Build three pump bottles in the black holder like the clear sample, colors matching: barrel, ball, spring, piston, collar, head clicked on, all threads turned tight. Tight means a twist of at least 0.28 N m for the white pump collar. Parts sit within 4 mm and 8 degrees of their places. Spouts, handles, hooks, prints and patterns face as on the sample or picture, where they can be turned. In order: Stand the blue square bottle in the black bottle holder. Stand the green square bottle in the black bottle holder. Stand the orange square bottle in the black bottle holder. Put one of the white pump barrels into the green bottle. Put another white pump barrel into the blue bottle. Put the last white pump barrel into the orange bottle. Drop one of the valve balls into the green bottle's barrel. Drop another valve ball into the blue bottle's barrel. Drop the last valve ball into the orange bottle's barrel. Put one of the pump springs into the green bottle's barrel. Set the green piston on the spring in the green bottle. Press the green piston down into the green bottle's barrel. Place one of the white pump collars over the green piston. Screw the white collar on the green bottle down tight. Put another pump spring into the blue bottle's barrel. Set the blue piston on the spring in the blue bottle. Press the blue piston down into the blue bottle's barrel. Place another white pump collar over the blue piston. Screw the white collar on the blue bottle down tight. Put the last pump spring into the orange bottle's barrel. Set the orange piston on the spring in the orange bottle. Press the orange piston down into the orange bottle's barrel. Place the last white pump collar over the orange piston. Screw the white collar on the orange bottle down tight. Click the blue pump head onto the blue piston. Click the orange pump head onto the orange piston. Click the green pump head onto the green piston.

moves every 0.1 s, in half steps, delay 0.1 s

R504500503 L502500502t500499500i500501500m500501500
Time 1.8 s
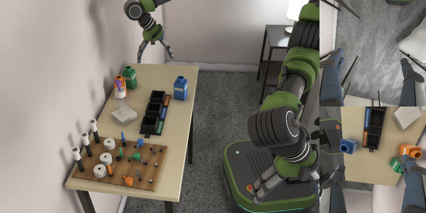C539 R485670540500600500400500493126t500425646i512574647m488574647e546585564 L565660352500600500600500507126t500575645i512426647m488426647e594600425

R499508508499502504500 L501500504495504503500t500491500i500509500m500509500
R491520515496504511500 L503500507489510506500t500488500i500512500m500512500
R490538535495510517500 L503502515482520509500t500489500i500511500m500511500
R495554558494514523500 L503504529480528509500t500489500i500511500m500511500
R511564581494518523500 L503506551485536505500t500489500i500511500m500511500
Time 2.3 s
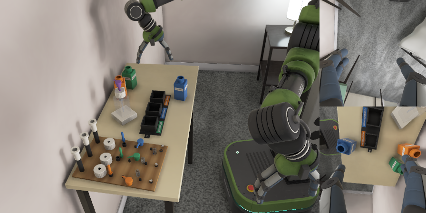C539 R484673543495600499400495495126t500425646i512574647m488574647e549590567 L565660353497600495600503501107t500563646i512438647m488438647e597605431

R533570598494520519500 L502510576496542499500t500489500i500511500m500511500
R552566605497520518500 L501514596505546493500t500489500i500511500m500511500
R567562608497520514500 L498518608512548490500t500489500i500511500m500511500
R580552608499520514500 L498520611512550488500t500495500i500504500m500504500
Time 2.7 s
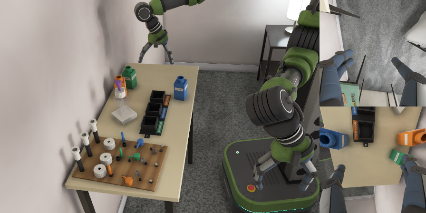C539 R488683557484599497401484506126t500425646i512574647m488574647e564605577 L565661364496600493598503479082t500550646i512451647m488451647e601613443

R591544604499522514500 L498520609512550490500t500483498i500513499m500513499
R601534600499522514500 L499518606507550493500t500497500i500503500m500503500
R608524595499522514500 L499516602505550497500t500484498i500514499m500514499
R616512589499522514500 L500516600502552498500t500506500i500497500m500497500
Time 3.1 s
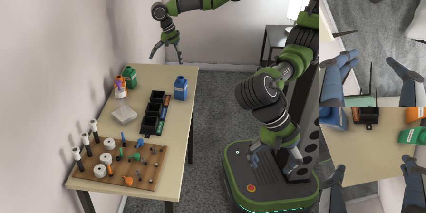C539 R501690573476597499404477517126t500425646i512574647m488574647e585616584 L565664381500600499589500454061t500539645i512460647m488460647e607618456

R621502581499522514500 L500516598502552500500
R625492572500522512500 L499516595500552500500
R626482564502520513500 L499516595500552500500
R628470556502520513500 L499516593500552500500t500501500
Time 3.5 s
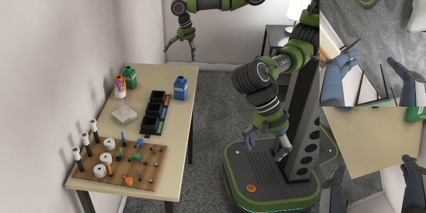C539 R522690587469595502410469530126t500425646i512574647m488574647e609621586 L564667398500600499570499428068t500544645i512458646m488458646e616621468

R629462548502520513500 L499516593500552500500
R617458538502518511500 L499516593502552500500
R598460528502516509500 L499516595502552500500
R566470518 L499516595502552500500
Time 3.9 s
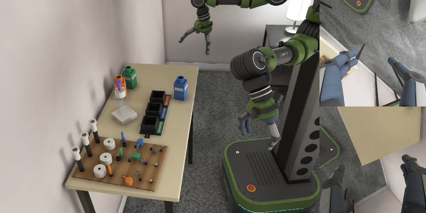C539 R540683594463593506415464538126t500425646i512574647m488574647e631621583 L564669412500600500547499412069t500544645i512458646m488458646e626622476

R537484509 L499518595500552502500
L499518593500552502500
L499516593500552502500
L499516593502552500500
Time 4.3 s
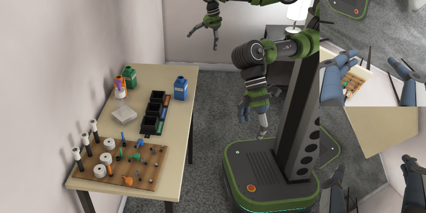C539 R545681595462592507416462540126t500425646i512574647m488574647e636620582 L563671427500600499520499402069t500544645i512458646m488458646e638621481

L499516593502552500500
L499516593502552500500
L499516593500552500500
L499516593500552500500
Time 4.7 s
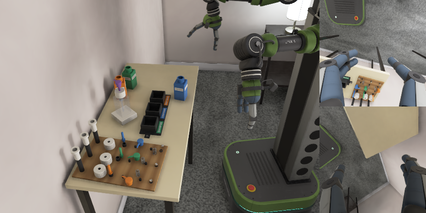C539 R545681595462592507416463540126t500425646i512574647m488574647e636620582 L563674442500600499492499400069t500544645i512458646m488458646e647619481

L499518593502552500500
L499518593502552500500
L499518593502552500500
L499516595502552502500
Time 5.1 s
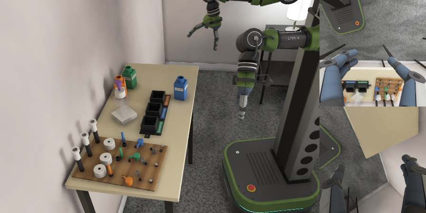C539 R545681595462592507416463540126t500425646i512574647m488574647e636620582 L562676454500600499468499405069t500544645i512458646m488458646e654617477

L501516596502552500500
L499516595502552500500
L501518594502552500500
L499518593502552500500
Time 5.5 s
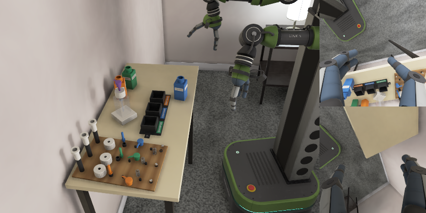C539 R545681595462592507416463540126t500425646i512574647m488574647e636620582 L562678469500600499443499418069t500544645i512458646m488458646e657616469

L499518593502552500500
L499516593502552500500
L499516593500552500500
L499516595500552500500
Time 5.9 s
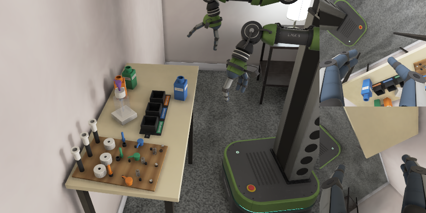C539 R545681595462592507416463540126t500425646i512574647m488574647e636620582 L562681485500600499420499440069t500544645i512458646m488458646e655616463

L499516595502552500500
L499518593502552500500
L499516593502550500500
L498516587502546500500
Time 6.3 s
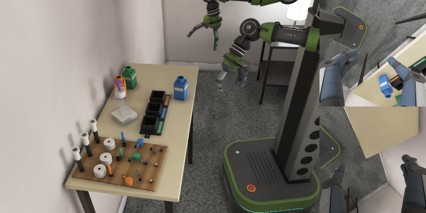C539 R545681595462592507416463540126t500425646i512574647m488574647e636620582 L561683498500600499408499461069t500544645i512458646m488458646e649617460

L498514575502540500500
L500510553502530500500
L500506531
hold
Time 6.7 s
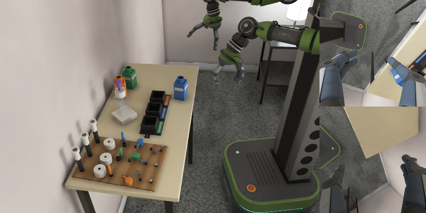C539 R545681595462592507416463540126t500425646i512574647m488574647e636620582 L561685510499600500402499482069t500544645i512458646m488458646e645618460

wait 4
R502502500
L502504498
R504504501
hold
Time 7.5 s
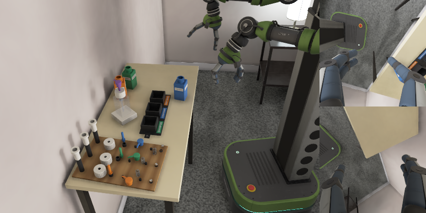C539 R545681595462592507416463540126t500425646i512574647m488574647e636620582 L561685511499600500401500483069t500544645i512458646m488458646e645618460

hold
R502502500
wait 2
B501501499
B504504491
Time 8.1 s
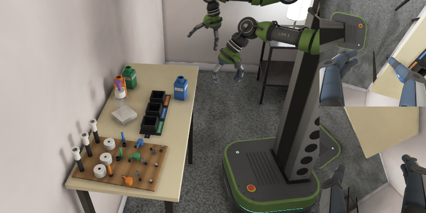C539 R545681595462592507416463540126t500425646i512574647m488574647e636620582 L561685510499600500401499483069t500544645i512458646m488458646e645618459

B510509478
L500502498 B518516462
B525522449
L495504495500500498500 B531527437
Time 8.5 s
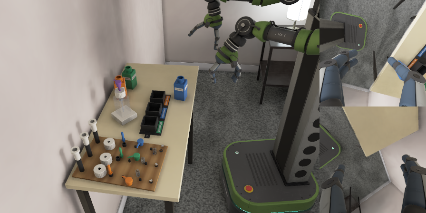C539 R546681598462592510420462546126t500425646i512574647m488574647e635620576 L556685512499600500400499490069t500544645i512458646m488458646e632618453

B535529429
B537531424
B537531423
B536530425
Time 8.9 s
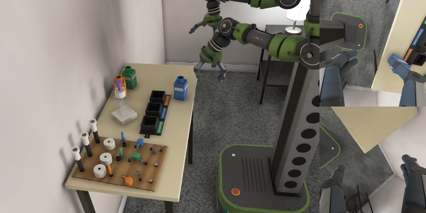C539 R547681602466592518431462561126t500425646i512574647m488574647e630620563 L539685516500600500401500511069t500544645i512458646m488458646e601618444

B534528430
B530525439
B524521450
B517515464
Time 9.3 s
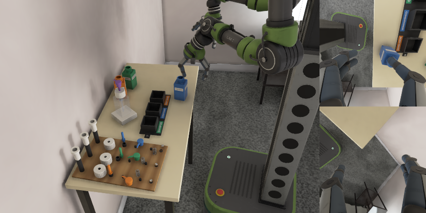C539 R549681607470592524444463574126t500425646i512574647m488574647e624620554 L524685525500600500404500530069t500544645i512458646m488458646e574618442

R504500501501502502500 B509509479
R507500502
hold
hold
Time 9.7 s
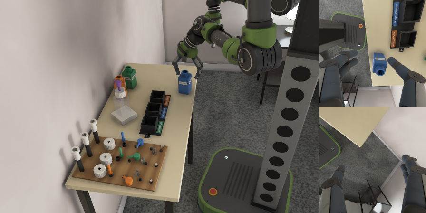C539 R550681609471592526448462577126t500425646i512574647m488574647e623620551 L521685527500600500406500535069t500544645i512458646m488458646e568618441

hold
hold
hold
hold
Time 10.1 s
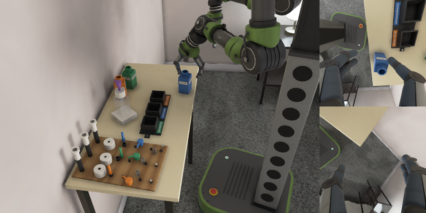C539 R550681609470592526448462577126t500425646i512574647m488574647e623620552 L522685528500600500406500534069t500544645i512458646m488458646e569618442

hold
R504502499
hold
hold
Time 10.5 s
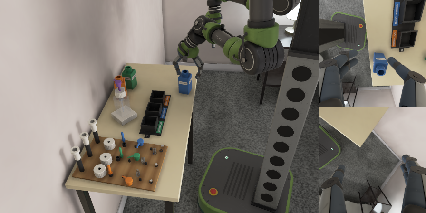C539 R550681609471592526448462577126t500425646i512574647m488574647e622620552 L521685528500600500406500534069t500544645i512458646m488458646e568618442

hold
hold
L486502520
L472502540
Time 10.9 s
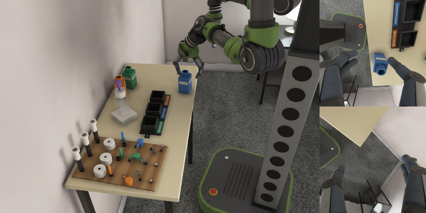C539 R550681609471592526448462577126t500425646i512574647m488574647e623620552 L521685528500600500406500534069t500544645i512458646m488458646e568618442

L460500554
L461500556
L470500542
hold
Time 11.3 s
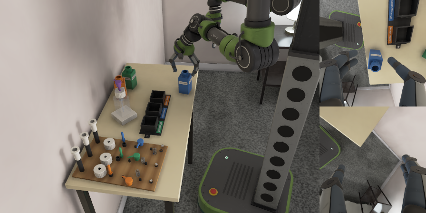C539 R550681609471592526448462577126t500425646i512574647m488574647e623620552 L516685535500600500406500534069t500544645i512458646m488458646e566621451

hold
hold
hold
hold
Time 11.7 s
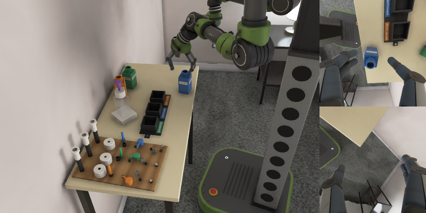C539 R550681609471592526448462577126t500425646i512574647m488574647e623620552 L514685537500600500406500534069t500544645i512458646m488458646e565621453

L513502525
L525504553500502500500
L533502575500504500500
L534502577
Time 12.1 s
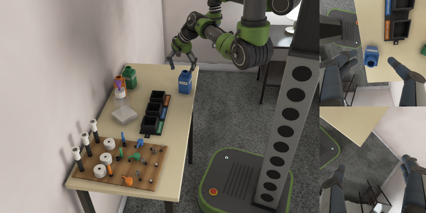C539 R550681609471592526448462577126t500425646i512574647m488574647e623620552 L516685542500600500406500535069t500544645i512458646m488458646e563621456

L526502556
L515502531502502499500
L508502510
hold
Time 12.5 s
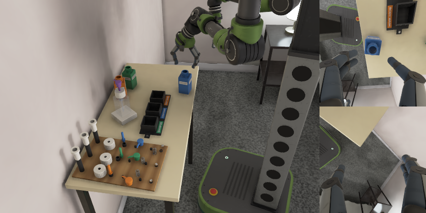C539 R550681609471592526448462577126t500425646i512574647m488574647e623620552 L520685551500600500407500536069t500544645i512458646m488458646e561622461

hold
hold
L497520492
L495538485
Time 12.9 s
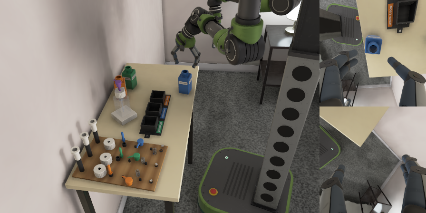C539 R550681609471592526448462577126t500425646i512574647m488574647e623620552 L520685550500600500407500537069t500544645i512458646m488458646e561622461

L494556483
L497564484
L499566490
L501564496
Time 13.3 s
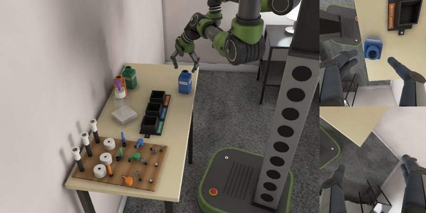C539 R550681609471592526448462577126t500425646i512574647m488574647e623620552 L519694548500600500407500537069t500544645i512458646m488458646e561622461

L501556497
L500544500
L502528499
hold
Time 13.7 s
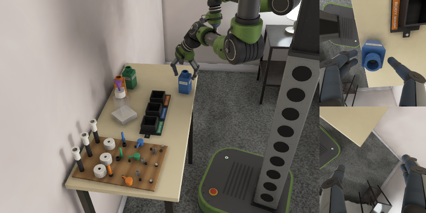C539 R550681609471592526448462577126t500425646i512574647m488574647e623620552 L519701548500600500407500537069t500544645i512458646m488458646e560622463

hold
Lt500495500i500504500m500504500
Li500505500m500505500
Lt500495500i500505500m500505500
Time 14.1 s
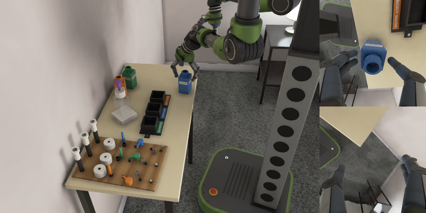C539 R550681609471592526448462577126t500425646i512574647m488574647e623620552 L519702548500600500407500537063t500541645i512460646m488460646e560622463

L499502498498500501500t500495500i500505500m500505500
Lt500495500i500505500m500505500
Lt500495500i500505500m500505500
Lt500495500i500505500m500505500
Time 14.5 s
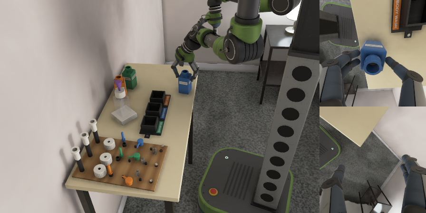C539 R550681609471592526448462577126t500425646i512574647m488574647e623620552 L519702548500600500407500537054t500536645i512465647m488465647e560622463

Lt500495500i500505500m500505500
Lt500501500i500501500m500501500
Lt500494499i500504499m500504499
Lt500488497i500509498m500509498
L502502499t500482495i500512497m500512497
Lt500484496m500512498
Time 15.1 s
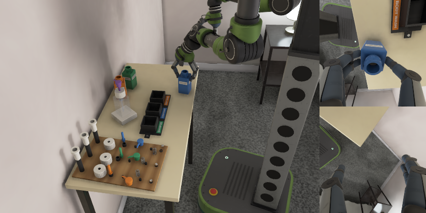C539 R550681609471592526448462577126t500425646i512574647m488574647e623620552 L519702548500600500407500537048t500533645i512468646m488468646e560622463

Lt500484496i500513497m500513497
hold
Lm500514497
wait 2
L501482497
L498462494
L484446480500496500500
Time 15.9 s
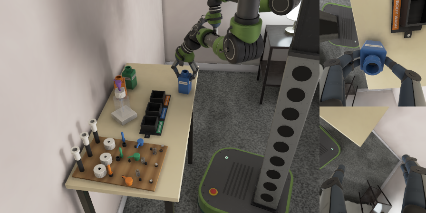C539 R550681609471592526448462577126t500425646i512574647m488574647e623620552 L519701548500600500407500537047t500532644i512468646m488468646e560622463

L465440461500494500500
L441448436500490500500
L422458417500488500500
L411472404501486502500
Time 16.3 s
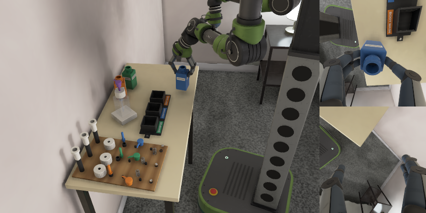C539 R550681609471592526448462577126t500425646i512574647m488574647e623620552 L513693542500600500406500533047t500532644i512468646m488468646e563621457

L407482399501486502500
L405488398501486502500
L404494396500486500500
L405496398498486501500
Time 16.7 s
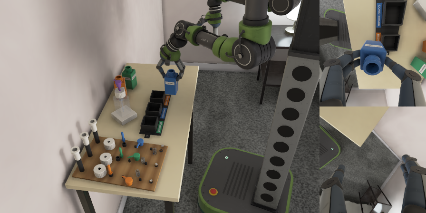C539 R550681609471592526448462577126t500425646i512574647m488574647e623620552 L498689527500600500404500526047t500532644i512468646m488468646e568621455

L408500401499488503500
L421502413499488503500
L437504431
L461504456
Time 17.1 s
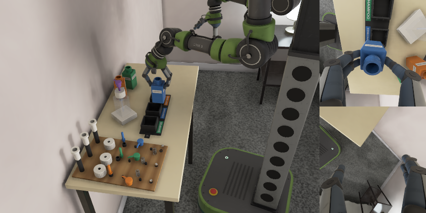C539 R550681609471592526448462577126t500425646i512574647m488574647e623620552 L484689512500600500402500520047t500532644i512468646m488468646e570621458

hold
hold
hold
hold
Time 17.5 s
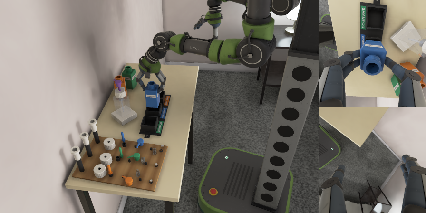C539 R550681609471592526448462577126t500425646i512574647m488574647e623620552 L481689508500600500402500518047t500532644i512468646m488468646e570621459

L499512498498498501500
L499524498497498499500
L499532498
L500534500
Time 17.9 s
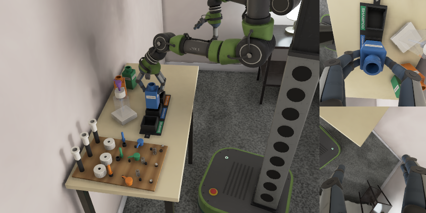C539 R550681609471592526448462577126t500425646i512574647m488574647e623620552 L480692508500600499402500518047t500532644i512468646m488468646e569621459

L502540499
L502544499
L502544499
L502538499
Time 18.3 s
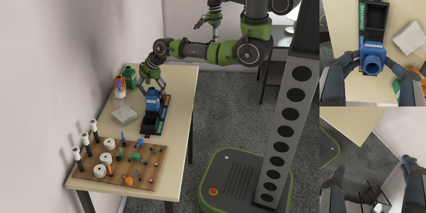C539 R550681609471592526448462577126t500425646i512574647m488574647e623620552 L480699508501600499402501518047t500532644i512468646m488468646e567621460

hold
L502514499
hold
hold
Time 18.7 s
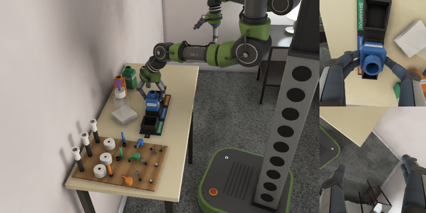C539 R550681609471592526448462577126t500425646i512574647m488574647e623620552 L480701508500600499402501518047t500532644i512468646m488468646e567621461

hold
Lt500492499i500507499m500507499
Lt500499500i500501500m500501500
Lt500501500i500498500m500498500
Lt500502500i500497500m500497500
Lt500503500i500496500m500496500
Lt500506500i500495500m500495500
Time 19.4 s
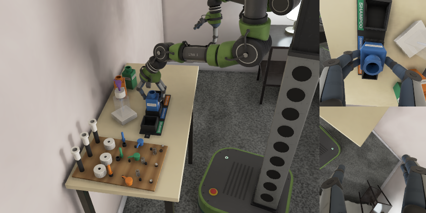C539 R550681609471592526448462577126t500425646i512574647m488574647e623620552 L480701508500600499402501518052t500535645i512465646m488465646e567621461

hold
Li500497500m500497500
hold
hold
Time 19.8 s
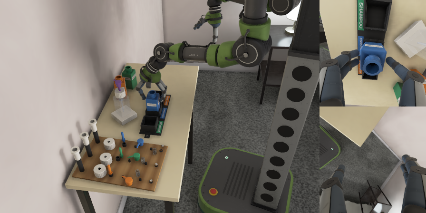C539 R550681609471592526448462577126t500425646i512574647m488574647e623620552 L480701508500600499402501518062t500540645i512461646m488461646e567621461

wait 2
L500480500t500501501
L500456500
L502434499
L501426502t500503500i500496500m500496500
L495432515500502500500
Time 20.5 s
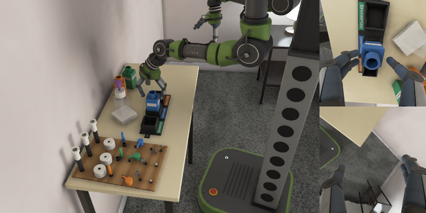C539 R550681609471592526448462577126t500425646i512574647m488574647e623620552 L480695508500600499402500518063t500541646i512461646m488461646e569621459

L484442533500506500500
L468456564500508500500
L452468593500510500500
L441482614500512500500
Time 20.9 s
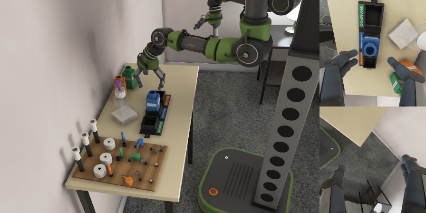C539 R550681609471592526448462577126t500425646i512574647m488574647e623620552 L476685516500600499402500521069t500543645i512457646m488457646e563622463

L437490622500512500500
L436496626502514499500
L436500626502512499500
L436502626503512501500
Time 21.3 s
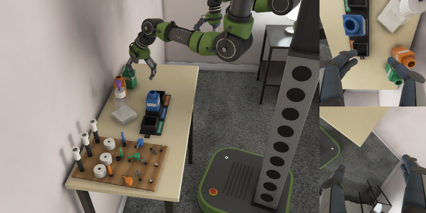C539 R550681609471592526448462577126t500425646i512574647m488574647e623620552 L467684533500600499404501527069t500544645i512457646m488457646e548621475

L436502624503512501500
L438504624503514501500
L439504621503514501500
L447504608503512501500
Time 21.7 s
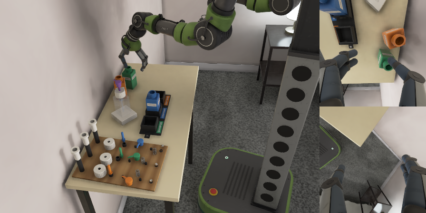C539 R550681609471592526448462577126t500425646i512574647m488574647e623620552 L457684552500600499406501533069t500544645i512457646m488457646e534615490

L457504587
L473502556
L487502528
L496500508500502500500
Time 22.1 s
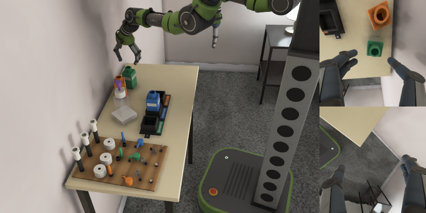C539 R550681609471592526448462577126t500425646i512574647m488574647e623620552 L450685566500600500407500537069t500544645i512457646m488457646e526608500

hold
hold
hold
L497522492
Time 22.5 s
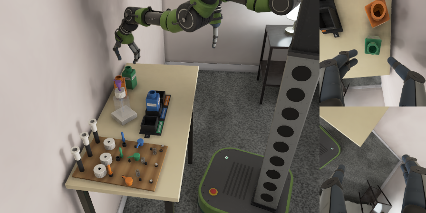C539 R550681609471592526448462577126t500425646i512574647m488574647e623620552 L450685566500600500407500538069t500544645i512457646m488457646e525608500

L497540486501502502500
L496558482
L497564486
L499566492
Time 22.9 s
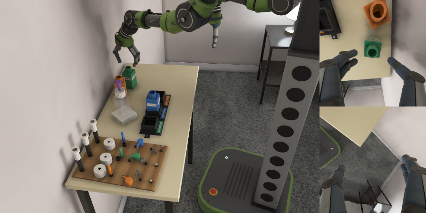C539 R550681609471592526448462577126t500425646i512574647m488574647e623620552 L449692565500600500408500539069t500544645i512457646m488457646e524607501

L501564496
L501556497
L502542499
L502528499
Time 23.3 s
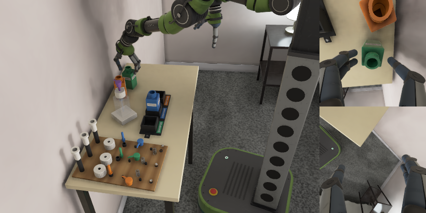C539 R550681609471592526448462577126t500425646i512574647m488574647e623620552 L449700564500600500408500539069t500544645i512457646m488457646e520603505

hold
hold
Lt500496500i500504500m500504500
Lt500495500i500505500m500505500
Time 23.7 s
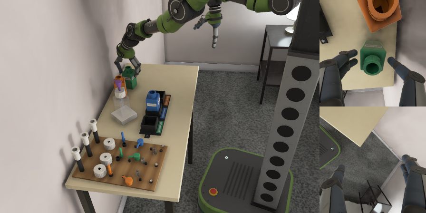C539 R550681609471592526448462577126t500425646i512574647m488574647e623620551 L449702564500600500408500539069t500543645i512457646m488457646e519602506

Lt500495500i500505500m500505500
Lt500495500i500505500m500505500
Lt500495500i500505500m500505500
Lt500495500i500505500m500505500
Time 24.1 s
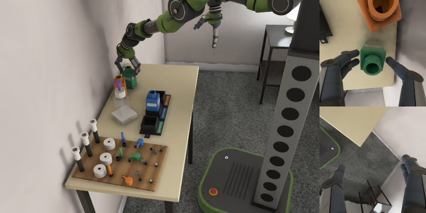C539 R550681609471592526448462577126t500425646i512574647m488574647e623620552 L449702564499600500408500539057t500538645i512463646m488463646e518602506

Lt500495500i500505500m500505500
Lt500495500i500505500m500505500
Lt500499500i500501500m500505500
Lt500494499i500504500
Lt500488497i500508498m500508498
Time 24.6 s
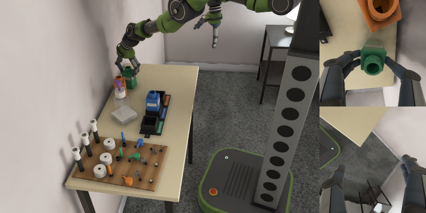C539 R550681609471592526448462577126t500425646i512574647m488574647e623620552 L449702564499600500408500539050t500534646i512467647m488467647e518602506

Lt500482495i500513497m500512497
hold
Lt500483496i500513497m500513497
Lt500484496
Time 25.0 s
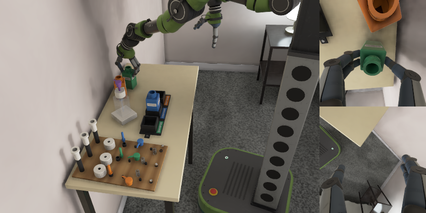C539 R550681609471592526448462577126t500425646i512574647m488574647e623620552 L449702564499600500408500539047t500532645i512468646m488468646e518602506

Li500514497
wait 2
L499480498502498499500
L501458497502494499500
L502428495500482500500
L509406490500468500500
L516388484500458500500
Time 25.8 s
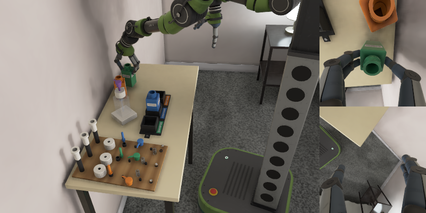C539 R550681609471592526448462577126t500425646i512574647m488574647e623620551 L449696564500600500406500534047t500532645i512468646m488468646e523607501

L522382473500452500500
L529382462500450500500
L534388448500448500500
L542398434500448500500
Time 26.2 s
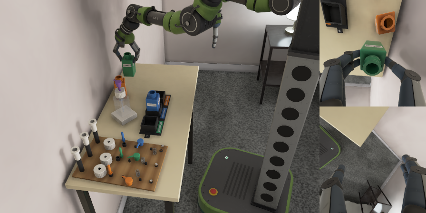C539 R550681609471592526448462577126t500425646i512574647m488574647e623620552 L452678560499600501400499510047t500532645i512468646m488468646e531612495

L548408419499446498500
L553422409499446498500
L553436398499446498500
L552452390499448498500
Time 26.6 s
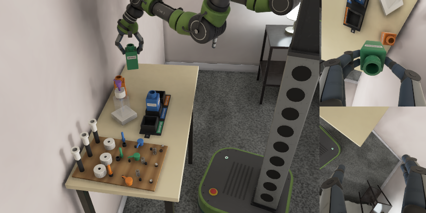C539 R550681609471592526448462577126t500425646i512574647m488574647e623620552 L460663548500600501402500481047t500532645i512468646m488468646e538616488

L550464385497448499500
L548476379497448499500
L545488376498448501500
L542500373500448500500
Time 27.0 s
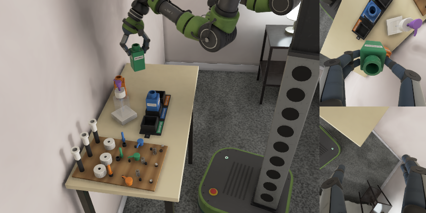C539 R550681609471592526448462577126t500425646i512574647m488574647e623620552 L467657531500600501411500455047t500532645i512468646m488468646e546620478

L538510372500448500500
L532522374499448498500
L528534376497448499500
L524548381497448499500
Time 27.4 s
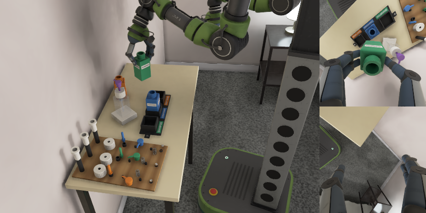C539 R550681609471592526448462577126t500425646i512574647m488574647e623620552 L473659511500600501427500432047t500532645i512468646m488468646e554621470

L520560387498448501500
L513576398500448500500
L510590407500448500500
L506604426500448500500
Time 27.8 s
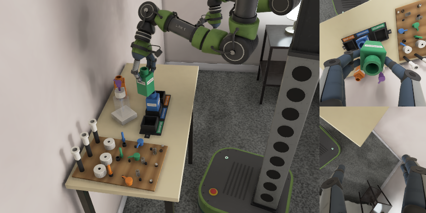C539 R550681609471592526448462577126t500425646i512574647m488574647e623620552 L476670492500600501452501412047t500532645i512468646m488468646e559622465

L503612444498448501500
L502606463498454501500
L501590478498464501500
L502560489500476500500
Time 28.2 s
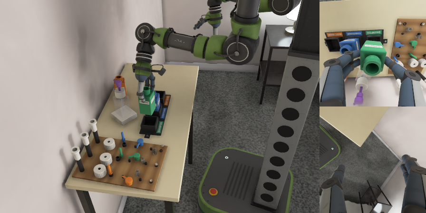C539 R550681609471592526448462577126t500425646i512574647m488574647e623620552 L476686485500600500476500403047t500532645i512468646m488468646e558622466

hold
hold
hold
hold
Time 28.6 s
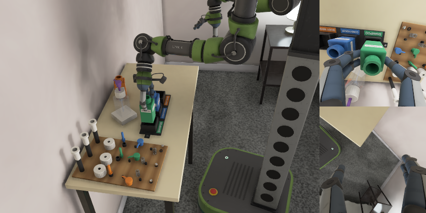C539 R550681609471592526448462577126t500425646i512574647m488574647e623620552 L476690484500600501481500402047t500532645i512468646m488468646e557622466

hold
L501512502
L503522501499500498500
L503530503
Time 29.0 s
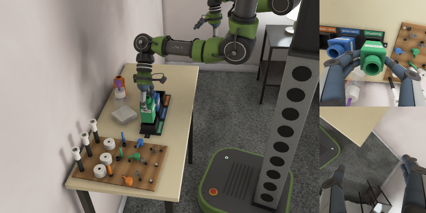C539 R550681609471592526448462577126t500425646i512574647m488574647e623620552 L476691484500600500481500402047t500532645i512468646m488468646e557622466

L503532501
L502536499
L502542499502500499500
L502542499
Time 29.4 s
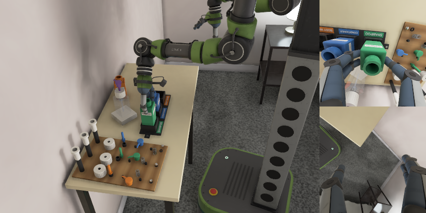C539 R550681609471592526448462577126t500425646i512574647m488574647e623620552 L476697485501600500481500402047t500532645i512468646m488468646e555622467

L502536499
L502524499
hold
hold
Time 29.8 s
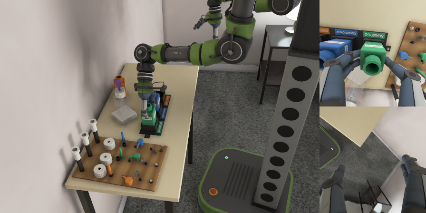C539 R550681609471592526448462577126t500425646i512574647m488574647e623620552 L476701485501600501481501402047t500532645i512468646m488468646e554622468

hold
Lt500488498i500511498m500510498
Lt500496500i500504500m500504500
Lt500501500i500499500m500499500
Lt500502500i500498500m500498500
Lt500503500i500497500m500497500
Lt500504500i500496500m500496500
Lt500506500i500495500m500495500
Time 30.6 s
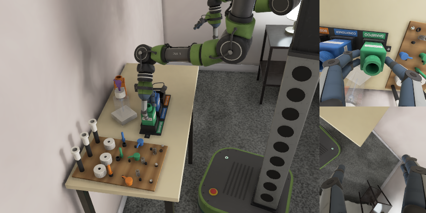C539 R550681609471592526448462577126t500425646i512574647m488574647e623620552 L476701485501600501481501402055t500536645i512464647m488464647e554622468

hold
hold
hold
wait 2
L502478499
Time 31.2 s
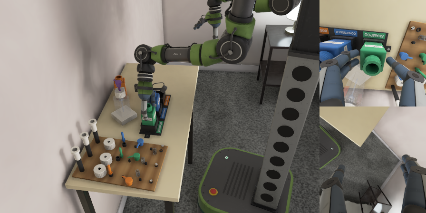C539 R550681609471592526448462577126t500425646i512574647m488574647e623620552 L476701485501600501481501402062t500540645i512461646m488461647e554622468

L502456499
L502434499
L501424502500502500500t500504500i500497500m500497500
L505420513500512500500
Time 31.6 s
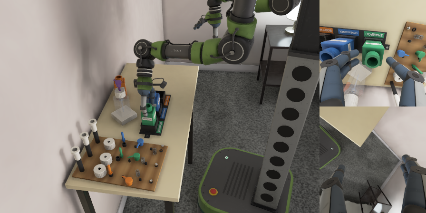C539 R550681609471592526448462577126t500425646i512574647m488574647e623620552 L476693485501600501481501402063t500541645i512460646m488460647e556622467

L506420530500526500500i500497500m500497500
L509428556498538501500
L506438578498546501500
L502452597500548500500
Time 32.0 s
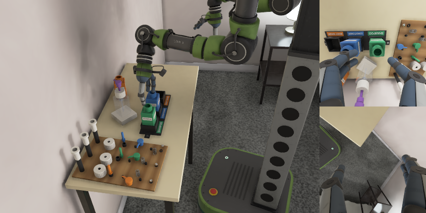C539 R550681609471592526448462577126t500425646i512574647m488574647e623620552 L477681492501600500465500406069t500544645i512458646m488458647e558622466

L495462606500550500500
L486472611500550500500
L477480610500550500500
L468486609500550500500
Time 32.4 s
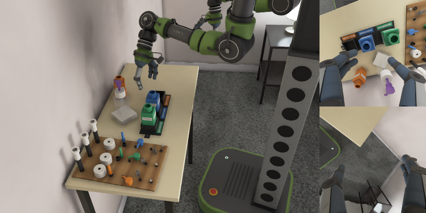C539 R550681609471592526448462577126t500425646i512574647m488574647e623620552 L474675510501600499439500421069t500544645i512458646m488458646e553621470

L459492606502550499500
L449496601502550499500
L438500596502550499500
L429504589503550501500
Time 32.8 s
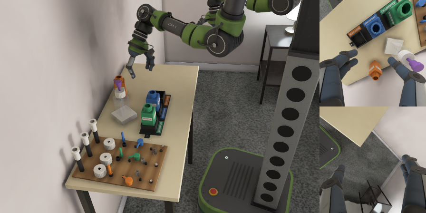C539 R550681609471592526448462577126t500425646i512574647m488574647e623620552 L468675525501600499422500438069t500544645i512458646m488458646e545620478

L423508582501550502500
L415514572501550502500
L410520564501550502500
L405528555503548501500
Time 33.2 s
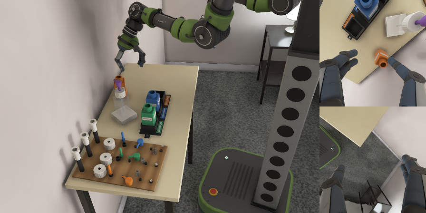C539 R550681609471592526448462577126t500425646i512574647m488574647e623620552 L453677538501600499407500464069t500544645i512458646m488458646e535616487

L408536545503548501500
L424544531503542501500
L445546517503534501500
L469536509503522501500
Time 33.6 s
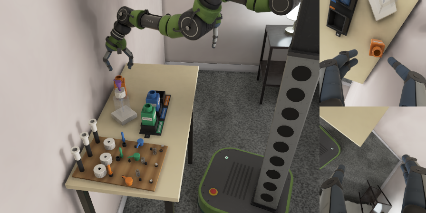C539 R550681609471592526448462577126t500425646i512574647m488574647e623620552 L442682543501600499401501484069t500544645i512458646m488458646e525611493

L486522503501512502500
hold
L501504497
hold
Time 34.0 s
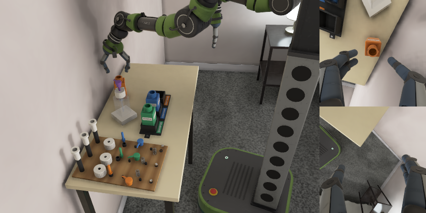C539 R550681609471592526448462577126t500425646i512574647m488574647e623620551 L440685544500600499401500489069t500544645i512458646m488458646e523610494

hold
hold
L501520497
L501540497
L501558497503500501500
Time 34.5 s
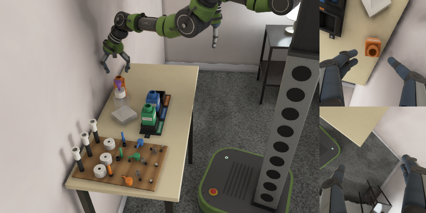C539 R550681609471592526448462577126t500425646i512574647m488574647e623620552 L440686544500600499401500489069t500544645i512458646m488458646e523609494

L502566499
L502566499
L500564500
L502554499
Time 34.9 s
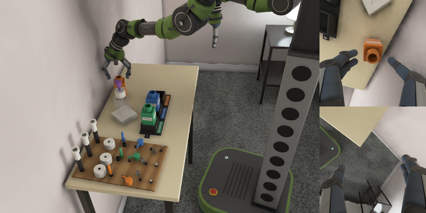C539 R550681609471592526448462577126t500425646i512574647m488574647e623620552 L440696544500600500401500489069t500544645i512458646m488458646e520607496

L500540500
L501526497
hold
hold
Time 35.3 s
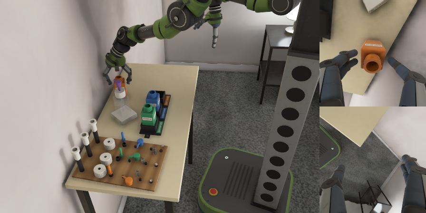C539 R550681609471592526448462577126t500425646i512574647m488574647e623620552 L440702544500600501401500489069t500544645i512458646m488458646e517605499

Lt500495500i500504500m500504500
Li500505500m500505500
Lt500495500i500505500m500505500
Lt500495500i500505500m500505500
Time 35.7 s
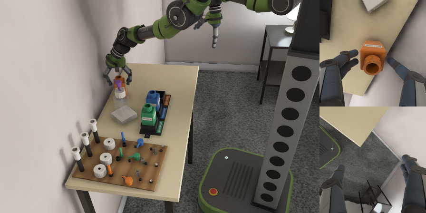C539 R550681609471592526448462577126t500425646i512574647m488574647e623620552 L440702543500600501401500489061t500540645i512462647m488462647e517605499

Lt500495500i500505500m500505500
Lt500495500i500505500m500505500
Lt500495500i500505500m500505500
Lt500495500i500505500m500505500
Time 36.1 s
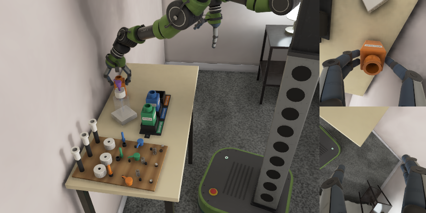C539 R550681609471592526448462577126t500425646i512574647m488574647e623620552 L440702543500600501401500489052t500535645i512466647m488466647e517605499

Lt500500501i500501500m500501500
Lt500495499i500504499m500504499
Lt500488497i500509498m500509498
L502502499t500482495i500513497m500513497
Lt500484496
Lt500484496i500514497m500514497
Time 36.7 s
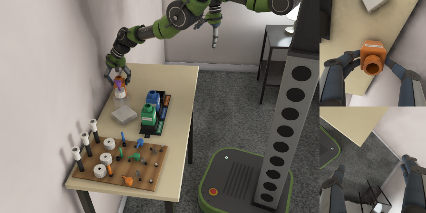C539 R550681609471592526448462577126t500425646i512574647m488574647e623620552 L440702543500600501401500489047t500532645i512468646m488468646e517605499

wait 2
L502480499
L506460498500502500500
L529442492500508500500
L558438484500514500500
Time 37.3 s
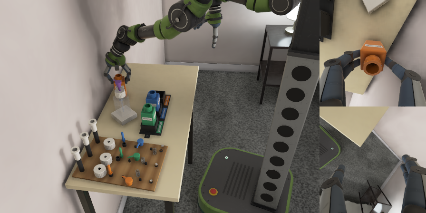C539 R550681609471592526448462577126t500425646i512574647m488574647e623620552 L441697543500600501400500491047t500532645i512468646m488468646e521608496

L593446474500518500500
L617456465500522500500
L633470462500524500500
L640482459500526500500
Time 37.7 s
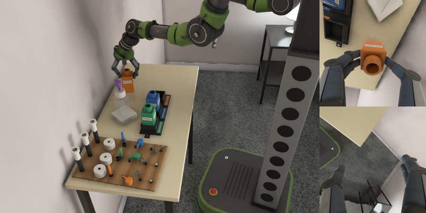C539 R550681609471592526448462577126t500425646i512574647m488574647e623620551 L456690539499600500400499501047t500532645i512468646m488468646e538618483

L640492459500526500500
L637498460499526498500
L620502466499522498500
L594506473499516498500
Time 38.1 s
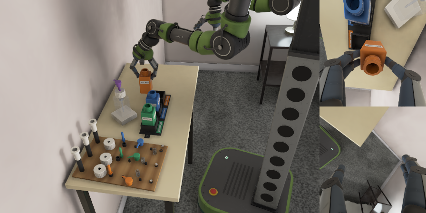C539 R550681609471592526448462577126t500425646i512574647m488574647e623620552 L477689533500600500401499514047t500532645i512468646m488468646e555622470

L560506483500510500500
hold
hold
hold
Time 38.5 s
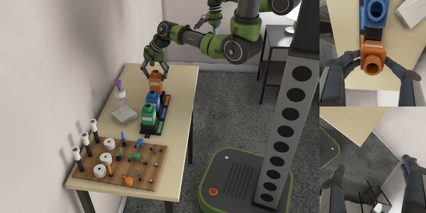C539 R550681609471592526448462577126t500425646i512574647m488574647e623620552 L485690531499600500402499519047t500532645i512468646m488468646e560622465

hold
L501512497499500498500
L503522497
L503530497
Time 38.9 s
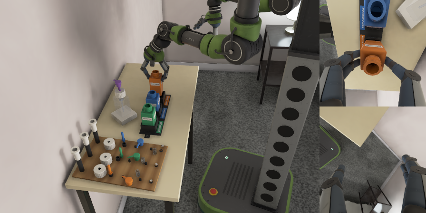C539 R550681609471592526448462577126t500425646i512574647m488574647e623620552 L485692531500600500402500519047t500532645i512468646m488468646e560622465

L502532499
L500536500
L502542499
L502542499
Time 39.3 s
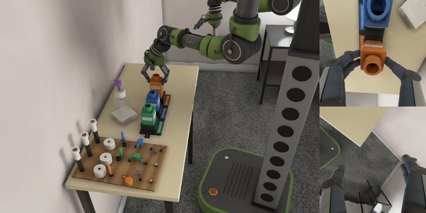C539 R550681609471592526448462577126t500425646i512574647m488574647e623620552 L485696531500600500402500519047t500532645i512468646m488468646e559622466

L504536499
L502524499
hold
hold
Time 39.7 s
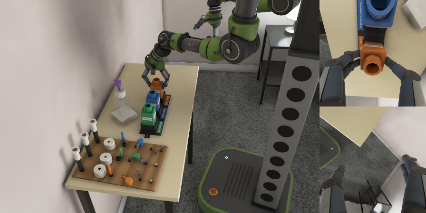C539 R550681609471592526448462577126t500425646i512574647m488574647e623620552 L485701531501600500402501519047t500532645i512468646m488468646e558622467

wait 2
L502502499t500492499i500507499m500507499
Lt500501500i500501500m500501500
Lt500502500i500498500m500498500
Lt500502500i500497500m500497500
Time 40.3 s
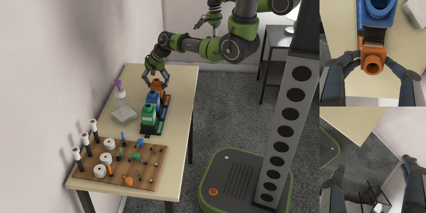C539 R550681609471592526448462577126t500425646i512574647m488574647e623620552 L485701531500600500402500519050t500534645i512467647m488467647e558622467

Lt500503500i500496500m500496500
Lt500505500i500494500m500494500
Lt500505500
Li500497500
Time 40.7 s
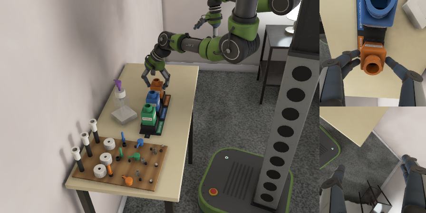C539 R550681609471592526448462577126t500425646i512574647m488574647e623620552 L485701531500600500402500519059t500539645i512462647m488462647e558622467

hold
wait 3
L501478497
L501454497t500496500i500504500m500504500
L499432498t500495500i500505500m500505500
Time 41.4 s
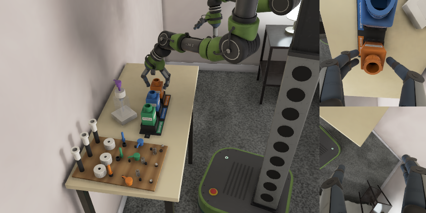C539 R550681609471592526448462577126t500425646i512574647m488574647e623620552 L485698531500600500402500519061t500540645i512461647m488461646e559622466

L502426493i500505500
L503432473500494500500t500495500i500505500m500505500
L504444446500488500500t500496500i500505500m500505500
L502458410500480500500t500499500i500501500m500501500
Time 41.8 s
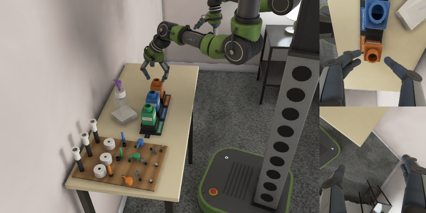C539 R550681609471592526448462577126t500425646i512574647m488574647e623620552 L485687527500600500401500516048t500533645i512468647m488467647e562622463

L498470380500474500500t500496500i500503500m500503500
L487478362500470500500t500498500
L477482356498468501500t500494499i500505499m500505499
L463486358498468501500t500500501i500501500m500502500
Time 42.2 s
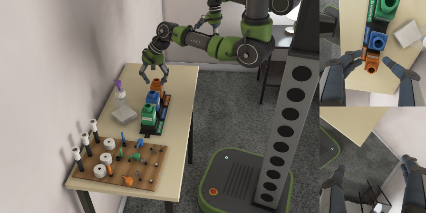C539 R550681609471592526448462577126t500425646i512574647m488574647e623620552 L483683509500600501400500502044t500531645i512470646m488469646e570621457

L450490363498468501500
L434492368498468501500t500502501
L420494376498468501500
L406494385498468501500
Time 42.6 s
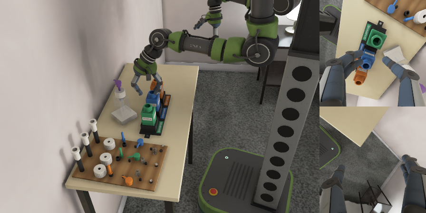C539 R550681609471592526448462577126t500425646i512574647m488574647e623620552 L474681488501600501401501485043t500531646i512470647m488470646e572621461

L394496393498468501500
L382496406498468501500
L374496419498468501500
L367498435498468501500
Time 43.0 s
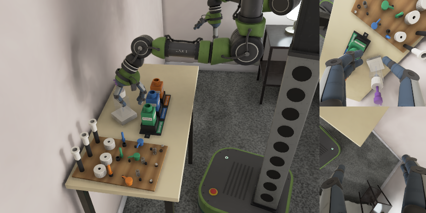C539 R550681609471592526448462577126t500425646i512574647m488574647e623620552 L454680471501600500406501466043t500531646i512470647m488470647e559622465

L361498449498468501500
L358498463498468501500
L357496474501468502500
L374496485499472503500
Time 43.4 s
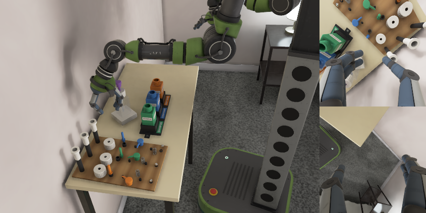C539 R550681609471592526448462577126t500425646i512574647m488574647e623620552 L432680466501600501413501450043t500531646i512470647m488470647e536619467

L396496494499478503500
L434498500498486501500
L466498501
hold
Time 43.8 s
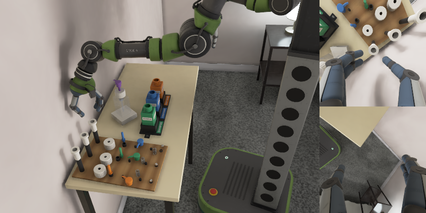C539 R550681609471592526448462577126t500425646i512574647m488574647e623620552 L421680465501600500418501443043t500531646i512470647m488470647e521614468

hold
L502500499501500502500
hold
hold
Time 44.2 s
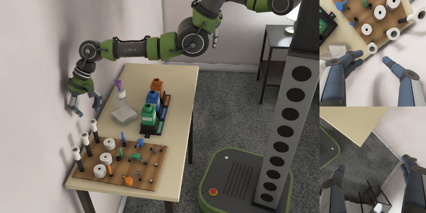C539 R550681609471592526448462577126t500425646i512574647m488574647e623620552 L421680465500600500418500443043t500531646i512470647m488470647e521613468

L505522496
L509544495
L511562494
L509566495
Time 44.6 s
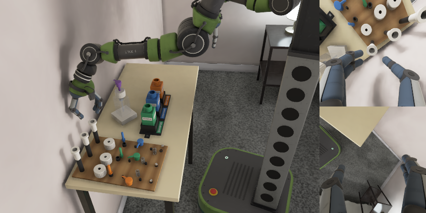C539 R550681609471592526448462577126t500425646i512574647m488574647e623620552 L422685464500600500418500443043t500531646i512470647m488470647e521613468

L505558496
L504546499
L502530499501500502500
hold
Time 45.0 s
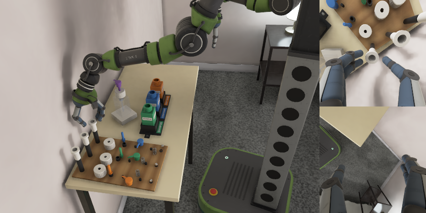C539 R550681609471592526448462577126t500425646i512574647m488574647e623620552 L422693464500600500418500443043t500531646i512470647m488470647e519613468

hold
Lt500495500i500504500m500504500
Li500505500m500505500
Lt500494500
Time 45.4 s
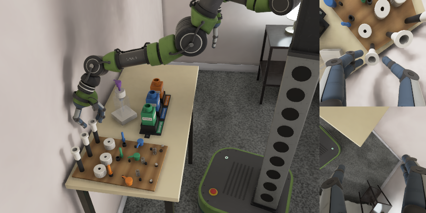C539 R550681609471592526448462577126t500425646i512574647m488574647e623620552 L422693464500600500418500443038t500528646i512473647m488473646e519613468

Lt500494500i500505500m500505500
Lt500494500i500505500m500505500
Lt500494500i500505500m500505500
Lt500494500i500505500m500505500
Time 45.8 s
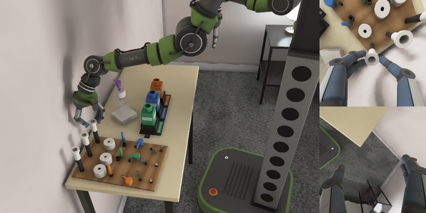C539 R550681609471592526448462577126t500425646i512574647m488574647e623620552 L422693464500600500418500443026t500522646i512478647m488478647e519613468

Lt500499500i500501500m500501500
Lt500495498i500503499m500503499
Lt500491496i500506498m500506498
Lt500488495i500509497m500508497
hold
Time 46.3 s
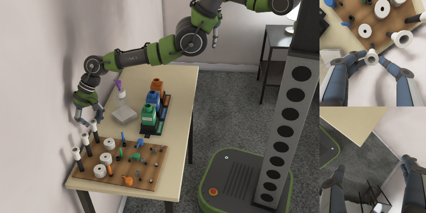C539 R550681609471592526448462577126t500425646i512574647m488574647e623620552 L422693464500600500418500443023t500520645i512478647m488479646e519613468

Lt500490497i500510497m500509497
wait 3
L500482500
L502462499
L503444501
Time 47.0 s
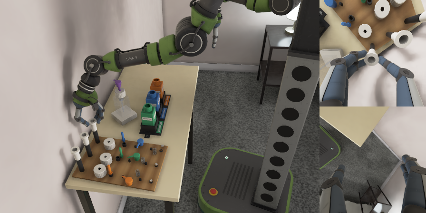C539 R550681609471592526448462577126t500425646i512574647m488574647e623620552 L422691464500600500418500443024t500520645i512479647m488479646e520613468

L503438501
L503436501
L502434499
L504432501
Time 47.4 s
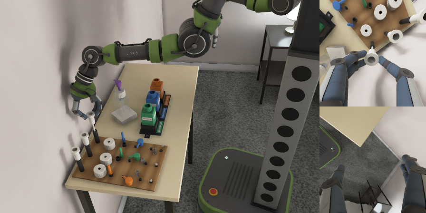C539 R550681609471592526448462577126t500425646i512574647m488574647e623620552 L422681464500600500418500443023t500520645i512479647m488479646e522614468

L510428503
L531420510
L557418522
L590426534
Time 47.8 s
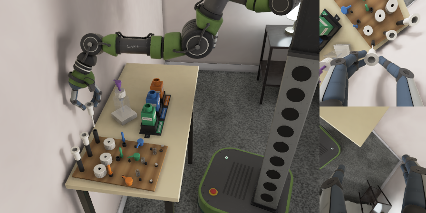C539 R550681609471592526448462577126t500425646i512574647m488574647e623620552 L425669465499600500418500443023t500520645i512479647m488479646e527616468

L612440541
L627458548
L634472550
L638484553
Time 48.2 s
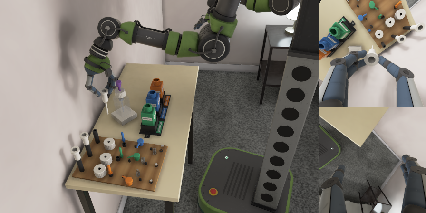C539 R550681609471592526448462577126t500425646i512574647m488574647e623620552 L446661473499600500418499443023t500520645i512479647m488479646e542620468

L637494551
L637502551
L634508548
L615514542
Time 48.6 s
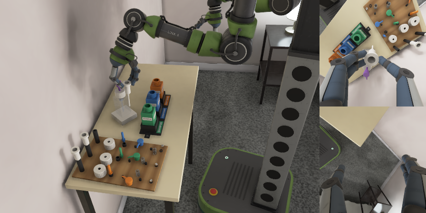C539 R550681609471592526448462577126t500425646i512574647m488574647e623620552 L464660481499600500418499443023t500520645i512479647m488479646e560622465

L590518532
L555516519
L529512509
hold
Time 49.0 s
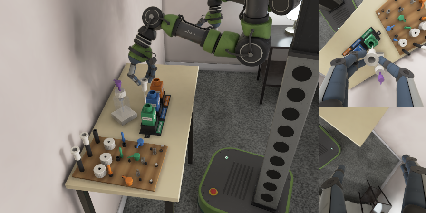C539 R550681609471592526448462577126t500425646i512574647m488574647e623620552 L476663485499600500418500443023t500520645i512479647m488479646e569621461

hold
hold
hold
L501522497499500496500
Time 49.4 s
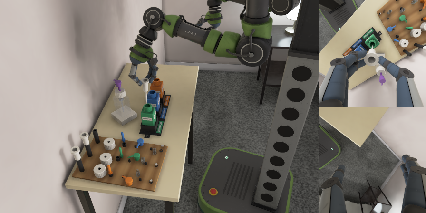C539 R550681609471592526448462577126t500425646i512574647m488574647e623620552 L476663485500600500418500443023t500520645i512479647m488479646e569621461

L501546497498500494500
L499572498
L499588498
L502586499
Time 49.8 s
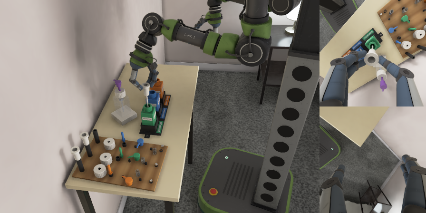C539 R550681609471592526448462577126t500425646i512574647m488574647e623620552 L476671485502600499418502443023t500520645i512479647m488479646e568621462

L502576499
L504562499500500500500
L502554499
L502554499
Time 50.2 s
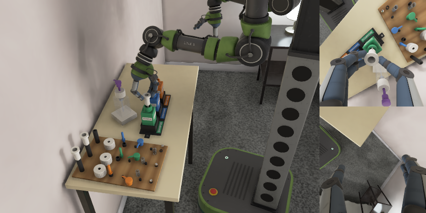C539 R550681609471592526448462577126t500425646i512574647m488574647e623620552 L476682485503600499418502443023t500520645i512479647m488479646e568621462

L502558499
L502554499
L502544499
L502528499
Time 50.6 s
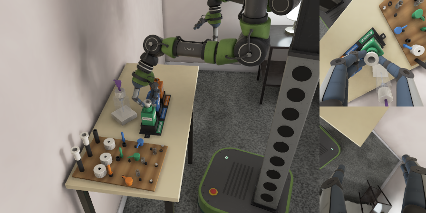C539 R550681609471592526448462577126t500425646i512574647m488574647e623620552 L476691485503600499418502443023t500520645i512479647m488479646e567621462

hold
hold
hold
hold
hold
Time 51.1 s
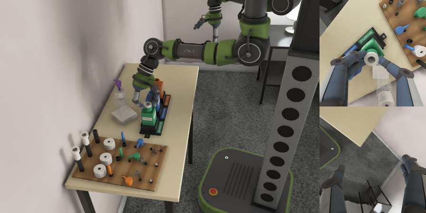C539 R550681609471592526448462577126t500425646i512574647m488574647e623620552 L476692485503600499418502443023t500520645i512479647m488479646e567621462

Lt500495499i500505499m500504499
Lt500501500i500501500m500500501
Lt500502500i500498500m500498500
Lt500503500i500497500m500497500
Lt500503500i500496500m500496500
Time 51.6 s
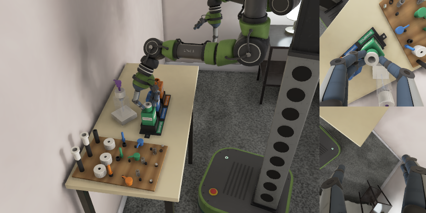C539 R550681609471592526448462577126t500425646i512574647m488574647e623620552 L476692485503600499418502443028t500522645i512477647m488477647e567621462

Lt500506500i500495500m500495500
Li500497500m500497500
hold
hold
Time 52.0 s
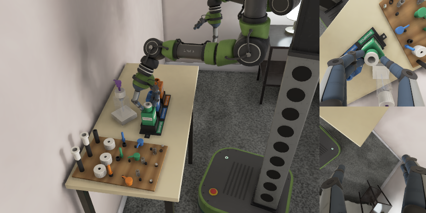C539 R550681609471592526448462577126t500425646i512574647m488574647e623620552 L476692485503600499418502443037t500528645i512473647m488473647e567621462

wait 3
L502480499t500503500i500497500m500497500
L499458496
L480444486500498500500
L458446470501494502500
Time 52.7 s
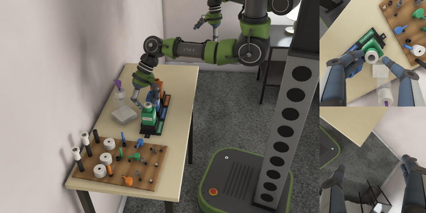C539 R550681609471592526448462577126t500425646i512574647m488574647e623620552 L475687484503600499418502443043t500530645i512470647m488471647e567621462

L428456451501492502500
L405468434501490502500
L388478423501490502500
L382486417500490500500
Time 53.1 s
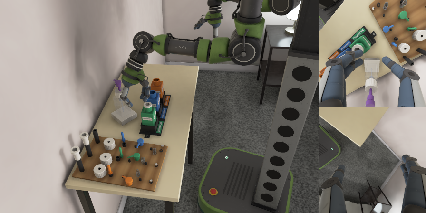C539 R550681609471592526448462577126t500425646i512574647m488574647e623620552 L462681476502600500421502439043t500531645i512470647m488470647e559622465

L380490417499490503500
L380492417499490503500
L382496417499490503500
L382496417499490503500
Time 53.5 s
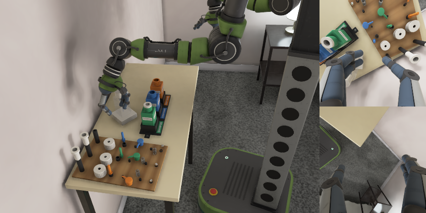C539 R550681609471592526448462577126t500425646i512574647m488574647e623620552 L443680463502600500424501435043t500531645i512470647m488470647e542620467

L382498417499490503500
L382498419499490503500
L396500428499490503500
L415500441
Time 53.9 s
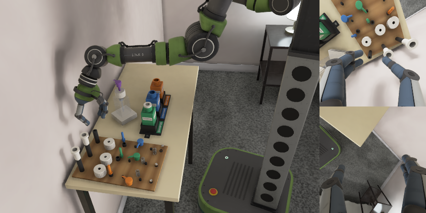C539 R550681609471592526448462577126t500425646i512574647m488574647e623620552 L425680450501600500428501431043t500531645i512470647m488470647e523614464

L448500461
L474498480501498502500
hold
hold
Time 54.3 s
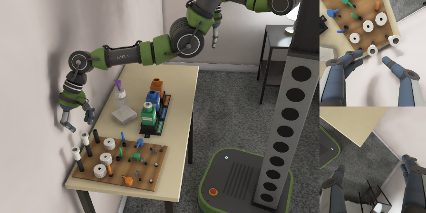C539 R550681609471592526448462577126t500425646i512574647m488574647e623620552 L418680445501600500429501430043t500531645i512470647m488470647e515611463

hold
hold
hold
hold
L503500501
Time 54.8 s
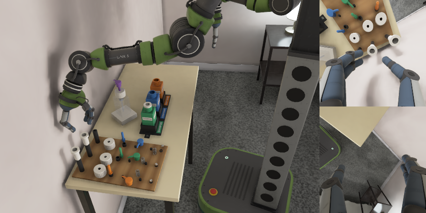C539 R550681609471592526448462577126t500425646i512574647m488574647e623620552 L418680445500600500429501430043t500531645i512470647m488470647e515611463

L503500503
hold
hold
hold
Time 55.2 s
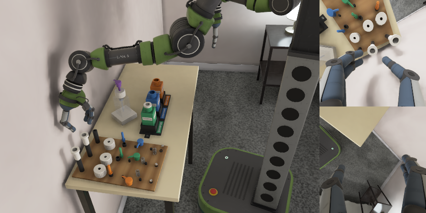C539 R550681609471592526448462577126t500425646i512574647m488574647e623620552 L418680446500600500429501430043t500531645i512470647m488470647e515611463

hold
L502522499
L500544500499500503500
L500562500
L500568500
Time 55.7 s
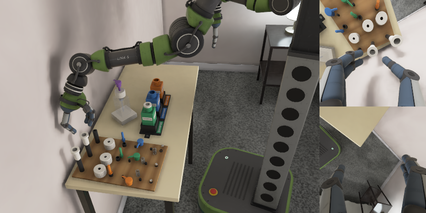C539 R550681609471592526448462577126t500425646i512574647m488574647e623620552 L418685446500600500429500430043t500531645i512470647m488470647e514610463

L500560500
L502548499
L502528499
hold
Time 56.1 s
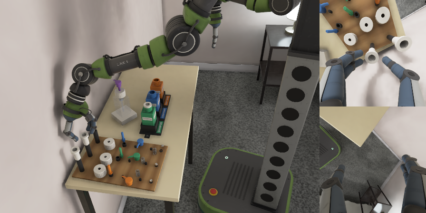C539 R550681609471592526448462577126t500425646i512574647m488574647e623620552 L417693446500600500429500430043t500531645i512470647m488470647e511609463

hold
Lt500496500i500505500m500504500
L503502501t500495500m500505500
Lt500495500i500506500m500505500
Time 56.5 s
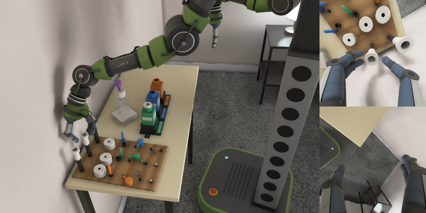C539 R550681609471592526448462577126t500425646i512574647m488574647e623620552 L417693446499600500429500430038t500528645i512473647m488473647e511608463

Lt500495500i500506500m500505500
Lt500495500i500506500m500505500
Lt500495500i500506500m500505500
Lt500495500i500506500m500505500
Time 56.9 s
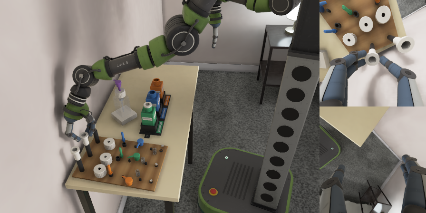C539 R550681609471592526448462577126t500425646i512574647m488574647e623620552 L417693446499600500429500430027t500523646i512479647m488479647e511608463

Lt500501500i500500499m500505500
Lt500497499i500504499m500502499
Lt500492497i500506497m500504498
Lt500488496i500508498m500505498
Lt500491497i500506498
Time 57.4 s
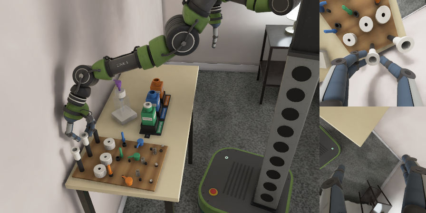C539 R550681609471592526448462577126t500425646i512574647m488574647e623620552 L417693446500600500429500430026t500523645i512480647m488480646e511608463

Li500507498
hold
Li500508498
hold
Lt500492498
Lm500506498
Lt500491497
L502496499i500509497
L502480499
L502460499m500507498
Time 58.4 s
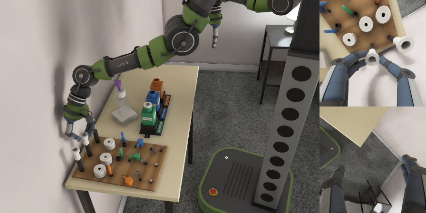C539 R550681609471592526448462577126t500425646i512574647m488574647e623620552 L417693446500600500429500430025t500522645i512479647m488480646e512609463

L503444501
L503436501t500490497
L503432501
L503432501
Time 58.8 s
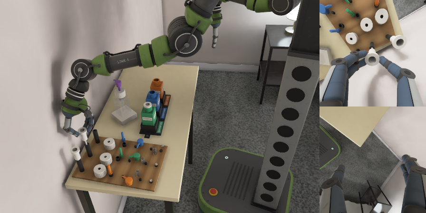C539 R550681609471592526448462577126t500425646i512574647m488574647e623620552 L417685446499600500429499430025t500522645i512479647m488480646e515610463

L506426504i500510497
L515424512
L537422533
L561426559
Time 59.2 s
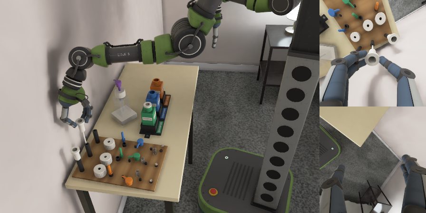C539 R550681609471592526448462577126t500425646i512574647m488574647e623620552 L418673447499600500429499430025t500522645i512479647m488480646e518612463

L584436583
L600450596
L607464604
L609476606
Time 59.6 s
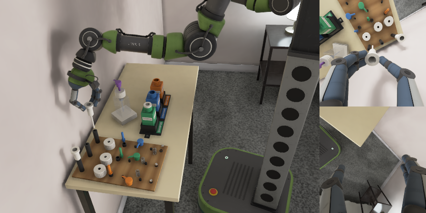C539 R550681609471592526448462577126t500425646i512574647m488574647e623620552 L432663461499600500429499430025t500522645i512479647m488480646e531617467

L610486607
L610490607
L610494607
L612496607
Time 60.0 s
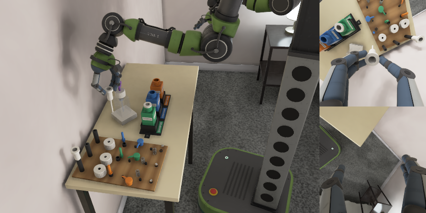C539 R550681609471592526448462577126t500425646i512574647m488574647e623620552 L447660476499600499429499430025t500522645i512479647m488480646e545621469

L612500607
L611504605
L609508606
L606512602
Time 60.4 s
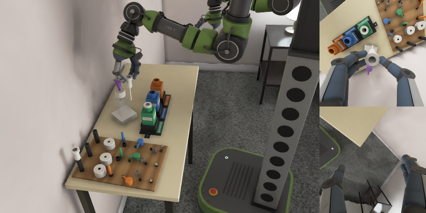C539 R550681609471592526448462577126t500425646i512574647m488574647e623620552 L464660492499600499429499430025t500522645i512479647m488480646e555622468

L593516590
L574518571
L546516545
hold
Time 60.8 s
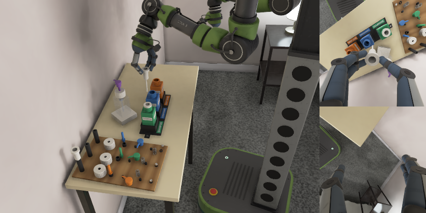C539 R550681609471592526448462577126t500425646i512574647m488574647e623620552 L479662507499600499429499430025t500522645i512479647m488480646e558622466

L509506507
hold
hold
L504524499501500496500
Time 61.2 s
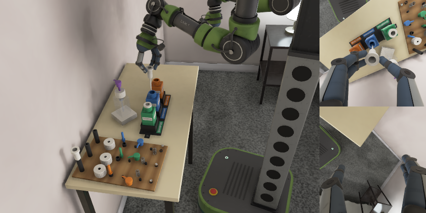C539 R550681609471592526448462577126t500425646i512574647m488574647e623620552 L480663508499600500429499430025t500522645i512479647m488480646e558622466

L506546498
L506574498
L504588499499500498500
L502586499
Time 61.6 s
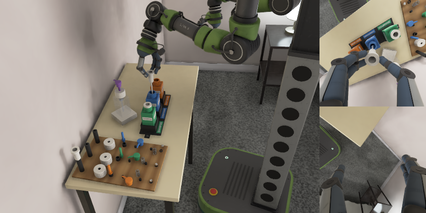C539 R550681609471592526448462577126t500425646i512574647m488574647e623620552 L480672508501600500429501430025t500522645i512479647m488480646e559622466

L502576499
L502562499
L502554499
L502554499
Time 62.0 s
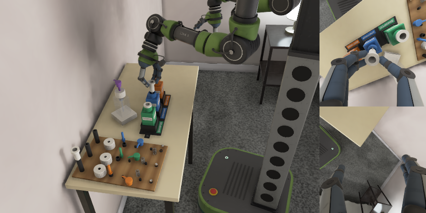C539 R550681609471592526448462577126t500425646i512574647m488574647e623620552 L480682508502600499429501430025t500522645i512479647m488480646e559622466

L502558499
L502554499
L501544497
L503530497
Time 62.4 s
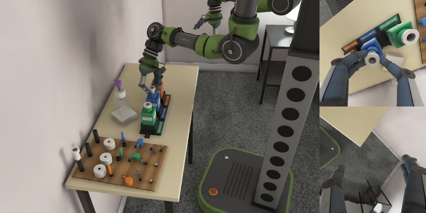C539 R550681609471592526448462577126t500425646i512574647m488574647e623620552 L480690508502600499429501430017t500518644i512483646m488483645e558622467

Lm500506498
Lt500495499i500503500m500503500
hold
hold
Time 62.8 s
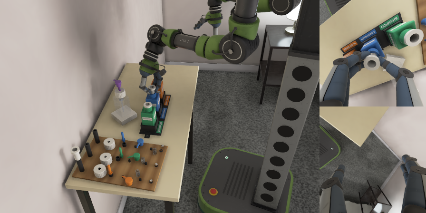C539 R550681609471592526448462577126t500425646i512574647m488574647e623620552 L480691508501600500429501430012t500516644i512486644m488486644e558622467

Lt500494499
hold
hold
Lt500493498i500503500m500503500
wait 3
L504510499t500497499i500502500m500502500
L504508499t500501500i500501500m500501500
Lt500502500i500498500m500498500
L504508499t500503500i500497500m500497500
Li500496500m500496500
hold
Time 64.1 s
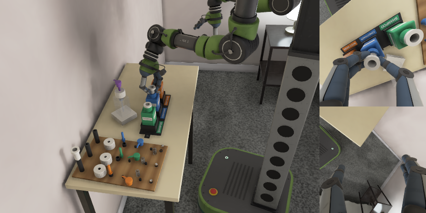C539 R550681609471592526448462577126t500425646i512574647m488574647e623620552 L480691508501600500429501430015t500518644i512486643m488486643e558622467

L504506499i500497501m500497501
Lt500504501i500495502m500495502
Lt500505501i500495502m500494502
L504508499t500507501i500492502m500492502
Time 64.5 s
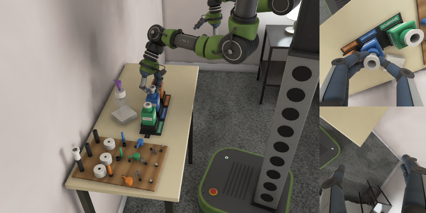C539 R550681609471592526448462577126t500425646i512574647m488574647e623620552 L480691508501600500429501430018t500519644i512484644m488484643e558622467

L503510497t500506501i500489503m500489503
Lt500504501i500487504m500487504
L504512499i500486504m500486504
Lt500503500i500484504m500483504
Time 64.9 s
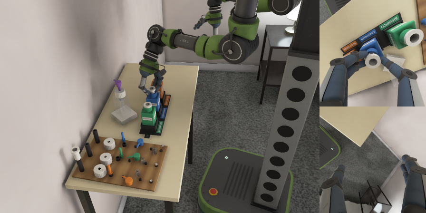C539 R550681609471592526448462577126t500425646i512574647m488574647e623620552 L480691508501600500429501430028t500526645i512480644m488480644e558622467

Lt500502500i500483504m500488503
Li500497500m500501500
Li500505499m500506499
hold
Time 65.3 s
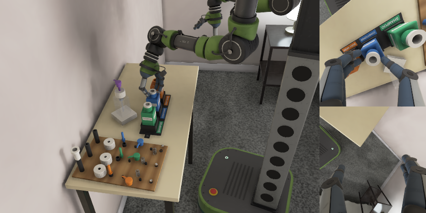C539 R550681609471592526448462577126t500425646i512574647m488574647e623620552 L481693508502600499429501430043t500528645i512467648m488468648e558622467

hold
hold
hold
Li500501500
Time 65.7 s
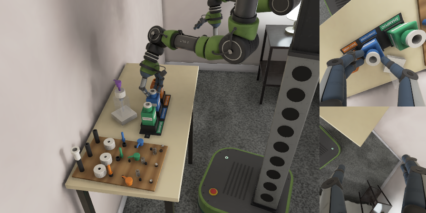C539 R550681609471592526448462577126t500425646i512574647m488574647e623620552 L481692508502600499429501430038t500528645i512472647m488472647e558622467

L502498499t500504501i500498500m500497500
L501478497
L498458494t500503500m500498500
L484448478
L468452458500502500500
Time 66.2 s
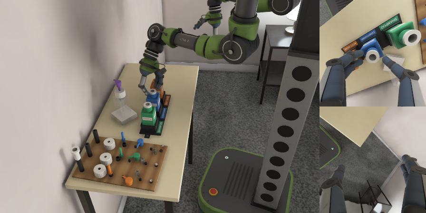C539 R550681609471592526448462577126t500425646i512574647m488574647e623620552 L479686507502600500429501430043t500531645i512470647m488470647e558622466

L444462431
L426472410500504500500
L412480395
L407486387499504503500
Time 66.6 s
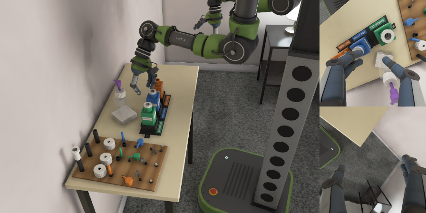C539 R550681609471592526448462577126t500425646i512574647m488574647e623620552 L468682493502600500428502431043t500531645i512470647m488470647e557622467

L406490385499504503500
L408492384499504503500
L406494385499504503500
L406496385
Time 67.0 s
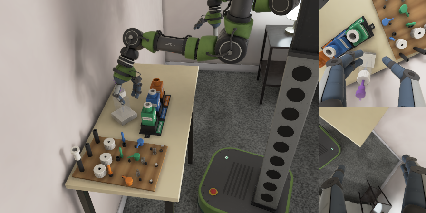C539 R550681609471592526448462577126t500425646i512574647m488574647e623620552 L455680478502600500427501432043t500531645i512470647m488470647e551621468

L404496385499504503500
L406496385
L406498385499504503500
L406498385
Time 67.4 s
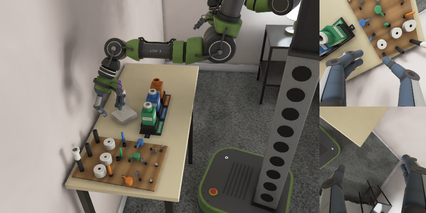C539 R550681609471592526448462577126t500425646i512574647m488574647e623620552 L440680460501600500425501434044t500531645i512470647m488470647e539619467

L407498387501504502500
L407498387501504502500
L407498387
L409500388499504503500
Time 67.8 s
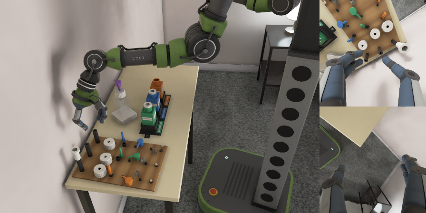C539 R550681609471592526448462577126t500425646i512574647m488574647e623620552 L425680443501600501424501435044t500531645i512470647m488470647e523615462

L420500401
L435500419
L459498449
L480498473
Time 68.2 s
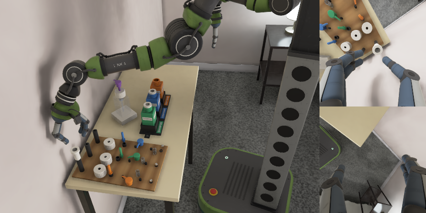C539 R550681609471592526448462577126t500425646i512574647m488574647e623620552 L413680428501600500423501436044t500531645i512470647m488470647e510607456

hold
hold
hold
hold
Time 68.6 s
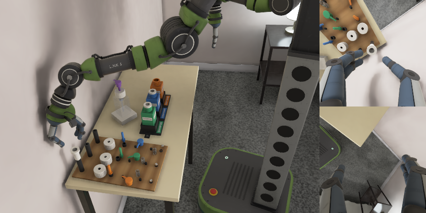C539 R550681609471592526448462577126t500425646i512574647m488574647e623620552 L413679427500600500423500436044t500531645i512470647m488470647e509606455

L503522501
L503544501
L505562502
L503568501
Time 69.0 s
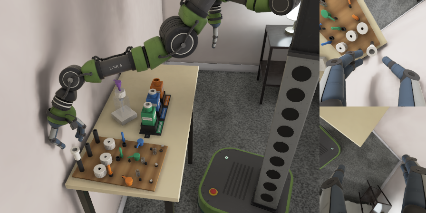C539 R550681609471592526448462577126t500425646i512574647m488574647e623620552 L413686427500600500423500436044t500531645i512470647m488470647e508606455

L503560501
L503548501501502502500
L503528501
hold
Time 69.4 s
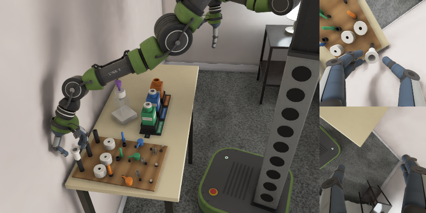C539 R550681609471592526448462577126t500425646i512574647m488574647e623620552 L413693428500600500423500437044t500531645i512470647m488470647e504603454

hold
Lt500496500i500505500m500505500
Lt500495500
Li500506500m500506500
Lt500495500i500506500m500506500
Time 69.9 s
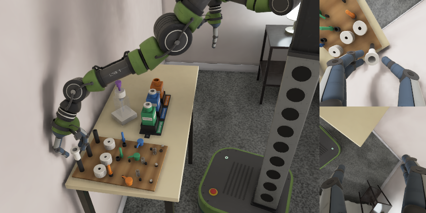C539 R550681609471592526448462577126t500425646i512574647m488574647e623620552 L413693428500600500423500437036t500528645i512474647m488474647e504603454

Lt500495500i500506500m500506500
Lt500495500i500506500m500506500
Lt500495500i500506500m500506500
Lt500499500i500502500m500501500
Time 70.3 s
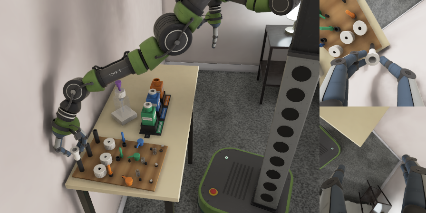C539 R550681609471592526448462577126t500425646i512574647m488574647e623620552 L413693428500600500423500437026t500523646i512480647m488480647e504603454

Lt500495498i500504498m500504498
Lt500491496i500507497m500507497
Lt500489496i500508497m500508497
Li500508497
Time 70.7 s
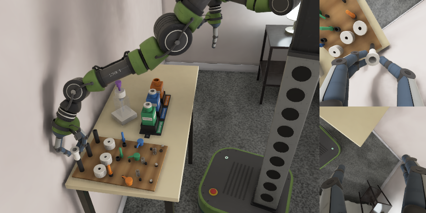C539 R550681609471592526448462577126t500425646i512574647m488574647e623620552 L413693428500600500423500437024t500522645i512480647m488481646e504603454

Lt500490497i500509497m500508497
L503500501
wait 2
L500482500
L502462499
L502444499
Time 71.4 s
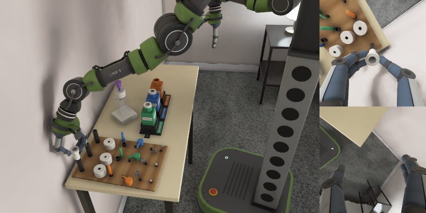C539 R550681609471592526448462577126t500425646i512574647m488574647e623620552 L413691428500600500423500437024t500522645i512481646m488481646e505604454

L503436501
L503432501
L503430501
L505426502
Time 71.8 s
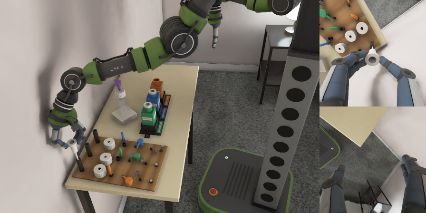C539 R550681609471592526448462577126t500425646i512574647m488574647e623620552 L413680428499600500423500437024t500522645i512481646m488481646e509607455

L513424506
L537418521
L564416537
L592424557
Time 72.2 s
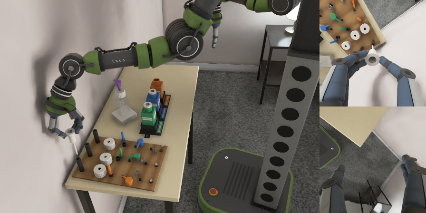C539 R550681609471592526448462577126t500425646i512574647m488574647e623620552 L416669430499600500423500437024t500522645i512481646m488481646e516611457

L608434572
L615448585
L615460591
L613472598
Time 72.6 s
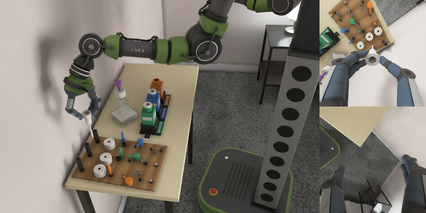C539 R550681609471592526448462577126t500425646i512574647m488574647e623620552 L435658443499600500422499437024t500522645i512481646m488481646e532618462

L610478601
L608484606
L603486610
L600490615
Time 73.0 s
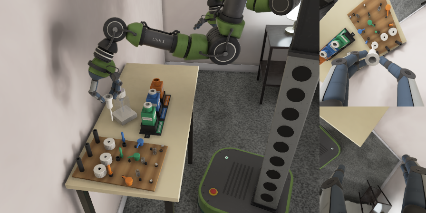C539 R550681609471592526448462577126t500425646i512574647m488574647e623620552 L451655460499600500423499437024t500522645i512481646m488481646e548621466

L595494619
L589498621
L584500625
L579502627
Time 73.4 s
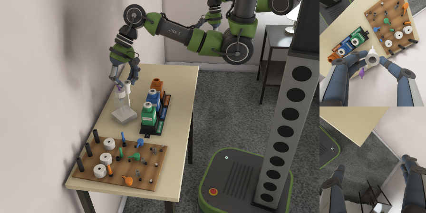C539 R550681609471592526448462577126t500425646i512574647m488574647e623620552 L464655476499600500423499437024t500522645i512481646m488481646e558622466

L576502630
L570506632
L565508636
L559512638
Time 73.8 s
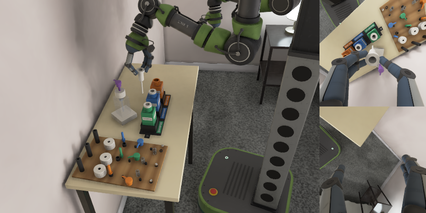C539 R550681609471592526448462577126t500425646i512574647m488574647e623620552 L475655497499600500423499437024t500522645i512481646m488481646e560622465

L554514640
L546520643
L540526638
L529534619
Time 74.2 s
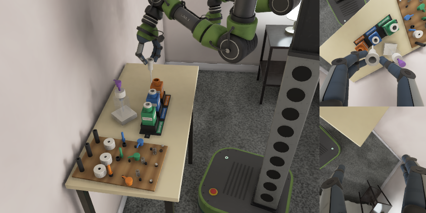C539 R550681609471592526448462577126t500425646i512574647m488574647e623620552 L482657519499600499423499437024t500522645i512481646m488481646e555622470

L522538592
L513530555
L507520527
hold
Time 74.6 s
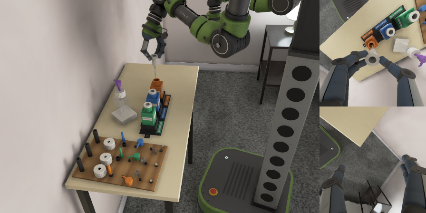C539 R550681609471592526448462577126t500425646i512574647m488574647e623620552 L485662531499600500423499437024t500522645i512481646m488481646e552621475

hold
hold
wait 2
L501500497
L501500496
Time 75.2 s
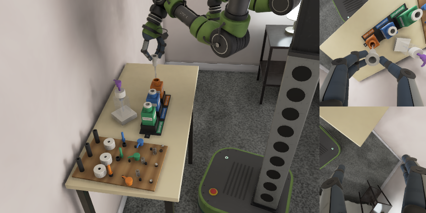C539 R550681609471592526448462577126t500425646i512574647m488574647e623620552 L485663531500600500423500437024t500522645i512481646m488481646e552621475

hold
hold
L501502497
hold
hold
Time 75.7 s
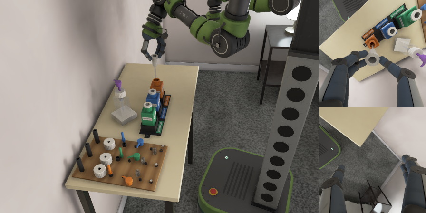C539 R550681609471592526448462577126t500425646i512574647m488574647e623620552 L485663531500600500423500437024t500522645i512481646m488481646e552621475

L502522499499500496500
L503544501498500494500
L503570501
L502584499
L502584499
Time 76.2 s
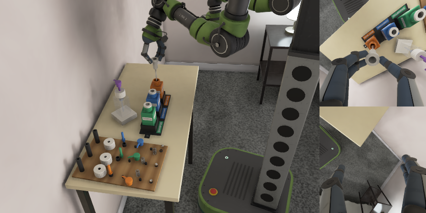C539 R550681609471592526448462577126t500425646i512574647m488574647e623620552 L485669531502600499423501437024t500522645i512481646m488481646e551621475

L501576497
L502552499
hold
hold
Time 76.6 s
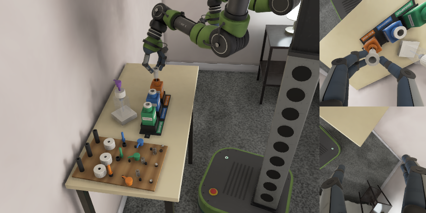C539 R550681609471592526448462577126t500425646i512574647m488574647e623620552 L485680531502600499423501437024t500522645i512481646m488481646e551621475

hold
hold
L501508497
L499516498
L499524498
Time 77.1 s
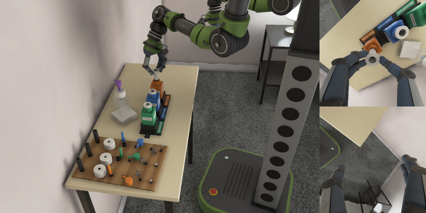C539 R550681609471592526448462577126t500425646i512574647m488574647e623620552 L485681531502600499423501437024t500522645i512481646m488481646e551621475

L499532498
L501542497
L501550497
L502548499
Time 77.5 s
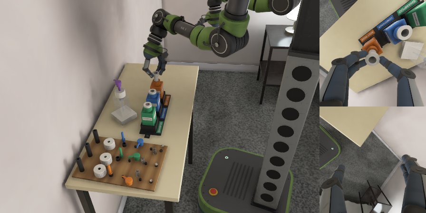C539 R550681609471592526448462577126t500425646i512574647m488574647e623620552 L485686531502600499423501437024t500522645i512481646m488481646e551621476

L502538499
L502524499
hold
hold
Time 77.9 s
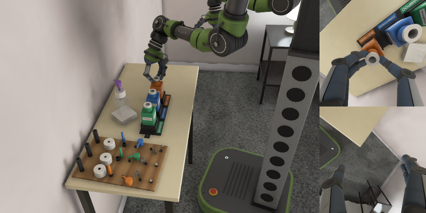C539 R550681609471592526448462577126t500425646i512574647m488574647e623620552 L485692531502600499423501437024t500522645i512481646m488481646e551621476

hold
Lt500493498i500507498m500506499
Lt500497499i500502499m500502499
Lt500501500i500499500m500499500
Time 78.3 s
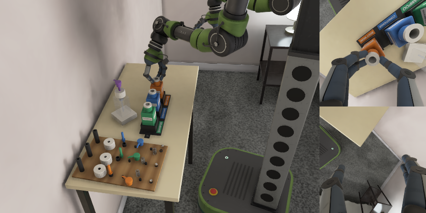C539 R550681609471592526448462577126t500425646i512574647m488574647e623620552 L485692531502600499423501437024t500522645i512480646m488481646e551621476

Lt500502500i500498500m500498500
Lt500503500i500497500m500497500
Lt500504500i500496500m500496500
hold
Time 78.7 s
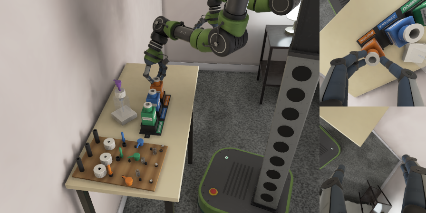C539 R550681609471592526448462577126t500425646i512574647m488574647e623620552 L485692531502600499423501437034t500527645i512476647m488476646e551621476

Li500496500m500496500
Lm500497500
hold
Lt500501501
Li500499500m500499500
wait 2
L502480499t500491500i500509500m500508500
L502460495500498500500t500498499i500501500m500501500
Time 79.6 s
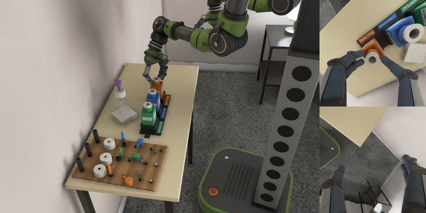C539 R550681609471592526448462577126t500425646i512574647m488574647e623620552 L485692531502600499423501437038t500528646i512473647m488473646e551621476

L506452475500492500500t500494498i500504499m500504499
L509458446500486500500t500494500i500505500m500505500
L512474409500478500500t500496500i500505500m500504500
L515486380500472500500t500497501m500504501
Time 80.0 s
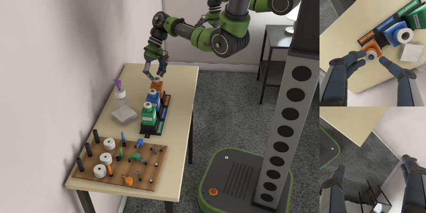C539 R550681609471592526448462577126t500425646i512574647m488574647e623620552 L485685527502600499425501433024t500521645i512479646m488479646e554621472

L515496361500468500500t500497500i500505500m500504500
L512504354498466501500t500498500i500502500m500501500
L507510351498466501500t500494498i500505499m500505499
L505512352498466501500t500499500i500501500m500501500
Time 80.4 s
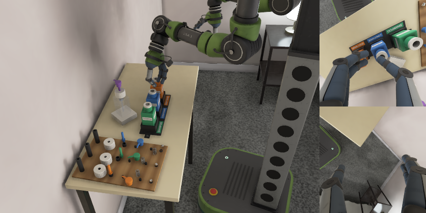C539 R550681609471592526448462577126t500425646i512574647m488574647e623620552 L487684506502600500438502422018t500518645i512483647m488482647e563622462

L501514351499466503500t500496499i500504499m500504499
L501516351499464503500t500501500i500501500m500501500
L497520353499464503500t500496499i500504499m500504499
L495522353498466501500t500502501i500499501m500500501
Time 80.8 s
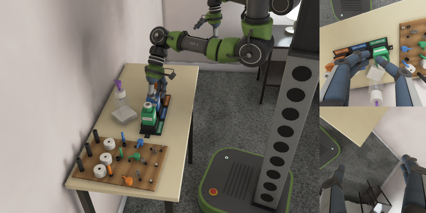C539 R550681609471592526448462577126t500425646i512574647m488574647e623620552 L487687480502600501456501410012t500515644i512486646m488485646e572621460

L490524353498466501500
L489526353498466501500
L484526353498466501500m500499500
L482528354497466503500i500499500
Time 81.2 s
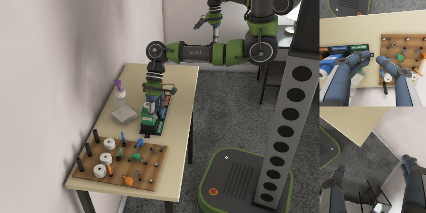C539 R550681609471592526448462577126t500425646i512574647m488574647e623620552 L485690460502600501471502404014t500516645i512485647m488485647e573621464

L478532355497466503500
L477536356496466501500
L473540357498464501500
L472544359498464501500
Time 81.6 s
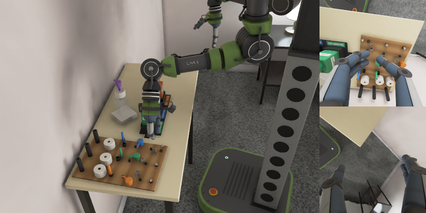C539 R550681609471592526448462577126t500425646i512574647m488574647e623620552 L482694438501600501489501401015t500517645i512485647m488484647e566622466

L469554365498466501500
L468562373496466501500
L471568400496470501500
L479566429496476501500
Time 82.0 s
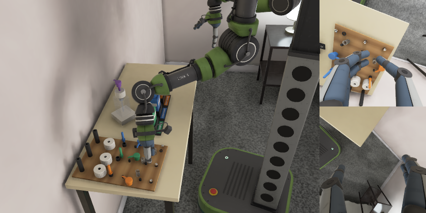C539 R550681609471592526448462577126t500425646i512574647m488574647e623620552 L477703417501600501508501400015t500517645i512485647m488484647e551621462

L488550460498484501500
hold
hold
hold
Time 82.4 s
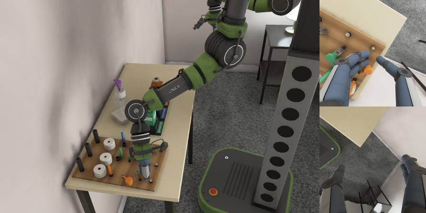C539 R550681609471592526448462577126t500425646i512574647m488574647e623620552 L475710410500600500517500401015t500517645i512485647m488484647e545620459

hold
hold
hold
L510516503
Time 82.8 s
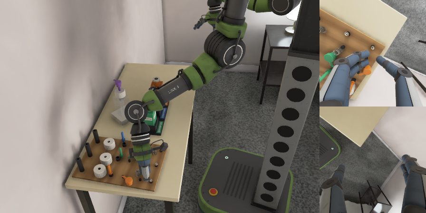C539 R550681609471592526448462577126t500425646i512574647m488574647e623620552 L475710410500600500517500401015t500517645i512485647m488484647e545620459

L517530505
L518544504
L513546502
L506540500
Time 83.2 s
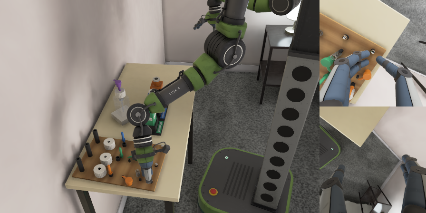C539 R550681609471592526448462577126t500425646i512574647m488574647e623620552 L477715411500600500517500401015t500517645i512485647m488484647e544620459

L502530499
hold
hold
hold
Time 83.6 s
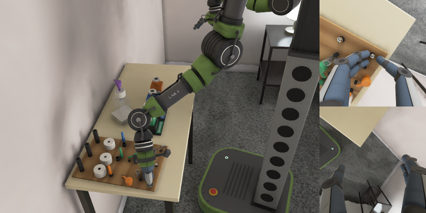C539 R550681609471592526448462577126t500425646i512574647m488574647e623620552 L477718411500600500517500401015t500517645i512485647m488484647e542620458

Lt500495500i500505500m500505500
hold
L503506501i500505500
Lt500498499i500502499m500501499
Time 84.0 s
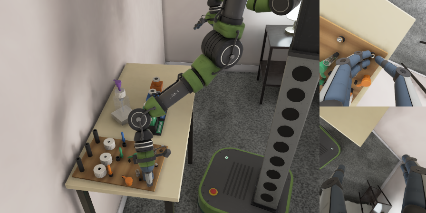C539 R550681609471592526448462577126t500425646i512574647m488574647e623620552 L477718411500600500517500401007t500512645i512488647m488489647e542620458

Lt500499499i500502499m500501499
Lt500497499i500503499m500502499
hold
hold
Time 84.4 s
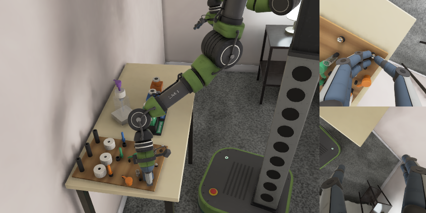C539 R550681609471592526448462577126t500425646i512574647m488574647e623620552 L477719411500600500517500401005t500511645i512488646m488490646e542620458

L503496501
L503486501
L503480501
L502476499
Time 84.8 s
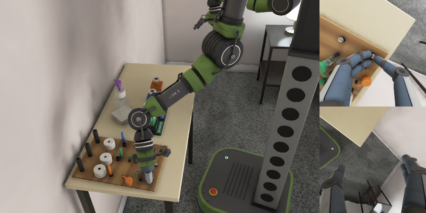C539 R550681609471592526448462577126t500425646i512574647m488574647e623620552 L477717411500600500517500401004t500511645i512488646m488491645e543620458

L502482499
hold
hold
hold
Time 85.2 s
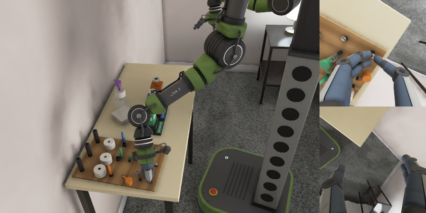C539 R550681609471592526448462577126t500425646i512574647m488574647e623620552 L477715411500600500517500401004t500511645i512488646m488491645e545620459

hold
L501482504
L501464510
L502446535500502500500
L502438565
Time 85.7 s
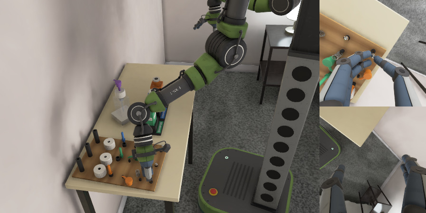C539 R550681609471592526448462577126t500425646i512574647m488574647e623620552 L477709413500600500516500401004t500511645i512488646m488491645e547621460

L499438594500504500500
L498442613500504500500
L497446624500504500500
L497450628500504500500
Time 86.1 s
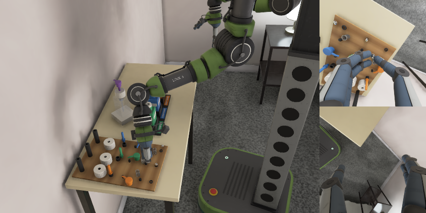C539 R550681609471592526448462577126t500425646i512574647m488574647e623620552 L477701428500600499514499401004t500511645i512488646m488491645e555622464

L497454630502504499500
L498456632502504499500
L498458632503504501500
L498458632502504499500
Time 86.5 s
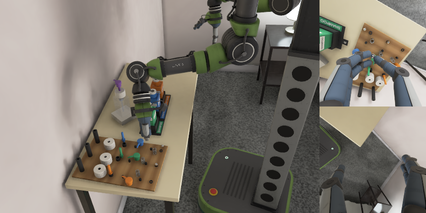C539 R550681609471592526448462577126t500425646i512574647m488574647e623620552 L476693448500600499512499401004t500511645i512488646m488491645e558622465

L498460632502504499500
L496460633502506499500
L496462633
L497464628502504499500
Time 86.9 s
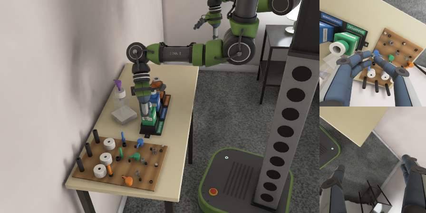C539 R550681609471592526448462577126t500425646i512574647m488574647e623620552 L475687469500600499509499400004t500511645i512488646m488491645e557622466

L497470607
L499476581502502499500
L498486549
L500494525
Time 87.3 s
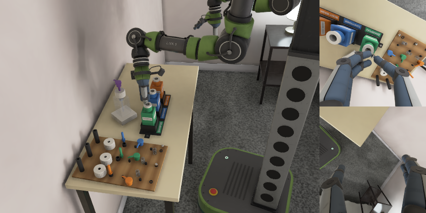C539 R550681609471592526448462577126t500425646i512574647m488574647e623620552 L475682483500600499508499400004t500511645i512488646m488491645e553621468

hold
hold
hold
L502516499
L500530500503502501500t500499500i500504499
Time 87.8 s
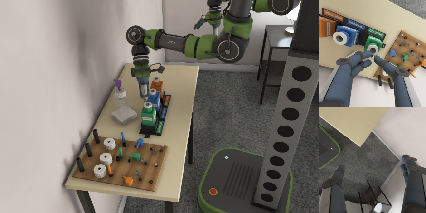C539 R550681609471592526448462577126t500425646i512574647m488574647e623620552 L475682485500600500508500400004t500511645i512488646m488491645e552621468

L502536499
L501534497
L501524497
hold
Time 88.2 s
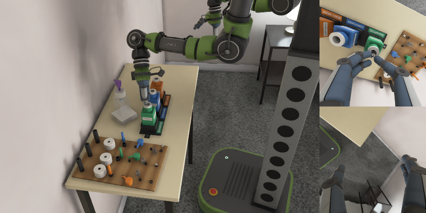C539 R550681609471592526448462577126t500425646i512574647m488574647e623620552 L475687485500600501507501400004t500511645i512489646m488491645e552621468

hold
hold
hold
Li500502499
Lt500499500i500501500
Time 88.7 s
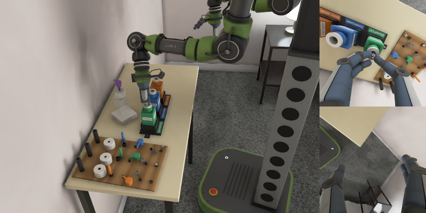C539 R550681609471592526448462577126t500425646i512574647m488574647e623620552 L475688485500600501507501400004t500511645i512489647m488491645e552621468

Lt500501500i500499500m500499500
Lt500502500i500498500m500497500
Lt500504500i500497500
Lt500503500
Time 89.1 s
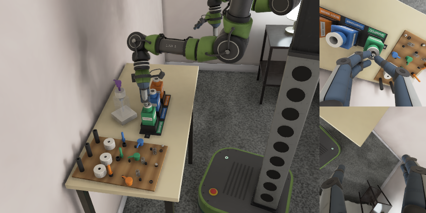C539 R550681609471592526448462577126t500425646i512574647m488574647e623620552 L475688485500600501507501400008t500513645i512487647m488489645e552621468

Li500498500m500498501
Lt500501500m500498501
Lt500501500m500498501
Lm500498501
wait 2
L502486493i500499500m500499500
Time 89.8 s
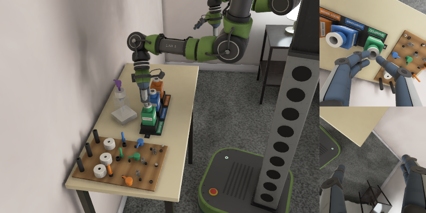C539 R550681609471592526448462577126t500425646i512574647m488574647e623620552 L475688485500600501507501400013t500516645i512485647m488486647e552621468

L504474482m500499500
L506476451500502500500
L509490416500506500500
L511514386500508500500
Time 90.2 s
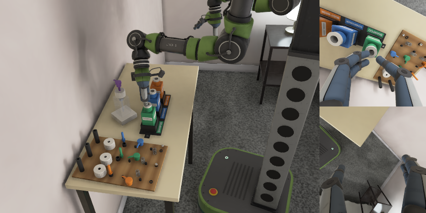C539 R550681609471592526448462577126t500425646i512574647m488574647e623620552 L475685481500600501507501400014t500516645i512485647m488485647e555622467

L512530371498508501500
L513544364498508501500
L513552362498508501500
L515560363498508501500
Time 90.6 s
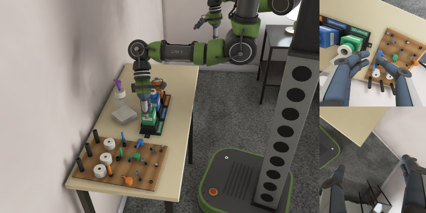C539 R550681609471592526448462577126t500425646i512574647m488574647e623620552 L476689461500600501503501400014t500516645i512485647m488485647e561622465

L514564366498508501500
L514572372498510501500
L512578379498510501500
L510580403
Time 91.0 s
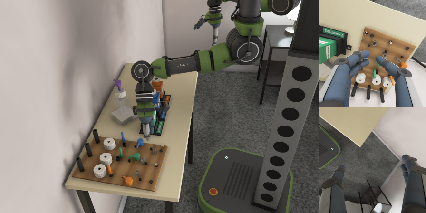C539 R550681609471592526448462577126t500425646i512574647m488574647e623620552 L478700439500600501497501400014t500516645i512485647m488485647e561622465

L507576430498506501500
L505554460
L502532482
hold
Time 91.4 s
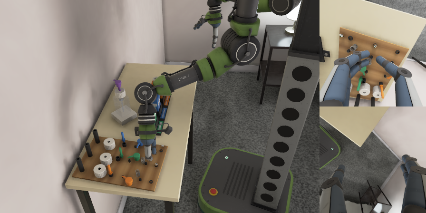C539 R550681609471592526448462577126t500425646i512574647m488574647e623620552 L479710430500600501495501400014t500516645i512485647m488485647e558622465

hold
L502502499
hold
L504504499
L513512500
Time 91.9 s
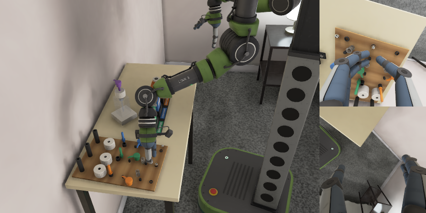C539 R550681609471592526448462577126t500425646i512574647m488574647e623620552 L479710430500600500495500400014t500516645i512485647m488485647e557622465

L523524498499500503500
L523538498
L516544498
L508542499500500500500
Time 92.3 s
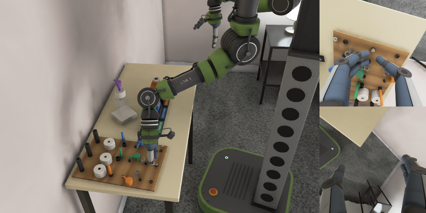C539 R550681609471592526448462577126t500425646i512574647m488574647e623620552 L482714429499600500495500400014t500516645i512485647m488485647e558622465

L502532499
L500520500
hold
hold
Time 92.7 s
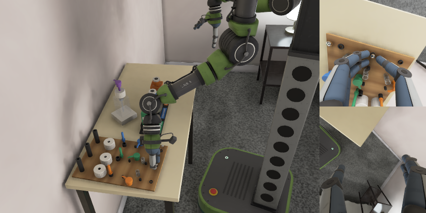C539 R550681609471592526448462577126t500425646i512574647m488574647e623620552 L482718429500600500494500400014t500516645i512485647m488485647e556622465

Lt500496500i500504500m500504500
Lt500495500i500505500m500505500
hold
Lt500498499i500502499m500502499
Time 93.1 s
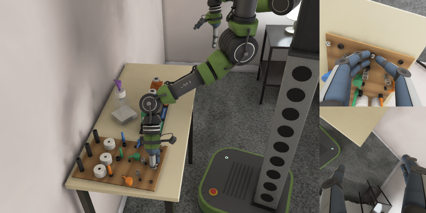C539 R550681609471592526448462577126t500425646i512574647m488574647e623620552 L482718429500600500494500400007t500512645i512488647m488489647e556622465

Lt500497499i500503499m500502499
Lt500497499m500502499
hold
hold
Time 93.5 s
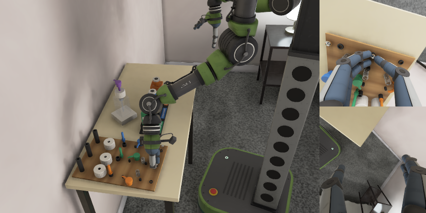C539 R550681609471592526448462577126t500425646i512574647m488574647e623620552 L482718429500600500494500400004t500511645i512488646m488491646e556622464

L506484504
L512464511
L528444537500502500500
L545436567500504500500
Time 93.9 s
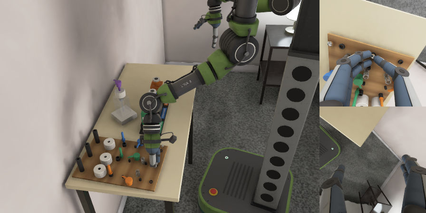C539 R550681609471592526448462577126t500425646i512574647m488574647e623620552 L482716430500600500495500400004t500511645i512488647m488491646e560622465

L556436599500506500500
L558438617500506500500
L550440629500506500500
L541444634502506499500
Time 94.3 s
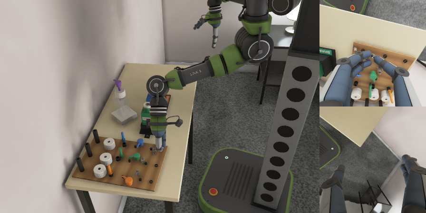C539 R550681609471592526448462577126t500425646i512574647m488574647e623620552 L491704447499600499491499400004t500511645i512488647m488491646e574621465

L528446639502506499500
L516448643502506499500
L502450644502506499500
L489450644502506499500
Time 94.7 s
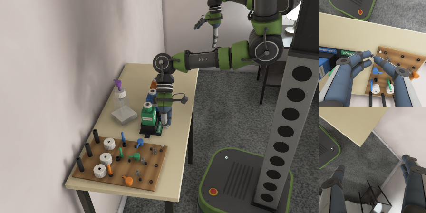C539 R550681609471592526448462577126t500425646i512574647m488574647e623620552 L495697466499600499489499401004t500511645i512488647m488491646e576620459

L475452645502506499500
L463452642504506499500
L449454639502506499500
L440456631502506499500
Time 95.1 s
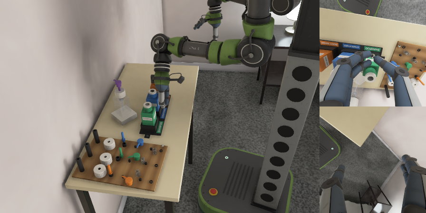C539 R550681609471592526448462577126t500425646i512574647m488574647e623620552 L490688491499600499485499401004t500511645i512488647m488491646e565622462

L438462613502506499500
L443470590
L461480558
hold
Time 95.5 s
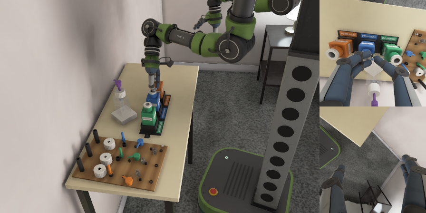C539 R550681609471592526448462577126t500425646i512574647m488574647e623620552 L480683506499600500482499402004t500511645i512488647m488491646e552621471

hold
hold
hold
hold
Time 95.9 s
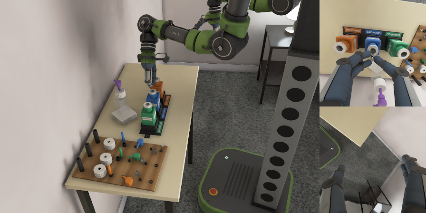C539 R550681609471592526448462577126t500425646i512574647m488574647e623620552 L480682508500600500482500402004t500511645i512488647m488491646e551621472

L499516498
L497530499
L499538498500502500500
L499536498
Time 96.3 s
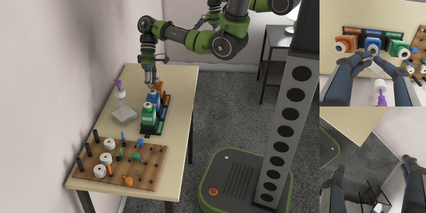C539 R550681609471592526448462577126t500425646i512574647m488574647e623620552 L479684508500600500482500402004t500511645i512488647m488491646e550621472

hold
L502514499
hold
hold
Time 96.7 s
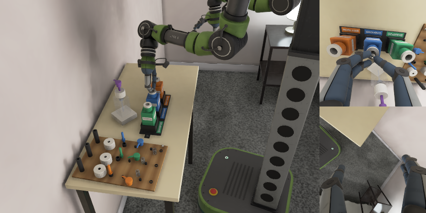C539 R550681609471592526448462577126t500425646i512574647m488574647e623620552 L479688508500600500481500402004t500511645i512488647m488491646e550621473

hold
Lt500499500
Li500501500
Lt500501500i500499500m500499500
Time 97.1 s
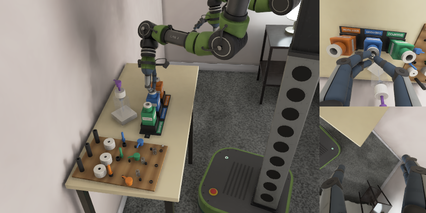C539 R550681609471592526448462577126t500425646i512574647m488574647e623620552 L479688508500600500481500402004t500511645i512488647m488491646e550621473

Lt500502500i500498500m500497500
Lt500503500i500497500m500496500
Lt500503500
Lm500497500
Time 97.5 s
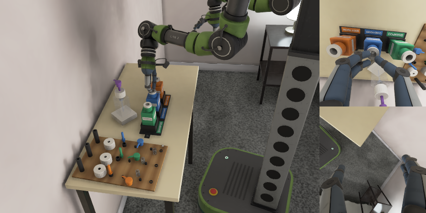C539 R550681609471592526448462577126t500425646i512574647m488574647e623620552 L479688508500600500481500402009t500514645i512486647m488488646e550621473

Lt500502500m500498501
Lm500498501
hold
Lt500501500
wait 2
L504486494500504500500t500501500m500499500
L512472485500510500500
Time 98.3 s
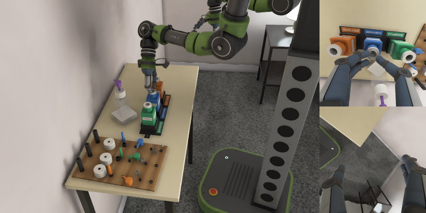C539 R550681609471592526448462577126t500425646i512574647m488574647e623620552 L479688508500600500481500402014t500516645i512485647m488486647e550621472

L526470459500522500500
L542482432500532500500
L550500408500542500500
L549514393500546500500
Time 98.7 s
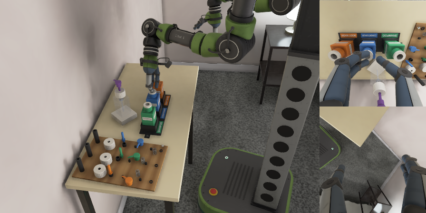C539 R550681609471592526448462577126t500425646i512574647m488574647e623620552 L485684498500600500464500407015t500517645i512485647m488485647e559622465

L542526385500550500500
L533534384500550500500
L525542383498550501500
L515548387498550501500
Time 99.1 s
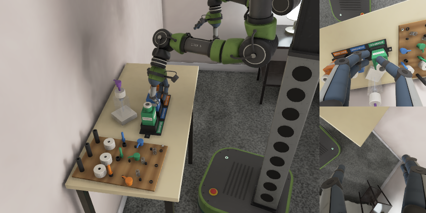C539 R550681609471592526448462577126t500425646i512574647m488574647e623620552 L490689480501600500441501420015t500517645i512485647m488485647e575620457

L507556387498550501500
L498564392499550503500
L490574400499550503500
L486582412499548503500
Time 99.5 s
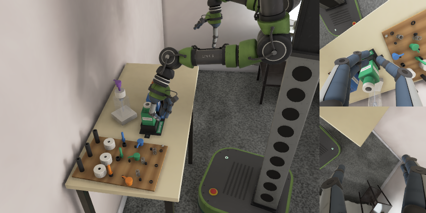C539 R550681609471592526448462577126t500425646i512574647m488574647e623620552 L490699463501600500421501438015t500517645i512485647m488485647e584618460

L487582434499542503500
L489576457499534503500
L492552477501522502500
L496530489501512502500
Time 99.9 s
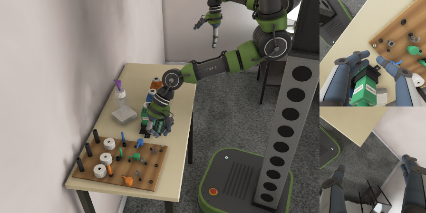C539 R550681609471592526448462577126t500425646i512574647m488574647e623620552 L488709457500600500412500453015t500517645i512485647m488485647e582619465

hold
hold
hold
hold
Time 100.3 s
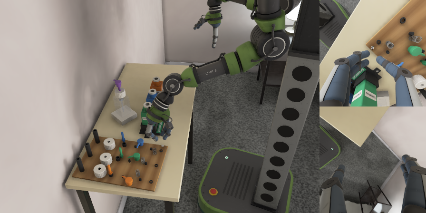C539 R550681609471592526448462577126t500425646i512574647m488574647e623620552 L488710456500600500411500455015t500517645i512485647m488485647e582619466

L508514493
L512526487
L512540487
L508544493
L505540496
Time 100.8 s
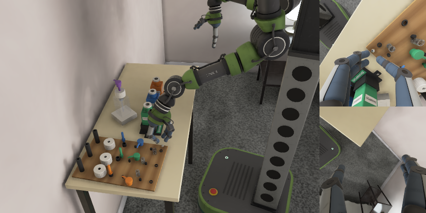C539 R550681609471592526448462577126t500425646i512574647m488574647e623620552 L489714455500600500411500455015t500517645i512485647m488485647e581619466

L502530499
L502520499
hold
hold
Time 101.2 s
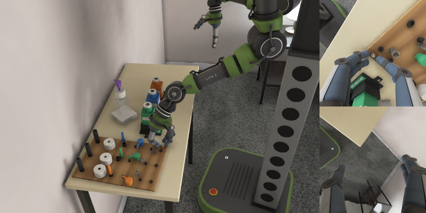C539 R550681609471592526448462577126t500425646i512574647m488574647e623620552 L489718454500600500411500455015t500517645i512485647m488485647e579620466

L502504499t500496500i500504500m500504500
Li500505500m500505500
Lt500496500m500505500
Lt500499500i500501500m500501500
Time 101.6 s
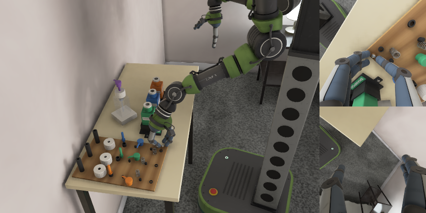C539 R550681609471592526448462577126t500425646i512574647m488574647e623620552 L489718454500600500411500455009t500514645i512488647m488488647e579620466

Lt500497499i500502499m500502499
Lt500497499i500502499m500502499
hold
hold
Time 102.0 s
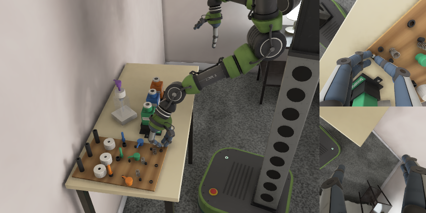C539 R550681609471592526448462577126t500425646i512574647m488574647e623620552 L489719454500600500411500455004t500512645i512489646m488491646e579620466

L502494499
L502486499
L500478500
L500478500
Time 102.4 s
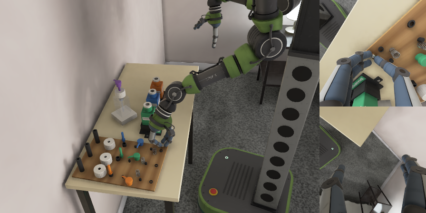C539 R550681609471592526448462577126t500425646i512574647m488574647e623620552 L489717454500600500411500454004t500511645i512489646m488491646e580620466

L500482500
hold
hold
hold
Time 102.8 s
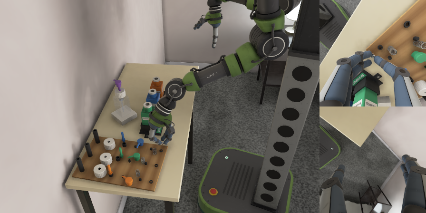C539 R550681609471592526448462577126t500425646i512574647m488574647e623620552 L489714454500600500411500454004t500511645i512489646m488491646e581619466

hold
L500482500
L501456502
L497420510
L494396519500502500500
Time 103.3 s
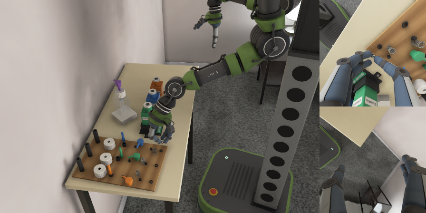C539 R550681609471592526448462577126t500425646i512574647m488574647e623620552 L489711454500600500411500454004t500511645i512489646m488491646e584619466

L486382539
L479380560
L474392583500502500500
L470406600
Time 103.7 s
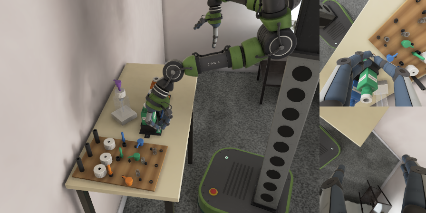C539 R550681609471592526448462577126t500425646i512574647m488574647e623620552 L486691462499600500410499455004t500511645i512489646m488491646e586618463

L471424616
L473438628
L478454637501502497500
L482466642
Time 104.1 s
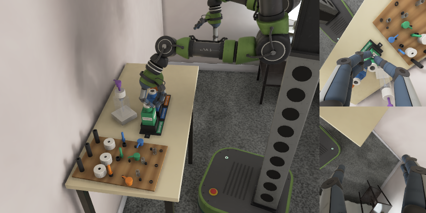C539 R550681609471592526448462577126t500425646i512574647m488574647e623620552 L482679481499600499410499456004t500511645i512489646m488491646e578620458

L489476644
L494484646502502499500
L501492646
L510500647
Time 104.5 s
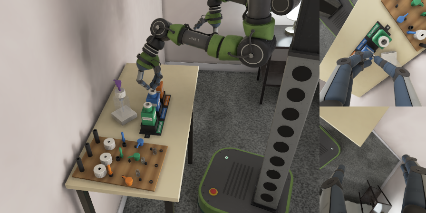C539 R550681609471592526448462577126t500425646i512574647m488574647e623620552 L480676501500600499410500457004t500511645i512489646m488491646e566621461

L517510645500502500500
L521518639
L522528617
L521532590502502499500
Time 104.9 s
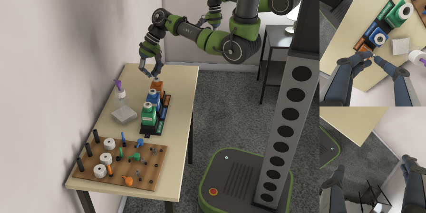C539 R550681609471592526448462577126t500425646i512574647m488574647e623620552 L482678523500600499409499458004t500511645i512489646m488491646e556622469

L517528553
hold
hold
hold
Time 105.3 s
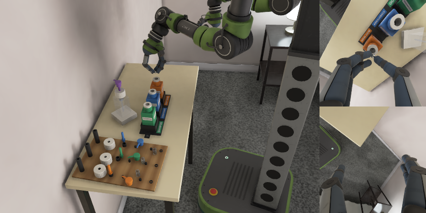C539 R550681609471592526448462577126t500425646i512574647m488574647e623620552 L484681533500600499409500458004t500511645i512489646m488491646e554621473

hold
hold
L499518498
L499532496
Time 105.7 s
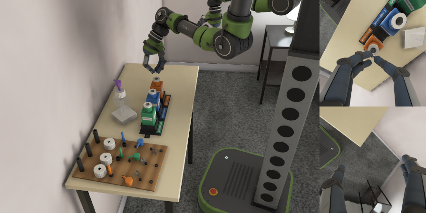C539 R550681609471592526448462577126t500425646i512574647m488574647e623620552 L484682533500600500409500458004t500511645i512489646m488491646e554621473

L499540496
L501536496
L501526497
hold
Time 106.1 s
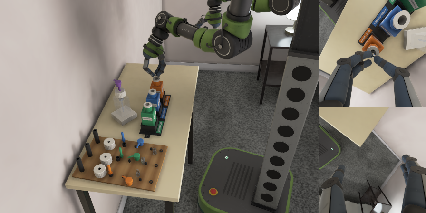C539 R550681609471592526448462577126t500425646i512574647m488574647e623620552 L484687532500600500409500458004t500511645i512489646m488491646e553621473

hold
hold
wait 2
Lt500501500i500501500
Lt500502500i500498500m500498500
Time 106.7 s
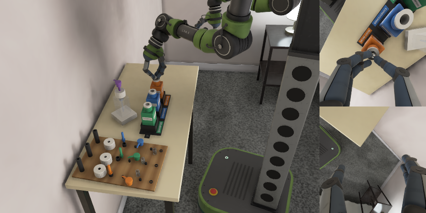C539 R550681609471592526448462577126t500425646i512574647m488574647e623620552 L484688532500600500409500458004t500511645i512489646m488491646e553621473

Lt500503500i500497500m500497500
Lm500496500
Lt500502500i500497500m500496500
Lt500502501m500497501
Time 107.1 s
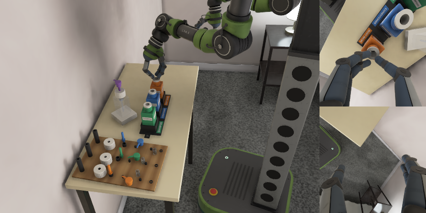C539 R550681609471592526448462577126t500425646i512574647m488574647e623620552 L484688532500600500409500458009t500514645i512487646m488488646e553621473

hold
Lm500498501
Lm500499500
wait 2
L504486492501496502500t500501500i500498501m500499500
L506472481501492502500
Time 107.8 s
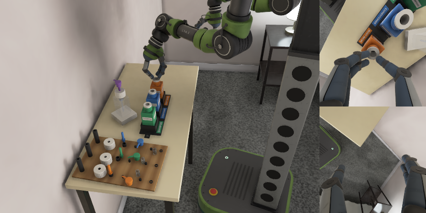C539 R550681609471592526448462577126t500425646i512574647m488574647e623620552 L484688532500600500409500458013t500516646i512485646m488485646e554621473

L512468451500484500500m500499500
L518476417500476500500t500501500
L520488389500468500500
L521498372500462500500
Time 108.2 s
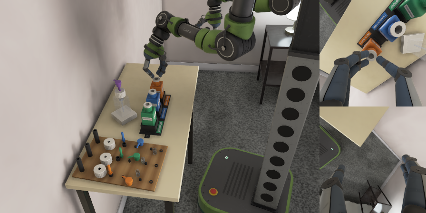C539 R550681609471592526448462577126t500425646i512574647m488574647e623620552 L486683522500600500414500449016t500517646i512484647m488484647e558622467

L517506362500460500500
L512512360500458500500
L508516359500458500500
L502520361498460501500
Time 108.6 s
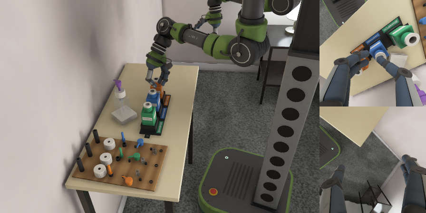C539 R550681609471592526448462577126t500425646i512574647m488574647e623620552 L488684504500600501426500433016t500517646i512484647m488484647e568621459

L498522361498460501500
L494524362498460501500
L489526362498458501500
L486530363498458501500
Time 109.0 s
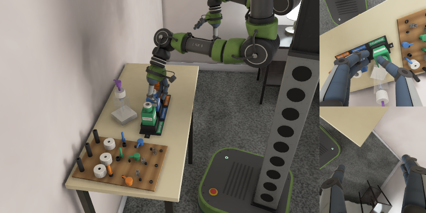C539 R550681609471592526448462577126t500425646i512574647m488574647e623620552 L487687482500600501442501419016t500517646i512484647m488484647e575620458

L482534364498458501500
L476538366498460501500
L470542368498460501500
L467548376498462501500
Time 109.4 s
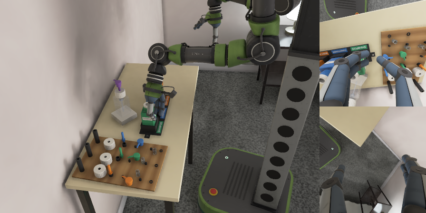C539 R550681609471592526448462577126t500425646i512574647m488574647e623620552 L484693459500600501464501407016t500517646i512484647m488484647e574621463

L470554398498466501500
L476554426498472501500
L485540457498482501500
L493522479498490501500
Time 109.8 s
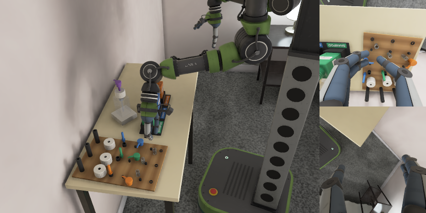C539 R550681609471592526448462577126t500425646i512574647m488574647e623620552 L480700446500600501479501402016t500517646i512484647m488484647e566622466

hold
L501504497
hold
hold
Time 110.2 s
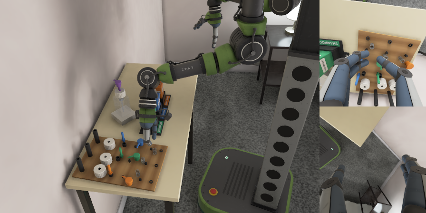C539 R550681609471592526448462577126t500425646i512574647m488574647e623620552 L479702444500600500482500402016t500517646i512484647m488484647e565622466

L510522499
L518542498
L520562497
L516568498
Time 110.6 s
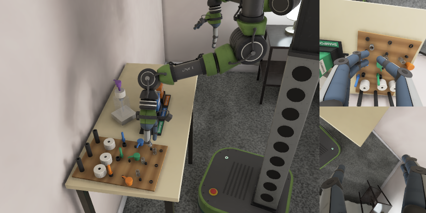C539 R550681609471592526448462577126t500425646i512574647m488574647e623620552 L481707444500600500482500402016t500517646i512484647m488484647e565622466

L508562499
L504550501
L502532499
hold
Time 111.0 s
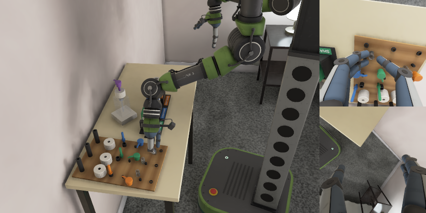C539 R550681609471592526448462577126t500425646i512574647m488574647e623620552 L482714444500600500482500402016t500517646i512484647m488484647e562622465

hold
Lt500495500i500505500m500504500
Li500506500m500505500
Lt500495500
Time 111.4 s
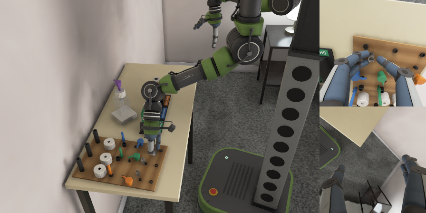C539 R550681609471592526448462577126t500425646i512574647m488574647e623620552 L482716444500600500482500402013t500515646i512485647m488485647e562622465

Lt500494500i500506500m500505500
Lt500494500i500506500m500505500
Lt500499499i500502499m500501500
Lt500496498i500504498m500503499
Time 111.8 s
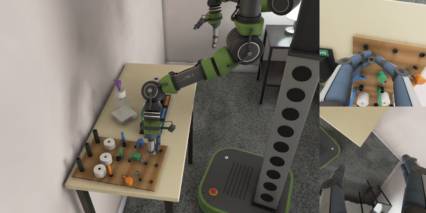C539 R550681609471592526448462577126t500425646i512574647m488574647e623620552 L482715444500600500482500402005t500511647i512490648m488489647e562622465

hold
hold
hold
L500482500
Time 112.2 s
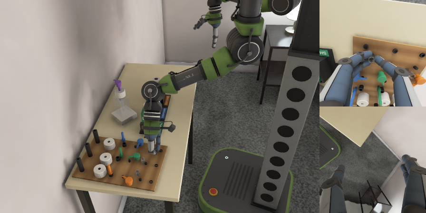C539 R550681609471592526448462577126t500425646i512574647m488574647e623620552 L482716444500600500482500402004t500511646i512490647m488489647e562622465

L496458501499504503500
L484432510497512510500
L467414522494524519500
L449408541494532525500
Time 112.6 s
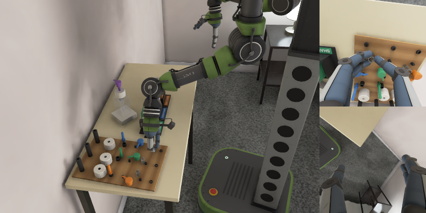C539 R550681609471592526448462577126t500425646i512574647m488574647e623620552 L480709445497600499479499402004t500511646i512490647m488489647e566622465

L437410561494538530500
L435416580494540532500
L443424597494540532500
L467432611497540533500
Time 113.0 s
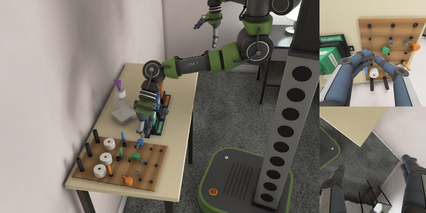C539 R550681609471592526448462577126t500425646i512574647m488574647e623620552 L470695454482598497461490409004t500511646i512490647m488489647e571621464

L497438618499540532500
L531446618503540533500
L558454611505540532500
L571464592506536528500
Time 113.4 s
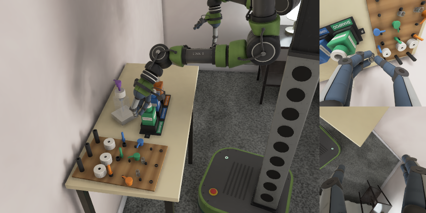C539 R550681609471592526448462577126t500425646i512574647m488574647e623620552 L469685472465594502445481419004t500511646i512490647m488489647e581619458

L567474570506530523500
L549486542505520515500
hold
L511500507501504504500
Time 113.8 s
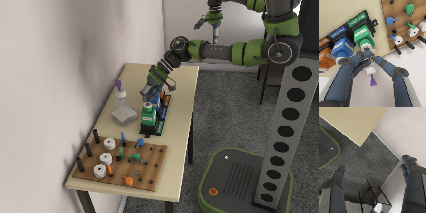C539 R550681609471592526448462577126t500425646i512574647m488574647e623620552 L479680483455589510435475428004t500511646i512490647m488489647e588616449

hold
hold
hold
hold
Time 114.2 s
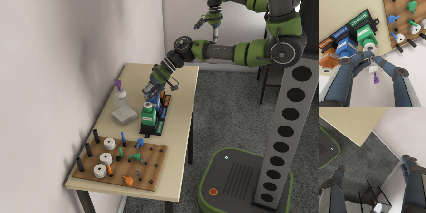C539 R550681609471592526448462577126t500425646i512574647m488574647e623620552 L479680484454588511435475428004t500511646i512490647m488489647e589616448

hold
L498518501
L496532501
L496536501
L498528501
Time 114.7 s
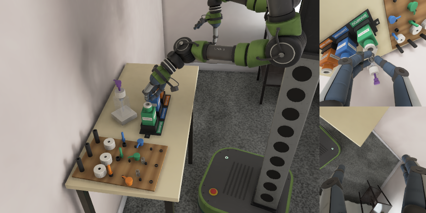C539 R550681609471592526448462577126t500425646i512574647m488574647e623620552 L479683484454588511435475428004t500511646i512490647m488489647e588616449

L500518500
L502514499
L504510499
L504508499499500498500t500497499i500502499m500503498
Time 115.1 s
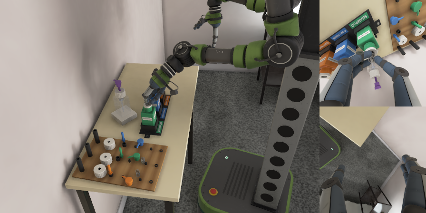C539 R550681609471592526448462577126t500425646i512574647m488574647e623620552 L479686484454588511435475428004t500511646i512490647m488489647e587616449

L502506499498500488500
L500504500494500477500
L494502500492500467500
L492502501490500461500
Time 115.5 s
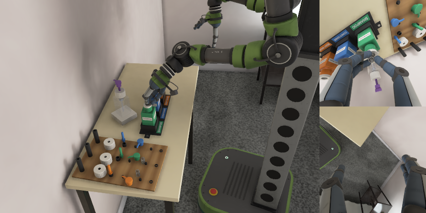C539 R550681609471592526448462577126t500425646i512574647m488574647e623620552 L479687484460591509434478428005t500511646i512490647m488490646e585617452

L489502504492500458500
L489506504492500458500
L487508505492500458500
L486508503490502461500
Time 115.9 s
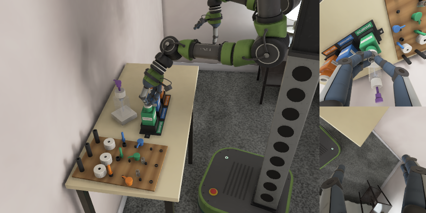C539 R550681609471592526448462577126t500425646i512574647m488574647e623620552 L478687484481598505430490429005t500511646i512490647m488490646e576620458

L490506501494500470500
L494502502496500482500
hold
hold
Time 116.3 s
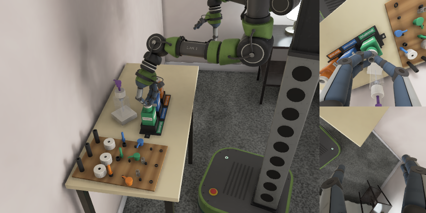C539 R550681609471592526448462577126t500425646i512574647m488574647e623620552 L476688484496600501429498430005t500511646i512490647m488490646e569621461

hold
L502502499
Lt500498499m500502499
Lt500499500i500501500m500501500
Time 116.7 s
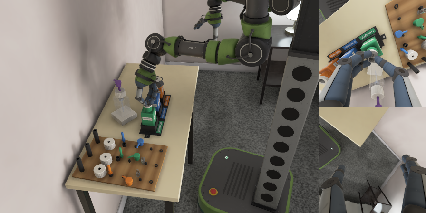C539 R550681609471592526448462577126t500425646i512574647m488574647e623620552 L476688484497600501429498429005t500511646i512490647m488490646e568621461

Lt500501500i500499500m500499500
Lt500502500i500498500m500498500
Lt500503500i500496500m500496500
Lt500505500i500495500m500495500
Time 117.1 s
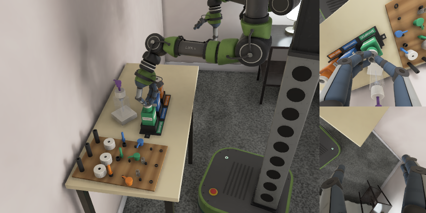C539 R550681609471592526448462577126t500425646i512574647m488574647e623620552 L476688484497600501429498429008t500513646i512488647m488488646e568621461

Lt500508499i500491499m500492500
Li500493499m500494500
hold
Li500498500
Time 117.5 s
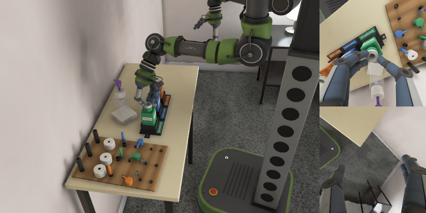C539 R550681609471592526448462577126t500425646i512574647m488574647e623620552 L476688484497600501429498429022t500520645i512481646m488481646e568621461

hold
hold
L497484492500498500500
L490472484499494503500t500498499i500502499m500502499
L472472457499486503500t500498500i500503500m500503500
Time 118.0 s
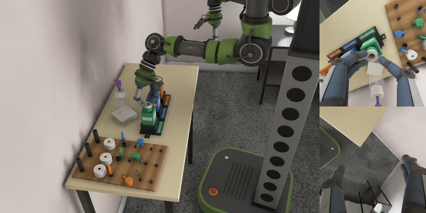C539 R550681609471592526448462577126t500425646i512574647m488574647e623620552 L476686484497600501430498429024t500521645i512480646m488480646e568621461

L453486432498478505500t500499500i500501500m500501500
L435506406498472505500t500499500i500501500m500501500
L423522391496470506500t500499500i500502500m500501500
L419532384496468506500i500501500
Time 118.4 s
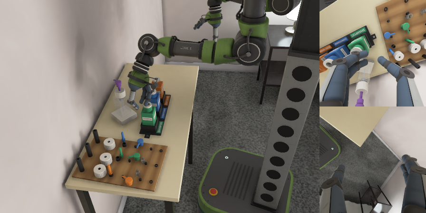C539 R550681609471592526448462577126t500425646i512574647m488574647e623620552 L467685472494600499440496420020t500520645i512482646m488482646e564622464

L418538383496466506500t500498500i500502500m500502500
L419542384494466506500t500499501m500501501
L422544388494466506500t500499500m500501500
L431540401494470506500t500500501m500500501
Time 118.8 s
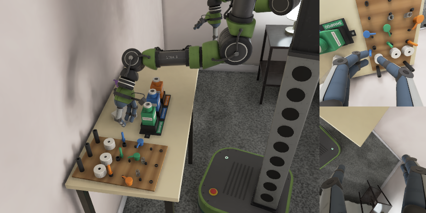C539 R550681609471592526448462577126t500425646i512574647m488574647e623620552 L454691454492600496455493411018t500518645i512483646m488483647e551621466

L444534418495474504500
L464522447
L481512471
Lm500500499
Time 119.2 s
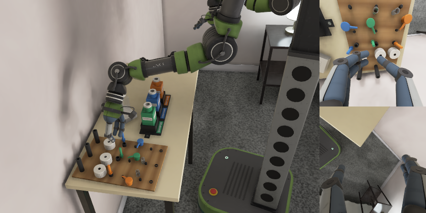C539 R550681609471592526448462577126t500425646i512574647m488574647e623620552 L446696443491599493465491407018t500519646i512484646m488483647e541620465

hold
hold
hold
hold
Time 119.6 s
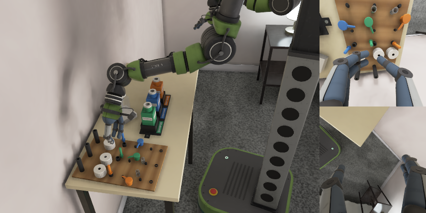C539 R550681609471592526448462577126t500425646i512574647m488574647e623620552 L446696443491599493465490407018t500519646i512484646m488483646e540620465

hold
L509522497499500503500
L517542494
L519560493
L513566495
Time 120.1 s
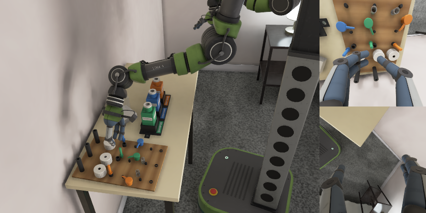C539 R550681609471592526448462577126t500425646i512574647m488574647e623620552 L448700442490599492466489407018t500519646i512484646m488483646e541620465

L508560497
L504548499
L503530501
hold
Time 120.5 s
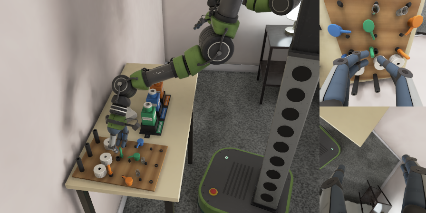C539 R550681609471592526448462577126t500425646i512574647m488574647e623620552 L448708442490599492466489407018t500519646i512484646m488483646e538619465

hold
L502502499t500495499i500503500m500503500
Lt500494499i500504500m500504500
Lm500504500
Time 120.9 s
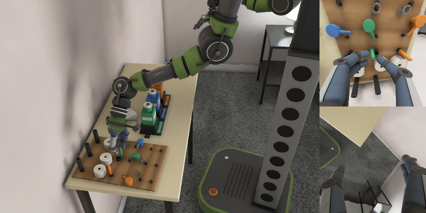C539 R550681609471592526448462577126t500425646i512574647m488574647e623620552 L449709442490599492466489407013t500515645i512485646m488485646e538619465

Lt500495500i500504500m500504500
Li500504500m500504500
Lt500496500i500504500m500504500
Lt500496500i500504500m500504500
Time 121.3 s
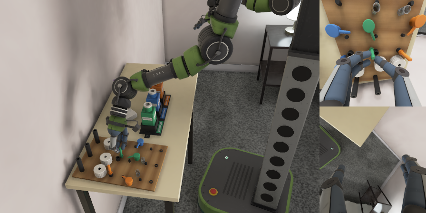C539 R550681609471592526448462577126t500425646i512574647m488574647e623620552 L448709442490599492466489407004t500511645i512489647m488490646e538619465

Lt500501500i500499500m500504500
Lt500501500i500499500m500504500
Lt500499500i500501500m500499500
Lt500495499i500504499m500501499
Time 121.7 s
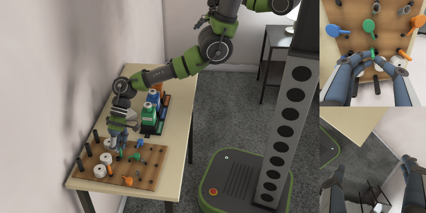C539 R550681609471592526448462577126t500425646i512574647m488574647e623620552 L448709442490599492466489407003t500511646i512488647m488493646e538619465

hold
hold
Li500505499
hold
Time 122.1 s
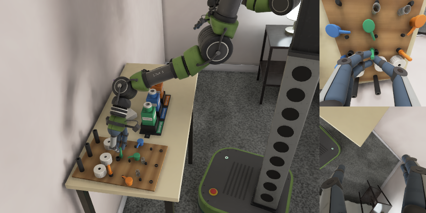C539 R550681609471592526448462577126t500425646i512574647m488574647e623620552 L448709442490599492466489407000t500508645i512489647m488493646e538619465

Li500505498
hold
hold
L502484499
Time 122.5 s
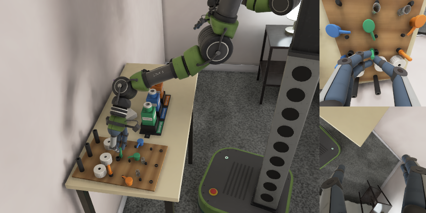C539 R550681609471592526448462577126t500425646i512574647m488574647e623620552 L448709442490599492466489407000t500509645i512489647m488493646e538619465

L503464501
L503436503
L507414508501500497500
L514396521503498497500
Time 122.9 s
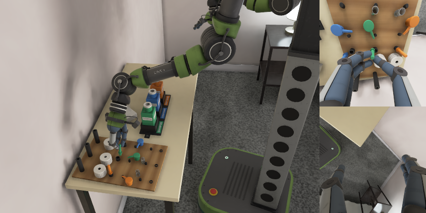C539 R550681609471592526448462577126t500425646i512574647m488574647e623620552 L449699443491599492466490407000t500509645i512489647m488493646e542620465

L523390536504500494500
L535394558504500494500
L548406576506500494500
L558424592506500494500
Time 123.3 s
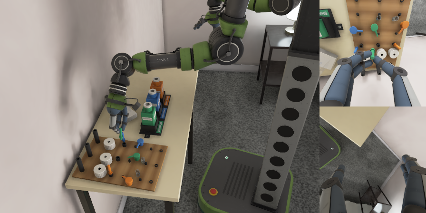C539 R550681609471592526448462577126t500425646i512574647m488574647e623620552 L454683451493600495466493406000t500509645i512489647m488493646e549621466

L564442603506500494500
L568460609504500494500
L570474613504500494500
L572484614504500494500
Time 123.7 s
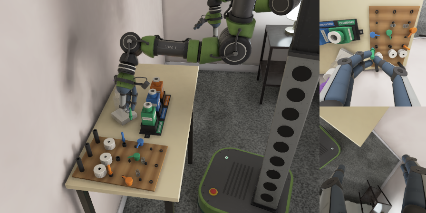C539 R550681609471592526448462577126t500425646i512574647m488574647e623620552 L463676466495600497465495406000t500509645i512489647m488493646e556622466

L569492611506500494500
L562498597504500494500
L549502578504500494500
L533504550
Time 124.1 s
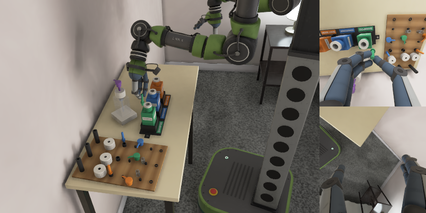C539 R550681609471592526448462577126t500425646i512574647m488574647e623620552 L473675482498600499465498406000t500509645i512489647m488493646e559622465

hold
hold
hold
hold
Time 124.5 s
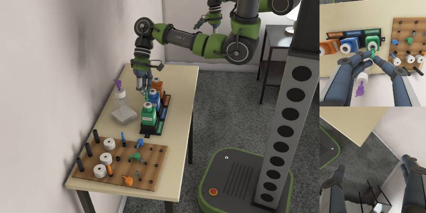C539 R550681609471592526448462577126t500425646i512574647m488574647e623620552 L475675485500600500465500406000t500509645i512490647m488493646e559622465

L502502499
L502504499
L502516499504500501500
L503528497506500500500
L502534495506500500500
L502532495
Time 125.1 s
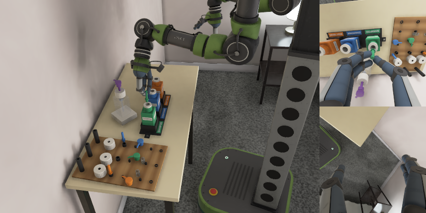C539 R550681609471592526448462577126t500425646i512574647m488574647e623620552 L475677485500600502465501406000t500509645i512490647m488493646e560622465

L501526497
L502520499
L502514499
hold
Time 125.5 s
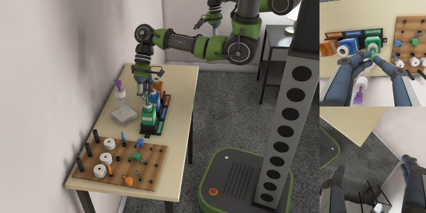C539 R550681609471592526448462577126t500425646i512574647m488574647e623620552 L475681485500600503465502406000t500509645i512490647m488493646e560622465

hold
hold
Lt500498499i500503499
Lt500499500i500501500
Lt500501500i500499500m500499500
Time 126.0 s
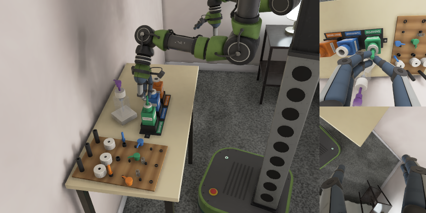C539 R550681609471592526448462577126t500425646i512574647m488574647e623620552 L475682485500600503465502406000t500509646i512489647m488493646e560622465

Lt500502500i500498500m500497500
Lt500504500i500497500m500496500
Lt500505500i500496500m500495500
Lt500508500i500494500m500493501
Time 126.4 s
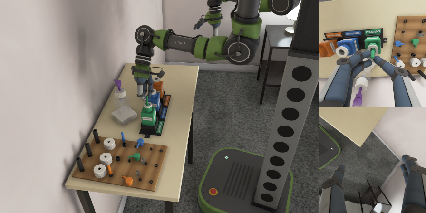C539 R550681609471592526448462577126t500425646i512574647m488574647e623620552 L475682485500600503465502406005t500511646i512487647m488491646e560622465

Lt500506500i500496500m500494501
Lm500495501
hold
Li500500499
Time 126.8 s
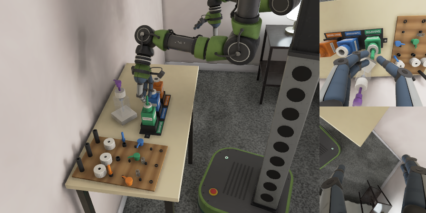C539 R550681609471592526448462577126t500425646i512574647m488574647e623620552 L475682485500600503465502406017t500518646i512483647m488484646e560622465

hold
Lm500499500
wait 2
L502484499
L503468501498500501500
L510464511497500499500
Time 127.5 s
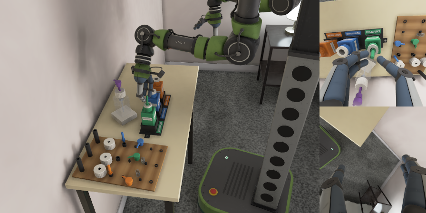C539 R550681609471592526448462577126t500425646i512574647m488574647e623620552 L475680485499600503465502406018t500518646i512483646m488483647e560622465

L518474521496500499500
L519490525
L518506521
L511514513
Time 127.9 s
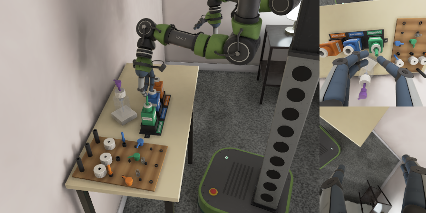C539 R550681609471592526448462577126t500425646i512574647m488574647e623620552 L477677489500600501465500406018t500518646i512483646m488483647e560622465

L506518506
L503518501
L502520499
hold
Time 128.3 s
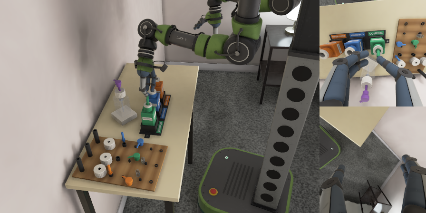C539 R550681609471592526448462577126t500425646i512574647m488574647e623620552 L478679489499600500465500406017t500517645i512483646m488483647e560622465

hold
hold
Lt500502501
hold
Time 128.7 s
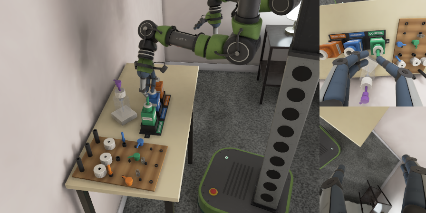C539 R550681609471592526448462577126t500425646i512574647m488574647e623620552 L478679489499600500465500406017t500517645i512483646m488483647e560622465

Lt500503501
hold
hold
hold
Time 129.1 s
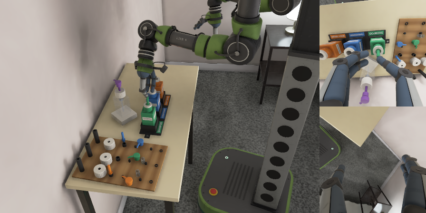C539 R550681609471592526448462577126t500425646i512574647m488574647e623620552 L478679489499600500465500406018t500518645i512483646m488483647e560622465

L501508496
L500508494
L497508492t500502502
hold
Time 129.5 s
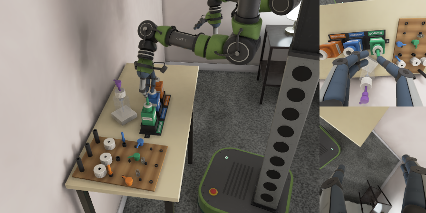C539 R550681609471592526448462577126t500425646i512574647m488574647e623620552 L477680489499600500465500406018t500518645i512483646m488483647e560622465

L501508496
hold
Lt500503501
Lt500504501
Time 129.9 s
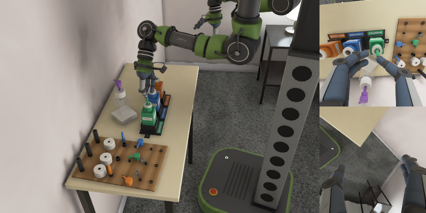C539 R550681609471592526448462577126t500425646i512574647m488574647e623620552 L477679489499600500465500406017t500517646i512483646m488483647e560622465

hold
hold
hold
hold
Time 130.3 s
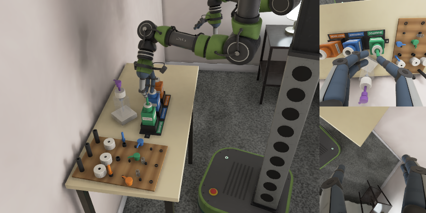C539 R550681609471592526448462577126t500425646i512574647m488574647e623620552 L477679489499600500465500406017t500518645i512483646m488483647e560622465

L499488496t500512501i500493500m500492500
L492472490499498498500t500523500i500484500m500484500
L467468473t500525499
L440476456500496500500t500510499
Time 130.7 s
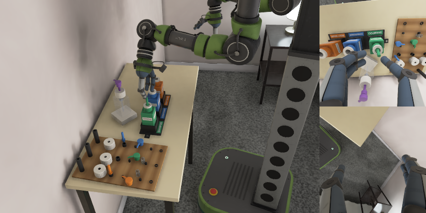C539 R550681609471592526448462577126t500425646i512574647m488574647e623620552 L476676487500600500466500406047t500536646i512471646m488471647e559622466

L413498435500496500500t500499500
L394518423500494500500t500494500
L385536415500494500500
L383546414500494500500
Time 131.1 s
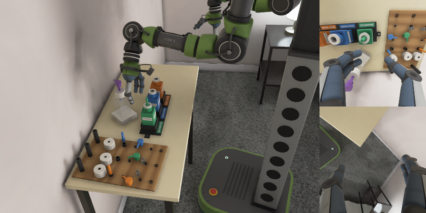C539 R550681609471592526448462577126t500425646i512574647m488574647e623620552 L461677477501600501468501405051t500535645i512467646m488467647e549621469

L385558415501494502500
L391566420499494503500
L399582425499494503500
L409592435499494503500
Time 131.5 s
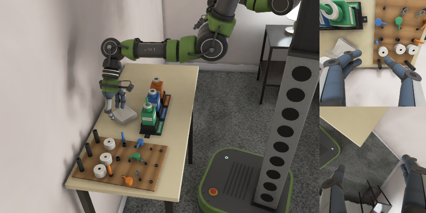C539 R550681609471592526448462577126t500425646i512574647m488574647e623620552 L443687464501600501471501404050t500535645i512467646m488467647e532618469

L431596450
L456588467499496503500
L479564484
L494536494
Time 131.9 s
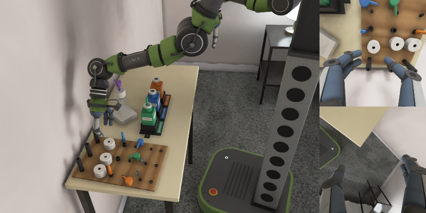C539 R550681609471592526448462577126t500425646i512574647m488574647e623620552 L434701458500600500474500404050t500535645i512467646m488467647e518612468

hold
hold
hold
hold
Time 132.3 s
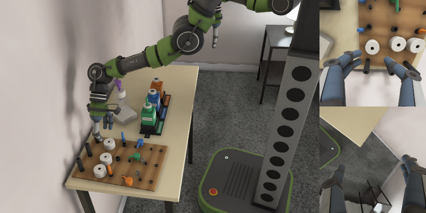C539 R550681609471592526448462577126t500425646i512574647m488574647e623620552 L434702457500600500474500403050t500535645i512467646m488467647e517611468

hold
hold
L508522499
L516544497
L518562496
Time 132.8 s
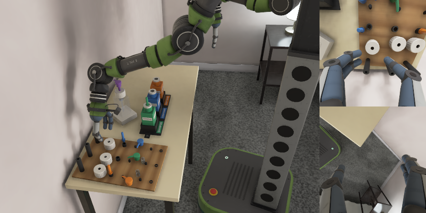C539 R550681609471592526448462577126t500425646i512574647m488574647e623620552 L434704457500600500474500404050t500535645i512467646m488467647e516611469

L512568498
L506560500
L503548501
L503530501
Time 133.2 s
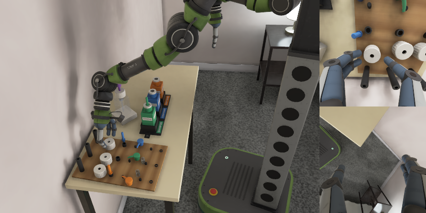C539 R550681609471592526448462577126t500425646i512574647m488574647e623620552 L436713457500600500474500403050t500535645i512467646m488467647e509607469

hold
hold
L502502499t500496500i500504500m500504500
Lt500495500m500505500
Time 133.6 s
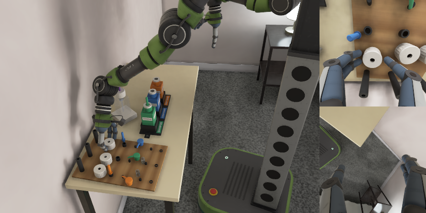C539 R550681609471592526448462577126t500425646i512574647m488574647e623620552 L436716457500600500474500404049t500534645i512467646m488468647e507606469

Lt500495500i500505500m500505500
Lt500495500i500505500m500505500
Lt500495500i500505500m500505500
Lt500495500i500504500m500505500
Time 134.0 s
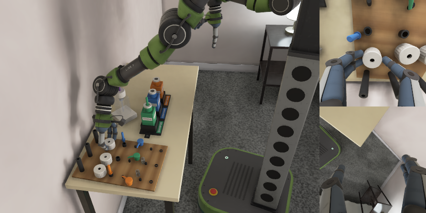C539 R550681609471592526448462577126t500425646i512574647m488574647e623620552 L436716457500600500474500403039t500529645i512472646m488472647e507606469

Lt500499500i500501500m500501500
Lt500494498i500504499m500505498
Lt500488496i500509498m500509497
Lt500484495i500511497m500512497
Li500511497m500512497
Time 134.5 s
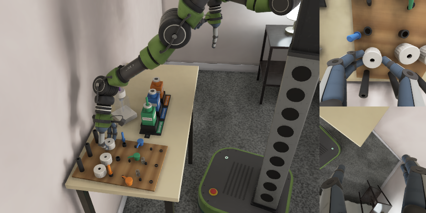C539 R550681609471592526448462577126t500425646i512574647m488574647e623620552 L436716457500600500474500403036t500527645i512473646m488474646e507606469

L500502500i500512497m500513497
hold
hold
hold
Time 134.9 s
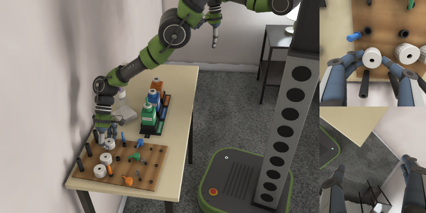C539 R550681609471592526448462577126t500425646i512574647m488574647e623620552 L436716457500600500474500403035t500526645i512474646m488474647e507605469

L500482500
L503460501500498500500
L512430509500494500500
L524408519502490499500
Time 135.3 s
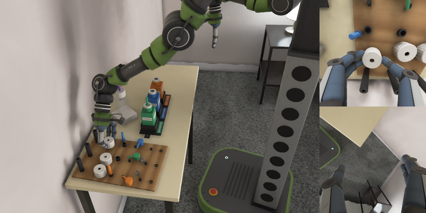C539 R550681609471592526448462577126t500425646i512574647m488574647e623620552 L436711457500600500475500403035t500526645i512474646m488474647e513609469

L542394536502486499500
L558390550502482499500
L573396563500482500500
L583404573499482498500
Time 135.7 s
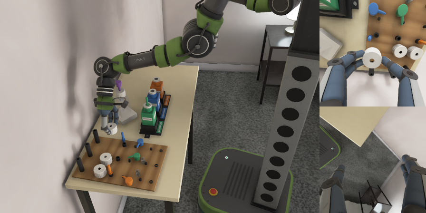C539 R550681609471592526448462577126t500425646i512574647m488574647e623620552 L443695464499600500483500401035t500526645i512474646m488474647e529616469

L589414577499482498500
L590418581501480497500
L592424580502480499500
L589430579502482499500
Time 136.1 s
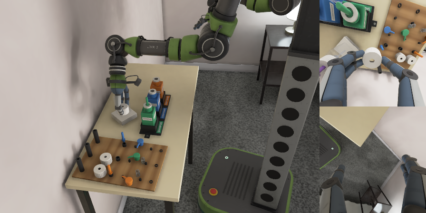C539 R550681609471592526448462577126t500425646i512574647m488574647e623620552 L456681476500600500493500400035t500526645i512474646m488474647e541620470

L574446565499486498500
L555464546499490498500
L533480527
hold
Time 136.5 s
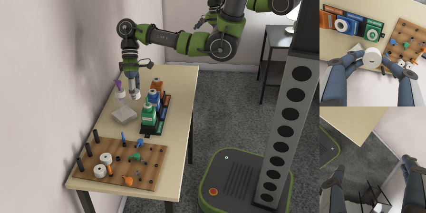C539 R550681609471592526448462577126t500425646i512574647m488574647e623620552 L466674484500600500499500400035t500526645i512474646m488474647e547621470

L506498504502498499500
hold
hold
hold
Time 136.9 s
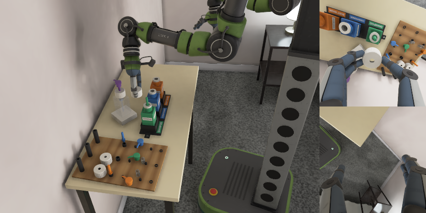C539 R550681609471592526448462577126t500425646i512574647m488574647e623620552 L467673485500600501500501400035t500526645i512474646m488474647e547621470

L518506498502500499500
L535510496
L547518494504500499500
L549524493504500499500
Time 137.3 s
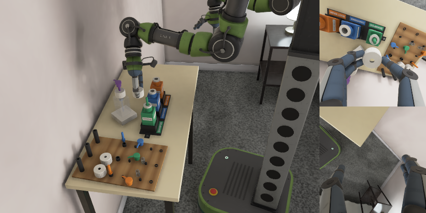C539 R550681609471592526448462577126t500425646i512574647m488574647e623620552 L470675485500600501500501400035t500526645i512474646m488474647e550621469

L540530494504500499500
L532534495504500499500
L520534497
L512532498
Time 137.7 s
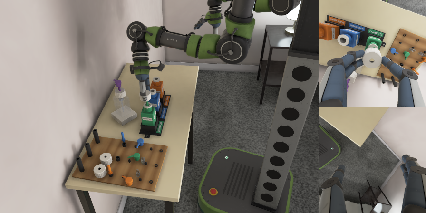C539 R550681609471592526448462577126t500425646i512574647m488574647e623620552 L476679484501600503500503400035t500526645i512474646m488474647e555622467

L504528501
L504528501
L503530501
L503530501501500502500
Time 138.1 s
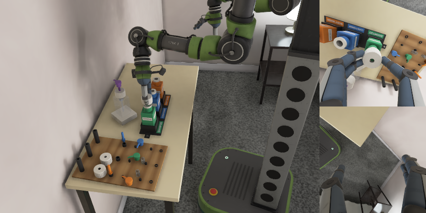C539 R550681609471592526448462577126t500425646i512574647m488574647e623620552 L476684484501600504500504400035t500526645i512474646m488474647e555622467

L502530499
L502530499498500501500
L502526499494500502500
L503522501492500503500
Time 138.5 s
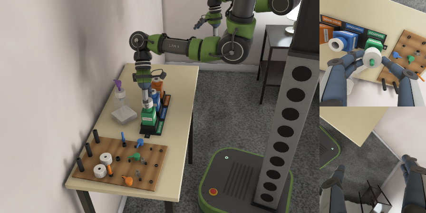C539 R550681609471592526448462577126t500425646i512574647m488574647e623620552 L476688484501600503500503400035t500526645i512474646m488474647e555622467

L503514501
L502510499496500501500
L502506499
hold
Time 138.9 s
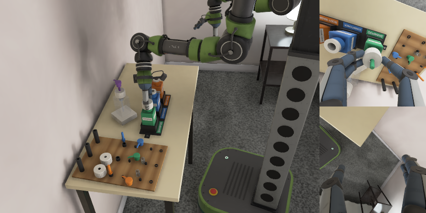C539 R550681609471592526448462577126t500425646i512574647m488574647e623620552 L476689484500600500500500400035t500526645i512474646m488474646e554622467

hold
L502506499500512500500t500483495i500515496m500515496
L502506499500528500500t500473489i500522492m500523492
L502506499500562500500t500471488i500525491m500525491
L502506499500592500500t500470487
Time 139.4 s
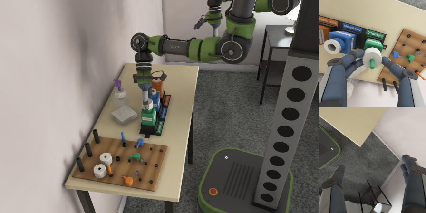C539 R550681609471592526448462577126t500425646i512574647m488574647e623620552 L476689484500600501488500401034t500526645i512474646m488475646e556622467

L502506499500618500500
L502506499498630501500t500471488m500525491
L501506497498634501500
L501506497499634503500
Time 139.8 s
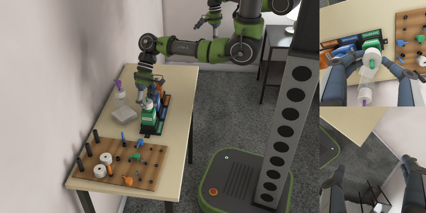C539 R550681609471592526448462577126t500425646i512574647m488574647e623620552 L476689485501600501438501422034t500526644i512474646m488475646e566622463

L501506497501634502500
L502506499501628502500t500476491i500520493m500520493
L501504497499606504500t500491497i500508498m500508498
L501504497499576504500t500501500i500499500m500499500
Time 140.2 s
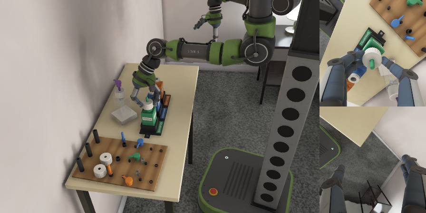C539 R550681609471592526448462577126t500425646i512574647m488574647e623620552 L476689485502600500402502481034t500526644i512474646m488475646e574621461

L501504496499532504500t500502500i500498500m500498500
L501504496501490502500t500502500i500497500m500497500
L502504495500444500500t500503500i500496500m500496500
L503504497500408500500t500506500i500495500m500494500
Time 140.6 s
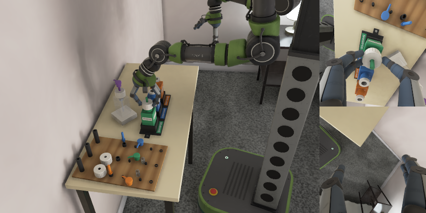C539 R550681609471592526448462577126t500425646i512574647m488574647e623620552 L476690484500600500400500497040t500529644i512472646m488472646e575620461

L501502497500378500500
L499500498499360503500t500504501
L498500501499350503500
L498500501499346503500i500499501
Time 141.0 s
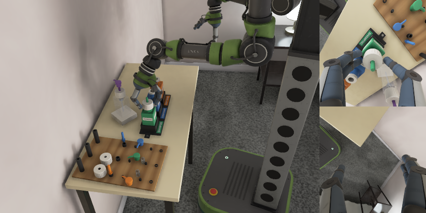C539 R550681609471592526448462577126t500425646i512574647m488574647e623620552 L477690484501600501427501432050t500535645i512467646m488466646e567621462

L500500500498344501500
L502500499497344499500t500499500m500500501
L503498501497362499500t500495500i500505500m500505500
L502498499497392499500m500505500
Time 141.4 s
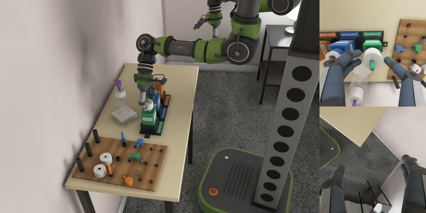C539 R550681609471592526448462577126t500425646i512574647m488574647e623620552 L476690484499600500501500400050t500534645i512467647m488467647e555622467

L502500499499440498500t500495500i500505500m500505500
L502502499499490498500t500499500i500501500m500501500
L502502499502544499500t500490498i500507499m500507499
L502502499500592500500t500499500i500501500m500501500
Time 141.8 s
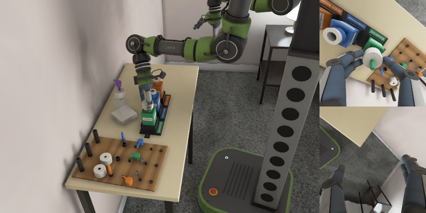C539 R550681609471592526448462577126t500425646i512574647m488574647e623620552 L476690484500600500523500403042t500530645i512471647m488471647e552621469

L502502499500628500500t500490497i500508498m500508498
L501502497500646500500t500483494i500515496m500514496
L501502497500654500500t500482494
L499500498501656502500t500485496m500513497
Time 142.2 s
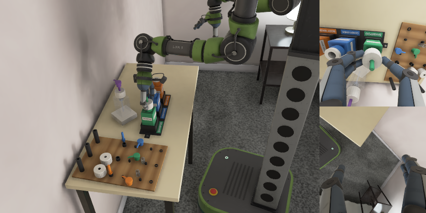C539 R550681609471592526448462577126t500425646i512574647m488574647e623620552 L476690484501600501460501408035t500526644i512473646m488473646e562622464

L499500498499652503500t500487497i500512497m500512498
L499500498499644504500t500488497i500511497m500511498
L499500498501630504500t500492499i500507499m500506499
L497500499501606504500t500498500i500502500m500501500
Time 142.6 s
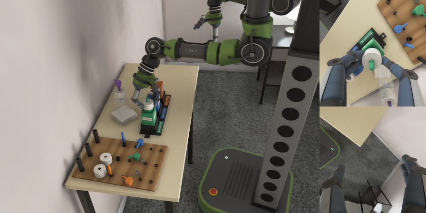C539 R550681609471592526448462577126t500425646i512574647m488574647e623620552 L476690484502600500404502473036t500527645i512474646m488473646e572621461

L497500499501572504500t500501500i500499500m500499500
L497502499501526504500t500502500i500497500m500497500
L502502499501480502500t500503499i500496499m500496499
L504502499500434500500t500503500i500496500m500496500
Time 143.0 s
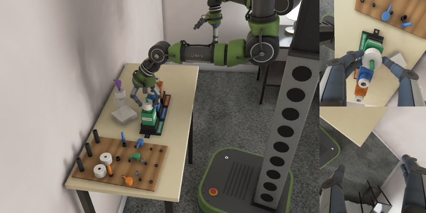C539 R550681609471592526448462577126t500425646i512574647m488574647e623620552 L476690484500600500400500501040t500529645i512471647m488471647e575620461

L504502499500398500500i500497500m500497500
L502500499501372502500t500502500
L499500498499356503500
L500500500499348503500t500502500i500499500m500499500
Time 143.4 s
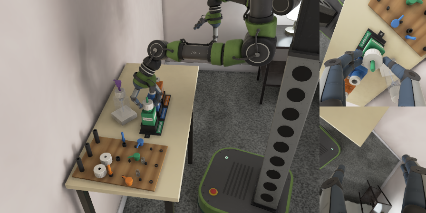C539 R550681609471592526448462577126t500425646i512574647m488574647e623620552 L477690484501600501413502451046t500532645i512468646m488468646e569621461

L498500501496344501500i500498500
L500500500498344501500t500502501m500499500
L500500500497348499500t500498501i500503500m500503500
L502500499497372499500t500496500i500505500m500505500
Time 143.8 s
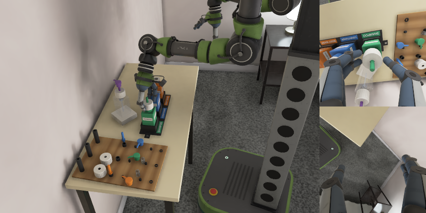C539 R550681609471592526448462577126t500425646i512574647m488574647e623620552 L476690484500600501477501403049t500533645i512467646m488468646e557622466

L502500499497404499500t500495500
L502500499499456498500t500499500i500501500m500500501
L502500499499504498500t500492498i500505499m500505499
L502502499502560499500t500482495i500513497m500513497
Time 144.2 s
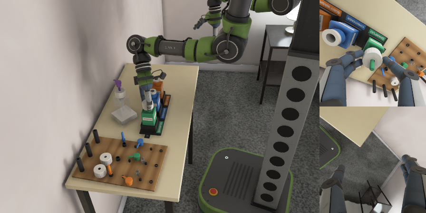C539 R550681609471592526448462577126t500425646i512574647m488574647e623620552 L476690484500600500525500403041t500530645i512471646m488471647e551621469

L502502499500604500500t500473490i500521494m500521494
L501502497500634500500t500479493i500519495m500518495
L501502497500650500500t500482494i500517496m500516496
L501502497500654500500t500486496i500513497m500512497
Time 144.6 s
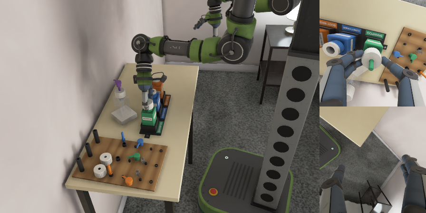C539 R550681609471592526448462577126t500425646i512574647m488574647e623620552 L476690484501600501474501403035t500525644i512472646m488473646e560622465

L501502497501656502500t500488497i500511497m500510497
L499502498499650503500t500490498i500510498m500509498
L499502498501642504500t500491498m500508498
L499502498501624504500t500495499i500505499m500504499
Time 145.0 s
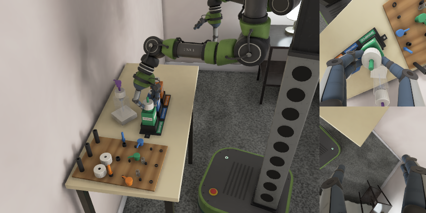C539 R550681609471592526448462577126t500425646i512574647m488574647e623620552 L476690484502600500412502453036t500526645i512472646m488473646e571621461

L499502498501598504500t500499500i500501500m500501500
L499502498501568504500t500501500i500498500m500499500
L499502498501538504500t500502500i500497500m500497500
Lt500503500i500496500m500496500
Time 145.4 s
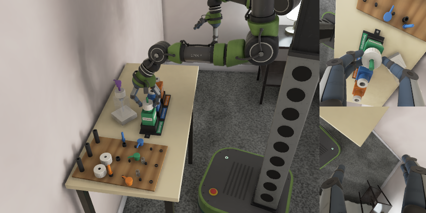C539 R550681609471592526448462577126t500425646i512574647m488574647e623620552 L476690484501600500400501503039t500528645i512471647m488472646e575620461

Lt500505500i500496500m500495500
Lt500505500m500496500
hold
hold
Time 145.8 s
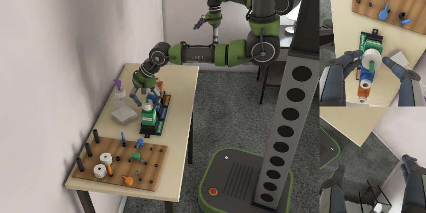C539 R550681609471592526448462577126t500425646i512574647m488574647e623620552 L476690484500600500400500508048t500533645i512467647m488467646e576620461

Lt500501501
hold
L503502501
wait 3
L502498499500484500500
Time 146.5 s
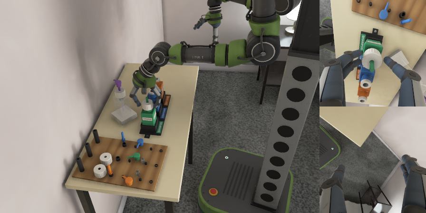C539 R550681609471592526448462577126t500425646i512574647m488574647e623620552 L476690484500600500400500507050t500534646i512467647m488467646e576620461

L502498499500464500500
L504498499500430500500
L504500499500400500500
L502500499498374501500
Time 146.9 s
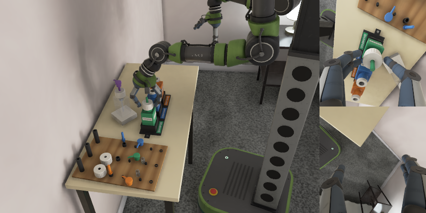C539 R550681609471592526448462577126t500425646i512574647m488574647e623620552 L477690484501600500402501479050t500534646i512467647m488467646e574621460

L499500498498358501500
L498500501499350503500
L498500501499346503500
L500500500498344501500
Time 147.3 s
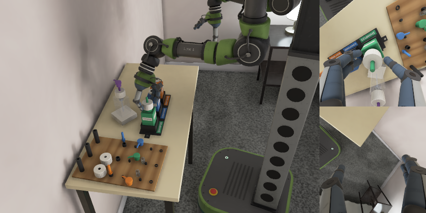C539 R550681609471592526448462577126t500425646i512574647m488574647e623620552 L477690484500600501445501417050t500534646i512467647m488467646e564622463

L502498499498344501500t500498500i500502500m500501500
L502498499497366499500t500495500i500505500m500505500
L502500499497396499500t500495500
L502500499499446498500t500495500i500505500m500505500
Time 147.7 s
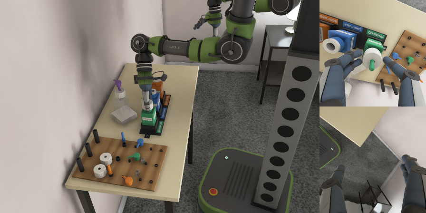C539 R550681609471592526448462577126t500425646i512574647m488574647e623620552 L476690484499600500516500401044t500531646i512470647m488470646e553621468

L502502499499494498500t500497499i500502500m500501500
L502502499501550497500t500489497i500508498m500507499
L502502499502596499500t500485495i500511497m500511497
L502502499500630500500t500486496i500511497
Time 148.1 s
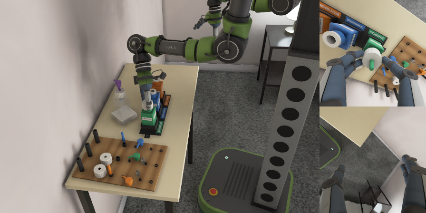C539 R550681609471592526448462577126t500425646i512574647m488574647e623620552 L476690484500600501497501400036t500526644i512473646m488473646e554622468

L501502497500646500500t500489497m500510498
L501500497498654501500t500490498i500510498m500509498
L501502497501656502500t500491498i500509498m500508498
L499502498501652502500
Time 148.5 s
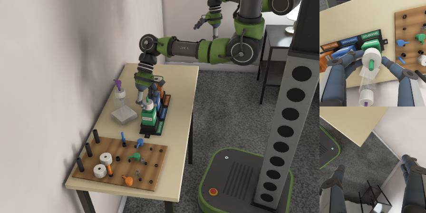C539 R550681609471592526448462577126t500425646i512574647m488574647e623620552 L476690484502600500432501426036t500526645i512473646m488473646e565622463

L499502498501644504500t500492498i500507498m500507498
L500502500501628504500t500495499i500504499m500504499
L499500498501602504500t500499500i500501500m500501500
L497500499501566504500t500501500i500499500m500499500
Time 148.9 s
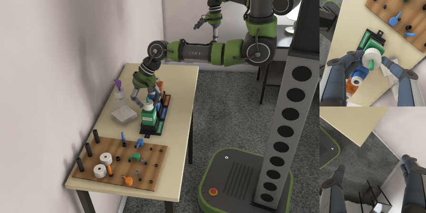C539 R550681609471592526448462577126t500425646i512574647m488574647e623620552 L476690484501600499400501494037t500527645i512473646m488472646e574621461

L497500499501522504500t500502500i500497500m500497500
L502502499501476502500t500503500i500496500m500496500
L504502499500430500500t500505500i500495500m500495500
L504502501500394500500t500505500
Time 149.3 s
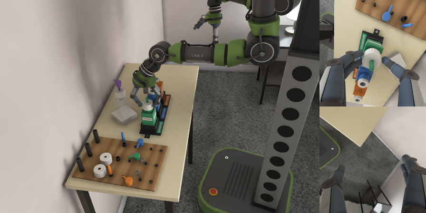C539 R550681609471592526448462577126t500425646i512574647m488574647e623620552 L476690484501600500401501489044t500530645i512469646m488469646e575620461

L502502499500370500500m500498500
L500500500499356503500
L499500498499348503500
L500500500497344503500
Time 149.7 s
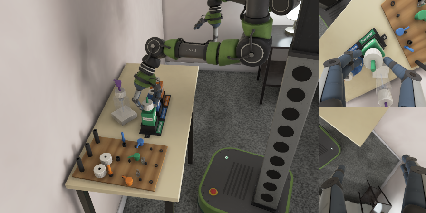C539 R550681609471592526448462577126t500425646i512574647m488574647e623620552 L477690484501600501433501426049t500534645i512467646m488467646e566622462

L500500500498344501500
L500500500497348499500t500497500i500504500m500504500
L502498499499374498500t500496500i500505500
L502498499499408498500m500504500
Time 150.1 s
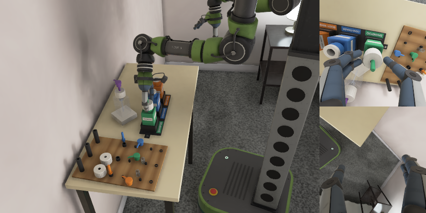C539 R550681609471592526448462577126t500425646i512574647m488574647e623620552 L477690484499600500507501400045t500532645i512469646m488469646e554622468

L502500499499460498500t500496500i500504500m500504500
L502502499499510498500t500493499i500505499m500505499
L502502499500566500500t500498500i500502500m500502500
L502502499500608500500t500492498i500507499m500506499
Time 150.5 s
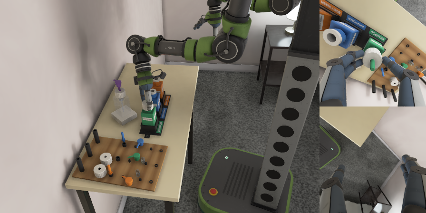C539 R550681609471592526448462577126t500425646i512574647m488574647e623620552 L476690484500600500515500401038t500528645i512472646m488472646e552621468

L501502497500636500500t500482494i500515496m500514496
L501502497500650500500t500478492i500519494m500517495
L501502497498656501500t500481494i500516495m500515496
L499502498499656503500t500484495i500515496m500514497
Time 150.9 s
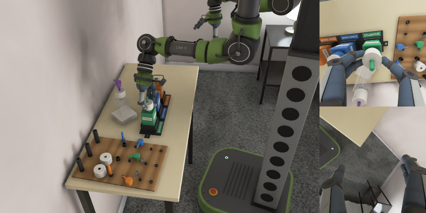C539 R550681609471592526448462577126t500425646i512574647m488574647e623620552 L476690484501600501444501417035t500526644i512474646m488474646e563622464

L499502498499648504500t500486496i500513496m500512497
L499502498501640504500t500488497i500512497m500511498
L499500498501620504500t500494499i500506499m500505499
L497500499501596504500t500500499i500500501m500500499
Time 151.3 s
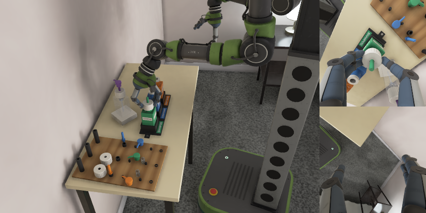C539 R550681609471592526448462577126t500425646i512574647m488574647e623620552 L476690484502600500402502479036t500527644i512474646m488473646e573621461

L497500499501554504500t500501500i500498500m500498500
L497502499501510504500t500502500i500497500m500497500
L502502499501460502500t500503500i500496499m500496500
L504502499500418500500t500503500
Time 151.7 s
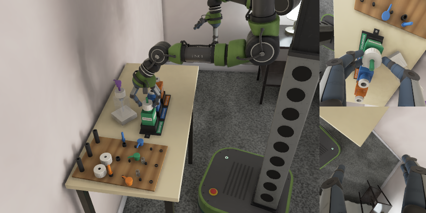C539 R550681609471592526448462577126t500425646i512574647m488574647e623620552 L476691484501600500400501491043t500530644i512470646m488470646e575620461

L504502499500386500500i500497500
L500500500498366501500t500502500m500498500
L500500500499354503500i500498500
L498498501499346503500
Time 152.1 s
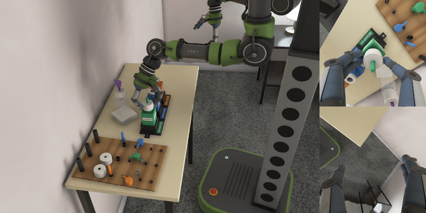C539 R550681609471592526448462577126t500425646i512574647m488574647e623620552 L477691484501600501423501436047t500532644i512468646m488468646e568621462

L500500500499344503500t500502501i500499500
L500500500498344501500
L502500499497356499500t500497501i500504500m500504500
L502500499497384499500m500504501
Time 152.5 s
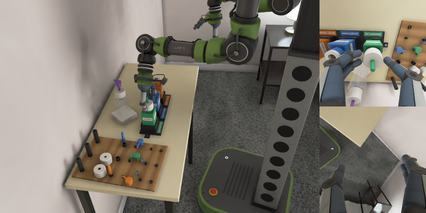C539 R550681609471592526448462577126t500425646i512574647m488574647e623620552 L477691484499600501504501400046t500532645i512468646m488469646e556622467

L502500499499424498500t500496500i500505500
L502500499499474498500t500499500i500501500m500500501
L502500499499526498500t500489498i500508499m500507499
L502502499500578500500t500478493i500516496m500516495
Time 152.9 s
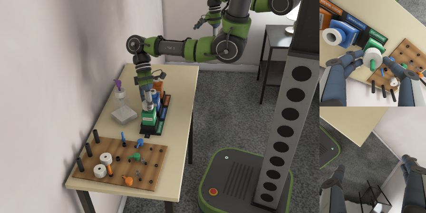C539 R550681609471592526448462577126t500425646i512574647m488574647e623620552 L476690484500600500522500402040t500529645i512472646m488471647e551621469

L502502499500618500500t500473490i500521494m500522493
L501502497500642500500t500482494i500515496m500515496
L501502497500652500500t500488496i500511497m500511497
L501502497500656500500t500491498i500509498m500509498
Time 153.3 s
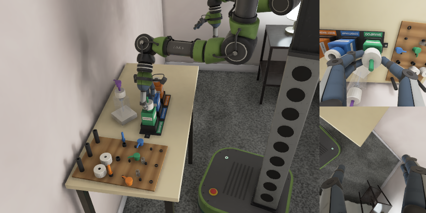C539 R550681609471592526448462577126t500425646i512574647m488574647e623620552 L476691484501600501448501415035t500526644i512473646m488473646e561622465

L499502498501654502500t500493498i500507498m500507498
L499502498499646503500i500508498
L499502498501636504500t500494499i500506499m500506499
L499502498501614504500t500497500i500502500m500502500
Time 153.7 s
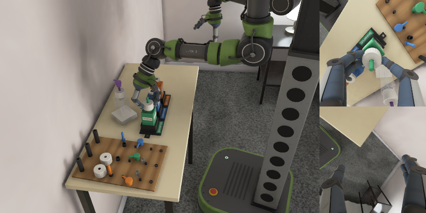C539 R550681609471592526448462577126t500425646i512574647m488574647e623620552 L476691484502600500405502468036t500527644i512473646m488473646e572621461

L497500499501588504500t500501500i500499500m500499500
L497502499501556504500t500502500i500498500m500498500
Lt500503500i500497500m500497500
Lt500503500i500496500m500496500
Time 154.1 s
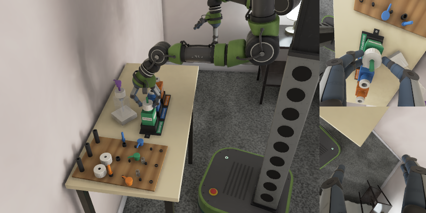C539 R550681609471592526448462577126t500425646i512574647m488574647e623620552 L476691484501600500400501506041t500529645i512471646m488471646e575620461

Lt500503500i500496500m500496500
L502500499t500503500
Lt500503500i500498500
L502500499501498502500t500502501
L502502499500484500500t500502501
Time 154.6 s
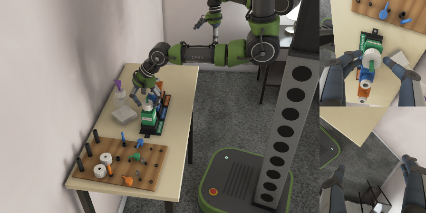C539 R550681609471592526448462577126t500425646i512574647m488574647e623620552 L476691484500600500400500508048t500533645i512467646m488467646e575620461

L504502499500466500500i500499500
L504502499499434498500
L504502499500404500500
L502500499500378500500
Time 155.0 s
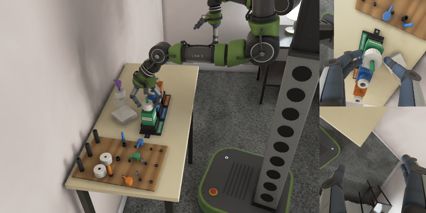C539 R550681609471592526448462577126t500425646i512574647m488574647e623620552 L476691484501600500401501487050t500534646i512467646m488467646e574621461

L500500500499360503500
L500500500499350503500
L498500501497346503500
L500500500498344501500
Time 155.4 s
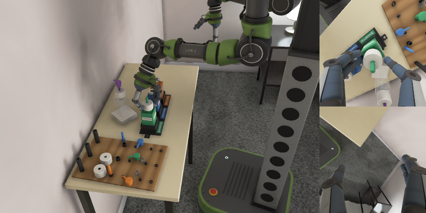C539 R550681609471592526448462577126t500425646i512574647m488574647e623620552 L477691484501600501435501424050t500534646i512467646m488467646e564622463

L500500500498344501500t500499500m500501500
L502498499497362499500t500495500i500505500m500505500
L502498499497392499500
L504500499499440498500t500495500m500505500
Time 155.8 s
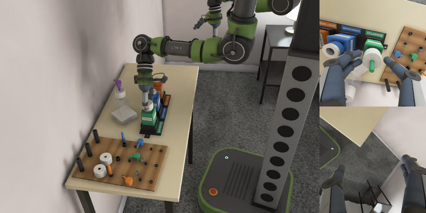C539 R550681609471592526448462577126t500425646i512574647m488574647e623620552 L476691484499600500515500401044t500531646i512470646m488470646e553621468

L502502499499490498500t500499500i500501500m500501500
L502502499501544497500t500491498i500506499m500507499
L502502499502592499500t500482494i500513497m500513497
L502502499500628500500t500477492i500517496m500518495
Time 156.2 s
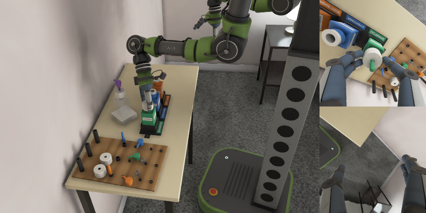C539 R550681609471592526448462577126t500425646i512574647m488574647e623620552 L476691484500600500514500401038t500528645i512472646m488472646e553622468

L501502497500646500500t500482494i500514497m500516496
L501502497498654501500t500485496i500513497m500514497
L499502498499656503500t500488497i500510498m500512497
L499502498501652502500t500490498i500509498m500510498
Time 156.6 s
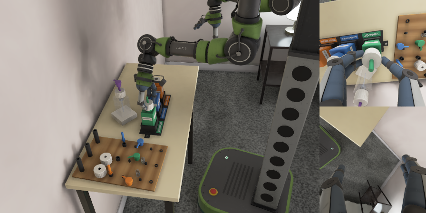C539 R550681609471592526448462577126t500425646i512574647m488574647e623620552 L476691484501600500442501419036t500526644i512473646m488473646e565622463

L499502498501644502500t500491498i500507498m500509498
L499502498501630504500t500494499i500505499m500505499
L499502498501604504500t500498500i500501500m500501500
L497502499502572506500t500501500i500499500m500499500
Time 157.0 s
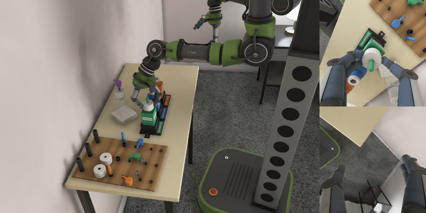C539 R550681609471592526448462577126t500425646i512574647m488574647e623620552 L476691484502600500401502488037t500527645i512473646m488472647e574621461

L499500498501526504500t500502500i500498500m500498500
L502502499501480502500t500503500i500497500m500497500
L504502499500434500500t500504500i500495500m500495500
L502502499500398500500t500505500
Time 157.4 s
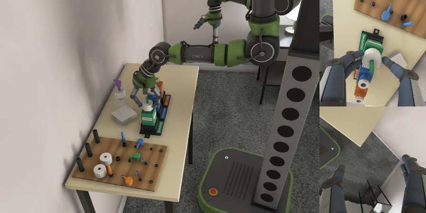C539 R550681609471592526448462577126t500425646i512574647m488574647e623620552 L476691484501600500400501495042t500530645i512471647m488470647e574620461

L502500499500372500500m500497500
L500500500499356503500
L500500500499348503500i500499500
L500500500497344503500
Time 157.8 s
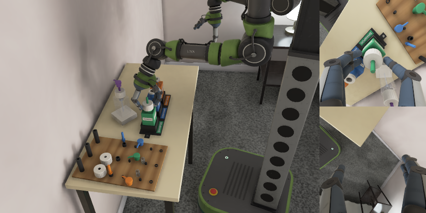C539 R550681609471592526448462577126t500425646i512574647m488574647e623620552 L477691484501600501424502435049t500534645i512467646m488467647e566622462

L500500500498344501500
L502500499497348499500t500497500i500503500m500503500
L502500499499372498500t500496500i500505500m500505500
L502500499499404498500t500496500m500505500
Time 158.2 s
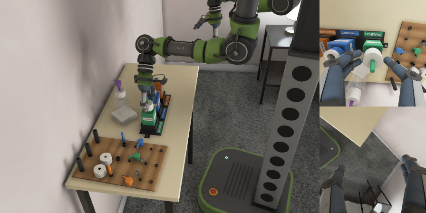C539 R550681609471592526448462577126t500425646i512574647m488574647e623620552 L477691484499600501497501400048t500533645i512468646m488468647e554622468

L502500499499456498500t500496500i500504500m500505500
L502500499499504498500t500494499i500505499m500505499
L502502499500560500500t500483495i500513497m500513497
L502502499500604500500t500477492i500518495m500518495
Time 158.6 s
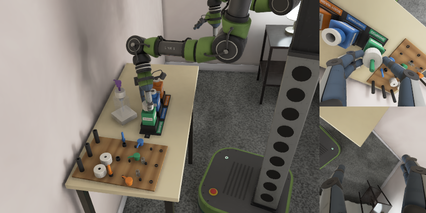C539 R550681609471592526448462577126t500425646i512574647m488574647e623620552 L476691484500600500521500402038t500528645i512473646m488473646e552621468

L502502499500634500500t500481494i500515496m500515496
L501500497500650500500t500484495m500514496
L501502497498654501500t500487497i500512497m500512497
L499502498499656503500t500489497i500511497m500511497
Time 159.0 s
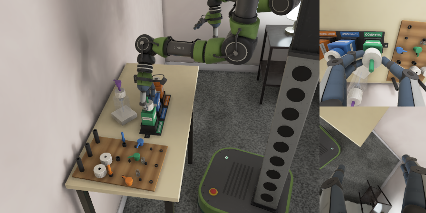C539 R550681609471592526448462577126t500425646i512574647m488574647e623620552 L476691484501600501446501416035t500526644i512474646m488474646e563622464

L499502498499650503500t500490498i500510498m500510498
L499502498501642502500t500490498i500509498m500509498
L499500498501624504500t500495499i500504499m500505499
L499500498501598504500t500499500i500500499m500500499
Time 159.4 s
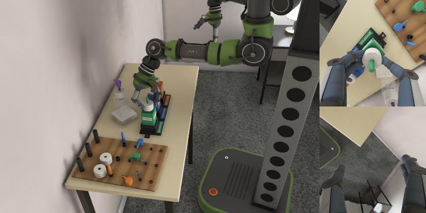C539 R550681609471592526448462577126t500425646i512574647m488574647e623620552 L476691484502600500405502470036t500527644i512474646m488474646e573621461

Lt500501500i500498500m500498500
L499502498501514504500t500502500i500497500m500497500
L502502499501466502500t500504500i500497500m500496500
L502502499500422500500t500504500i500496500m500496500
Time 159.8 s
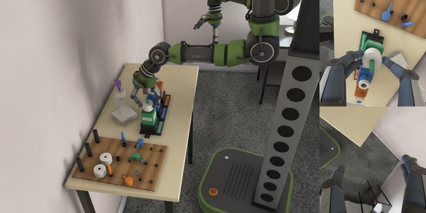C539 R550681609471592526448462577126t500425646i512574647m488574647e623620552 L476691484500600500400500497041t500530645i512471646m488471646e575620461

L502502499500388500500
L500500500501366502500m500498500
L499500498499354503500t500502500i500498500m500498500
L498498501499346503500
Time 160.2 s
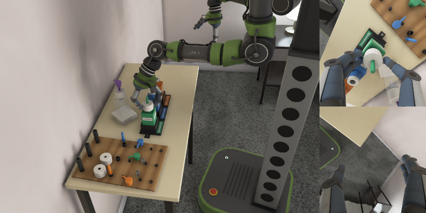C539 R550681609471592526448462577126t500425646i512574647m488574647e623620552 L477691484501600501416501446047t500532645i512468646m488468646e568621462

L500500500498344501500
L500500500498344501500
L502500499497354499500t500496501i500504500m500505500
L502500499497380499500
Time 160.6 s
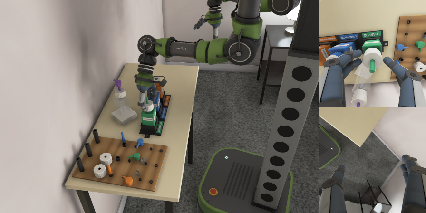C539 R550681609471592526448462577126t500425646i512574647m488574647e623620552 L476691484499600501483501401049t500534645i512467646m488467646e556622467

L502500499497418499500i500504500
L502500499499470498500t500497500i500504500m500504500
L502500499499520498500t500494499i500504500m500504500
L502502499502574499500t500499500i500500501m500501500
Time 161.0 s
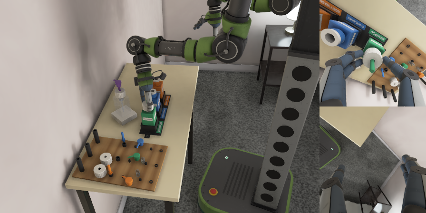C539 R550681609471592526448462577126t500425646i512574647m488574647e623620552 L476691484500600500525500403040t500529646i512472646m488472646e551621469

L502502499500616500500t500495499i500503500m500503500
L501502497500640500500t500487497i500509498m500510498
L501502497500652500500t500482494i500513496m500514496
L501502497501654502500t500486496i500510497m500511497
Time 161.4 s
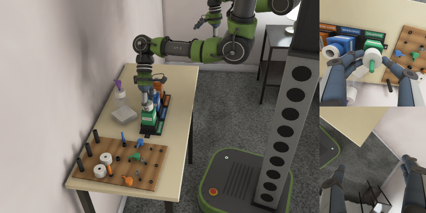C539 R550681609471592526448462577126t500425646i512574647m488574647e623620552 L476691484501600501468501405036t500527645i512473646m488473647e561622465

L499502498501654502500t500490497i500508498m500509498
L499500498499646504500t500494499i500506499m500507499
L500502500501638504500t500496499i500504499m500505499
L497500499501616504500t500498500i500502500m500502500
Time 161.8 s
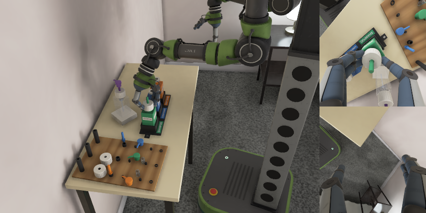C539 R550681609471592526448462577126t500425646i512574647m488574647e623620552 L476691484502600500409502458036t500527645i512473646m488473647e572621461

L497500499501590504500t500499500i500499500m500499500
L497500499501558504500t500501500i500498500m500498500
Lt500502500i500497500m500497500
Lt500504500i500496500m500496500
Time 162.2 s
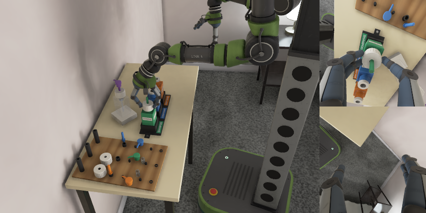C539 R550681609471592526448462577126t500425646i512574647m488574647e623620552 L476691484501600500400501504040t500528645i512471647m488471647e575620461

Lt500506500i500496500m500495500
Lm500497500
Li500498500
L502502499
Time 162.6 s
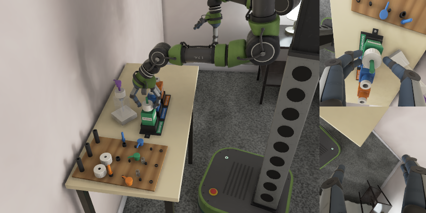C539 R550681609471592526448462577126t500425646i512574647m488574647e623620552 L476691484500600500400500508049t500534645i512468647m488467647e575620461

L502502499500488500500
L502504499500470500500
L504504499500438500500
L504502499500406500500
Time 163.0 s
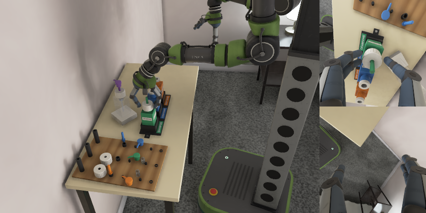C539 R550681609471592526448462577126t500425646i512574647m488574647e623620552 L476692484501600500401501489050t500534645i512467647m488467647e575620461

L502500499498378501500
L500500500498360501500
L500500500499350503500
L498500501499346503500
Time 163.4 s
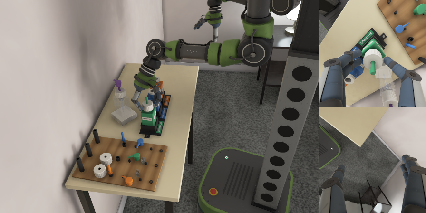C539 R550681609471592526448462577126t500425646i512574647m488574647e623620552 L477692484501600501433501426050t500534645i512467647m488467647e567621462

L500500500498344501500
L500500500498344501500
L502500499497360499500t500495500i500505500m500505500
L502500499497390499500
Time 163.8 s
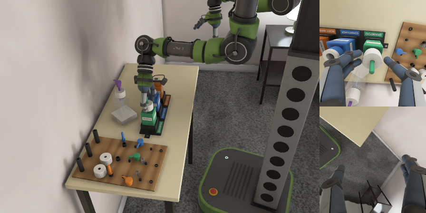C539 R550681609471592526448462577126t500425646i512574647m488574647e623620552 L476692484499600501499501400049t500534645i512468647m488468647e555622467

Li500505500m500505500
L504500499499484498500
L502500499499538498500t500488497i500510498m500510498
L502502499500588500500t500479493i500516495m500517495
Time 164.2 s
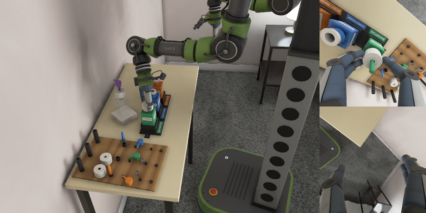C539 R550681609471592526448462577126t500425646i512574647m488574647e623620552 L477691484500600500515500401037t500527645i512473646m488473647e551621469

L502502499500624500500t500478493i500517495m500518495
L501502497500644500500t500482495i500515496m500515496
L501500497500654500500t500486496i500512497m500512497
L499502498500656500500t500489497i500510498m500511497
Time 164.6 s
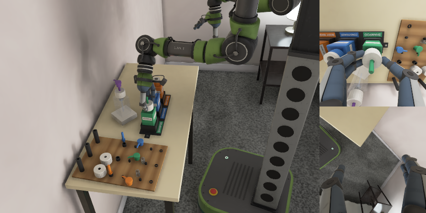C539 R550681609471592526448462577126t500425646i512574647m488574647e623620552 L476692484501600500453501412035t500526644i512474646m488474646e562622464

L499502498501652502500t500490498i500508498m500509498
L499502498501644502500t500492498m500508498
L499502498501632504500t500494499i500505499m500505499
L499502498501608504500t500498500i500502500m500502500
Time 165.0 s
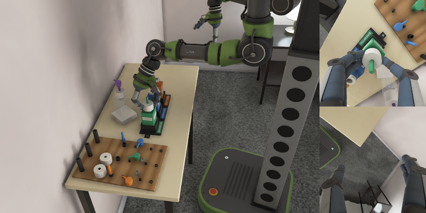C539 R550681609471592526448462577126t500425646i512574647m488574647e623620552 L476692484502600500402502479036t500527645i512474646m488473647e572621461

L497500499502578506500t500501500i500499500m500499500
L499500498501532504500t500502500i500498500m500498500
L502502499501486502500t500503500i500496500m500496500
L502502499500438500500t500504500i500495500m500495500
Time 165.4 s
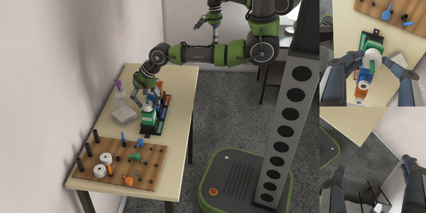C539 R550681609471592526448462577126t500425646i512574647m488574647e623620552 L476692484501600500400500496042t500530645i512471647m488470647e575620461

L502502499500402500500t500504500i500495500
L502500499501374502500t500504500
L500500500499358503500
L500500500499348503500t500501501m500499500
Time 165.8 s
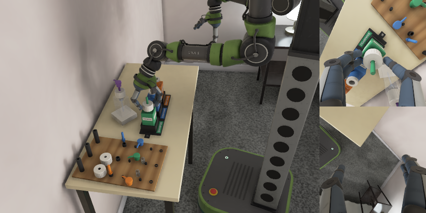C539 R550681609471592526448462577126t500425646i512574647m488574647e623620552 L477692484501600501417501444049t500534645i512467647m488467647e569621461

L500500500498344501500
L500500500498344501500
L500500500498346501500t500498500i500502500m500503500
L502500499497368499500t500495500i500505500m500505500
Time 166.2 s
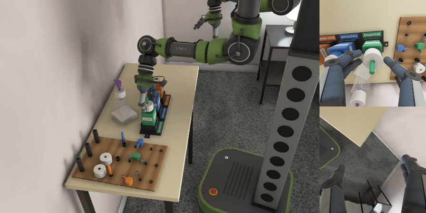C539 R550681609471592526448462577126t500425646i512574647m488574647e623620552 L477692484499600501485501401049t500534646i512467647m488467647e557622466

L502500499497400499500t500495500m500505500
L504500499499450498500t500495500i500505500m500505500
L502500499499500498500t500493498i500505499m500505499
L502502499500554500500t500484495i500512497m500513497
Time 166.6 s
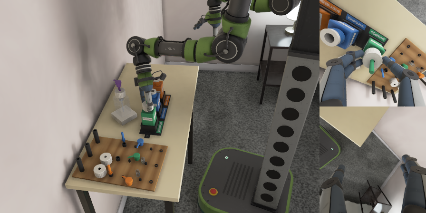C539 R550681609471592526448462577126t500425646i512574647m488574647e623620552 L477692484500600500522500402038t500528645i512472646m488473647e551621469

L501502497500600500500t500487496i500510497m500510497
L501502497500632500500t500490498i500509498m500509498
L501502497500648500500t500491498
L501502497500654500500
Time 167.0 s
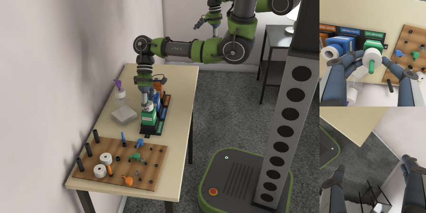C539 R550681609471592526448462577126t500425646i512574647m488574647e623620552 L476692484501600501466501406036t500527645i512473646m488473646e559622465

L499502498501656502500t500491498i500507498m500508498
L499502498499650503500t500492499i500507499m500507499
L499502498501644502500
L499500498501626504500t500496499i500504499m500504499
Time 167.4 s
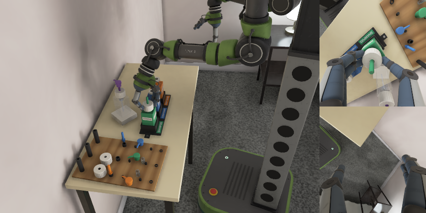C539 R550681609471592526448462577126t500425646i512574647m488574647e623620552 L476692484502600500405502468036t500527645i512473646m488474647e571621461

L499502498501602504500t500499500i500501500m500501500
L499500498502566506500t500501500i500498500m500499500
L499502498501524504500t500502500i500497500m500497500
L502502499501480502500t500503500i500496500m500496500
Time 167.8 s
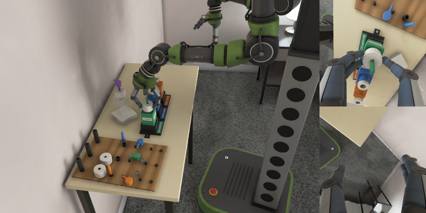C539 R550681609471592526448462577126t500425646i512574647m488574647e623620552 L476692484500600500400500502041t500530645i512471647m488472647e575620461

L502502499500434500500t500505500i500496500m500494500
L502502499500400500500i500496500
L500500500500378500500m500497500
L500500500499366503500
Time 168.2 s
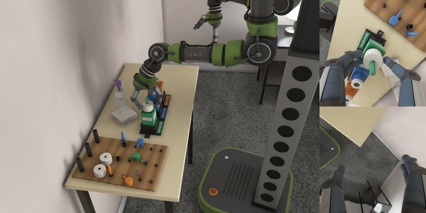C539 R550681609471592526448462577126t500425646i512574647m488574647e623620552 L477692484501600500408502462049t500534645i512468647m488467647e571621461

L500500500499360503500t500501500
L500500500499358503500
L500500500498358501500
L500500500498368501500t500495500i500505500m500505500
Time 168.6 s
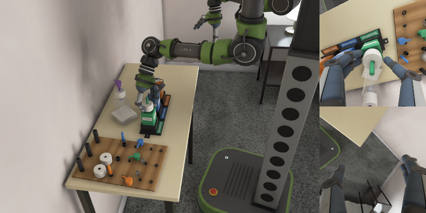C539 R550681609471592526448462577126t500425646i512574647m488574647e623620552 L477692484500600501459501409050t500534645i512467647m488467647e561622464

L502500499497396499500
L502500499497432499500i500505500m500505500
L502500499499474498500i500502500m500502500
L502500499500516500500t500490497i500508498m500508498
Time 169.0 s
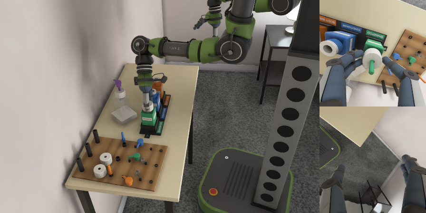C539 R550681609471592526448462577126t500425646i512574647m488574647e623620552 L476692484500600500503500400041t500530645i512472647m488471647e554622468

L501502497500564500500t500498500i500501500m500502500
L501502497500602500500t500491498i500507498m500507498
L501500497500626500500t500485496i500512497m500513497
L501500497500636500500t500484495i500513497
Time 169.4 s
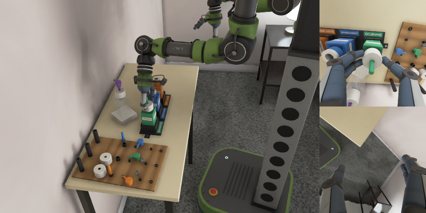C539 R550681609471592526448462577126t500425646i512574647m488574647e623620552 L476692484501600500462501407036t500527645i512473646m488473646e560622465

L501500497500640500500t500486496
L499502498501640502500t500488497i500510498m500510498
L500500500501636502500t500491498i500508498m500509498
L498500501501628504500t500493499i500506499m500506499
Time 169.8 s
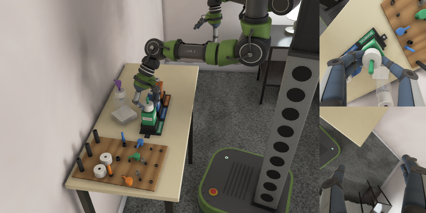C539 R550681609471592526448462577126t500425646i512574647m488574647e623620552 L476692484502600500410502457036t500526645i512473646m488473646e570621461

L498500501501604504500t500497500i500502500m500503500
L497500499502576506500t500501500i500499500m500499500
L499500498501544504500t500502500i500498500m500498500
Lt500503500i500497500m500497500
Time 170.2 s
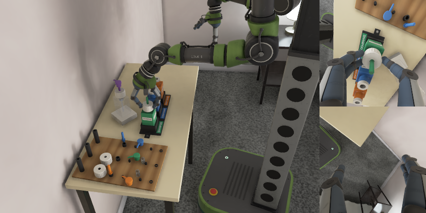C539 R550681609471592526448462577126t500425646i512574647m488574647e623620552 L476692484500600500400500504039t500529645i512472647m488472647e575620461

Lt500503500i500496500m500496500
Lt500505500i500496500m500496500
Li500496500
hold
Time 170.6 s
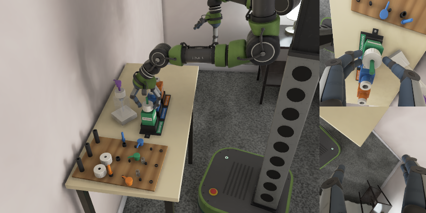C539 R550681609471592526448462577126t500425646i512574647m488574647e623620552 L476692484500600500400500507048t500533645i512468647m488468647e575620461

hold
L502502499500486500500
L502504499500468500500
L503504501500434500500
L503502501500404500500
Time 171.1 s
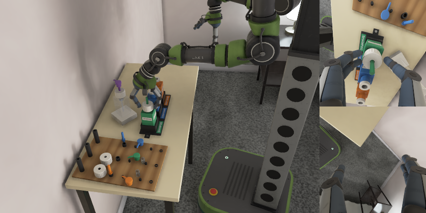C539 R550681609471592526448462577126t500425646i512574647m488574647e623620552 L476692484500600500400500498050t500534645i512467647m488467647e575620461

L502502499500376500500
L499500498498360501500
L497500499499350503500
L498500501499346503500
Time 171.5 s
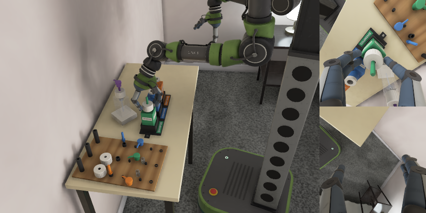C539 R550681609471592526448462577126t500425646i512574647m488574647e623620552 L477692484501600501427501432050t500534645i512467647m488467647e567621462

L500500500498344501500
L502500499498344501500i500501500m500501500
L502500499497362499500t500496500i500505500m500505500
L502500499497392499500
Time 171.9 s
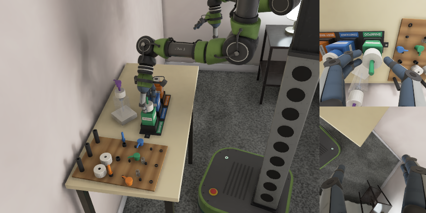C539 R550681609471592526448462577126t500425646i512574647m488574647e623620552 L476692484499600501501501400048t500534645i512468647m488468647e555622467

L502500499499430498500t500496500i500505500m500505500
L504502499t500496500i500505500m500505500
L504502499499494498500t500496500i500505500m500505500
L502502499499520498500t500499500i500505500m500502500
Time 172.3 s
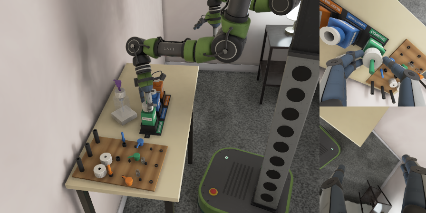C539 R550681609471592526448462577126t500425646i512574647m488574647e623620552 L477692484500600500530500405039t500529645i512473647m488473647e550621469

L502502499500552500500t500494499i500505499m500506499
L499504498500584500500t500482494i500514495m500515495
L501504497500610500500t500471488i500522492m500523492
L501502497500622500500t500469487i500524491m500525491
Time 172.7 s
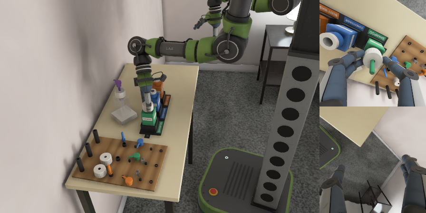C539 R550681609471592526448462577126t500425646i512574647m488574647e623620552 L476692484500600500494500400035t500527644i512475646m488475646e555622467

L501500497500614500500i500524491m500525491
L501500497499592503500
L499500498499562503500i500525491
L499500498499534503500
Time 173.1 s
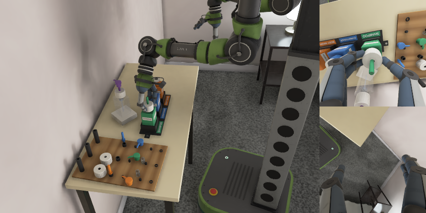C539 R550681609471592526448462577126t500425646i512574647m488574647e623620552 L476692484500600500444500417034t500526644i512475646m488475646e563622464

hold
hold
hold
hold
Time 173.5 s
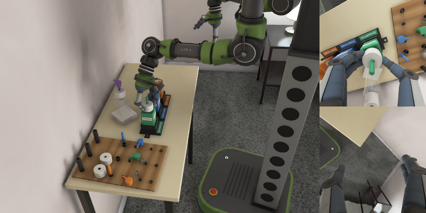C539 R550681609471592526448462577126t500425646i512574647m488574647e623620552 L476692484500600500439500421034t500526644i512475646m488475646e564622463

L504502499500500500500
hold
L502502499500522500500
L500502500500564500500
L500500500500586500500
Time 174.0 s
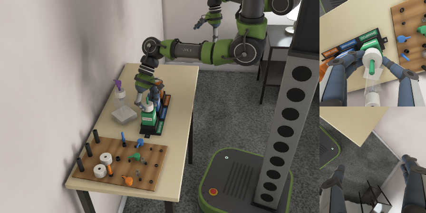C539 R550681609471592526448462577126t500425646i512574647m488574647e623620552 L476693484501600500427501432034t500526644i512475646m488475646e566622463

L499500498501572502500
L501500497499542503500
hold
L500500500
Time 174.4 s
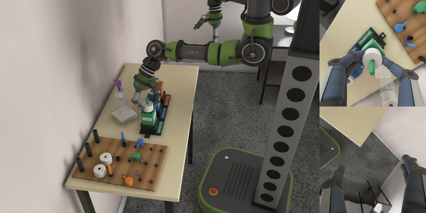C539 R550681609471592526448462577126t500425646i512574647m488574647e623620552 L476692484500600500412500452034t500526644i512475646m488475646e570621461

hold
hold
hold
L502500499500506500500
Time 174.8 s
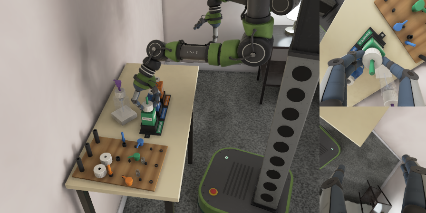C539 R550681609471592526448462577126t500425646i512574647m488574647e623620552 L476692484500600500412500452034t500526644i512475646m488475646e570621461

L502500499500538500500
L502502499502576499500
L502502499500584500500
L499500498501560502500
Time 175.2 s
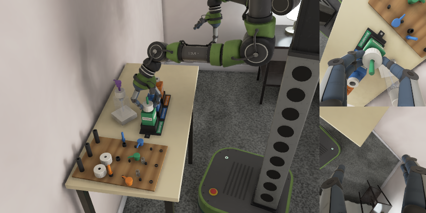C539 R550681609471592526448462577126t500425646i512574647m488574647e623620552 L476693485501600500402501479034t500526644i512475646m488475646e573621461

hold
hold
hold
hold
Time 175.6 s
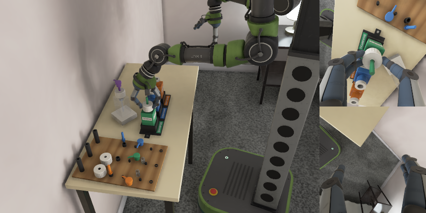C539 R550681609471592526448462577126t500425646i512574647m488574647e623620552 L476692484501600500400501492034t500526644i512475646m488475646e574621461

L502502499501504502500
L502500499501518502500
L502500499501532502500
L500500500500530500500
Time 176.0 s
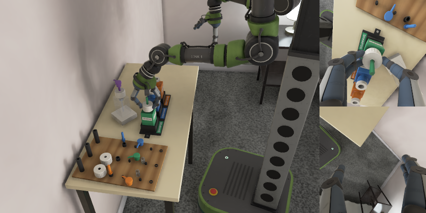C539 R550681609471592526448462577126t500425646i512574647m488574647e623620552 L476692485500600500400500499034t500526644i512475646m488475646e575620461

hold
hold
L500502500501504502500
hold
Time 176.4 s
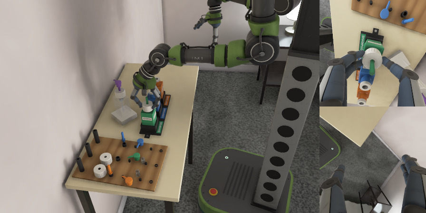C539 R550681609471592526448462577126t500425646i512574647m488574647e623620552 L476692485500600500400500507034t500526644i512475646m488475646e575620461

L501500497
L501500497
hold
hold
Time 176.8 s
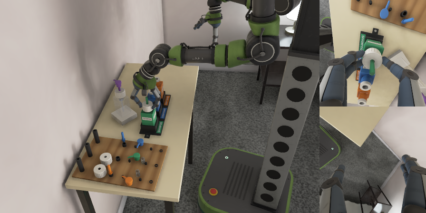C539 R550681609471592526448462577126t500425646i512574647m488574647e623620552 L476692484500600500400500507034t500526644i512475646m488475646e575620461

Lt500485495i500513496m500514496
Lt500501500i500501500m500501500
Lt500501500i500499500m500499500
Lt500502500i500497500m500497500
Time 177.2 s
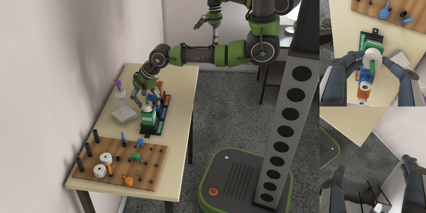C539 R550681609471592526448462577126t500425646i512574647m488574647e623620552 L476692484500600500400500507038t500529645i512474646m488474647e575620461

Lt500502500i500496500m500496500
Lt500505500i500494500m500493500
Lt500505501
Lt500503501m500496500
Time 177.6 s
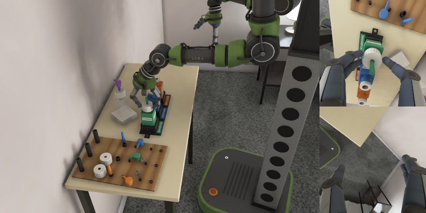C539 R550681609471592526448462577126t500425646i512574647m488574647e623620552 L476692484500600500400500508049t500534645i512468646m488467647e575620461

Lm500499500
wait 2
Lt500501500
L502502499500492500500
L502502499500476500500
L504502499499448498500
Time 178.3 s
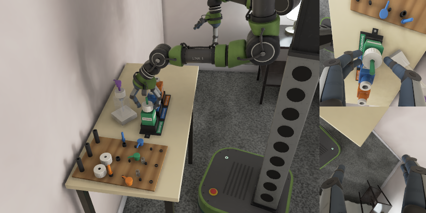C539 R550681609471592526448462577126t500425646i512574647m488574647e623620552 L476692484500600500400500506050t500534645i512467646m488467647e575620461

L504502499499416498500
L502502499500390500500
L499500498498370501500
L497500499499356503500
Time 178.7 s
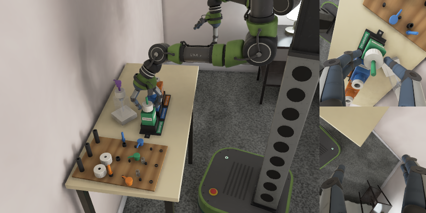C539 R550681609471592526448462577126t500425646i512574647m488574647e623620552 L477693484501600501410502456051t500535645i512467646m488467647e571621461

L497500499499348503500
L500500500499346503500
L500500500498344501500
L503500501497352499500t500495500i500505500m500505500
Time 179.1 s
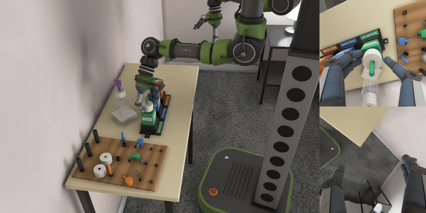C539 R550681609471592526448462577126t500425646i512574647m488574647e623620552 L476693484499600501471501404051t500535645i512467646m488467647e559622465

L502500499497376499500
L502500499499410498500t500495500m500505500
L502500499499448498500t500495500i500505500m500505500
L502500499499484498500t500495500i500505500m500505500
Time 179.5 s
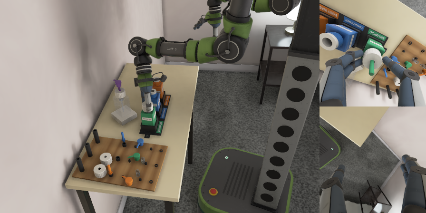C539 R550681609471592526448462577126t500425646i512574647m488574647e623620552 L476692484499600500527500404040t500529645i512472646m488472647e550621469

L504500499499540498500t500495500i500505500m500505500
L502502499500582500500t500499500i500501500m500501500
L502502499500580500500t500486496i500510497m500510497
Lt500475490i500519494m500519494
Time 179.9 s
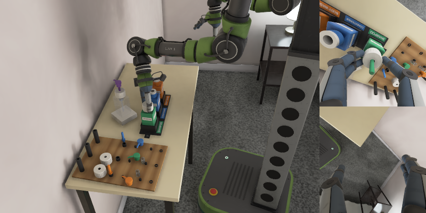C539 R550681609471592526448462577126t500425646i512574647m488574647e623620552 L476692484500600500500500400037t500528646i512473647m488473647e554622468

L501500497500524500500t500468486i500526491m500525491
Lt500470486
Lt500470487i500526491m500526491
L502500499
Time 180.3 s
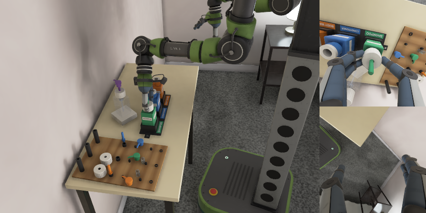C539 R550681609471592526448462577126t500425646i512574647m488574647e623620552 L476693484500600500491500400035t500525644i512473646m488474647e555622467

L502500499498506501500
L502500499500542500500
L502500499500582500500
L502500499500586500500
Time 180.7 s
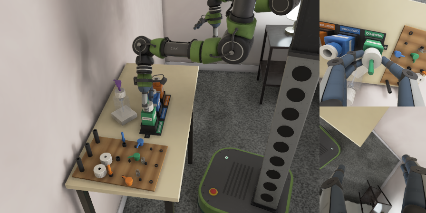C539 R550681609471592526448462577126t500425646i512574647m488574647e623620552 L476693484501600501475501403034t500525644i512473646m488474646e558622466

hold
Li500528490m500523491
hold
hold
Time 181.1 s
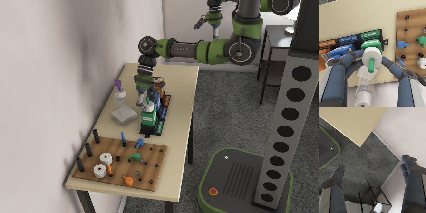C539 R550681609471592526448462577126t500425646i512574647m488574647e623620552 L476692484500600500453501412034t500525644i512473647m488476646e561622464

hold
L504500499498518501500
L504500499498530501500
L504500499500530500500
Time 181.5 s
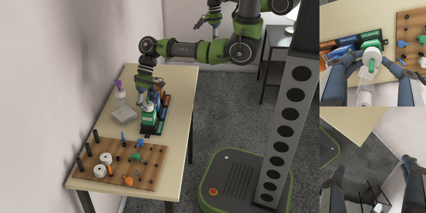C539 R550681609471592526448462577126t500425646i512574647m488574647e623620552 L476692484500600500449500414034t500525644i512473647m488476646e562622464

L505500496500522500500
L503502497
Li500529489m500520493
L502502499
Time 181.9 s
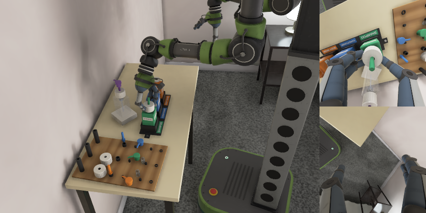C539 R550681609471592526448462577126t500425646i512574647m488574647e623620552 L476692484500600500442500419033t500525644i512473647m488478645e564622463

hold
L502502499500504500500
L502502499500516500500
L502502499500528500500
L504502499501526502500
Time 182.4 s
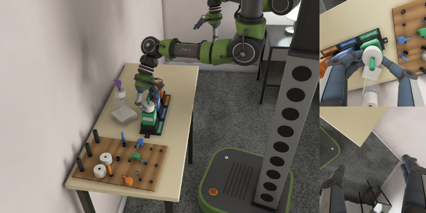C539 R550681609471592526448462577126t500425646i512574647m488574647e623620552 L476692484501600500439500421032t500525644i512473647m488478645e564622463

L503502497m500518494
L503502497500510500500
hold
hold
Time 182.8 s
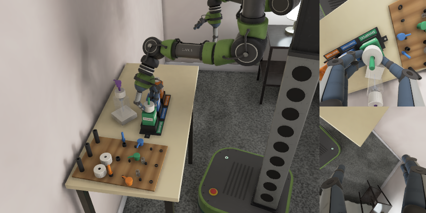C539 R550681609471592526448462577126t500425646i512574647m488574647e623620552 L476692485500600500433500426032t500525644i512472647m488480645e565622463

hold
L503502497498518501500
L503502497498528501500
L503502497498528501500m500516495
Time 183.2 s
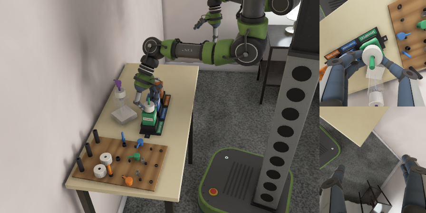C539 R550681609471592526448462577126t500425646i512574647m488574647e623620552 L476692484500600500427500432029t500523644i512472647m488482645e566621462

Li500531488m500513496
L503504497501510502500
hold
hold
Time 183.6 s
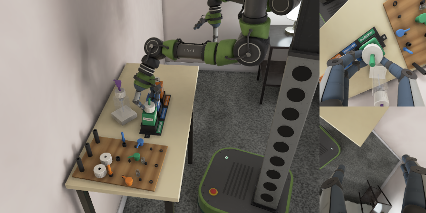C539 R550681609471592526448462577126t500425646i512574647m488574647e623620552 L476692484500600500424500436028t500523644i512472647m488483645e567621462

hold
Lt500480492i500525491m500508497
Lt500493498i500509498m500503499
Lt500501500i500499500m500499500
Lt500502500i500498500m500498500
Lt500503500i500497500m500497500
Lt500503500i500496500m500496500
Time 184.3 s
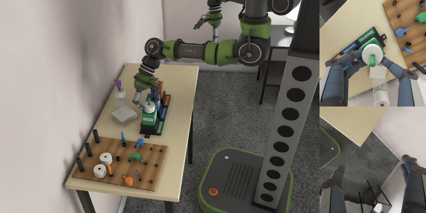C539 R550681609471592526448462577126t500425646i512574647m488574647e623620552 L476692484500600500423500436034t500526644i512469647m488481645e568621462

L502504499t500508501i500494500m500486501
Lt500509501i500497500m500484501
L500502500500500500500t500506501i500499500m500487501
Li500501500m500495501
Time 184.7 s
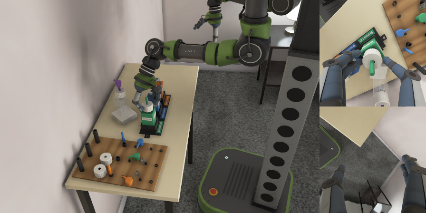C539 R550681609471592526448462577126t500425646i512574647m488574647e623620552 L476692484500600500423500436051t500534645i512465647m488467646e568621462

Lm500500501
Li500501500
L502502499500498500500i500501500
L502502499500488500500
L502502499500472500500
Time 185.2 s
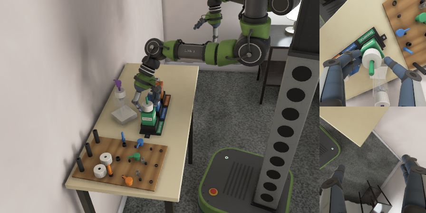C539 R550681609471592526448462577126t500425646i512574647m488574647e623620552 L476692484500600500423500436051t500535645i512466647m488466647e567621462

L502500499500444500500
L502500499500414500500
L502500499500392500500
L502502499500382500500
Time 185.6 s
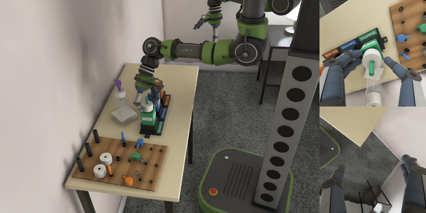C539 R550681609471592526448462577126t500425646i512574647m488574647e623620552 L476692484500600500446500416051t500535645i512466647m488466647e562622464

L502500499500380500500
L502500499499382498500t500496500i500504500m500504500
L502500499497404499500t500495500i500505500m500505500
L502500499497430499500i500505500m500505500
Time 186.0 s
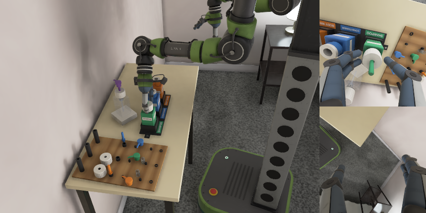C539 R550681609471592526448462577126t500425646i512574647m488574647e623620552 L476692484500600501514501401046t500532645i512469647m488469647e552621468

L504500499497460499500t500495500i500505500m500505500
L502500499500488500500t500495500i500505500m500505500
L502502499502538499500i500505500m500505500
L502502499502580499500t500501500i500502500m500501500
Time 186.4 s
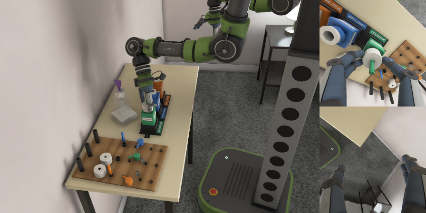C539 R550681609471592526448462577126t500425646i512574647m488574647e623620552 L476692484500600500529500404038t500528645i512473647m488472647e550621469

L501502497500582500500t500489497i500509498m500509498
Lt500476491i500518494m500518494
Lt500467486i500525491m500525491
Lt500470487i500525491
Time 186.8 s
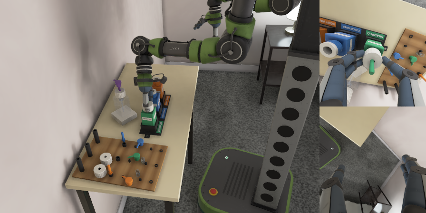C539 R550681609471592526448462577126t500425646i512574647m488574647e623620552 L476693484500600500492500400034t500526644i512474647m488474647e555622467

Lt500470487i500526491m500526491
hold
hold
hold
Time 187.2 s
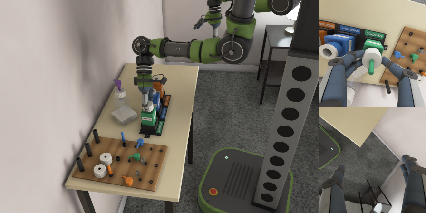C539 R550681609471592526448462577126t500425646i512574647m488574647e623620552 L476693484500600500491500400034t500525644i512474647m488474647e555622467

hold
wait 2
L502498499500516500500
L501498497500528500500
L501498497500528500500
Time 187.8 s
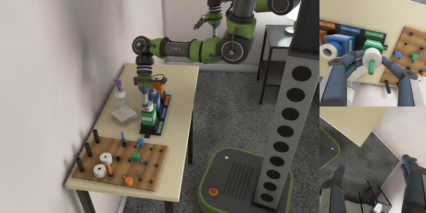C539 R550681609471592526448462577126t500425646i512574647m488574647e623620552 L476692484500600500489500401034t500525644i512474647m488474647e556622467

L504500499498520501500
L504500499
hold
hold
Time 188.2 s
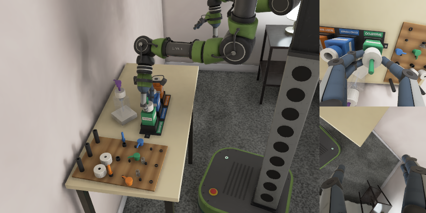C539 R550681609471592526448462577126t500425646i512574647m488574647e623620552 L476692484500600500480500402034t500526644i512473647m488475647e557622466

L504500499500518500500
L504500499500530500500
L504500499500530500500
hold
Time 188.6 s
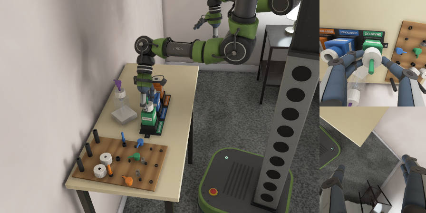C539 R550681609471592526448462577126t500425646i512574647m488574647e623620552 L476692484500600500474500403034t500526644i512473647m488475647e558622466

Li500528489m500524491
hold
hold
Lt500477492i500522493m500517495
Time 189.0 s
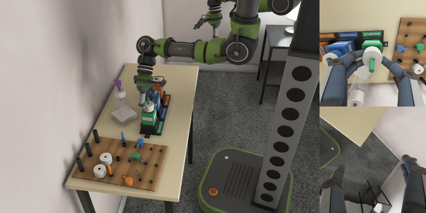C539 R550681609471592526448462577126t500425646i512574647m488574647e623620552 L476692484500600500468500405034t500526644i512473647m488476646e559622465

Lt500492498i500508499m500506499
Lt500501500i500499500m500499500
Lt500502500i500498500m500498500
Lt500503500i500497500m500497500
Lt500504500i500497500m500496500
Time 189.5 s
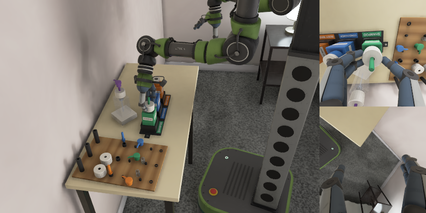C539 R550681609471592526448462577126t500425646i512574647m488574647e623620552 L476692484500600500467500406040t500529645i512470647m488474647e559622465

L501502497500502500500t500507500i500495499m500491499
Lt500505501m500492500
Li500498500m500495500
Li500499500
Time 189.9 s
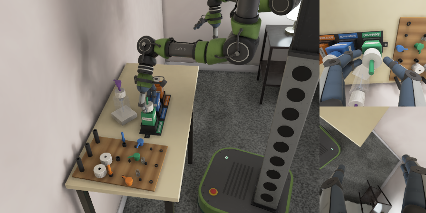C539 R550681609471592526448462577126t500425646i512574647m488574647e623620552 L476692484500600500466500406051t500534646i512466647m488466647e560622465

Lt500501500
hold
hold
hold
hold
L501502502
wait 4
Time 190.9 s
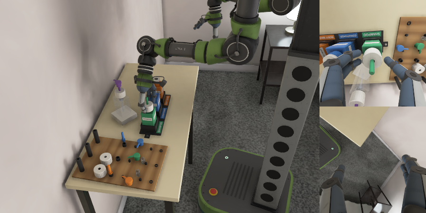C539 R550681609471592526448462577126t500425646i512574647m488574647e623620552 L476692484500600500466500406052t500535645i512466647m488466647e559622465

L502478499
L501452497t500496500i500504500m500504500
L501418497500502500500t500488500i500512500m500512500
L502396493500504500500t500488500i500512500m500512500
L499378485500508500500t500488500i500513500m500512500
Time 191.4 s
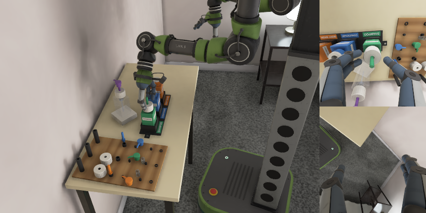C539 R550681609471592526448462577126t500425646i512574647m488574647e623620552 L476684484500600500466500406040t500529646i512472647m488472647e561622465

L499366473500510500500t500497499i500503499m500503499
L495366451500510500500t500487496i500511497m500510497
L492372431499510498500t500497500i500502500m500502500
L488394405499510498500t500489497i500510498m500509498
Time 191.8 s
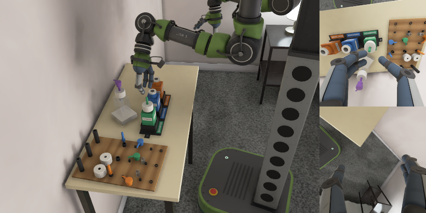C539 R550681609471592526448462577126t500425646i512574647m488574647e623620552 L475661478500600501461500408015t500516643i512483645m488483645e562622464

L484418383498510501500t500502502i500500501m500499501
L481458367498512501500t500495499i500505499m500504499
L480496359498512501500t500487494i500511496m500511496
L482538364498512501500t500499500i500501500m500501500
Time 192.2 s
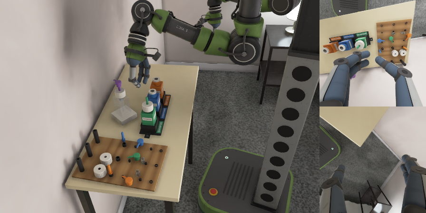C539 R550681609471592526448462577126t500425646i512574647m488574647e623620552 L472652459500600501455501411006t500511643i512488645m488487644e562622465

L483572374498510501500t500506503i500496502m500497502
L486602395498510501500
L489624415498510501500
L492638435498510501500m500498501
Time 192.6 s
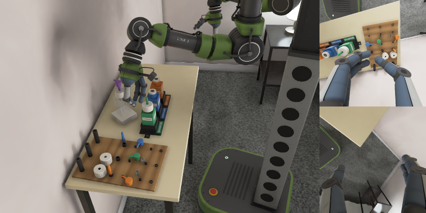C539 R550681609471592526448462577126t500425646i512574647m488574647e623620552 L470662443501600500451501413013t500516645i512485646m488485646e563622466

L496648453499512503500t500501500
L497654467499512503500
L499654479501512502500
L500638487501510502500
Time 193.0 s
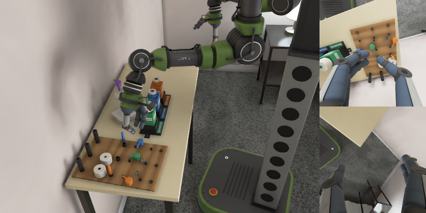C539 R550681609471592526448462577126t500425646i512574647m488574647e623620552 L468684435501600500446500416016t500517646i512484647m488484647e562622466

L502614493
L503574497
hold
L503516501
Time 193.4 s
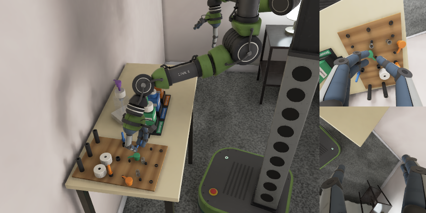C539 R550681609471592526448462577126t500425646i512574647m488574647e623620552 L468701434500600500443500418016t500517646i512484647m488484647e559622465

L503506501500502500500
hold
hold
hold
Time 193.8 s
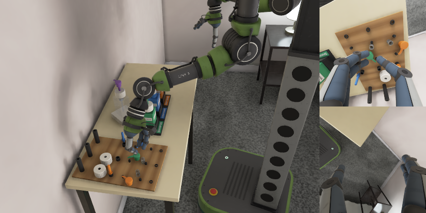C539 R550681609471592526448462577126t500425646i512574647m488574647e623620552 L468702434500600500442500419016t500517646i512484647m488484647e559622465

L509522497
L516544492
L518562491
L513568495
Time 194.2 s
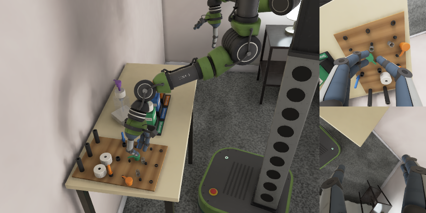C539 R550681609471592526448462577126t500425646i512574647m488574647e623620552 L470707433500600500442500419016t500517646i512484647m488484647e559622465

L508562497
L504550499
L502532499
hold
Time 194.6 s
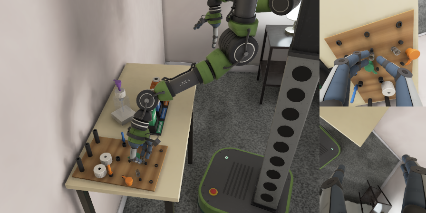C539 R550681609471592526448462577126t500425646i512574647m488574647e623620552 L470715433500600500442500419016t500517646i512484647m488484647e556622464

hold
Lt500496500i500504500m500504500
Lt500495500i500505500m500505500
Lt500495500i500505500m500505500
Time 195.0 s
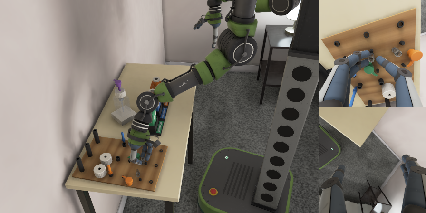C539 R550681609471592526448462577126t500425646i512574647m488574647e623620552 L471716433500600500442500419011t500515646i512487647m488486647e556622464

Lt500495500i500505500m500505500
Lt500495500i500505500m500505500
Lt500499499i500501499m500501499
Lt500497498i500503498m500503498
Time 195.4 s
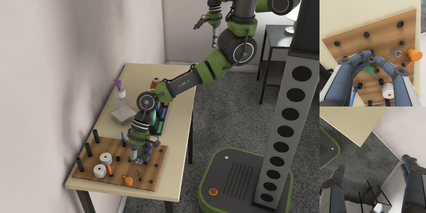C539 R550681609471592526448462577126t500425646i512574647m488574647e623620552 L471715433500600500442500419005t500512646i512489647m488489647e556622464

hold
Lt500495499i500504499m500503499
hold
hold
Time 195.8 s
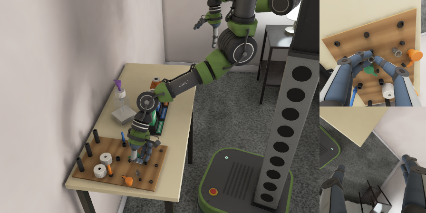C539 R550681609471592526448462577126t500425646i512574647m488574647e623620552 L471716433500600500442500419004t500511646i512490647m488490646e556622464

hold
hold
L500482500499500503500
L497460503
L482436521501504508500
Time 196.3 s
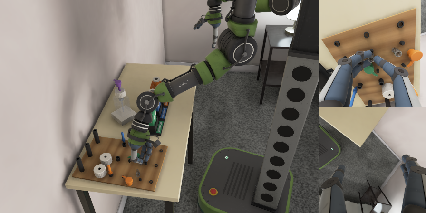C539 R550681609471592526448462577126t500425646i512574647m488574647e623620552 L470714433500600500442500419004t500511646i512490647m488490647e557622465

L465422540502508512500
L447422567503512516500
L438428588504514518500
L434436606505516520500
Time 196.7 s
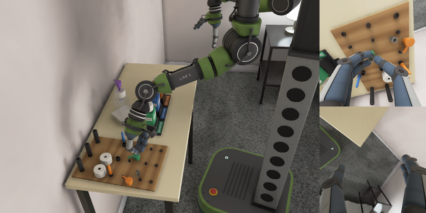C539 R550681609471592526448462577126t500425646i512574647m488574647e623620552 L465703439494600501439497421004t500511646i512490647m488490647e560622465

L440444619505516521500
L452450627505516521500
L469454634507514521500
L489456637507514521500
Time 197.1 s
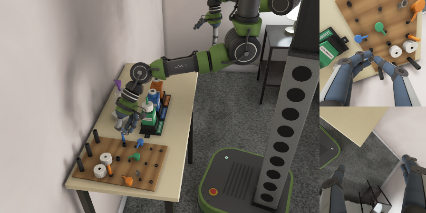C539 R550681609471592526448462577126t500425646i512574647m488574647e623620552 L455694458483598504433491426004t500511646i512490647m488490647e561622465

L509460639507514521500
L533464635509516520500
L552468630509516520500
L573470623509516520500
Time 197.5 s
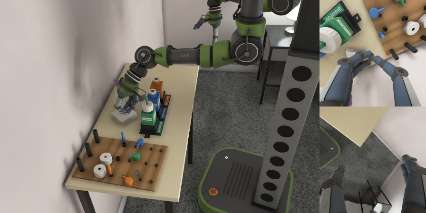C539 R550681609471592526448462577126t500425646i512574647m488574647e623620552 L457687482472595510428486432004t500511646i512490647m488490647e567621463

L589472613509516520500
L604476601511516519500
L612480588511516519500
L608484570510514516500
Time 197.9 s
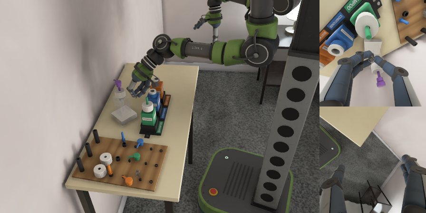C539 R550681609471592526448462577126t500425646i512574647m488574647e623620552 L469683497464592516425481437004t500511646i512490647m488490647e576620454

L590488551508512512500
L561494529507508508500
hold
hold
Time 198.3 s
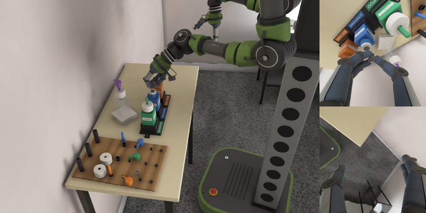C539 R550681609471592526448462577126t500425646i512574647m488574647e623620552 L482680505459588521423478440004t500511646i512490647m488490647e580617445

L504502501500500500500
hold
hold
hold
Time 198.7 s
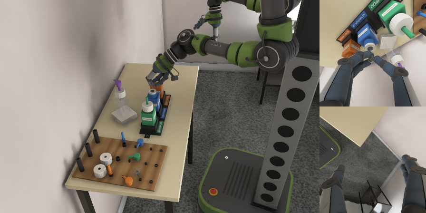C539 R550681609471592526448462577126t500425646i512574647m488574647e623620552 L483680506458588522423478440004t500511646i512490647m488490647e580617445

L499516503
L497530503
L497532503
L498526501
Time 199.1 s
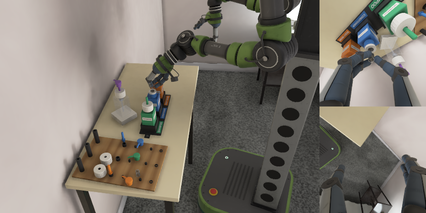C539 R550681609471592526448462577126t500425646i512574647m488574647e623620552 L483683506458588522423478441004t500511646i512490647m488490647e579618446

L500518500
L502514499
L504510499
L506508498499502498500
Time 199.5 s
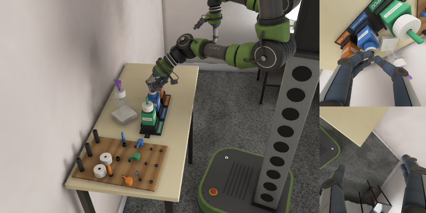C539 R550681609471592526448462577126t500425646i512574647m488574647e623620552 L483686506458588522423478440004t500511646i512490647m488490647e579618446

L502506499496500489500
L499504498490500478500
L494502502485500469500
L492502503481500464500
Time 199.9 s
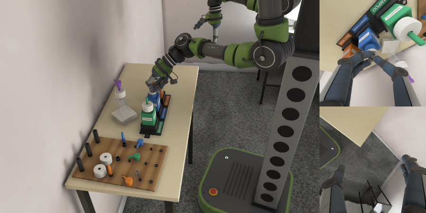C539 R550681609471592526448462577126t500425646i512574647m488574647e623620552 L483686506468593517420484442004t500511646i512490647m488490647e577619449

L489504506478500463500
L489506506478500463500
L488506508480500462500
L490508508481500464500
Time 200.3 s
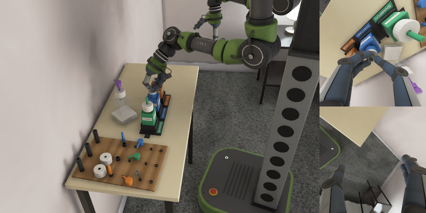C539 R550681609471592526448462577126t500425646i512574647m488574647e623620552 L481687507488599506418494443004t500511646i512490647m488490647e569621457

L491504505486500473500
hold
L500502500
hold
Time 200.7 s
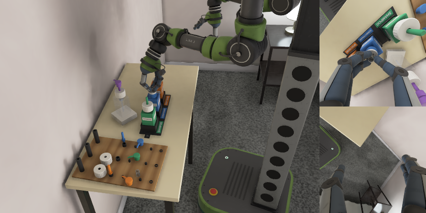C539 R550681609471592526448462577126t500425646i512574647m488574647e623620552 L480688507497600502418498443004t500511646i512490647m488490647e563622462

hold
hold
Lt500497499m500502500
Lt500499500i500501500m500501500
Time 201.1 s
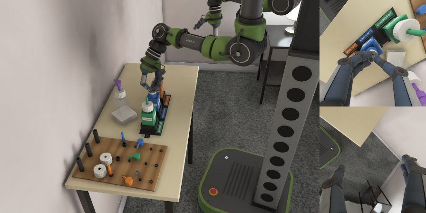C539 R550681609471592526448462577126t500425646i512574647m488574647e623620552 L481688507497600502418498443004t500511646i512490647m488489647e563622462

Lt500501500i500499500m500499500
Lt500502500i500498500m500498500
Lt500504500i500496500m500496500
Lt500505500i500495500m500495500
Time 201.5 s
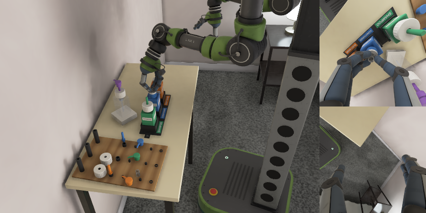C539 R550681609471592526448462577126t500425646i512574647m488574647e623620552 L481688507497600502418498443008t500513646i512488647m488487647e563622462

Lt500509499i500491499m500491499
Lt500507499i500493499m500494499
Li500496500m500496500
hold
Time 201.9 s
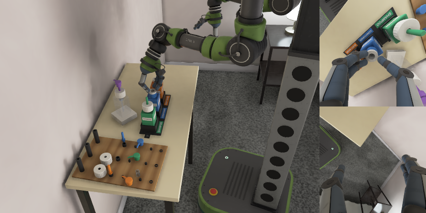C539 R550681609471592526448462577126t500425646i512574647m488574647e623620552 L481688507497600502418498443024t500521645i512480647m488480647e563622462

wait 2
L498484494500498500500t500499500i500502500m500501500
L491470486500494500500t500497499i500503499m500503499
L472464463499486503500t500499500i500502499m500501499
L453470438499478504500t500498499i500503499m500503499
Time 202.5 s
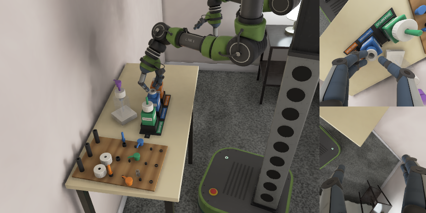C539 R550681609471592526448462577126t500425646i512574647m488574647e623620552 L479684506497600501419498441021t500520645i512482646m488482646e563622462

L434482415498472505500t500499500i500501500m500502500
L423494402498468505500i500501500m500501500
L418506395496468506500t500499500i500501500
L417514391496466506500t500498500i500502500m500501500
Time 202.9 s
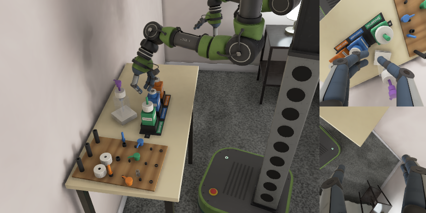C539 R550681609471592526448462577126t500425646i512574647m488574647e623620552 L470682494495600500428496431019t500519645i512483646m488483646e560622465

L417522391496466506500t500501500i500500501m500499500
L418528393496466508500t500499500i500501500m500501500
L421538396496466508500t500500501i500499500m500500501
L426548403496466506500t500498500i500502499m500501500
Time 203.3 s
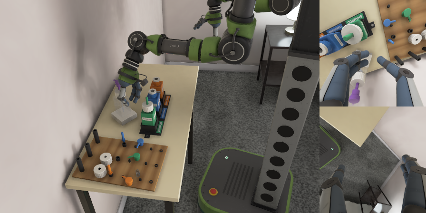C539 R550681609471592526448462577126t500425646i512574647m488574647e623620552 L456685477492600498442493419018t500518645i512484647m488483646e552621468

L440556421495470504500m500501500
L459556444495476504500t500500501i500499500m500500501
L479542469t500501501m500500501
Lm500499500
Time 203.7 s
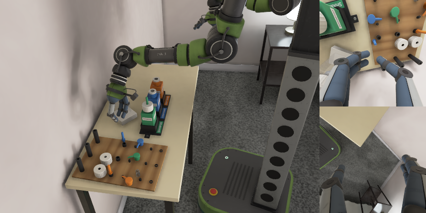C539 R550681609471592526448462577126t500425646i512574647m488574647e623620552 L447693465491599494456491411016t500517645i512485646m488483647e542620469

hold
L502504499
L502502499
hold
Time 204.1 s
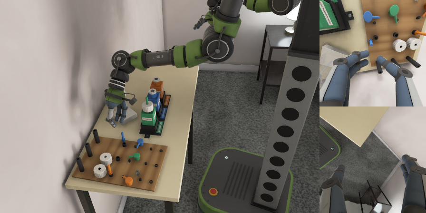C539 R550681609471592526448462577126t500425646i512574647m488574647e623620552 L446695464490599493457489410018t500518646i512483646m488483646e541620469

L502506499
L509522497500498500500
L516542492
L518560491
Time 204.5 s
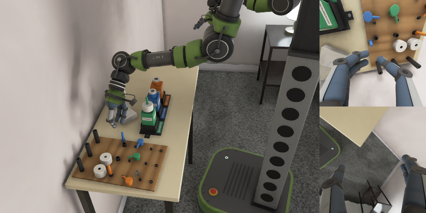C539 R550681609471592526448462577126t500425646i512574647m488574647e623620552 L447698464490599493458490410018t500518646i512483646m488483646e541620469

L513568493
L508562497501500502500
L504550499
L502532499
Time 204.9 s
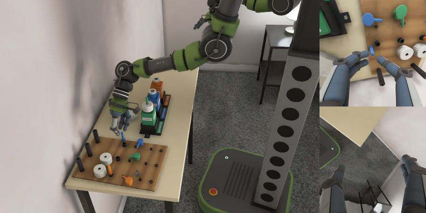C539 R550681609471592526448462577126t500425646i512574647m488574647e623620552 L449707463490599493458490410018t500518646i512483646m488483646e539619469

hold
hold
Lt500495499i500503500m500504500
Lt500494499i500504500m500505500
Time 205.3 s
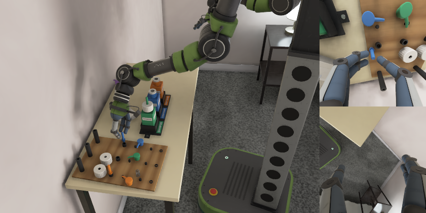C539 R550681609471592526448462577126t500425646i512574647m488574647e623620552 L448709463490599493458490410017t500518646i512484646m488483646e538619469

hold
Lt500495500i500504500m500505500
Li500504500m500505500
Lt500496500i500504500m500505500
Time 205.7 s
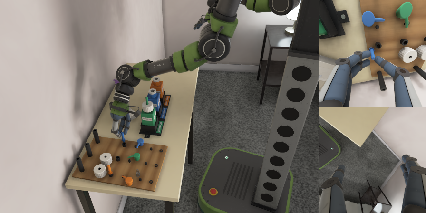C539 R550681609471592526448462577126t500425646i512574647m488574647e623620552 L448709463490599493458490410005t500511645i512488646m488489647e538619469

Lt500496500i500504500m500505500
Lt500501500i500499500m500505500
Lt500499499i500502499m500501499
Lt500497499i500503499m500501499
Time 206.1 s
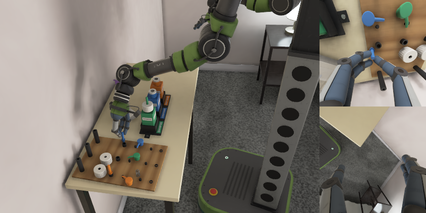C539 R550681609471592526448462577126t500425646i512574647m488574647e623620552 L448709463490599493458490410002t500510645i512489647m488494647e538619469

Lt500496499
hold
Li500504499
hold
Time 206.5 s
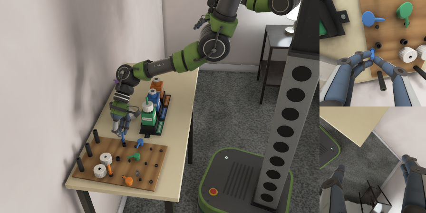C539 R550681609471592526448462577126t500425646i512574647m488574647e623620552 L448709463490599493458490410000t500508645i512489647m488494646e538619469

hold
L502482499
L502462499
L503432503501500497500
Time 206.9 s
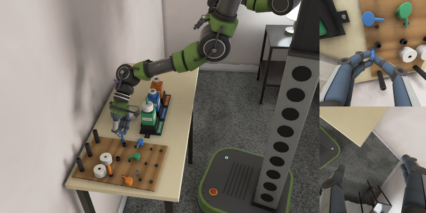C539 R550681609471592526448462577126t500425646i512574647m488574647e623620552 L448707463490599493458490410000t500509645i512489647m488494646e540620469

L508410510
L518392526502500495500
L531386540504500494500
L545394562504500494500
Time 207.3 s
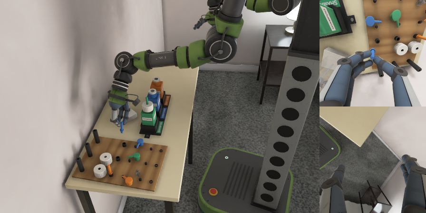C539 R550681609471592526448462577126t500425646i512574647m488574647e623620552 L450692466491599494458491410000t500509645i512489647m488494646e545621468

L558408579504500494500
L568428597504500492500
L573446606504500492500
L578464612506500492500
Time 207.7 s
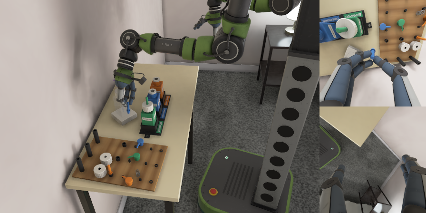C539 R550681609471592526448462577126t500425646i512574647m488574647e623620552 L460679480494600496458494410000t500509645i512489647m488494646e551621468

L580476614
L579484616506500494500
L580492614504500494500
L569498601504500494500
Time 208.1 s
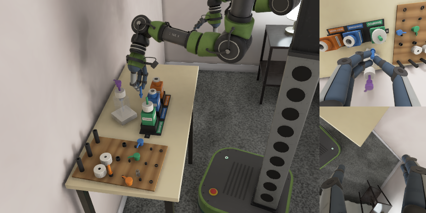C539 R550681609471592526448462577126t500425646i512574647m488574647e623620552 L473675500498600499457498410000t500509645i512489647m488494646e554622469

L558502581502500495500
L538502552
hold
hold
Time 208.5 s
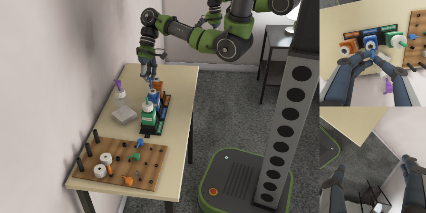C539 R550681609471592526448462577126t500425646i512574647m488574647e623620552 L479675508499600499457499410000t500509645i512489647m488494646e554622470

hold
L502502499502500499500
hold
hold
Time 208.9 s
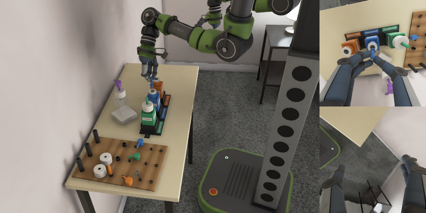C539 R550681609471592526448462577126t500425646i512574647m488574647e623620552 L479675508500600500457500410000t500509645i512489647m488494646e554622470

L500516500503500497500t500499500i500505498
L499530498505500496500
L499536498505500496500
L499534498
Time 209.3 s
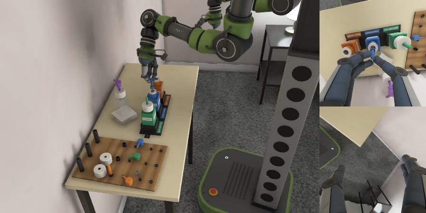C539 R550681609471592526448462577126t500425646i512574647m488574647e623620552 L479678508501600502457502410000t500509646i512490647m488494646e554621470

L502528499
L502522499
hold
L502510499
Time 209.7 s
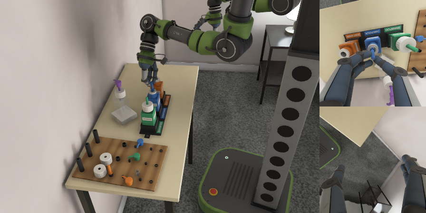C539 R550681609471592526448462577126t500425646i512574647m488574647e623620552 L479682508502600502457503410000t500509646i512491646m488494646e554621470

hold
Lt500497499i500502499
hold
hold
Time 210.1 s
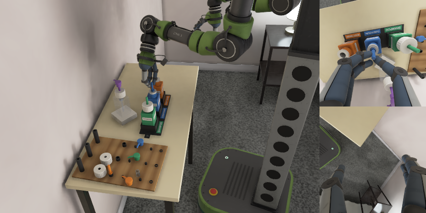C539 R550681609471592526448462577126t500425646i512574647m488574647e623620552 L479682508502600502457503410000t500509646i512490646m488494646e554621470

hold
hold
Lt500498499m500501500
Lt500499500i500501500
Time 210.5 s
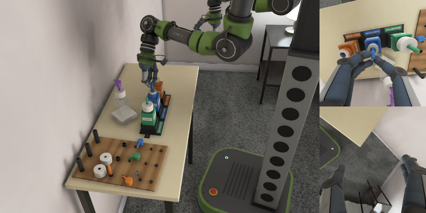C539 R550681609471592526448462577126t500425646i512574647m488574647e623620552 L479682508502600502457503410000t500509646i512490646m488494646e554621470

Lt500501500i500499500m500499500
Lt500502500i500498500m500497500
Lt500504500i500497500m500496500
Lt500505500i500496500m500495500
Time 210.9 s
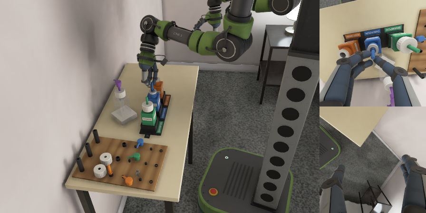C539 R550681609471592526448462577126t500425646i512574647m488574647e623620552 L479682508502600502457503410003t500511646i512488646m488493646e554621470

Lt500508500i500494500m500492501
Lt500506500i500497500m500492501
Li500498500
hold
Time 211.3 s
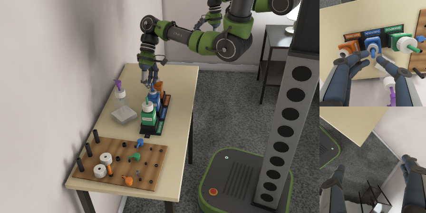C539 R550681609471592526448462577126t500425646i512574647m488574647e623620552 L479682508502600502457503410017t500518646i512483647m488484647e554621470

hold
hold
L502482499
L504466501498500501500
L513462506496500501500
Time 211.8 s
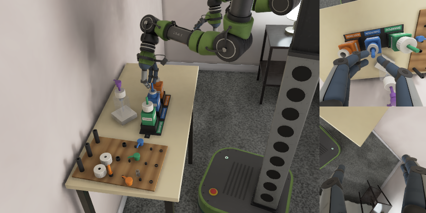C539 R550681609471592526448462577126t500425646i512574647m488574647e623620552 L479680509502600502457503410017t500518646i512483647m488483647e554621470

L524472513
L527490516497500503500
L524504515
L516514509
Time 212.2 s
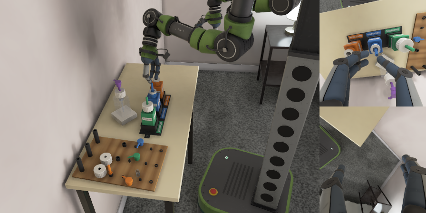C539 R550681609471592526448462577126t500425646i512574647m488574647e623620552 L482677511500600500457501410017t500518646i512483647m488483647e555622470

L508518506
L503520503
L501518504
L501516502
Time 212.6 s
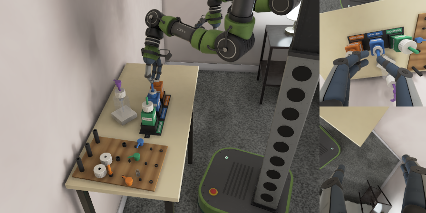C539 R550681609471592526448462577126t500425646i512574647m488574647e623620552 L483679512500600500457500410016t500517645i512483647m488483647e555622470

hold
hold
Lt500502501
hold
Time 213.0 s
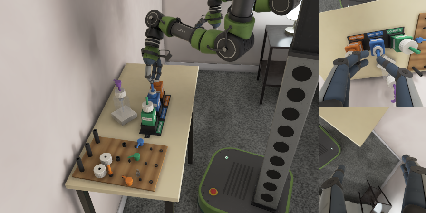C539 R550681609471592526448462577126t500425646i512574647m488574647e623620552 L483679512500600500457500409016t500517645i512483647m488483647e554621470

hold
hold
L501492496t500512501i500491500m500491500
L496476489501502497500t500522500i500484500m500484500
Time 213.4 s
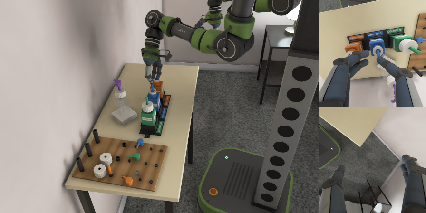C539 R550681609471592526448462577126t500425646i512574647m488574647e623620552 L483679512500600500457500410019t500519645i512482647m488482647e554622470

L477468466500504500500t500523500m500485500
L459472438500508500500t500511500
L441486411500512500500t500500499
L430500391500514500500t500496500
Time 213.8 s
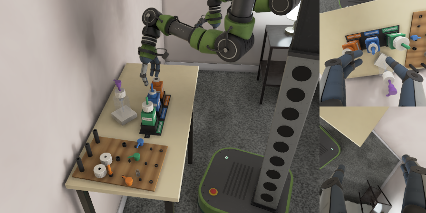C539 R550681609471592526448462577126t500425646i512574647m488574647e623620552 L477675503501600500453501411052t500537645i512468647m488468647e555622469

L422510381500514500500t500496500
L421518377498514501500
L419524378499516503500
L419528378499516503500
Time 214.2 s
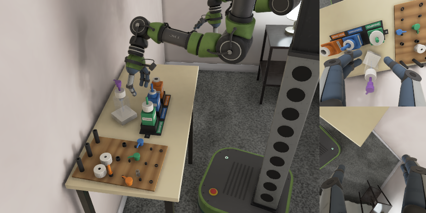C539 R550681609471592526448462577126t500425646i512574647m488574647e623620552 L466677486501600500448501415050t500534645i512467647m488467647e554622468

L419532378499516503500
L419534378499516503500
L419538380499516503500
L421542379499516503500
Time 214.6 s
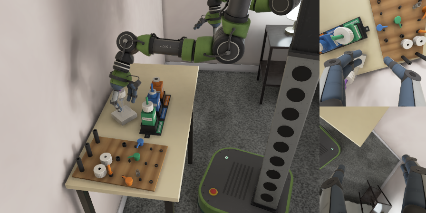C539 R550681609471592526448462577126t500425646i512574647m488574647e623620552 L451682465501600500440501420049t500534645i512467647m488467647e548621467

L422548381499516503500
L423554385499514503500
L427566390500514500500
L432574399500514500500
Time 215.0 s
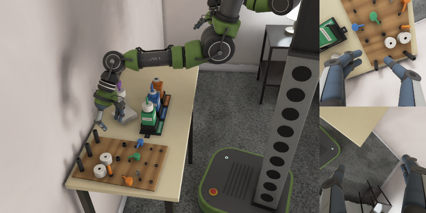C539 R550681609471592526448462577126t500425646i512574647m488574647e623620552 L441689450501600500434501425049t500534645i512467647m488467647e537619465

L449580421500514500500
L466576446499512503500
L484556472
L493530487
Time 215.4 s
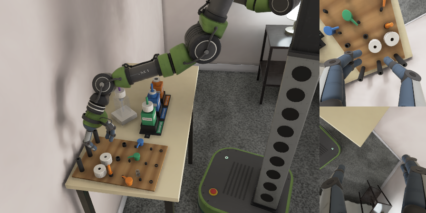C539 R550681609471592526448462577126t500425646i512574647m488574647e623620552 L434702439501600500429501429049t500534645i512467647m488467647e526616461

hold
L500502500
hold
hold
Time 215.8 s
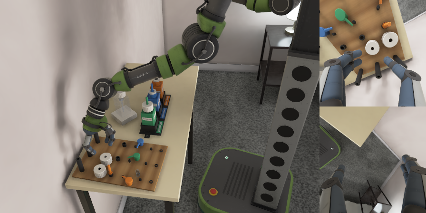C539 R550681609471592526448462577126t500425646i512574647m488574647e623620552 L433702439500600500429500430049t500534645i512467647m488467647e525615461

L505522496
L510544492
L511564490
L510568492
L507562495
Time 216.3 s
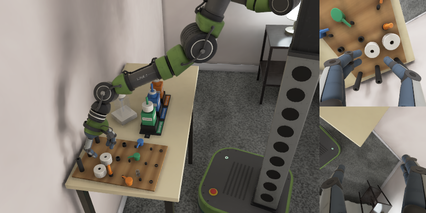C539 R550681609471592526448462577126t500425646i512574647m488574647e623620552 L434709438500600500429500430049t500534645i512467647m488467647e522614460

L504548499
L502532499
hold
hold
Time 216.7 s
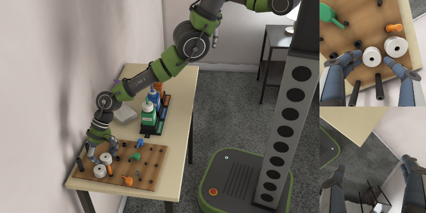C539 R550681609471592526448462577126t500425646i512574647m488574647e623620552 L435716437500600500429500430049t500534645i512467647m488467647e517612459

Lt500496500i500504500m500505500
L503500501t500495500i500505500
Lt500495500i500505500m500505500
Lt500495500i500505500m500505500
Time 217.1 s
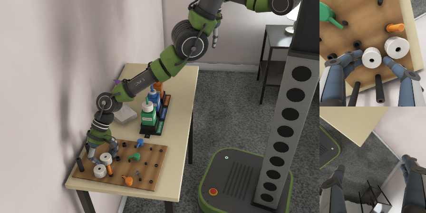C539 R550681609471592526448462577126t500425646i512574647m488574647e623620552 L435716437500600500429500430041t500530646i512471647m488471647e517612459

Lt500495500i500505500m500505500
Lt500500499i500501500m500506500
Lt500495499i500504499m500504499
Lt500488497i500508498m500508498
Lt500485496i500510497m500509497
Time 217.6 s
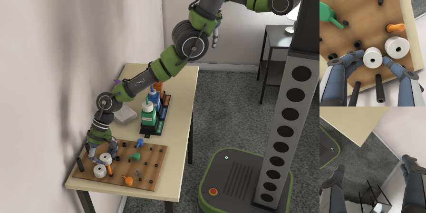C539 R550681609471592526448462577126t500425646i512574647m488574647e623620552 L435716437500600500429500430038t500529645i512473647m488474647e518612459

Lt500489497i500508498m500507498
Lt500489497i500509498m500509497
hold
hold
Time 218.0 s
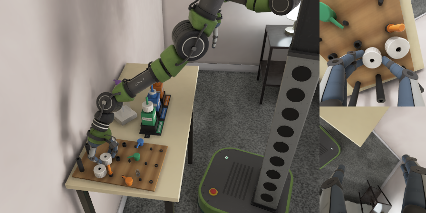C539 R550681609471592526448462577126t500425646i512574647m488574647e623620552 L435716437500600500429500430036t500527645i512473647m488474647e518612459

L500480500
L501456502500498500500
L505420507500492500500
L512394517500486500500
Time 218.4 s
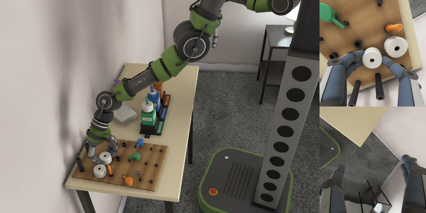C539 R550681609471592526448462577126t500425646i512574647m488574647e623620552 L435711437500600500430500429036t500527645i512473647m488474647e522614460

L522376537500480500500
L533374558500478500500t500487496i500511497m500511497
L544384582500476500500t500485496i500513497m500512497
L552398600502476499500m500513497
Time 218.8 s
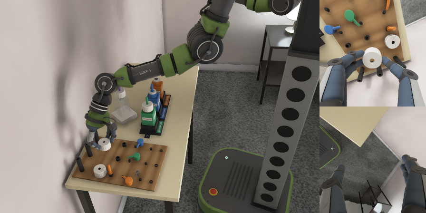C539 R550681609471592526448462577126t500425646i512574647m488574647e623620552 L438694443500600500437500423036t500527645i512473647m488474647e534618464

L560418615502476499500
L565434623502476499500
L567450629500474500500
L568460633500474500500
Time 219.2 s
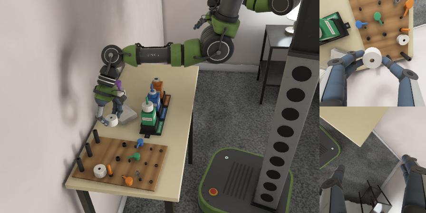C539 R550681609471592526448462577126t500425646i512574647m488574647e623620552 L446681460499600500447500415036t500527645i512473647m488474647e543620467

L569470635499474498500
L571476636501476497500
L572484638501476497500
L572488638502476499500
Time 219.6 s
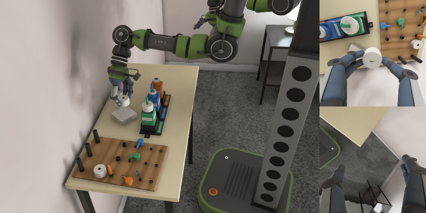C539 R550681609471592526448462577126t500425646i512574647m488574647e623620552 L457676481500600500459500409036t500527645i512473647m488474647e546621470

L570492639500476500500
L568494633500476500500
L556496610500480500500
L541500581502484499500
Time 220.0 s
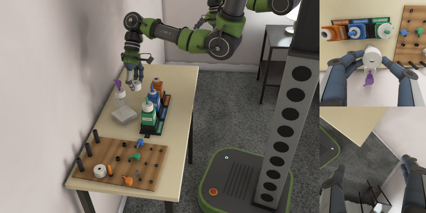C539 R550681609471592526448462577126t500425646i512574647m488574647e623620552 L467674502499600500471500404036t500527645i512473647m488474647e546620474

L526502548
hold
hold
hold
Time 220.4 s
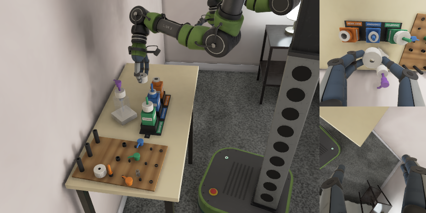C539 R550681609471592526448462577126t500425646i512574647m488574647e623620552 L471674510500600500476500403036t500527645i512473647m488474647e545620476

hold
L517504494499500498500
L532510489501500497500
L545516484
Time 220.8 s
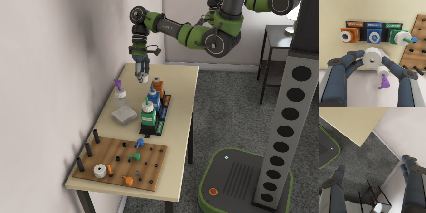C539 R550681609471592526448462577126t500425646i512574647m488574647e623620552 L473674510500600500476500403036t500527645i512473647m488474647e546620475

L546522481
L541530483501500497500
L530534489
L519536493
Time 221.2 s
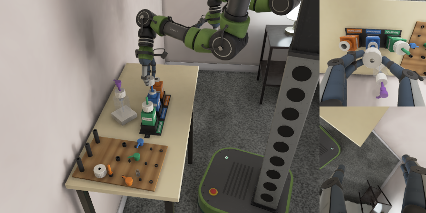C539 R550681609471592526448462577126t500425646i512574647m488574647e623620552 L479678508501600501476501403036t500527645i512473647m488474647e551621472

L509534497
L506534498
L504532499
L504534499
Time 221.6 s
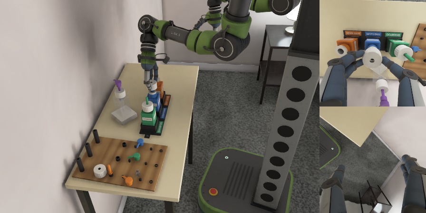C539 R550681609471592526448462577126t500425646i512574647m488574647e623620552 L481683507502600501476502403036t500527645i512473647m488474647e552621471

L502534499
L502534499499500503500
L502530499497500503500
L502522499
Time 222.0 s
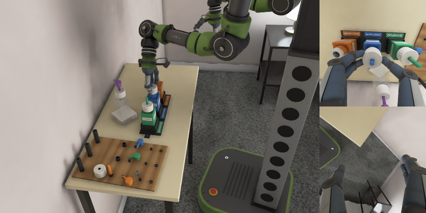C539 R550681609471592526448462577126t500425646i512574647m488574647e623620552 L481688507501600501476501403036t500527645i512473647m488474647e552621471

hold
hold
hold
hold
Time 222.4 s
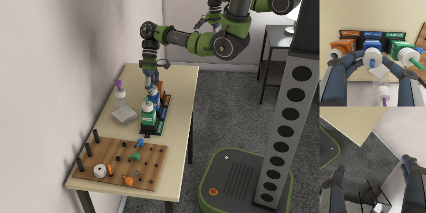C539 R550681609471592526448462577126t500425646i512574647m488574647e623620552 L481689507501600500476500403036t500527645i512474647m488474647e551621472

hold
L501502497500512500500t500482494i500516495m500515495
L502502499501528502500t500472489i500523492m500522492
L502504499501562502500t500469487i500525491m500524491
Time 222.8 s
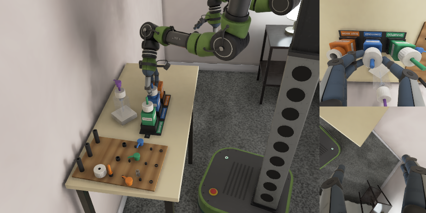C539 R550681609471592526448462577126t500425646i512574647m488574647e623620552 L480689508500600500469500405035t500527645i512474646m488475646e552621471

L502502499500594500500t500472489i500523492m500522492
L502502499500618500500t500471488i500524491m500523492
L504502499500630500500t500470487i500526490m500524491
L504502499501634502500
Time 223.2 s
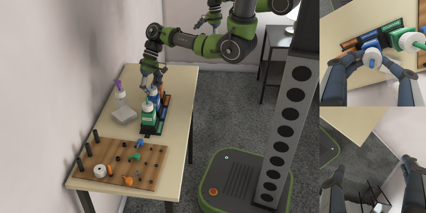C539 R550681609471592526448462577126t500425646i512574647m488574647e623620552 L481689508502600500420501440034t500526644i512474646m488475646e559622466

L502502499501634502500
L501502497501634502500
L502502499501630502500t500477492i500520494m500519494
L499502498501606504500t500492498i500507498m500507498
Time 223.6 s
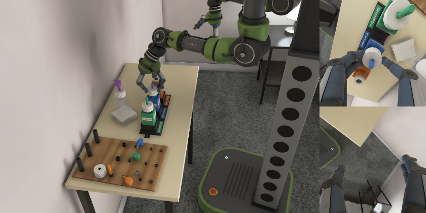C539 R550681609471592526448462577126t500425646i512574647m488574647e623620552 L481690508502600499400502498034t500526644i512474646m488475646e567621460

L499502498501574504500t500501500i500499500m500499500
L499502496503528503500t500502500i500498500m500498500
L501502496503486501500t500503500i500497500m500497500
L501502496502440499500t500503500i500496500m500496500
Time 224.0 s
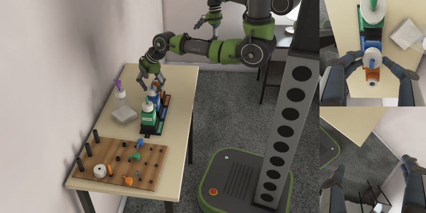C539 R550681609471592526448462577126t500425646i512574647m488574647e623620552 L481690508500600500403500524040t500530645i512472646m488472646e570621459

L501502497500404500500t500505500i500495500m500493500
L501500497498376501500t500505501m500495500
L499500498499358503500t500503501
L500498500499350503500
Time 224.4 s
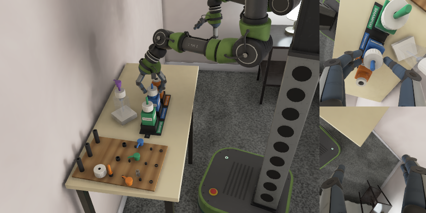C539 R550681609471592526448462577126t500425646i512574647m488574647e623620552 L481690507502600500405502468050t500535645i512467646m488467646e565622461

L500500500499346503500
L501500502498344501500
L502500499498344501500t500498500i500501500m500501500
L502498499497366499500t500495500i500505500m500505500
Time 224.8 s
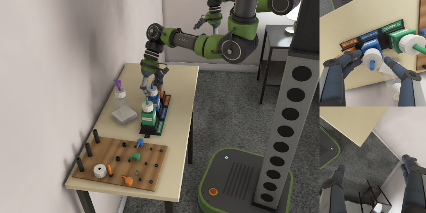C539 R550681609471592526448462577126t500425646i512574647m488574647e623620552 L481690507500600501469501405049t500534646i512467646m488467646e555622469

L502498499497396499500t500495500
L502500499497446499500t500495500i500505500m500505500
L502500499497494499500i500501500m500501500
L501502497500550500500t500489497i500508498m500508498
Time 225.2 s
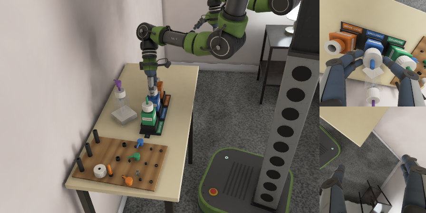C539 R550681609471592526448462577126t500425646i512574647m488574647e623620552 L481689507500600500498500400040t500529646i512472646m488472646e549621473

L501502497500596500500t500482494i500514497m500514497
L501502497502630499500t500483494
L501502497500646500500t500486496i500512497
L499502498500654500500t500489497i500510498m500510498
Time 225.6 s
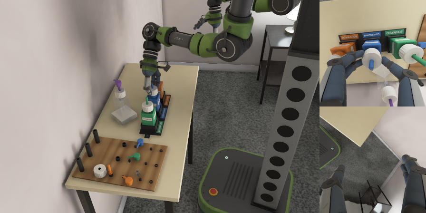C539 R550681609471592526448462577126t500425646i512574647m488574647e623620552 L481690507501600500438501422035t500526644i512473646m488473646e556622468

L499502498501656502500t500491498i500508498m500509498
L499502498501652502500t500492499i500507499m500507499
L499502498501646504500t500493499
L500502500501630504500t500496499i500504499m500504499
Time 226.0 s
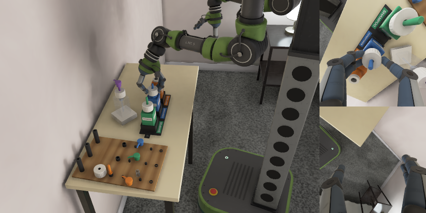C539 R550681609471592526448462577126t500425646i512574647m488574647e623620552 L481690507502600499402502482036t500526645i512473647m488473646e566621461

L498502501501604504500t500499500i500501500m500501500
L497502499501566504500t500501500i500498500m500499500
L499502498503518503500t500502500i500497500m500497500
L501502497503470501500t500503500i500496500m500496500
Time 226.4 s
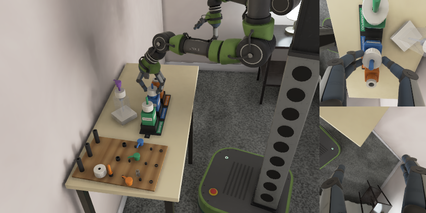C539 R550681609471592526448462577126t500425646i512574647m488574647e623620552 L480690507500600499403500526039t500528645i512472647m488471647e570621459

L504502499502424499500t500505500i500495500m500495500
L502502499500392500500t500505500
L502500499498368501500t500504500
L500500500499356503500
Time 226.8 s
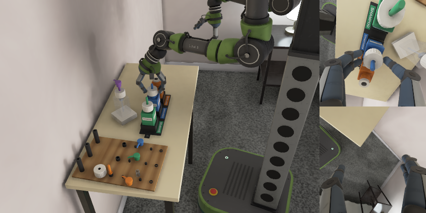C539 R550681609471592526448462577126t500425646i512574647m488574647e623620552 L481690507502600500402502479049t500534645i512467647m488467647e566621460

L500498500499348503500
L500500500499346503500
L500500500498344501500
L500500500498350501500t500496500i500505500m500505500
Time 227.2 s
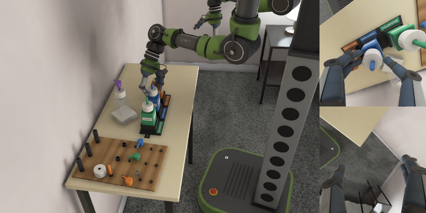C539 R550681609471592526448462577126t500425646i512574647m488574647e623620552 L481690507500600501448501414050t500534645i512467647m488467647e556622468

L502500499497376499500
L502500499497414499500t500496500i500505500m500505500
L502500499497466499500t500496500i500503500m500504500
L502500499499516498500t500492499i500506499m500506499
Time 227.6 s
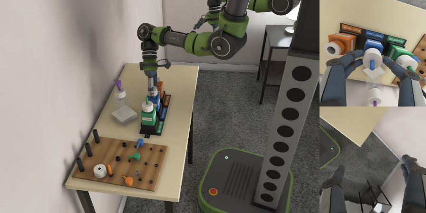C539 R550681609471592526448462577126t500425646i512574647m488574647e623620552 L481690507500600500501500400041t500530645i512472647m488472647e549621473

L501502497500570500500t500498500i500501500m500502500
L501502497500612500500t500491498i500508498m500508498
L501502497500638500500t500483495i500514496m500515496
L501502497500650500500t500482494i500515496m500516496
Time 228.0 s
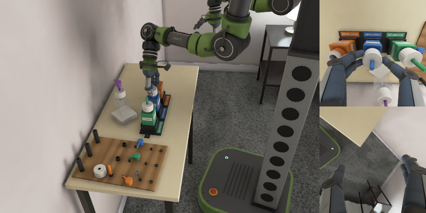C539 R550681609471592526448462577126t500425646i512574647m488574647e623620552 L481690507501600500456501410036t500528645i512474646m488473646e555622469

L499502498500656500500t500484495i500512497m500514496
L499502498501656502500t500488497i500510498m500511498
L499500498501648504500t500490498i500508498m500510498
L499500498501640504500t500493499i500506499m500508499
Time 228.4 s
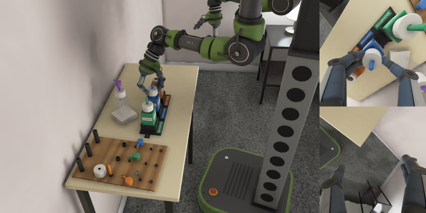C539 R550681609471592526448462577126t500425646i512574647m488574647e623620552 L481690507502600500404502471036t500527645i512474646m488473647e565622461

L498500501501618504500t500497499i500503499m500504499
L498502501501594504500t500500499i500500499m500500499
L498502501503562503500t500501500i500498500m500498500
Lt500502500i500497500m500497500
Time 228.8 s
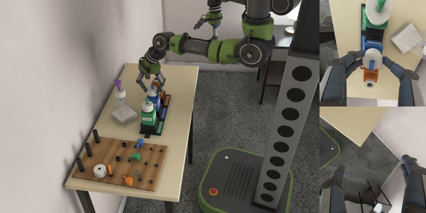C539 R550681609471592526448462577126t500425646i512574647m488574647e623620552 L481690507501600499403501526039t500529645i512473646m488472646e570621459

L499500498t500503500i500496500m500496500
Lt500505500i500494500m500495500
hold
hold
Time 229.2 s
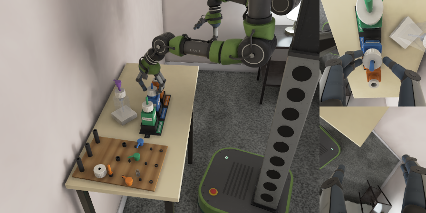C539 R550681609471592526448462577126t500425646i512574647m488574647e623620552 L480690507500600500405500532048t500533645i512468646m488468647e571621459

L502502499500484500500t500501501
L503502501500464500500
L503502501500430500500
L503502501500400500500
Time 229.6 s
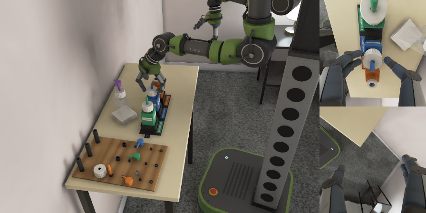C539 R550681609471592526448462577126t500425646i512574647m488574647e623620552 L481690507501600500402501517050t500534646i512467646m488467647e570621459

L502500499498374501500
L500500500499358503500
L498500501499350503500
L500500500499346503500
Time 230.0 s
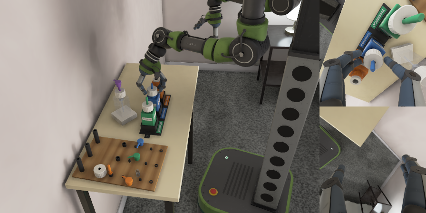C539 R550681609471592526448462577126t500425646i512574647m488574647e623620552 L481690507501600500414501450050t500534646i512467646m488467647e562622463

L500500500498344501500
L502500499498344501500t500498500i500501500m500502500
L502500499497366499500t500495500i500504500m500505500
L502500499497396499500t500495500
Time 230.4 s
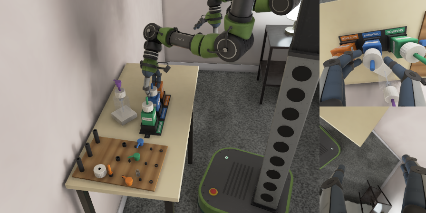C539 R550681609471592526448462577126t500425646i512574647m488574647e623620552 L481690508500600501478501402048t500533646i512468646m488468647e552621471

L502500499497446499500t500495500i500504500m500505500
L502500499497494499500t500498500i500501500m500501500
L501502497500550500500t500490497i500507499m500507498
L501502497500596500500t500482494i500513497m500513496
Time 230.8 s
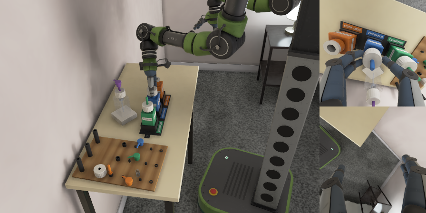C539 R550681609471592526448462577126t500425646i512574647m488574647e623620552 L481690508500600500488500401037t500527645i512472646m488472646e549621473

L501502497502630499500t500482494i500513497m500514496
L501500497500646500500t500485496m500513497
L499500498500654500500t500488497i500510498m500512498
L499502498501656502500t500489497i500509498m500511498
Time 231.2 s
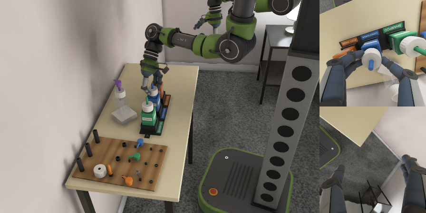C539 R550681609471592526448462577126t500425646i512574647m488574647e623620552 L481690508502600500423501437035t500526644i512473646m488473646e559622466

L500502500501652502500t500490498i500508498m500510498
L499502498501644504500t500491498i500507498m500508498
L500500500501628504500t500495499i500504499m500505499
L498500501503602503500t500499500i500501500m500501500
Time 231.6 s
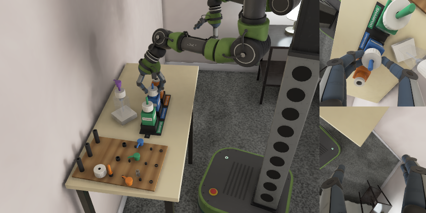C539 R550681609471592526448462577126t500425646i512574647m488574647e623620552 L481690508502600499400502500036t500526645i512473646m488473646e568621460

L498500501503568503500t500501500i500499500m500499500
L497500499503522501500t500502500i500497500m500497500
L501502497501476502500t500503500i500496500m500496500
L501502497500428500500t500505500i500495500m500495500
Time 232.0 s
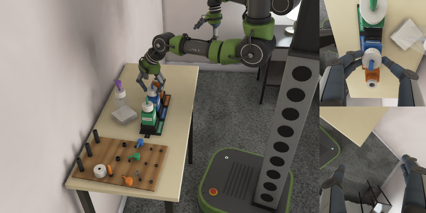C539 R550681609471592526448462577126t500425646i512574647m488574647e623620552 L481690507501600500402501519042t500529645i512470646m488470647e570621459

L504502499500394500500t500505500
L502500499501370502500
L500500500499356503500
L500500500499348503500
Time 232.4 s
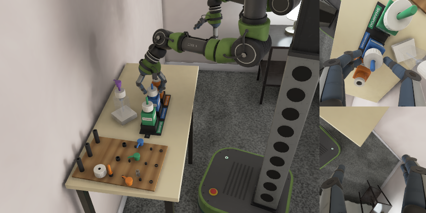C539 R550681609471592526448462577126t500425646i512574647m488574647e623620552 L481690507502600501407502463049t500533645i512467646m488467647e564622462

L500500500497344503500
L500500500496344501500
L502500499498350501500t500497500i500504500m500504500
L502500499497374499500t500496500m500505500
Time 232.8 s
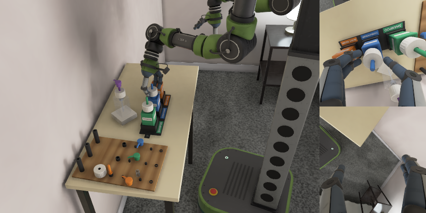C539 R550681609471592526448462577126t500425646i512574647m488574647e623620552 L481690508500600501465500406049t500533645i512467646m488467647e554621470

L502500499497408499500i500505500m500505500
L502500499497460499500t500496500i500504500m500504500
L502500499499510498500t500493499i500506499m500506499
L502502499502566499500t500482495i500514497m500514496
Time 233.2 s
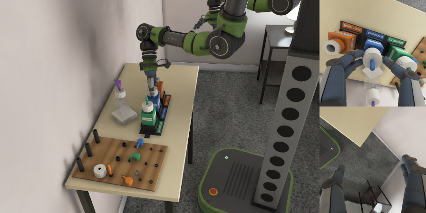C539 R550681609471592526448462577126t500425646i512574647m488574647e623620552 L481690508500600499499499400039t500529645i512472646m488472647e549621474

L501502497502608499500t500474490i500521494m500521493
L501502497500636500500t500478492i500517495m500518495
L501502497500650500500t500482494i500515496m500516496
L499502498501656502500t500485496i500514497m500514497
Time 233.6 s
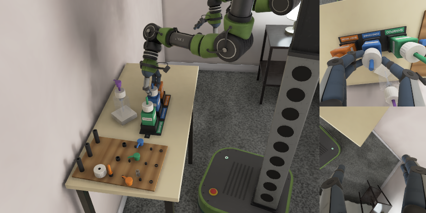C539 R550681609471592526448462577126t500425646i512574647m488574647e623620552 L481691508501600500433501426035t500526644i512474646m488473646e557622468

L499502498501656502500t500487497i500512497m500513497
L499502498501650502500t500488497i500511497m500512497
L500502500501644502500t500490498i500509498m500509498
L498500501501622504500t500495499i500504499m500504499
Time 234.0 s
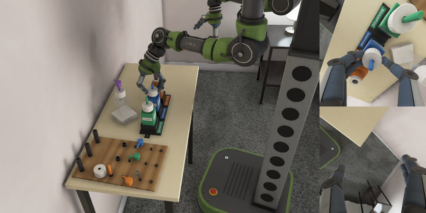C539 R550681609471592526448462577126t500425646i512574647m488574647e623620552 L481691508502600499400502497036t500527644i512474646m488473646e566621460

L497500499503596503500t500500499i500499500m500499500
L497500499503550503500t500501500i500498500m500498500
L499500498503506503500t500502500i500497500m500497500
L502502499501456502500t500503500i500496500m500496500
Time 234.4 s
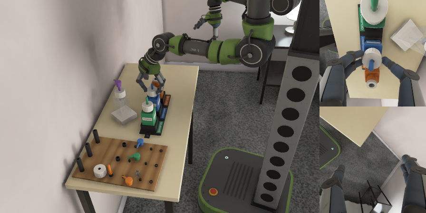C539 R550681609471592526448462577126t500425646i512574647m488574647e623620552 L480690508501600500403501525040t500529644i512472646m488471646e570621459

L504502499500414500500t500505500i500495500m500495500
L502502499500384500500t500505501
L502500499499362503500t500504501m500498500
L500500500499352503500t500502501
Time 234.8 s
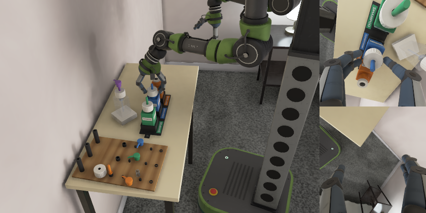C539 R550681609471592526448462577126t500425646i512574647m488574647e623620552 L481691507502600500407502464050t500534645i512467646m488467646e565622461

L500500500497346503500
L500500500499344503500
L500500500498344501500
L502500499498358501500t500495500i500505500m500505500
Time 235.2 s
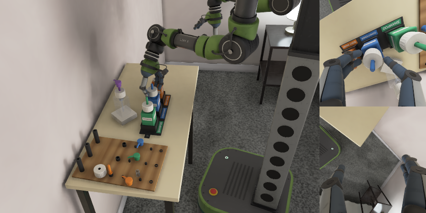C539 R550681609471592526448462577126t500425646i512574647m488574647e623620552 L481691508500600501454501411050t500535645i512467646m488467646e555622469

L502500499497386499500
L502500499497430499500t500495500
L502500499497480499500i500502500m500502500
L502500499499532498500t500488497i500509498m500509498
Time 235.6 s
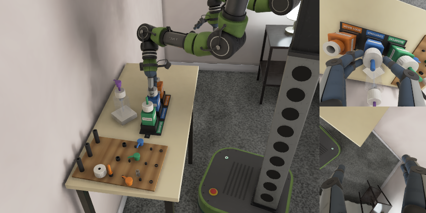C539 R550681609471592526448462577126t500425646i512574647m488574647e623620552 L481691508500600500501500400041t500530646i512471646m488471646e549621474

L501502497499584498500t500478493i500517496m500517496
L501502497502622499500
L501502497500644500500t500484495i500514497m500514497
L501502497500652500500t500487497i500511498m500511498
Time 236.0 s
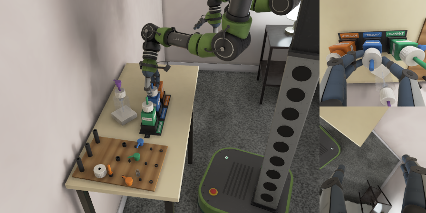C539 R550681609471592526448462577126t500425646i512574647m488574647e623620552 L481691508501600500451501413035t500526645i512474646m488474646e555622469

L499502498501656502500t500490498i500508498m500508498
L499502498501654502500t500493498i500507498m500507498
L499502498501648502500t500495499i500505499m500505499
L500502500501636504500t500497499i500503499m500503499
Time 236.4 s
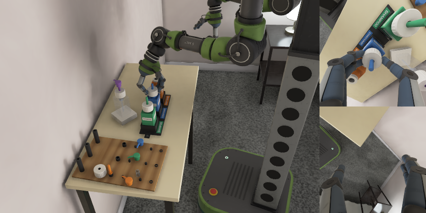C539 R550681609471592526448462577126t500425646i512574647m488574647e623620552 L481691508502600499401502486037t500527645i512474646m488474646e565622461

L497502499503612503500t500498500i500501500m500501500
L497500499503582503500t500501500i500499500m500499500
L497500499503550503500t500501500i500498500m500498500
Lt500503500i500496500m500496500
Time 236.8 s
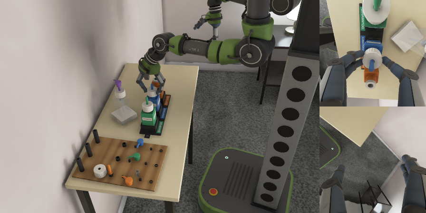C539 R550681609471592526448462577126t500425646i512574647m488574647e623620552 L480691508501600499404501528040t500529645i512472647m488472647e570621459

Lt500504500i500495500m500495500
Lt500505500i500495500m500495500
hold
hold
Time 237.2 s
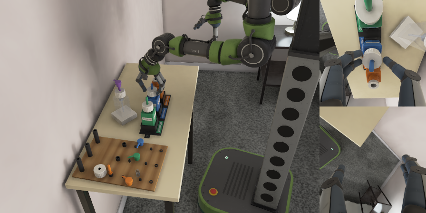C539 R550681609471592526448462577126t500425646i512574647m488574647e623620552 L480691508500600500405500532049t500534645i512467647m488467647e570621459

L502502499500484500500
L504502499500464500500
L504502499500430500500
L504502499500400500500
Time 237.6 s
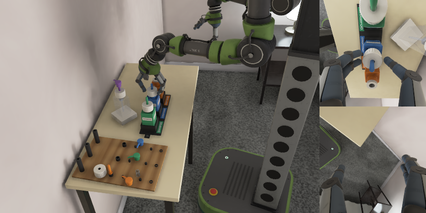C539 R550681609471592526448462577126t500425646i512574647m488574647e623620552 L481691507501600500401501511050t500534645i512467647m488467647e569621459

L502500499498374501500
L500500500498358501500
L498500501499350503500
L500500500499346503500
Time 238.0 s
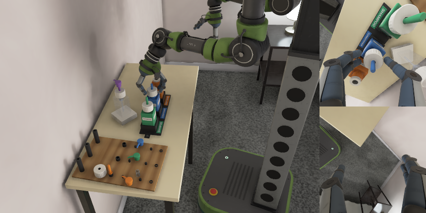C539 R550681609471592526448462577126t500425646i512574647m488574647e623620552 L481691507501600501414502450050t500534645i512467647m488467647e562622463

L502500499497344503500
L502500499496344501500t500499500i500502500m500502500
L502500499497366499500t500496500i500505500m500505500
L502500499497396499500
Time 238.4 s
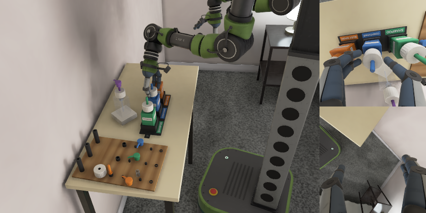C539 R550681609471592526448462577126t500425646i512574647m488574647e623620552 L481691508499600500478500402048t500534645i512468647m488468647e552621472

L502500499499446498500t500496500i500505500m500505500
L502500499499494498500t500498500i500501500m500501500
L501502497499550498500t500491498i500507498m500507498
L501502497500596500500t500480494i500515496m500515496
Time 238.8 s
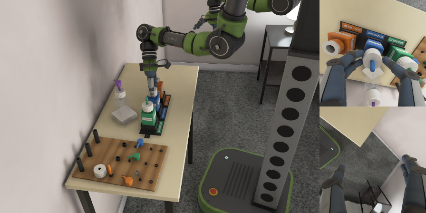C539 R550681609471592526448462577126t500425646i512574647m488574647e623620552 L481691508500600500494500400040t500529645i512472646m488472646e549621473

L501502497500630500500t500474491i500521494m500521494
L501502497500646500500t500478492i500518495m500518495
L499502498500654500500t500481494i500516496m500517496
L499502498501656502500t500484496i500513497m500514497
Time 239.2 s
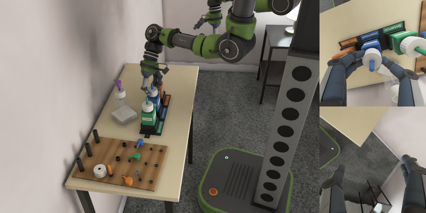C539 R550681609471592526448462577126t500425646i512574647m488574647e623620552 L481691508501600500430501429035t500526644i512475646m488474646e558622466

L500502500501652502500t500487497i500511498m500512498
L500502500503646501500t500489498i500509498m500510498
L500502500503630503500t500494499i500505499m500505499
L497502499503604503500t500499500i500501500m500501500
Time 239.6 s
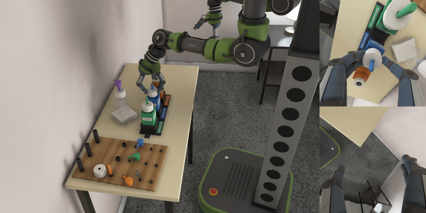C539 R550681609471592526448462577126t500425646i512574647m488574647e623620552 L481691508502600499400502500036t500528645i512475646m488474646e567621460

L497502499501564504500t500501500i500498500m500498500
L499502498501518504500t500502500i500497500m500497500
L502502499501470502500t500503500i500496500m500496500
L504502499500426500500t500504500i500494500m500495500
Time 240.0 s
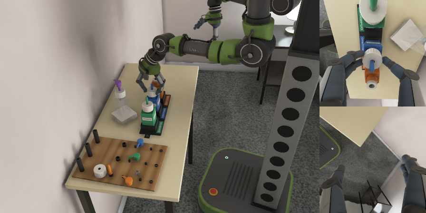C539 R550681609471592526448462577126t500425646i512574647m488574647e623620552 L480691507500600499402500522041t500530645i512472647m488471647e570621459

L502500499500392500500t500505500
L502500499501368502500m500497500
L500500500499354503500t500502501
L500500500499348503500i500499500
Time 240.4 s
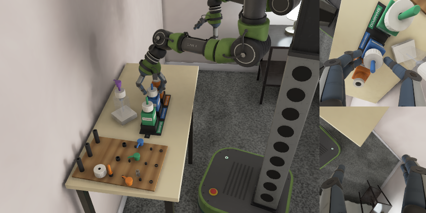C539 R550681609471592526448462577126t500425646i512574647m488574647e623620552 L481691507502600500408501461050t500535645i512467647m488467647e564622462

L500500500499346503500
L500500500498344501500
L502500499498350501500t500495500i500505500m500505500
L502498499497376499500
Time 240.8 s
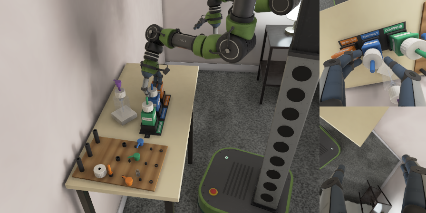C539 R550681609471592526448462577126t500425646i512574647m488574647e623620552 L481691508500600501467501406049t500534646i512467647m488468647e553621470

L502500499497414499500t500494500i500505500m500505500
L502500499497466499500t500496499
L502502499499516498500t500486496i500510498m500510498
L502502499500570500500t500495498i500503499m500504499
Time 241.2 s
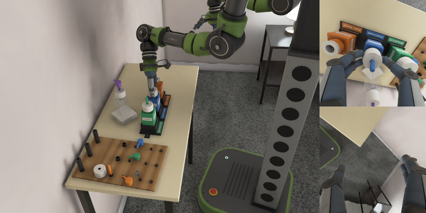C539 R550681609471592526448462577126t500425646i512574647m488574647e623620552 L481691508500600500498500400038t500528645i512472646m488472647e549621474

L501502497502612499500t500490497i500508498m500509498
L501502497500638500500t500486496i500512497m500512497
L499502498500650500500t500487496i500510497m500511497
L499502498501654502500t500487497i500510498
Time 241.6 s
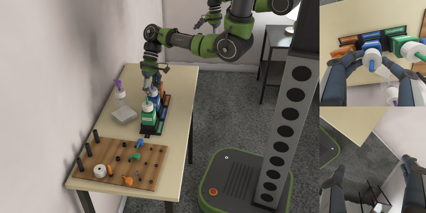C539 R550681609471592526448462577126t500425646i512574647m488574647e623620552 L481691508501600500439501421036t500527644i512474646m488473646e557622468

L499500498501656502500t500489497i500509498
L499500498501650502500t500489498i500508498m500509498
L500502500501642502500t500491498i500507498m500508498
L498500501501620504500t500496499i500503499m500503499
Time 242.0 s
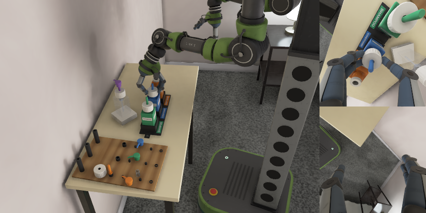C539 R550681609471592526448462577126t500425646i512574647m488574647e623620552 L481691508502600499400502498036t500527645i512474646m488473646e566621460

L498500501503592503500t500501500i500499500m500499500
L497500499503546503500t500502500i500498500m500498500
L499500498503500503500t500503500i500497500m500497500
L501502497501450502500t500503500i500496500m500496500
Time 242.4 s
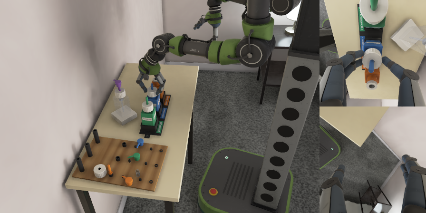C539 R550681609471592526448462577126t500425646i512574647m488574647e623620552 L480691508501600499403501525041t500529645i512472646m488471646e570621459

L504502499500410500500t500503500i500496500
L502502499500382500500m500497500
L502500499499362503500i500498500
L500498500499352503500t500501500
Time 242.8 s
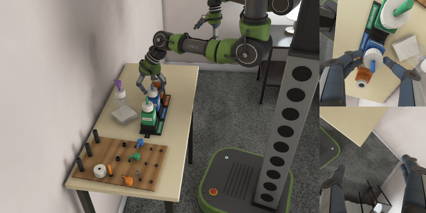C539 R550681609471592526448462577126t500425646i512574647m488574647e623620552 L481691507502600500404502472047t500532645i512468646m488468646e565622461

L500500500499346503500t500501500
L500500500499344503500t500502500i500499500
L500500500498344501500
L502500499497360499500t500496501i500505500m500505500
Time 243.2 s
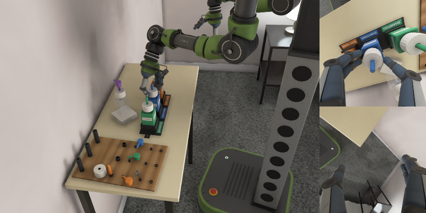C539 R550681609471592526448462577126t500425646i512574647m488574647e623620552 L481691508500600501465501406049t500534645i512467646m488467646e555622469

L502500499497390499500t500496501i500505500
hold
L502500499497484499500t500497500
L502502499499538498500t500487496i500509498m500509498
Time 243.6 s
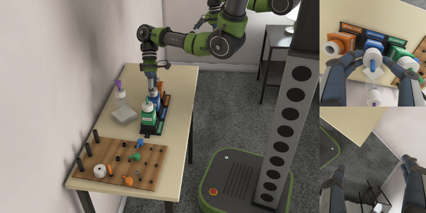C539 R550681609471592526448462577126t500425646i512574647m488574647e623620552 L481691507500600500500500400041t500530646i512472646m488472646e549621474

L502502499500588500500t500495499i500503500m500503500
L501502497500624500500t500489497i500509498m500509498
L501502497500644500500t500484495i500514496m500514496
L501502497500652500500t500485496i500512497m500513497
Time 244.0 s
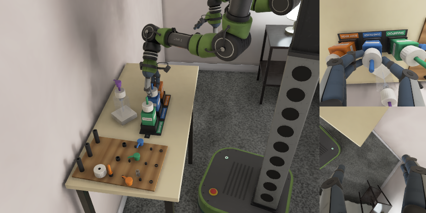C539 R550681609471592526448462577126t500425646i512574647m488574647e623620552 L481691508501600500441501419035t500526645i512474646m488474646e555622469

L499502498501656502500t500487497i500510498m500511498
L499500498501654502500t500489497i500509498m500509498
L499502498501648502500t500491498i500508498m500508498
L500500500501636504500t500494499i500504499m500505499
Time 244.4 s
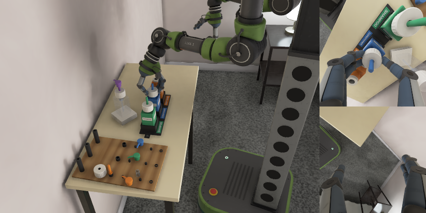C539 R550681609471592526448462577126t500425646i512574647m488574647e623620552 L481692508502600499402502478036t500527645i512474646m488473646e565622461

L498500501503610503500t500499500i500501500m500501500
L497500499503580503500t500501500i500499500m500499500
L497502499503546503500t500502500i500498500m500498500
Lt500503500i500496500m500496500
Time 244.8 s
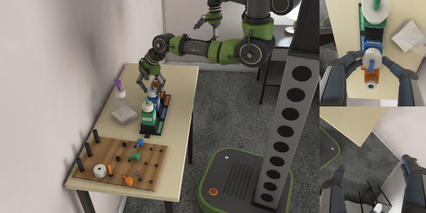C539 R550681609471592526448462577126t500425646i512574647m488574647e623620552 L480691508501600499404501528039t500529645i512472646m488472647e570621459

Lt500504500i500495500m500495500
Lt500505500
Li500497500m500497500
Li500498500
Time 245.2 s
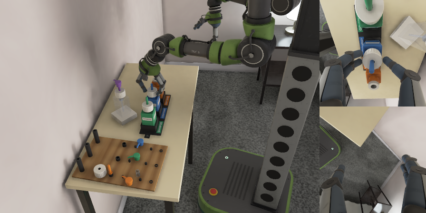C539 R550681609471592526448462577126t500425646i512574647m488574647e623620552 L480692508500600500405500532049t500534645i512468646m488467647e570621459

L502500499500496500500
L502500499500482500500
L502500499500458500500
L504500499500424500500
L504500499500394500500
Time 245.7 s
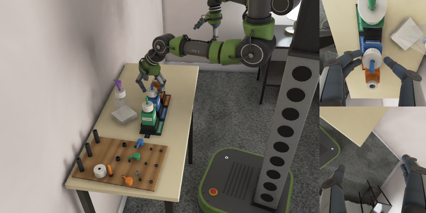C539 R550681609471592526448462577126t500425646i512574647m488574647e623620552 L481691508501600500401501515050t500534645i512467646m488467647e569621459

L502500499498372501500
L500500500498356501500
L498500501499348503500
L500500500499346503500
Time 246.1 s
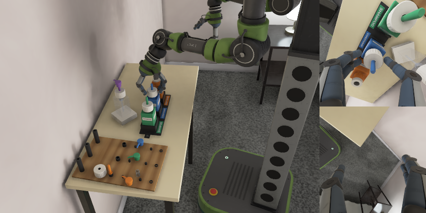C539 R550681609471592526448462577126t500425646i512574647m488574647e623620552 L481691507502600500411502455050t500534645i512467646m488467647e562622464

L502500499496344501500
L502500499498348501500t500497500i500503500m500503500
L502500499497372499500t500496500i500505500m500505500
L502500499497404499500
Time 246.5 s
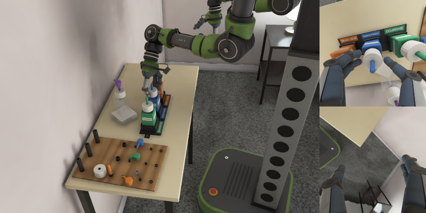C539 R550681609471592526448462577126t500425646i512574647m488574647e623620552 L481691508500600501481501402046t500532645i512469646m488469647e551621472

L501500497497456499500t500496500i500505500m500505500
L502500499499504498500i500502500
L501502497500560500500t500487497i500509498m500510498
L502502499502604499500t500478493i500516496m500517495
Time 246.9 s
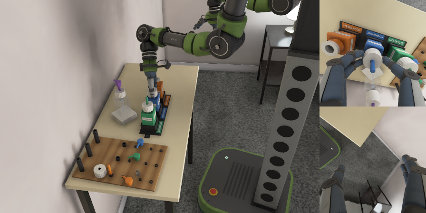C539 R550681609471592526448462577126t500425646i512574647m488574647e623620552 L481691508500600500492500400038t500528645i512473646m488473647e549621473

L501502497500634500500t500478492i500517495m500518494
L499500498500648500500t500482494i500515496m500517495
L499502498501654502500t500486496i500512497m500514496
L499502498501656502500t500488497i500510498m500512497
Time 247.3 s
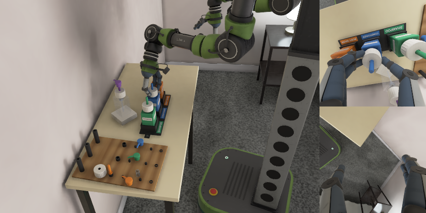C539 R550681609471592526448462577126t500425646i512574647m488574647e623620552 L481691508502600500427501432035t500526644i512474646m488473646e559622466

L499502498501652502500t500490498i500509498m500511498
L500502500501644502500t500491498i500507498m500509498
L500500500503624503500t500496499i500504499m500504499
L498500501503598503500t500499500i500499500m500499500
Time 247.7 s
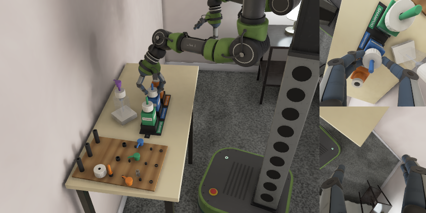C539 R550681609471592526448462577126t500425646i512574647m488574647e623620552 L481692508502600499400502495036t500527645i512474646m488473647e568621460

L498500501503554503500t500501500i500498500m500498500
L500502500501510502500t500502500i500497500m500497500
L502502499501460502500t500503500i500496500m500496500
L504502499500418500500t500505500i500495500m500496500
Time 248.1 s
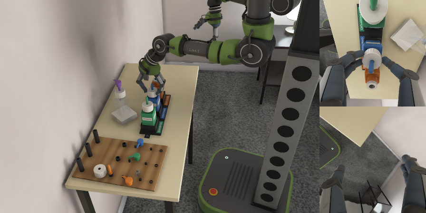C539 R550681609471592526448462577126t500425646i512574647m488574647e623620552 L480691508501600499403501524041t500529645i512472646m488470647e569621459

L502502499500386500500t500505500
L501500497501364502500t500503501i500497500
L499500498499352503500
L500500500499346503500
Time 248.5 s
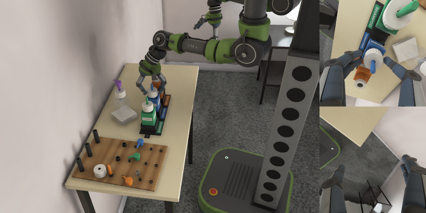C539 R550681609471592526448462577126t500425646i512574647m488574647e623620552 L481692507502600500406502466049t500534645i512468646m488467647e563622462

L500500500497344503500
L500500500496344501500
L502500499498356501500t500495500i500505500m500505500
L502498499497384499500
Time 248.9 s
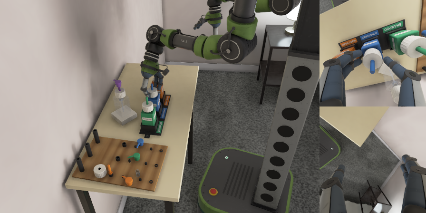C539 R550681609471592526448462577126t500425646i512574647m488574647e623620552 L481692507500600501462501408049t500534646i512467646m488467647e553621471

L502500499497424499500t500495500m500505500
L502500499499474498500t500497499i500501500
L502502499499526498500t500489497i500508499m500508498
L502502499502580499500t500498500i500501500m500502500
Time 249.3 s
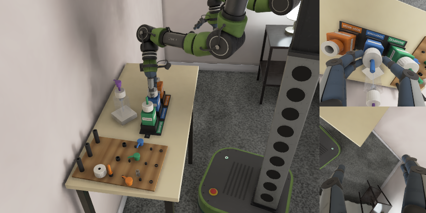C539 R550681609471592526448462577126t500425646i512574647m488574647e623620552 L481692508500600500497500400038t500528645i512472646m488472647e549621474

L501502497500618500500t500493498i500506499m500507498
L501502497500642500500t500487496i500510497m500511497
L501502497500652500500t500487496i500509497
L499502498501656502500t500489497i500508498m500509498
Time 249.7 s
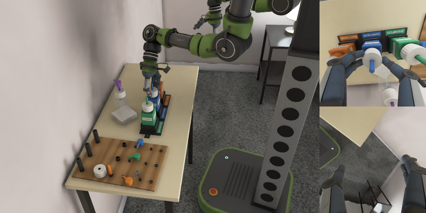C539 R550681609471592526448462577126t500425646i512574647m488574647e623620552 L481692508501600500436501423036t500526644i512474646m488473646e557622467

L499502498501654502500t500490498i500507499
L499500498501648502500
L500500500501640502500t500493499i500505499m500506499
L498500501503616503500t500498499i500502499m500502499
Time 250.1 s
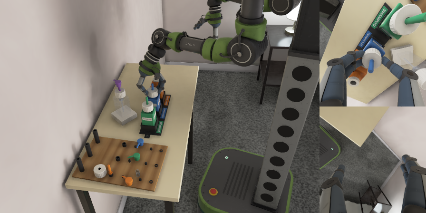C539 R550681609471592526448462577126t500425646i512574647m488574647e623620552 L481692508502600499401502484036t500526645i512473646m488473646e567621460

L498500501504584505500t500501500i500499500m500499500
L497500499503536503500t500502500i500498500m500498500
L499502498501490502500t500503500i500497500m500497500
L501502497500442500500t500504500i500496500m500496500
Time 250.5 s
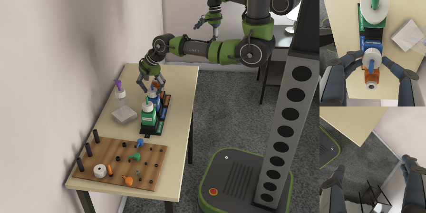C539 R550681609471592526448462577126t500425646i512574647m488574647e623620552 L480692508501600499403501526040t500529645i512472646m488471646e570621459

L502502499500404500500
L502502499501376502500t500503500i500497500m500497500
L502500499499358503500
L500500500499350503500
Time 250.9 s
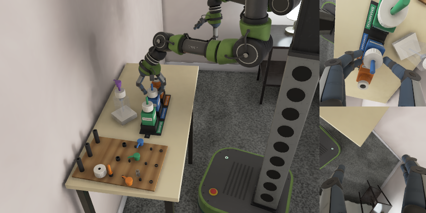C539 R550681609471592526448462577126t500425646i512574647m488574647e623620552 L481692507502600500405502468047t500533645i512468646m488468646e564622462

L500498500499346503500t500502501i500499500m500499500
L500500500499344503500i500499500
L502500499496346501500t500499501i500501500m500501500
L502500499497366499500t500495500i500505500m500505500
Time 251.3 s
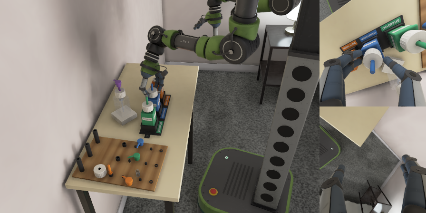C539 R550681609471592526448462577126t500425646i512574647m488574647e623620552 L481692507500600501450501413050t500534645i512467646m488467646e554622470

L502498499497396499500
L502500499497446499500t500495500i500505500m500505500
L502500499497494499500t500495499
L502502499500550500500t500485496i500510498m500511498
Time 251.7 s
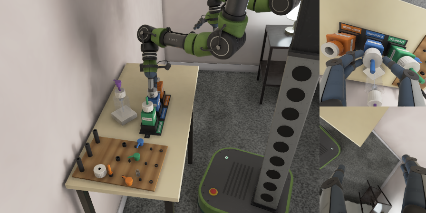C539 R550681609471592526448462577126t500425646i512574647m488574647e623620552 L481692508500600500500500400040t500529646i512472646m488472647e549621474

L499502498502596499500t500479493i500516496m500516496
L501502497502630499500t500482494i500514496m500515496
L501502497500646500500t500486496i500512497m500513497
L501502497500654500500t500489498i500509498m500510498
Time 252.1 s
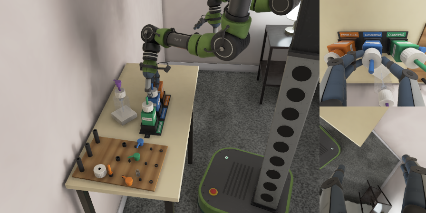C539 R550681609471592526448462577126t500425646i512574647m488574647e623620552 L481692508501600501446501416036t500526644i512473646m488473646e556622468

L499502498501656502500t500492498i500508498m500508498
L499502498501652502500t500493499i500506499m500507499
L500502500501646504500t500494499i500505499m500506499
L500502500501630504500t500496499i500503499m500503499
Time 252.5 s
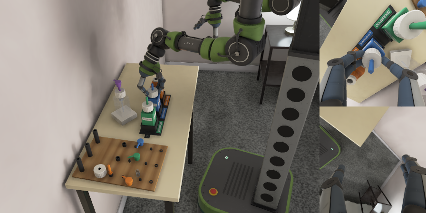C539 R550681609471592526448462577126t500425646i512574647m488574647e623620552 L481692508502600499402502482037t500527645i512473647m488473647e566621461

L497500499501604504500t500499500i500501500m500501500
L497500499503572503500t500501500i500499500m500499500
L497502499503542503500t500502500i500497500m500497500
L500502500t500503500i500496500m500496500
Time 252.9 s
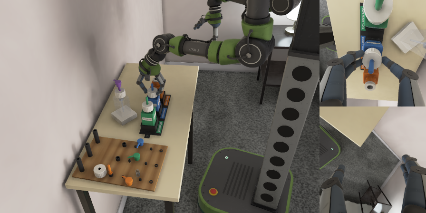C539 R550681609471592526448462577126t500425646i512574647m488574647e623620552 L480692508501600499404501527039t500529645i512472647m488472647e570621459

Lt500505500i500495500m500495500
Li500496500
hold
Lt500502500
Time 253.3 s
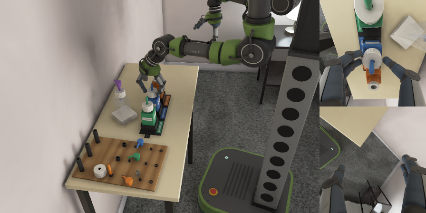C539 R550681609471592526448462577126t500425646i512574647m488574647e623620552 L480692508500600500405500532049t500533645i512468647m488467647e570621459

L502500499500494500500
L502500499500484500500
L502502499500460500500
L504502499500428500500
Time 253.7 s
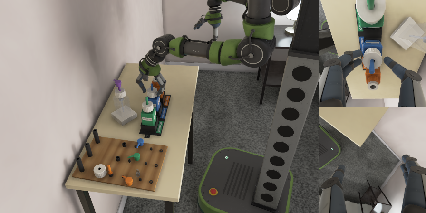C539 R550681609471592526448462577126t500425646i512574647m488574647e623620552 L480692508500600500403500525050t500534645i512467647m488467647e570621459

L503502497500398500500
L501500497498380501500
L499500498498372501500
L498500501499370503500
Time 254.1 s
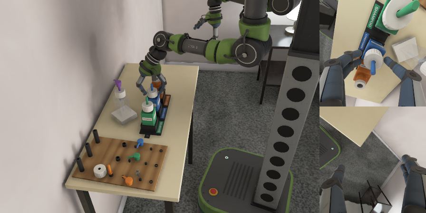C539 R550681609471592526448462577126t500425646i512574647m488574647e623620552 L481692507501600500405501469050t500534645i512467647m488467647e565622461

L500500500499370503500
L503500501499370503500
L502500499498382501500t500496500i500505500m500505500
L502500499498406501500
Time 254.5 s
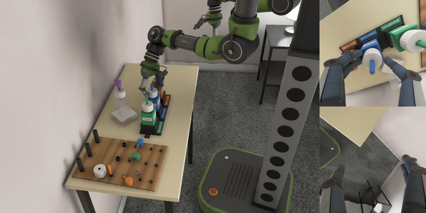C539 R550681609471592526448462577126t500425646i512574647m488574647e623620552 L481692508500600501447500415049t500534645i512468647m488467647e556622468

Lt500495500i500505500m500505500
L501502497499482498500t500499500i500501500m500501500
L502502499499526498500t500493499i500506499m500506499
L502502499499568498500t500498500i500502500m500502500
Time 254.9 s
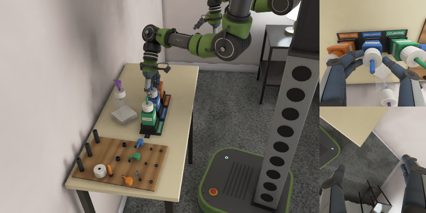C539 R550681609471592526448462577126t500425646i512574647m488574647e623620552 L481692508501600500461500408038t500529645i512473646m488472647e553621471

L502502499500600500500t500493499i500506499m500506499
L501500497500620500500t500487496i500510497m500511497
L499500498501628502500t500486496
L499500498501630502500t500488497i500509498
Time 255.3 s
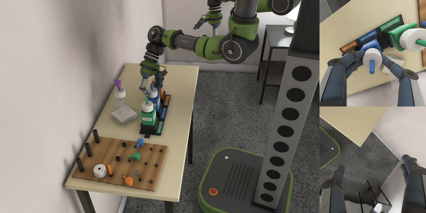C539 R550681609471592526448462577126t500425646i512574647m488574647e623620552 L481692507501600500420501440036t500527645i512475646m488474646e560622465

L500502500503630501500t500490498i500508498m500509498
L500500500503630501500t500491498i500507498m500508498
L498500501503618501500t500495499i500504499m500504499
L497500499501592504500t500499500i500501500m500501500
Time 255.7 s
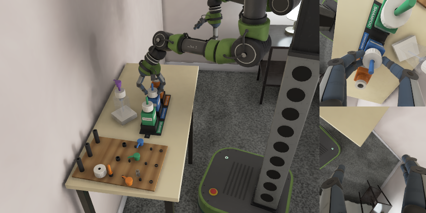C539 R550681609471592526448462577126t500425646i512574647m488574647e623620552 L481692508502600499400502505036t500527645i512474646m488474646e568621460

L498500501501556504500t500501500i500499500m500499500
L500500500501518504500t500502500i500497500m500497500
L502500499501478502500t500503500i500496500m500496500
L502502499500438500500t500505500i500494500m500494500
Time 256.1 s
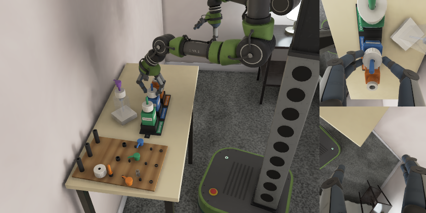C539 R550681609471592526448462577126t500425646i512574647m488574647e623620552 L480692508500600499403500525041t500530645i512472646m488471647e570621459

L502502499500408500500m500496500
L502502499500390500500
L499500498501384502500
L499500498499382503500m500499500
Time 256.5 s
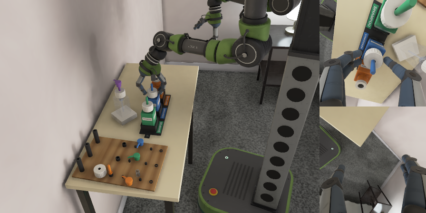C539 R550681609471592526448462577126t500425646i512574647m488574647e623620552 L481692508501600500404501473049t500534645i512467646m488467647e565622461

L499500498499382503500
L502500499498382501500
L500500500498392501500t500496500i500505500m500505500
L502500499498414501500
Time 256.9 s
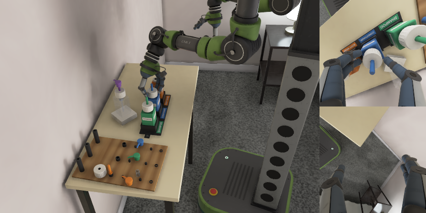C539 R550681609471592526448462577126t500425646i512574647m488574647e623620552 L481692507500600500438500422049t500533645i512467646m488467647e557622467

L502500499498442501500t500496500
L502502499500468500500t500496500i500505500m500505500
L502502499500492500500t500496500i500505500m500505500
L501504497500516500500t500496500i500505500m500505500
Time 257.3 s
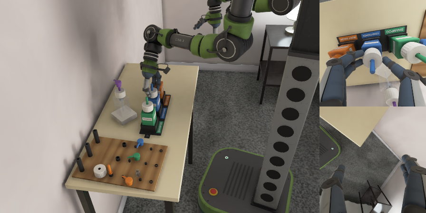C539 R550681609471592526448462577126t500425646i512574647m488574647e623620552 L481692508500600500459500409039t500529645i512473647m488472647e554621470

L501502497500546500500i500503499m500503499
L502504499500580500500t500484496i500511497m500512497
L502504499500606500500t500473489i500520493m500521493
L500502500500622500500t500469486i500524491m500524491
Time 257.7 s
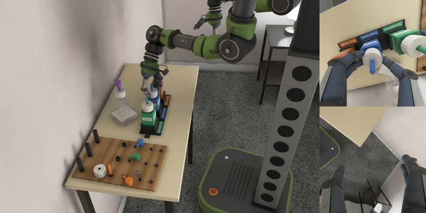C539 R550681609471592526448462577126t500425646i512574647m488574647e623620552 L481692508501600500432500427035t500527645i512475646m488474646e558622467

L499500498500618500500t500469486i500525491m500525491
L500500500501598502500t500471487
L501500497501570502500i500526491
L503500497501544502500
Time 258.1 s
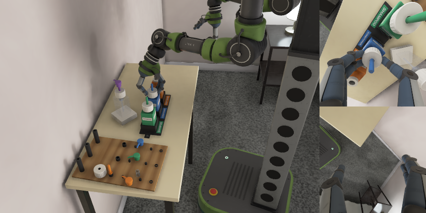C539 R550681609471592526448462577126t500425646i512574647m488574647e623620552 L480692508501600500404501472033t500525644i512473646m488477646e564622462

Li500529490m500521493
hold
L501502496
hold
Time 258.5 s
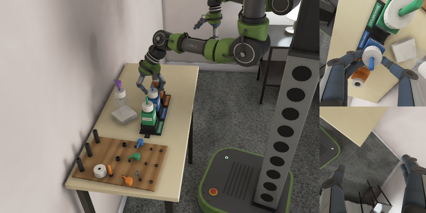C539 R550681609471592526448462577126t500425646i512574647m488574647e623620552 L480692508501600500402501480033t500525644i512472647m488478646e566621461

hold
Lt500484495i500518496m500511497
Lt500498500i500502500m500501500
Lt500501500i500499500m500499500
Lt500502500i500498500m500497500
Lt500503500i500497500m500496500
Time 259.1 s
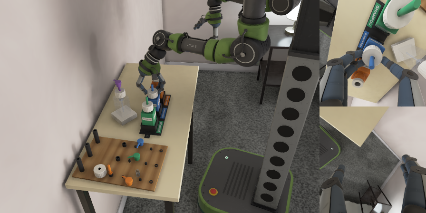C539 R550681609471592526448462577126t500425646i512574647m488574647e623620552 L480692508501600500402501481037t500527644i512470647m488476646e566621461

Lt500506500i500495499m500490500
Lt500508500m500491500
Lt500506501i500498500
Lt500503501
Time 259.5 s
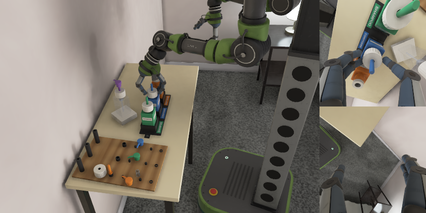C539 R550681609471592526448462577126t500425646i512574647m488574647e623620552 L480692508501600500402500482049t500534644i512466647m488468646e566621461

hold
Li500501500
hold
L502502499
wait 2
L502478499
L504452499t500496500i500505499m500504500
L505422496500494500500t500488500i500512499m500511500
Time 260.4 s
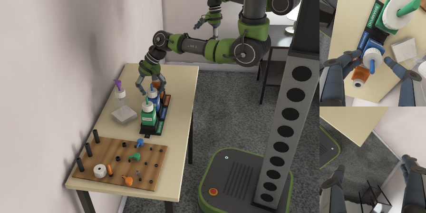C539 R550681609471592526448462577126t500425646i512574647m488574647e623620552 L480690508500600500402500482051t500535645i512467647m488467646e566621460

L507400491500486500500t500488500i500512500m500511500
L512384474500478500500t500488500i500512500m500511500
L519376457500474500500t500498500i500500501m500501500
L525380434500470500500t500492498i500506499m500506499
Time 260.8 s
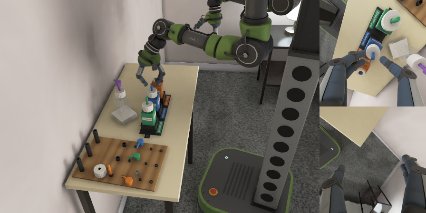C539 R550681609471592526448462577126t500425646i512574647m488574647e623620552 L481675506500600500403500475027t500522645i512479647m488478646e569621459

L531390413500470500500t500497500i500503500m500502500
L530406392500468500500t500496501i500505500m500504501
L528422376498468501500t500499501i500503500m500503501
L520440366497468499500t500499500m500501500
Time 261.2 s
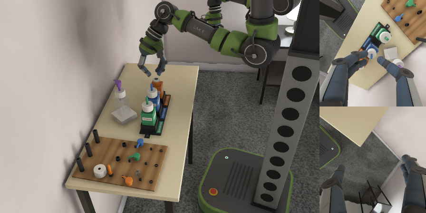C539 R550681609471592526448462577126t500425646i512574647m488574647e623620552 L485658493500600501409500460020t500518646i512482647m488480647e576620456

L513456357497470499500t500486495i500511497m500510497
L503472353497470499500t500499500i500501500m500502500
L492488350498470501500
L482504352498468501500
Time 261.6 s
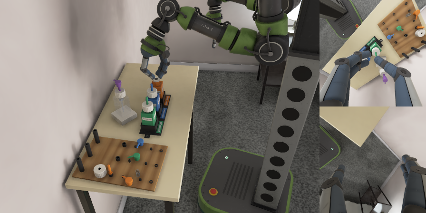C539 R550681609471592526448462577126t500425646i512574647m488574647e623620552 L487651471500600501416501445008t500512644i512487646m488486646e583619460

L470518354498468501500
L460532357498468501500
L451546362498468501500t500501500
L444564371498468501500
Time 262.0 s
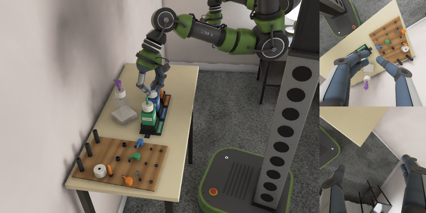C539 R550681609471592526448462577126t500425646i512574647m488574647e623620552 L482654446500600501429501430015t500517646i512484646m488484647e577620467

L441578381498468501500
L439594394498470501500
L440608409498470501500
L446622426498470501500
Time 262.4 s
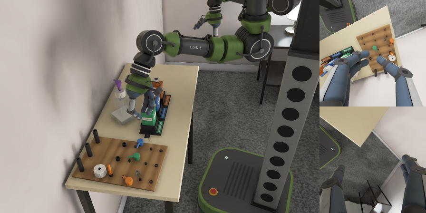C539 R550681609471592526448462577126t500425646i512574647m488574647e623620552 L474665430501600501440501420016t500517645i512484646m488484647e565622467

L451632439499468503500
L461640455499468503500
L470644468499470503500
L481632481498474501500
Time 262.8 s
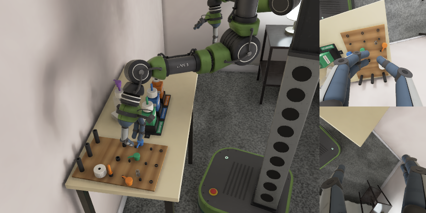C539 R550681609471592526448462577126t500425646i512574647m488574647e623620552 L466684421500600501454501411016t500517645i512484646m488484647e554622464

L490610489498478501500
L496572495
hold
hold
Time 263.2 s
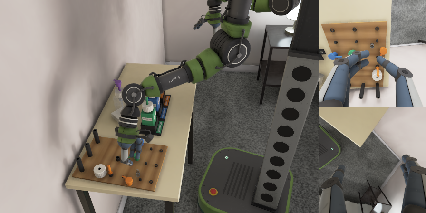C539 R550681609471592526448462577126t500425646i512574647m488574647e623620552 L464701419500600500464500407016t500517645i512484646m488484647e549621462

hold
hold
L508522499
L516544497500498500500
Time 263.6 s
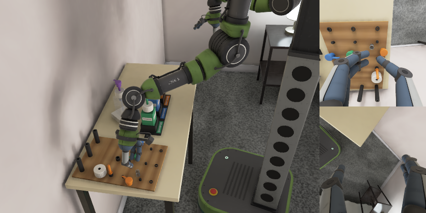C539 R550681609471592526448462577126t500425646i512574647m488574647e623620552 L464702419500600500465500406016t500517645i512484646m488484647e549621462

L518564496
L514568497
L508562499
L504548501
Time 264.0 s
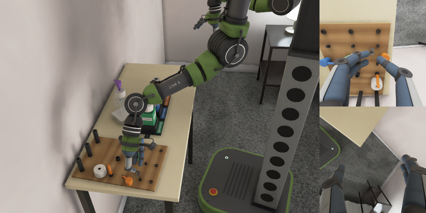C539 R550681609471592526448462577126t500425646i512574647m488574647e623620552 L466712418500600500466500406016t500517645i512484646m488484647e546621461

L502532499
hold
hold
Lt500496500i500504500m500504500
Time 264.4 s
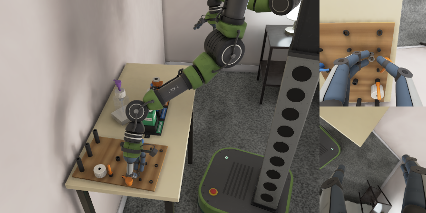C539 R550681609471592526448462577126t500425646i512574647m488574647e623620552 L466715418500600500466500406016t500517645i512484646m488484647e545620460

Lt500495500i500505500m500505500
Lt500495500m500505500
Lt500495500i500505500m500505500
Lt500495500i500505500m500505500
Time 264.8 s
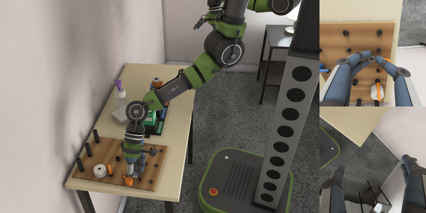C539 R550681609471592526448462577126t500425646i512574647m488574647e623620552 L466716418500600500466500406007t500513646i512488647m488488647e545620460

Lt500500499i500500499m500505500
Lt500497499i500502499m500502499
Lt500496498m500502498
Li500503499
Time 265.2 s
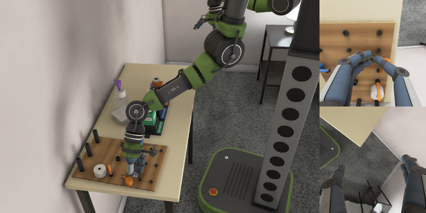C539 R550681609471592526448462577126t500425646i512574647m488574647e623620552 L466716418500600500466500406005t500512646i512489646m488490647e545620460

hold
Lm500503499
hold
hold
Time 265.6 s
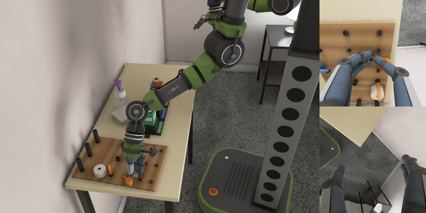C539 R550681609471592526448462577126t500425646i512574647m488574647e623620552 L466716418500600500466500406004t500511645i512489646m488490647e545620460

L503480501501502502500
L503456501
L505420507500506506500
L505392515501510510500
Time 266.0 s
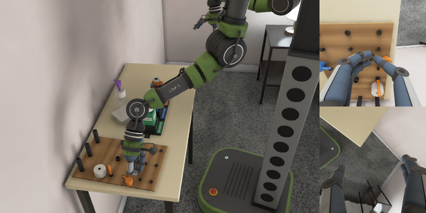C539 R550681609471592526448462577126t500425646i512574647m488574647e623620552 L466708419498600500464500407004t500511645i512489646m488490647e548621461

L509374533500516513500
L514368550503518514500
L517374572503520514500
L522384592503520516500
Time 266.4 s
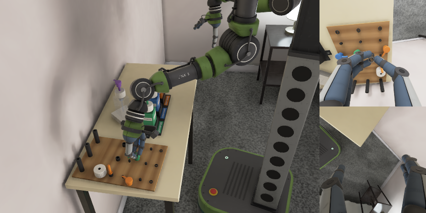C539 R550681609471592526448462577126t500425646i512574647m488574647e623620552 L468690425492600501457498410004t500511645i512489646m488490647e561622466

L524400610505520515500
L527414624505520515500
L528430634505520515500
L528444641505520515500
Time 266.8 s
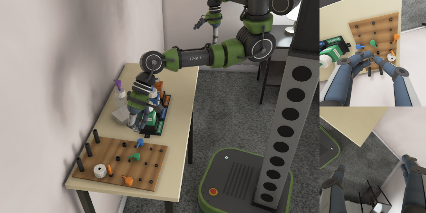C539 R550681609471592526448462577126t500425646i512574647m488574647e623620552 L471674446483598504447495416004t500511645i512489646m488490647e574621467

L530458644507520514500
L530466646507520514500
L529476649509520514500
L530482651509520514500
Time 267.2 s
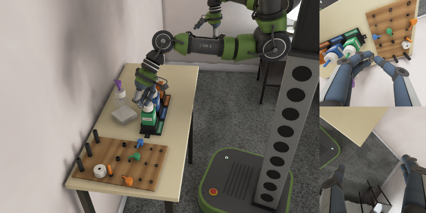C539 R550681609471592526448462577126t500425646i512574647m488574647e623620552 L475669465477597509440493421004t500511645i512489646m488490647e584619462

L531490653509520514500
L531498653509520514500
L531504653509520514500
L531510653509520514500
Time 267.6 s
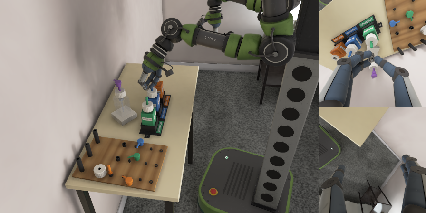C539 R550681609471592526448462577126t500425646i512574647m488574647e623620552 L480668492471594516431491428004t500511645i512489646m488490647e583618452

L529516653511520513500
L528524651511522513500
L529536647511520513500
L528548639510520511500
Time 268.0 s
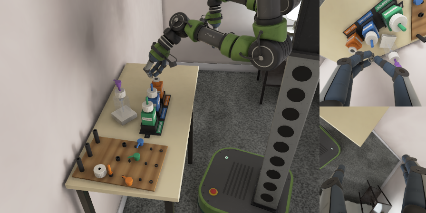C539 R550681609471592526448462577126t500425646i512574647m488574647e623620552 L483670513467591523425489434004t500511645i512489646m488490647e575619449

L525560612510518509500
L518564581509516507500
L512550545
hold
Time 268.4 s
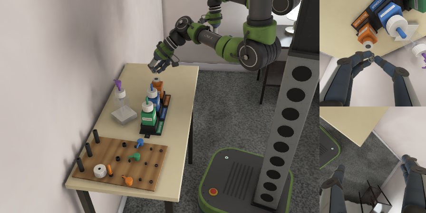C539 R550681609471592526448462577126t500425646i512574647m488574647e623620552 L486679528465589530421488440004t500511645i512489646m488490647e569620452

L502514506
hold
hold
L502502499
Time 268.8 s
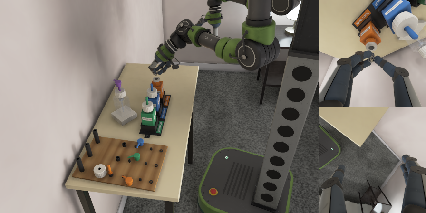C539 R550681609471592526448462577126t500425646i512574647m488574647e623620552 L486681529465588531420489441004t500511645i512489646m488490647e569620452

L502504499
L501514497
L501526496501502502500
L501530496
L501526497
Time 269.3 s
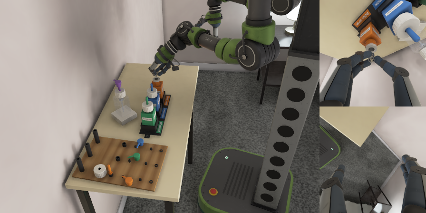C539 R550681609471592526448462577126t500425646i512574647m488574647e623620552 L486684528464588531420488441004t500511645i512489646m488490647e569620452

L501518497
L502512499
L503508497
L503508497499500498500
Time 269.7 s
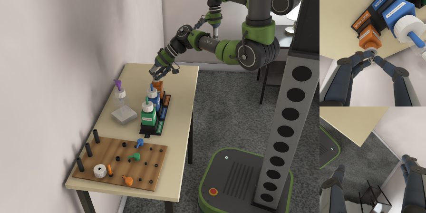C539 R550681609471592526448462577126t500425646i512574647m488574647e623620552 L486686528464588531420488442004t500511645i512489646m488490647e569620452

L504506499492500490500
L500504500485500482500
L497500503478500474500
L493502505472500469500
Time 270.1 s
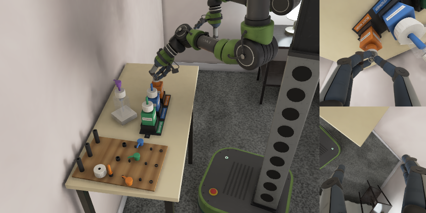C539 R550681609471592526448462577126t500425646i512574647m488574647e623620552 L487686528473593524419491442004t500511645i512489646m488490647e567621455

L492504507472500468500
L493506509472500468500
L491506510472500468500
L491506510472500469500
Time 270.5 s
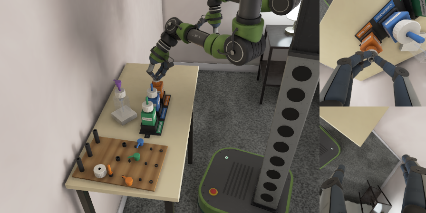C539 R550681609471592526448462577126t500425646i512574647m488574647e623620552 L485687529489599509418497443004t500511645i512489646m488490647e560622465

L492504507479500478500
hold
L500502500
hold
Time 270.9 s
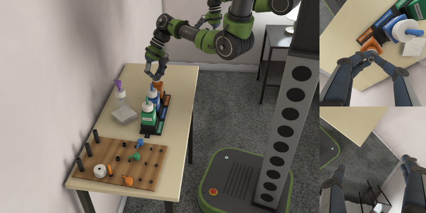C539 R550681609471592526448462577126t500425646i512574647m488574647e623620552 L485688530497600502418499443004t500511645i512490646m488490647e554621472

hold
hold
Lt500498499i500502499
Lt500499500i500501500m500501500
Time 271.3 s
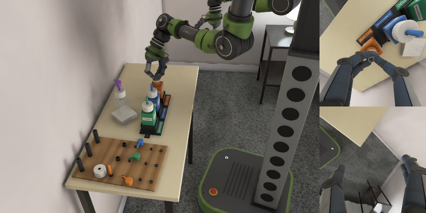C539 R550681609471592526448462577126t500425646i512574647m488574647e623620552 L485688530497600502418499443004t500511645i512490646m488490647e554621472

Lt500501500i500499500m500499500
Lt500502500i500497500m500498500
Lt500504500i500496500m500496500
Lt500505500i500495500m500495500
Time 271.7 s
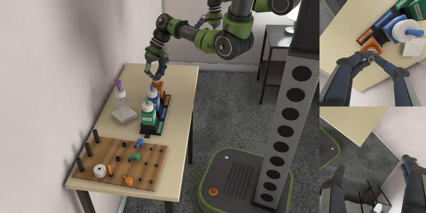C539 R550681609471592526448462577126t500425646i512574647m488574647e623620552 L485688530497600502418499443010t500514645i512487646m488487647e554621472

Lt500508500i500492500m500492500
Lt500506500i500494500
hold
hold
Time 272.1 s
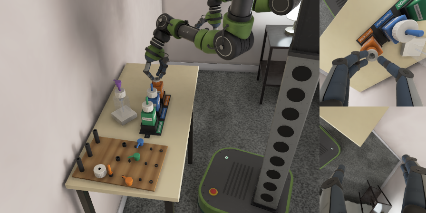C539 R550681609471592526448462577126t500425646i512574647m488574647e623620552 L485688530497600502418499443023t500521646i512480647m488480647e554621472

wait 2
L495478491500496500500t500498500i500501500m500502500
L486456479501490502500t500496499i500503499m500503499
L467442450501482502500t500499500i500501500m500501500
L449444421499474503500t500497499i500503499m500503499
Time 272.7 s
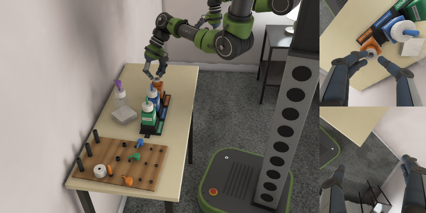C539 R550681609471592526448462577126t500425646i512574647m488574647e623620552 L483684528497600502419499441020t500519645i512481646m488482646e555621471

L433454394499468503500t500499500i500500501m500501500
L425466378499466503500t500497499i500502499m500502499
L424476370497464503500i500501500
L427484367497464503500t500499500m500501500
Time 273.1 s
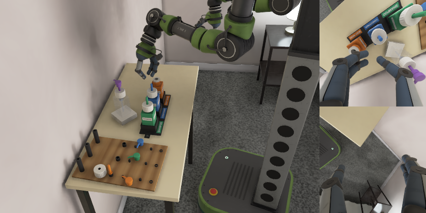C539 R550681609471592526448462577126t500425646i512574647m488574647e623620552 L473676513495600502430498429016t500517645i512483646m488483646e554622469

L429490364497464503500t500499500i500501500m500501500
L432494363497464503500i500501500
L434498362497464503500t500502501i500500501m500499501
L436500361495466504500
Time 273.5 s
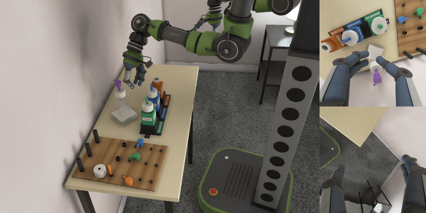C539 R550681609471592526448462577126t500425646i512574647m488574647e623620552 L461675489494600499447496415015t500516645i512484646m488484646e552621469

L439502358495466504500
L443506357495466504500
L445510356497464503500
L447514355497464503500
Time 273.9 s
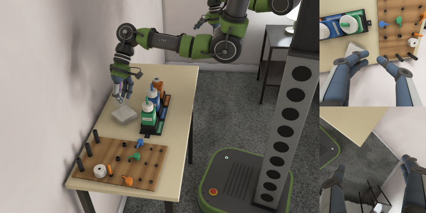C539 R550681609471592526448462577126t500425646i512574647m488574647e623620552 L452675470493600497461494408017t500518645i512483647m488483647e546621468

L451518356497464503500
L455522355494464502500
L458530356494464502500
L463538358494464502500
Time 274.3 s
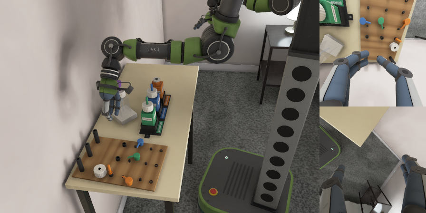C539 R550681609471592526448462577126t500425646i512574647m488574647e623620552 L444678448493600494480493402017t500518646i512483647m488483647e536619465

L467554363496466501500
L472568374496466501500
L482578402496470501500
L490576436497474503500
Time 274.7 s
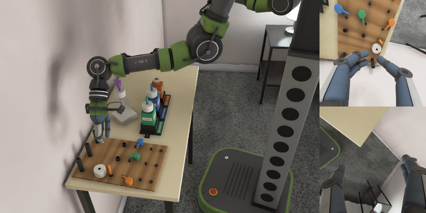C539 R550681609471592526448462577126t500425646i512574647m488574647e623620552 L438686426494599491499491400017t500518646i512483647m488483647e524615460

L497556467
L499532485
L502512495498496501500
hold
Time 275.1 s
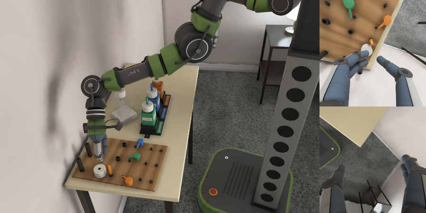C539 R550681609471592526448462577126t500425646i512574647m488574647e623620552 L437695420494599490508490401017t500518646i512483647m488483647e519613458

hold
hold
L510522503
L518544504
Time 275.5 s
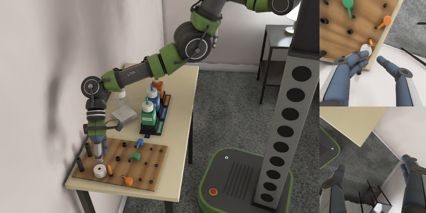C539 R550681609471592526448462577126t500425646i512574647m488574647e623620552 L438695420494599489508490401017t500518646i512483647m488483647e519612458

L520564503
L516570503
L509562501
L504548501
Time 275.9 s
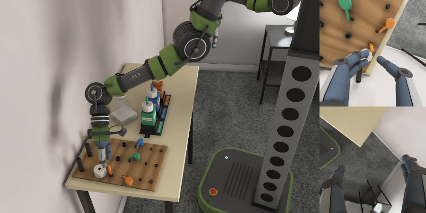C539 R550681609471592526448462577126t500425646i512574647m488574647e623620552 L440704421495599489508490401017t500518646i512483647m488483647e516611457

L503532501
hold
hold
L502502499t500496500i500505500m500505500
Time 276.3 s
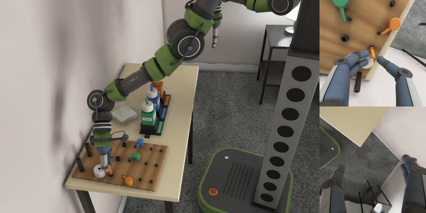C539 R550681609471592526448462577126t500425646i512574647m488574647e623620552 L440709421494599489508490401017t500518646i512483647m488483647e514609457

Lt500495500i500506500
Lt500495500m500505500
Lt500495500i500506500m500506500
Lt500495500i500506500m500505500
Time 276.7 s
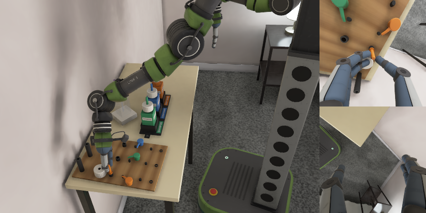C539 R550681609471592526448462577126t500425646i512574647m488574647e623620552 L440709421494599489508490401008t500513646i512488647m488487647e513609457

Lt500495500i500506500m500506500
Lt500500499i500501499m500506500
Lt500497498i500504498m500502499
Lt500496498i500505498
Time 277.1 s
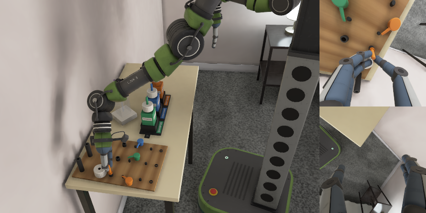C539 R550681609471592526448462577126t500425646i512574647m488574647e623620552 L440709421494599489508490401002t500511645i512490647m488494647e513609457

Lm500500499
hold
hold
L503480501
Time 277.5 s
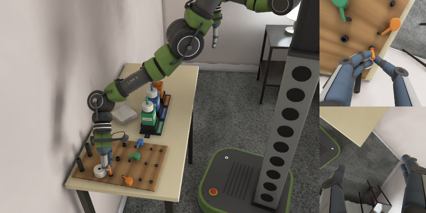C539 R550681609471592526448462577126t500425646i512574647m488574647e623620552 L440709421494599489508490401001t500510645i512490648m488494646e513609457

L505460502500502500500
L526438512500506500500
L552428526502510499500
L582428547502516499500
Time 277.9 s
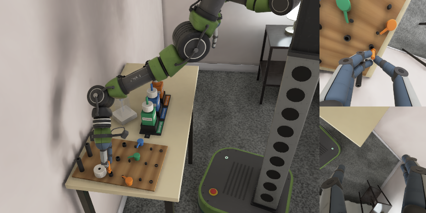C539 R550681609471592526448462577126t500425646i512574647m488574647e623620552 L444700423494599490505490401000t500510645i512490648m488494646e523614459

L604434565504518499500
L613444581503520497500
L615452591503520497500
L612460601503520497500i500506497
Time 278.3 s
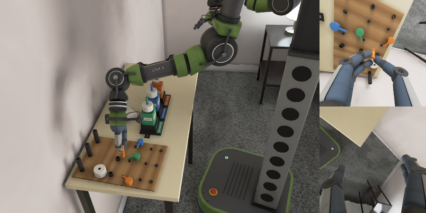C539 R550681609471592526448462577126t500425646i512574647m488574647e623620552 L458691433494599491496491400000t500510645i512490648m488494646e546621464

L608464606503520497500
L599470613505520496500
L593472620505520496500
L584474625505520496500
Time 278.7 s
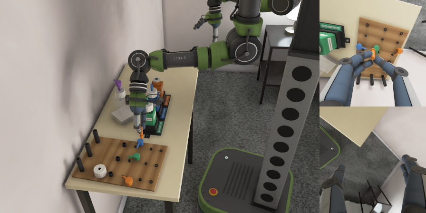C539 R550681609471592526448462577126t500425646i512574647m488574647e623620552 L474686450495600493486493401000t500510645i512491647m488494646e565622465

L576476632503520497500
L565478636503520497500
L556480641505520496500
L545482645505520496500
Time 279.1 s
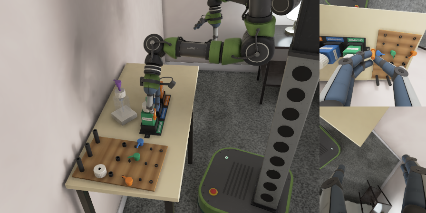C539 R550681609471592526448462577126t500425646i512574647m488574647e623620552 L485681474496600495474494404000t500510645i512491647m488494646e572621461

L536482649505520496500
L525484650505520496500
L516484653505520496500
L505486653505520496500
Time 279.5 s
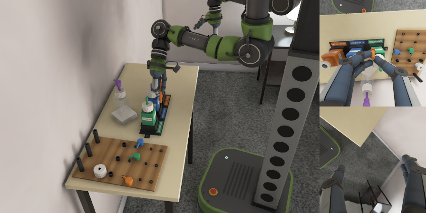C539 R550681609471592526448462577126t500425646i512574647m488574647e623620552 L489679494497600497465496406000t500510645i512491647m488494646e566621460

L495486654503520497500
L486486653502520495500
L479486650502520495500
L474488630503516497500
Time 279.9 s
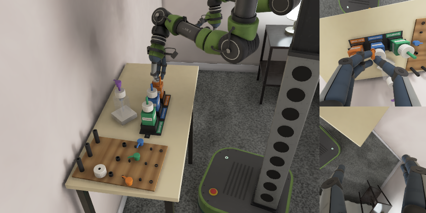C539 R550681609471592526448462577126t500425646i512574647m488574647e623620552 L488677517499600498455498411000t500510645i512491647m488494646e555622471

L473490605503514497500
L481494566
hold
L498500511
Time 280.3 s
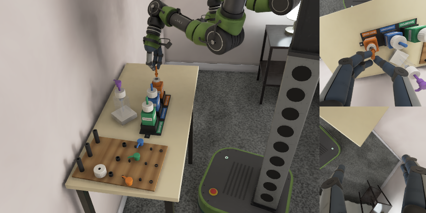C539 R550681609471592526448462577126t500425646i512574647m488574647e623620552 L484675531500600499450499414000t500510645i512491647m488494646e548620480

hold
hold
hold
L499516498503500501500
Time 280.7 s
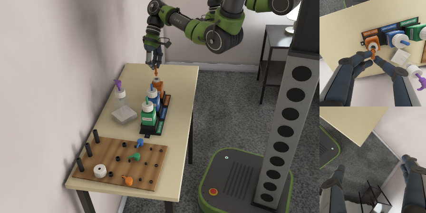C539 R550681609471592526448462577126t500425646i512574647m488574647e623620552 L484675531500600499450500414000t500510645i512491647m488494646e547620480

L499528498
L501536496
L501534496
L501528497
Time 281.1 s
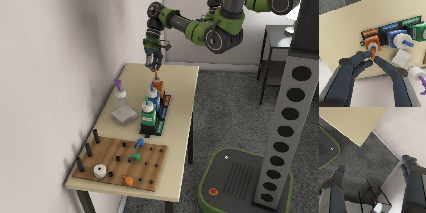C539 R550681609471592526448462577126t500425646i512574647m488574647e623620552 L484680531500600500450500414000t500510645i512491647m488494646e548620480

L501522497
L502514499
hold
hold
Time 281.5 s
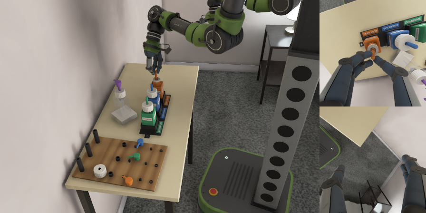C539 R550681609471592526448462577126t500425646i512574647m488574647e623620552 L484682531500600501450500414000t500510645i512491647m488494646e548620480

hold
hold
hold
Lt500498500i500505498
Lt500499500i500502499
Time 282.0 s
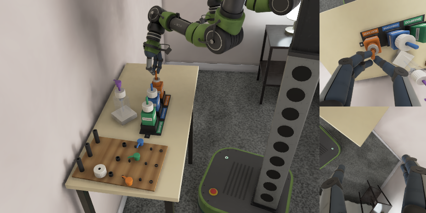C539 R550681609471592526448462577126t500425646i512574647m488574647e623620552 L484682531500600500450500414001t500510646i512491647m488494646e548620480

Lt500501500i500499500m500499500
Lt500502500i500498500m500498500
Lt500503500i500497500m500496500
Lt500504500i500496500m500495500
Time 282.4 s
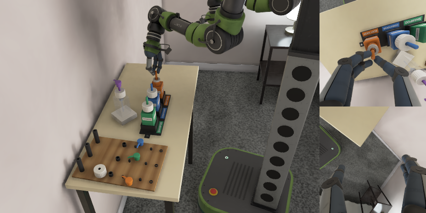C539 R550681609471592526448462577126t500425646i512574647m488574647e623620552 L484682531500600500450500414004t500512646i512489647m488493646e548620480

Lt500507500i500493500m500491501
Lt500505500i500495500
hold
Li500499499
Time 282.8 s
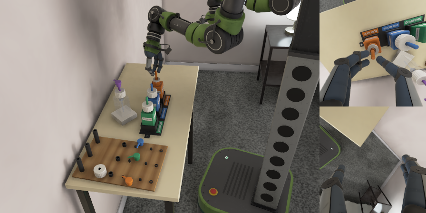C539 R550681609471592526448462577126t500425646i512574647m488574647e623620552 L484682531500600500450500414017t500518646i512483647m488484647e548620480

hold
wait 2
L501484497
L502468499
L511464507
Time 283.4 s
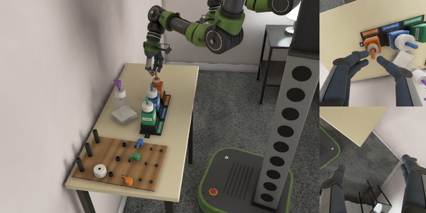C539 R550681609471592526448462577126t500425646i512574647m488574647e623620552 L484679531500600501450500414017t500518646i512483646m488484647e548620480

L518472515
L523490517
L520504514499500498500
L514514510
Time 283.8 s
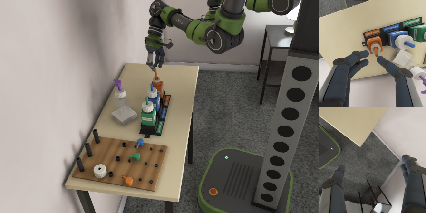C539 R550681609471592526448462577126t500425646i512574647m488574647e623620552 L486677534500600500450500414017t500518646i512483646m488484647e548620480

L508518504
L504518501
L504518499
Lt500501500
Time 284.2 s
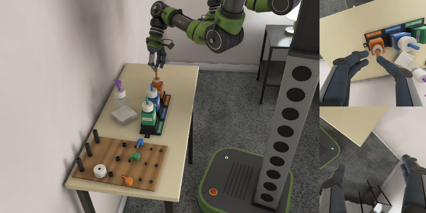C539 R550681609471592526448462577126t500425646i512574647m488574647e623620552 L487679534500600500450500414016t500517645i512483646m488484647e548620481

L503512497500500500500
hold
Lt500502501
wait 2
L499508496
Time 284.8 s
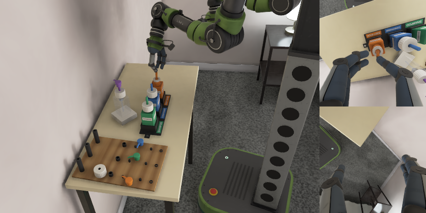C539 R550681609471592526448462577126t500425646i512574647m488574647e623620552 L487679534500600500449500414017t500517645i512483646m488484647e548620481

L496508495t500503502
L494508496
L497508497
hold
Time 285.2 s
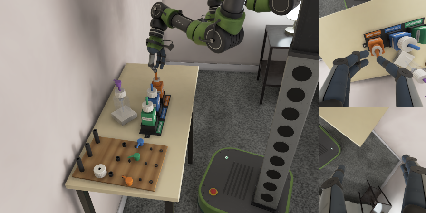C539 R550681609471592526448462577126t500425646i512574647m488574647e623620552 L487679534500600500450500414017t500517645i512483646m488484647e548620481

hold
hold
Lt500503501
hold
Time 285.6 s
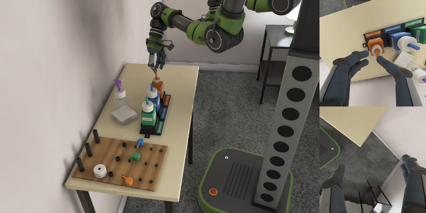C539 R550681609471592526448462577126t500425646i512574647m488574647e623620552 L487679534500600499450499414017t500517645i512483646m488484647e548620481

Lt500504501
hold
Lt500506502i500499500m500498500
L499494496t500515501i500490500m500489499
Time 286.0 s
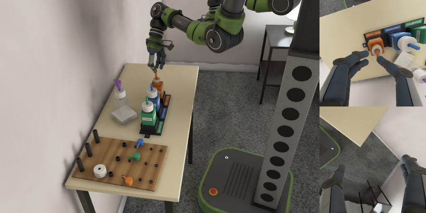C539 R550681609471592526448462577126t500425646i512574647m488574647e623620552 L487679534500600500450500414019t500519645i512482646m488483647e548620481

L497478492t500524501i500484500m500484500
L485466469502502499500t500524500i500486500
L470464440500504500500t500509499m500491500
L455474408500506500500t500498499
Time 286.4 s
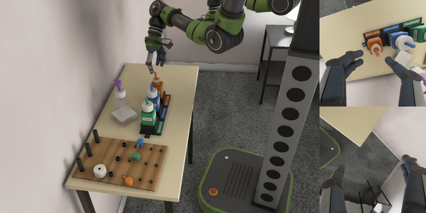C539 R550681609471592526448462577126t500425646i512574647m488574647e623620552 L484675529500600500449500414055t500541646i512468647m488468647e548620479

L445486386500508500500t500493500
L436496374500508500500t500495500
L434502368501508502500t500497500
L432506367499508503500
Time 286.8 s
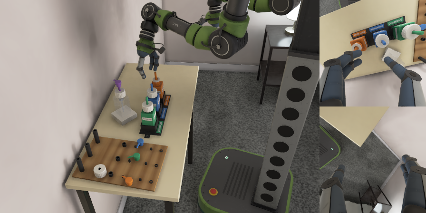C539 R550681609471592526448462577126t500425646i512574647m488574647e623620552 L474674510501600501445501417050t500535646i512467647m488467647e551621472

L432508367499510503500
L434512366498510501500
L434514366498508501500
L434516366499508503500
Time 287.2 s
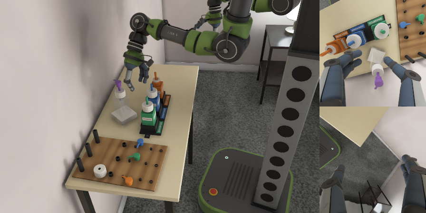C539 R550681609471592526448462577126t500425646i512574647m488574647e623620552 L465675492501600500441501419050t500534646i512467647m488467647e552621469

L432518367499508503500
L433520369499508503500
L433522369499508503500
L433526369498508501500
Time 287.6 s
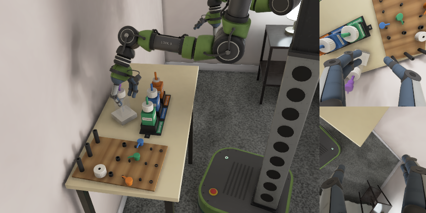C539 R550681609471592526448462577126t500425646i512574647m488574647e623620552 L453678469501600500437501422050t500534646i512467647m488467647e549621467

L433528369500508500500
L433532371499510503500
L433536371499508503500
L436542372499508503500
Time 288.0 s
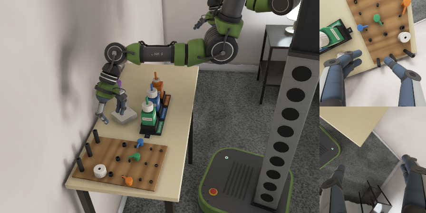C539 R550681609471592526448462577126t500425646i512574647m488574647e623620552 L442683449501600500434501425050t500534646i512467647m488467647e541620465

L436548374499508503500
L439560382500508500500
L444574390498508501500
L455582414498508501500
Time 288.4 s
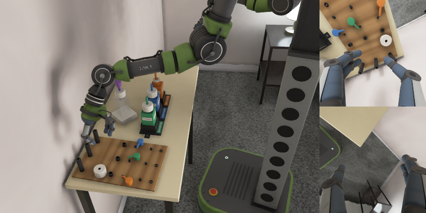C539 R550681609471592526448462577126t500425646i512574647m488574647e623620552 L432693431501600500431501428050t500534646i512467647m488467647e528616460

L470582440499508503500
L484564467
hold
L501516496
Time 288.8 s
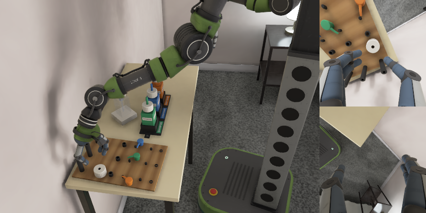C539 R550681609471592526448462577126t500425646i512574647m488574647e623620552 L429702425500600500429500430050t500534646i512467647m488467647e519612456

hold
hold
hold
L507522495
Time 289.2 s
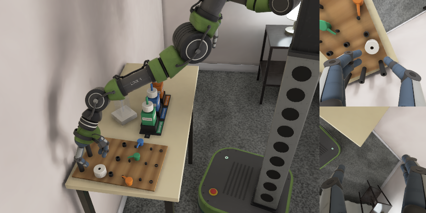C539 R550681609471592526448462577126t500425646i512574647m488574647e623620552 L429702425500600500429500430050t500534646i512467647m488467647e519612455

L514544491
L515562488500498500500
L512568492
L507562495
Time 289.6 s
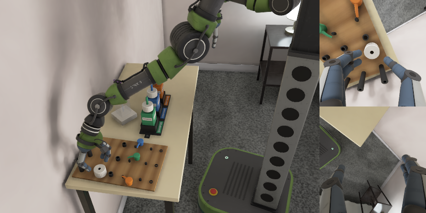C539 R550681609471592526448462577126t500425646i512574647m488574647e623620552 L431710423500600500429500429050t500534646i512467647m488467647e515610454

L504548499
L503530501
hold
hold
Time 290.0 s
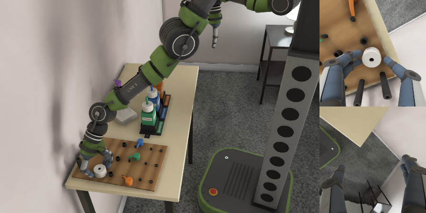C539 R550681609471592526448462577126t500425646i512574647m488574647e623620552 L431716423500600500429500429050t500534646i512467647m488467647e508605452

Lt500496500i500504500m500504500
L501502502t500495500i500505500m500505500
Lt500495500m500505500
Lt500495500i500505500m500505500
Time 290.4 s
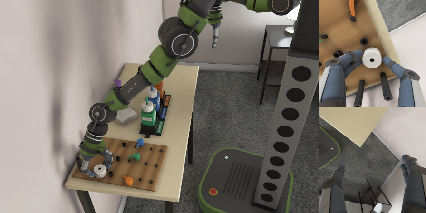C539 R550681609471592526448462577126t500425646i512574647m488574647e623620552 L431716423500600500429500429042t500530646i512471647m488471647e508605452

Lt500495500i500505500m500505500
Lt500495500i500505500m500505500
Lt500497499i500502499m500502499
Lt500491497i500506498m500506498
Lt500485495i500510497m500510497
Lt500484495i500512497m500512497
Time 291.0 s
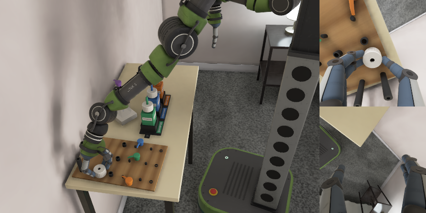C539 R550681609471592526448462577126t500425646i512574647m488574647e623620552 L431716423500600500429500429036t500527645i512473646m488473646e508605452

hold
Li500513497m500513497
Lt500486496
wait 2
L500482500
L503458501
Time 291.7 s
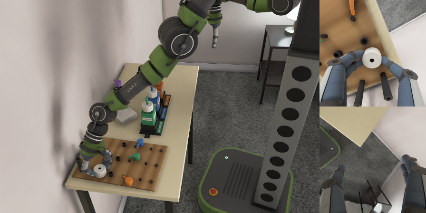C539 R550681609471592526448462577126t500425646i512574647m488574647e623620552 L431716423500600500429500429035t500526645i512474646m488474646e508606452

L508422510500496500500
L518396521500494500500
L533382546502492499500
L547382566502490499500
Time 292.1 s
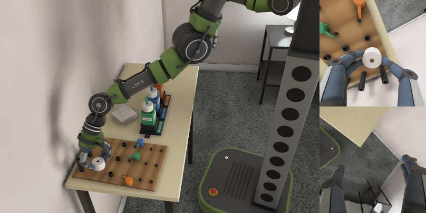C539 R550681609471592526448462577126t500425646i512574647m488574647e623620552 L434700427500600500432500427035t500526645i512474646m488474646e523614457

L558394588502490499500
L566410602500488500500
L570426613500488500500
L572440621499488498500
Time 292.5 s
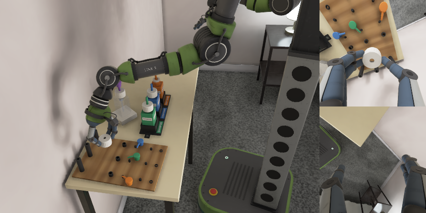C539 R550681609471592526448462577126t500425646i512574647m488574647e623620552 L442687440500600500435500424035t500526645i512474646m488474646e539619463

L571452628500488500500
L570460632499488498500
L567468635502488499500
L565472636502488499500
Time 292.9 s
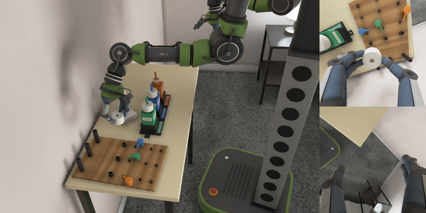C539 R550681609471592526448462577126t500425646i512574647m488574647e623620552 L452679460500600500440500420035t500526645i512474646m488474646e549621466

L563478637502488499500
L560482640500488500500
L556486641500488500500
L555488644500488500500
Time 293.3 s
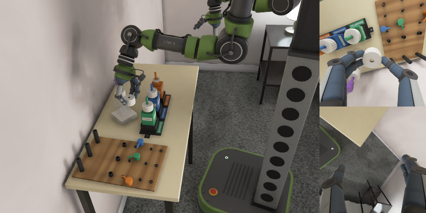C539 R550681609471592526448462577126t500425646i512574647m488574647e623620552 L462676482499600500445500416035t500526645i512474646m488474646e553622468

L551492645501488497500
L549494646501488497500
L546494647502488499500
L542496649500488500500
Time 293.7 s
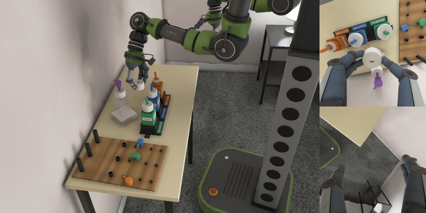C539 R550681609471592526448462577126t500425646i512574647m488574647e623620552 L470674504500600500450500413035t500526645i512474646m488474646e550621472

L538496650500488500500
L535498647500488500500
L528498626502490499500
L520498599502492499500
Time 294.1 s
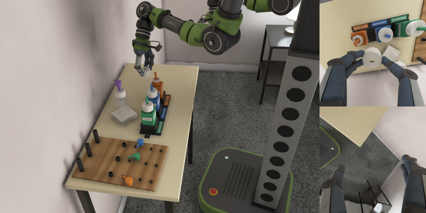C539 R550681609471592526448462577126t500425646i512574647m488574647e623620552 L475674529500600500456500410035t500526645i512474646m488474646e544619481

L513500561
L507500532
hold
hold
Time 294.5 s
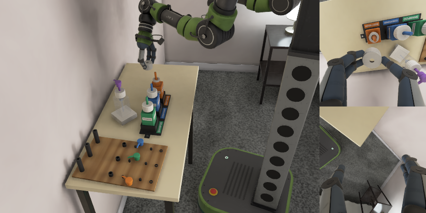C539 R550681609471592526448462577126t500425646i512574647m488574647e623620552 L476673535500600500458500409035t500526645i512474646m488474646e541618486

hold
hold
L514506491
L528512482502500499500
L539520473
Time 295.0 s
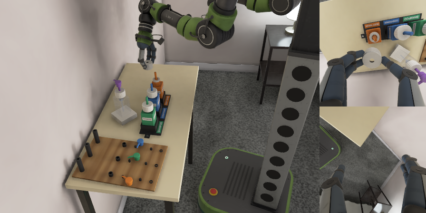C539 R550681609471592526448462577126t500425646i512574647m488574647e623620552 L477674535500600500458500409035t500526645i512474646m488474646e542618485

L541524471503500497500
L534530475
L526534482503500497500
L517536488
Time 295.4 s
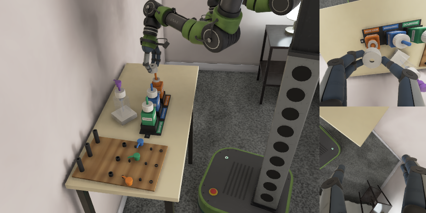C539 R550681609471592526448462577126t500425646i512574647m488574647e623620552 L483677531501600502458502409035t500526645i512474646m488474646e546620480

L509534495
L506534498
L504534501
L504534501
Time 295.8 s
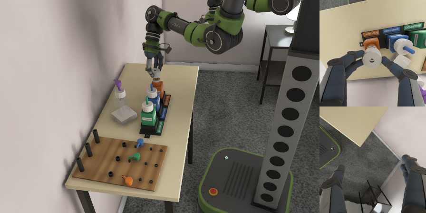C539 R550681609471592526448462577126t500425646i512574647m488574647e623620552 L484683530502600502458503409035t500526645i512474646m488474646e547620480

L504536501
L504534501497500503500
L503530501496500506500
L502520499
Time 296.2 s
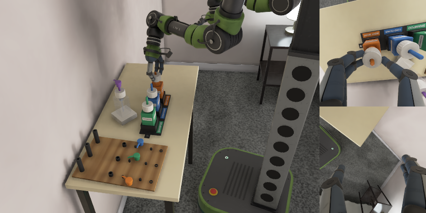C539 R550681609471592526448462577126t500425646i512574647m488574647e623620552 L485688530502600502458502409035t500526645i512474646m488474646e547620480

L502510499497500503500
hold
hold
hold
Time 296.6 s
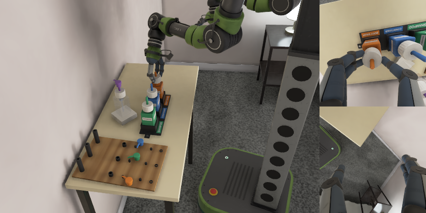C539 R550681609471592526448462577126t500425646i512574647m488574647e623620552 L485689530500600500458500409035t500526645i512474646m488474646e547620481

L501504497500512500500t500478493i500519494m500519494
L501504497500528500500t500471488i500525491m500525491
L501504497500562500500
L501504497500594500500t500471488i500525491m500525491
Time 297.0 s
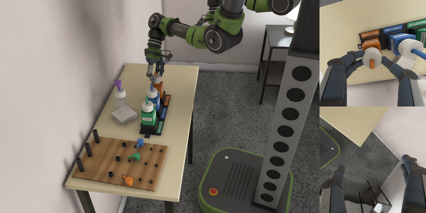C539 R550681609471592526448462577126t500425646i512574647m488574647e623620552 L484689530500600500447500415034t500526645i512474646m488474646e548620479

L501504497498618501500
L501504497498630501500
L501504497499634503500
L501504497501634502500
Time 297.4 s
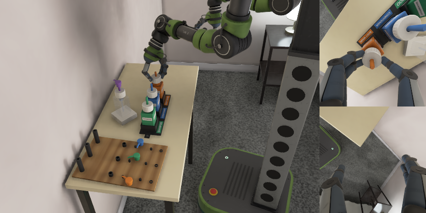C539 R550681609471592526448462577126t500425646i512574647m488574647e623620552 L485689531501600500407501464034t500526645i512474646m488474646e555621471

L503504497501636502500
L502502495501630502500t500477492i500519494m500519494
L501502496501608504500t500492498i500507499m500507499
L499502496501574504500t500501500i500499500m500499500
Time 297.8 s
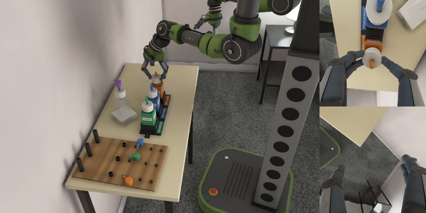C539 R550681609471592526448462577126t500425646i512574647m488574647e623620552 L485689531501600499405501532035t500526645i512474646m488474646e561622464

L499502496501528504500t500502500i500498500m500498500
L501504496501486502500t500503500i500497500m500497500
L501504496500438500500t500503500i500496500m500496500
L501502496500400500500t500506500i500495500m500494500
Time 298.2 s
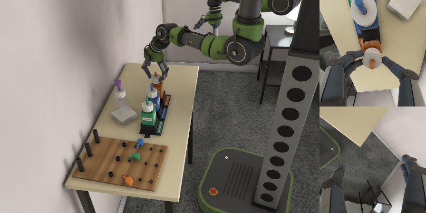C539 R550681609471592526448462577126t500425646i512574647m488574647e623620552 L485690530501600500404501529043t500530645i512470646m488470646e561622464

L501500497500372500500m500496500
L499498498501356502500m500497500
L500500500499348504500
L500500500499344503500
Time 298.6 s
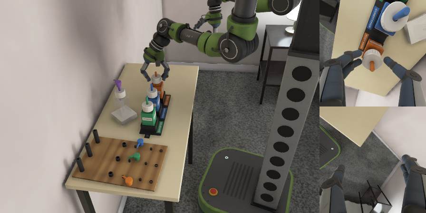C539 R550681609471592526448462577126t500425646i512574647m488574647e623620552 L485690530501600500410501456050t500534645i512467646m488467646e556622470

L501500502499344503500
L503498501498346501500t500498500i500502500m500502500
L502498499498368501500t500496500i500505500m500505500
L501498497497400499500
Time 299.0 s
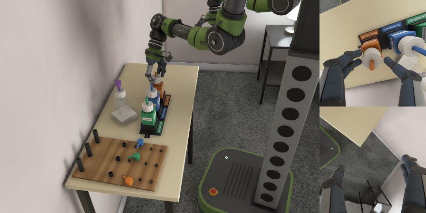C539 R550681609471592526448462577126t500425646i512574647m488574647e623620552 L485690530500600500468500405046t500532645i512469646m488469646e547620481

L501500497497452499500t500496500i500505500m500505500
L501502497499500498500t500499500i500500501m500500501
L502502499500554500500t500495499i500504499m500504499
L501504497500600500500t500485496i500511497m500512497
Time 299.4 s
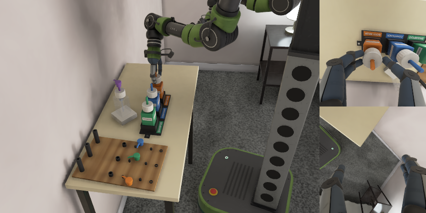C539 R550681609471592526448462577126t500425646i512574647m488574647e623620552 L485690530500600500474500403041t500530645i512471647m488471647e545619482

L501502497500632500500t500475491i500520494m500520494
L499502496500648500500
L499500498500654500500t500479493i500519495m500519495
L499500498501656502500t500483495i500516496m500517496
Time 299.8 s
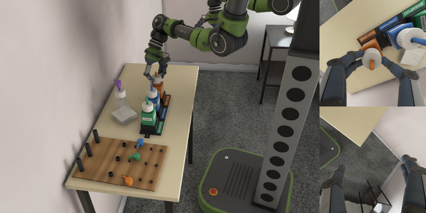C539 R550681609471592526448462577126t500425646i512574647m488574647e623620552 L485690530501600500416501445035t500526644i512474646m488473646e553621474

L499500498501654502500t500485496i500515496m500515496
L499502498501650504500t500487497i500513497m500512497
L497502499501630504500t500493499i500506499m500506499
L498502501503602503500t500499500i500499500m500499500
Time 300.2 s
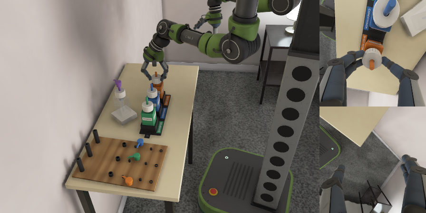C539 R550681609471592526448462577126t500425646i512574647m488574647e623620552 L485690530501600499402502522036t500527644i512474646m488473646e560622465

L498500501503556503500t500501500i500498500m500498500
L499502498503510501500t500502500i500497500m500497500
L501502497503458501500t500503500i500497500m500497500
L503502497500414500500t500503500i500496500m500496500
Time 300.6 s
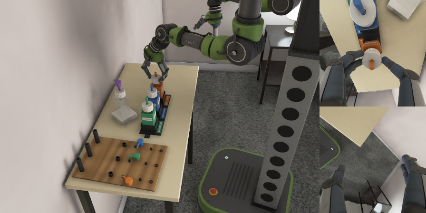C539 R550681609471592526448462577126t500425646i512574647m488574647e623620552 L484690530500600500408500539041t500529644i512471647m488470647e561622464

L504502499500382500500m500497500
L502500499501362502500t500502500i500497500
L500498500499352503500t500503501
L500498500499346503500m500499500
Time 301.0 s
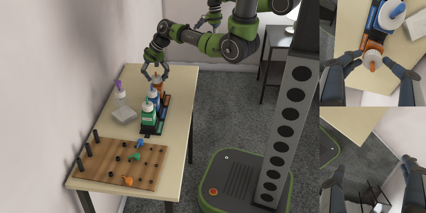C539 R550681609471592526448462577126t500425646i512574647m488574647e623620552 L485690530501600500404501473047t500532645i512468647m488468647e556622469

L500500500499344503500
L500500500499344503500t500501500
L502500499498358501500t500495500i500505500m500505500
L502498499498386501500
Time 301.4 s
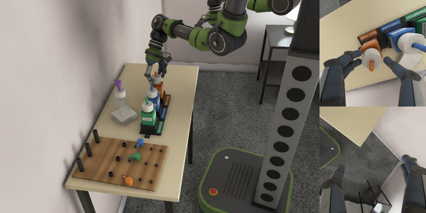C539 R550681609471592526448462577126t500425646i512574647m488574647e623620552 L485690530500600501455501411048t500533645i512468647m488468647e548620480

L502500499497430499500i500505500
L501500497497480499500t500497500
L499502498499532498500t500489497i500508498m500509498
L501502497500584500500t500482494i500514496m500514496
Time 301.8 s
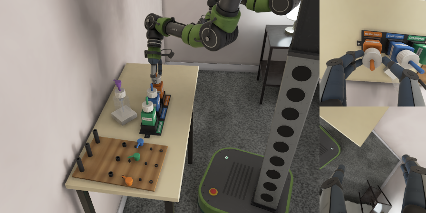C539 R550681609471592526448462577126t500425646i512574647m488574647e623620552 L485690530500600500477500403038t500528645i512472646m488472646e544619483

L501502497500620500500
L501502497500644500500t500485496m500513497
L499500498500652500500t500488497i500512497m500512497
L499500498501656502500i500511498m500511498
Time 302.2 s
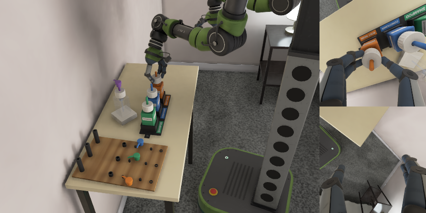C539 R550681609471592526448462577126t500425646i512574647m488574647e623620552 L485690530501600500421501439036t500526644i512473646m488473646e552621475

L499500498501654502500t500490498
L499502498501650502500i500510498m500510498
L497502499501638504500t500494499i500506499m500506499
L497502499503612503500t500498500i500501500m500501500
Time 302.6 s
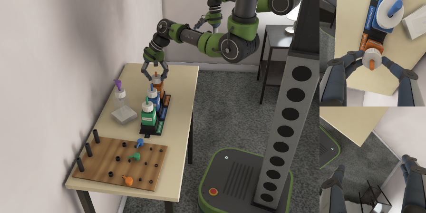C539 R550681609471592526448462577126t500425646i512574647m488574647e623620552 L485690530501600499401502515036t500527645i512473647m488473646e559622466

L497500499503582503500t500500499i500498500m500498500
L500500500503548501500t500502500i500497500m500497500
L500502500503524501500t500503500i500497500m500496500
Lt500504500i500496500m500496500
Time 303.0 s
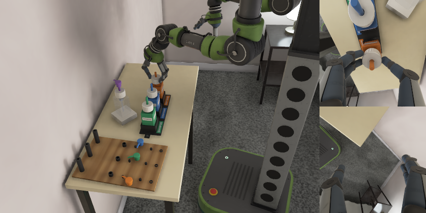C539 R550681609471592526448462577126t500425646i512574647m488574647e623620552 L484690530500600499413500548041t500529645i512470647m488470647e562622463

hold
Lt500503500
Lt500503501
L502500499500494500500i500499500
L503502501500480500500
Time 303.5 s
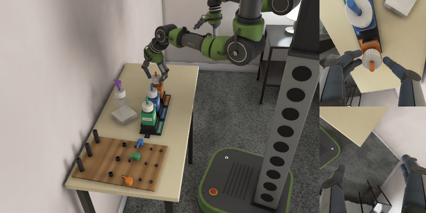C539 R550681609471592526448462577126t500425646i512574647m488574647e623620552 L484690530500600500413500549048t500533645i512468647m488467647e562622463

L504502501500458500500
L504504501500422500500
L504502499500392500500
L502502499500368500500m500499500
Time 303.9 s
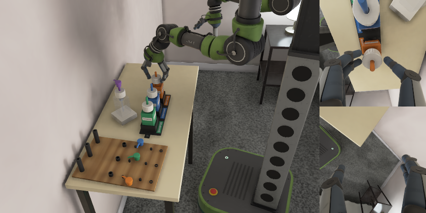C539 R550681609471592526448462577126t500425646i512574647m488574647e623620552 L485690530501600500404501526050t500534646i512467647m488467647e560622465

L500500500499354503500
L500500500499346503500
L500500500499344503500
L502498499499344503500
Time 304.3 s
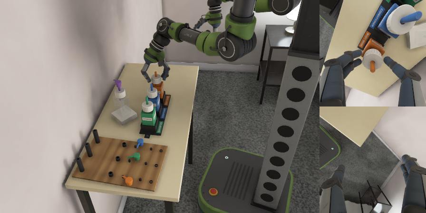C539 R550681609471592526448462577126t500425646i512574647m488574647e623620552 L485690530501600501418501443050t500534646i512467647m488467647e553621474

L502500499498350501500t500495500i500504500m500504500
L504500499498374501500i500505500m500505500
L502500499497408499500t500495500i500505500m500505500
L502500499497460499500t500498500i500501500m500501500
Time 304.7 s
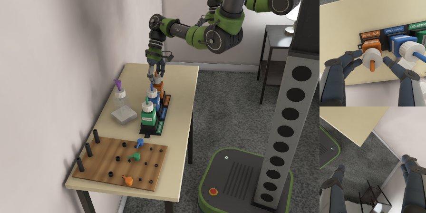C539 R550681609471592526448462577126t500425646i512574647m488574647e623620552 L485690530499600501470500405043t500530646i512470647m488470647e545619483

L501500497499510498500t500491498i500507499m500506499
L501502497499566498500t500484495i500512497m500512497
L501502497502608499500t500483495i500513497m500513497
L501502497500636500500t500487496m500511497
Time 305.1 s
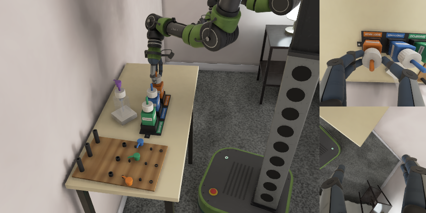C539 R550681609471592526448462577126t500425646i512574647m488574647e623620552 L485690530500600500465500406036t500526645i512473647m488473646e547620481

L501502497500650500500t500491498i500509498m500508498
L499502498501656502500t500493499i500507499m500506499
L499502498501656502500t500494499i500506499m500505499
L499502498501652502500t500495499i500505499
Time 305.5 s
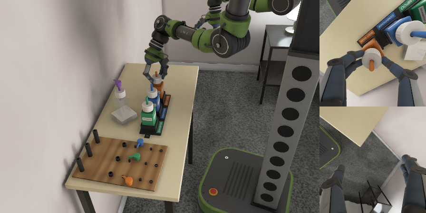C539 R550681609471592526448462577126t500425646i512574647m488574647e623620552 L485690531501600500409501458036t500526645i512473647m488473646e555622470

L499502498501646502500t500497499i500503499m500503499
L497502499501624504500t500498500i500501500m500501500
L498500501503594503500t500500501i500499500m500499500
L498500501503548503500t500501500i500498500m500498500
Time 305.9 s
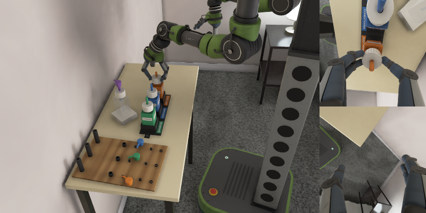C539 R550681609471592526448462577126t500425646i512574647m488574647e623620552 L485690530501600499407501537038t500528645i512473647m488472646e561622464

L500502500503502501500t500502500i500497500m500497500
L502502499503450501500t500504499i500495500m500496500
L504502499500406500500t500506500i500495500m500495500
L504500499500376500500m500497500
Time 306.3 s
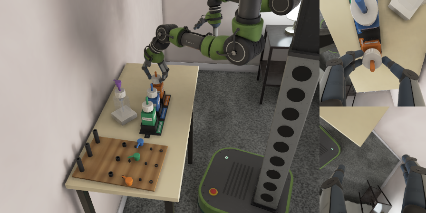C539 R550681609471592526448462577126t500425646i512574647m488574647e623620552 L485691530501600500403501525046t500532645i512468647m488468646e560622464

L501500497501358502500
L499500498499350504500
L500500500499346503500
L500500500499344503500
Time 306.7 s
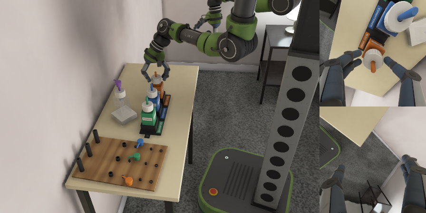C539 R550681609471592526448462577126t500425646i512574647m488574647e623620552 L485691530501600500413501450050t500534645i512467647m488467646e554621472

L503500501498344501500t500499500i500501500m500501500
L502500499498362501500t500495500i500505500m500505500
L502498499497392499500
L501500497497440499500t500495500i500505500m500505500
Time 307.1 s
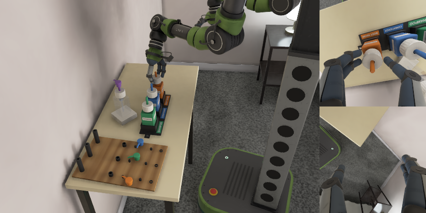C539 R550681609471592526448462577126t500425646i512574647m488574647e623620552 L485691530500600500472500404044t500531645i512470647m488470646e545619482

L501500497499490498500t500496499i500504499
L501502497500544500500t500486496i500511497m500510498
L501502497500592500500t500478492i500517495m500517495
L499502498500628500500m500517495
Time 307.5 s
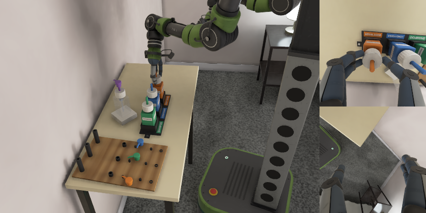C539 R550681609471592526448462577126t500425646i512574647m488574647e623620552 L485691530500600500470500404037t500527645i512474646m488472646e546619481

L499502498500646500500t500483495
L499500498500654500500t500485496i500513497m500515496
L499502498501656502500t500487497i500512498m500514497
L499502498501654502500t500487497i500510498m500513497
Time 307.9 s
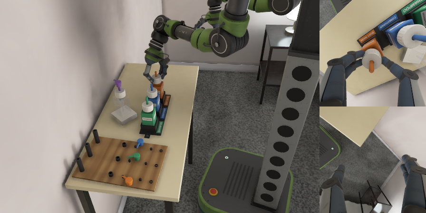C539 R550681609471592526448462577126t500425646i512574647m488574647e623620552 L485691530502600500413501451035t500526644i512474646m488473646e554621472

L500502500501648504500t500488497m500511497
L500502500501632504500t500494499i500505499m500506499
L498502501503606503500t500499500i500501500m500501500
L497500499503566503500t500501500i500498500m500498500
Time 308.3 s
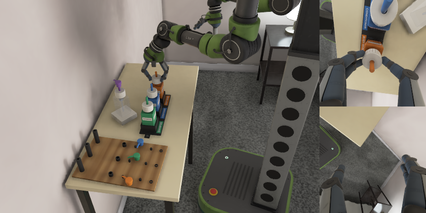C539 R550681609471592526448462577126t500425646i512574647m488574647e623620552 L485691531501600499405501532037t500528645i512474647m488473647e561622464

L499502498503520501500t500502500i500497500m500497500
L502502499502470499500t500503500i500496500m500496500
L504502499502422499500t500504500i500494500m500496500
L502500499500388500500t500505500
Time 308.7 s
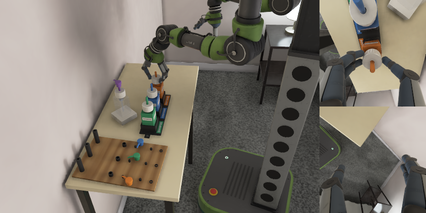C539 R550681609471592526448462577126t500425646i512574647m488574647e623620552 L485691530501600500405501530044t500531645i512470647m488469647e561622464

L502500499501364502500
L500500500499352503500
L500500500499346503500i500499500m500499500
L500500500499344503500t500500501
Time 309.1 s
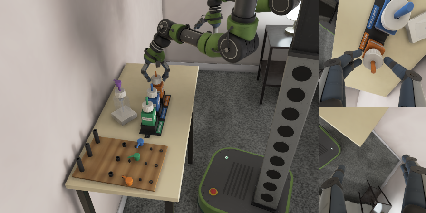C539 R550681609471592526448462577126t500425646i512574647m488574647e623620552 L485691530501600500406501467050t500534645i512467647m488467647e554621472

L502500499499344503500
L502500499498354501500t500495500i500505500m500505500
L502498499498380501500t500495500
L501498497497420499500t500495500i500505500
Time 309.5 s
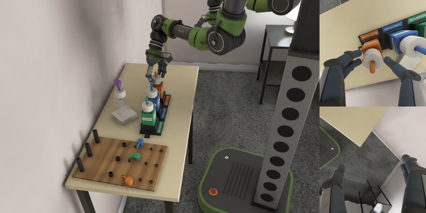C539 R550681609471592526448462577126t500425646i512574647m488574647e623620552 L485691530500600501460501409047t500533645i512469647m488469647e546619482

L501500497497470499500t500498500i500502500m500501500
L501502497499520498500t500489497i500508498m500508498
L501502497499574498500t500498500i500501500m500501500
L501502497500616500500t500491498i500507499m500507499
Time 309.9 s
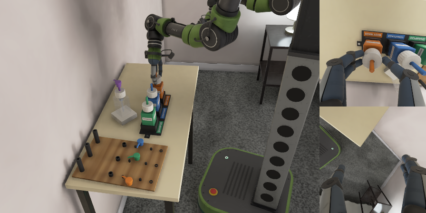C539 R550681609471592526448462577126t500425646i512574647m488574647e623620552 L485691530500600500475500403037t500527645i512473646m488472646e545619482

L499502498500642500500t500485496i500512497m500512497
L499502498500652500500t500484495i500513497m500513497
L499502498501656502500t500486496i500511497m500511497
L499502498501654502500t500490497i500508498m500508498
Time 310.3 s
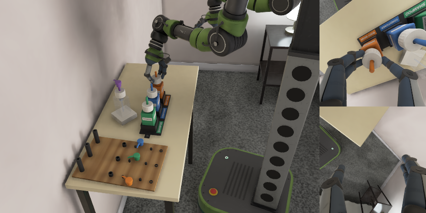C539 R550681609471592526448462577126t500425646i512574647m488574647e623620552 L485691530501600500417501444035t500526645i512474646m488473646e553621473

L500502500501652504500t500493499i500506499m500507499
L500502500501642504500t500495499i500504499m500504499
L497500499501618504500t500498500i500502500m500502500
L497502499503588503500t500500499i500499500m500499500
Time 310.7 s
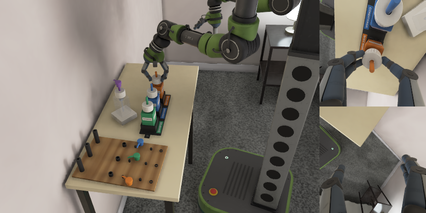C539 R550681609471592526448462577126t500425646i512574647m488574647e623620552 L485691531501600499402501520036t500527645i512474646m488473646e560622465

L498502501503554503500t500501500i500498500m500498500
L500502500503528501500t500503500i500497500m500497500
Lt500504500i500496500m500496500
Lt500506500i500495500m500495500
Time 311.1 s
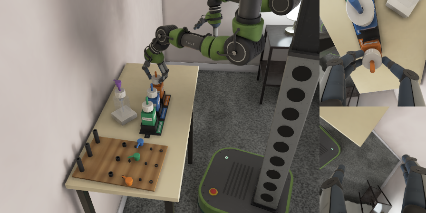C539 R550681609471592526448462577126t500425646i512574647m488574647e623620552 L485691531500600500413500549041t500530645i512471647m488470647e562622463

Lm500497500
hold
L502500499500498500500t500501501
L502500499500484500500
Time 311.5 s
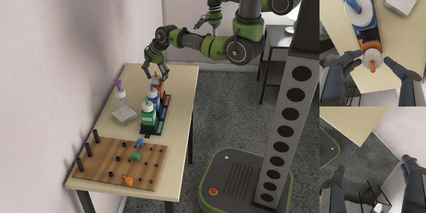C539 R550681609471592526448462577126t500425646i512574647m488574647e623620552 L485691531500600500413500549050t500535645i512467647m488467647e562622463

L502500499500464500500
L501500497500428500500
L503500497500396500500
L503500497500372500500
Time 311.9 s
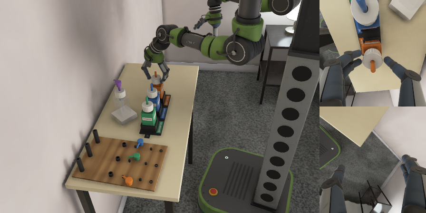C539 R550681609471592526448462577126t500425646i512574647m488574647e623620552 L485691530501600500402501522050t500535646i512467647m488467647e560622465

L502500499499356503500
L500500500499348503500
L500500500499344503500
L500500500499344503500
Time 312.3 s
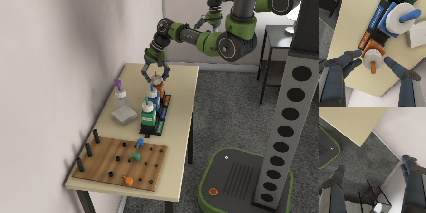C539 R550681609471592526448462577126t500425646i512574647m488574647e623620552 L485691530501600500416501446050t500535646i512467647m488467647e553621473

L502500499498346501500t500497500i500503500m500502500
L502500499498370501500t500495500i500505500m500505500
L502500499498400501500t500495500
L502500499497452499500t500495500i500504500m500505500
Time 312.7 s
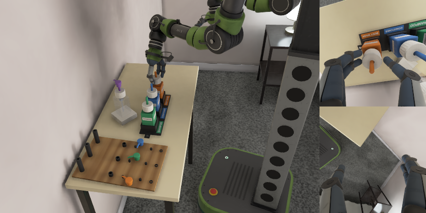C539 R550681609471592526448462577126t500425646i512574647m488574647e623620552 L485691530500600501468500405045t500532646i512470647m488470647e545619482

L501500497499498498500t500493498i500505499m500505499
L501500497499554498500t500484495i500512497m500511497
L501502497500600500500t500484495i500512497m500513497
L499502498500632500500t500487496m500512497
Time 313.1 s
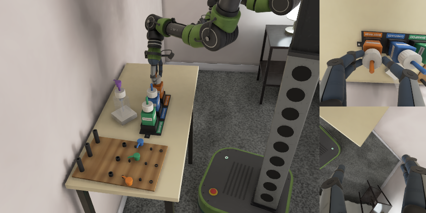C539 R550681609471592526448462577126t500425646i512574647m488574647e623620552 L485691530500600500468500405036t500527645i512474646m488472646e546619481

L499502498500648500500t500491498i500507499m500510498
L499500498501654502500m500508498
L499502498501656502500t500492499i500506499
L499502498501652502500t500493499i500505499m500507499
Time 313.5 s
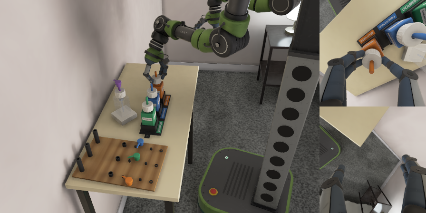C539 R550681609471592526448462577126t500425646i512574647m488574647e623620552 L485691530501600500411501455036t500527645i512474646m488472646e555621471

L500502500501648502500t500494499i500504499m500506499
L498502501503628503500t500497499i500502499m500503499
L498502501503600503500t500500499i500499500m500499500
L500500500503556503500t500501500i500498500m500498500
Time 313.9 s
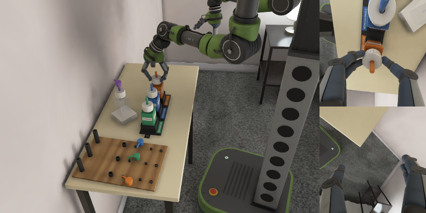C539 R550681609471592526448462577126t500425646i512574647m488574647e623620552 L485691530501600499404501529037t500528645i512474646m488472646e561622464

L500500500503510501500t500502500i500497500m500497500
L502502499502460499500t500503500i500496500m500496500
L504502499500414500500t500505500i500494500m500495500
L504502499500382500500m500497500
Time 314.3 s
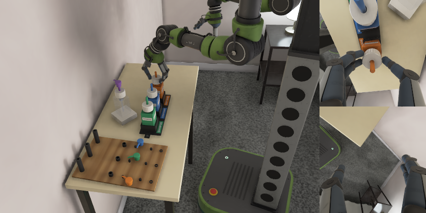C539 R550681609471592526448462577126t500425646i512574647m488574647e623620552 L485691530501600500406501534043t500531645i512471646m488469646e560622464

L501500497499360503500
L499500498499350503500
L500500500499346503500
L500500500499344503500
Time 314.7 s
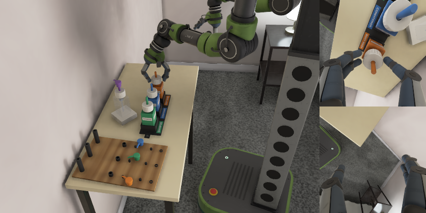C539 R550681609471592526448462577126t500425646i512574647m488574647e623620552 L485691530501600500411501454049t500534645i512467646m488467646e554621472

L500498500499344503500
L502498499498358501500t500496500i500505500m500505500
L502498499498386501500
L501500497497430499500t500496500
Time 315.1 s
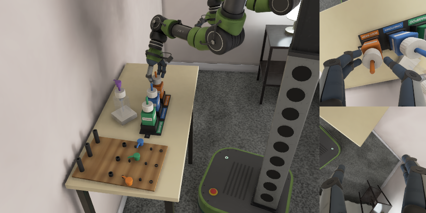C539 R550681609471592526448462577126t500425646i512574647m488574647e623620552 L485691530500600501469500405044t500531645i512470646m488470647e546619482

L501500497497480499500t500499500i500501500m500501500
L501502497499532498500t500489497i500508498m500509498
L501502497500584500500t500497500i500502500m500503500
L501502497500622500500t500487497i500511498m500511498
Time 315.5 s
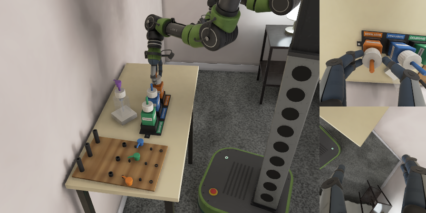C539 R550681609471592526448462577126t500425646i512574647m488574647e623620552 L485691530500600500473500404037t500527644i512473646m488473646e546619482

L499502498500644500500t500479493i500518495m500518495
L499502498500652500500i500517495
L499502498501656502500t500481494i500515496m500515496
L499502498501654502500t500486496i500512497m500512497
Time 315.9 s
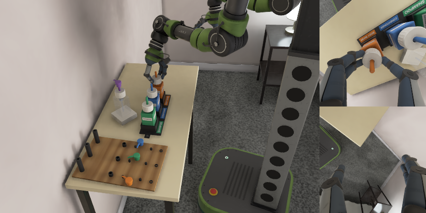C539 R550681609471592526448462577126t500425646i512574647m488574647e623620552 L485691531501600500415501447035t500526644i512474646m488474646e554621472

L499502498501648504500t500488497i500510497m500511497
L499502498501638504500t500492499i500507499m500507499
L499502498503612503500t500498500i500502500m500502500
L497502499503580503500t500501500i500499500m500499500
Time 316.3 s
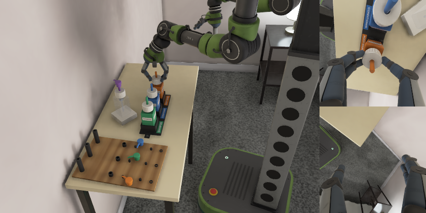C539 R550681609471592526448462577126t500425646i512574647m488574647e623620552 L485691531501600499403501522036t500527645i512474646m488473647e560622464

L500502500503532501500t500501500i500498500m500498500
L502502499501486502500t500502500i500497500m500497500
L502502499500436500500t500504500i500495500m500495500
L501502497500398500500t500506500i500495500m500495500
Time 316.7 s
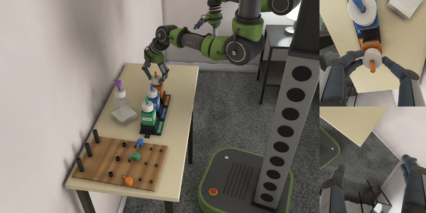C539 R550681609471592526448462577126t500425646i512574647m488574647e623620552 L485691530500600499408500539041t500529645i512472646m488471647e561622464

L501500497501370502500
L500500500501354502500t500502501
L500500500499348504500
L500500500499344503500i500499500
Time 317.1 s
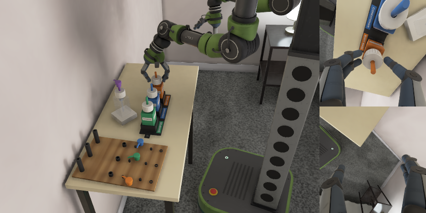C539 R550681609471592526448462577126t500425646i512574647m488574647e623620552 L485691530501600500404501473050t500534645i512467646m488467647e555622471

L502500499499344503500
L502498499498348501500t500496500i500503500m500503500
L502498499498372501500t500495500i500505500m500505500
L502498499497404499500t500494500
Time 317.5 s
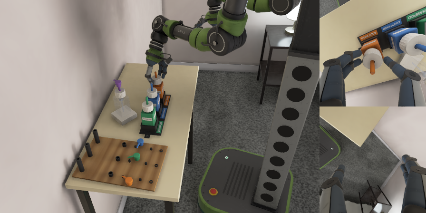C539 R550681609471592526448462577126t500425646i512574647m488574647e623620552 L485691530500600501455501411047t500532646i512468646m488468647e546620481

L502500499497456499500t500499500i500501500m500501500
L501502497499504498500t500492498i500505499m500505499
L501502497500560500500t500484495i500511497m500512497
L501502497500604500500t500481493i500514496m500515496
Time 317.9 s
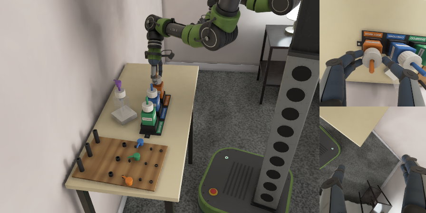C539 R550681609471592526448462577126t500425646i512574647m488574647e623620552 L485691530500600500477500403038t500527645i512472646m488471646e545619483

L499502498500634500500t500485495i500512497m500513497
L499502498500648500500t500488497i500511498
L499502498500654500500t500489498m500511498
L499502498501656502500t500490498i500510498
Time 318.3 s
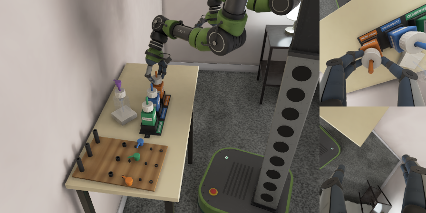C539 R550681609471592526448462577126t500425646i512574647m488574647e623620552 L485691530501600500421501438036t500525644i512473646m488472646e553621474

L499502498501652502500t500490497i500508498m500509498
L499502498501646502500t500492498i500506499m500507499
L500502500501626504500t500496499i500503499m500503499
L500502500503598503500t500500501i500499500m500499500
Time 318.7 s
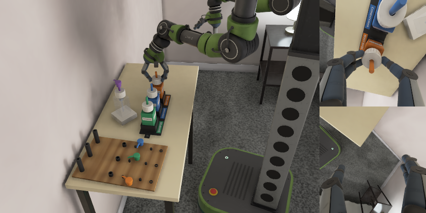C539 R550681609471592526448462577126t500425646i512574647m488574647e623620552 L485691530501600499403502522036t500526645i512473646m488472647e560622465

L498502501503566503500t500501500i500499500m500499500
Lt500503500i500497500m500497500
Lt500503500i500496500m500496500
Lt500506500i500495500m500495500
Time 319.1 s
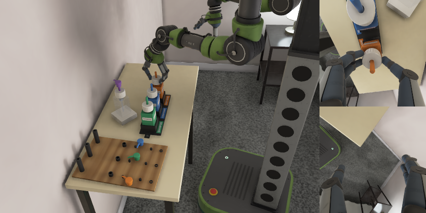C539 R550681609471592526448462577126t500425646i512574647m488574647e623620552 L485692531500600499412500548041t500529645i512471646m488470647e561622463

L502500499m500497500
hold
hold
L501500497500490500500
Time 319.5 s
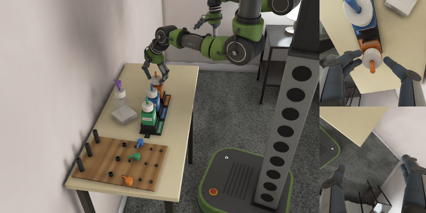C539 R550681609471592526448462577126t500425646i512574647m488574647e623620552 L485691531500600500413500549050t500534645i512467646m488467647e562622463

L501500497500474500500
L501502497500444500500
L504502499500410500500
L504502499500380500500
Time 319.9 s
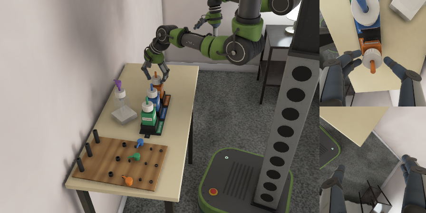C539 R550681609471592526448462577126t500425646i512574647m488574647e623620552 L485692530501600500404501528050t500534645i512467646m488467647e560622464

L502500499501360502500
L500498500499350504500
L500500500499346503500
L500500500499344503500
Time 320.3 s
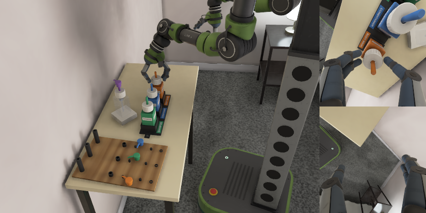C539 R550681609471592526448462577126t500425646i512574647m488574647e623620552 L485692530501600500411501454050t500534645i512467646m488467647e554621472

L500500500498344501500
L502500499498358501500t500496500i500505500m500505500
L502500499498386501500
L503500497497430499500t500496500m500505500
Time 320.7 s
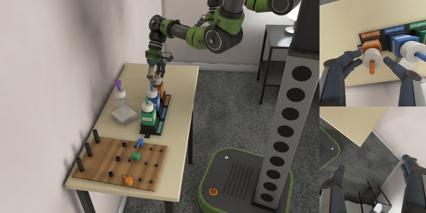C539 R550681609471592526448462577126t500425646i512574647m488574647e623620552 L485692530500600501469500405045t500532645i512470646m488470647e545619482

L501500497497480499500t500500501i500500501m500501500
L501500497499532498500t500493499i500505499m500506499
L501502497500584500500t500482495i500514497m500514497
L501502497500622500500t500472489i500522493m500522493
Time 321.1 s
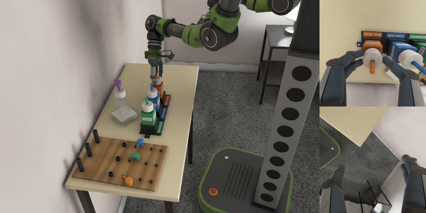C539 R550681609471592526448462577126t500425646i512574647m488574647e623620552 L485691530500600500467500406037t500527645i512473646m488473646e545619482

L499502498500644500500t500479492i500516495m500519494
L499502498500652500500t500486496i500510497m500513497
L499502498501656502500t500492498i500507498m500509498
L499500498501654502500t500493498i500506498m500508498
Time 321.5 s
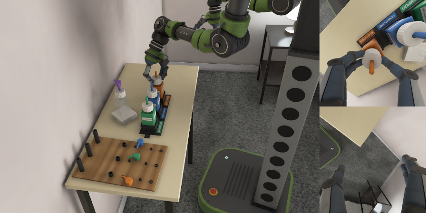C539 R550681609471592526448462577126t500425646i512574647m488574647e623620552 L485692530502600500410501456036t500527644i512474646m488473646e554621472

L499502498501648502500t500493499i500506499m500509498
L500502500501636504500t500494499i500504499m500506499
L498500501503612503500t500498500i500501500m500502500
L498500501503580503500t500500499i500499500m500499500
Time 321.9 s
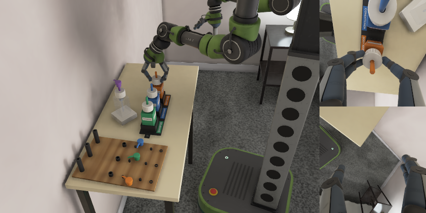C539 R550681609471592526448462577126t500425646i512574647m488574647e623620552 L485692530501600499404501529037t500528645i512474646m488473647e560622465

L498500501503532503500t500502500i500497500m500497500
L499502498503486501500t500503500i500496500m500496500
L501502497500436500500t500504500i500496500m500496500
L503502497500398500500t500503500
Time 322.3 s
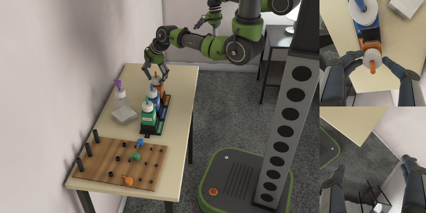C539 R550681609471592526448462577126t500425646i512574647m488574647e623620552 L485692530501600500406501534044t500531645i512470646m488469647e561622464

L502500499500370500500i500497500m500497500
L500500500501354502500t500502501i500497500
L500500500499348503500
L500500500499344503500
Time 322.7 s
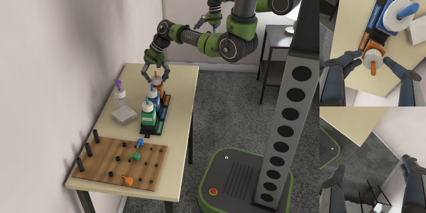C539 R550681609471592526448462577126t500425646i512574647m488574647e623620552 L485692530501600501411501454050t500534645i512467646m488467647e555622471

L500498500497344503500
L502498499498348501500t500497500i500503500m500503500
L502498499498372501500t500495500i500504500m500505500
L502500499498404501500t500495500i500504500
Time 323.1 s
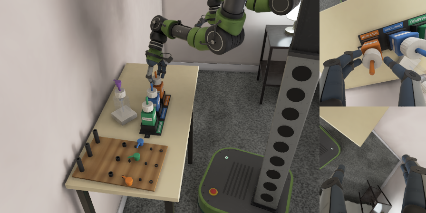C539 R550681609471592526448462577126t500425646i512574647m488574647e623620552 L485692530500600501469501405044t500531645i512469646m488469647e546619481

L502500499497456499500t500496500i500504500m500505500
L501502497497504499500t500494499i500505500m500505499
L501502497499560498500t500498500i500502500m500502500
L501502497500604500500t500494499i500503500m500505499
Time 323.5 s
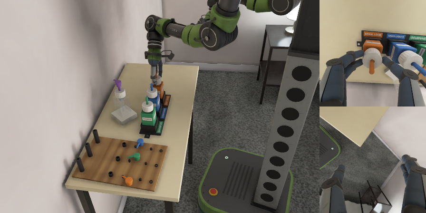C539 R550681609471592526448462577126t500425646i512574647m488574647e623620552 L485692530500600500473500404038t500528645i512473646m488472646e545619483

L501502497500634500500t500488497i500508498m500510498
L501502497500650500500t500485495i500510497m500512497
L499502498500654500500t500489497i500507498m500509498
L499502498501656502500t500491498i500506499m500508498
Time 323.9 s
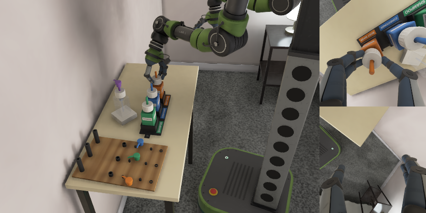C539 R550681609471592526448462577126t500425646i512574647m488574647e623620552 L485692530501600500415501447035t500526645i512474646m488473646e553621474

L499502498501652502500t500493499i500505499m500507499
L500502500501646504500t500495499i500504499m500506499
L498502501503624503500t500497500i500502500m500503500
L498502501503598503500t500499500i500500499m500500499
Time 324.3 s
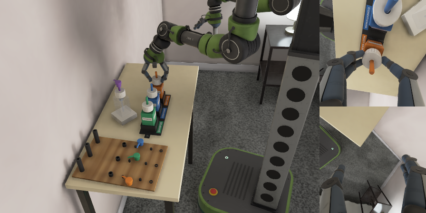C539 R550681609471592526448462577126t500425646i512574647m488574647e623620552 L485692531501600499403501522037t500527645i512473646m488473647e560622465

L497502499503556503500t500501500i500498500m500498500
L499502498503510501500t500502500i500497500m500497500
L503502497500460500500t500504499i500496500m500496500
L504502499500414500500t500505500i500495500m500495500
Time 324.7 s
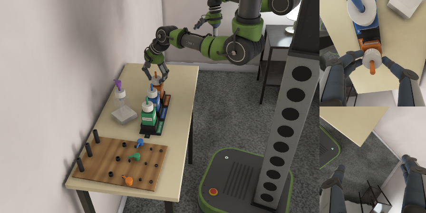C539 R550681609471592526448462577126t500425646i512574647m488574647e623620552 L485692530501600499406501534043t500530645i512470646m488469647e561622464

L504500499500382500500t500505500m500496500
L500500500501360502500m500498500
L498498501499350504500
L498500501499346504500
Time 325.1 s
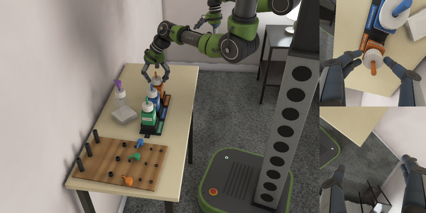C539 R550681609471592526448462577126t500425646i512574647m488574647e623620552 L485692530501600500407501463050t500534645i512467646m488467647e556622470

L500498500499344503500
L502500499498344501500
L502498499498358501500t500495500i500504500m500505500
L502500499498386501500
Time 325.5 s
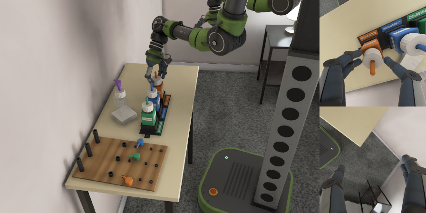C539 R550681609471592526448462577126t500425646i512574647m488574647e623620552 L485692530500600501463500407047t500532645i512468646m488468647e547620480

L502500499497430499500m500505500
L501500497497480499500t500496500i500504500m500504500
L501500497499532498500t500493499i500505500m500505499
L501502497500584500500t500482494i500513497m500514496
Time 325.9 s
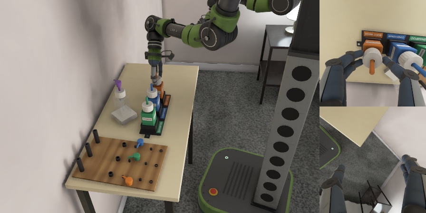C539 R550681609471592526448462577126t500425646i512574647m488574647e623620552 L485692530500600500477500403039t500529645i512472646m488472647e544619483

L501502497502622499500t500473489i500520494m500522493
L499502498500644500500t500479492i500516495m500518495
L499502498500652500500t500483495i500515496m500517496
L499502498501656502500t500486496i500513497m500514497
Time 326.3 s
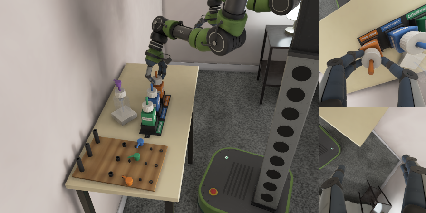C539 R550681609471592526448462577126t500425646i512574647m488574647e623620552 L485692530501600500421501439035t500525644i512473646m488473646e552621475

L499502498501654502500t500487497i500512497
L499502498501648504500t500488497i500511497m500513497
L499502498501636504500t500492498i500507498m500509498
L497502499503612503500t500497500i500502500m500502500
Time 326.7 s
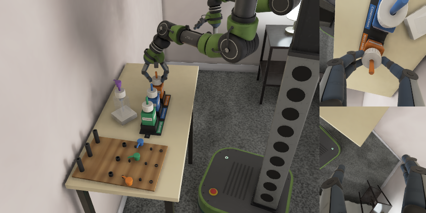C539 R550681609471592526448462577126t500425646i512574647m488574647e623620552 L485692530501600499401502514036t500526644i512473646m488473646e559622466

L498500501503584503500t500501500i500499500m500499500
L498500501503550503500t500501500i500497500m500497500
Lt500502500i500496500m500496500
Lt500503500i500496500m500496500
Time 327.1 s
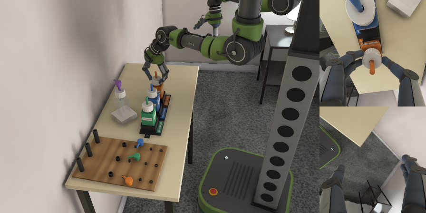C539 R550681609471592526448462577126t500425646i512574647m488574647e623620552 L485692531500600500412500548041t500528645i512471646m488470647e561622463

hold
L502502499500502500500i500498500m500498500
Lt500503500i500498500m500498500
hold
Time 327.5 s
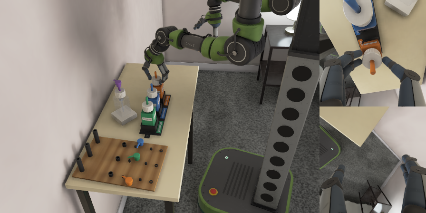C539 R550681609471592526448462577126t500425646i512574647m488574647e623620552 L485692531500600500413500550048t500532645i512468646m488467647e562622463

Lt500503501
L502500499500496500500
L502502499500486500500
L501502497500470500500
L503502497500436500500
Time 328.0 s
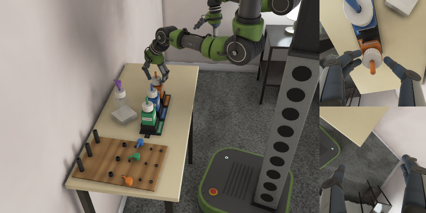C539 R550681609471592526448462577126t500425646i512574647m488574647e623620552 L485692531500600500412500547050t500534646i512467646m488467647e561622464

L503502497500404500500
L504502499500380500500
L500500500501368502500
L498500501499364503500
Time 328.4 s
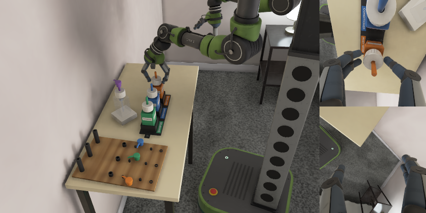C539 R550681609471592526448462577126t500425646i512574647m488574647e623620552 L485692530501600500400501500050t500534646i512467646m488467647e558622467

L498498501499364503500
L500500500499364503500
L502500499499372503500t500495500i500504501m500505500
L502500499498396501500
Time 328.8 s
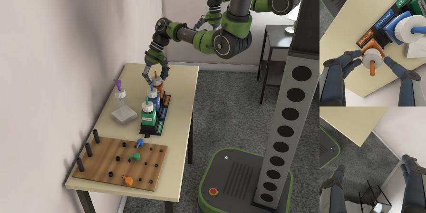C539 R550681609471592526448462577126t500425646i512574647m488574647e623620552 L485692530500600500426500433050t500534646i512467646m488467647e550621477

L501500497498430501500t500495500i500505500m500505500
L501500497500472500500t500496499
L501500497500512500500t500486496i500511497m500510497
L502500499500558500500t500495499i500503499m500503499
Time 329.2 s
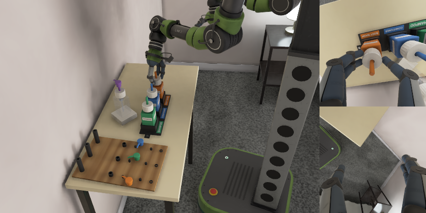C539 R550681609471592526448462577126t500425646i512574647m488574647e623620552 L485692530500600500455500411040t500529645i512472647m488471647e547620480

L502502499499594498500t500491498i500507499m500508499
L501502497499620498500t500487496i500511497m500511497
L499500498500630500500i500510498m500511498
L499500498501634502500t500489497i500509498m500510498
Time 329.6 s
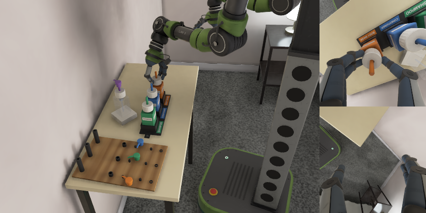C539 R550681609471592526448462577126t500425646i512574647m488574647e623620552 L485692530501600500419501442036t500526645i512474646m488473646e553621473

L499500498501636502500t500491498i500508498m500508498
L500500500501636502500t500493499i500507499m500507499
L500500500503630501500t500495499i500505499m500505499
L498500501503604503500t500498500i500501500m500501500
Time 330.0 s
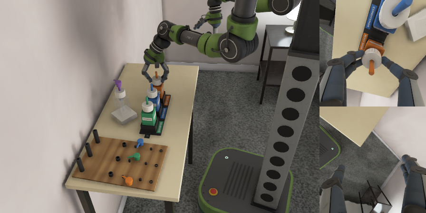C539 R550681609471592526448462577126t500425646i512574647m488574647e623620552 L485692530501600499401501510036t500527645i512473646m488473647e559622465

L497500499503570503500t500500499i500499500m500499500
L498500501503528503500t500502500i500497500m500497500
L502502499503490501500t500503500i500497500m500496500
L502502499500448500500t500504500i500496500m500495500
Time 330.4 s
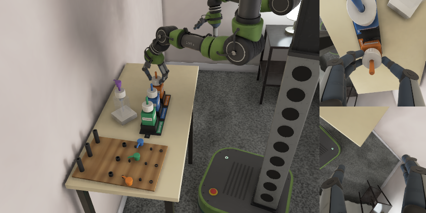C539 R550681609471592526448462577126t500425646i512574647m488574647e623620552 L485692531500600500411500545040t500529645i512471647m488471647e561622464

L504502499500416500500t500505500i500496500
L502502499500396500500m500498500
L500500500501386502500
L500500500501382502500
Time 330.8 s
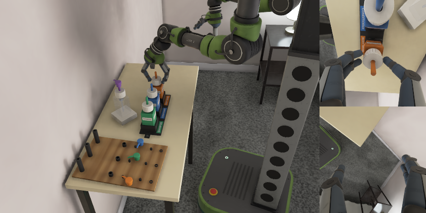C539 R550681609471592526448462577126t500425646i512574647m488574647e623620552 L485692530501600500400501505049t500533645i512468647m488467647e558622467

L500500500499380503500t500501501i500499500
L499500498499380503500
L499500498498386501500t500496501i500505500m500505500
L501500497500408500500t500495500
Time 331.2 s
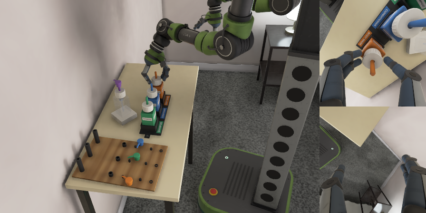C539 R550681609471592526448462577126t500425646i512574647m488574647e623620552 L485692530500600500417500444050t500534646i512467647m488467647e552621475

L501500497500434500500t500495500m500505500
L502502499500462500500t500494500i500505500m500505500
L502502499500486500500t500495500i500505500m500505500
L502502499500510500500t500499500i500505500m500501500
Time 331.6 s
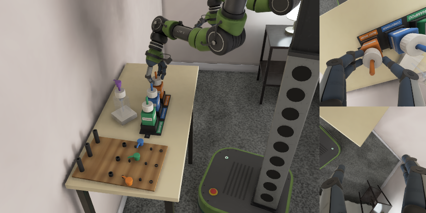C539 R550681609471592526448462577126t500425646i512574647m488574647e623620552 L485692530500600500442500419039t500529646i512472647m488472647e549620479

L501502497500536500500t500492497i500505498m500506498
L499504498500570500500t500480493i500514496m500515496
L499502498500598500500t500469487i500522492m500524492
L500502500500618500500t500469486i500524491m500525491
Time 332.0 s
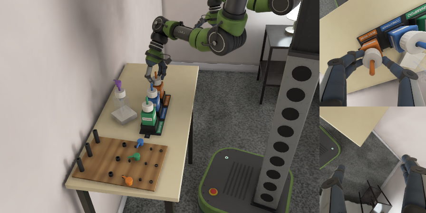C539 R550681609471592526448462577126t500425646i512574647m488574647e623620552 L485693531500600500426500432036t500527645i512474646m488473647e552621475

L502500499498620501500i500525491m500526491
L502500499499604503500
L501500497501578502500
L501500497501550502500m500524492
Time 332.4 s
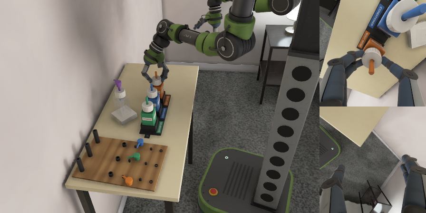C539 R550681609471592526448462577126t500425646i512574647m488574647e623620552 L485693531501600499401501485034t500525644i512473646m488475646e557622468

hold
Lt500471488i500528490m500522492
hold
hold
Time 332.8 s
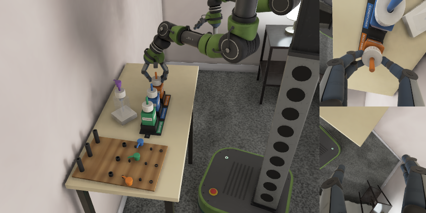C539 R550681609471592526448462577126t500425646i512574647m488574647e623620552 L485692531500600500400500500033t500525644i512473647m488477646e558622467

L501502497501504502500
L501502497500516500500
L501502497500526500500
L501502496500526500500
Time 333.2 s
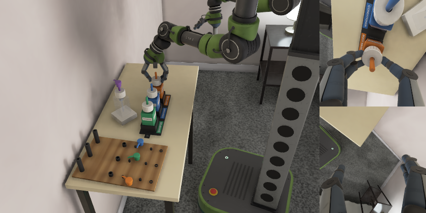C539 R550681609471592526448462577126t500425646i512574647m488574647e623620552 L485692531500600500400500505033t500525644i512472647m488478646e559622466

Lm500519494
hold
L502504495
hold
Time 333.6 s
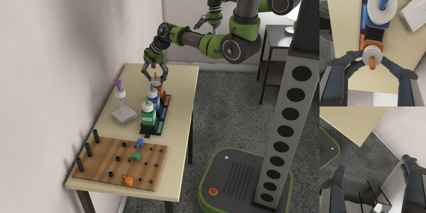C539 R550681609471592526448462577126t500425646i512574647m488574647e623620552 L484692531500600500401500512032t500525644i512472647m488479645e559622466

Li500530489m500516494
L503504497500504500500
L503504497500516500500
L503504497500526500500
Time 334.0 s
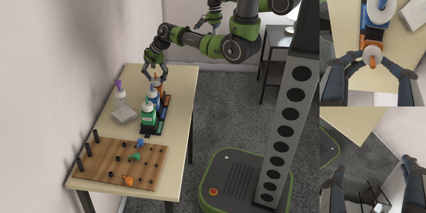C539 R550681609471592526448462577126t500425646i512574647m488574647e623620552 L485692531500600500401500514031t500525644i512472647m488481645e559622466

L503504497500526500500
hold
L501504496
Li500530488m500512496
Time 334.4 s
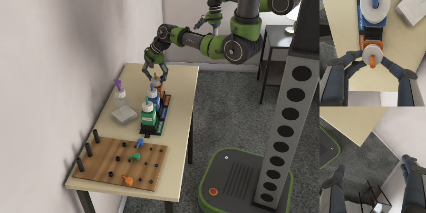C539 R550681609471592526448462577126t500425646i512574647m488574647e623620552 L485692531500600500403500525030t500524644i512472647m488482645e560622465

hold
hold
L500504494500516500500
L501504496500526500500
L501504496500526500500
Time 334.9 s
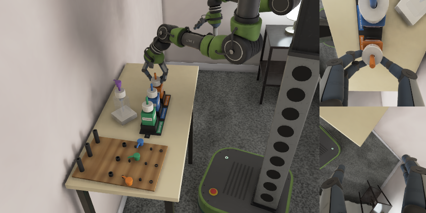C539 R550681609471592526448462577126t500425646i512574647m488574647e623620552 L485692531500600500404500529029t500523644i512471646m488482645e560622465

L500504494
Lt500474489i500533488m500511496
L499504490498506501500
hold
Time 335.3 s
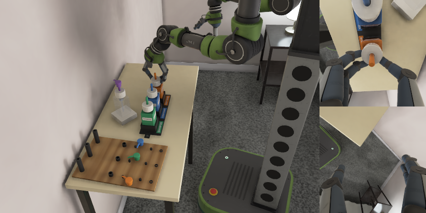C539 R550681609471592526448462577126t500425646i512574647m488574647e623620552 L485692532500600500407500536026t500522643i512471646m488485644e561622464

Li500534487m500508497
hold
Lt500481493i500526491m500506498
Lt500494498i500509498m500502499
Lt500501500i500499500m500499500
Lt500502500i500498500m500498500
Lt500503500i500498500m500497500
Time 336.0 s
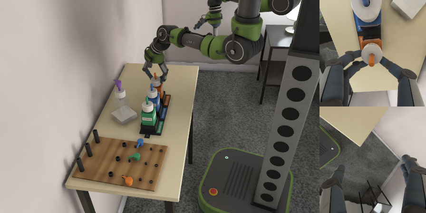C539 R550681609471592526448462577126t500425646i512574647m488574647e623620552 L485692532500600500407500537031t500524644i512468647m488483644e561622464

Lt500504500i500497500m500496500
Lt500509501i500494500m500485501
Lt500509501m500482502
Lt500507501i500498500m500482502
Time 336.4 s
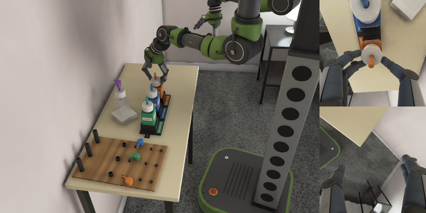C539 R550681609471592526448462577126t500425646i512574647m488574647e623620552 L485693531500600499407500537046t500531644i512463647m488472645e561622464

Lt500503501i500503500m500493501
Lm500500501
Lm500503500
L503500501501498502500
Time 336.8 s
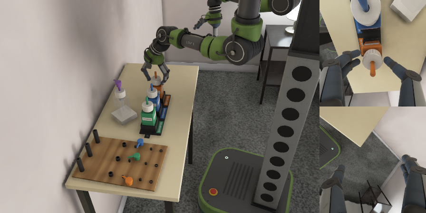C539 R550681609471592526448462577126t500425646i512574647m488574647e623620552 L484693530500600499407500537052t500534645i512465647m488464647e561622464

L502500499500488500500
L504502499500472500500
L503502497500434500500
L503502497500398500500
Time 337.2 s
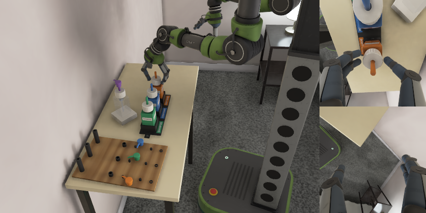C539 R550681609471592526448462577126t500425646i512574647m488574647e623620552 L485693531500600499404500529051t500534645i512466647m488466646e560622465

L501500497501370502500
L499500498501356502500
L498500501499350503500
L500500500499348503500
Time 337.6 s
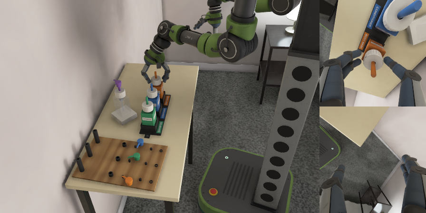C539 R550681609471592526448462577126t500425646i512574647m488574647e623620552 L485693530501600501411501455051t500534645i512466647m488466646e554621472

L500500500498348501500
L502500499498356501500t500496500i500504500m500504500
L501500497498384501500t500495500i500505500m500505500
L503500497497418499500t500495500i500505500
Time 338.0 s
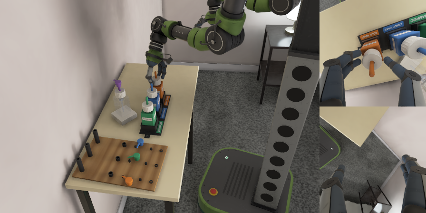C539 R550681609471592526448462577126t500425646i512574647m488574647e623620552 L485693531500600501468500405046t500532646i512468647m488468647e545619482

L503500497497454499500t500495500i500505500m500505500
L501500497500486500500t500495500i500505500m500505500
L502500499500538500500t500495500i500505500m500505500
L500502500500580500500t500501500i500505500m500499500
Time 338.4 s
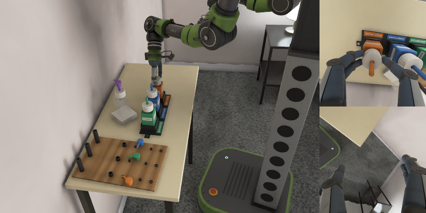C539 R550681609471592526448462577126t500425646i512574647m488574647e623620552 L485693530500600500485500401038t500528646i512473647m488471647e544619484

L499502498500582500500t500493498i500505499m500505499
Lt500481493i500514496m500514496
L501500497t500471488i500520493m500522493
L500500500t500476491i500517494m500520494
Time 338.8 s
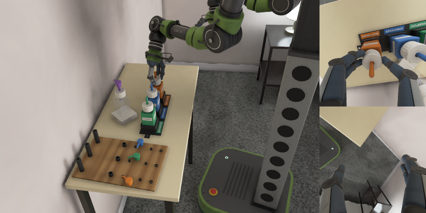C539 R550681609471592526448462577126t500425646i512574647m488574647e623620552 L485693530500600500450500413035t500525645i512475647m488472647e547620480

L500500500500504500500t500475490i500520493m500523493
Lt500472488i500522492m500525492
Lt500471487i500523491m500526491
hold
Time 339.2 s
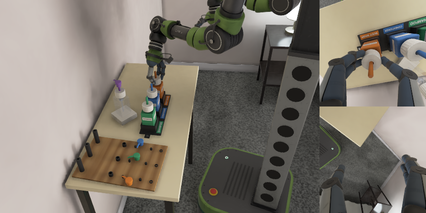C539 R550681609471592526448462577126t500425646i512574647m488574647e623620552 L485693530500600500449500414034t500525644i512475646m488472647e547620480

L502500499500504500500
L500500500500516500500
L500500500500526500500
L500500500500526500500
hold
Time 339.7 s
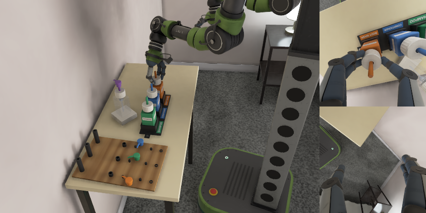C539 R550681609471592526448462577126t500425646i512574647m488574647e623620552 L485693530500600500442500418034t500525644i512475646m488472646e548620479

hold
L502500499
hold
hold
L502500499500518500500
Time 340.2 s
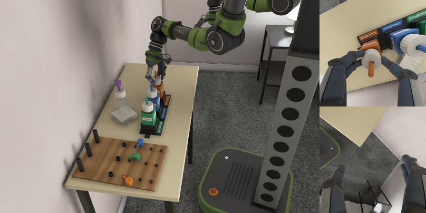C539 R550681609471592526448462577126t500425646i512574647m488574647e623620552 L485693530500600500440500420034t500525644i512474646m488473646e549620479

L502500499500530500500
L502500499500530500500
hold
Lt500472488i500526491
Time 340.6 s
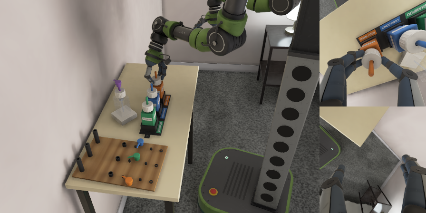C539 R550681609471592526448462577126t500425646i512574647m488574647e623620552 L485693530500600500432500427034t500525644i512474646m488473646e550621477

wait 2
Lt500478492i500520494m500519494
Lt500492498i500507499m500507499
Lt500501500i500499500m500499500
Lt500502500i500498500m500498500
Lt500502500i500497500m500497500
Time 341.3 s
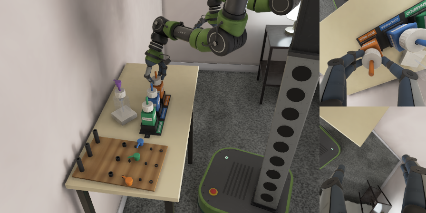C539 R550681609471592526448462577126t500425646i512574647m488574647e623620552 L485693530500600500430500428039t500528645i512472647m488471647e550621477

Lt500503500i500496500m500497500
Lt500506500i500494500m500494500
Lt500507501m500496500
Lt500505501
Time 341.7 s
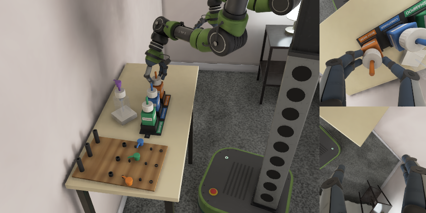C539 R550681609471592526448462577126t500425646i512574647m488574647e623620552 L485692530500600500430500429048t500533645i512467647m488466647e550621477

hold
hold
hold
L501478497
L501452497501498502500t500496500i500504500m500504500
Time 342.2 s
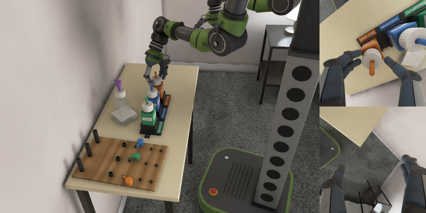C539 R550681609471592526448462577126t500425646i512574647m488574647e623620552 L485691530500600500430500429052t500535646i512466647m488466647e550621477

L501420496501490502500t500492500i500507500m500507500
L499398492501478502500t500491498i500507499m500506499
L496380478503468503500t500497500i500503500m500503500
L495370462506464506500t500496500i500505500m500505500
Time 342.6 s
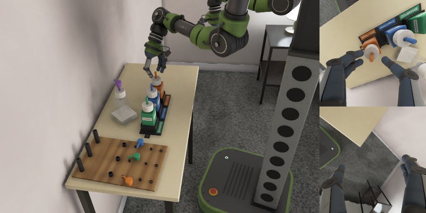C539 R550681609471592526448462577126t500425646i512574647m488574647e623620552 L485678529499600501436500423038t500528645i512472646m488472646e551621476

L490372436511466513500
L486382414514470521500t500499500i500501500m500502500
L478402391512470523500t500487496i500510497m500510497
L474422373510466522500t500499500i500501500m500501500
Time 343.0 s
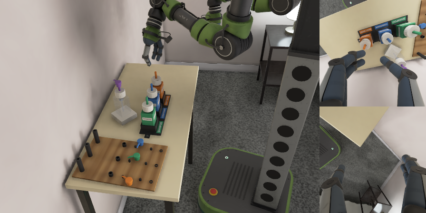C539 R550681609471592526448462577126t500425646i512574647m488574647e623620552 L481657516488599507452501412025t500521644i512478646m488478645e556622469

L470448362506462517500t500491497i500508498m500507498
L468468356502456512500t500505502i500497501m500497501
L466490355500452506500m500498501
L465508358499450503500
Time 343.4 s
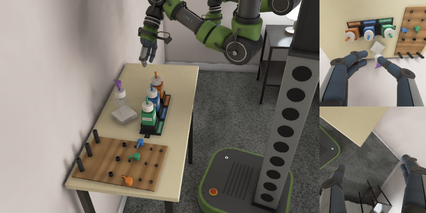C539 R550681609471592526448462577126t500425646i512574647m488574647e623620552 L477651497481598506470501404026t500522645i512479646m488478646e561622464

L467526365499448498500
L470542373501448496500
L472556385504448492500
L475568394505448490500
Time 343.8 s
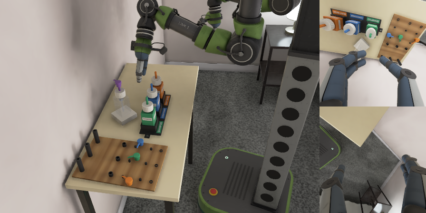C539 R550681609471592526448462577126t500425646i512574647m488574647e623620552 L471658475482598502501502400030t500524646i512477646m488477646e561622465

L478580408505448490500
L480588420504448488500
L483596434504448488500
L486602443504448488500
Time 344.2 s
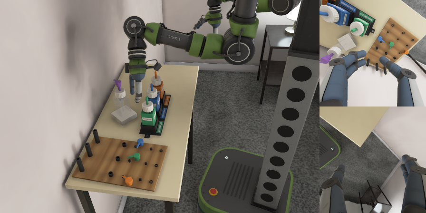C539 R550681609471592526448462577126t500425646i512574647m488574647e623620552 L468669463488599501526504403030t500524646i512477646m488477646e555622466

L490606455504448488500
L492608465502450489500
L494610472502450487500
L495610480499452485500
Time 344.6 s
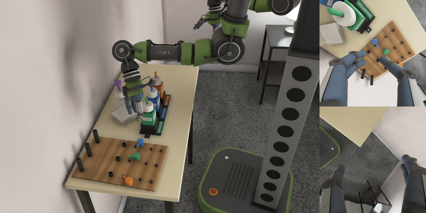C539 R550681609471592526448462577126t500425646i512574647m488574647e623620552 L466686457494600501551503414030t500524646i512477646m488477646e546621466

L498604488500456489500
L499592492500464494500
L502564495499476498500
hold
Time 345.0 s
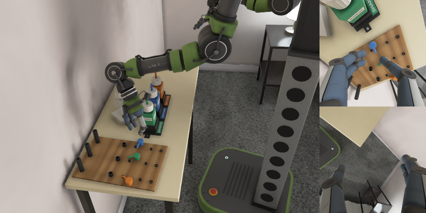C539 R550681609471592526448462577126t500425646i512574647m488574647e623620552 L466701455500600500568500427030t500524646i512477646m488477646e536619466

hold
L503504501500498500500
hold
hold
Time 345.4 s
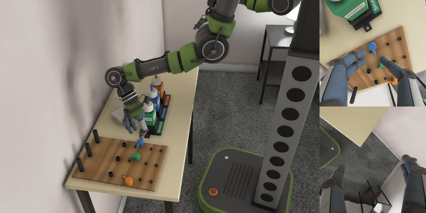C539 R550681609471592526448462577126t500425646i512574647m488574647e623620552 L466702455499600500570500429030t500524646i512477646m488477646e535619466

L506522506
L513544512502500499500
L515564514
L512570511
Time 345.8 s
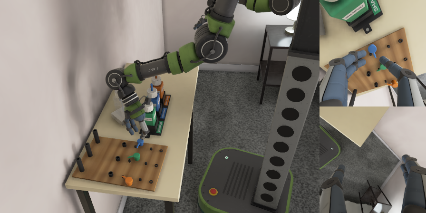C539 R550681609471592526448462577126t500425646i512574647m488574647e623620552 L467707457500600500570500429030t500524646i512477646m488477646e534618466

L508562506
L503550503
L503532501
hold
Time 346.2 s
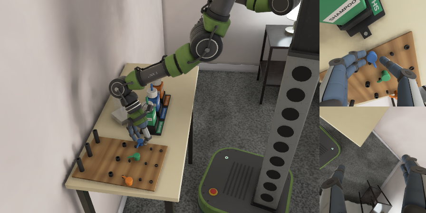C539 R550681609471592526448462577126t500425646i512574647m488574647e623620552 L468716458500600500570500429030t500524646i512477646m488477646e530617467

hold
Lt500496500i500503500m500504500
Lt500495500i500504500m500505500
Lt500495500
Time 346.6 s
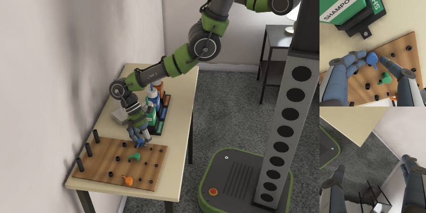C539 R550681609471592526448462577126t500425646i512574647m488574647e623620552 L468716458500600500570500429025t500522646i512479646m488479646e530617467

Lt500495500i500504500m500505500
Lt500495500i500504500m500505500
Lt500499500i500504500m500501500
Li500504501m500499500
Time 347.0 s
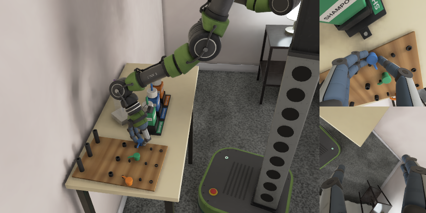C539 R550681609471592526448462577126t500425646i512574647m488574647e623620552 L468716458500600500570500429019t500519646i512482646m488482647e530617467

Lt500496499i500501500m500504499
Lt500489496i500505498m500509497
Lt500486495i500507497m500511497
hold
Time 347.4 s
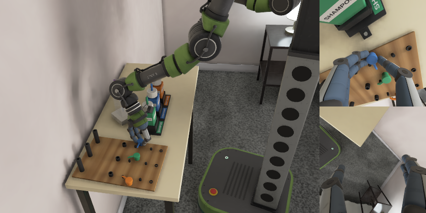C539 R550681609471592526448462577126t500425646i512574647m488574647e623620552 L468716458500600500570500429017t500517645i512483647m488483647e530617467

Li500508497
Lt500489496m500511496
hold
hold
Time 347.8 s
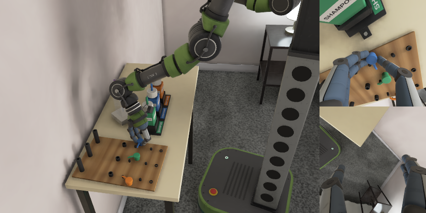C539 R550681609471592526448462577126t500425646i512574647m488574647e623620552 L468716458500600500570500429016t500517645i512483646m488483647e530617467

L502484499500498500500
L504468501500492500500
L518454502500480500500
L530452506500468500500
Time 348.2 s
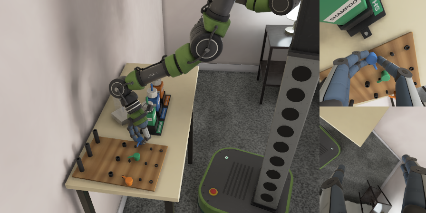C539 R550681609471592526448462577126t500425646i512574647m488574647e623620552 L469712458500600500574500433016t500517645i512483646m488483647e532618466

L544454512502460506500
L550456516503458514500t500488496i500509497
L555458519505458521500t500487495i500510496m500512496
L556460521507458527500t500485494i500511496m500513495
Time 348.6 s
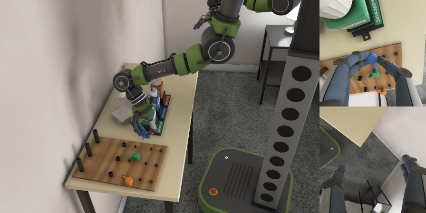C539 R550681609471592526448462577126t500425646i512574647m488574647e623620552 L475705460494600501586505449016t500517645i512483646m488483647e545621466

L553462524507458527500i500512496m500514495
L552464526509456526500
L547466530510454522500t500489496i500508497m500510496
L543468531511454519500m500511496
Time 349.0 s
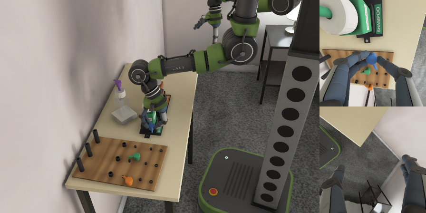C539 R550681609471592526448462577126t500425646i512574647m488574647e623620552 L483699464479598502593520470016t500516645i512483646m488483647e562622465

L539468533512452517500m500510497
L537468533513452512500
L534468537514450510500
L532468537515450505500
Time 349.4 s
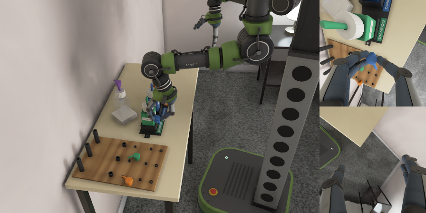C539 R550681609471592526448462577126t500425646i512574647m488574647e623620552 L488694469471596501596529497016t500516645i512483646m488483647e572621465

L527470539516450503500
L525470540517450500500
L519470542516452498500
L518470545517452494500
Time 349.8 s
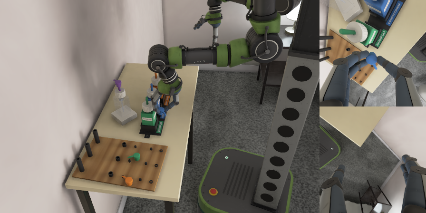C539 R550681609471592526448462577126t500425646i512574647m488574647e623620552 L492689475470595501592529525016t500516645i512483646m488483647e578620464

L512468547516452492500
L511468549517452488500
L505468551516452484500
L502468554515454482500i500509497m500511496
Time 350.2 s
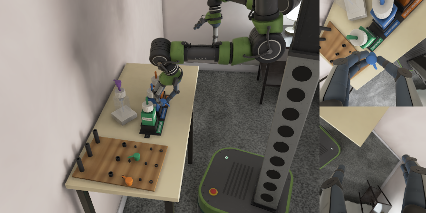C539 R550681609471592526448462577126t500425646i512574647m488574647e623620552 L494684483475597502584521550016t500516645i512483646m488483647e578620463

L497466558514454478500t500490496
L492466562510456475500t500489496
L485466567507456472500t500487495i500510496m500512495
L480466569503460471500t500486494i500512495m500514495
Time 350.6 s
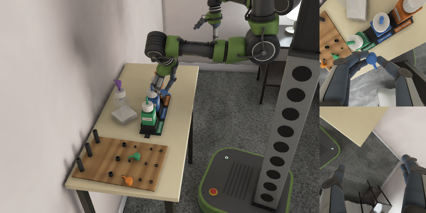C539 R550681609471592526448462577126t500425646i512574647m488574647e623620552 L493678493486599503571508570016t500517645i512483646m488483647e573621463

L478470563499464473500t500487495i500510496m500512496
L479476554498472477500t500490496i500508497m500510496
L485484535499480485500
L492492520499490492500
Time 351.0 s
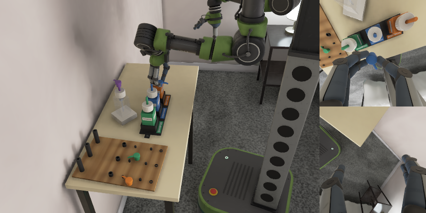C539 R550681609471592526448462577126t500425646i512574647m488574647e623620552 L489674502500600500558500582016t500517645i512484646m488483646e563622464

Lm500510497
hold
hold
hold
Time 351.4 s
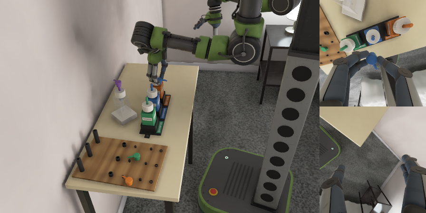C539 R550681609471592526448462577126t500425646i512574647m488574647e623620552 L489673503501600500557499582016t500517645i512483646m488483647e562622465

L484506510498500501500
L467508522496502501500
L454510531
L453510534496502501500
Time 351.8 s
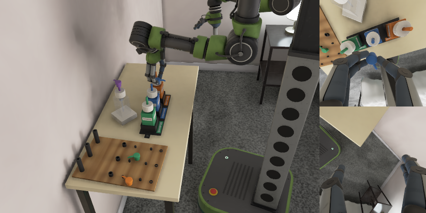C539 R550681609471592526448462577126t500425646i512574647m488574647e623620552 L486674505500600499557501582016t500517645i512483646m488483647e558622466

L464512523496502501500
L481516513
L495520504
L502524499
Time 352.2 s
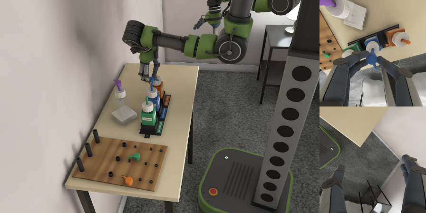C539 R550681609471592526448462577126t500425646i512574647m488574647e623620552 L481676508500600497558502581016t500517645i512483646m488483647e553621468

L502518499
hold
Lt500489497i500509497m500511496
Lt500487496i500510497m500512496
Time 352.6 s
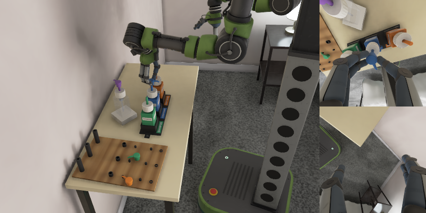C539 R550681609471592526448462577126t500425646i512574647m488574647e623620552 L481678508500600497558503581016t500517645i512483646m488483647e552621468

Lt500486495i500511496m500514495
Lt500485494i500512495
L501508497t500482492i500514494m500516493
L501514497t500473486i500522490m500524489
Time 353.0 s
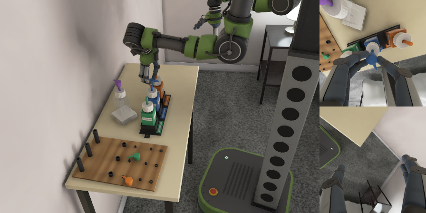C539 R550681609471592526448462577126t500425646i512574647m488574647e623620552 L481678508500600497558503581015t500516645i512484646m488483646e552621468

L501524497t500471485i500523490m500525489
L502530499
L504534499m500525489
L503532497t500471484i500522491
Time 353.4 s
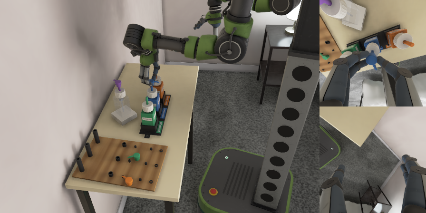C539 R550681609470592526448462577126t500425646i512574647m488574647e623620552 L481679508499600497558503581014t500515644i512484645m488483646e552621468

hold
hold
hold
L503534497
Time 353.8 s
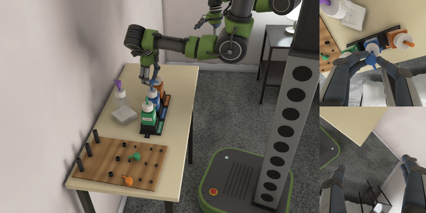C539 R551681609470592526448462577126t500425646i512574647m488574647e623620552 L481680508499600497558503581014t500515644i512483646m488483646e552621468

L501532497
L503532497
hold
hold
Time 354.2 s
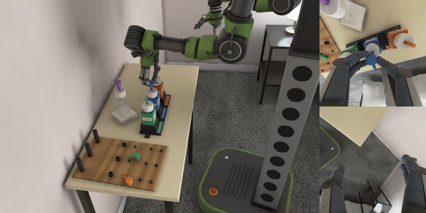C539 R551681609470592526448462577126t500425646i512574647m488574647e623620552 L481681509499600497558503581014t500514643i512483646m488483646e552621468

hold
L501516496
L501502496t500479490i500518494m500519493
L501500496t500492497i500506498m500507498
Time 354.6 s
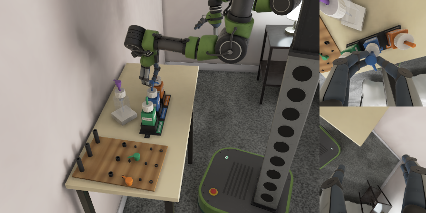C539 R550681609470592526448462577126t500425646i512574647m488574647e623620552 L481680508499600497558503581014t500515643i512483646m488483646e552622468

Lt500501500i500499500m500499500
Lt500502500i500498500m500498500
Lt500503500i500497500m500497500
Lt500503500i500496500m500496500
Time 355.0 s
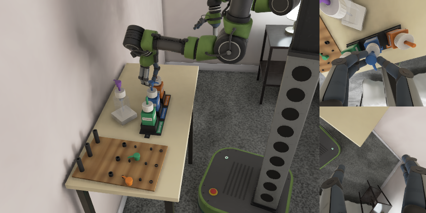C539 R550681609471592526448462577126t500425646i512574647m488574647e623620552 L480680508500600497558503581020t500518644i512481646m488480646e552622468

Lt500506501i500495500m500495500
L502502499t500507501
Lt500505501m500498500
Lt500503501
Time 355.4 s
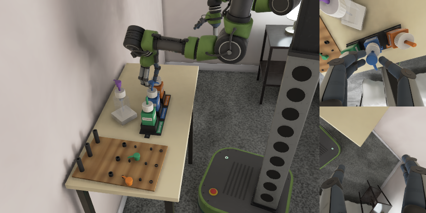C539 R550681609471592526448462577126t500425646i512574647m488574647e623620552 L481680508500600497558502581031t500524645i512476646m488476646e552621468

hold
hold
L504480499500498500500t500498500i500501500m500501500
L502460495500494500500t500493498i500504499m500505499
L496452478500484500500t500497499i500501500m500502500
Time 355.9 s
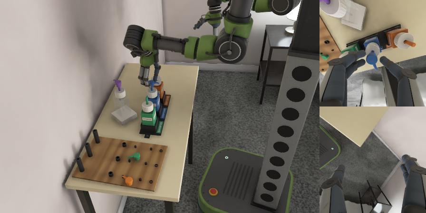C539 R550681609471592526448462577126t500425646i512574647m488574647e623620552 L481677508500600497557502582027t500522645i512478646m488478646e553622468

L492458458500470500500t500501500m500500501
L489470438502460499500m500498501
L486480424502452499500t500503501i500499501
L483488417500450500500
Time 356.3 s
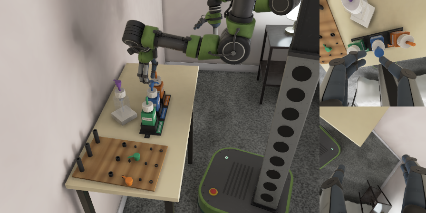C539 R550681609471592526448462577126t500425646i512574647m488574647e623620552 L479672500500600498542502591029t500524645i512477646m488477647e555622466

L483494415500448500500
L483498415500448500500
L483500415501448502500
L482502413499448503500
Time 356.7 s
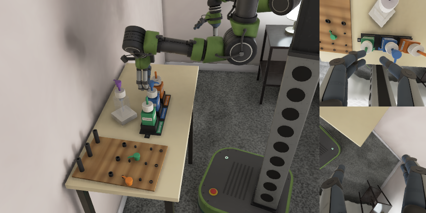C539 R550681609471592526448462577126t500425646i512574647m488574647e623620552 L476671487501600499515501599030t500524645i512477647m488477647e559622465

L482504413498448501500
L482506413498448501500
L483506415500448500500
L483508415500448500500
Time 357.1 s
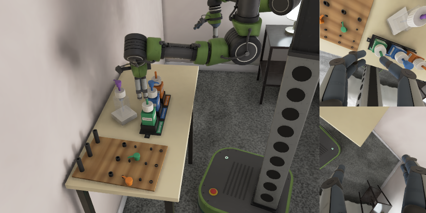C539 R550681609471592526448462577126t500425646i512574647m488574647e623620552 L473672474502600499487501599030t500524645i512477647m488477647e560622465

L483508415500448500500
L483510415498448501500
L483512415499448503500
L483514415499448503500
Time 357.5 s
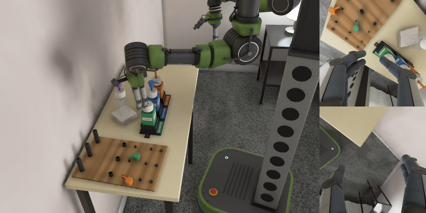C539 R550681609471592526448462577126t500425646i512574647m488574647e623620552 L470673461502600500459501591030t500524645i512477647m488477647e560622465

L483514415499448503500
L483516415498448501500
L483518415500448500500
L483522417500448500500
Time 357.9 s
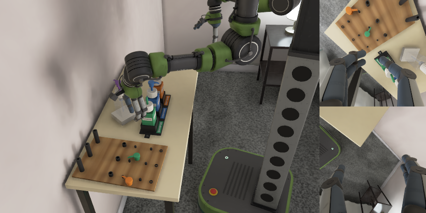C539 R550681609471592526448462577126t500425646i512574647m488574647e623620552 L467675448501600500436501576030t500524645i512477647m488477647e558622465

L483524417500448500500
L483526417498448501500
L484528419498448501500
L483532421499448503500
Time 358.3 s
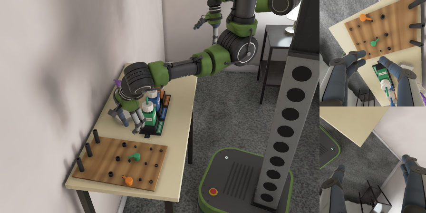C539 R550681609471592526448462577126t500425646i512574647m488574647e623620552 L464679435502600501417501555030t500524645i512477647m488477647e555622463

L483536423499448503500
L485542427499448503500
L488550430498448501500
L487556434498448501500
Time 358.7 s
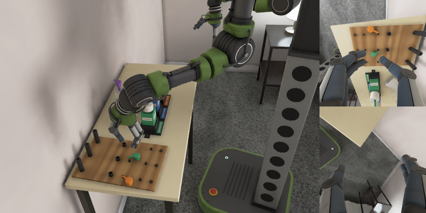C539 R550681609471592526448462577126t500425646i512574647m488574647e623620552 L461686422501600501404500527030t500524645i512477647m488477647e552621461

L488562441498448501500
L492570452498448501500
L493574462498448501500
L498570475498454501500
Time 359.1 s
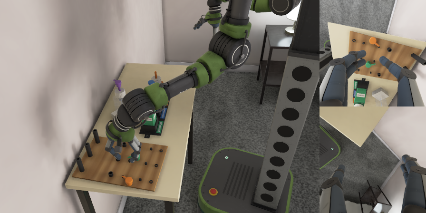C539 R550681609471592526448462577126t500425646i512574647m488574647e623620552 L459697414501600501400501499030t500524645i512477647m488477647e548621458

L499560485499462503500
L500540494499476503500
hold
hold
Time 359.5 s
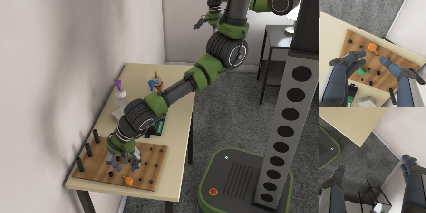C539 R550681609471592526448462577126t500425646i512574647m488574647e623620552 L459703413500600501401500485030t500524645i512477647m488477647e546621457

hold
hold
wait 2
L504520492
L504542486497500499500
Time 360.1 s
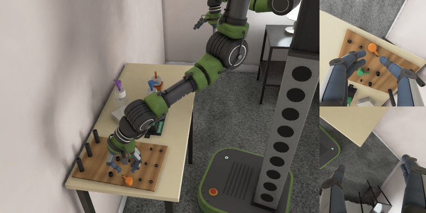C539 R550681609471592526448462577126t500425646i512574647m488574647e623620552 L459703413500600500401500485030t500524645i512477647m488477647e546620457

L503560484
L502566489
L502558493
L503548497
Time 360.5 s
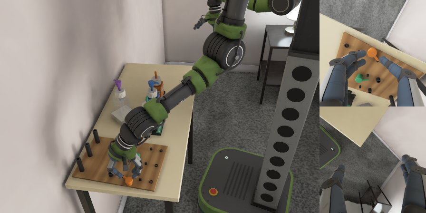C539 R550681609471592526448462577126t500425646i512574647m488574647e623620552 L459713411501600500401501485030t500524645i512477647m488477647e542619454

L502530499
hold
hold
L502502499t500496500i500505500m500505500
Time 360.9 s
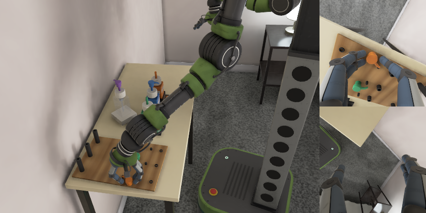C539 R550681609471592526448462577126t500425646i512574647m488574647e623620552 L459716410500600500401500485030t500524645i512477647m488477647e540619453

Lt500495500m500506500
Li500505500
Lt500495500i500506500m500506500
Lt500495500i500505500m500506500
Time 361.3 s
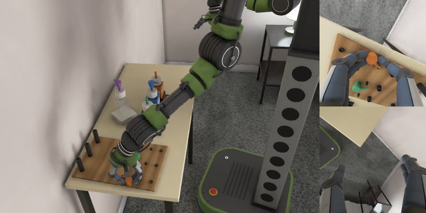C539 R550681609471592526448462577126t500425646i512574647m488574647e623620552 L459716410500600499401500485021t500520645i512481647m488482647e540619453

Lt500501500i500506500m500501500
Lt500496499i500503499m500503499
Lt500490496i500507497m500508497
Lt500483493i500510495m500512495
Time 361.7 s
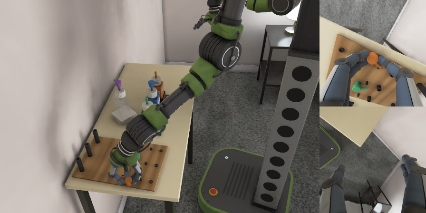C539 R550681609471592526448462577126t500425646i512574647m488574647e623620552 L459716410500600499401500485019t500520646i512484647m488484647e540619453

Lt500483493i500512495m500513495
Lm500513495
Li500513495
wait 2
L503484501500502500500
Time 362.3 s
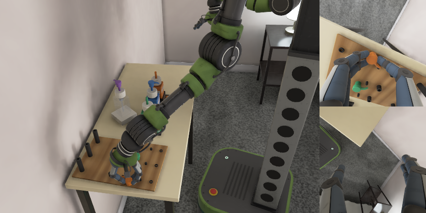C539 R550681609471592526448462577126t500425646i512574647m488574647e623620552 L459716410500600499401500485016t500517645i512484646m488484647e540619453

L508466504500506500500
L522452514500518500500
L540450524500532500500
L556454538500542500500
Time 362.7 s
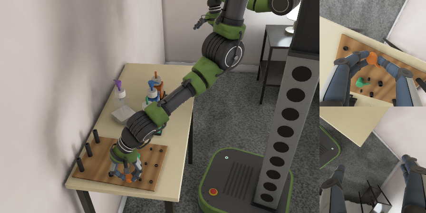C539 R550681609471592526448462577126t500425646i512574647m488574647e623620552 L461710412500600499400500492016t500517645i512484646m488484647e545620456

L565458545502548499500
L569464552502550499500
L569466556502552499500
L566470560500552500500
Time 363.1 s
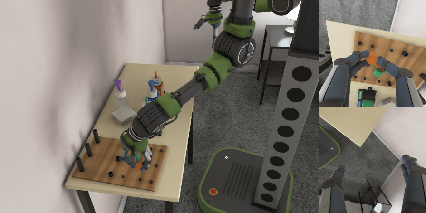C539 R550681609471592526448462577126t500425646i512574647m488574647e623620552 L471704419501600499402501518016t500517645i512484646m488484647e556622463

L564472562501552502500
L563472565502552499500
L562472567502552499500
L558474569502550499500
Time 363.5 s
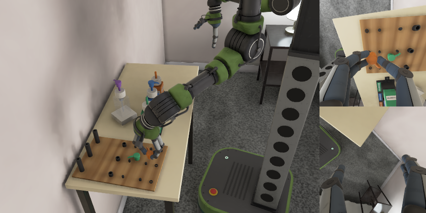C539 R550681609471592526448462577126t500425646i512574647m488574647e623620552 L482699430500600499412501548016t500517645i512484646m488484647e565622469

L555474572502550499500
L551476573502550499500
L550476576502552499500
L546476577500552500500
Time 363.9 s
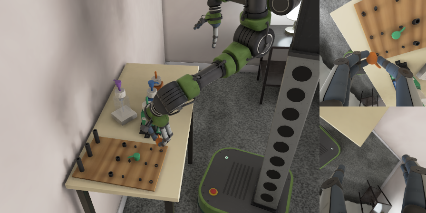C539 R550681609471592526448462577126t500425646i512574647m488574647e623620552 L490695442500600500429500570016t500517645i512484646m488484647e573620474

L543476580500552500500
L539476582500550500500
L536476583502550499500
L532476584502552499500
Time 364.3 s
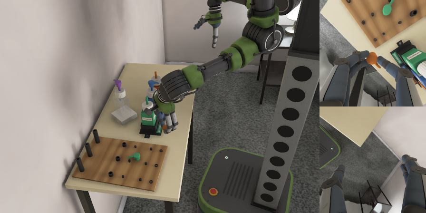C539 R550681609471592526448462577126t500425646i512574647m488574647e623620552 L496690455500600499451501587016t500517645i512484646m488484647e581619476

L530476585502552499500
L526478586502552499500
L522478586502550499500
L518478587502550499500
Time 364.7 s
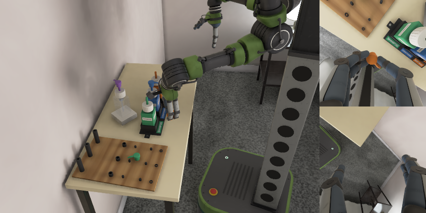C539 R550681609471592526448462577126t500425646i512574647m488574647e623620552 L499687467500600499473501596016t500517645i512484646m488484647e586618473

L514478588502550499500
L510478590502552499500
L507478591502552499500
L502480590502552499500
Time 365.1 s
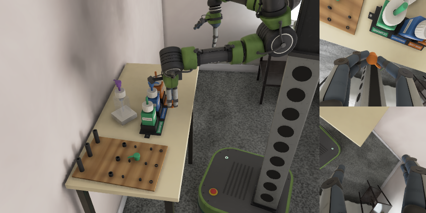C539 R550681609471592526448462577126t500425646i512574647m488574647e623620552 L501683482500600499504501600016t500517645i512484646m488484647e586618466

L500480589502550499500
L496480591502550499500
L493480589502550499500
L488480591502552499500
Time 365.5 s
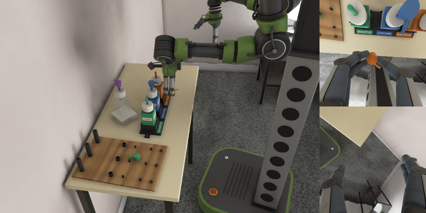C539 R550681609471592526448462577126t500425646i512574647m488574647e623620552 L501680495500600499528501596016t500517645i512484646m488484647e580619461

L485482590502552499500
L481482590502552499500t500486495m500514494
L478482588502552499500
L474482588500550500500
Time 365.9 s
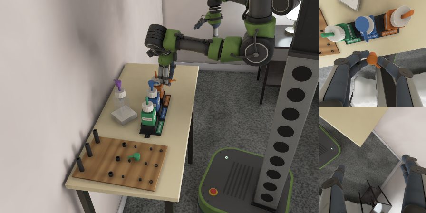C539 R550681609471592526448462577126t500425646i512574647m488574647e623620552 L498677509500600500554500584016t500517645i512484646m488485646e568621462

L472482584500550500500
L471484574500544500500
L476488559502536499500
L484494538502524499500
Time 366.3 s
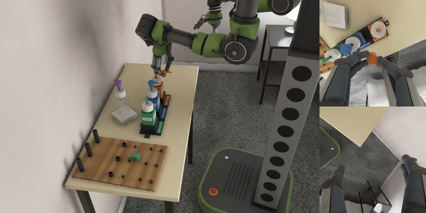C539 R550681609471592526448462577126t500425646i512574647m488574647e623620552 L493674521500600499573501569016t500518645i512485646m488485646e556622467

hold
hold
L502500499
hold
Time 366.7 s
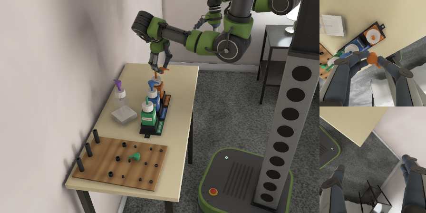C539 R550681609471592526448462577126t500425646i512574647m488574647e623620552 L492674523500600500576500564016t500518645i512485646m488485646e553621469

hold
L486504515
L473506531498502501500
L460506544
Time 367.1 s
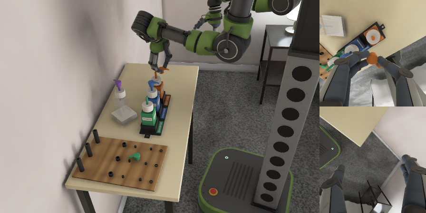C539 R550681609471592526448462577126t500425646i512574647m488574647e623620552 L491674525500600500577500564016t500518645i512485646m488485646e551621470

L459508546497504503500
L470510534
L483516519
L496520506
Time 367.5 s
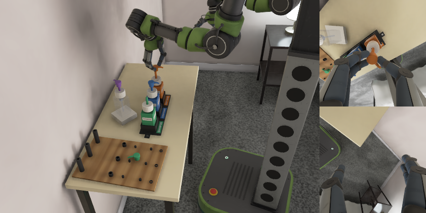C539 R550681609471592526448462577126t500425646i512574647m488574647e623620552 L485676531499600498578502563016t500518645i512485646m488485646e545620475

L502522499
L502518499
L502512499
hold
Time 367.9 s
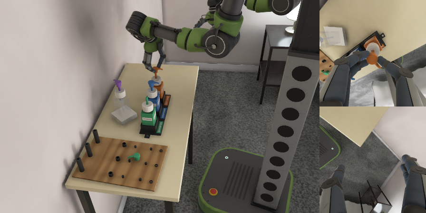C539 R550681609471592526448462577126t500425646i512574647m488574647e623620552 L485678531499600498578502563016t500518645i512485646m488485646e545620475

hold
L501512497t500482493i500515494m500515494
L501520497t500473486i500522490m500523490
L503526497t500471485i500523489m500524489
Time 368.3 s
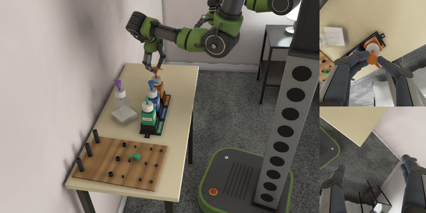C539 R550681609471592526448462577126t500425646i512574647m488574647e623620552 L485678531499600498578502563015t500517645i512485646m488485646e544620475

L503530497
L503532497i500524489
L503536497
L503536497
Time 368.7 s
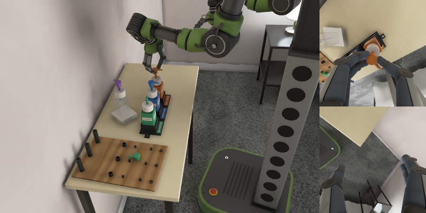C539 R550681609470592526448462577126t500425646i512574647m488574647e623620552 L485680531498600499578502563014t500516644i512485646m488485646e544620475

hold
hold
hold
L501528496
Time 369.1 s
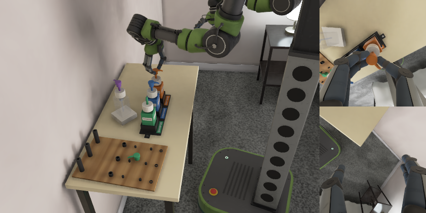C539 R551681609470592526448462577126t500425646i512574647m488574647e623620552 L485681532498600499578502563014t500516644i512485646m488484646e544620475

hold
L501526496
L501514496
L501502497t500478490i500518493m500519493
L501500497t500492497i500506498m500507498
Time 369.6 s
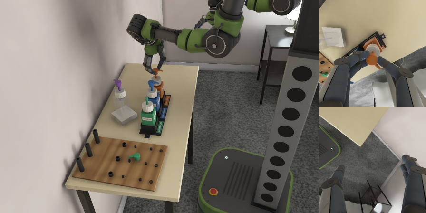C539 R550681609470592526448462577126t500425646i512574647m488574647e623620552 L485680531498600499578502563014t500516644i512485646m488484646e544620475

Lt500501500i500499500m500499500
Lt500502500i500498500m500498500
Lt500503500i500497500m500497500
Lt500503500i500496500m500496500
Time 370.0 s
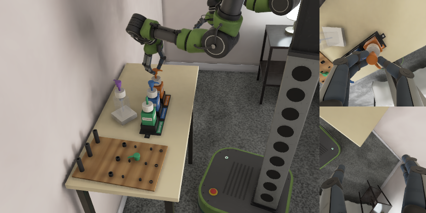C539 R550681609471592526448462577126t500425646i512574647m488574647e623620552 L485680531499600498578502563019t500519644i512482646m488482646e545620475

Lt500506501i500493500m500493500
Lt500506501
Lt500504501i500496500m500496500
hold
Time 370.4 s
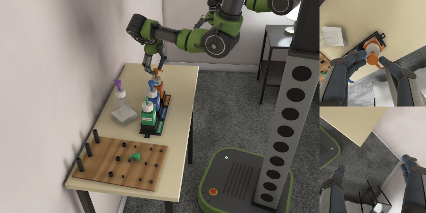C539 R550681609471592526448462577126t500425646i512574647m488574647e623620552 L485680531499600498578502563031t500525645i512476646m488476646e545620475

hold
hold
L501478497t500498500i500501500m500502500
L502458493500498500500t500493498i500506499m500506499
L496448470502492499500t500497500i500503500m500503500
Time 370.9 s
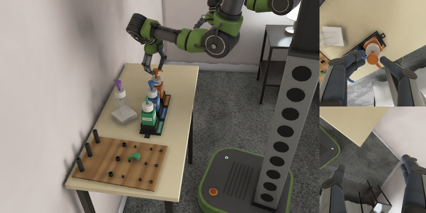C539 R550681609471592526448462577126t500425646i512574647m488574647e623620552 L485678531499600498577502563029t500524645i512477646m488477646e545620475

L491454439502484499500t500501500i500500501m500499500
L482468402503474503500
L479482376504466505500t500503501
L475492358505462507500i500499500
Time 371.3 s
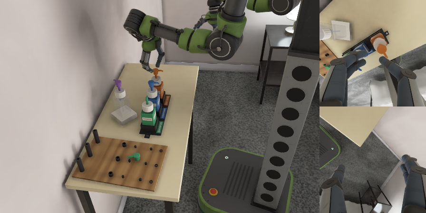C539 R550681609471592526448462577126t500425646i512574647m488574647e623620552 L482671519498600500570501572030t500524645i512477647m488477646e549621470

L475500352503462508500
L475506352502462506500
L476510354500462506500
L474516354500462506500
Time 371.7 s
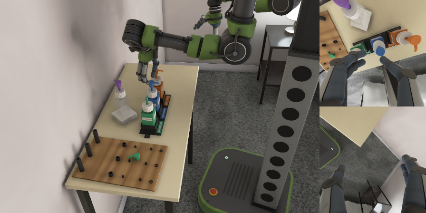C539 R550681609471592526448462577126t500425646i512574647m488574647e623620552 L478671497495600502554501584031t500525646i512477647m488476646e556622466

L476520354498464505500
L473526352497464503500
L474532354496466501500
L474540354497468499500
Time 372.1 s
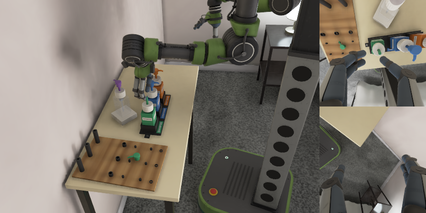C539 R550681609471592526448462577126t500425646i512574647m488574647e623620552 L474675474493600500536502593031t500525646i512477647m488476646e558622465

L473546359499472496500
L473558363499476492500
L476572371502478487500
L479592387502476487500
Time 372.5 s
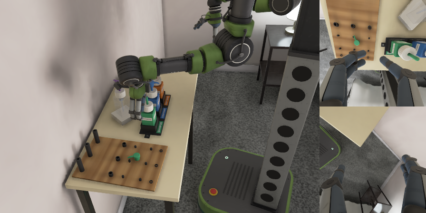C539 R550681609471592526448462577126t500425646i512574647m488574647e623620552 L470683453497600500523501597031t500525646i512477647m488476646e549621462

L483604404501474491500
L489606434499474496500
L496594459498478501500
L500564481498484501500
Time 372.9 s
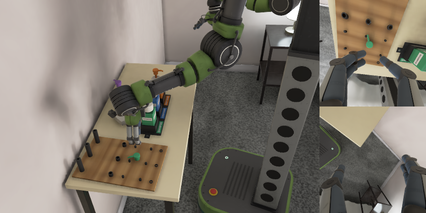C539 R550681609471592526448462577126t500425646i512574647m488574647e623620552 L467699440501600501509499600031t500525646i512477647m488476646e541619457

L502534493
hold
hold
hold
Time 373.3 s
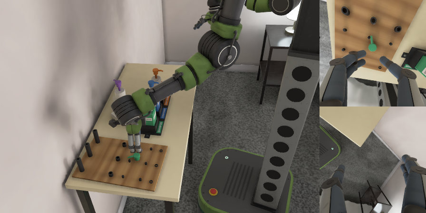C539 R550681609471592526448462577126t500425646i512574647m488574647e623620552 L467703439501600500505500600031t500525646i512477647m488476646e540619456

L494522502501500502500
L486542503
L484560503
L488566502
L496560501
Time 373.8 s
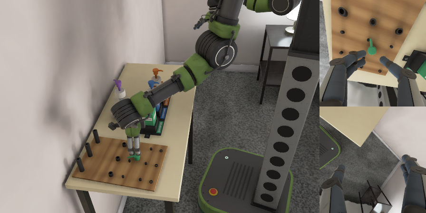C539 R550681609471592526448462577126t500425646i512574647m488574647e623620552 L465709440500600500505500600031t500525646i512477647m488476646e535618454

L500548500499500503500
L502530499
hold
hold
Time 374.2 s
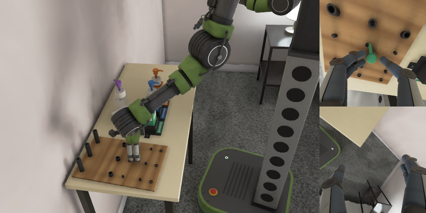C539 R550681609471592526448462577126t500425646i512574647m488574647e623620552 L465716440500600500505500600031t500525646i512477647m488476646e532617452

Lt500495500i500505500m500504500
Li500506500
Lt500495500m500504500
Lt500495500i500506500m500504501
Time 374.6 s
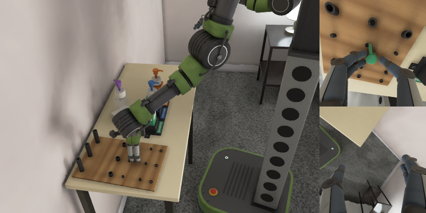C539 R550681609471592526448462577126t500425646i512574647m488574647e623620552 L465716440499600500505500600023t500520646i512481647m488479646e532617452

Lt500495500i500506500m500504501
Lt500499500i500503500m500505500
L503502501i500501499m500506499
Lt500496499i500505499m500503499
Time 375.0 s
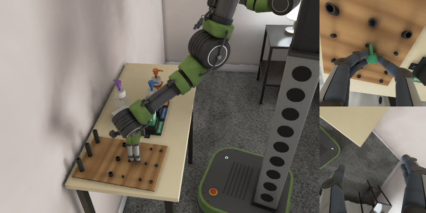C539 R550681609471592526448462577126t500425646i512574647m488574647e623620552 L465716440499600500505500600019t500519646i512483648m488483647e532617452

Lt500488496i500509497m500506498
Lt500485494i500511496m500508497
hold
Lt500487495i500511496m500509497
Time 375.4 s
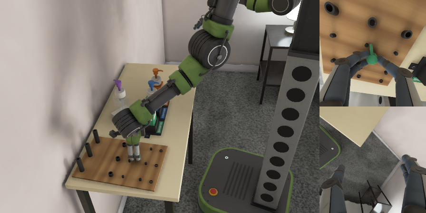C539 R550681609471592526448462577126t500425646i512574647m488574647e623620552 L465716440499600500505500600016t500517645i512484647m488483647e532617453

Lt500488496
hold
hold
L500486500500504500500
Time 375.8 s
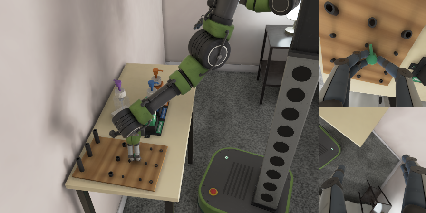C539 R550681609471592526448462577126t500425646i512574647m488574647e623620552 L465716440499600500505500600016t500517645i512484647m488483647e532617453

L500472500500508500500
L499464503500520500500
L498466507500534500500
L496470512500544500500
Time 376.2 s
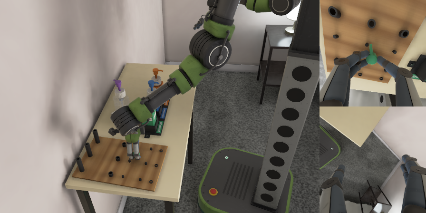C539 R550681609471592526448462577126t500425646i512574647m488574647e623620552 L465712440499600500511500599016t500517645i512484647m488483647e533617453

L493472515500550500500
L492474520500552500500
L491476522500554500500
L491476522500554500500
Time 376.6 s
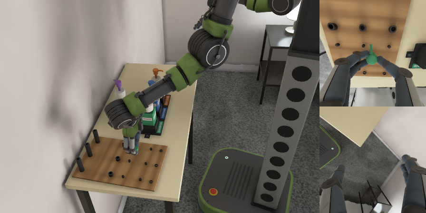C539 R550681609471592526448462577126t500425646i512574647m488574647e623620552 L463707443499600500540500592016t500517645i512484647m488483647e530616454

L491476522500554500500
L493476524500552500500
L494478525499552503500
L495478527494550508500
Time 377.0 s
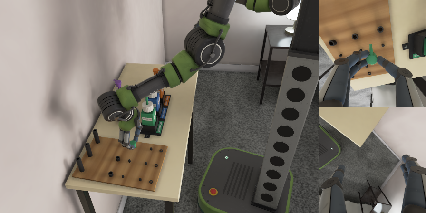C539 R550681609471592526448462577126t500425646i512574647m488574647e623620552 L462704446499600500562500579016t500517645i512484647m488483647e528616456

L497480527491548516500
L499480526491546522500
L500480525491546522500
L500480525491548522500
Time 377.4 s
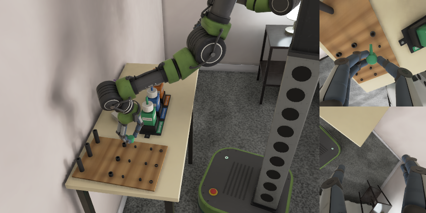C539 R550681609471592526448462577126t500425646i512574647m488574647e623620552 L461700450489599497581511557016t500517645i512484647m488483647e533618459

L499482526490548520500
L498482524490550519500
L498484524490550514500
L500482523489550512500
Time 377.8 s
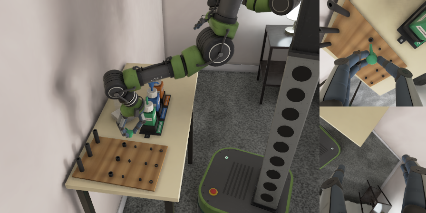C539 R550681609471592526448462577126t500425646i512574647m488574647e623620552 L460697454478597496592522533016t500517645i512484647m488483647e539620462

L500484525491550510500
L502482525491552510500
L502484523490552508500
L502484523489552506500
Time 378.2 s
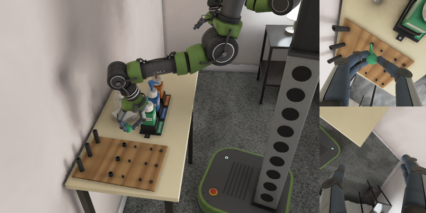C539 R550681609471592526448462577126t500425646i512574647m488574647e623620552 L460695457473596498596528509016t500517645i512484647m488483647e543620464

L500484523489552504500
L500484523491552503500
L502484523490552501500
L502484523489552500500
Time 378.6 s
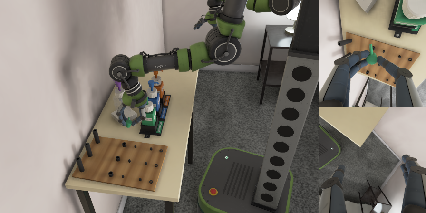C539 R550681609471592526448462577126t500425646i512574647m488574647e623620552 L459692461470595501594530481016t500517645i512484647m488483647e545621465

L502482525489552498500t500489496i500512496m500510496
L502482525489552498500
L502482525488552496500
L504484524490552495500
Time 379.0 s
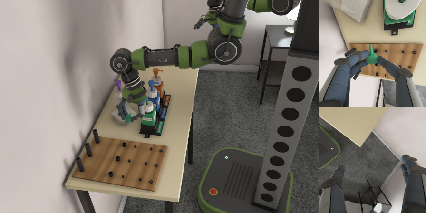C539 R550681609471592526448462577126t500425646i512574647m488574647e623620552 L459689465472596504584527454016t500517645i512484647m488484647e546621466

L503484527489552493500
L505482526488550491500
L505482526488550491500
L505482526488550489500
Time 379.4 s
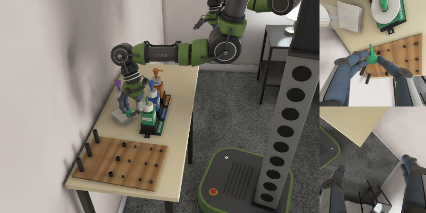C539 R550681609471592526448462577126t500425646i512574647m488574647e623620552 L460686469476597505569520431016t500517645i512484647m488484647e546621467

L506482528488550489500
L506480530489550487500
L506480530489550487500
L508480529490550484500
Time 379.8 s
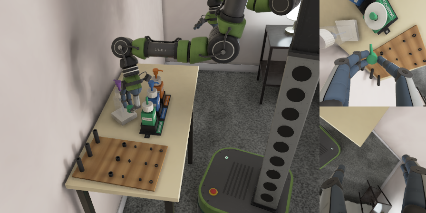C539 R550681609471592526448462577126t500425646i512574647m488574647e623620552 L461683473484599504549512413016t500517645i512484647m488484647e545621468

L509480531490550482500
L511480530491550482500
L511480532491550482500
L513480530493550486500
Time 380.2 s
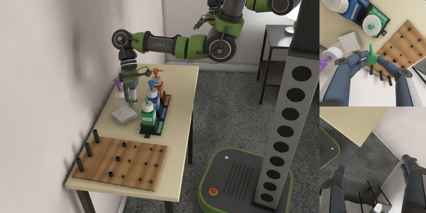C539 R550681609471592526448462577126t500425646i512574647m488574647e623620552 L462680478494600502524503403016t500517645i512484647m488484647e544620470

L513482530495550491500
L514482529499552496500
L516482526499552498500
L518484526500554500500
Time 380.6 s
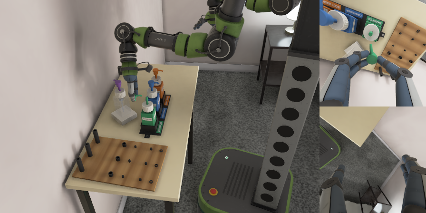C539 R550681609471592526448462577126t500425646i512574647m488574647e623620552 L464677483499600500497500400016t500517645i512484647m488484647e547621470

L515484524500552500500
L514486521500546500500
L512488517500538500500
L510494511500524500500
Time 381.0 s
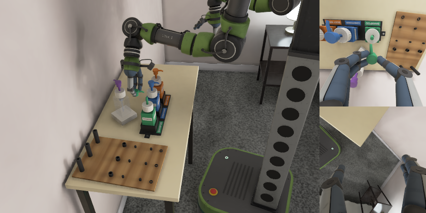C539 R550681609471592526448462577126t500425646i512574647m488574647e623620552 L466674487500600500470500405016t500517645i512484647m488484647e551621469

L506498506501514502500
hold
hold
hold
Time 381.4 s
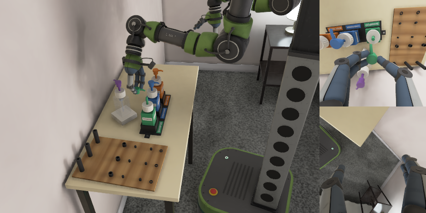C539 R550681609471592526448462577126t500425646i512574647m488574647e623620552 L467673488499600500462500407016t500517645i512484647m488484647e553621468

L520504491499498498500
L539506484499498496500
L554508479498496494500
L556510478498496494500
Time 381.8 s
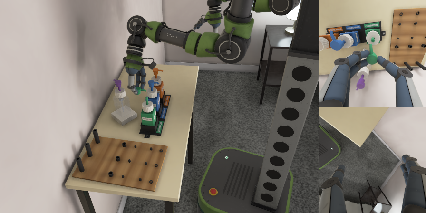C539 R550681609471592526448462577126t500425646i512574647m488574647e623620552 L470674487500600500463500407016t500517645i512484647m488484647e556622467

L541512485
L525516491
L509522497
L504524499
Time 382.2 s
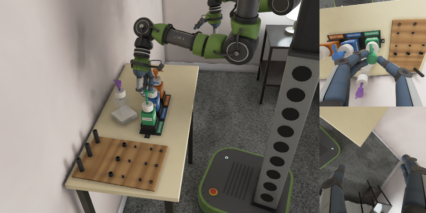C539 R550681609471592526448462577126t500425646i512574647m488574647e623620552 L476676484502600499464500407016t500517645i512484647m488484647e559622465

L502520499
hold
Lt500488496i500513495m500510496
Lt500487495i500514495m500511496
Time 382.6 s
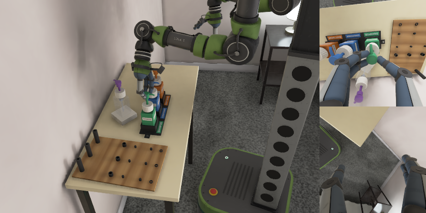C539 R550681609471592526448462577126t500425646i512574647m488574647e623620552 L476678484502600499464500407016t500517645i512484647m488484647e559622465

Lt500485494i500515494m500512495
Lt500484494m500513495
L501506497t500481492i500518492m500515494
L501512497t500472486i500525488m500522490
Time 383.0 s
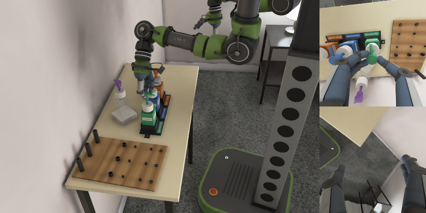C539 R550681609471592526448462577126t500425646i512574647m488574647e623620552 L476678484502600499464500407015t500517645i512485647m488484646e559622465

L501518497t500471484i500526487m500524489
L502526499t500471484
L502530499t500471485
L502534499
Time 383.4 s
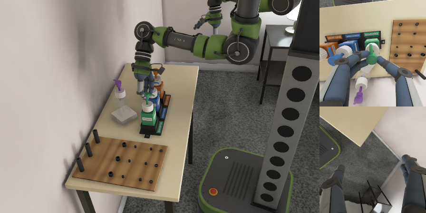C539 R550681609470592526448462577126t500425646i512574647m488574647e623620552 L476679484502600499464500407014t500516644i512485646m488484646e559622465

L503536497t500471484i500526488
L503536497
hold
hold
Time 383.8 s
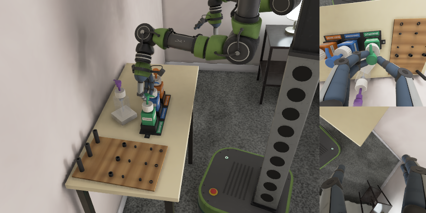C539 R551681609470592526448462577126t500425646i512574647m488574647e623620552 L476680484502600499464500407014t500516644i512485646m488484646e559622465

hold
L501514497
L501502497t500477489i500519492m500518493
L501500497t500492497i500507498m500506498
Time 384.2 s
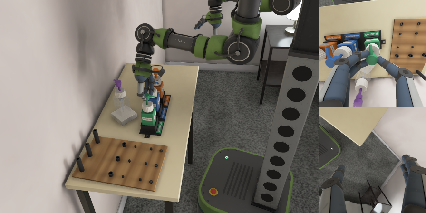C539 R550681609470592526448462577126t500425646i512574647m488574647e623620552 L476680484502600499464500407014t500516644i512485646m488484646e559622465

L501500497t500501500i500499500m500499500
Lt500502500i500498500m500498500
L504502499498500501500t500503500i500497500m500497500
Lt500504500i500496500m500497500
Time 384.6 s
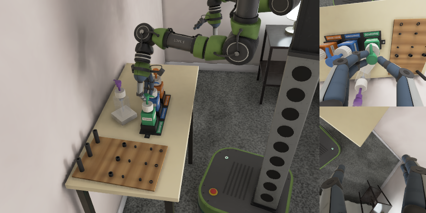C539 R550681609471592526448462577126t500425646i512574647m488574647e623620552 L476680484502600499464500407020t500519644i512482646m488482646e559622465

Lt500507500i500493500m500494500
Lt500506501
Lt500503501i500496500
Lt500501501
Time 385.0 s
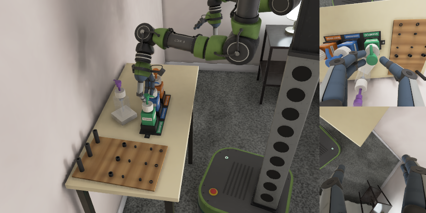C539 R550681609471592526448462577126t500425646i512574647m488574647e623620552 L476680484502600498464499407032t500525645i512476646m488476646e559622465

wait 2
L502476499t500503500i500497500m500497500
L508452497t500505500i500495500m500495500
L532432493t500513500i500487500m500487500
L561428487501500502500t500516500i500484500m500483500
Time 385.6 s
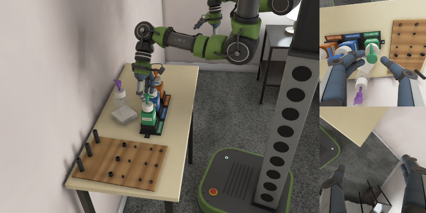C539 R550681609471592526448462577126t500425646i512574647m488574647e623620552 L476676484502600499464499407039t500529645i512472647m488473646e560622465

L595436481
L617446478503500503500t500508500
L617460478i500496500
L601470479
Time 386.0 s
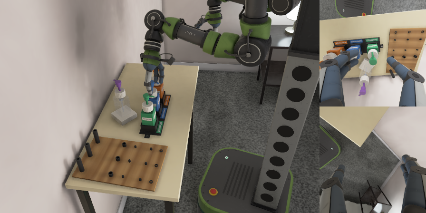C539 R550681609471592526448462577126t500425646i512574647m488574647e623620552 L490666482501600499464500407068t500543645i512458647m488458646e574620457

L565482486
L533492492
L512498498500500500500
hold
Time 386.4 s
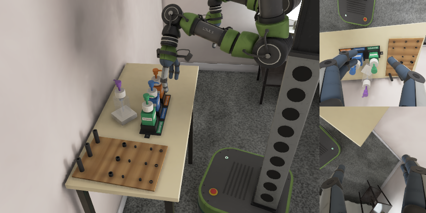C539 R550681609471592526448462577126t500425646i512574647m488574647e623620552 L501663479500600500464500407069t500544645i512457647m488457646e581619453

hold
hold
hold
hold
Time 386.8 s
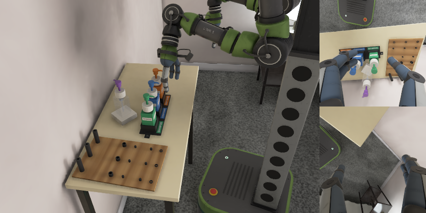C539 R550681609471592526448462577126t500425646i512574647m488574647e623620552 L501662479500600500464500407069t500544645i512457647m488457646e581619453

hold
hold
hold
hold
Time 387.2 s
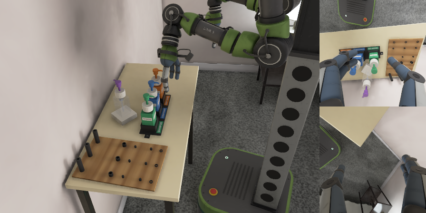C539 R550681609471592526448462577126t500425646i512574647m488574647e623620552 L501662480500600500464500407069t500544645i512457647m488457646e581619453

hold
hold
hold
hold
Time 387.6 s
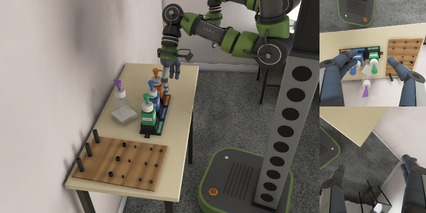C539 R550681609471592526448462577126t500425646i512574647m488574647e623620552 L501662480500600500464500407069t500544645i512457647m488457646e581619453

done
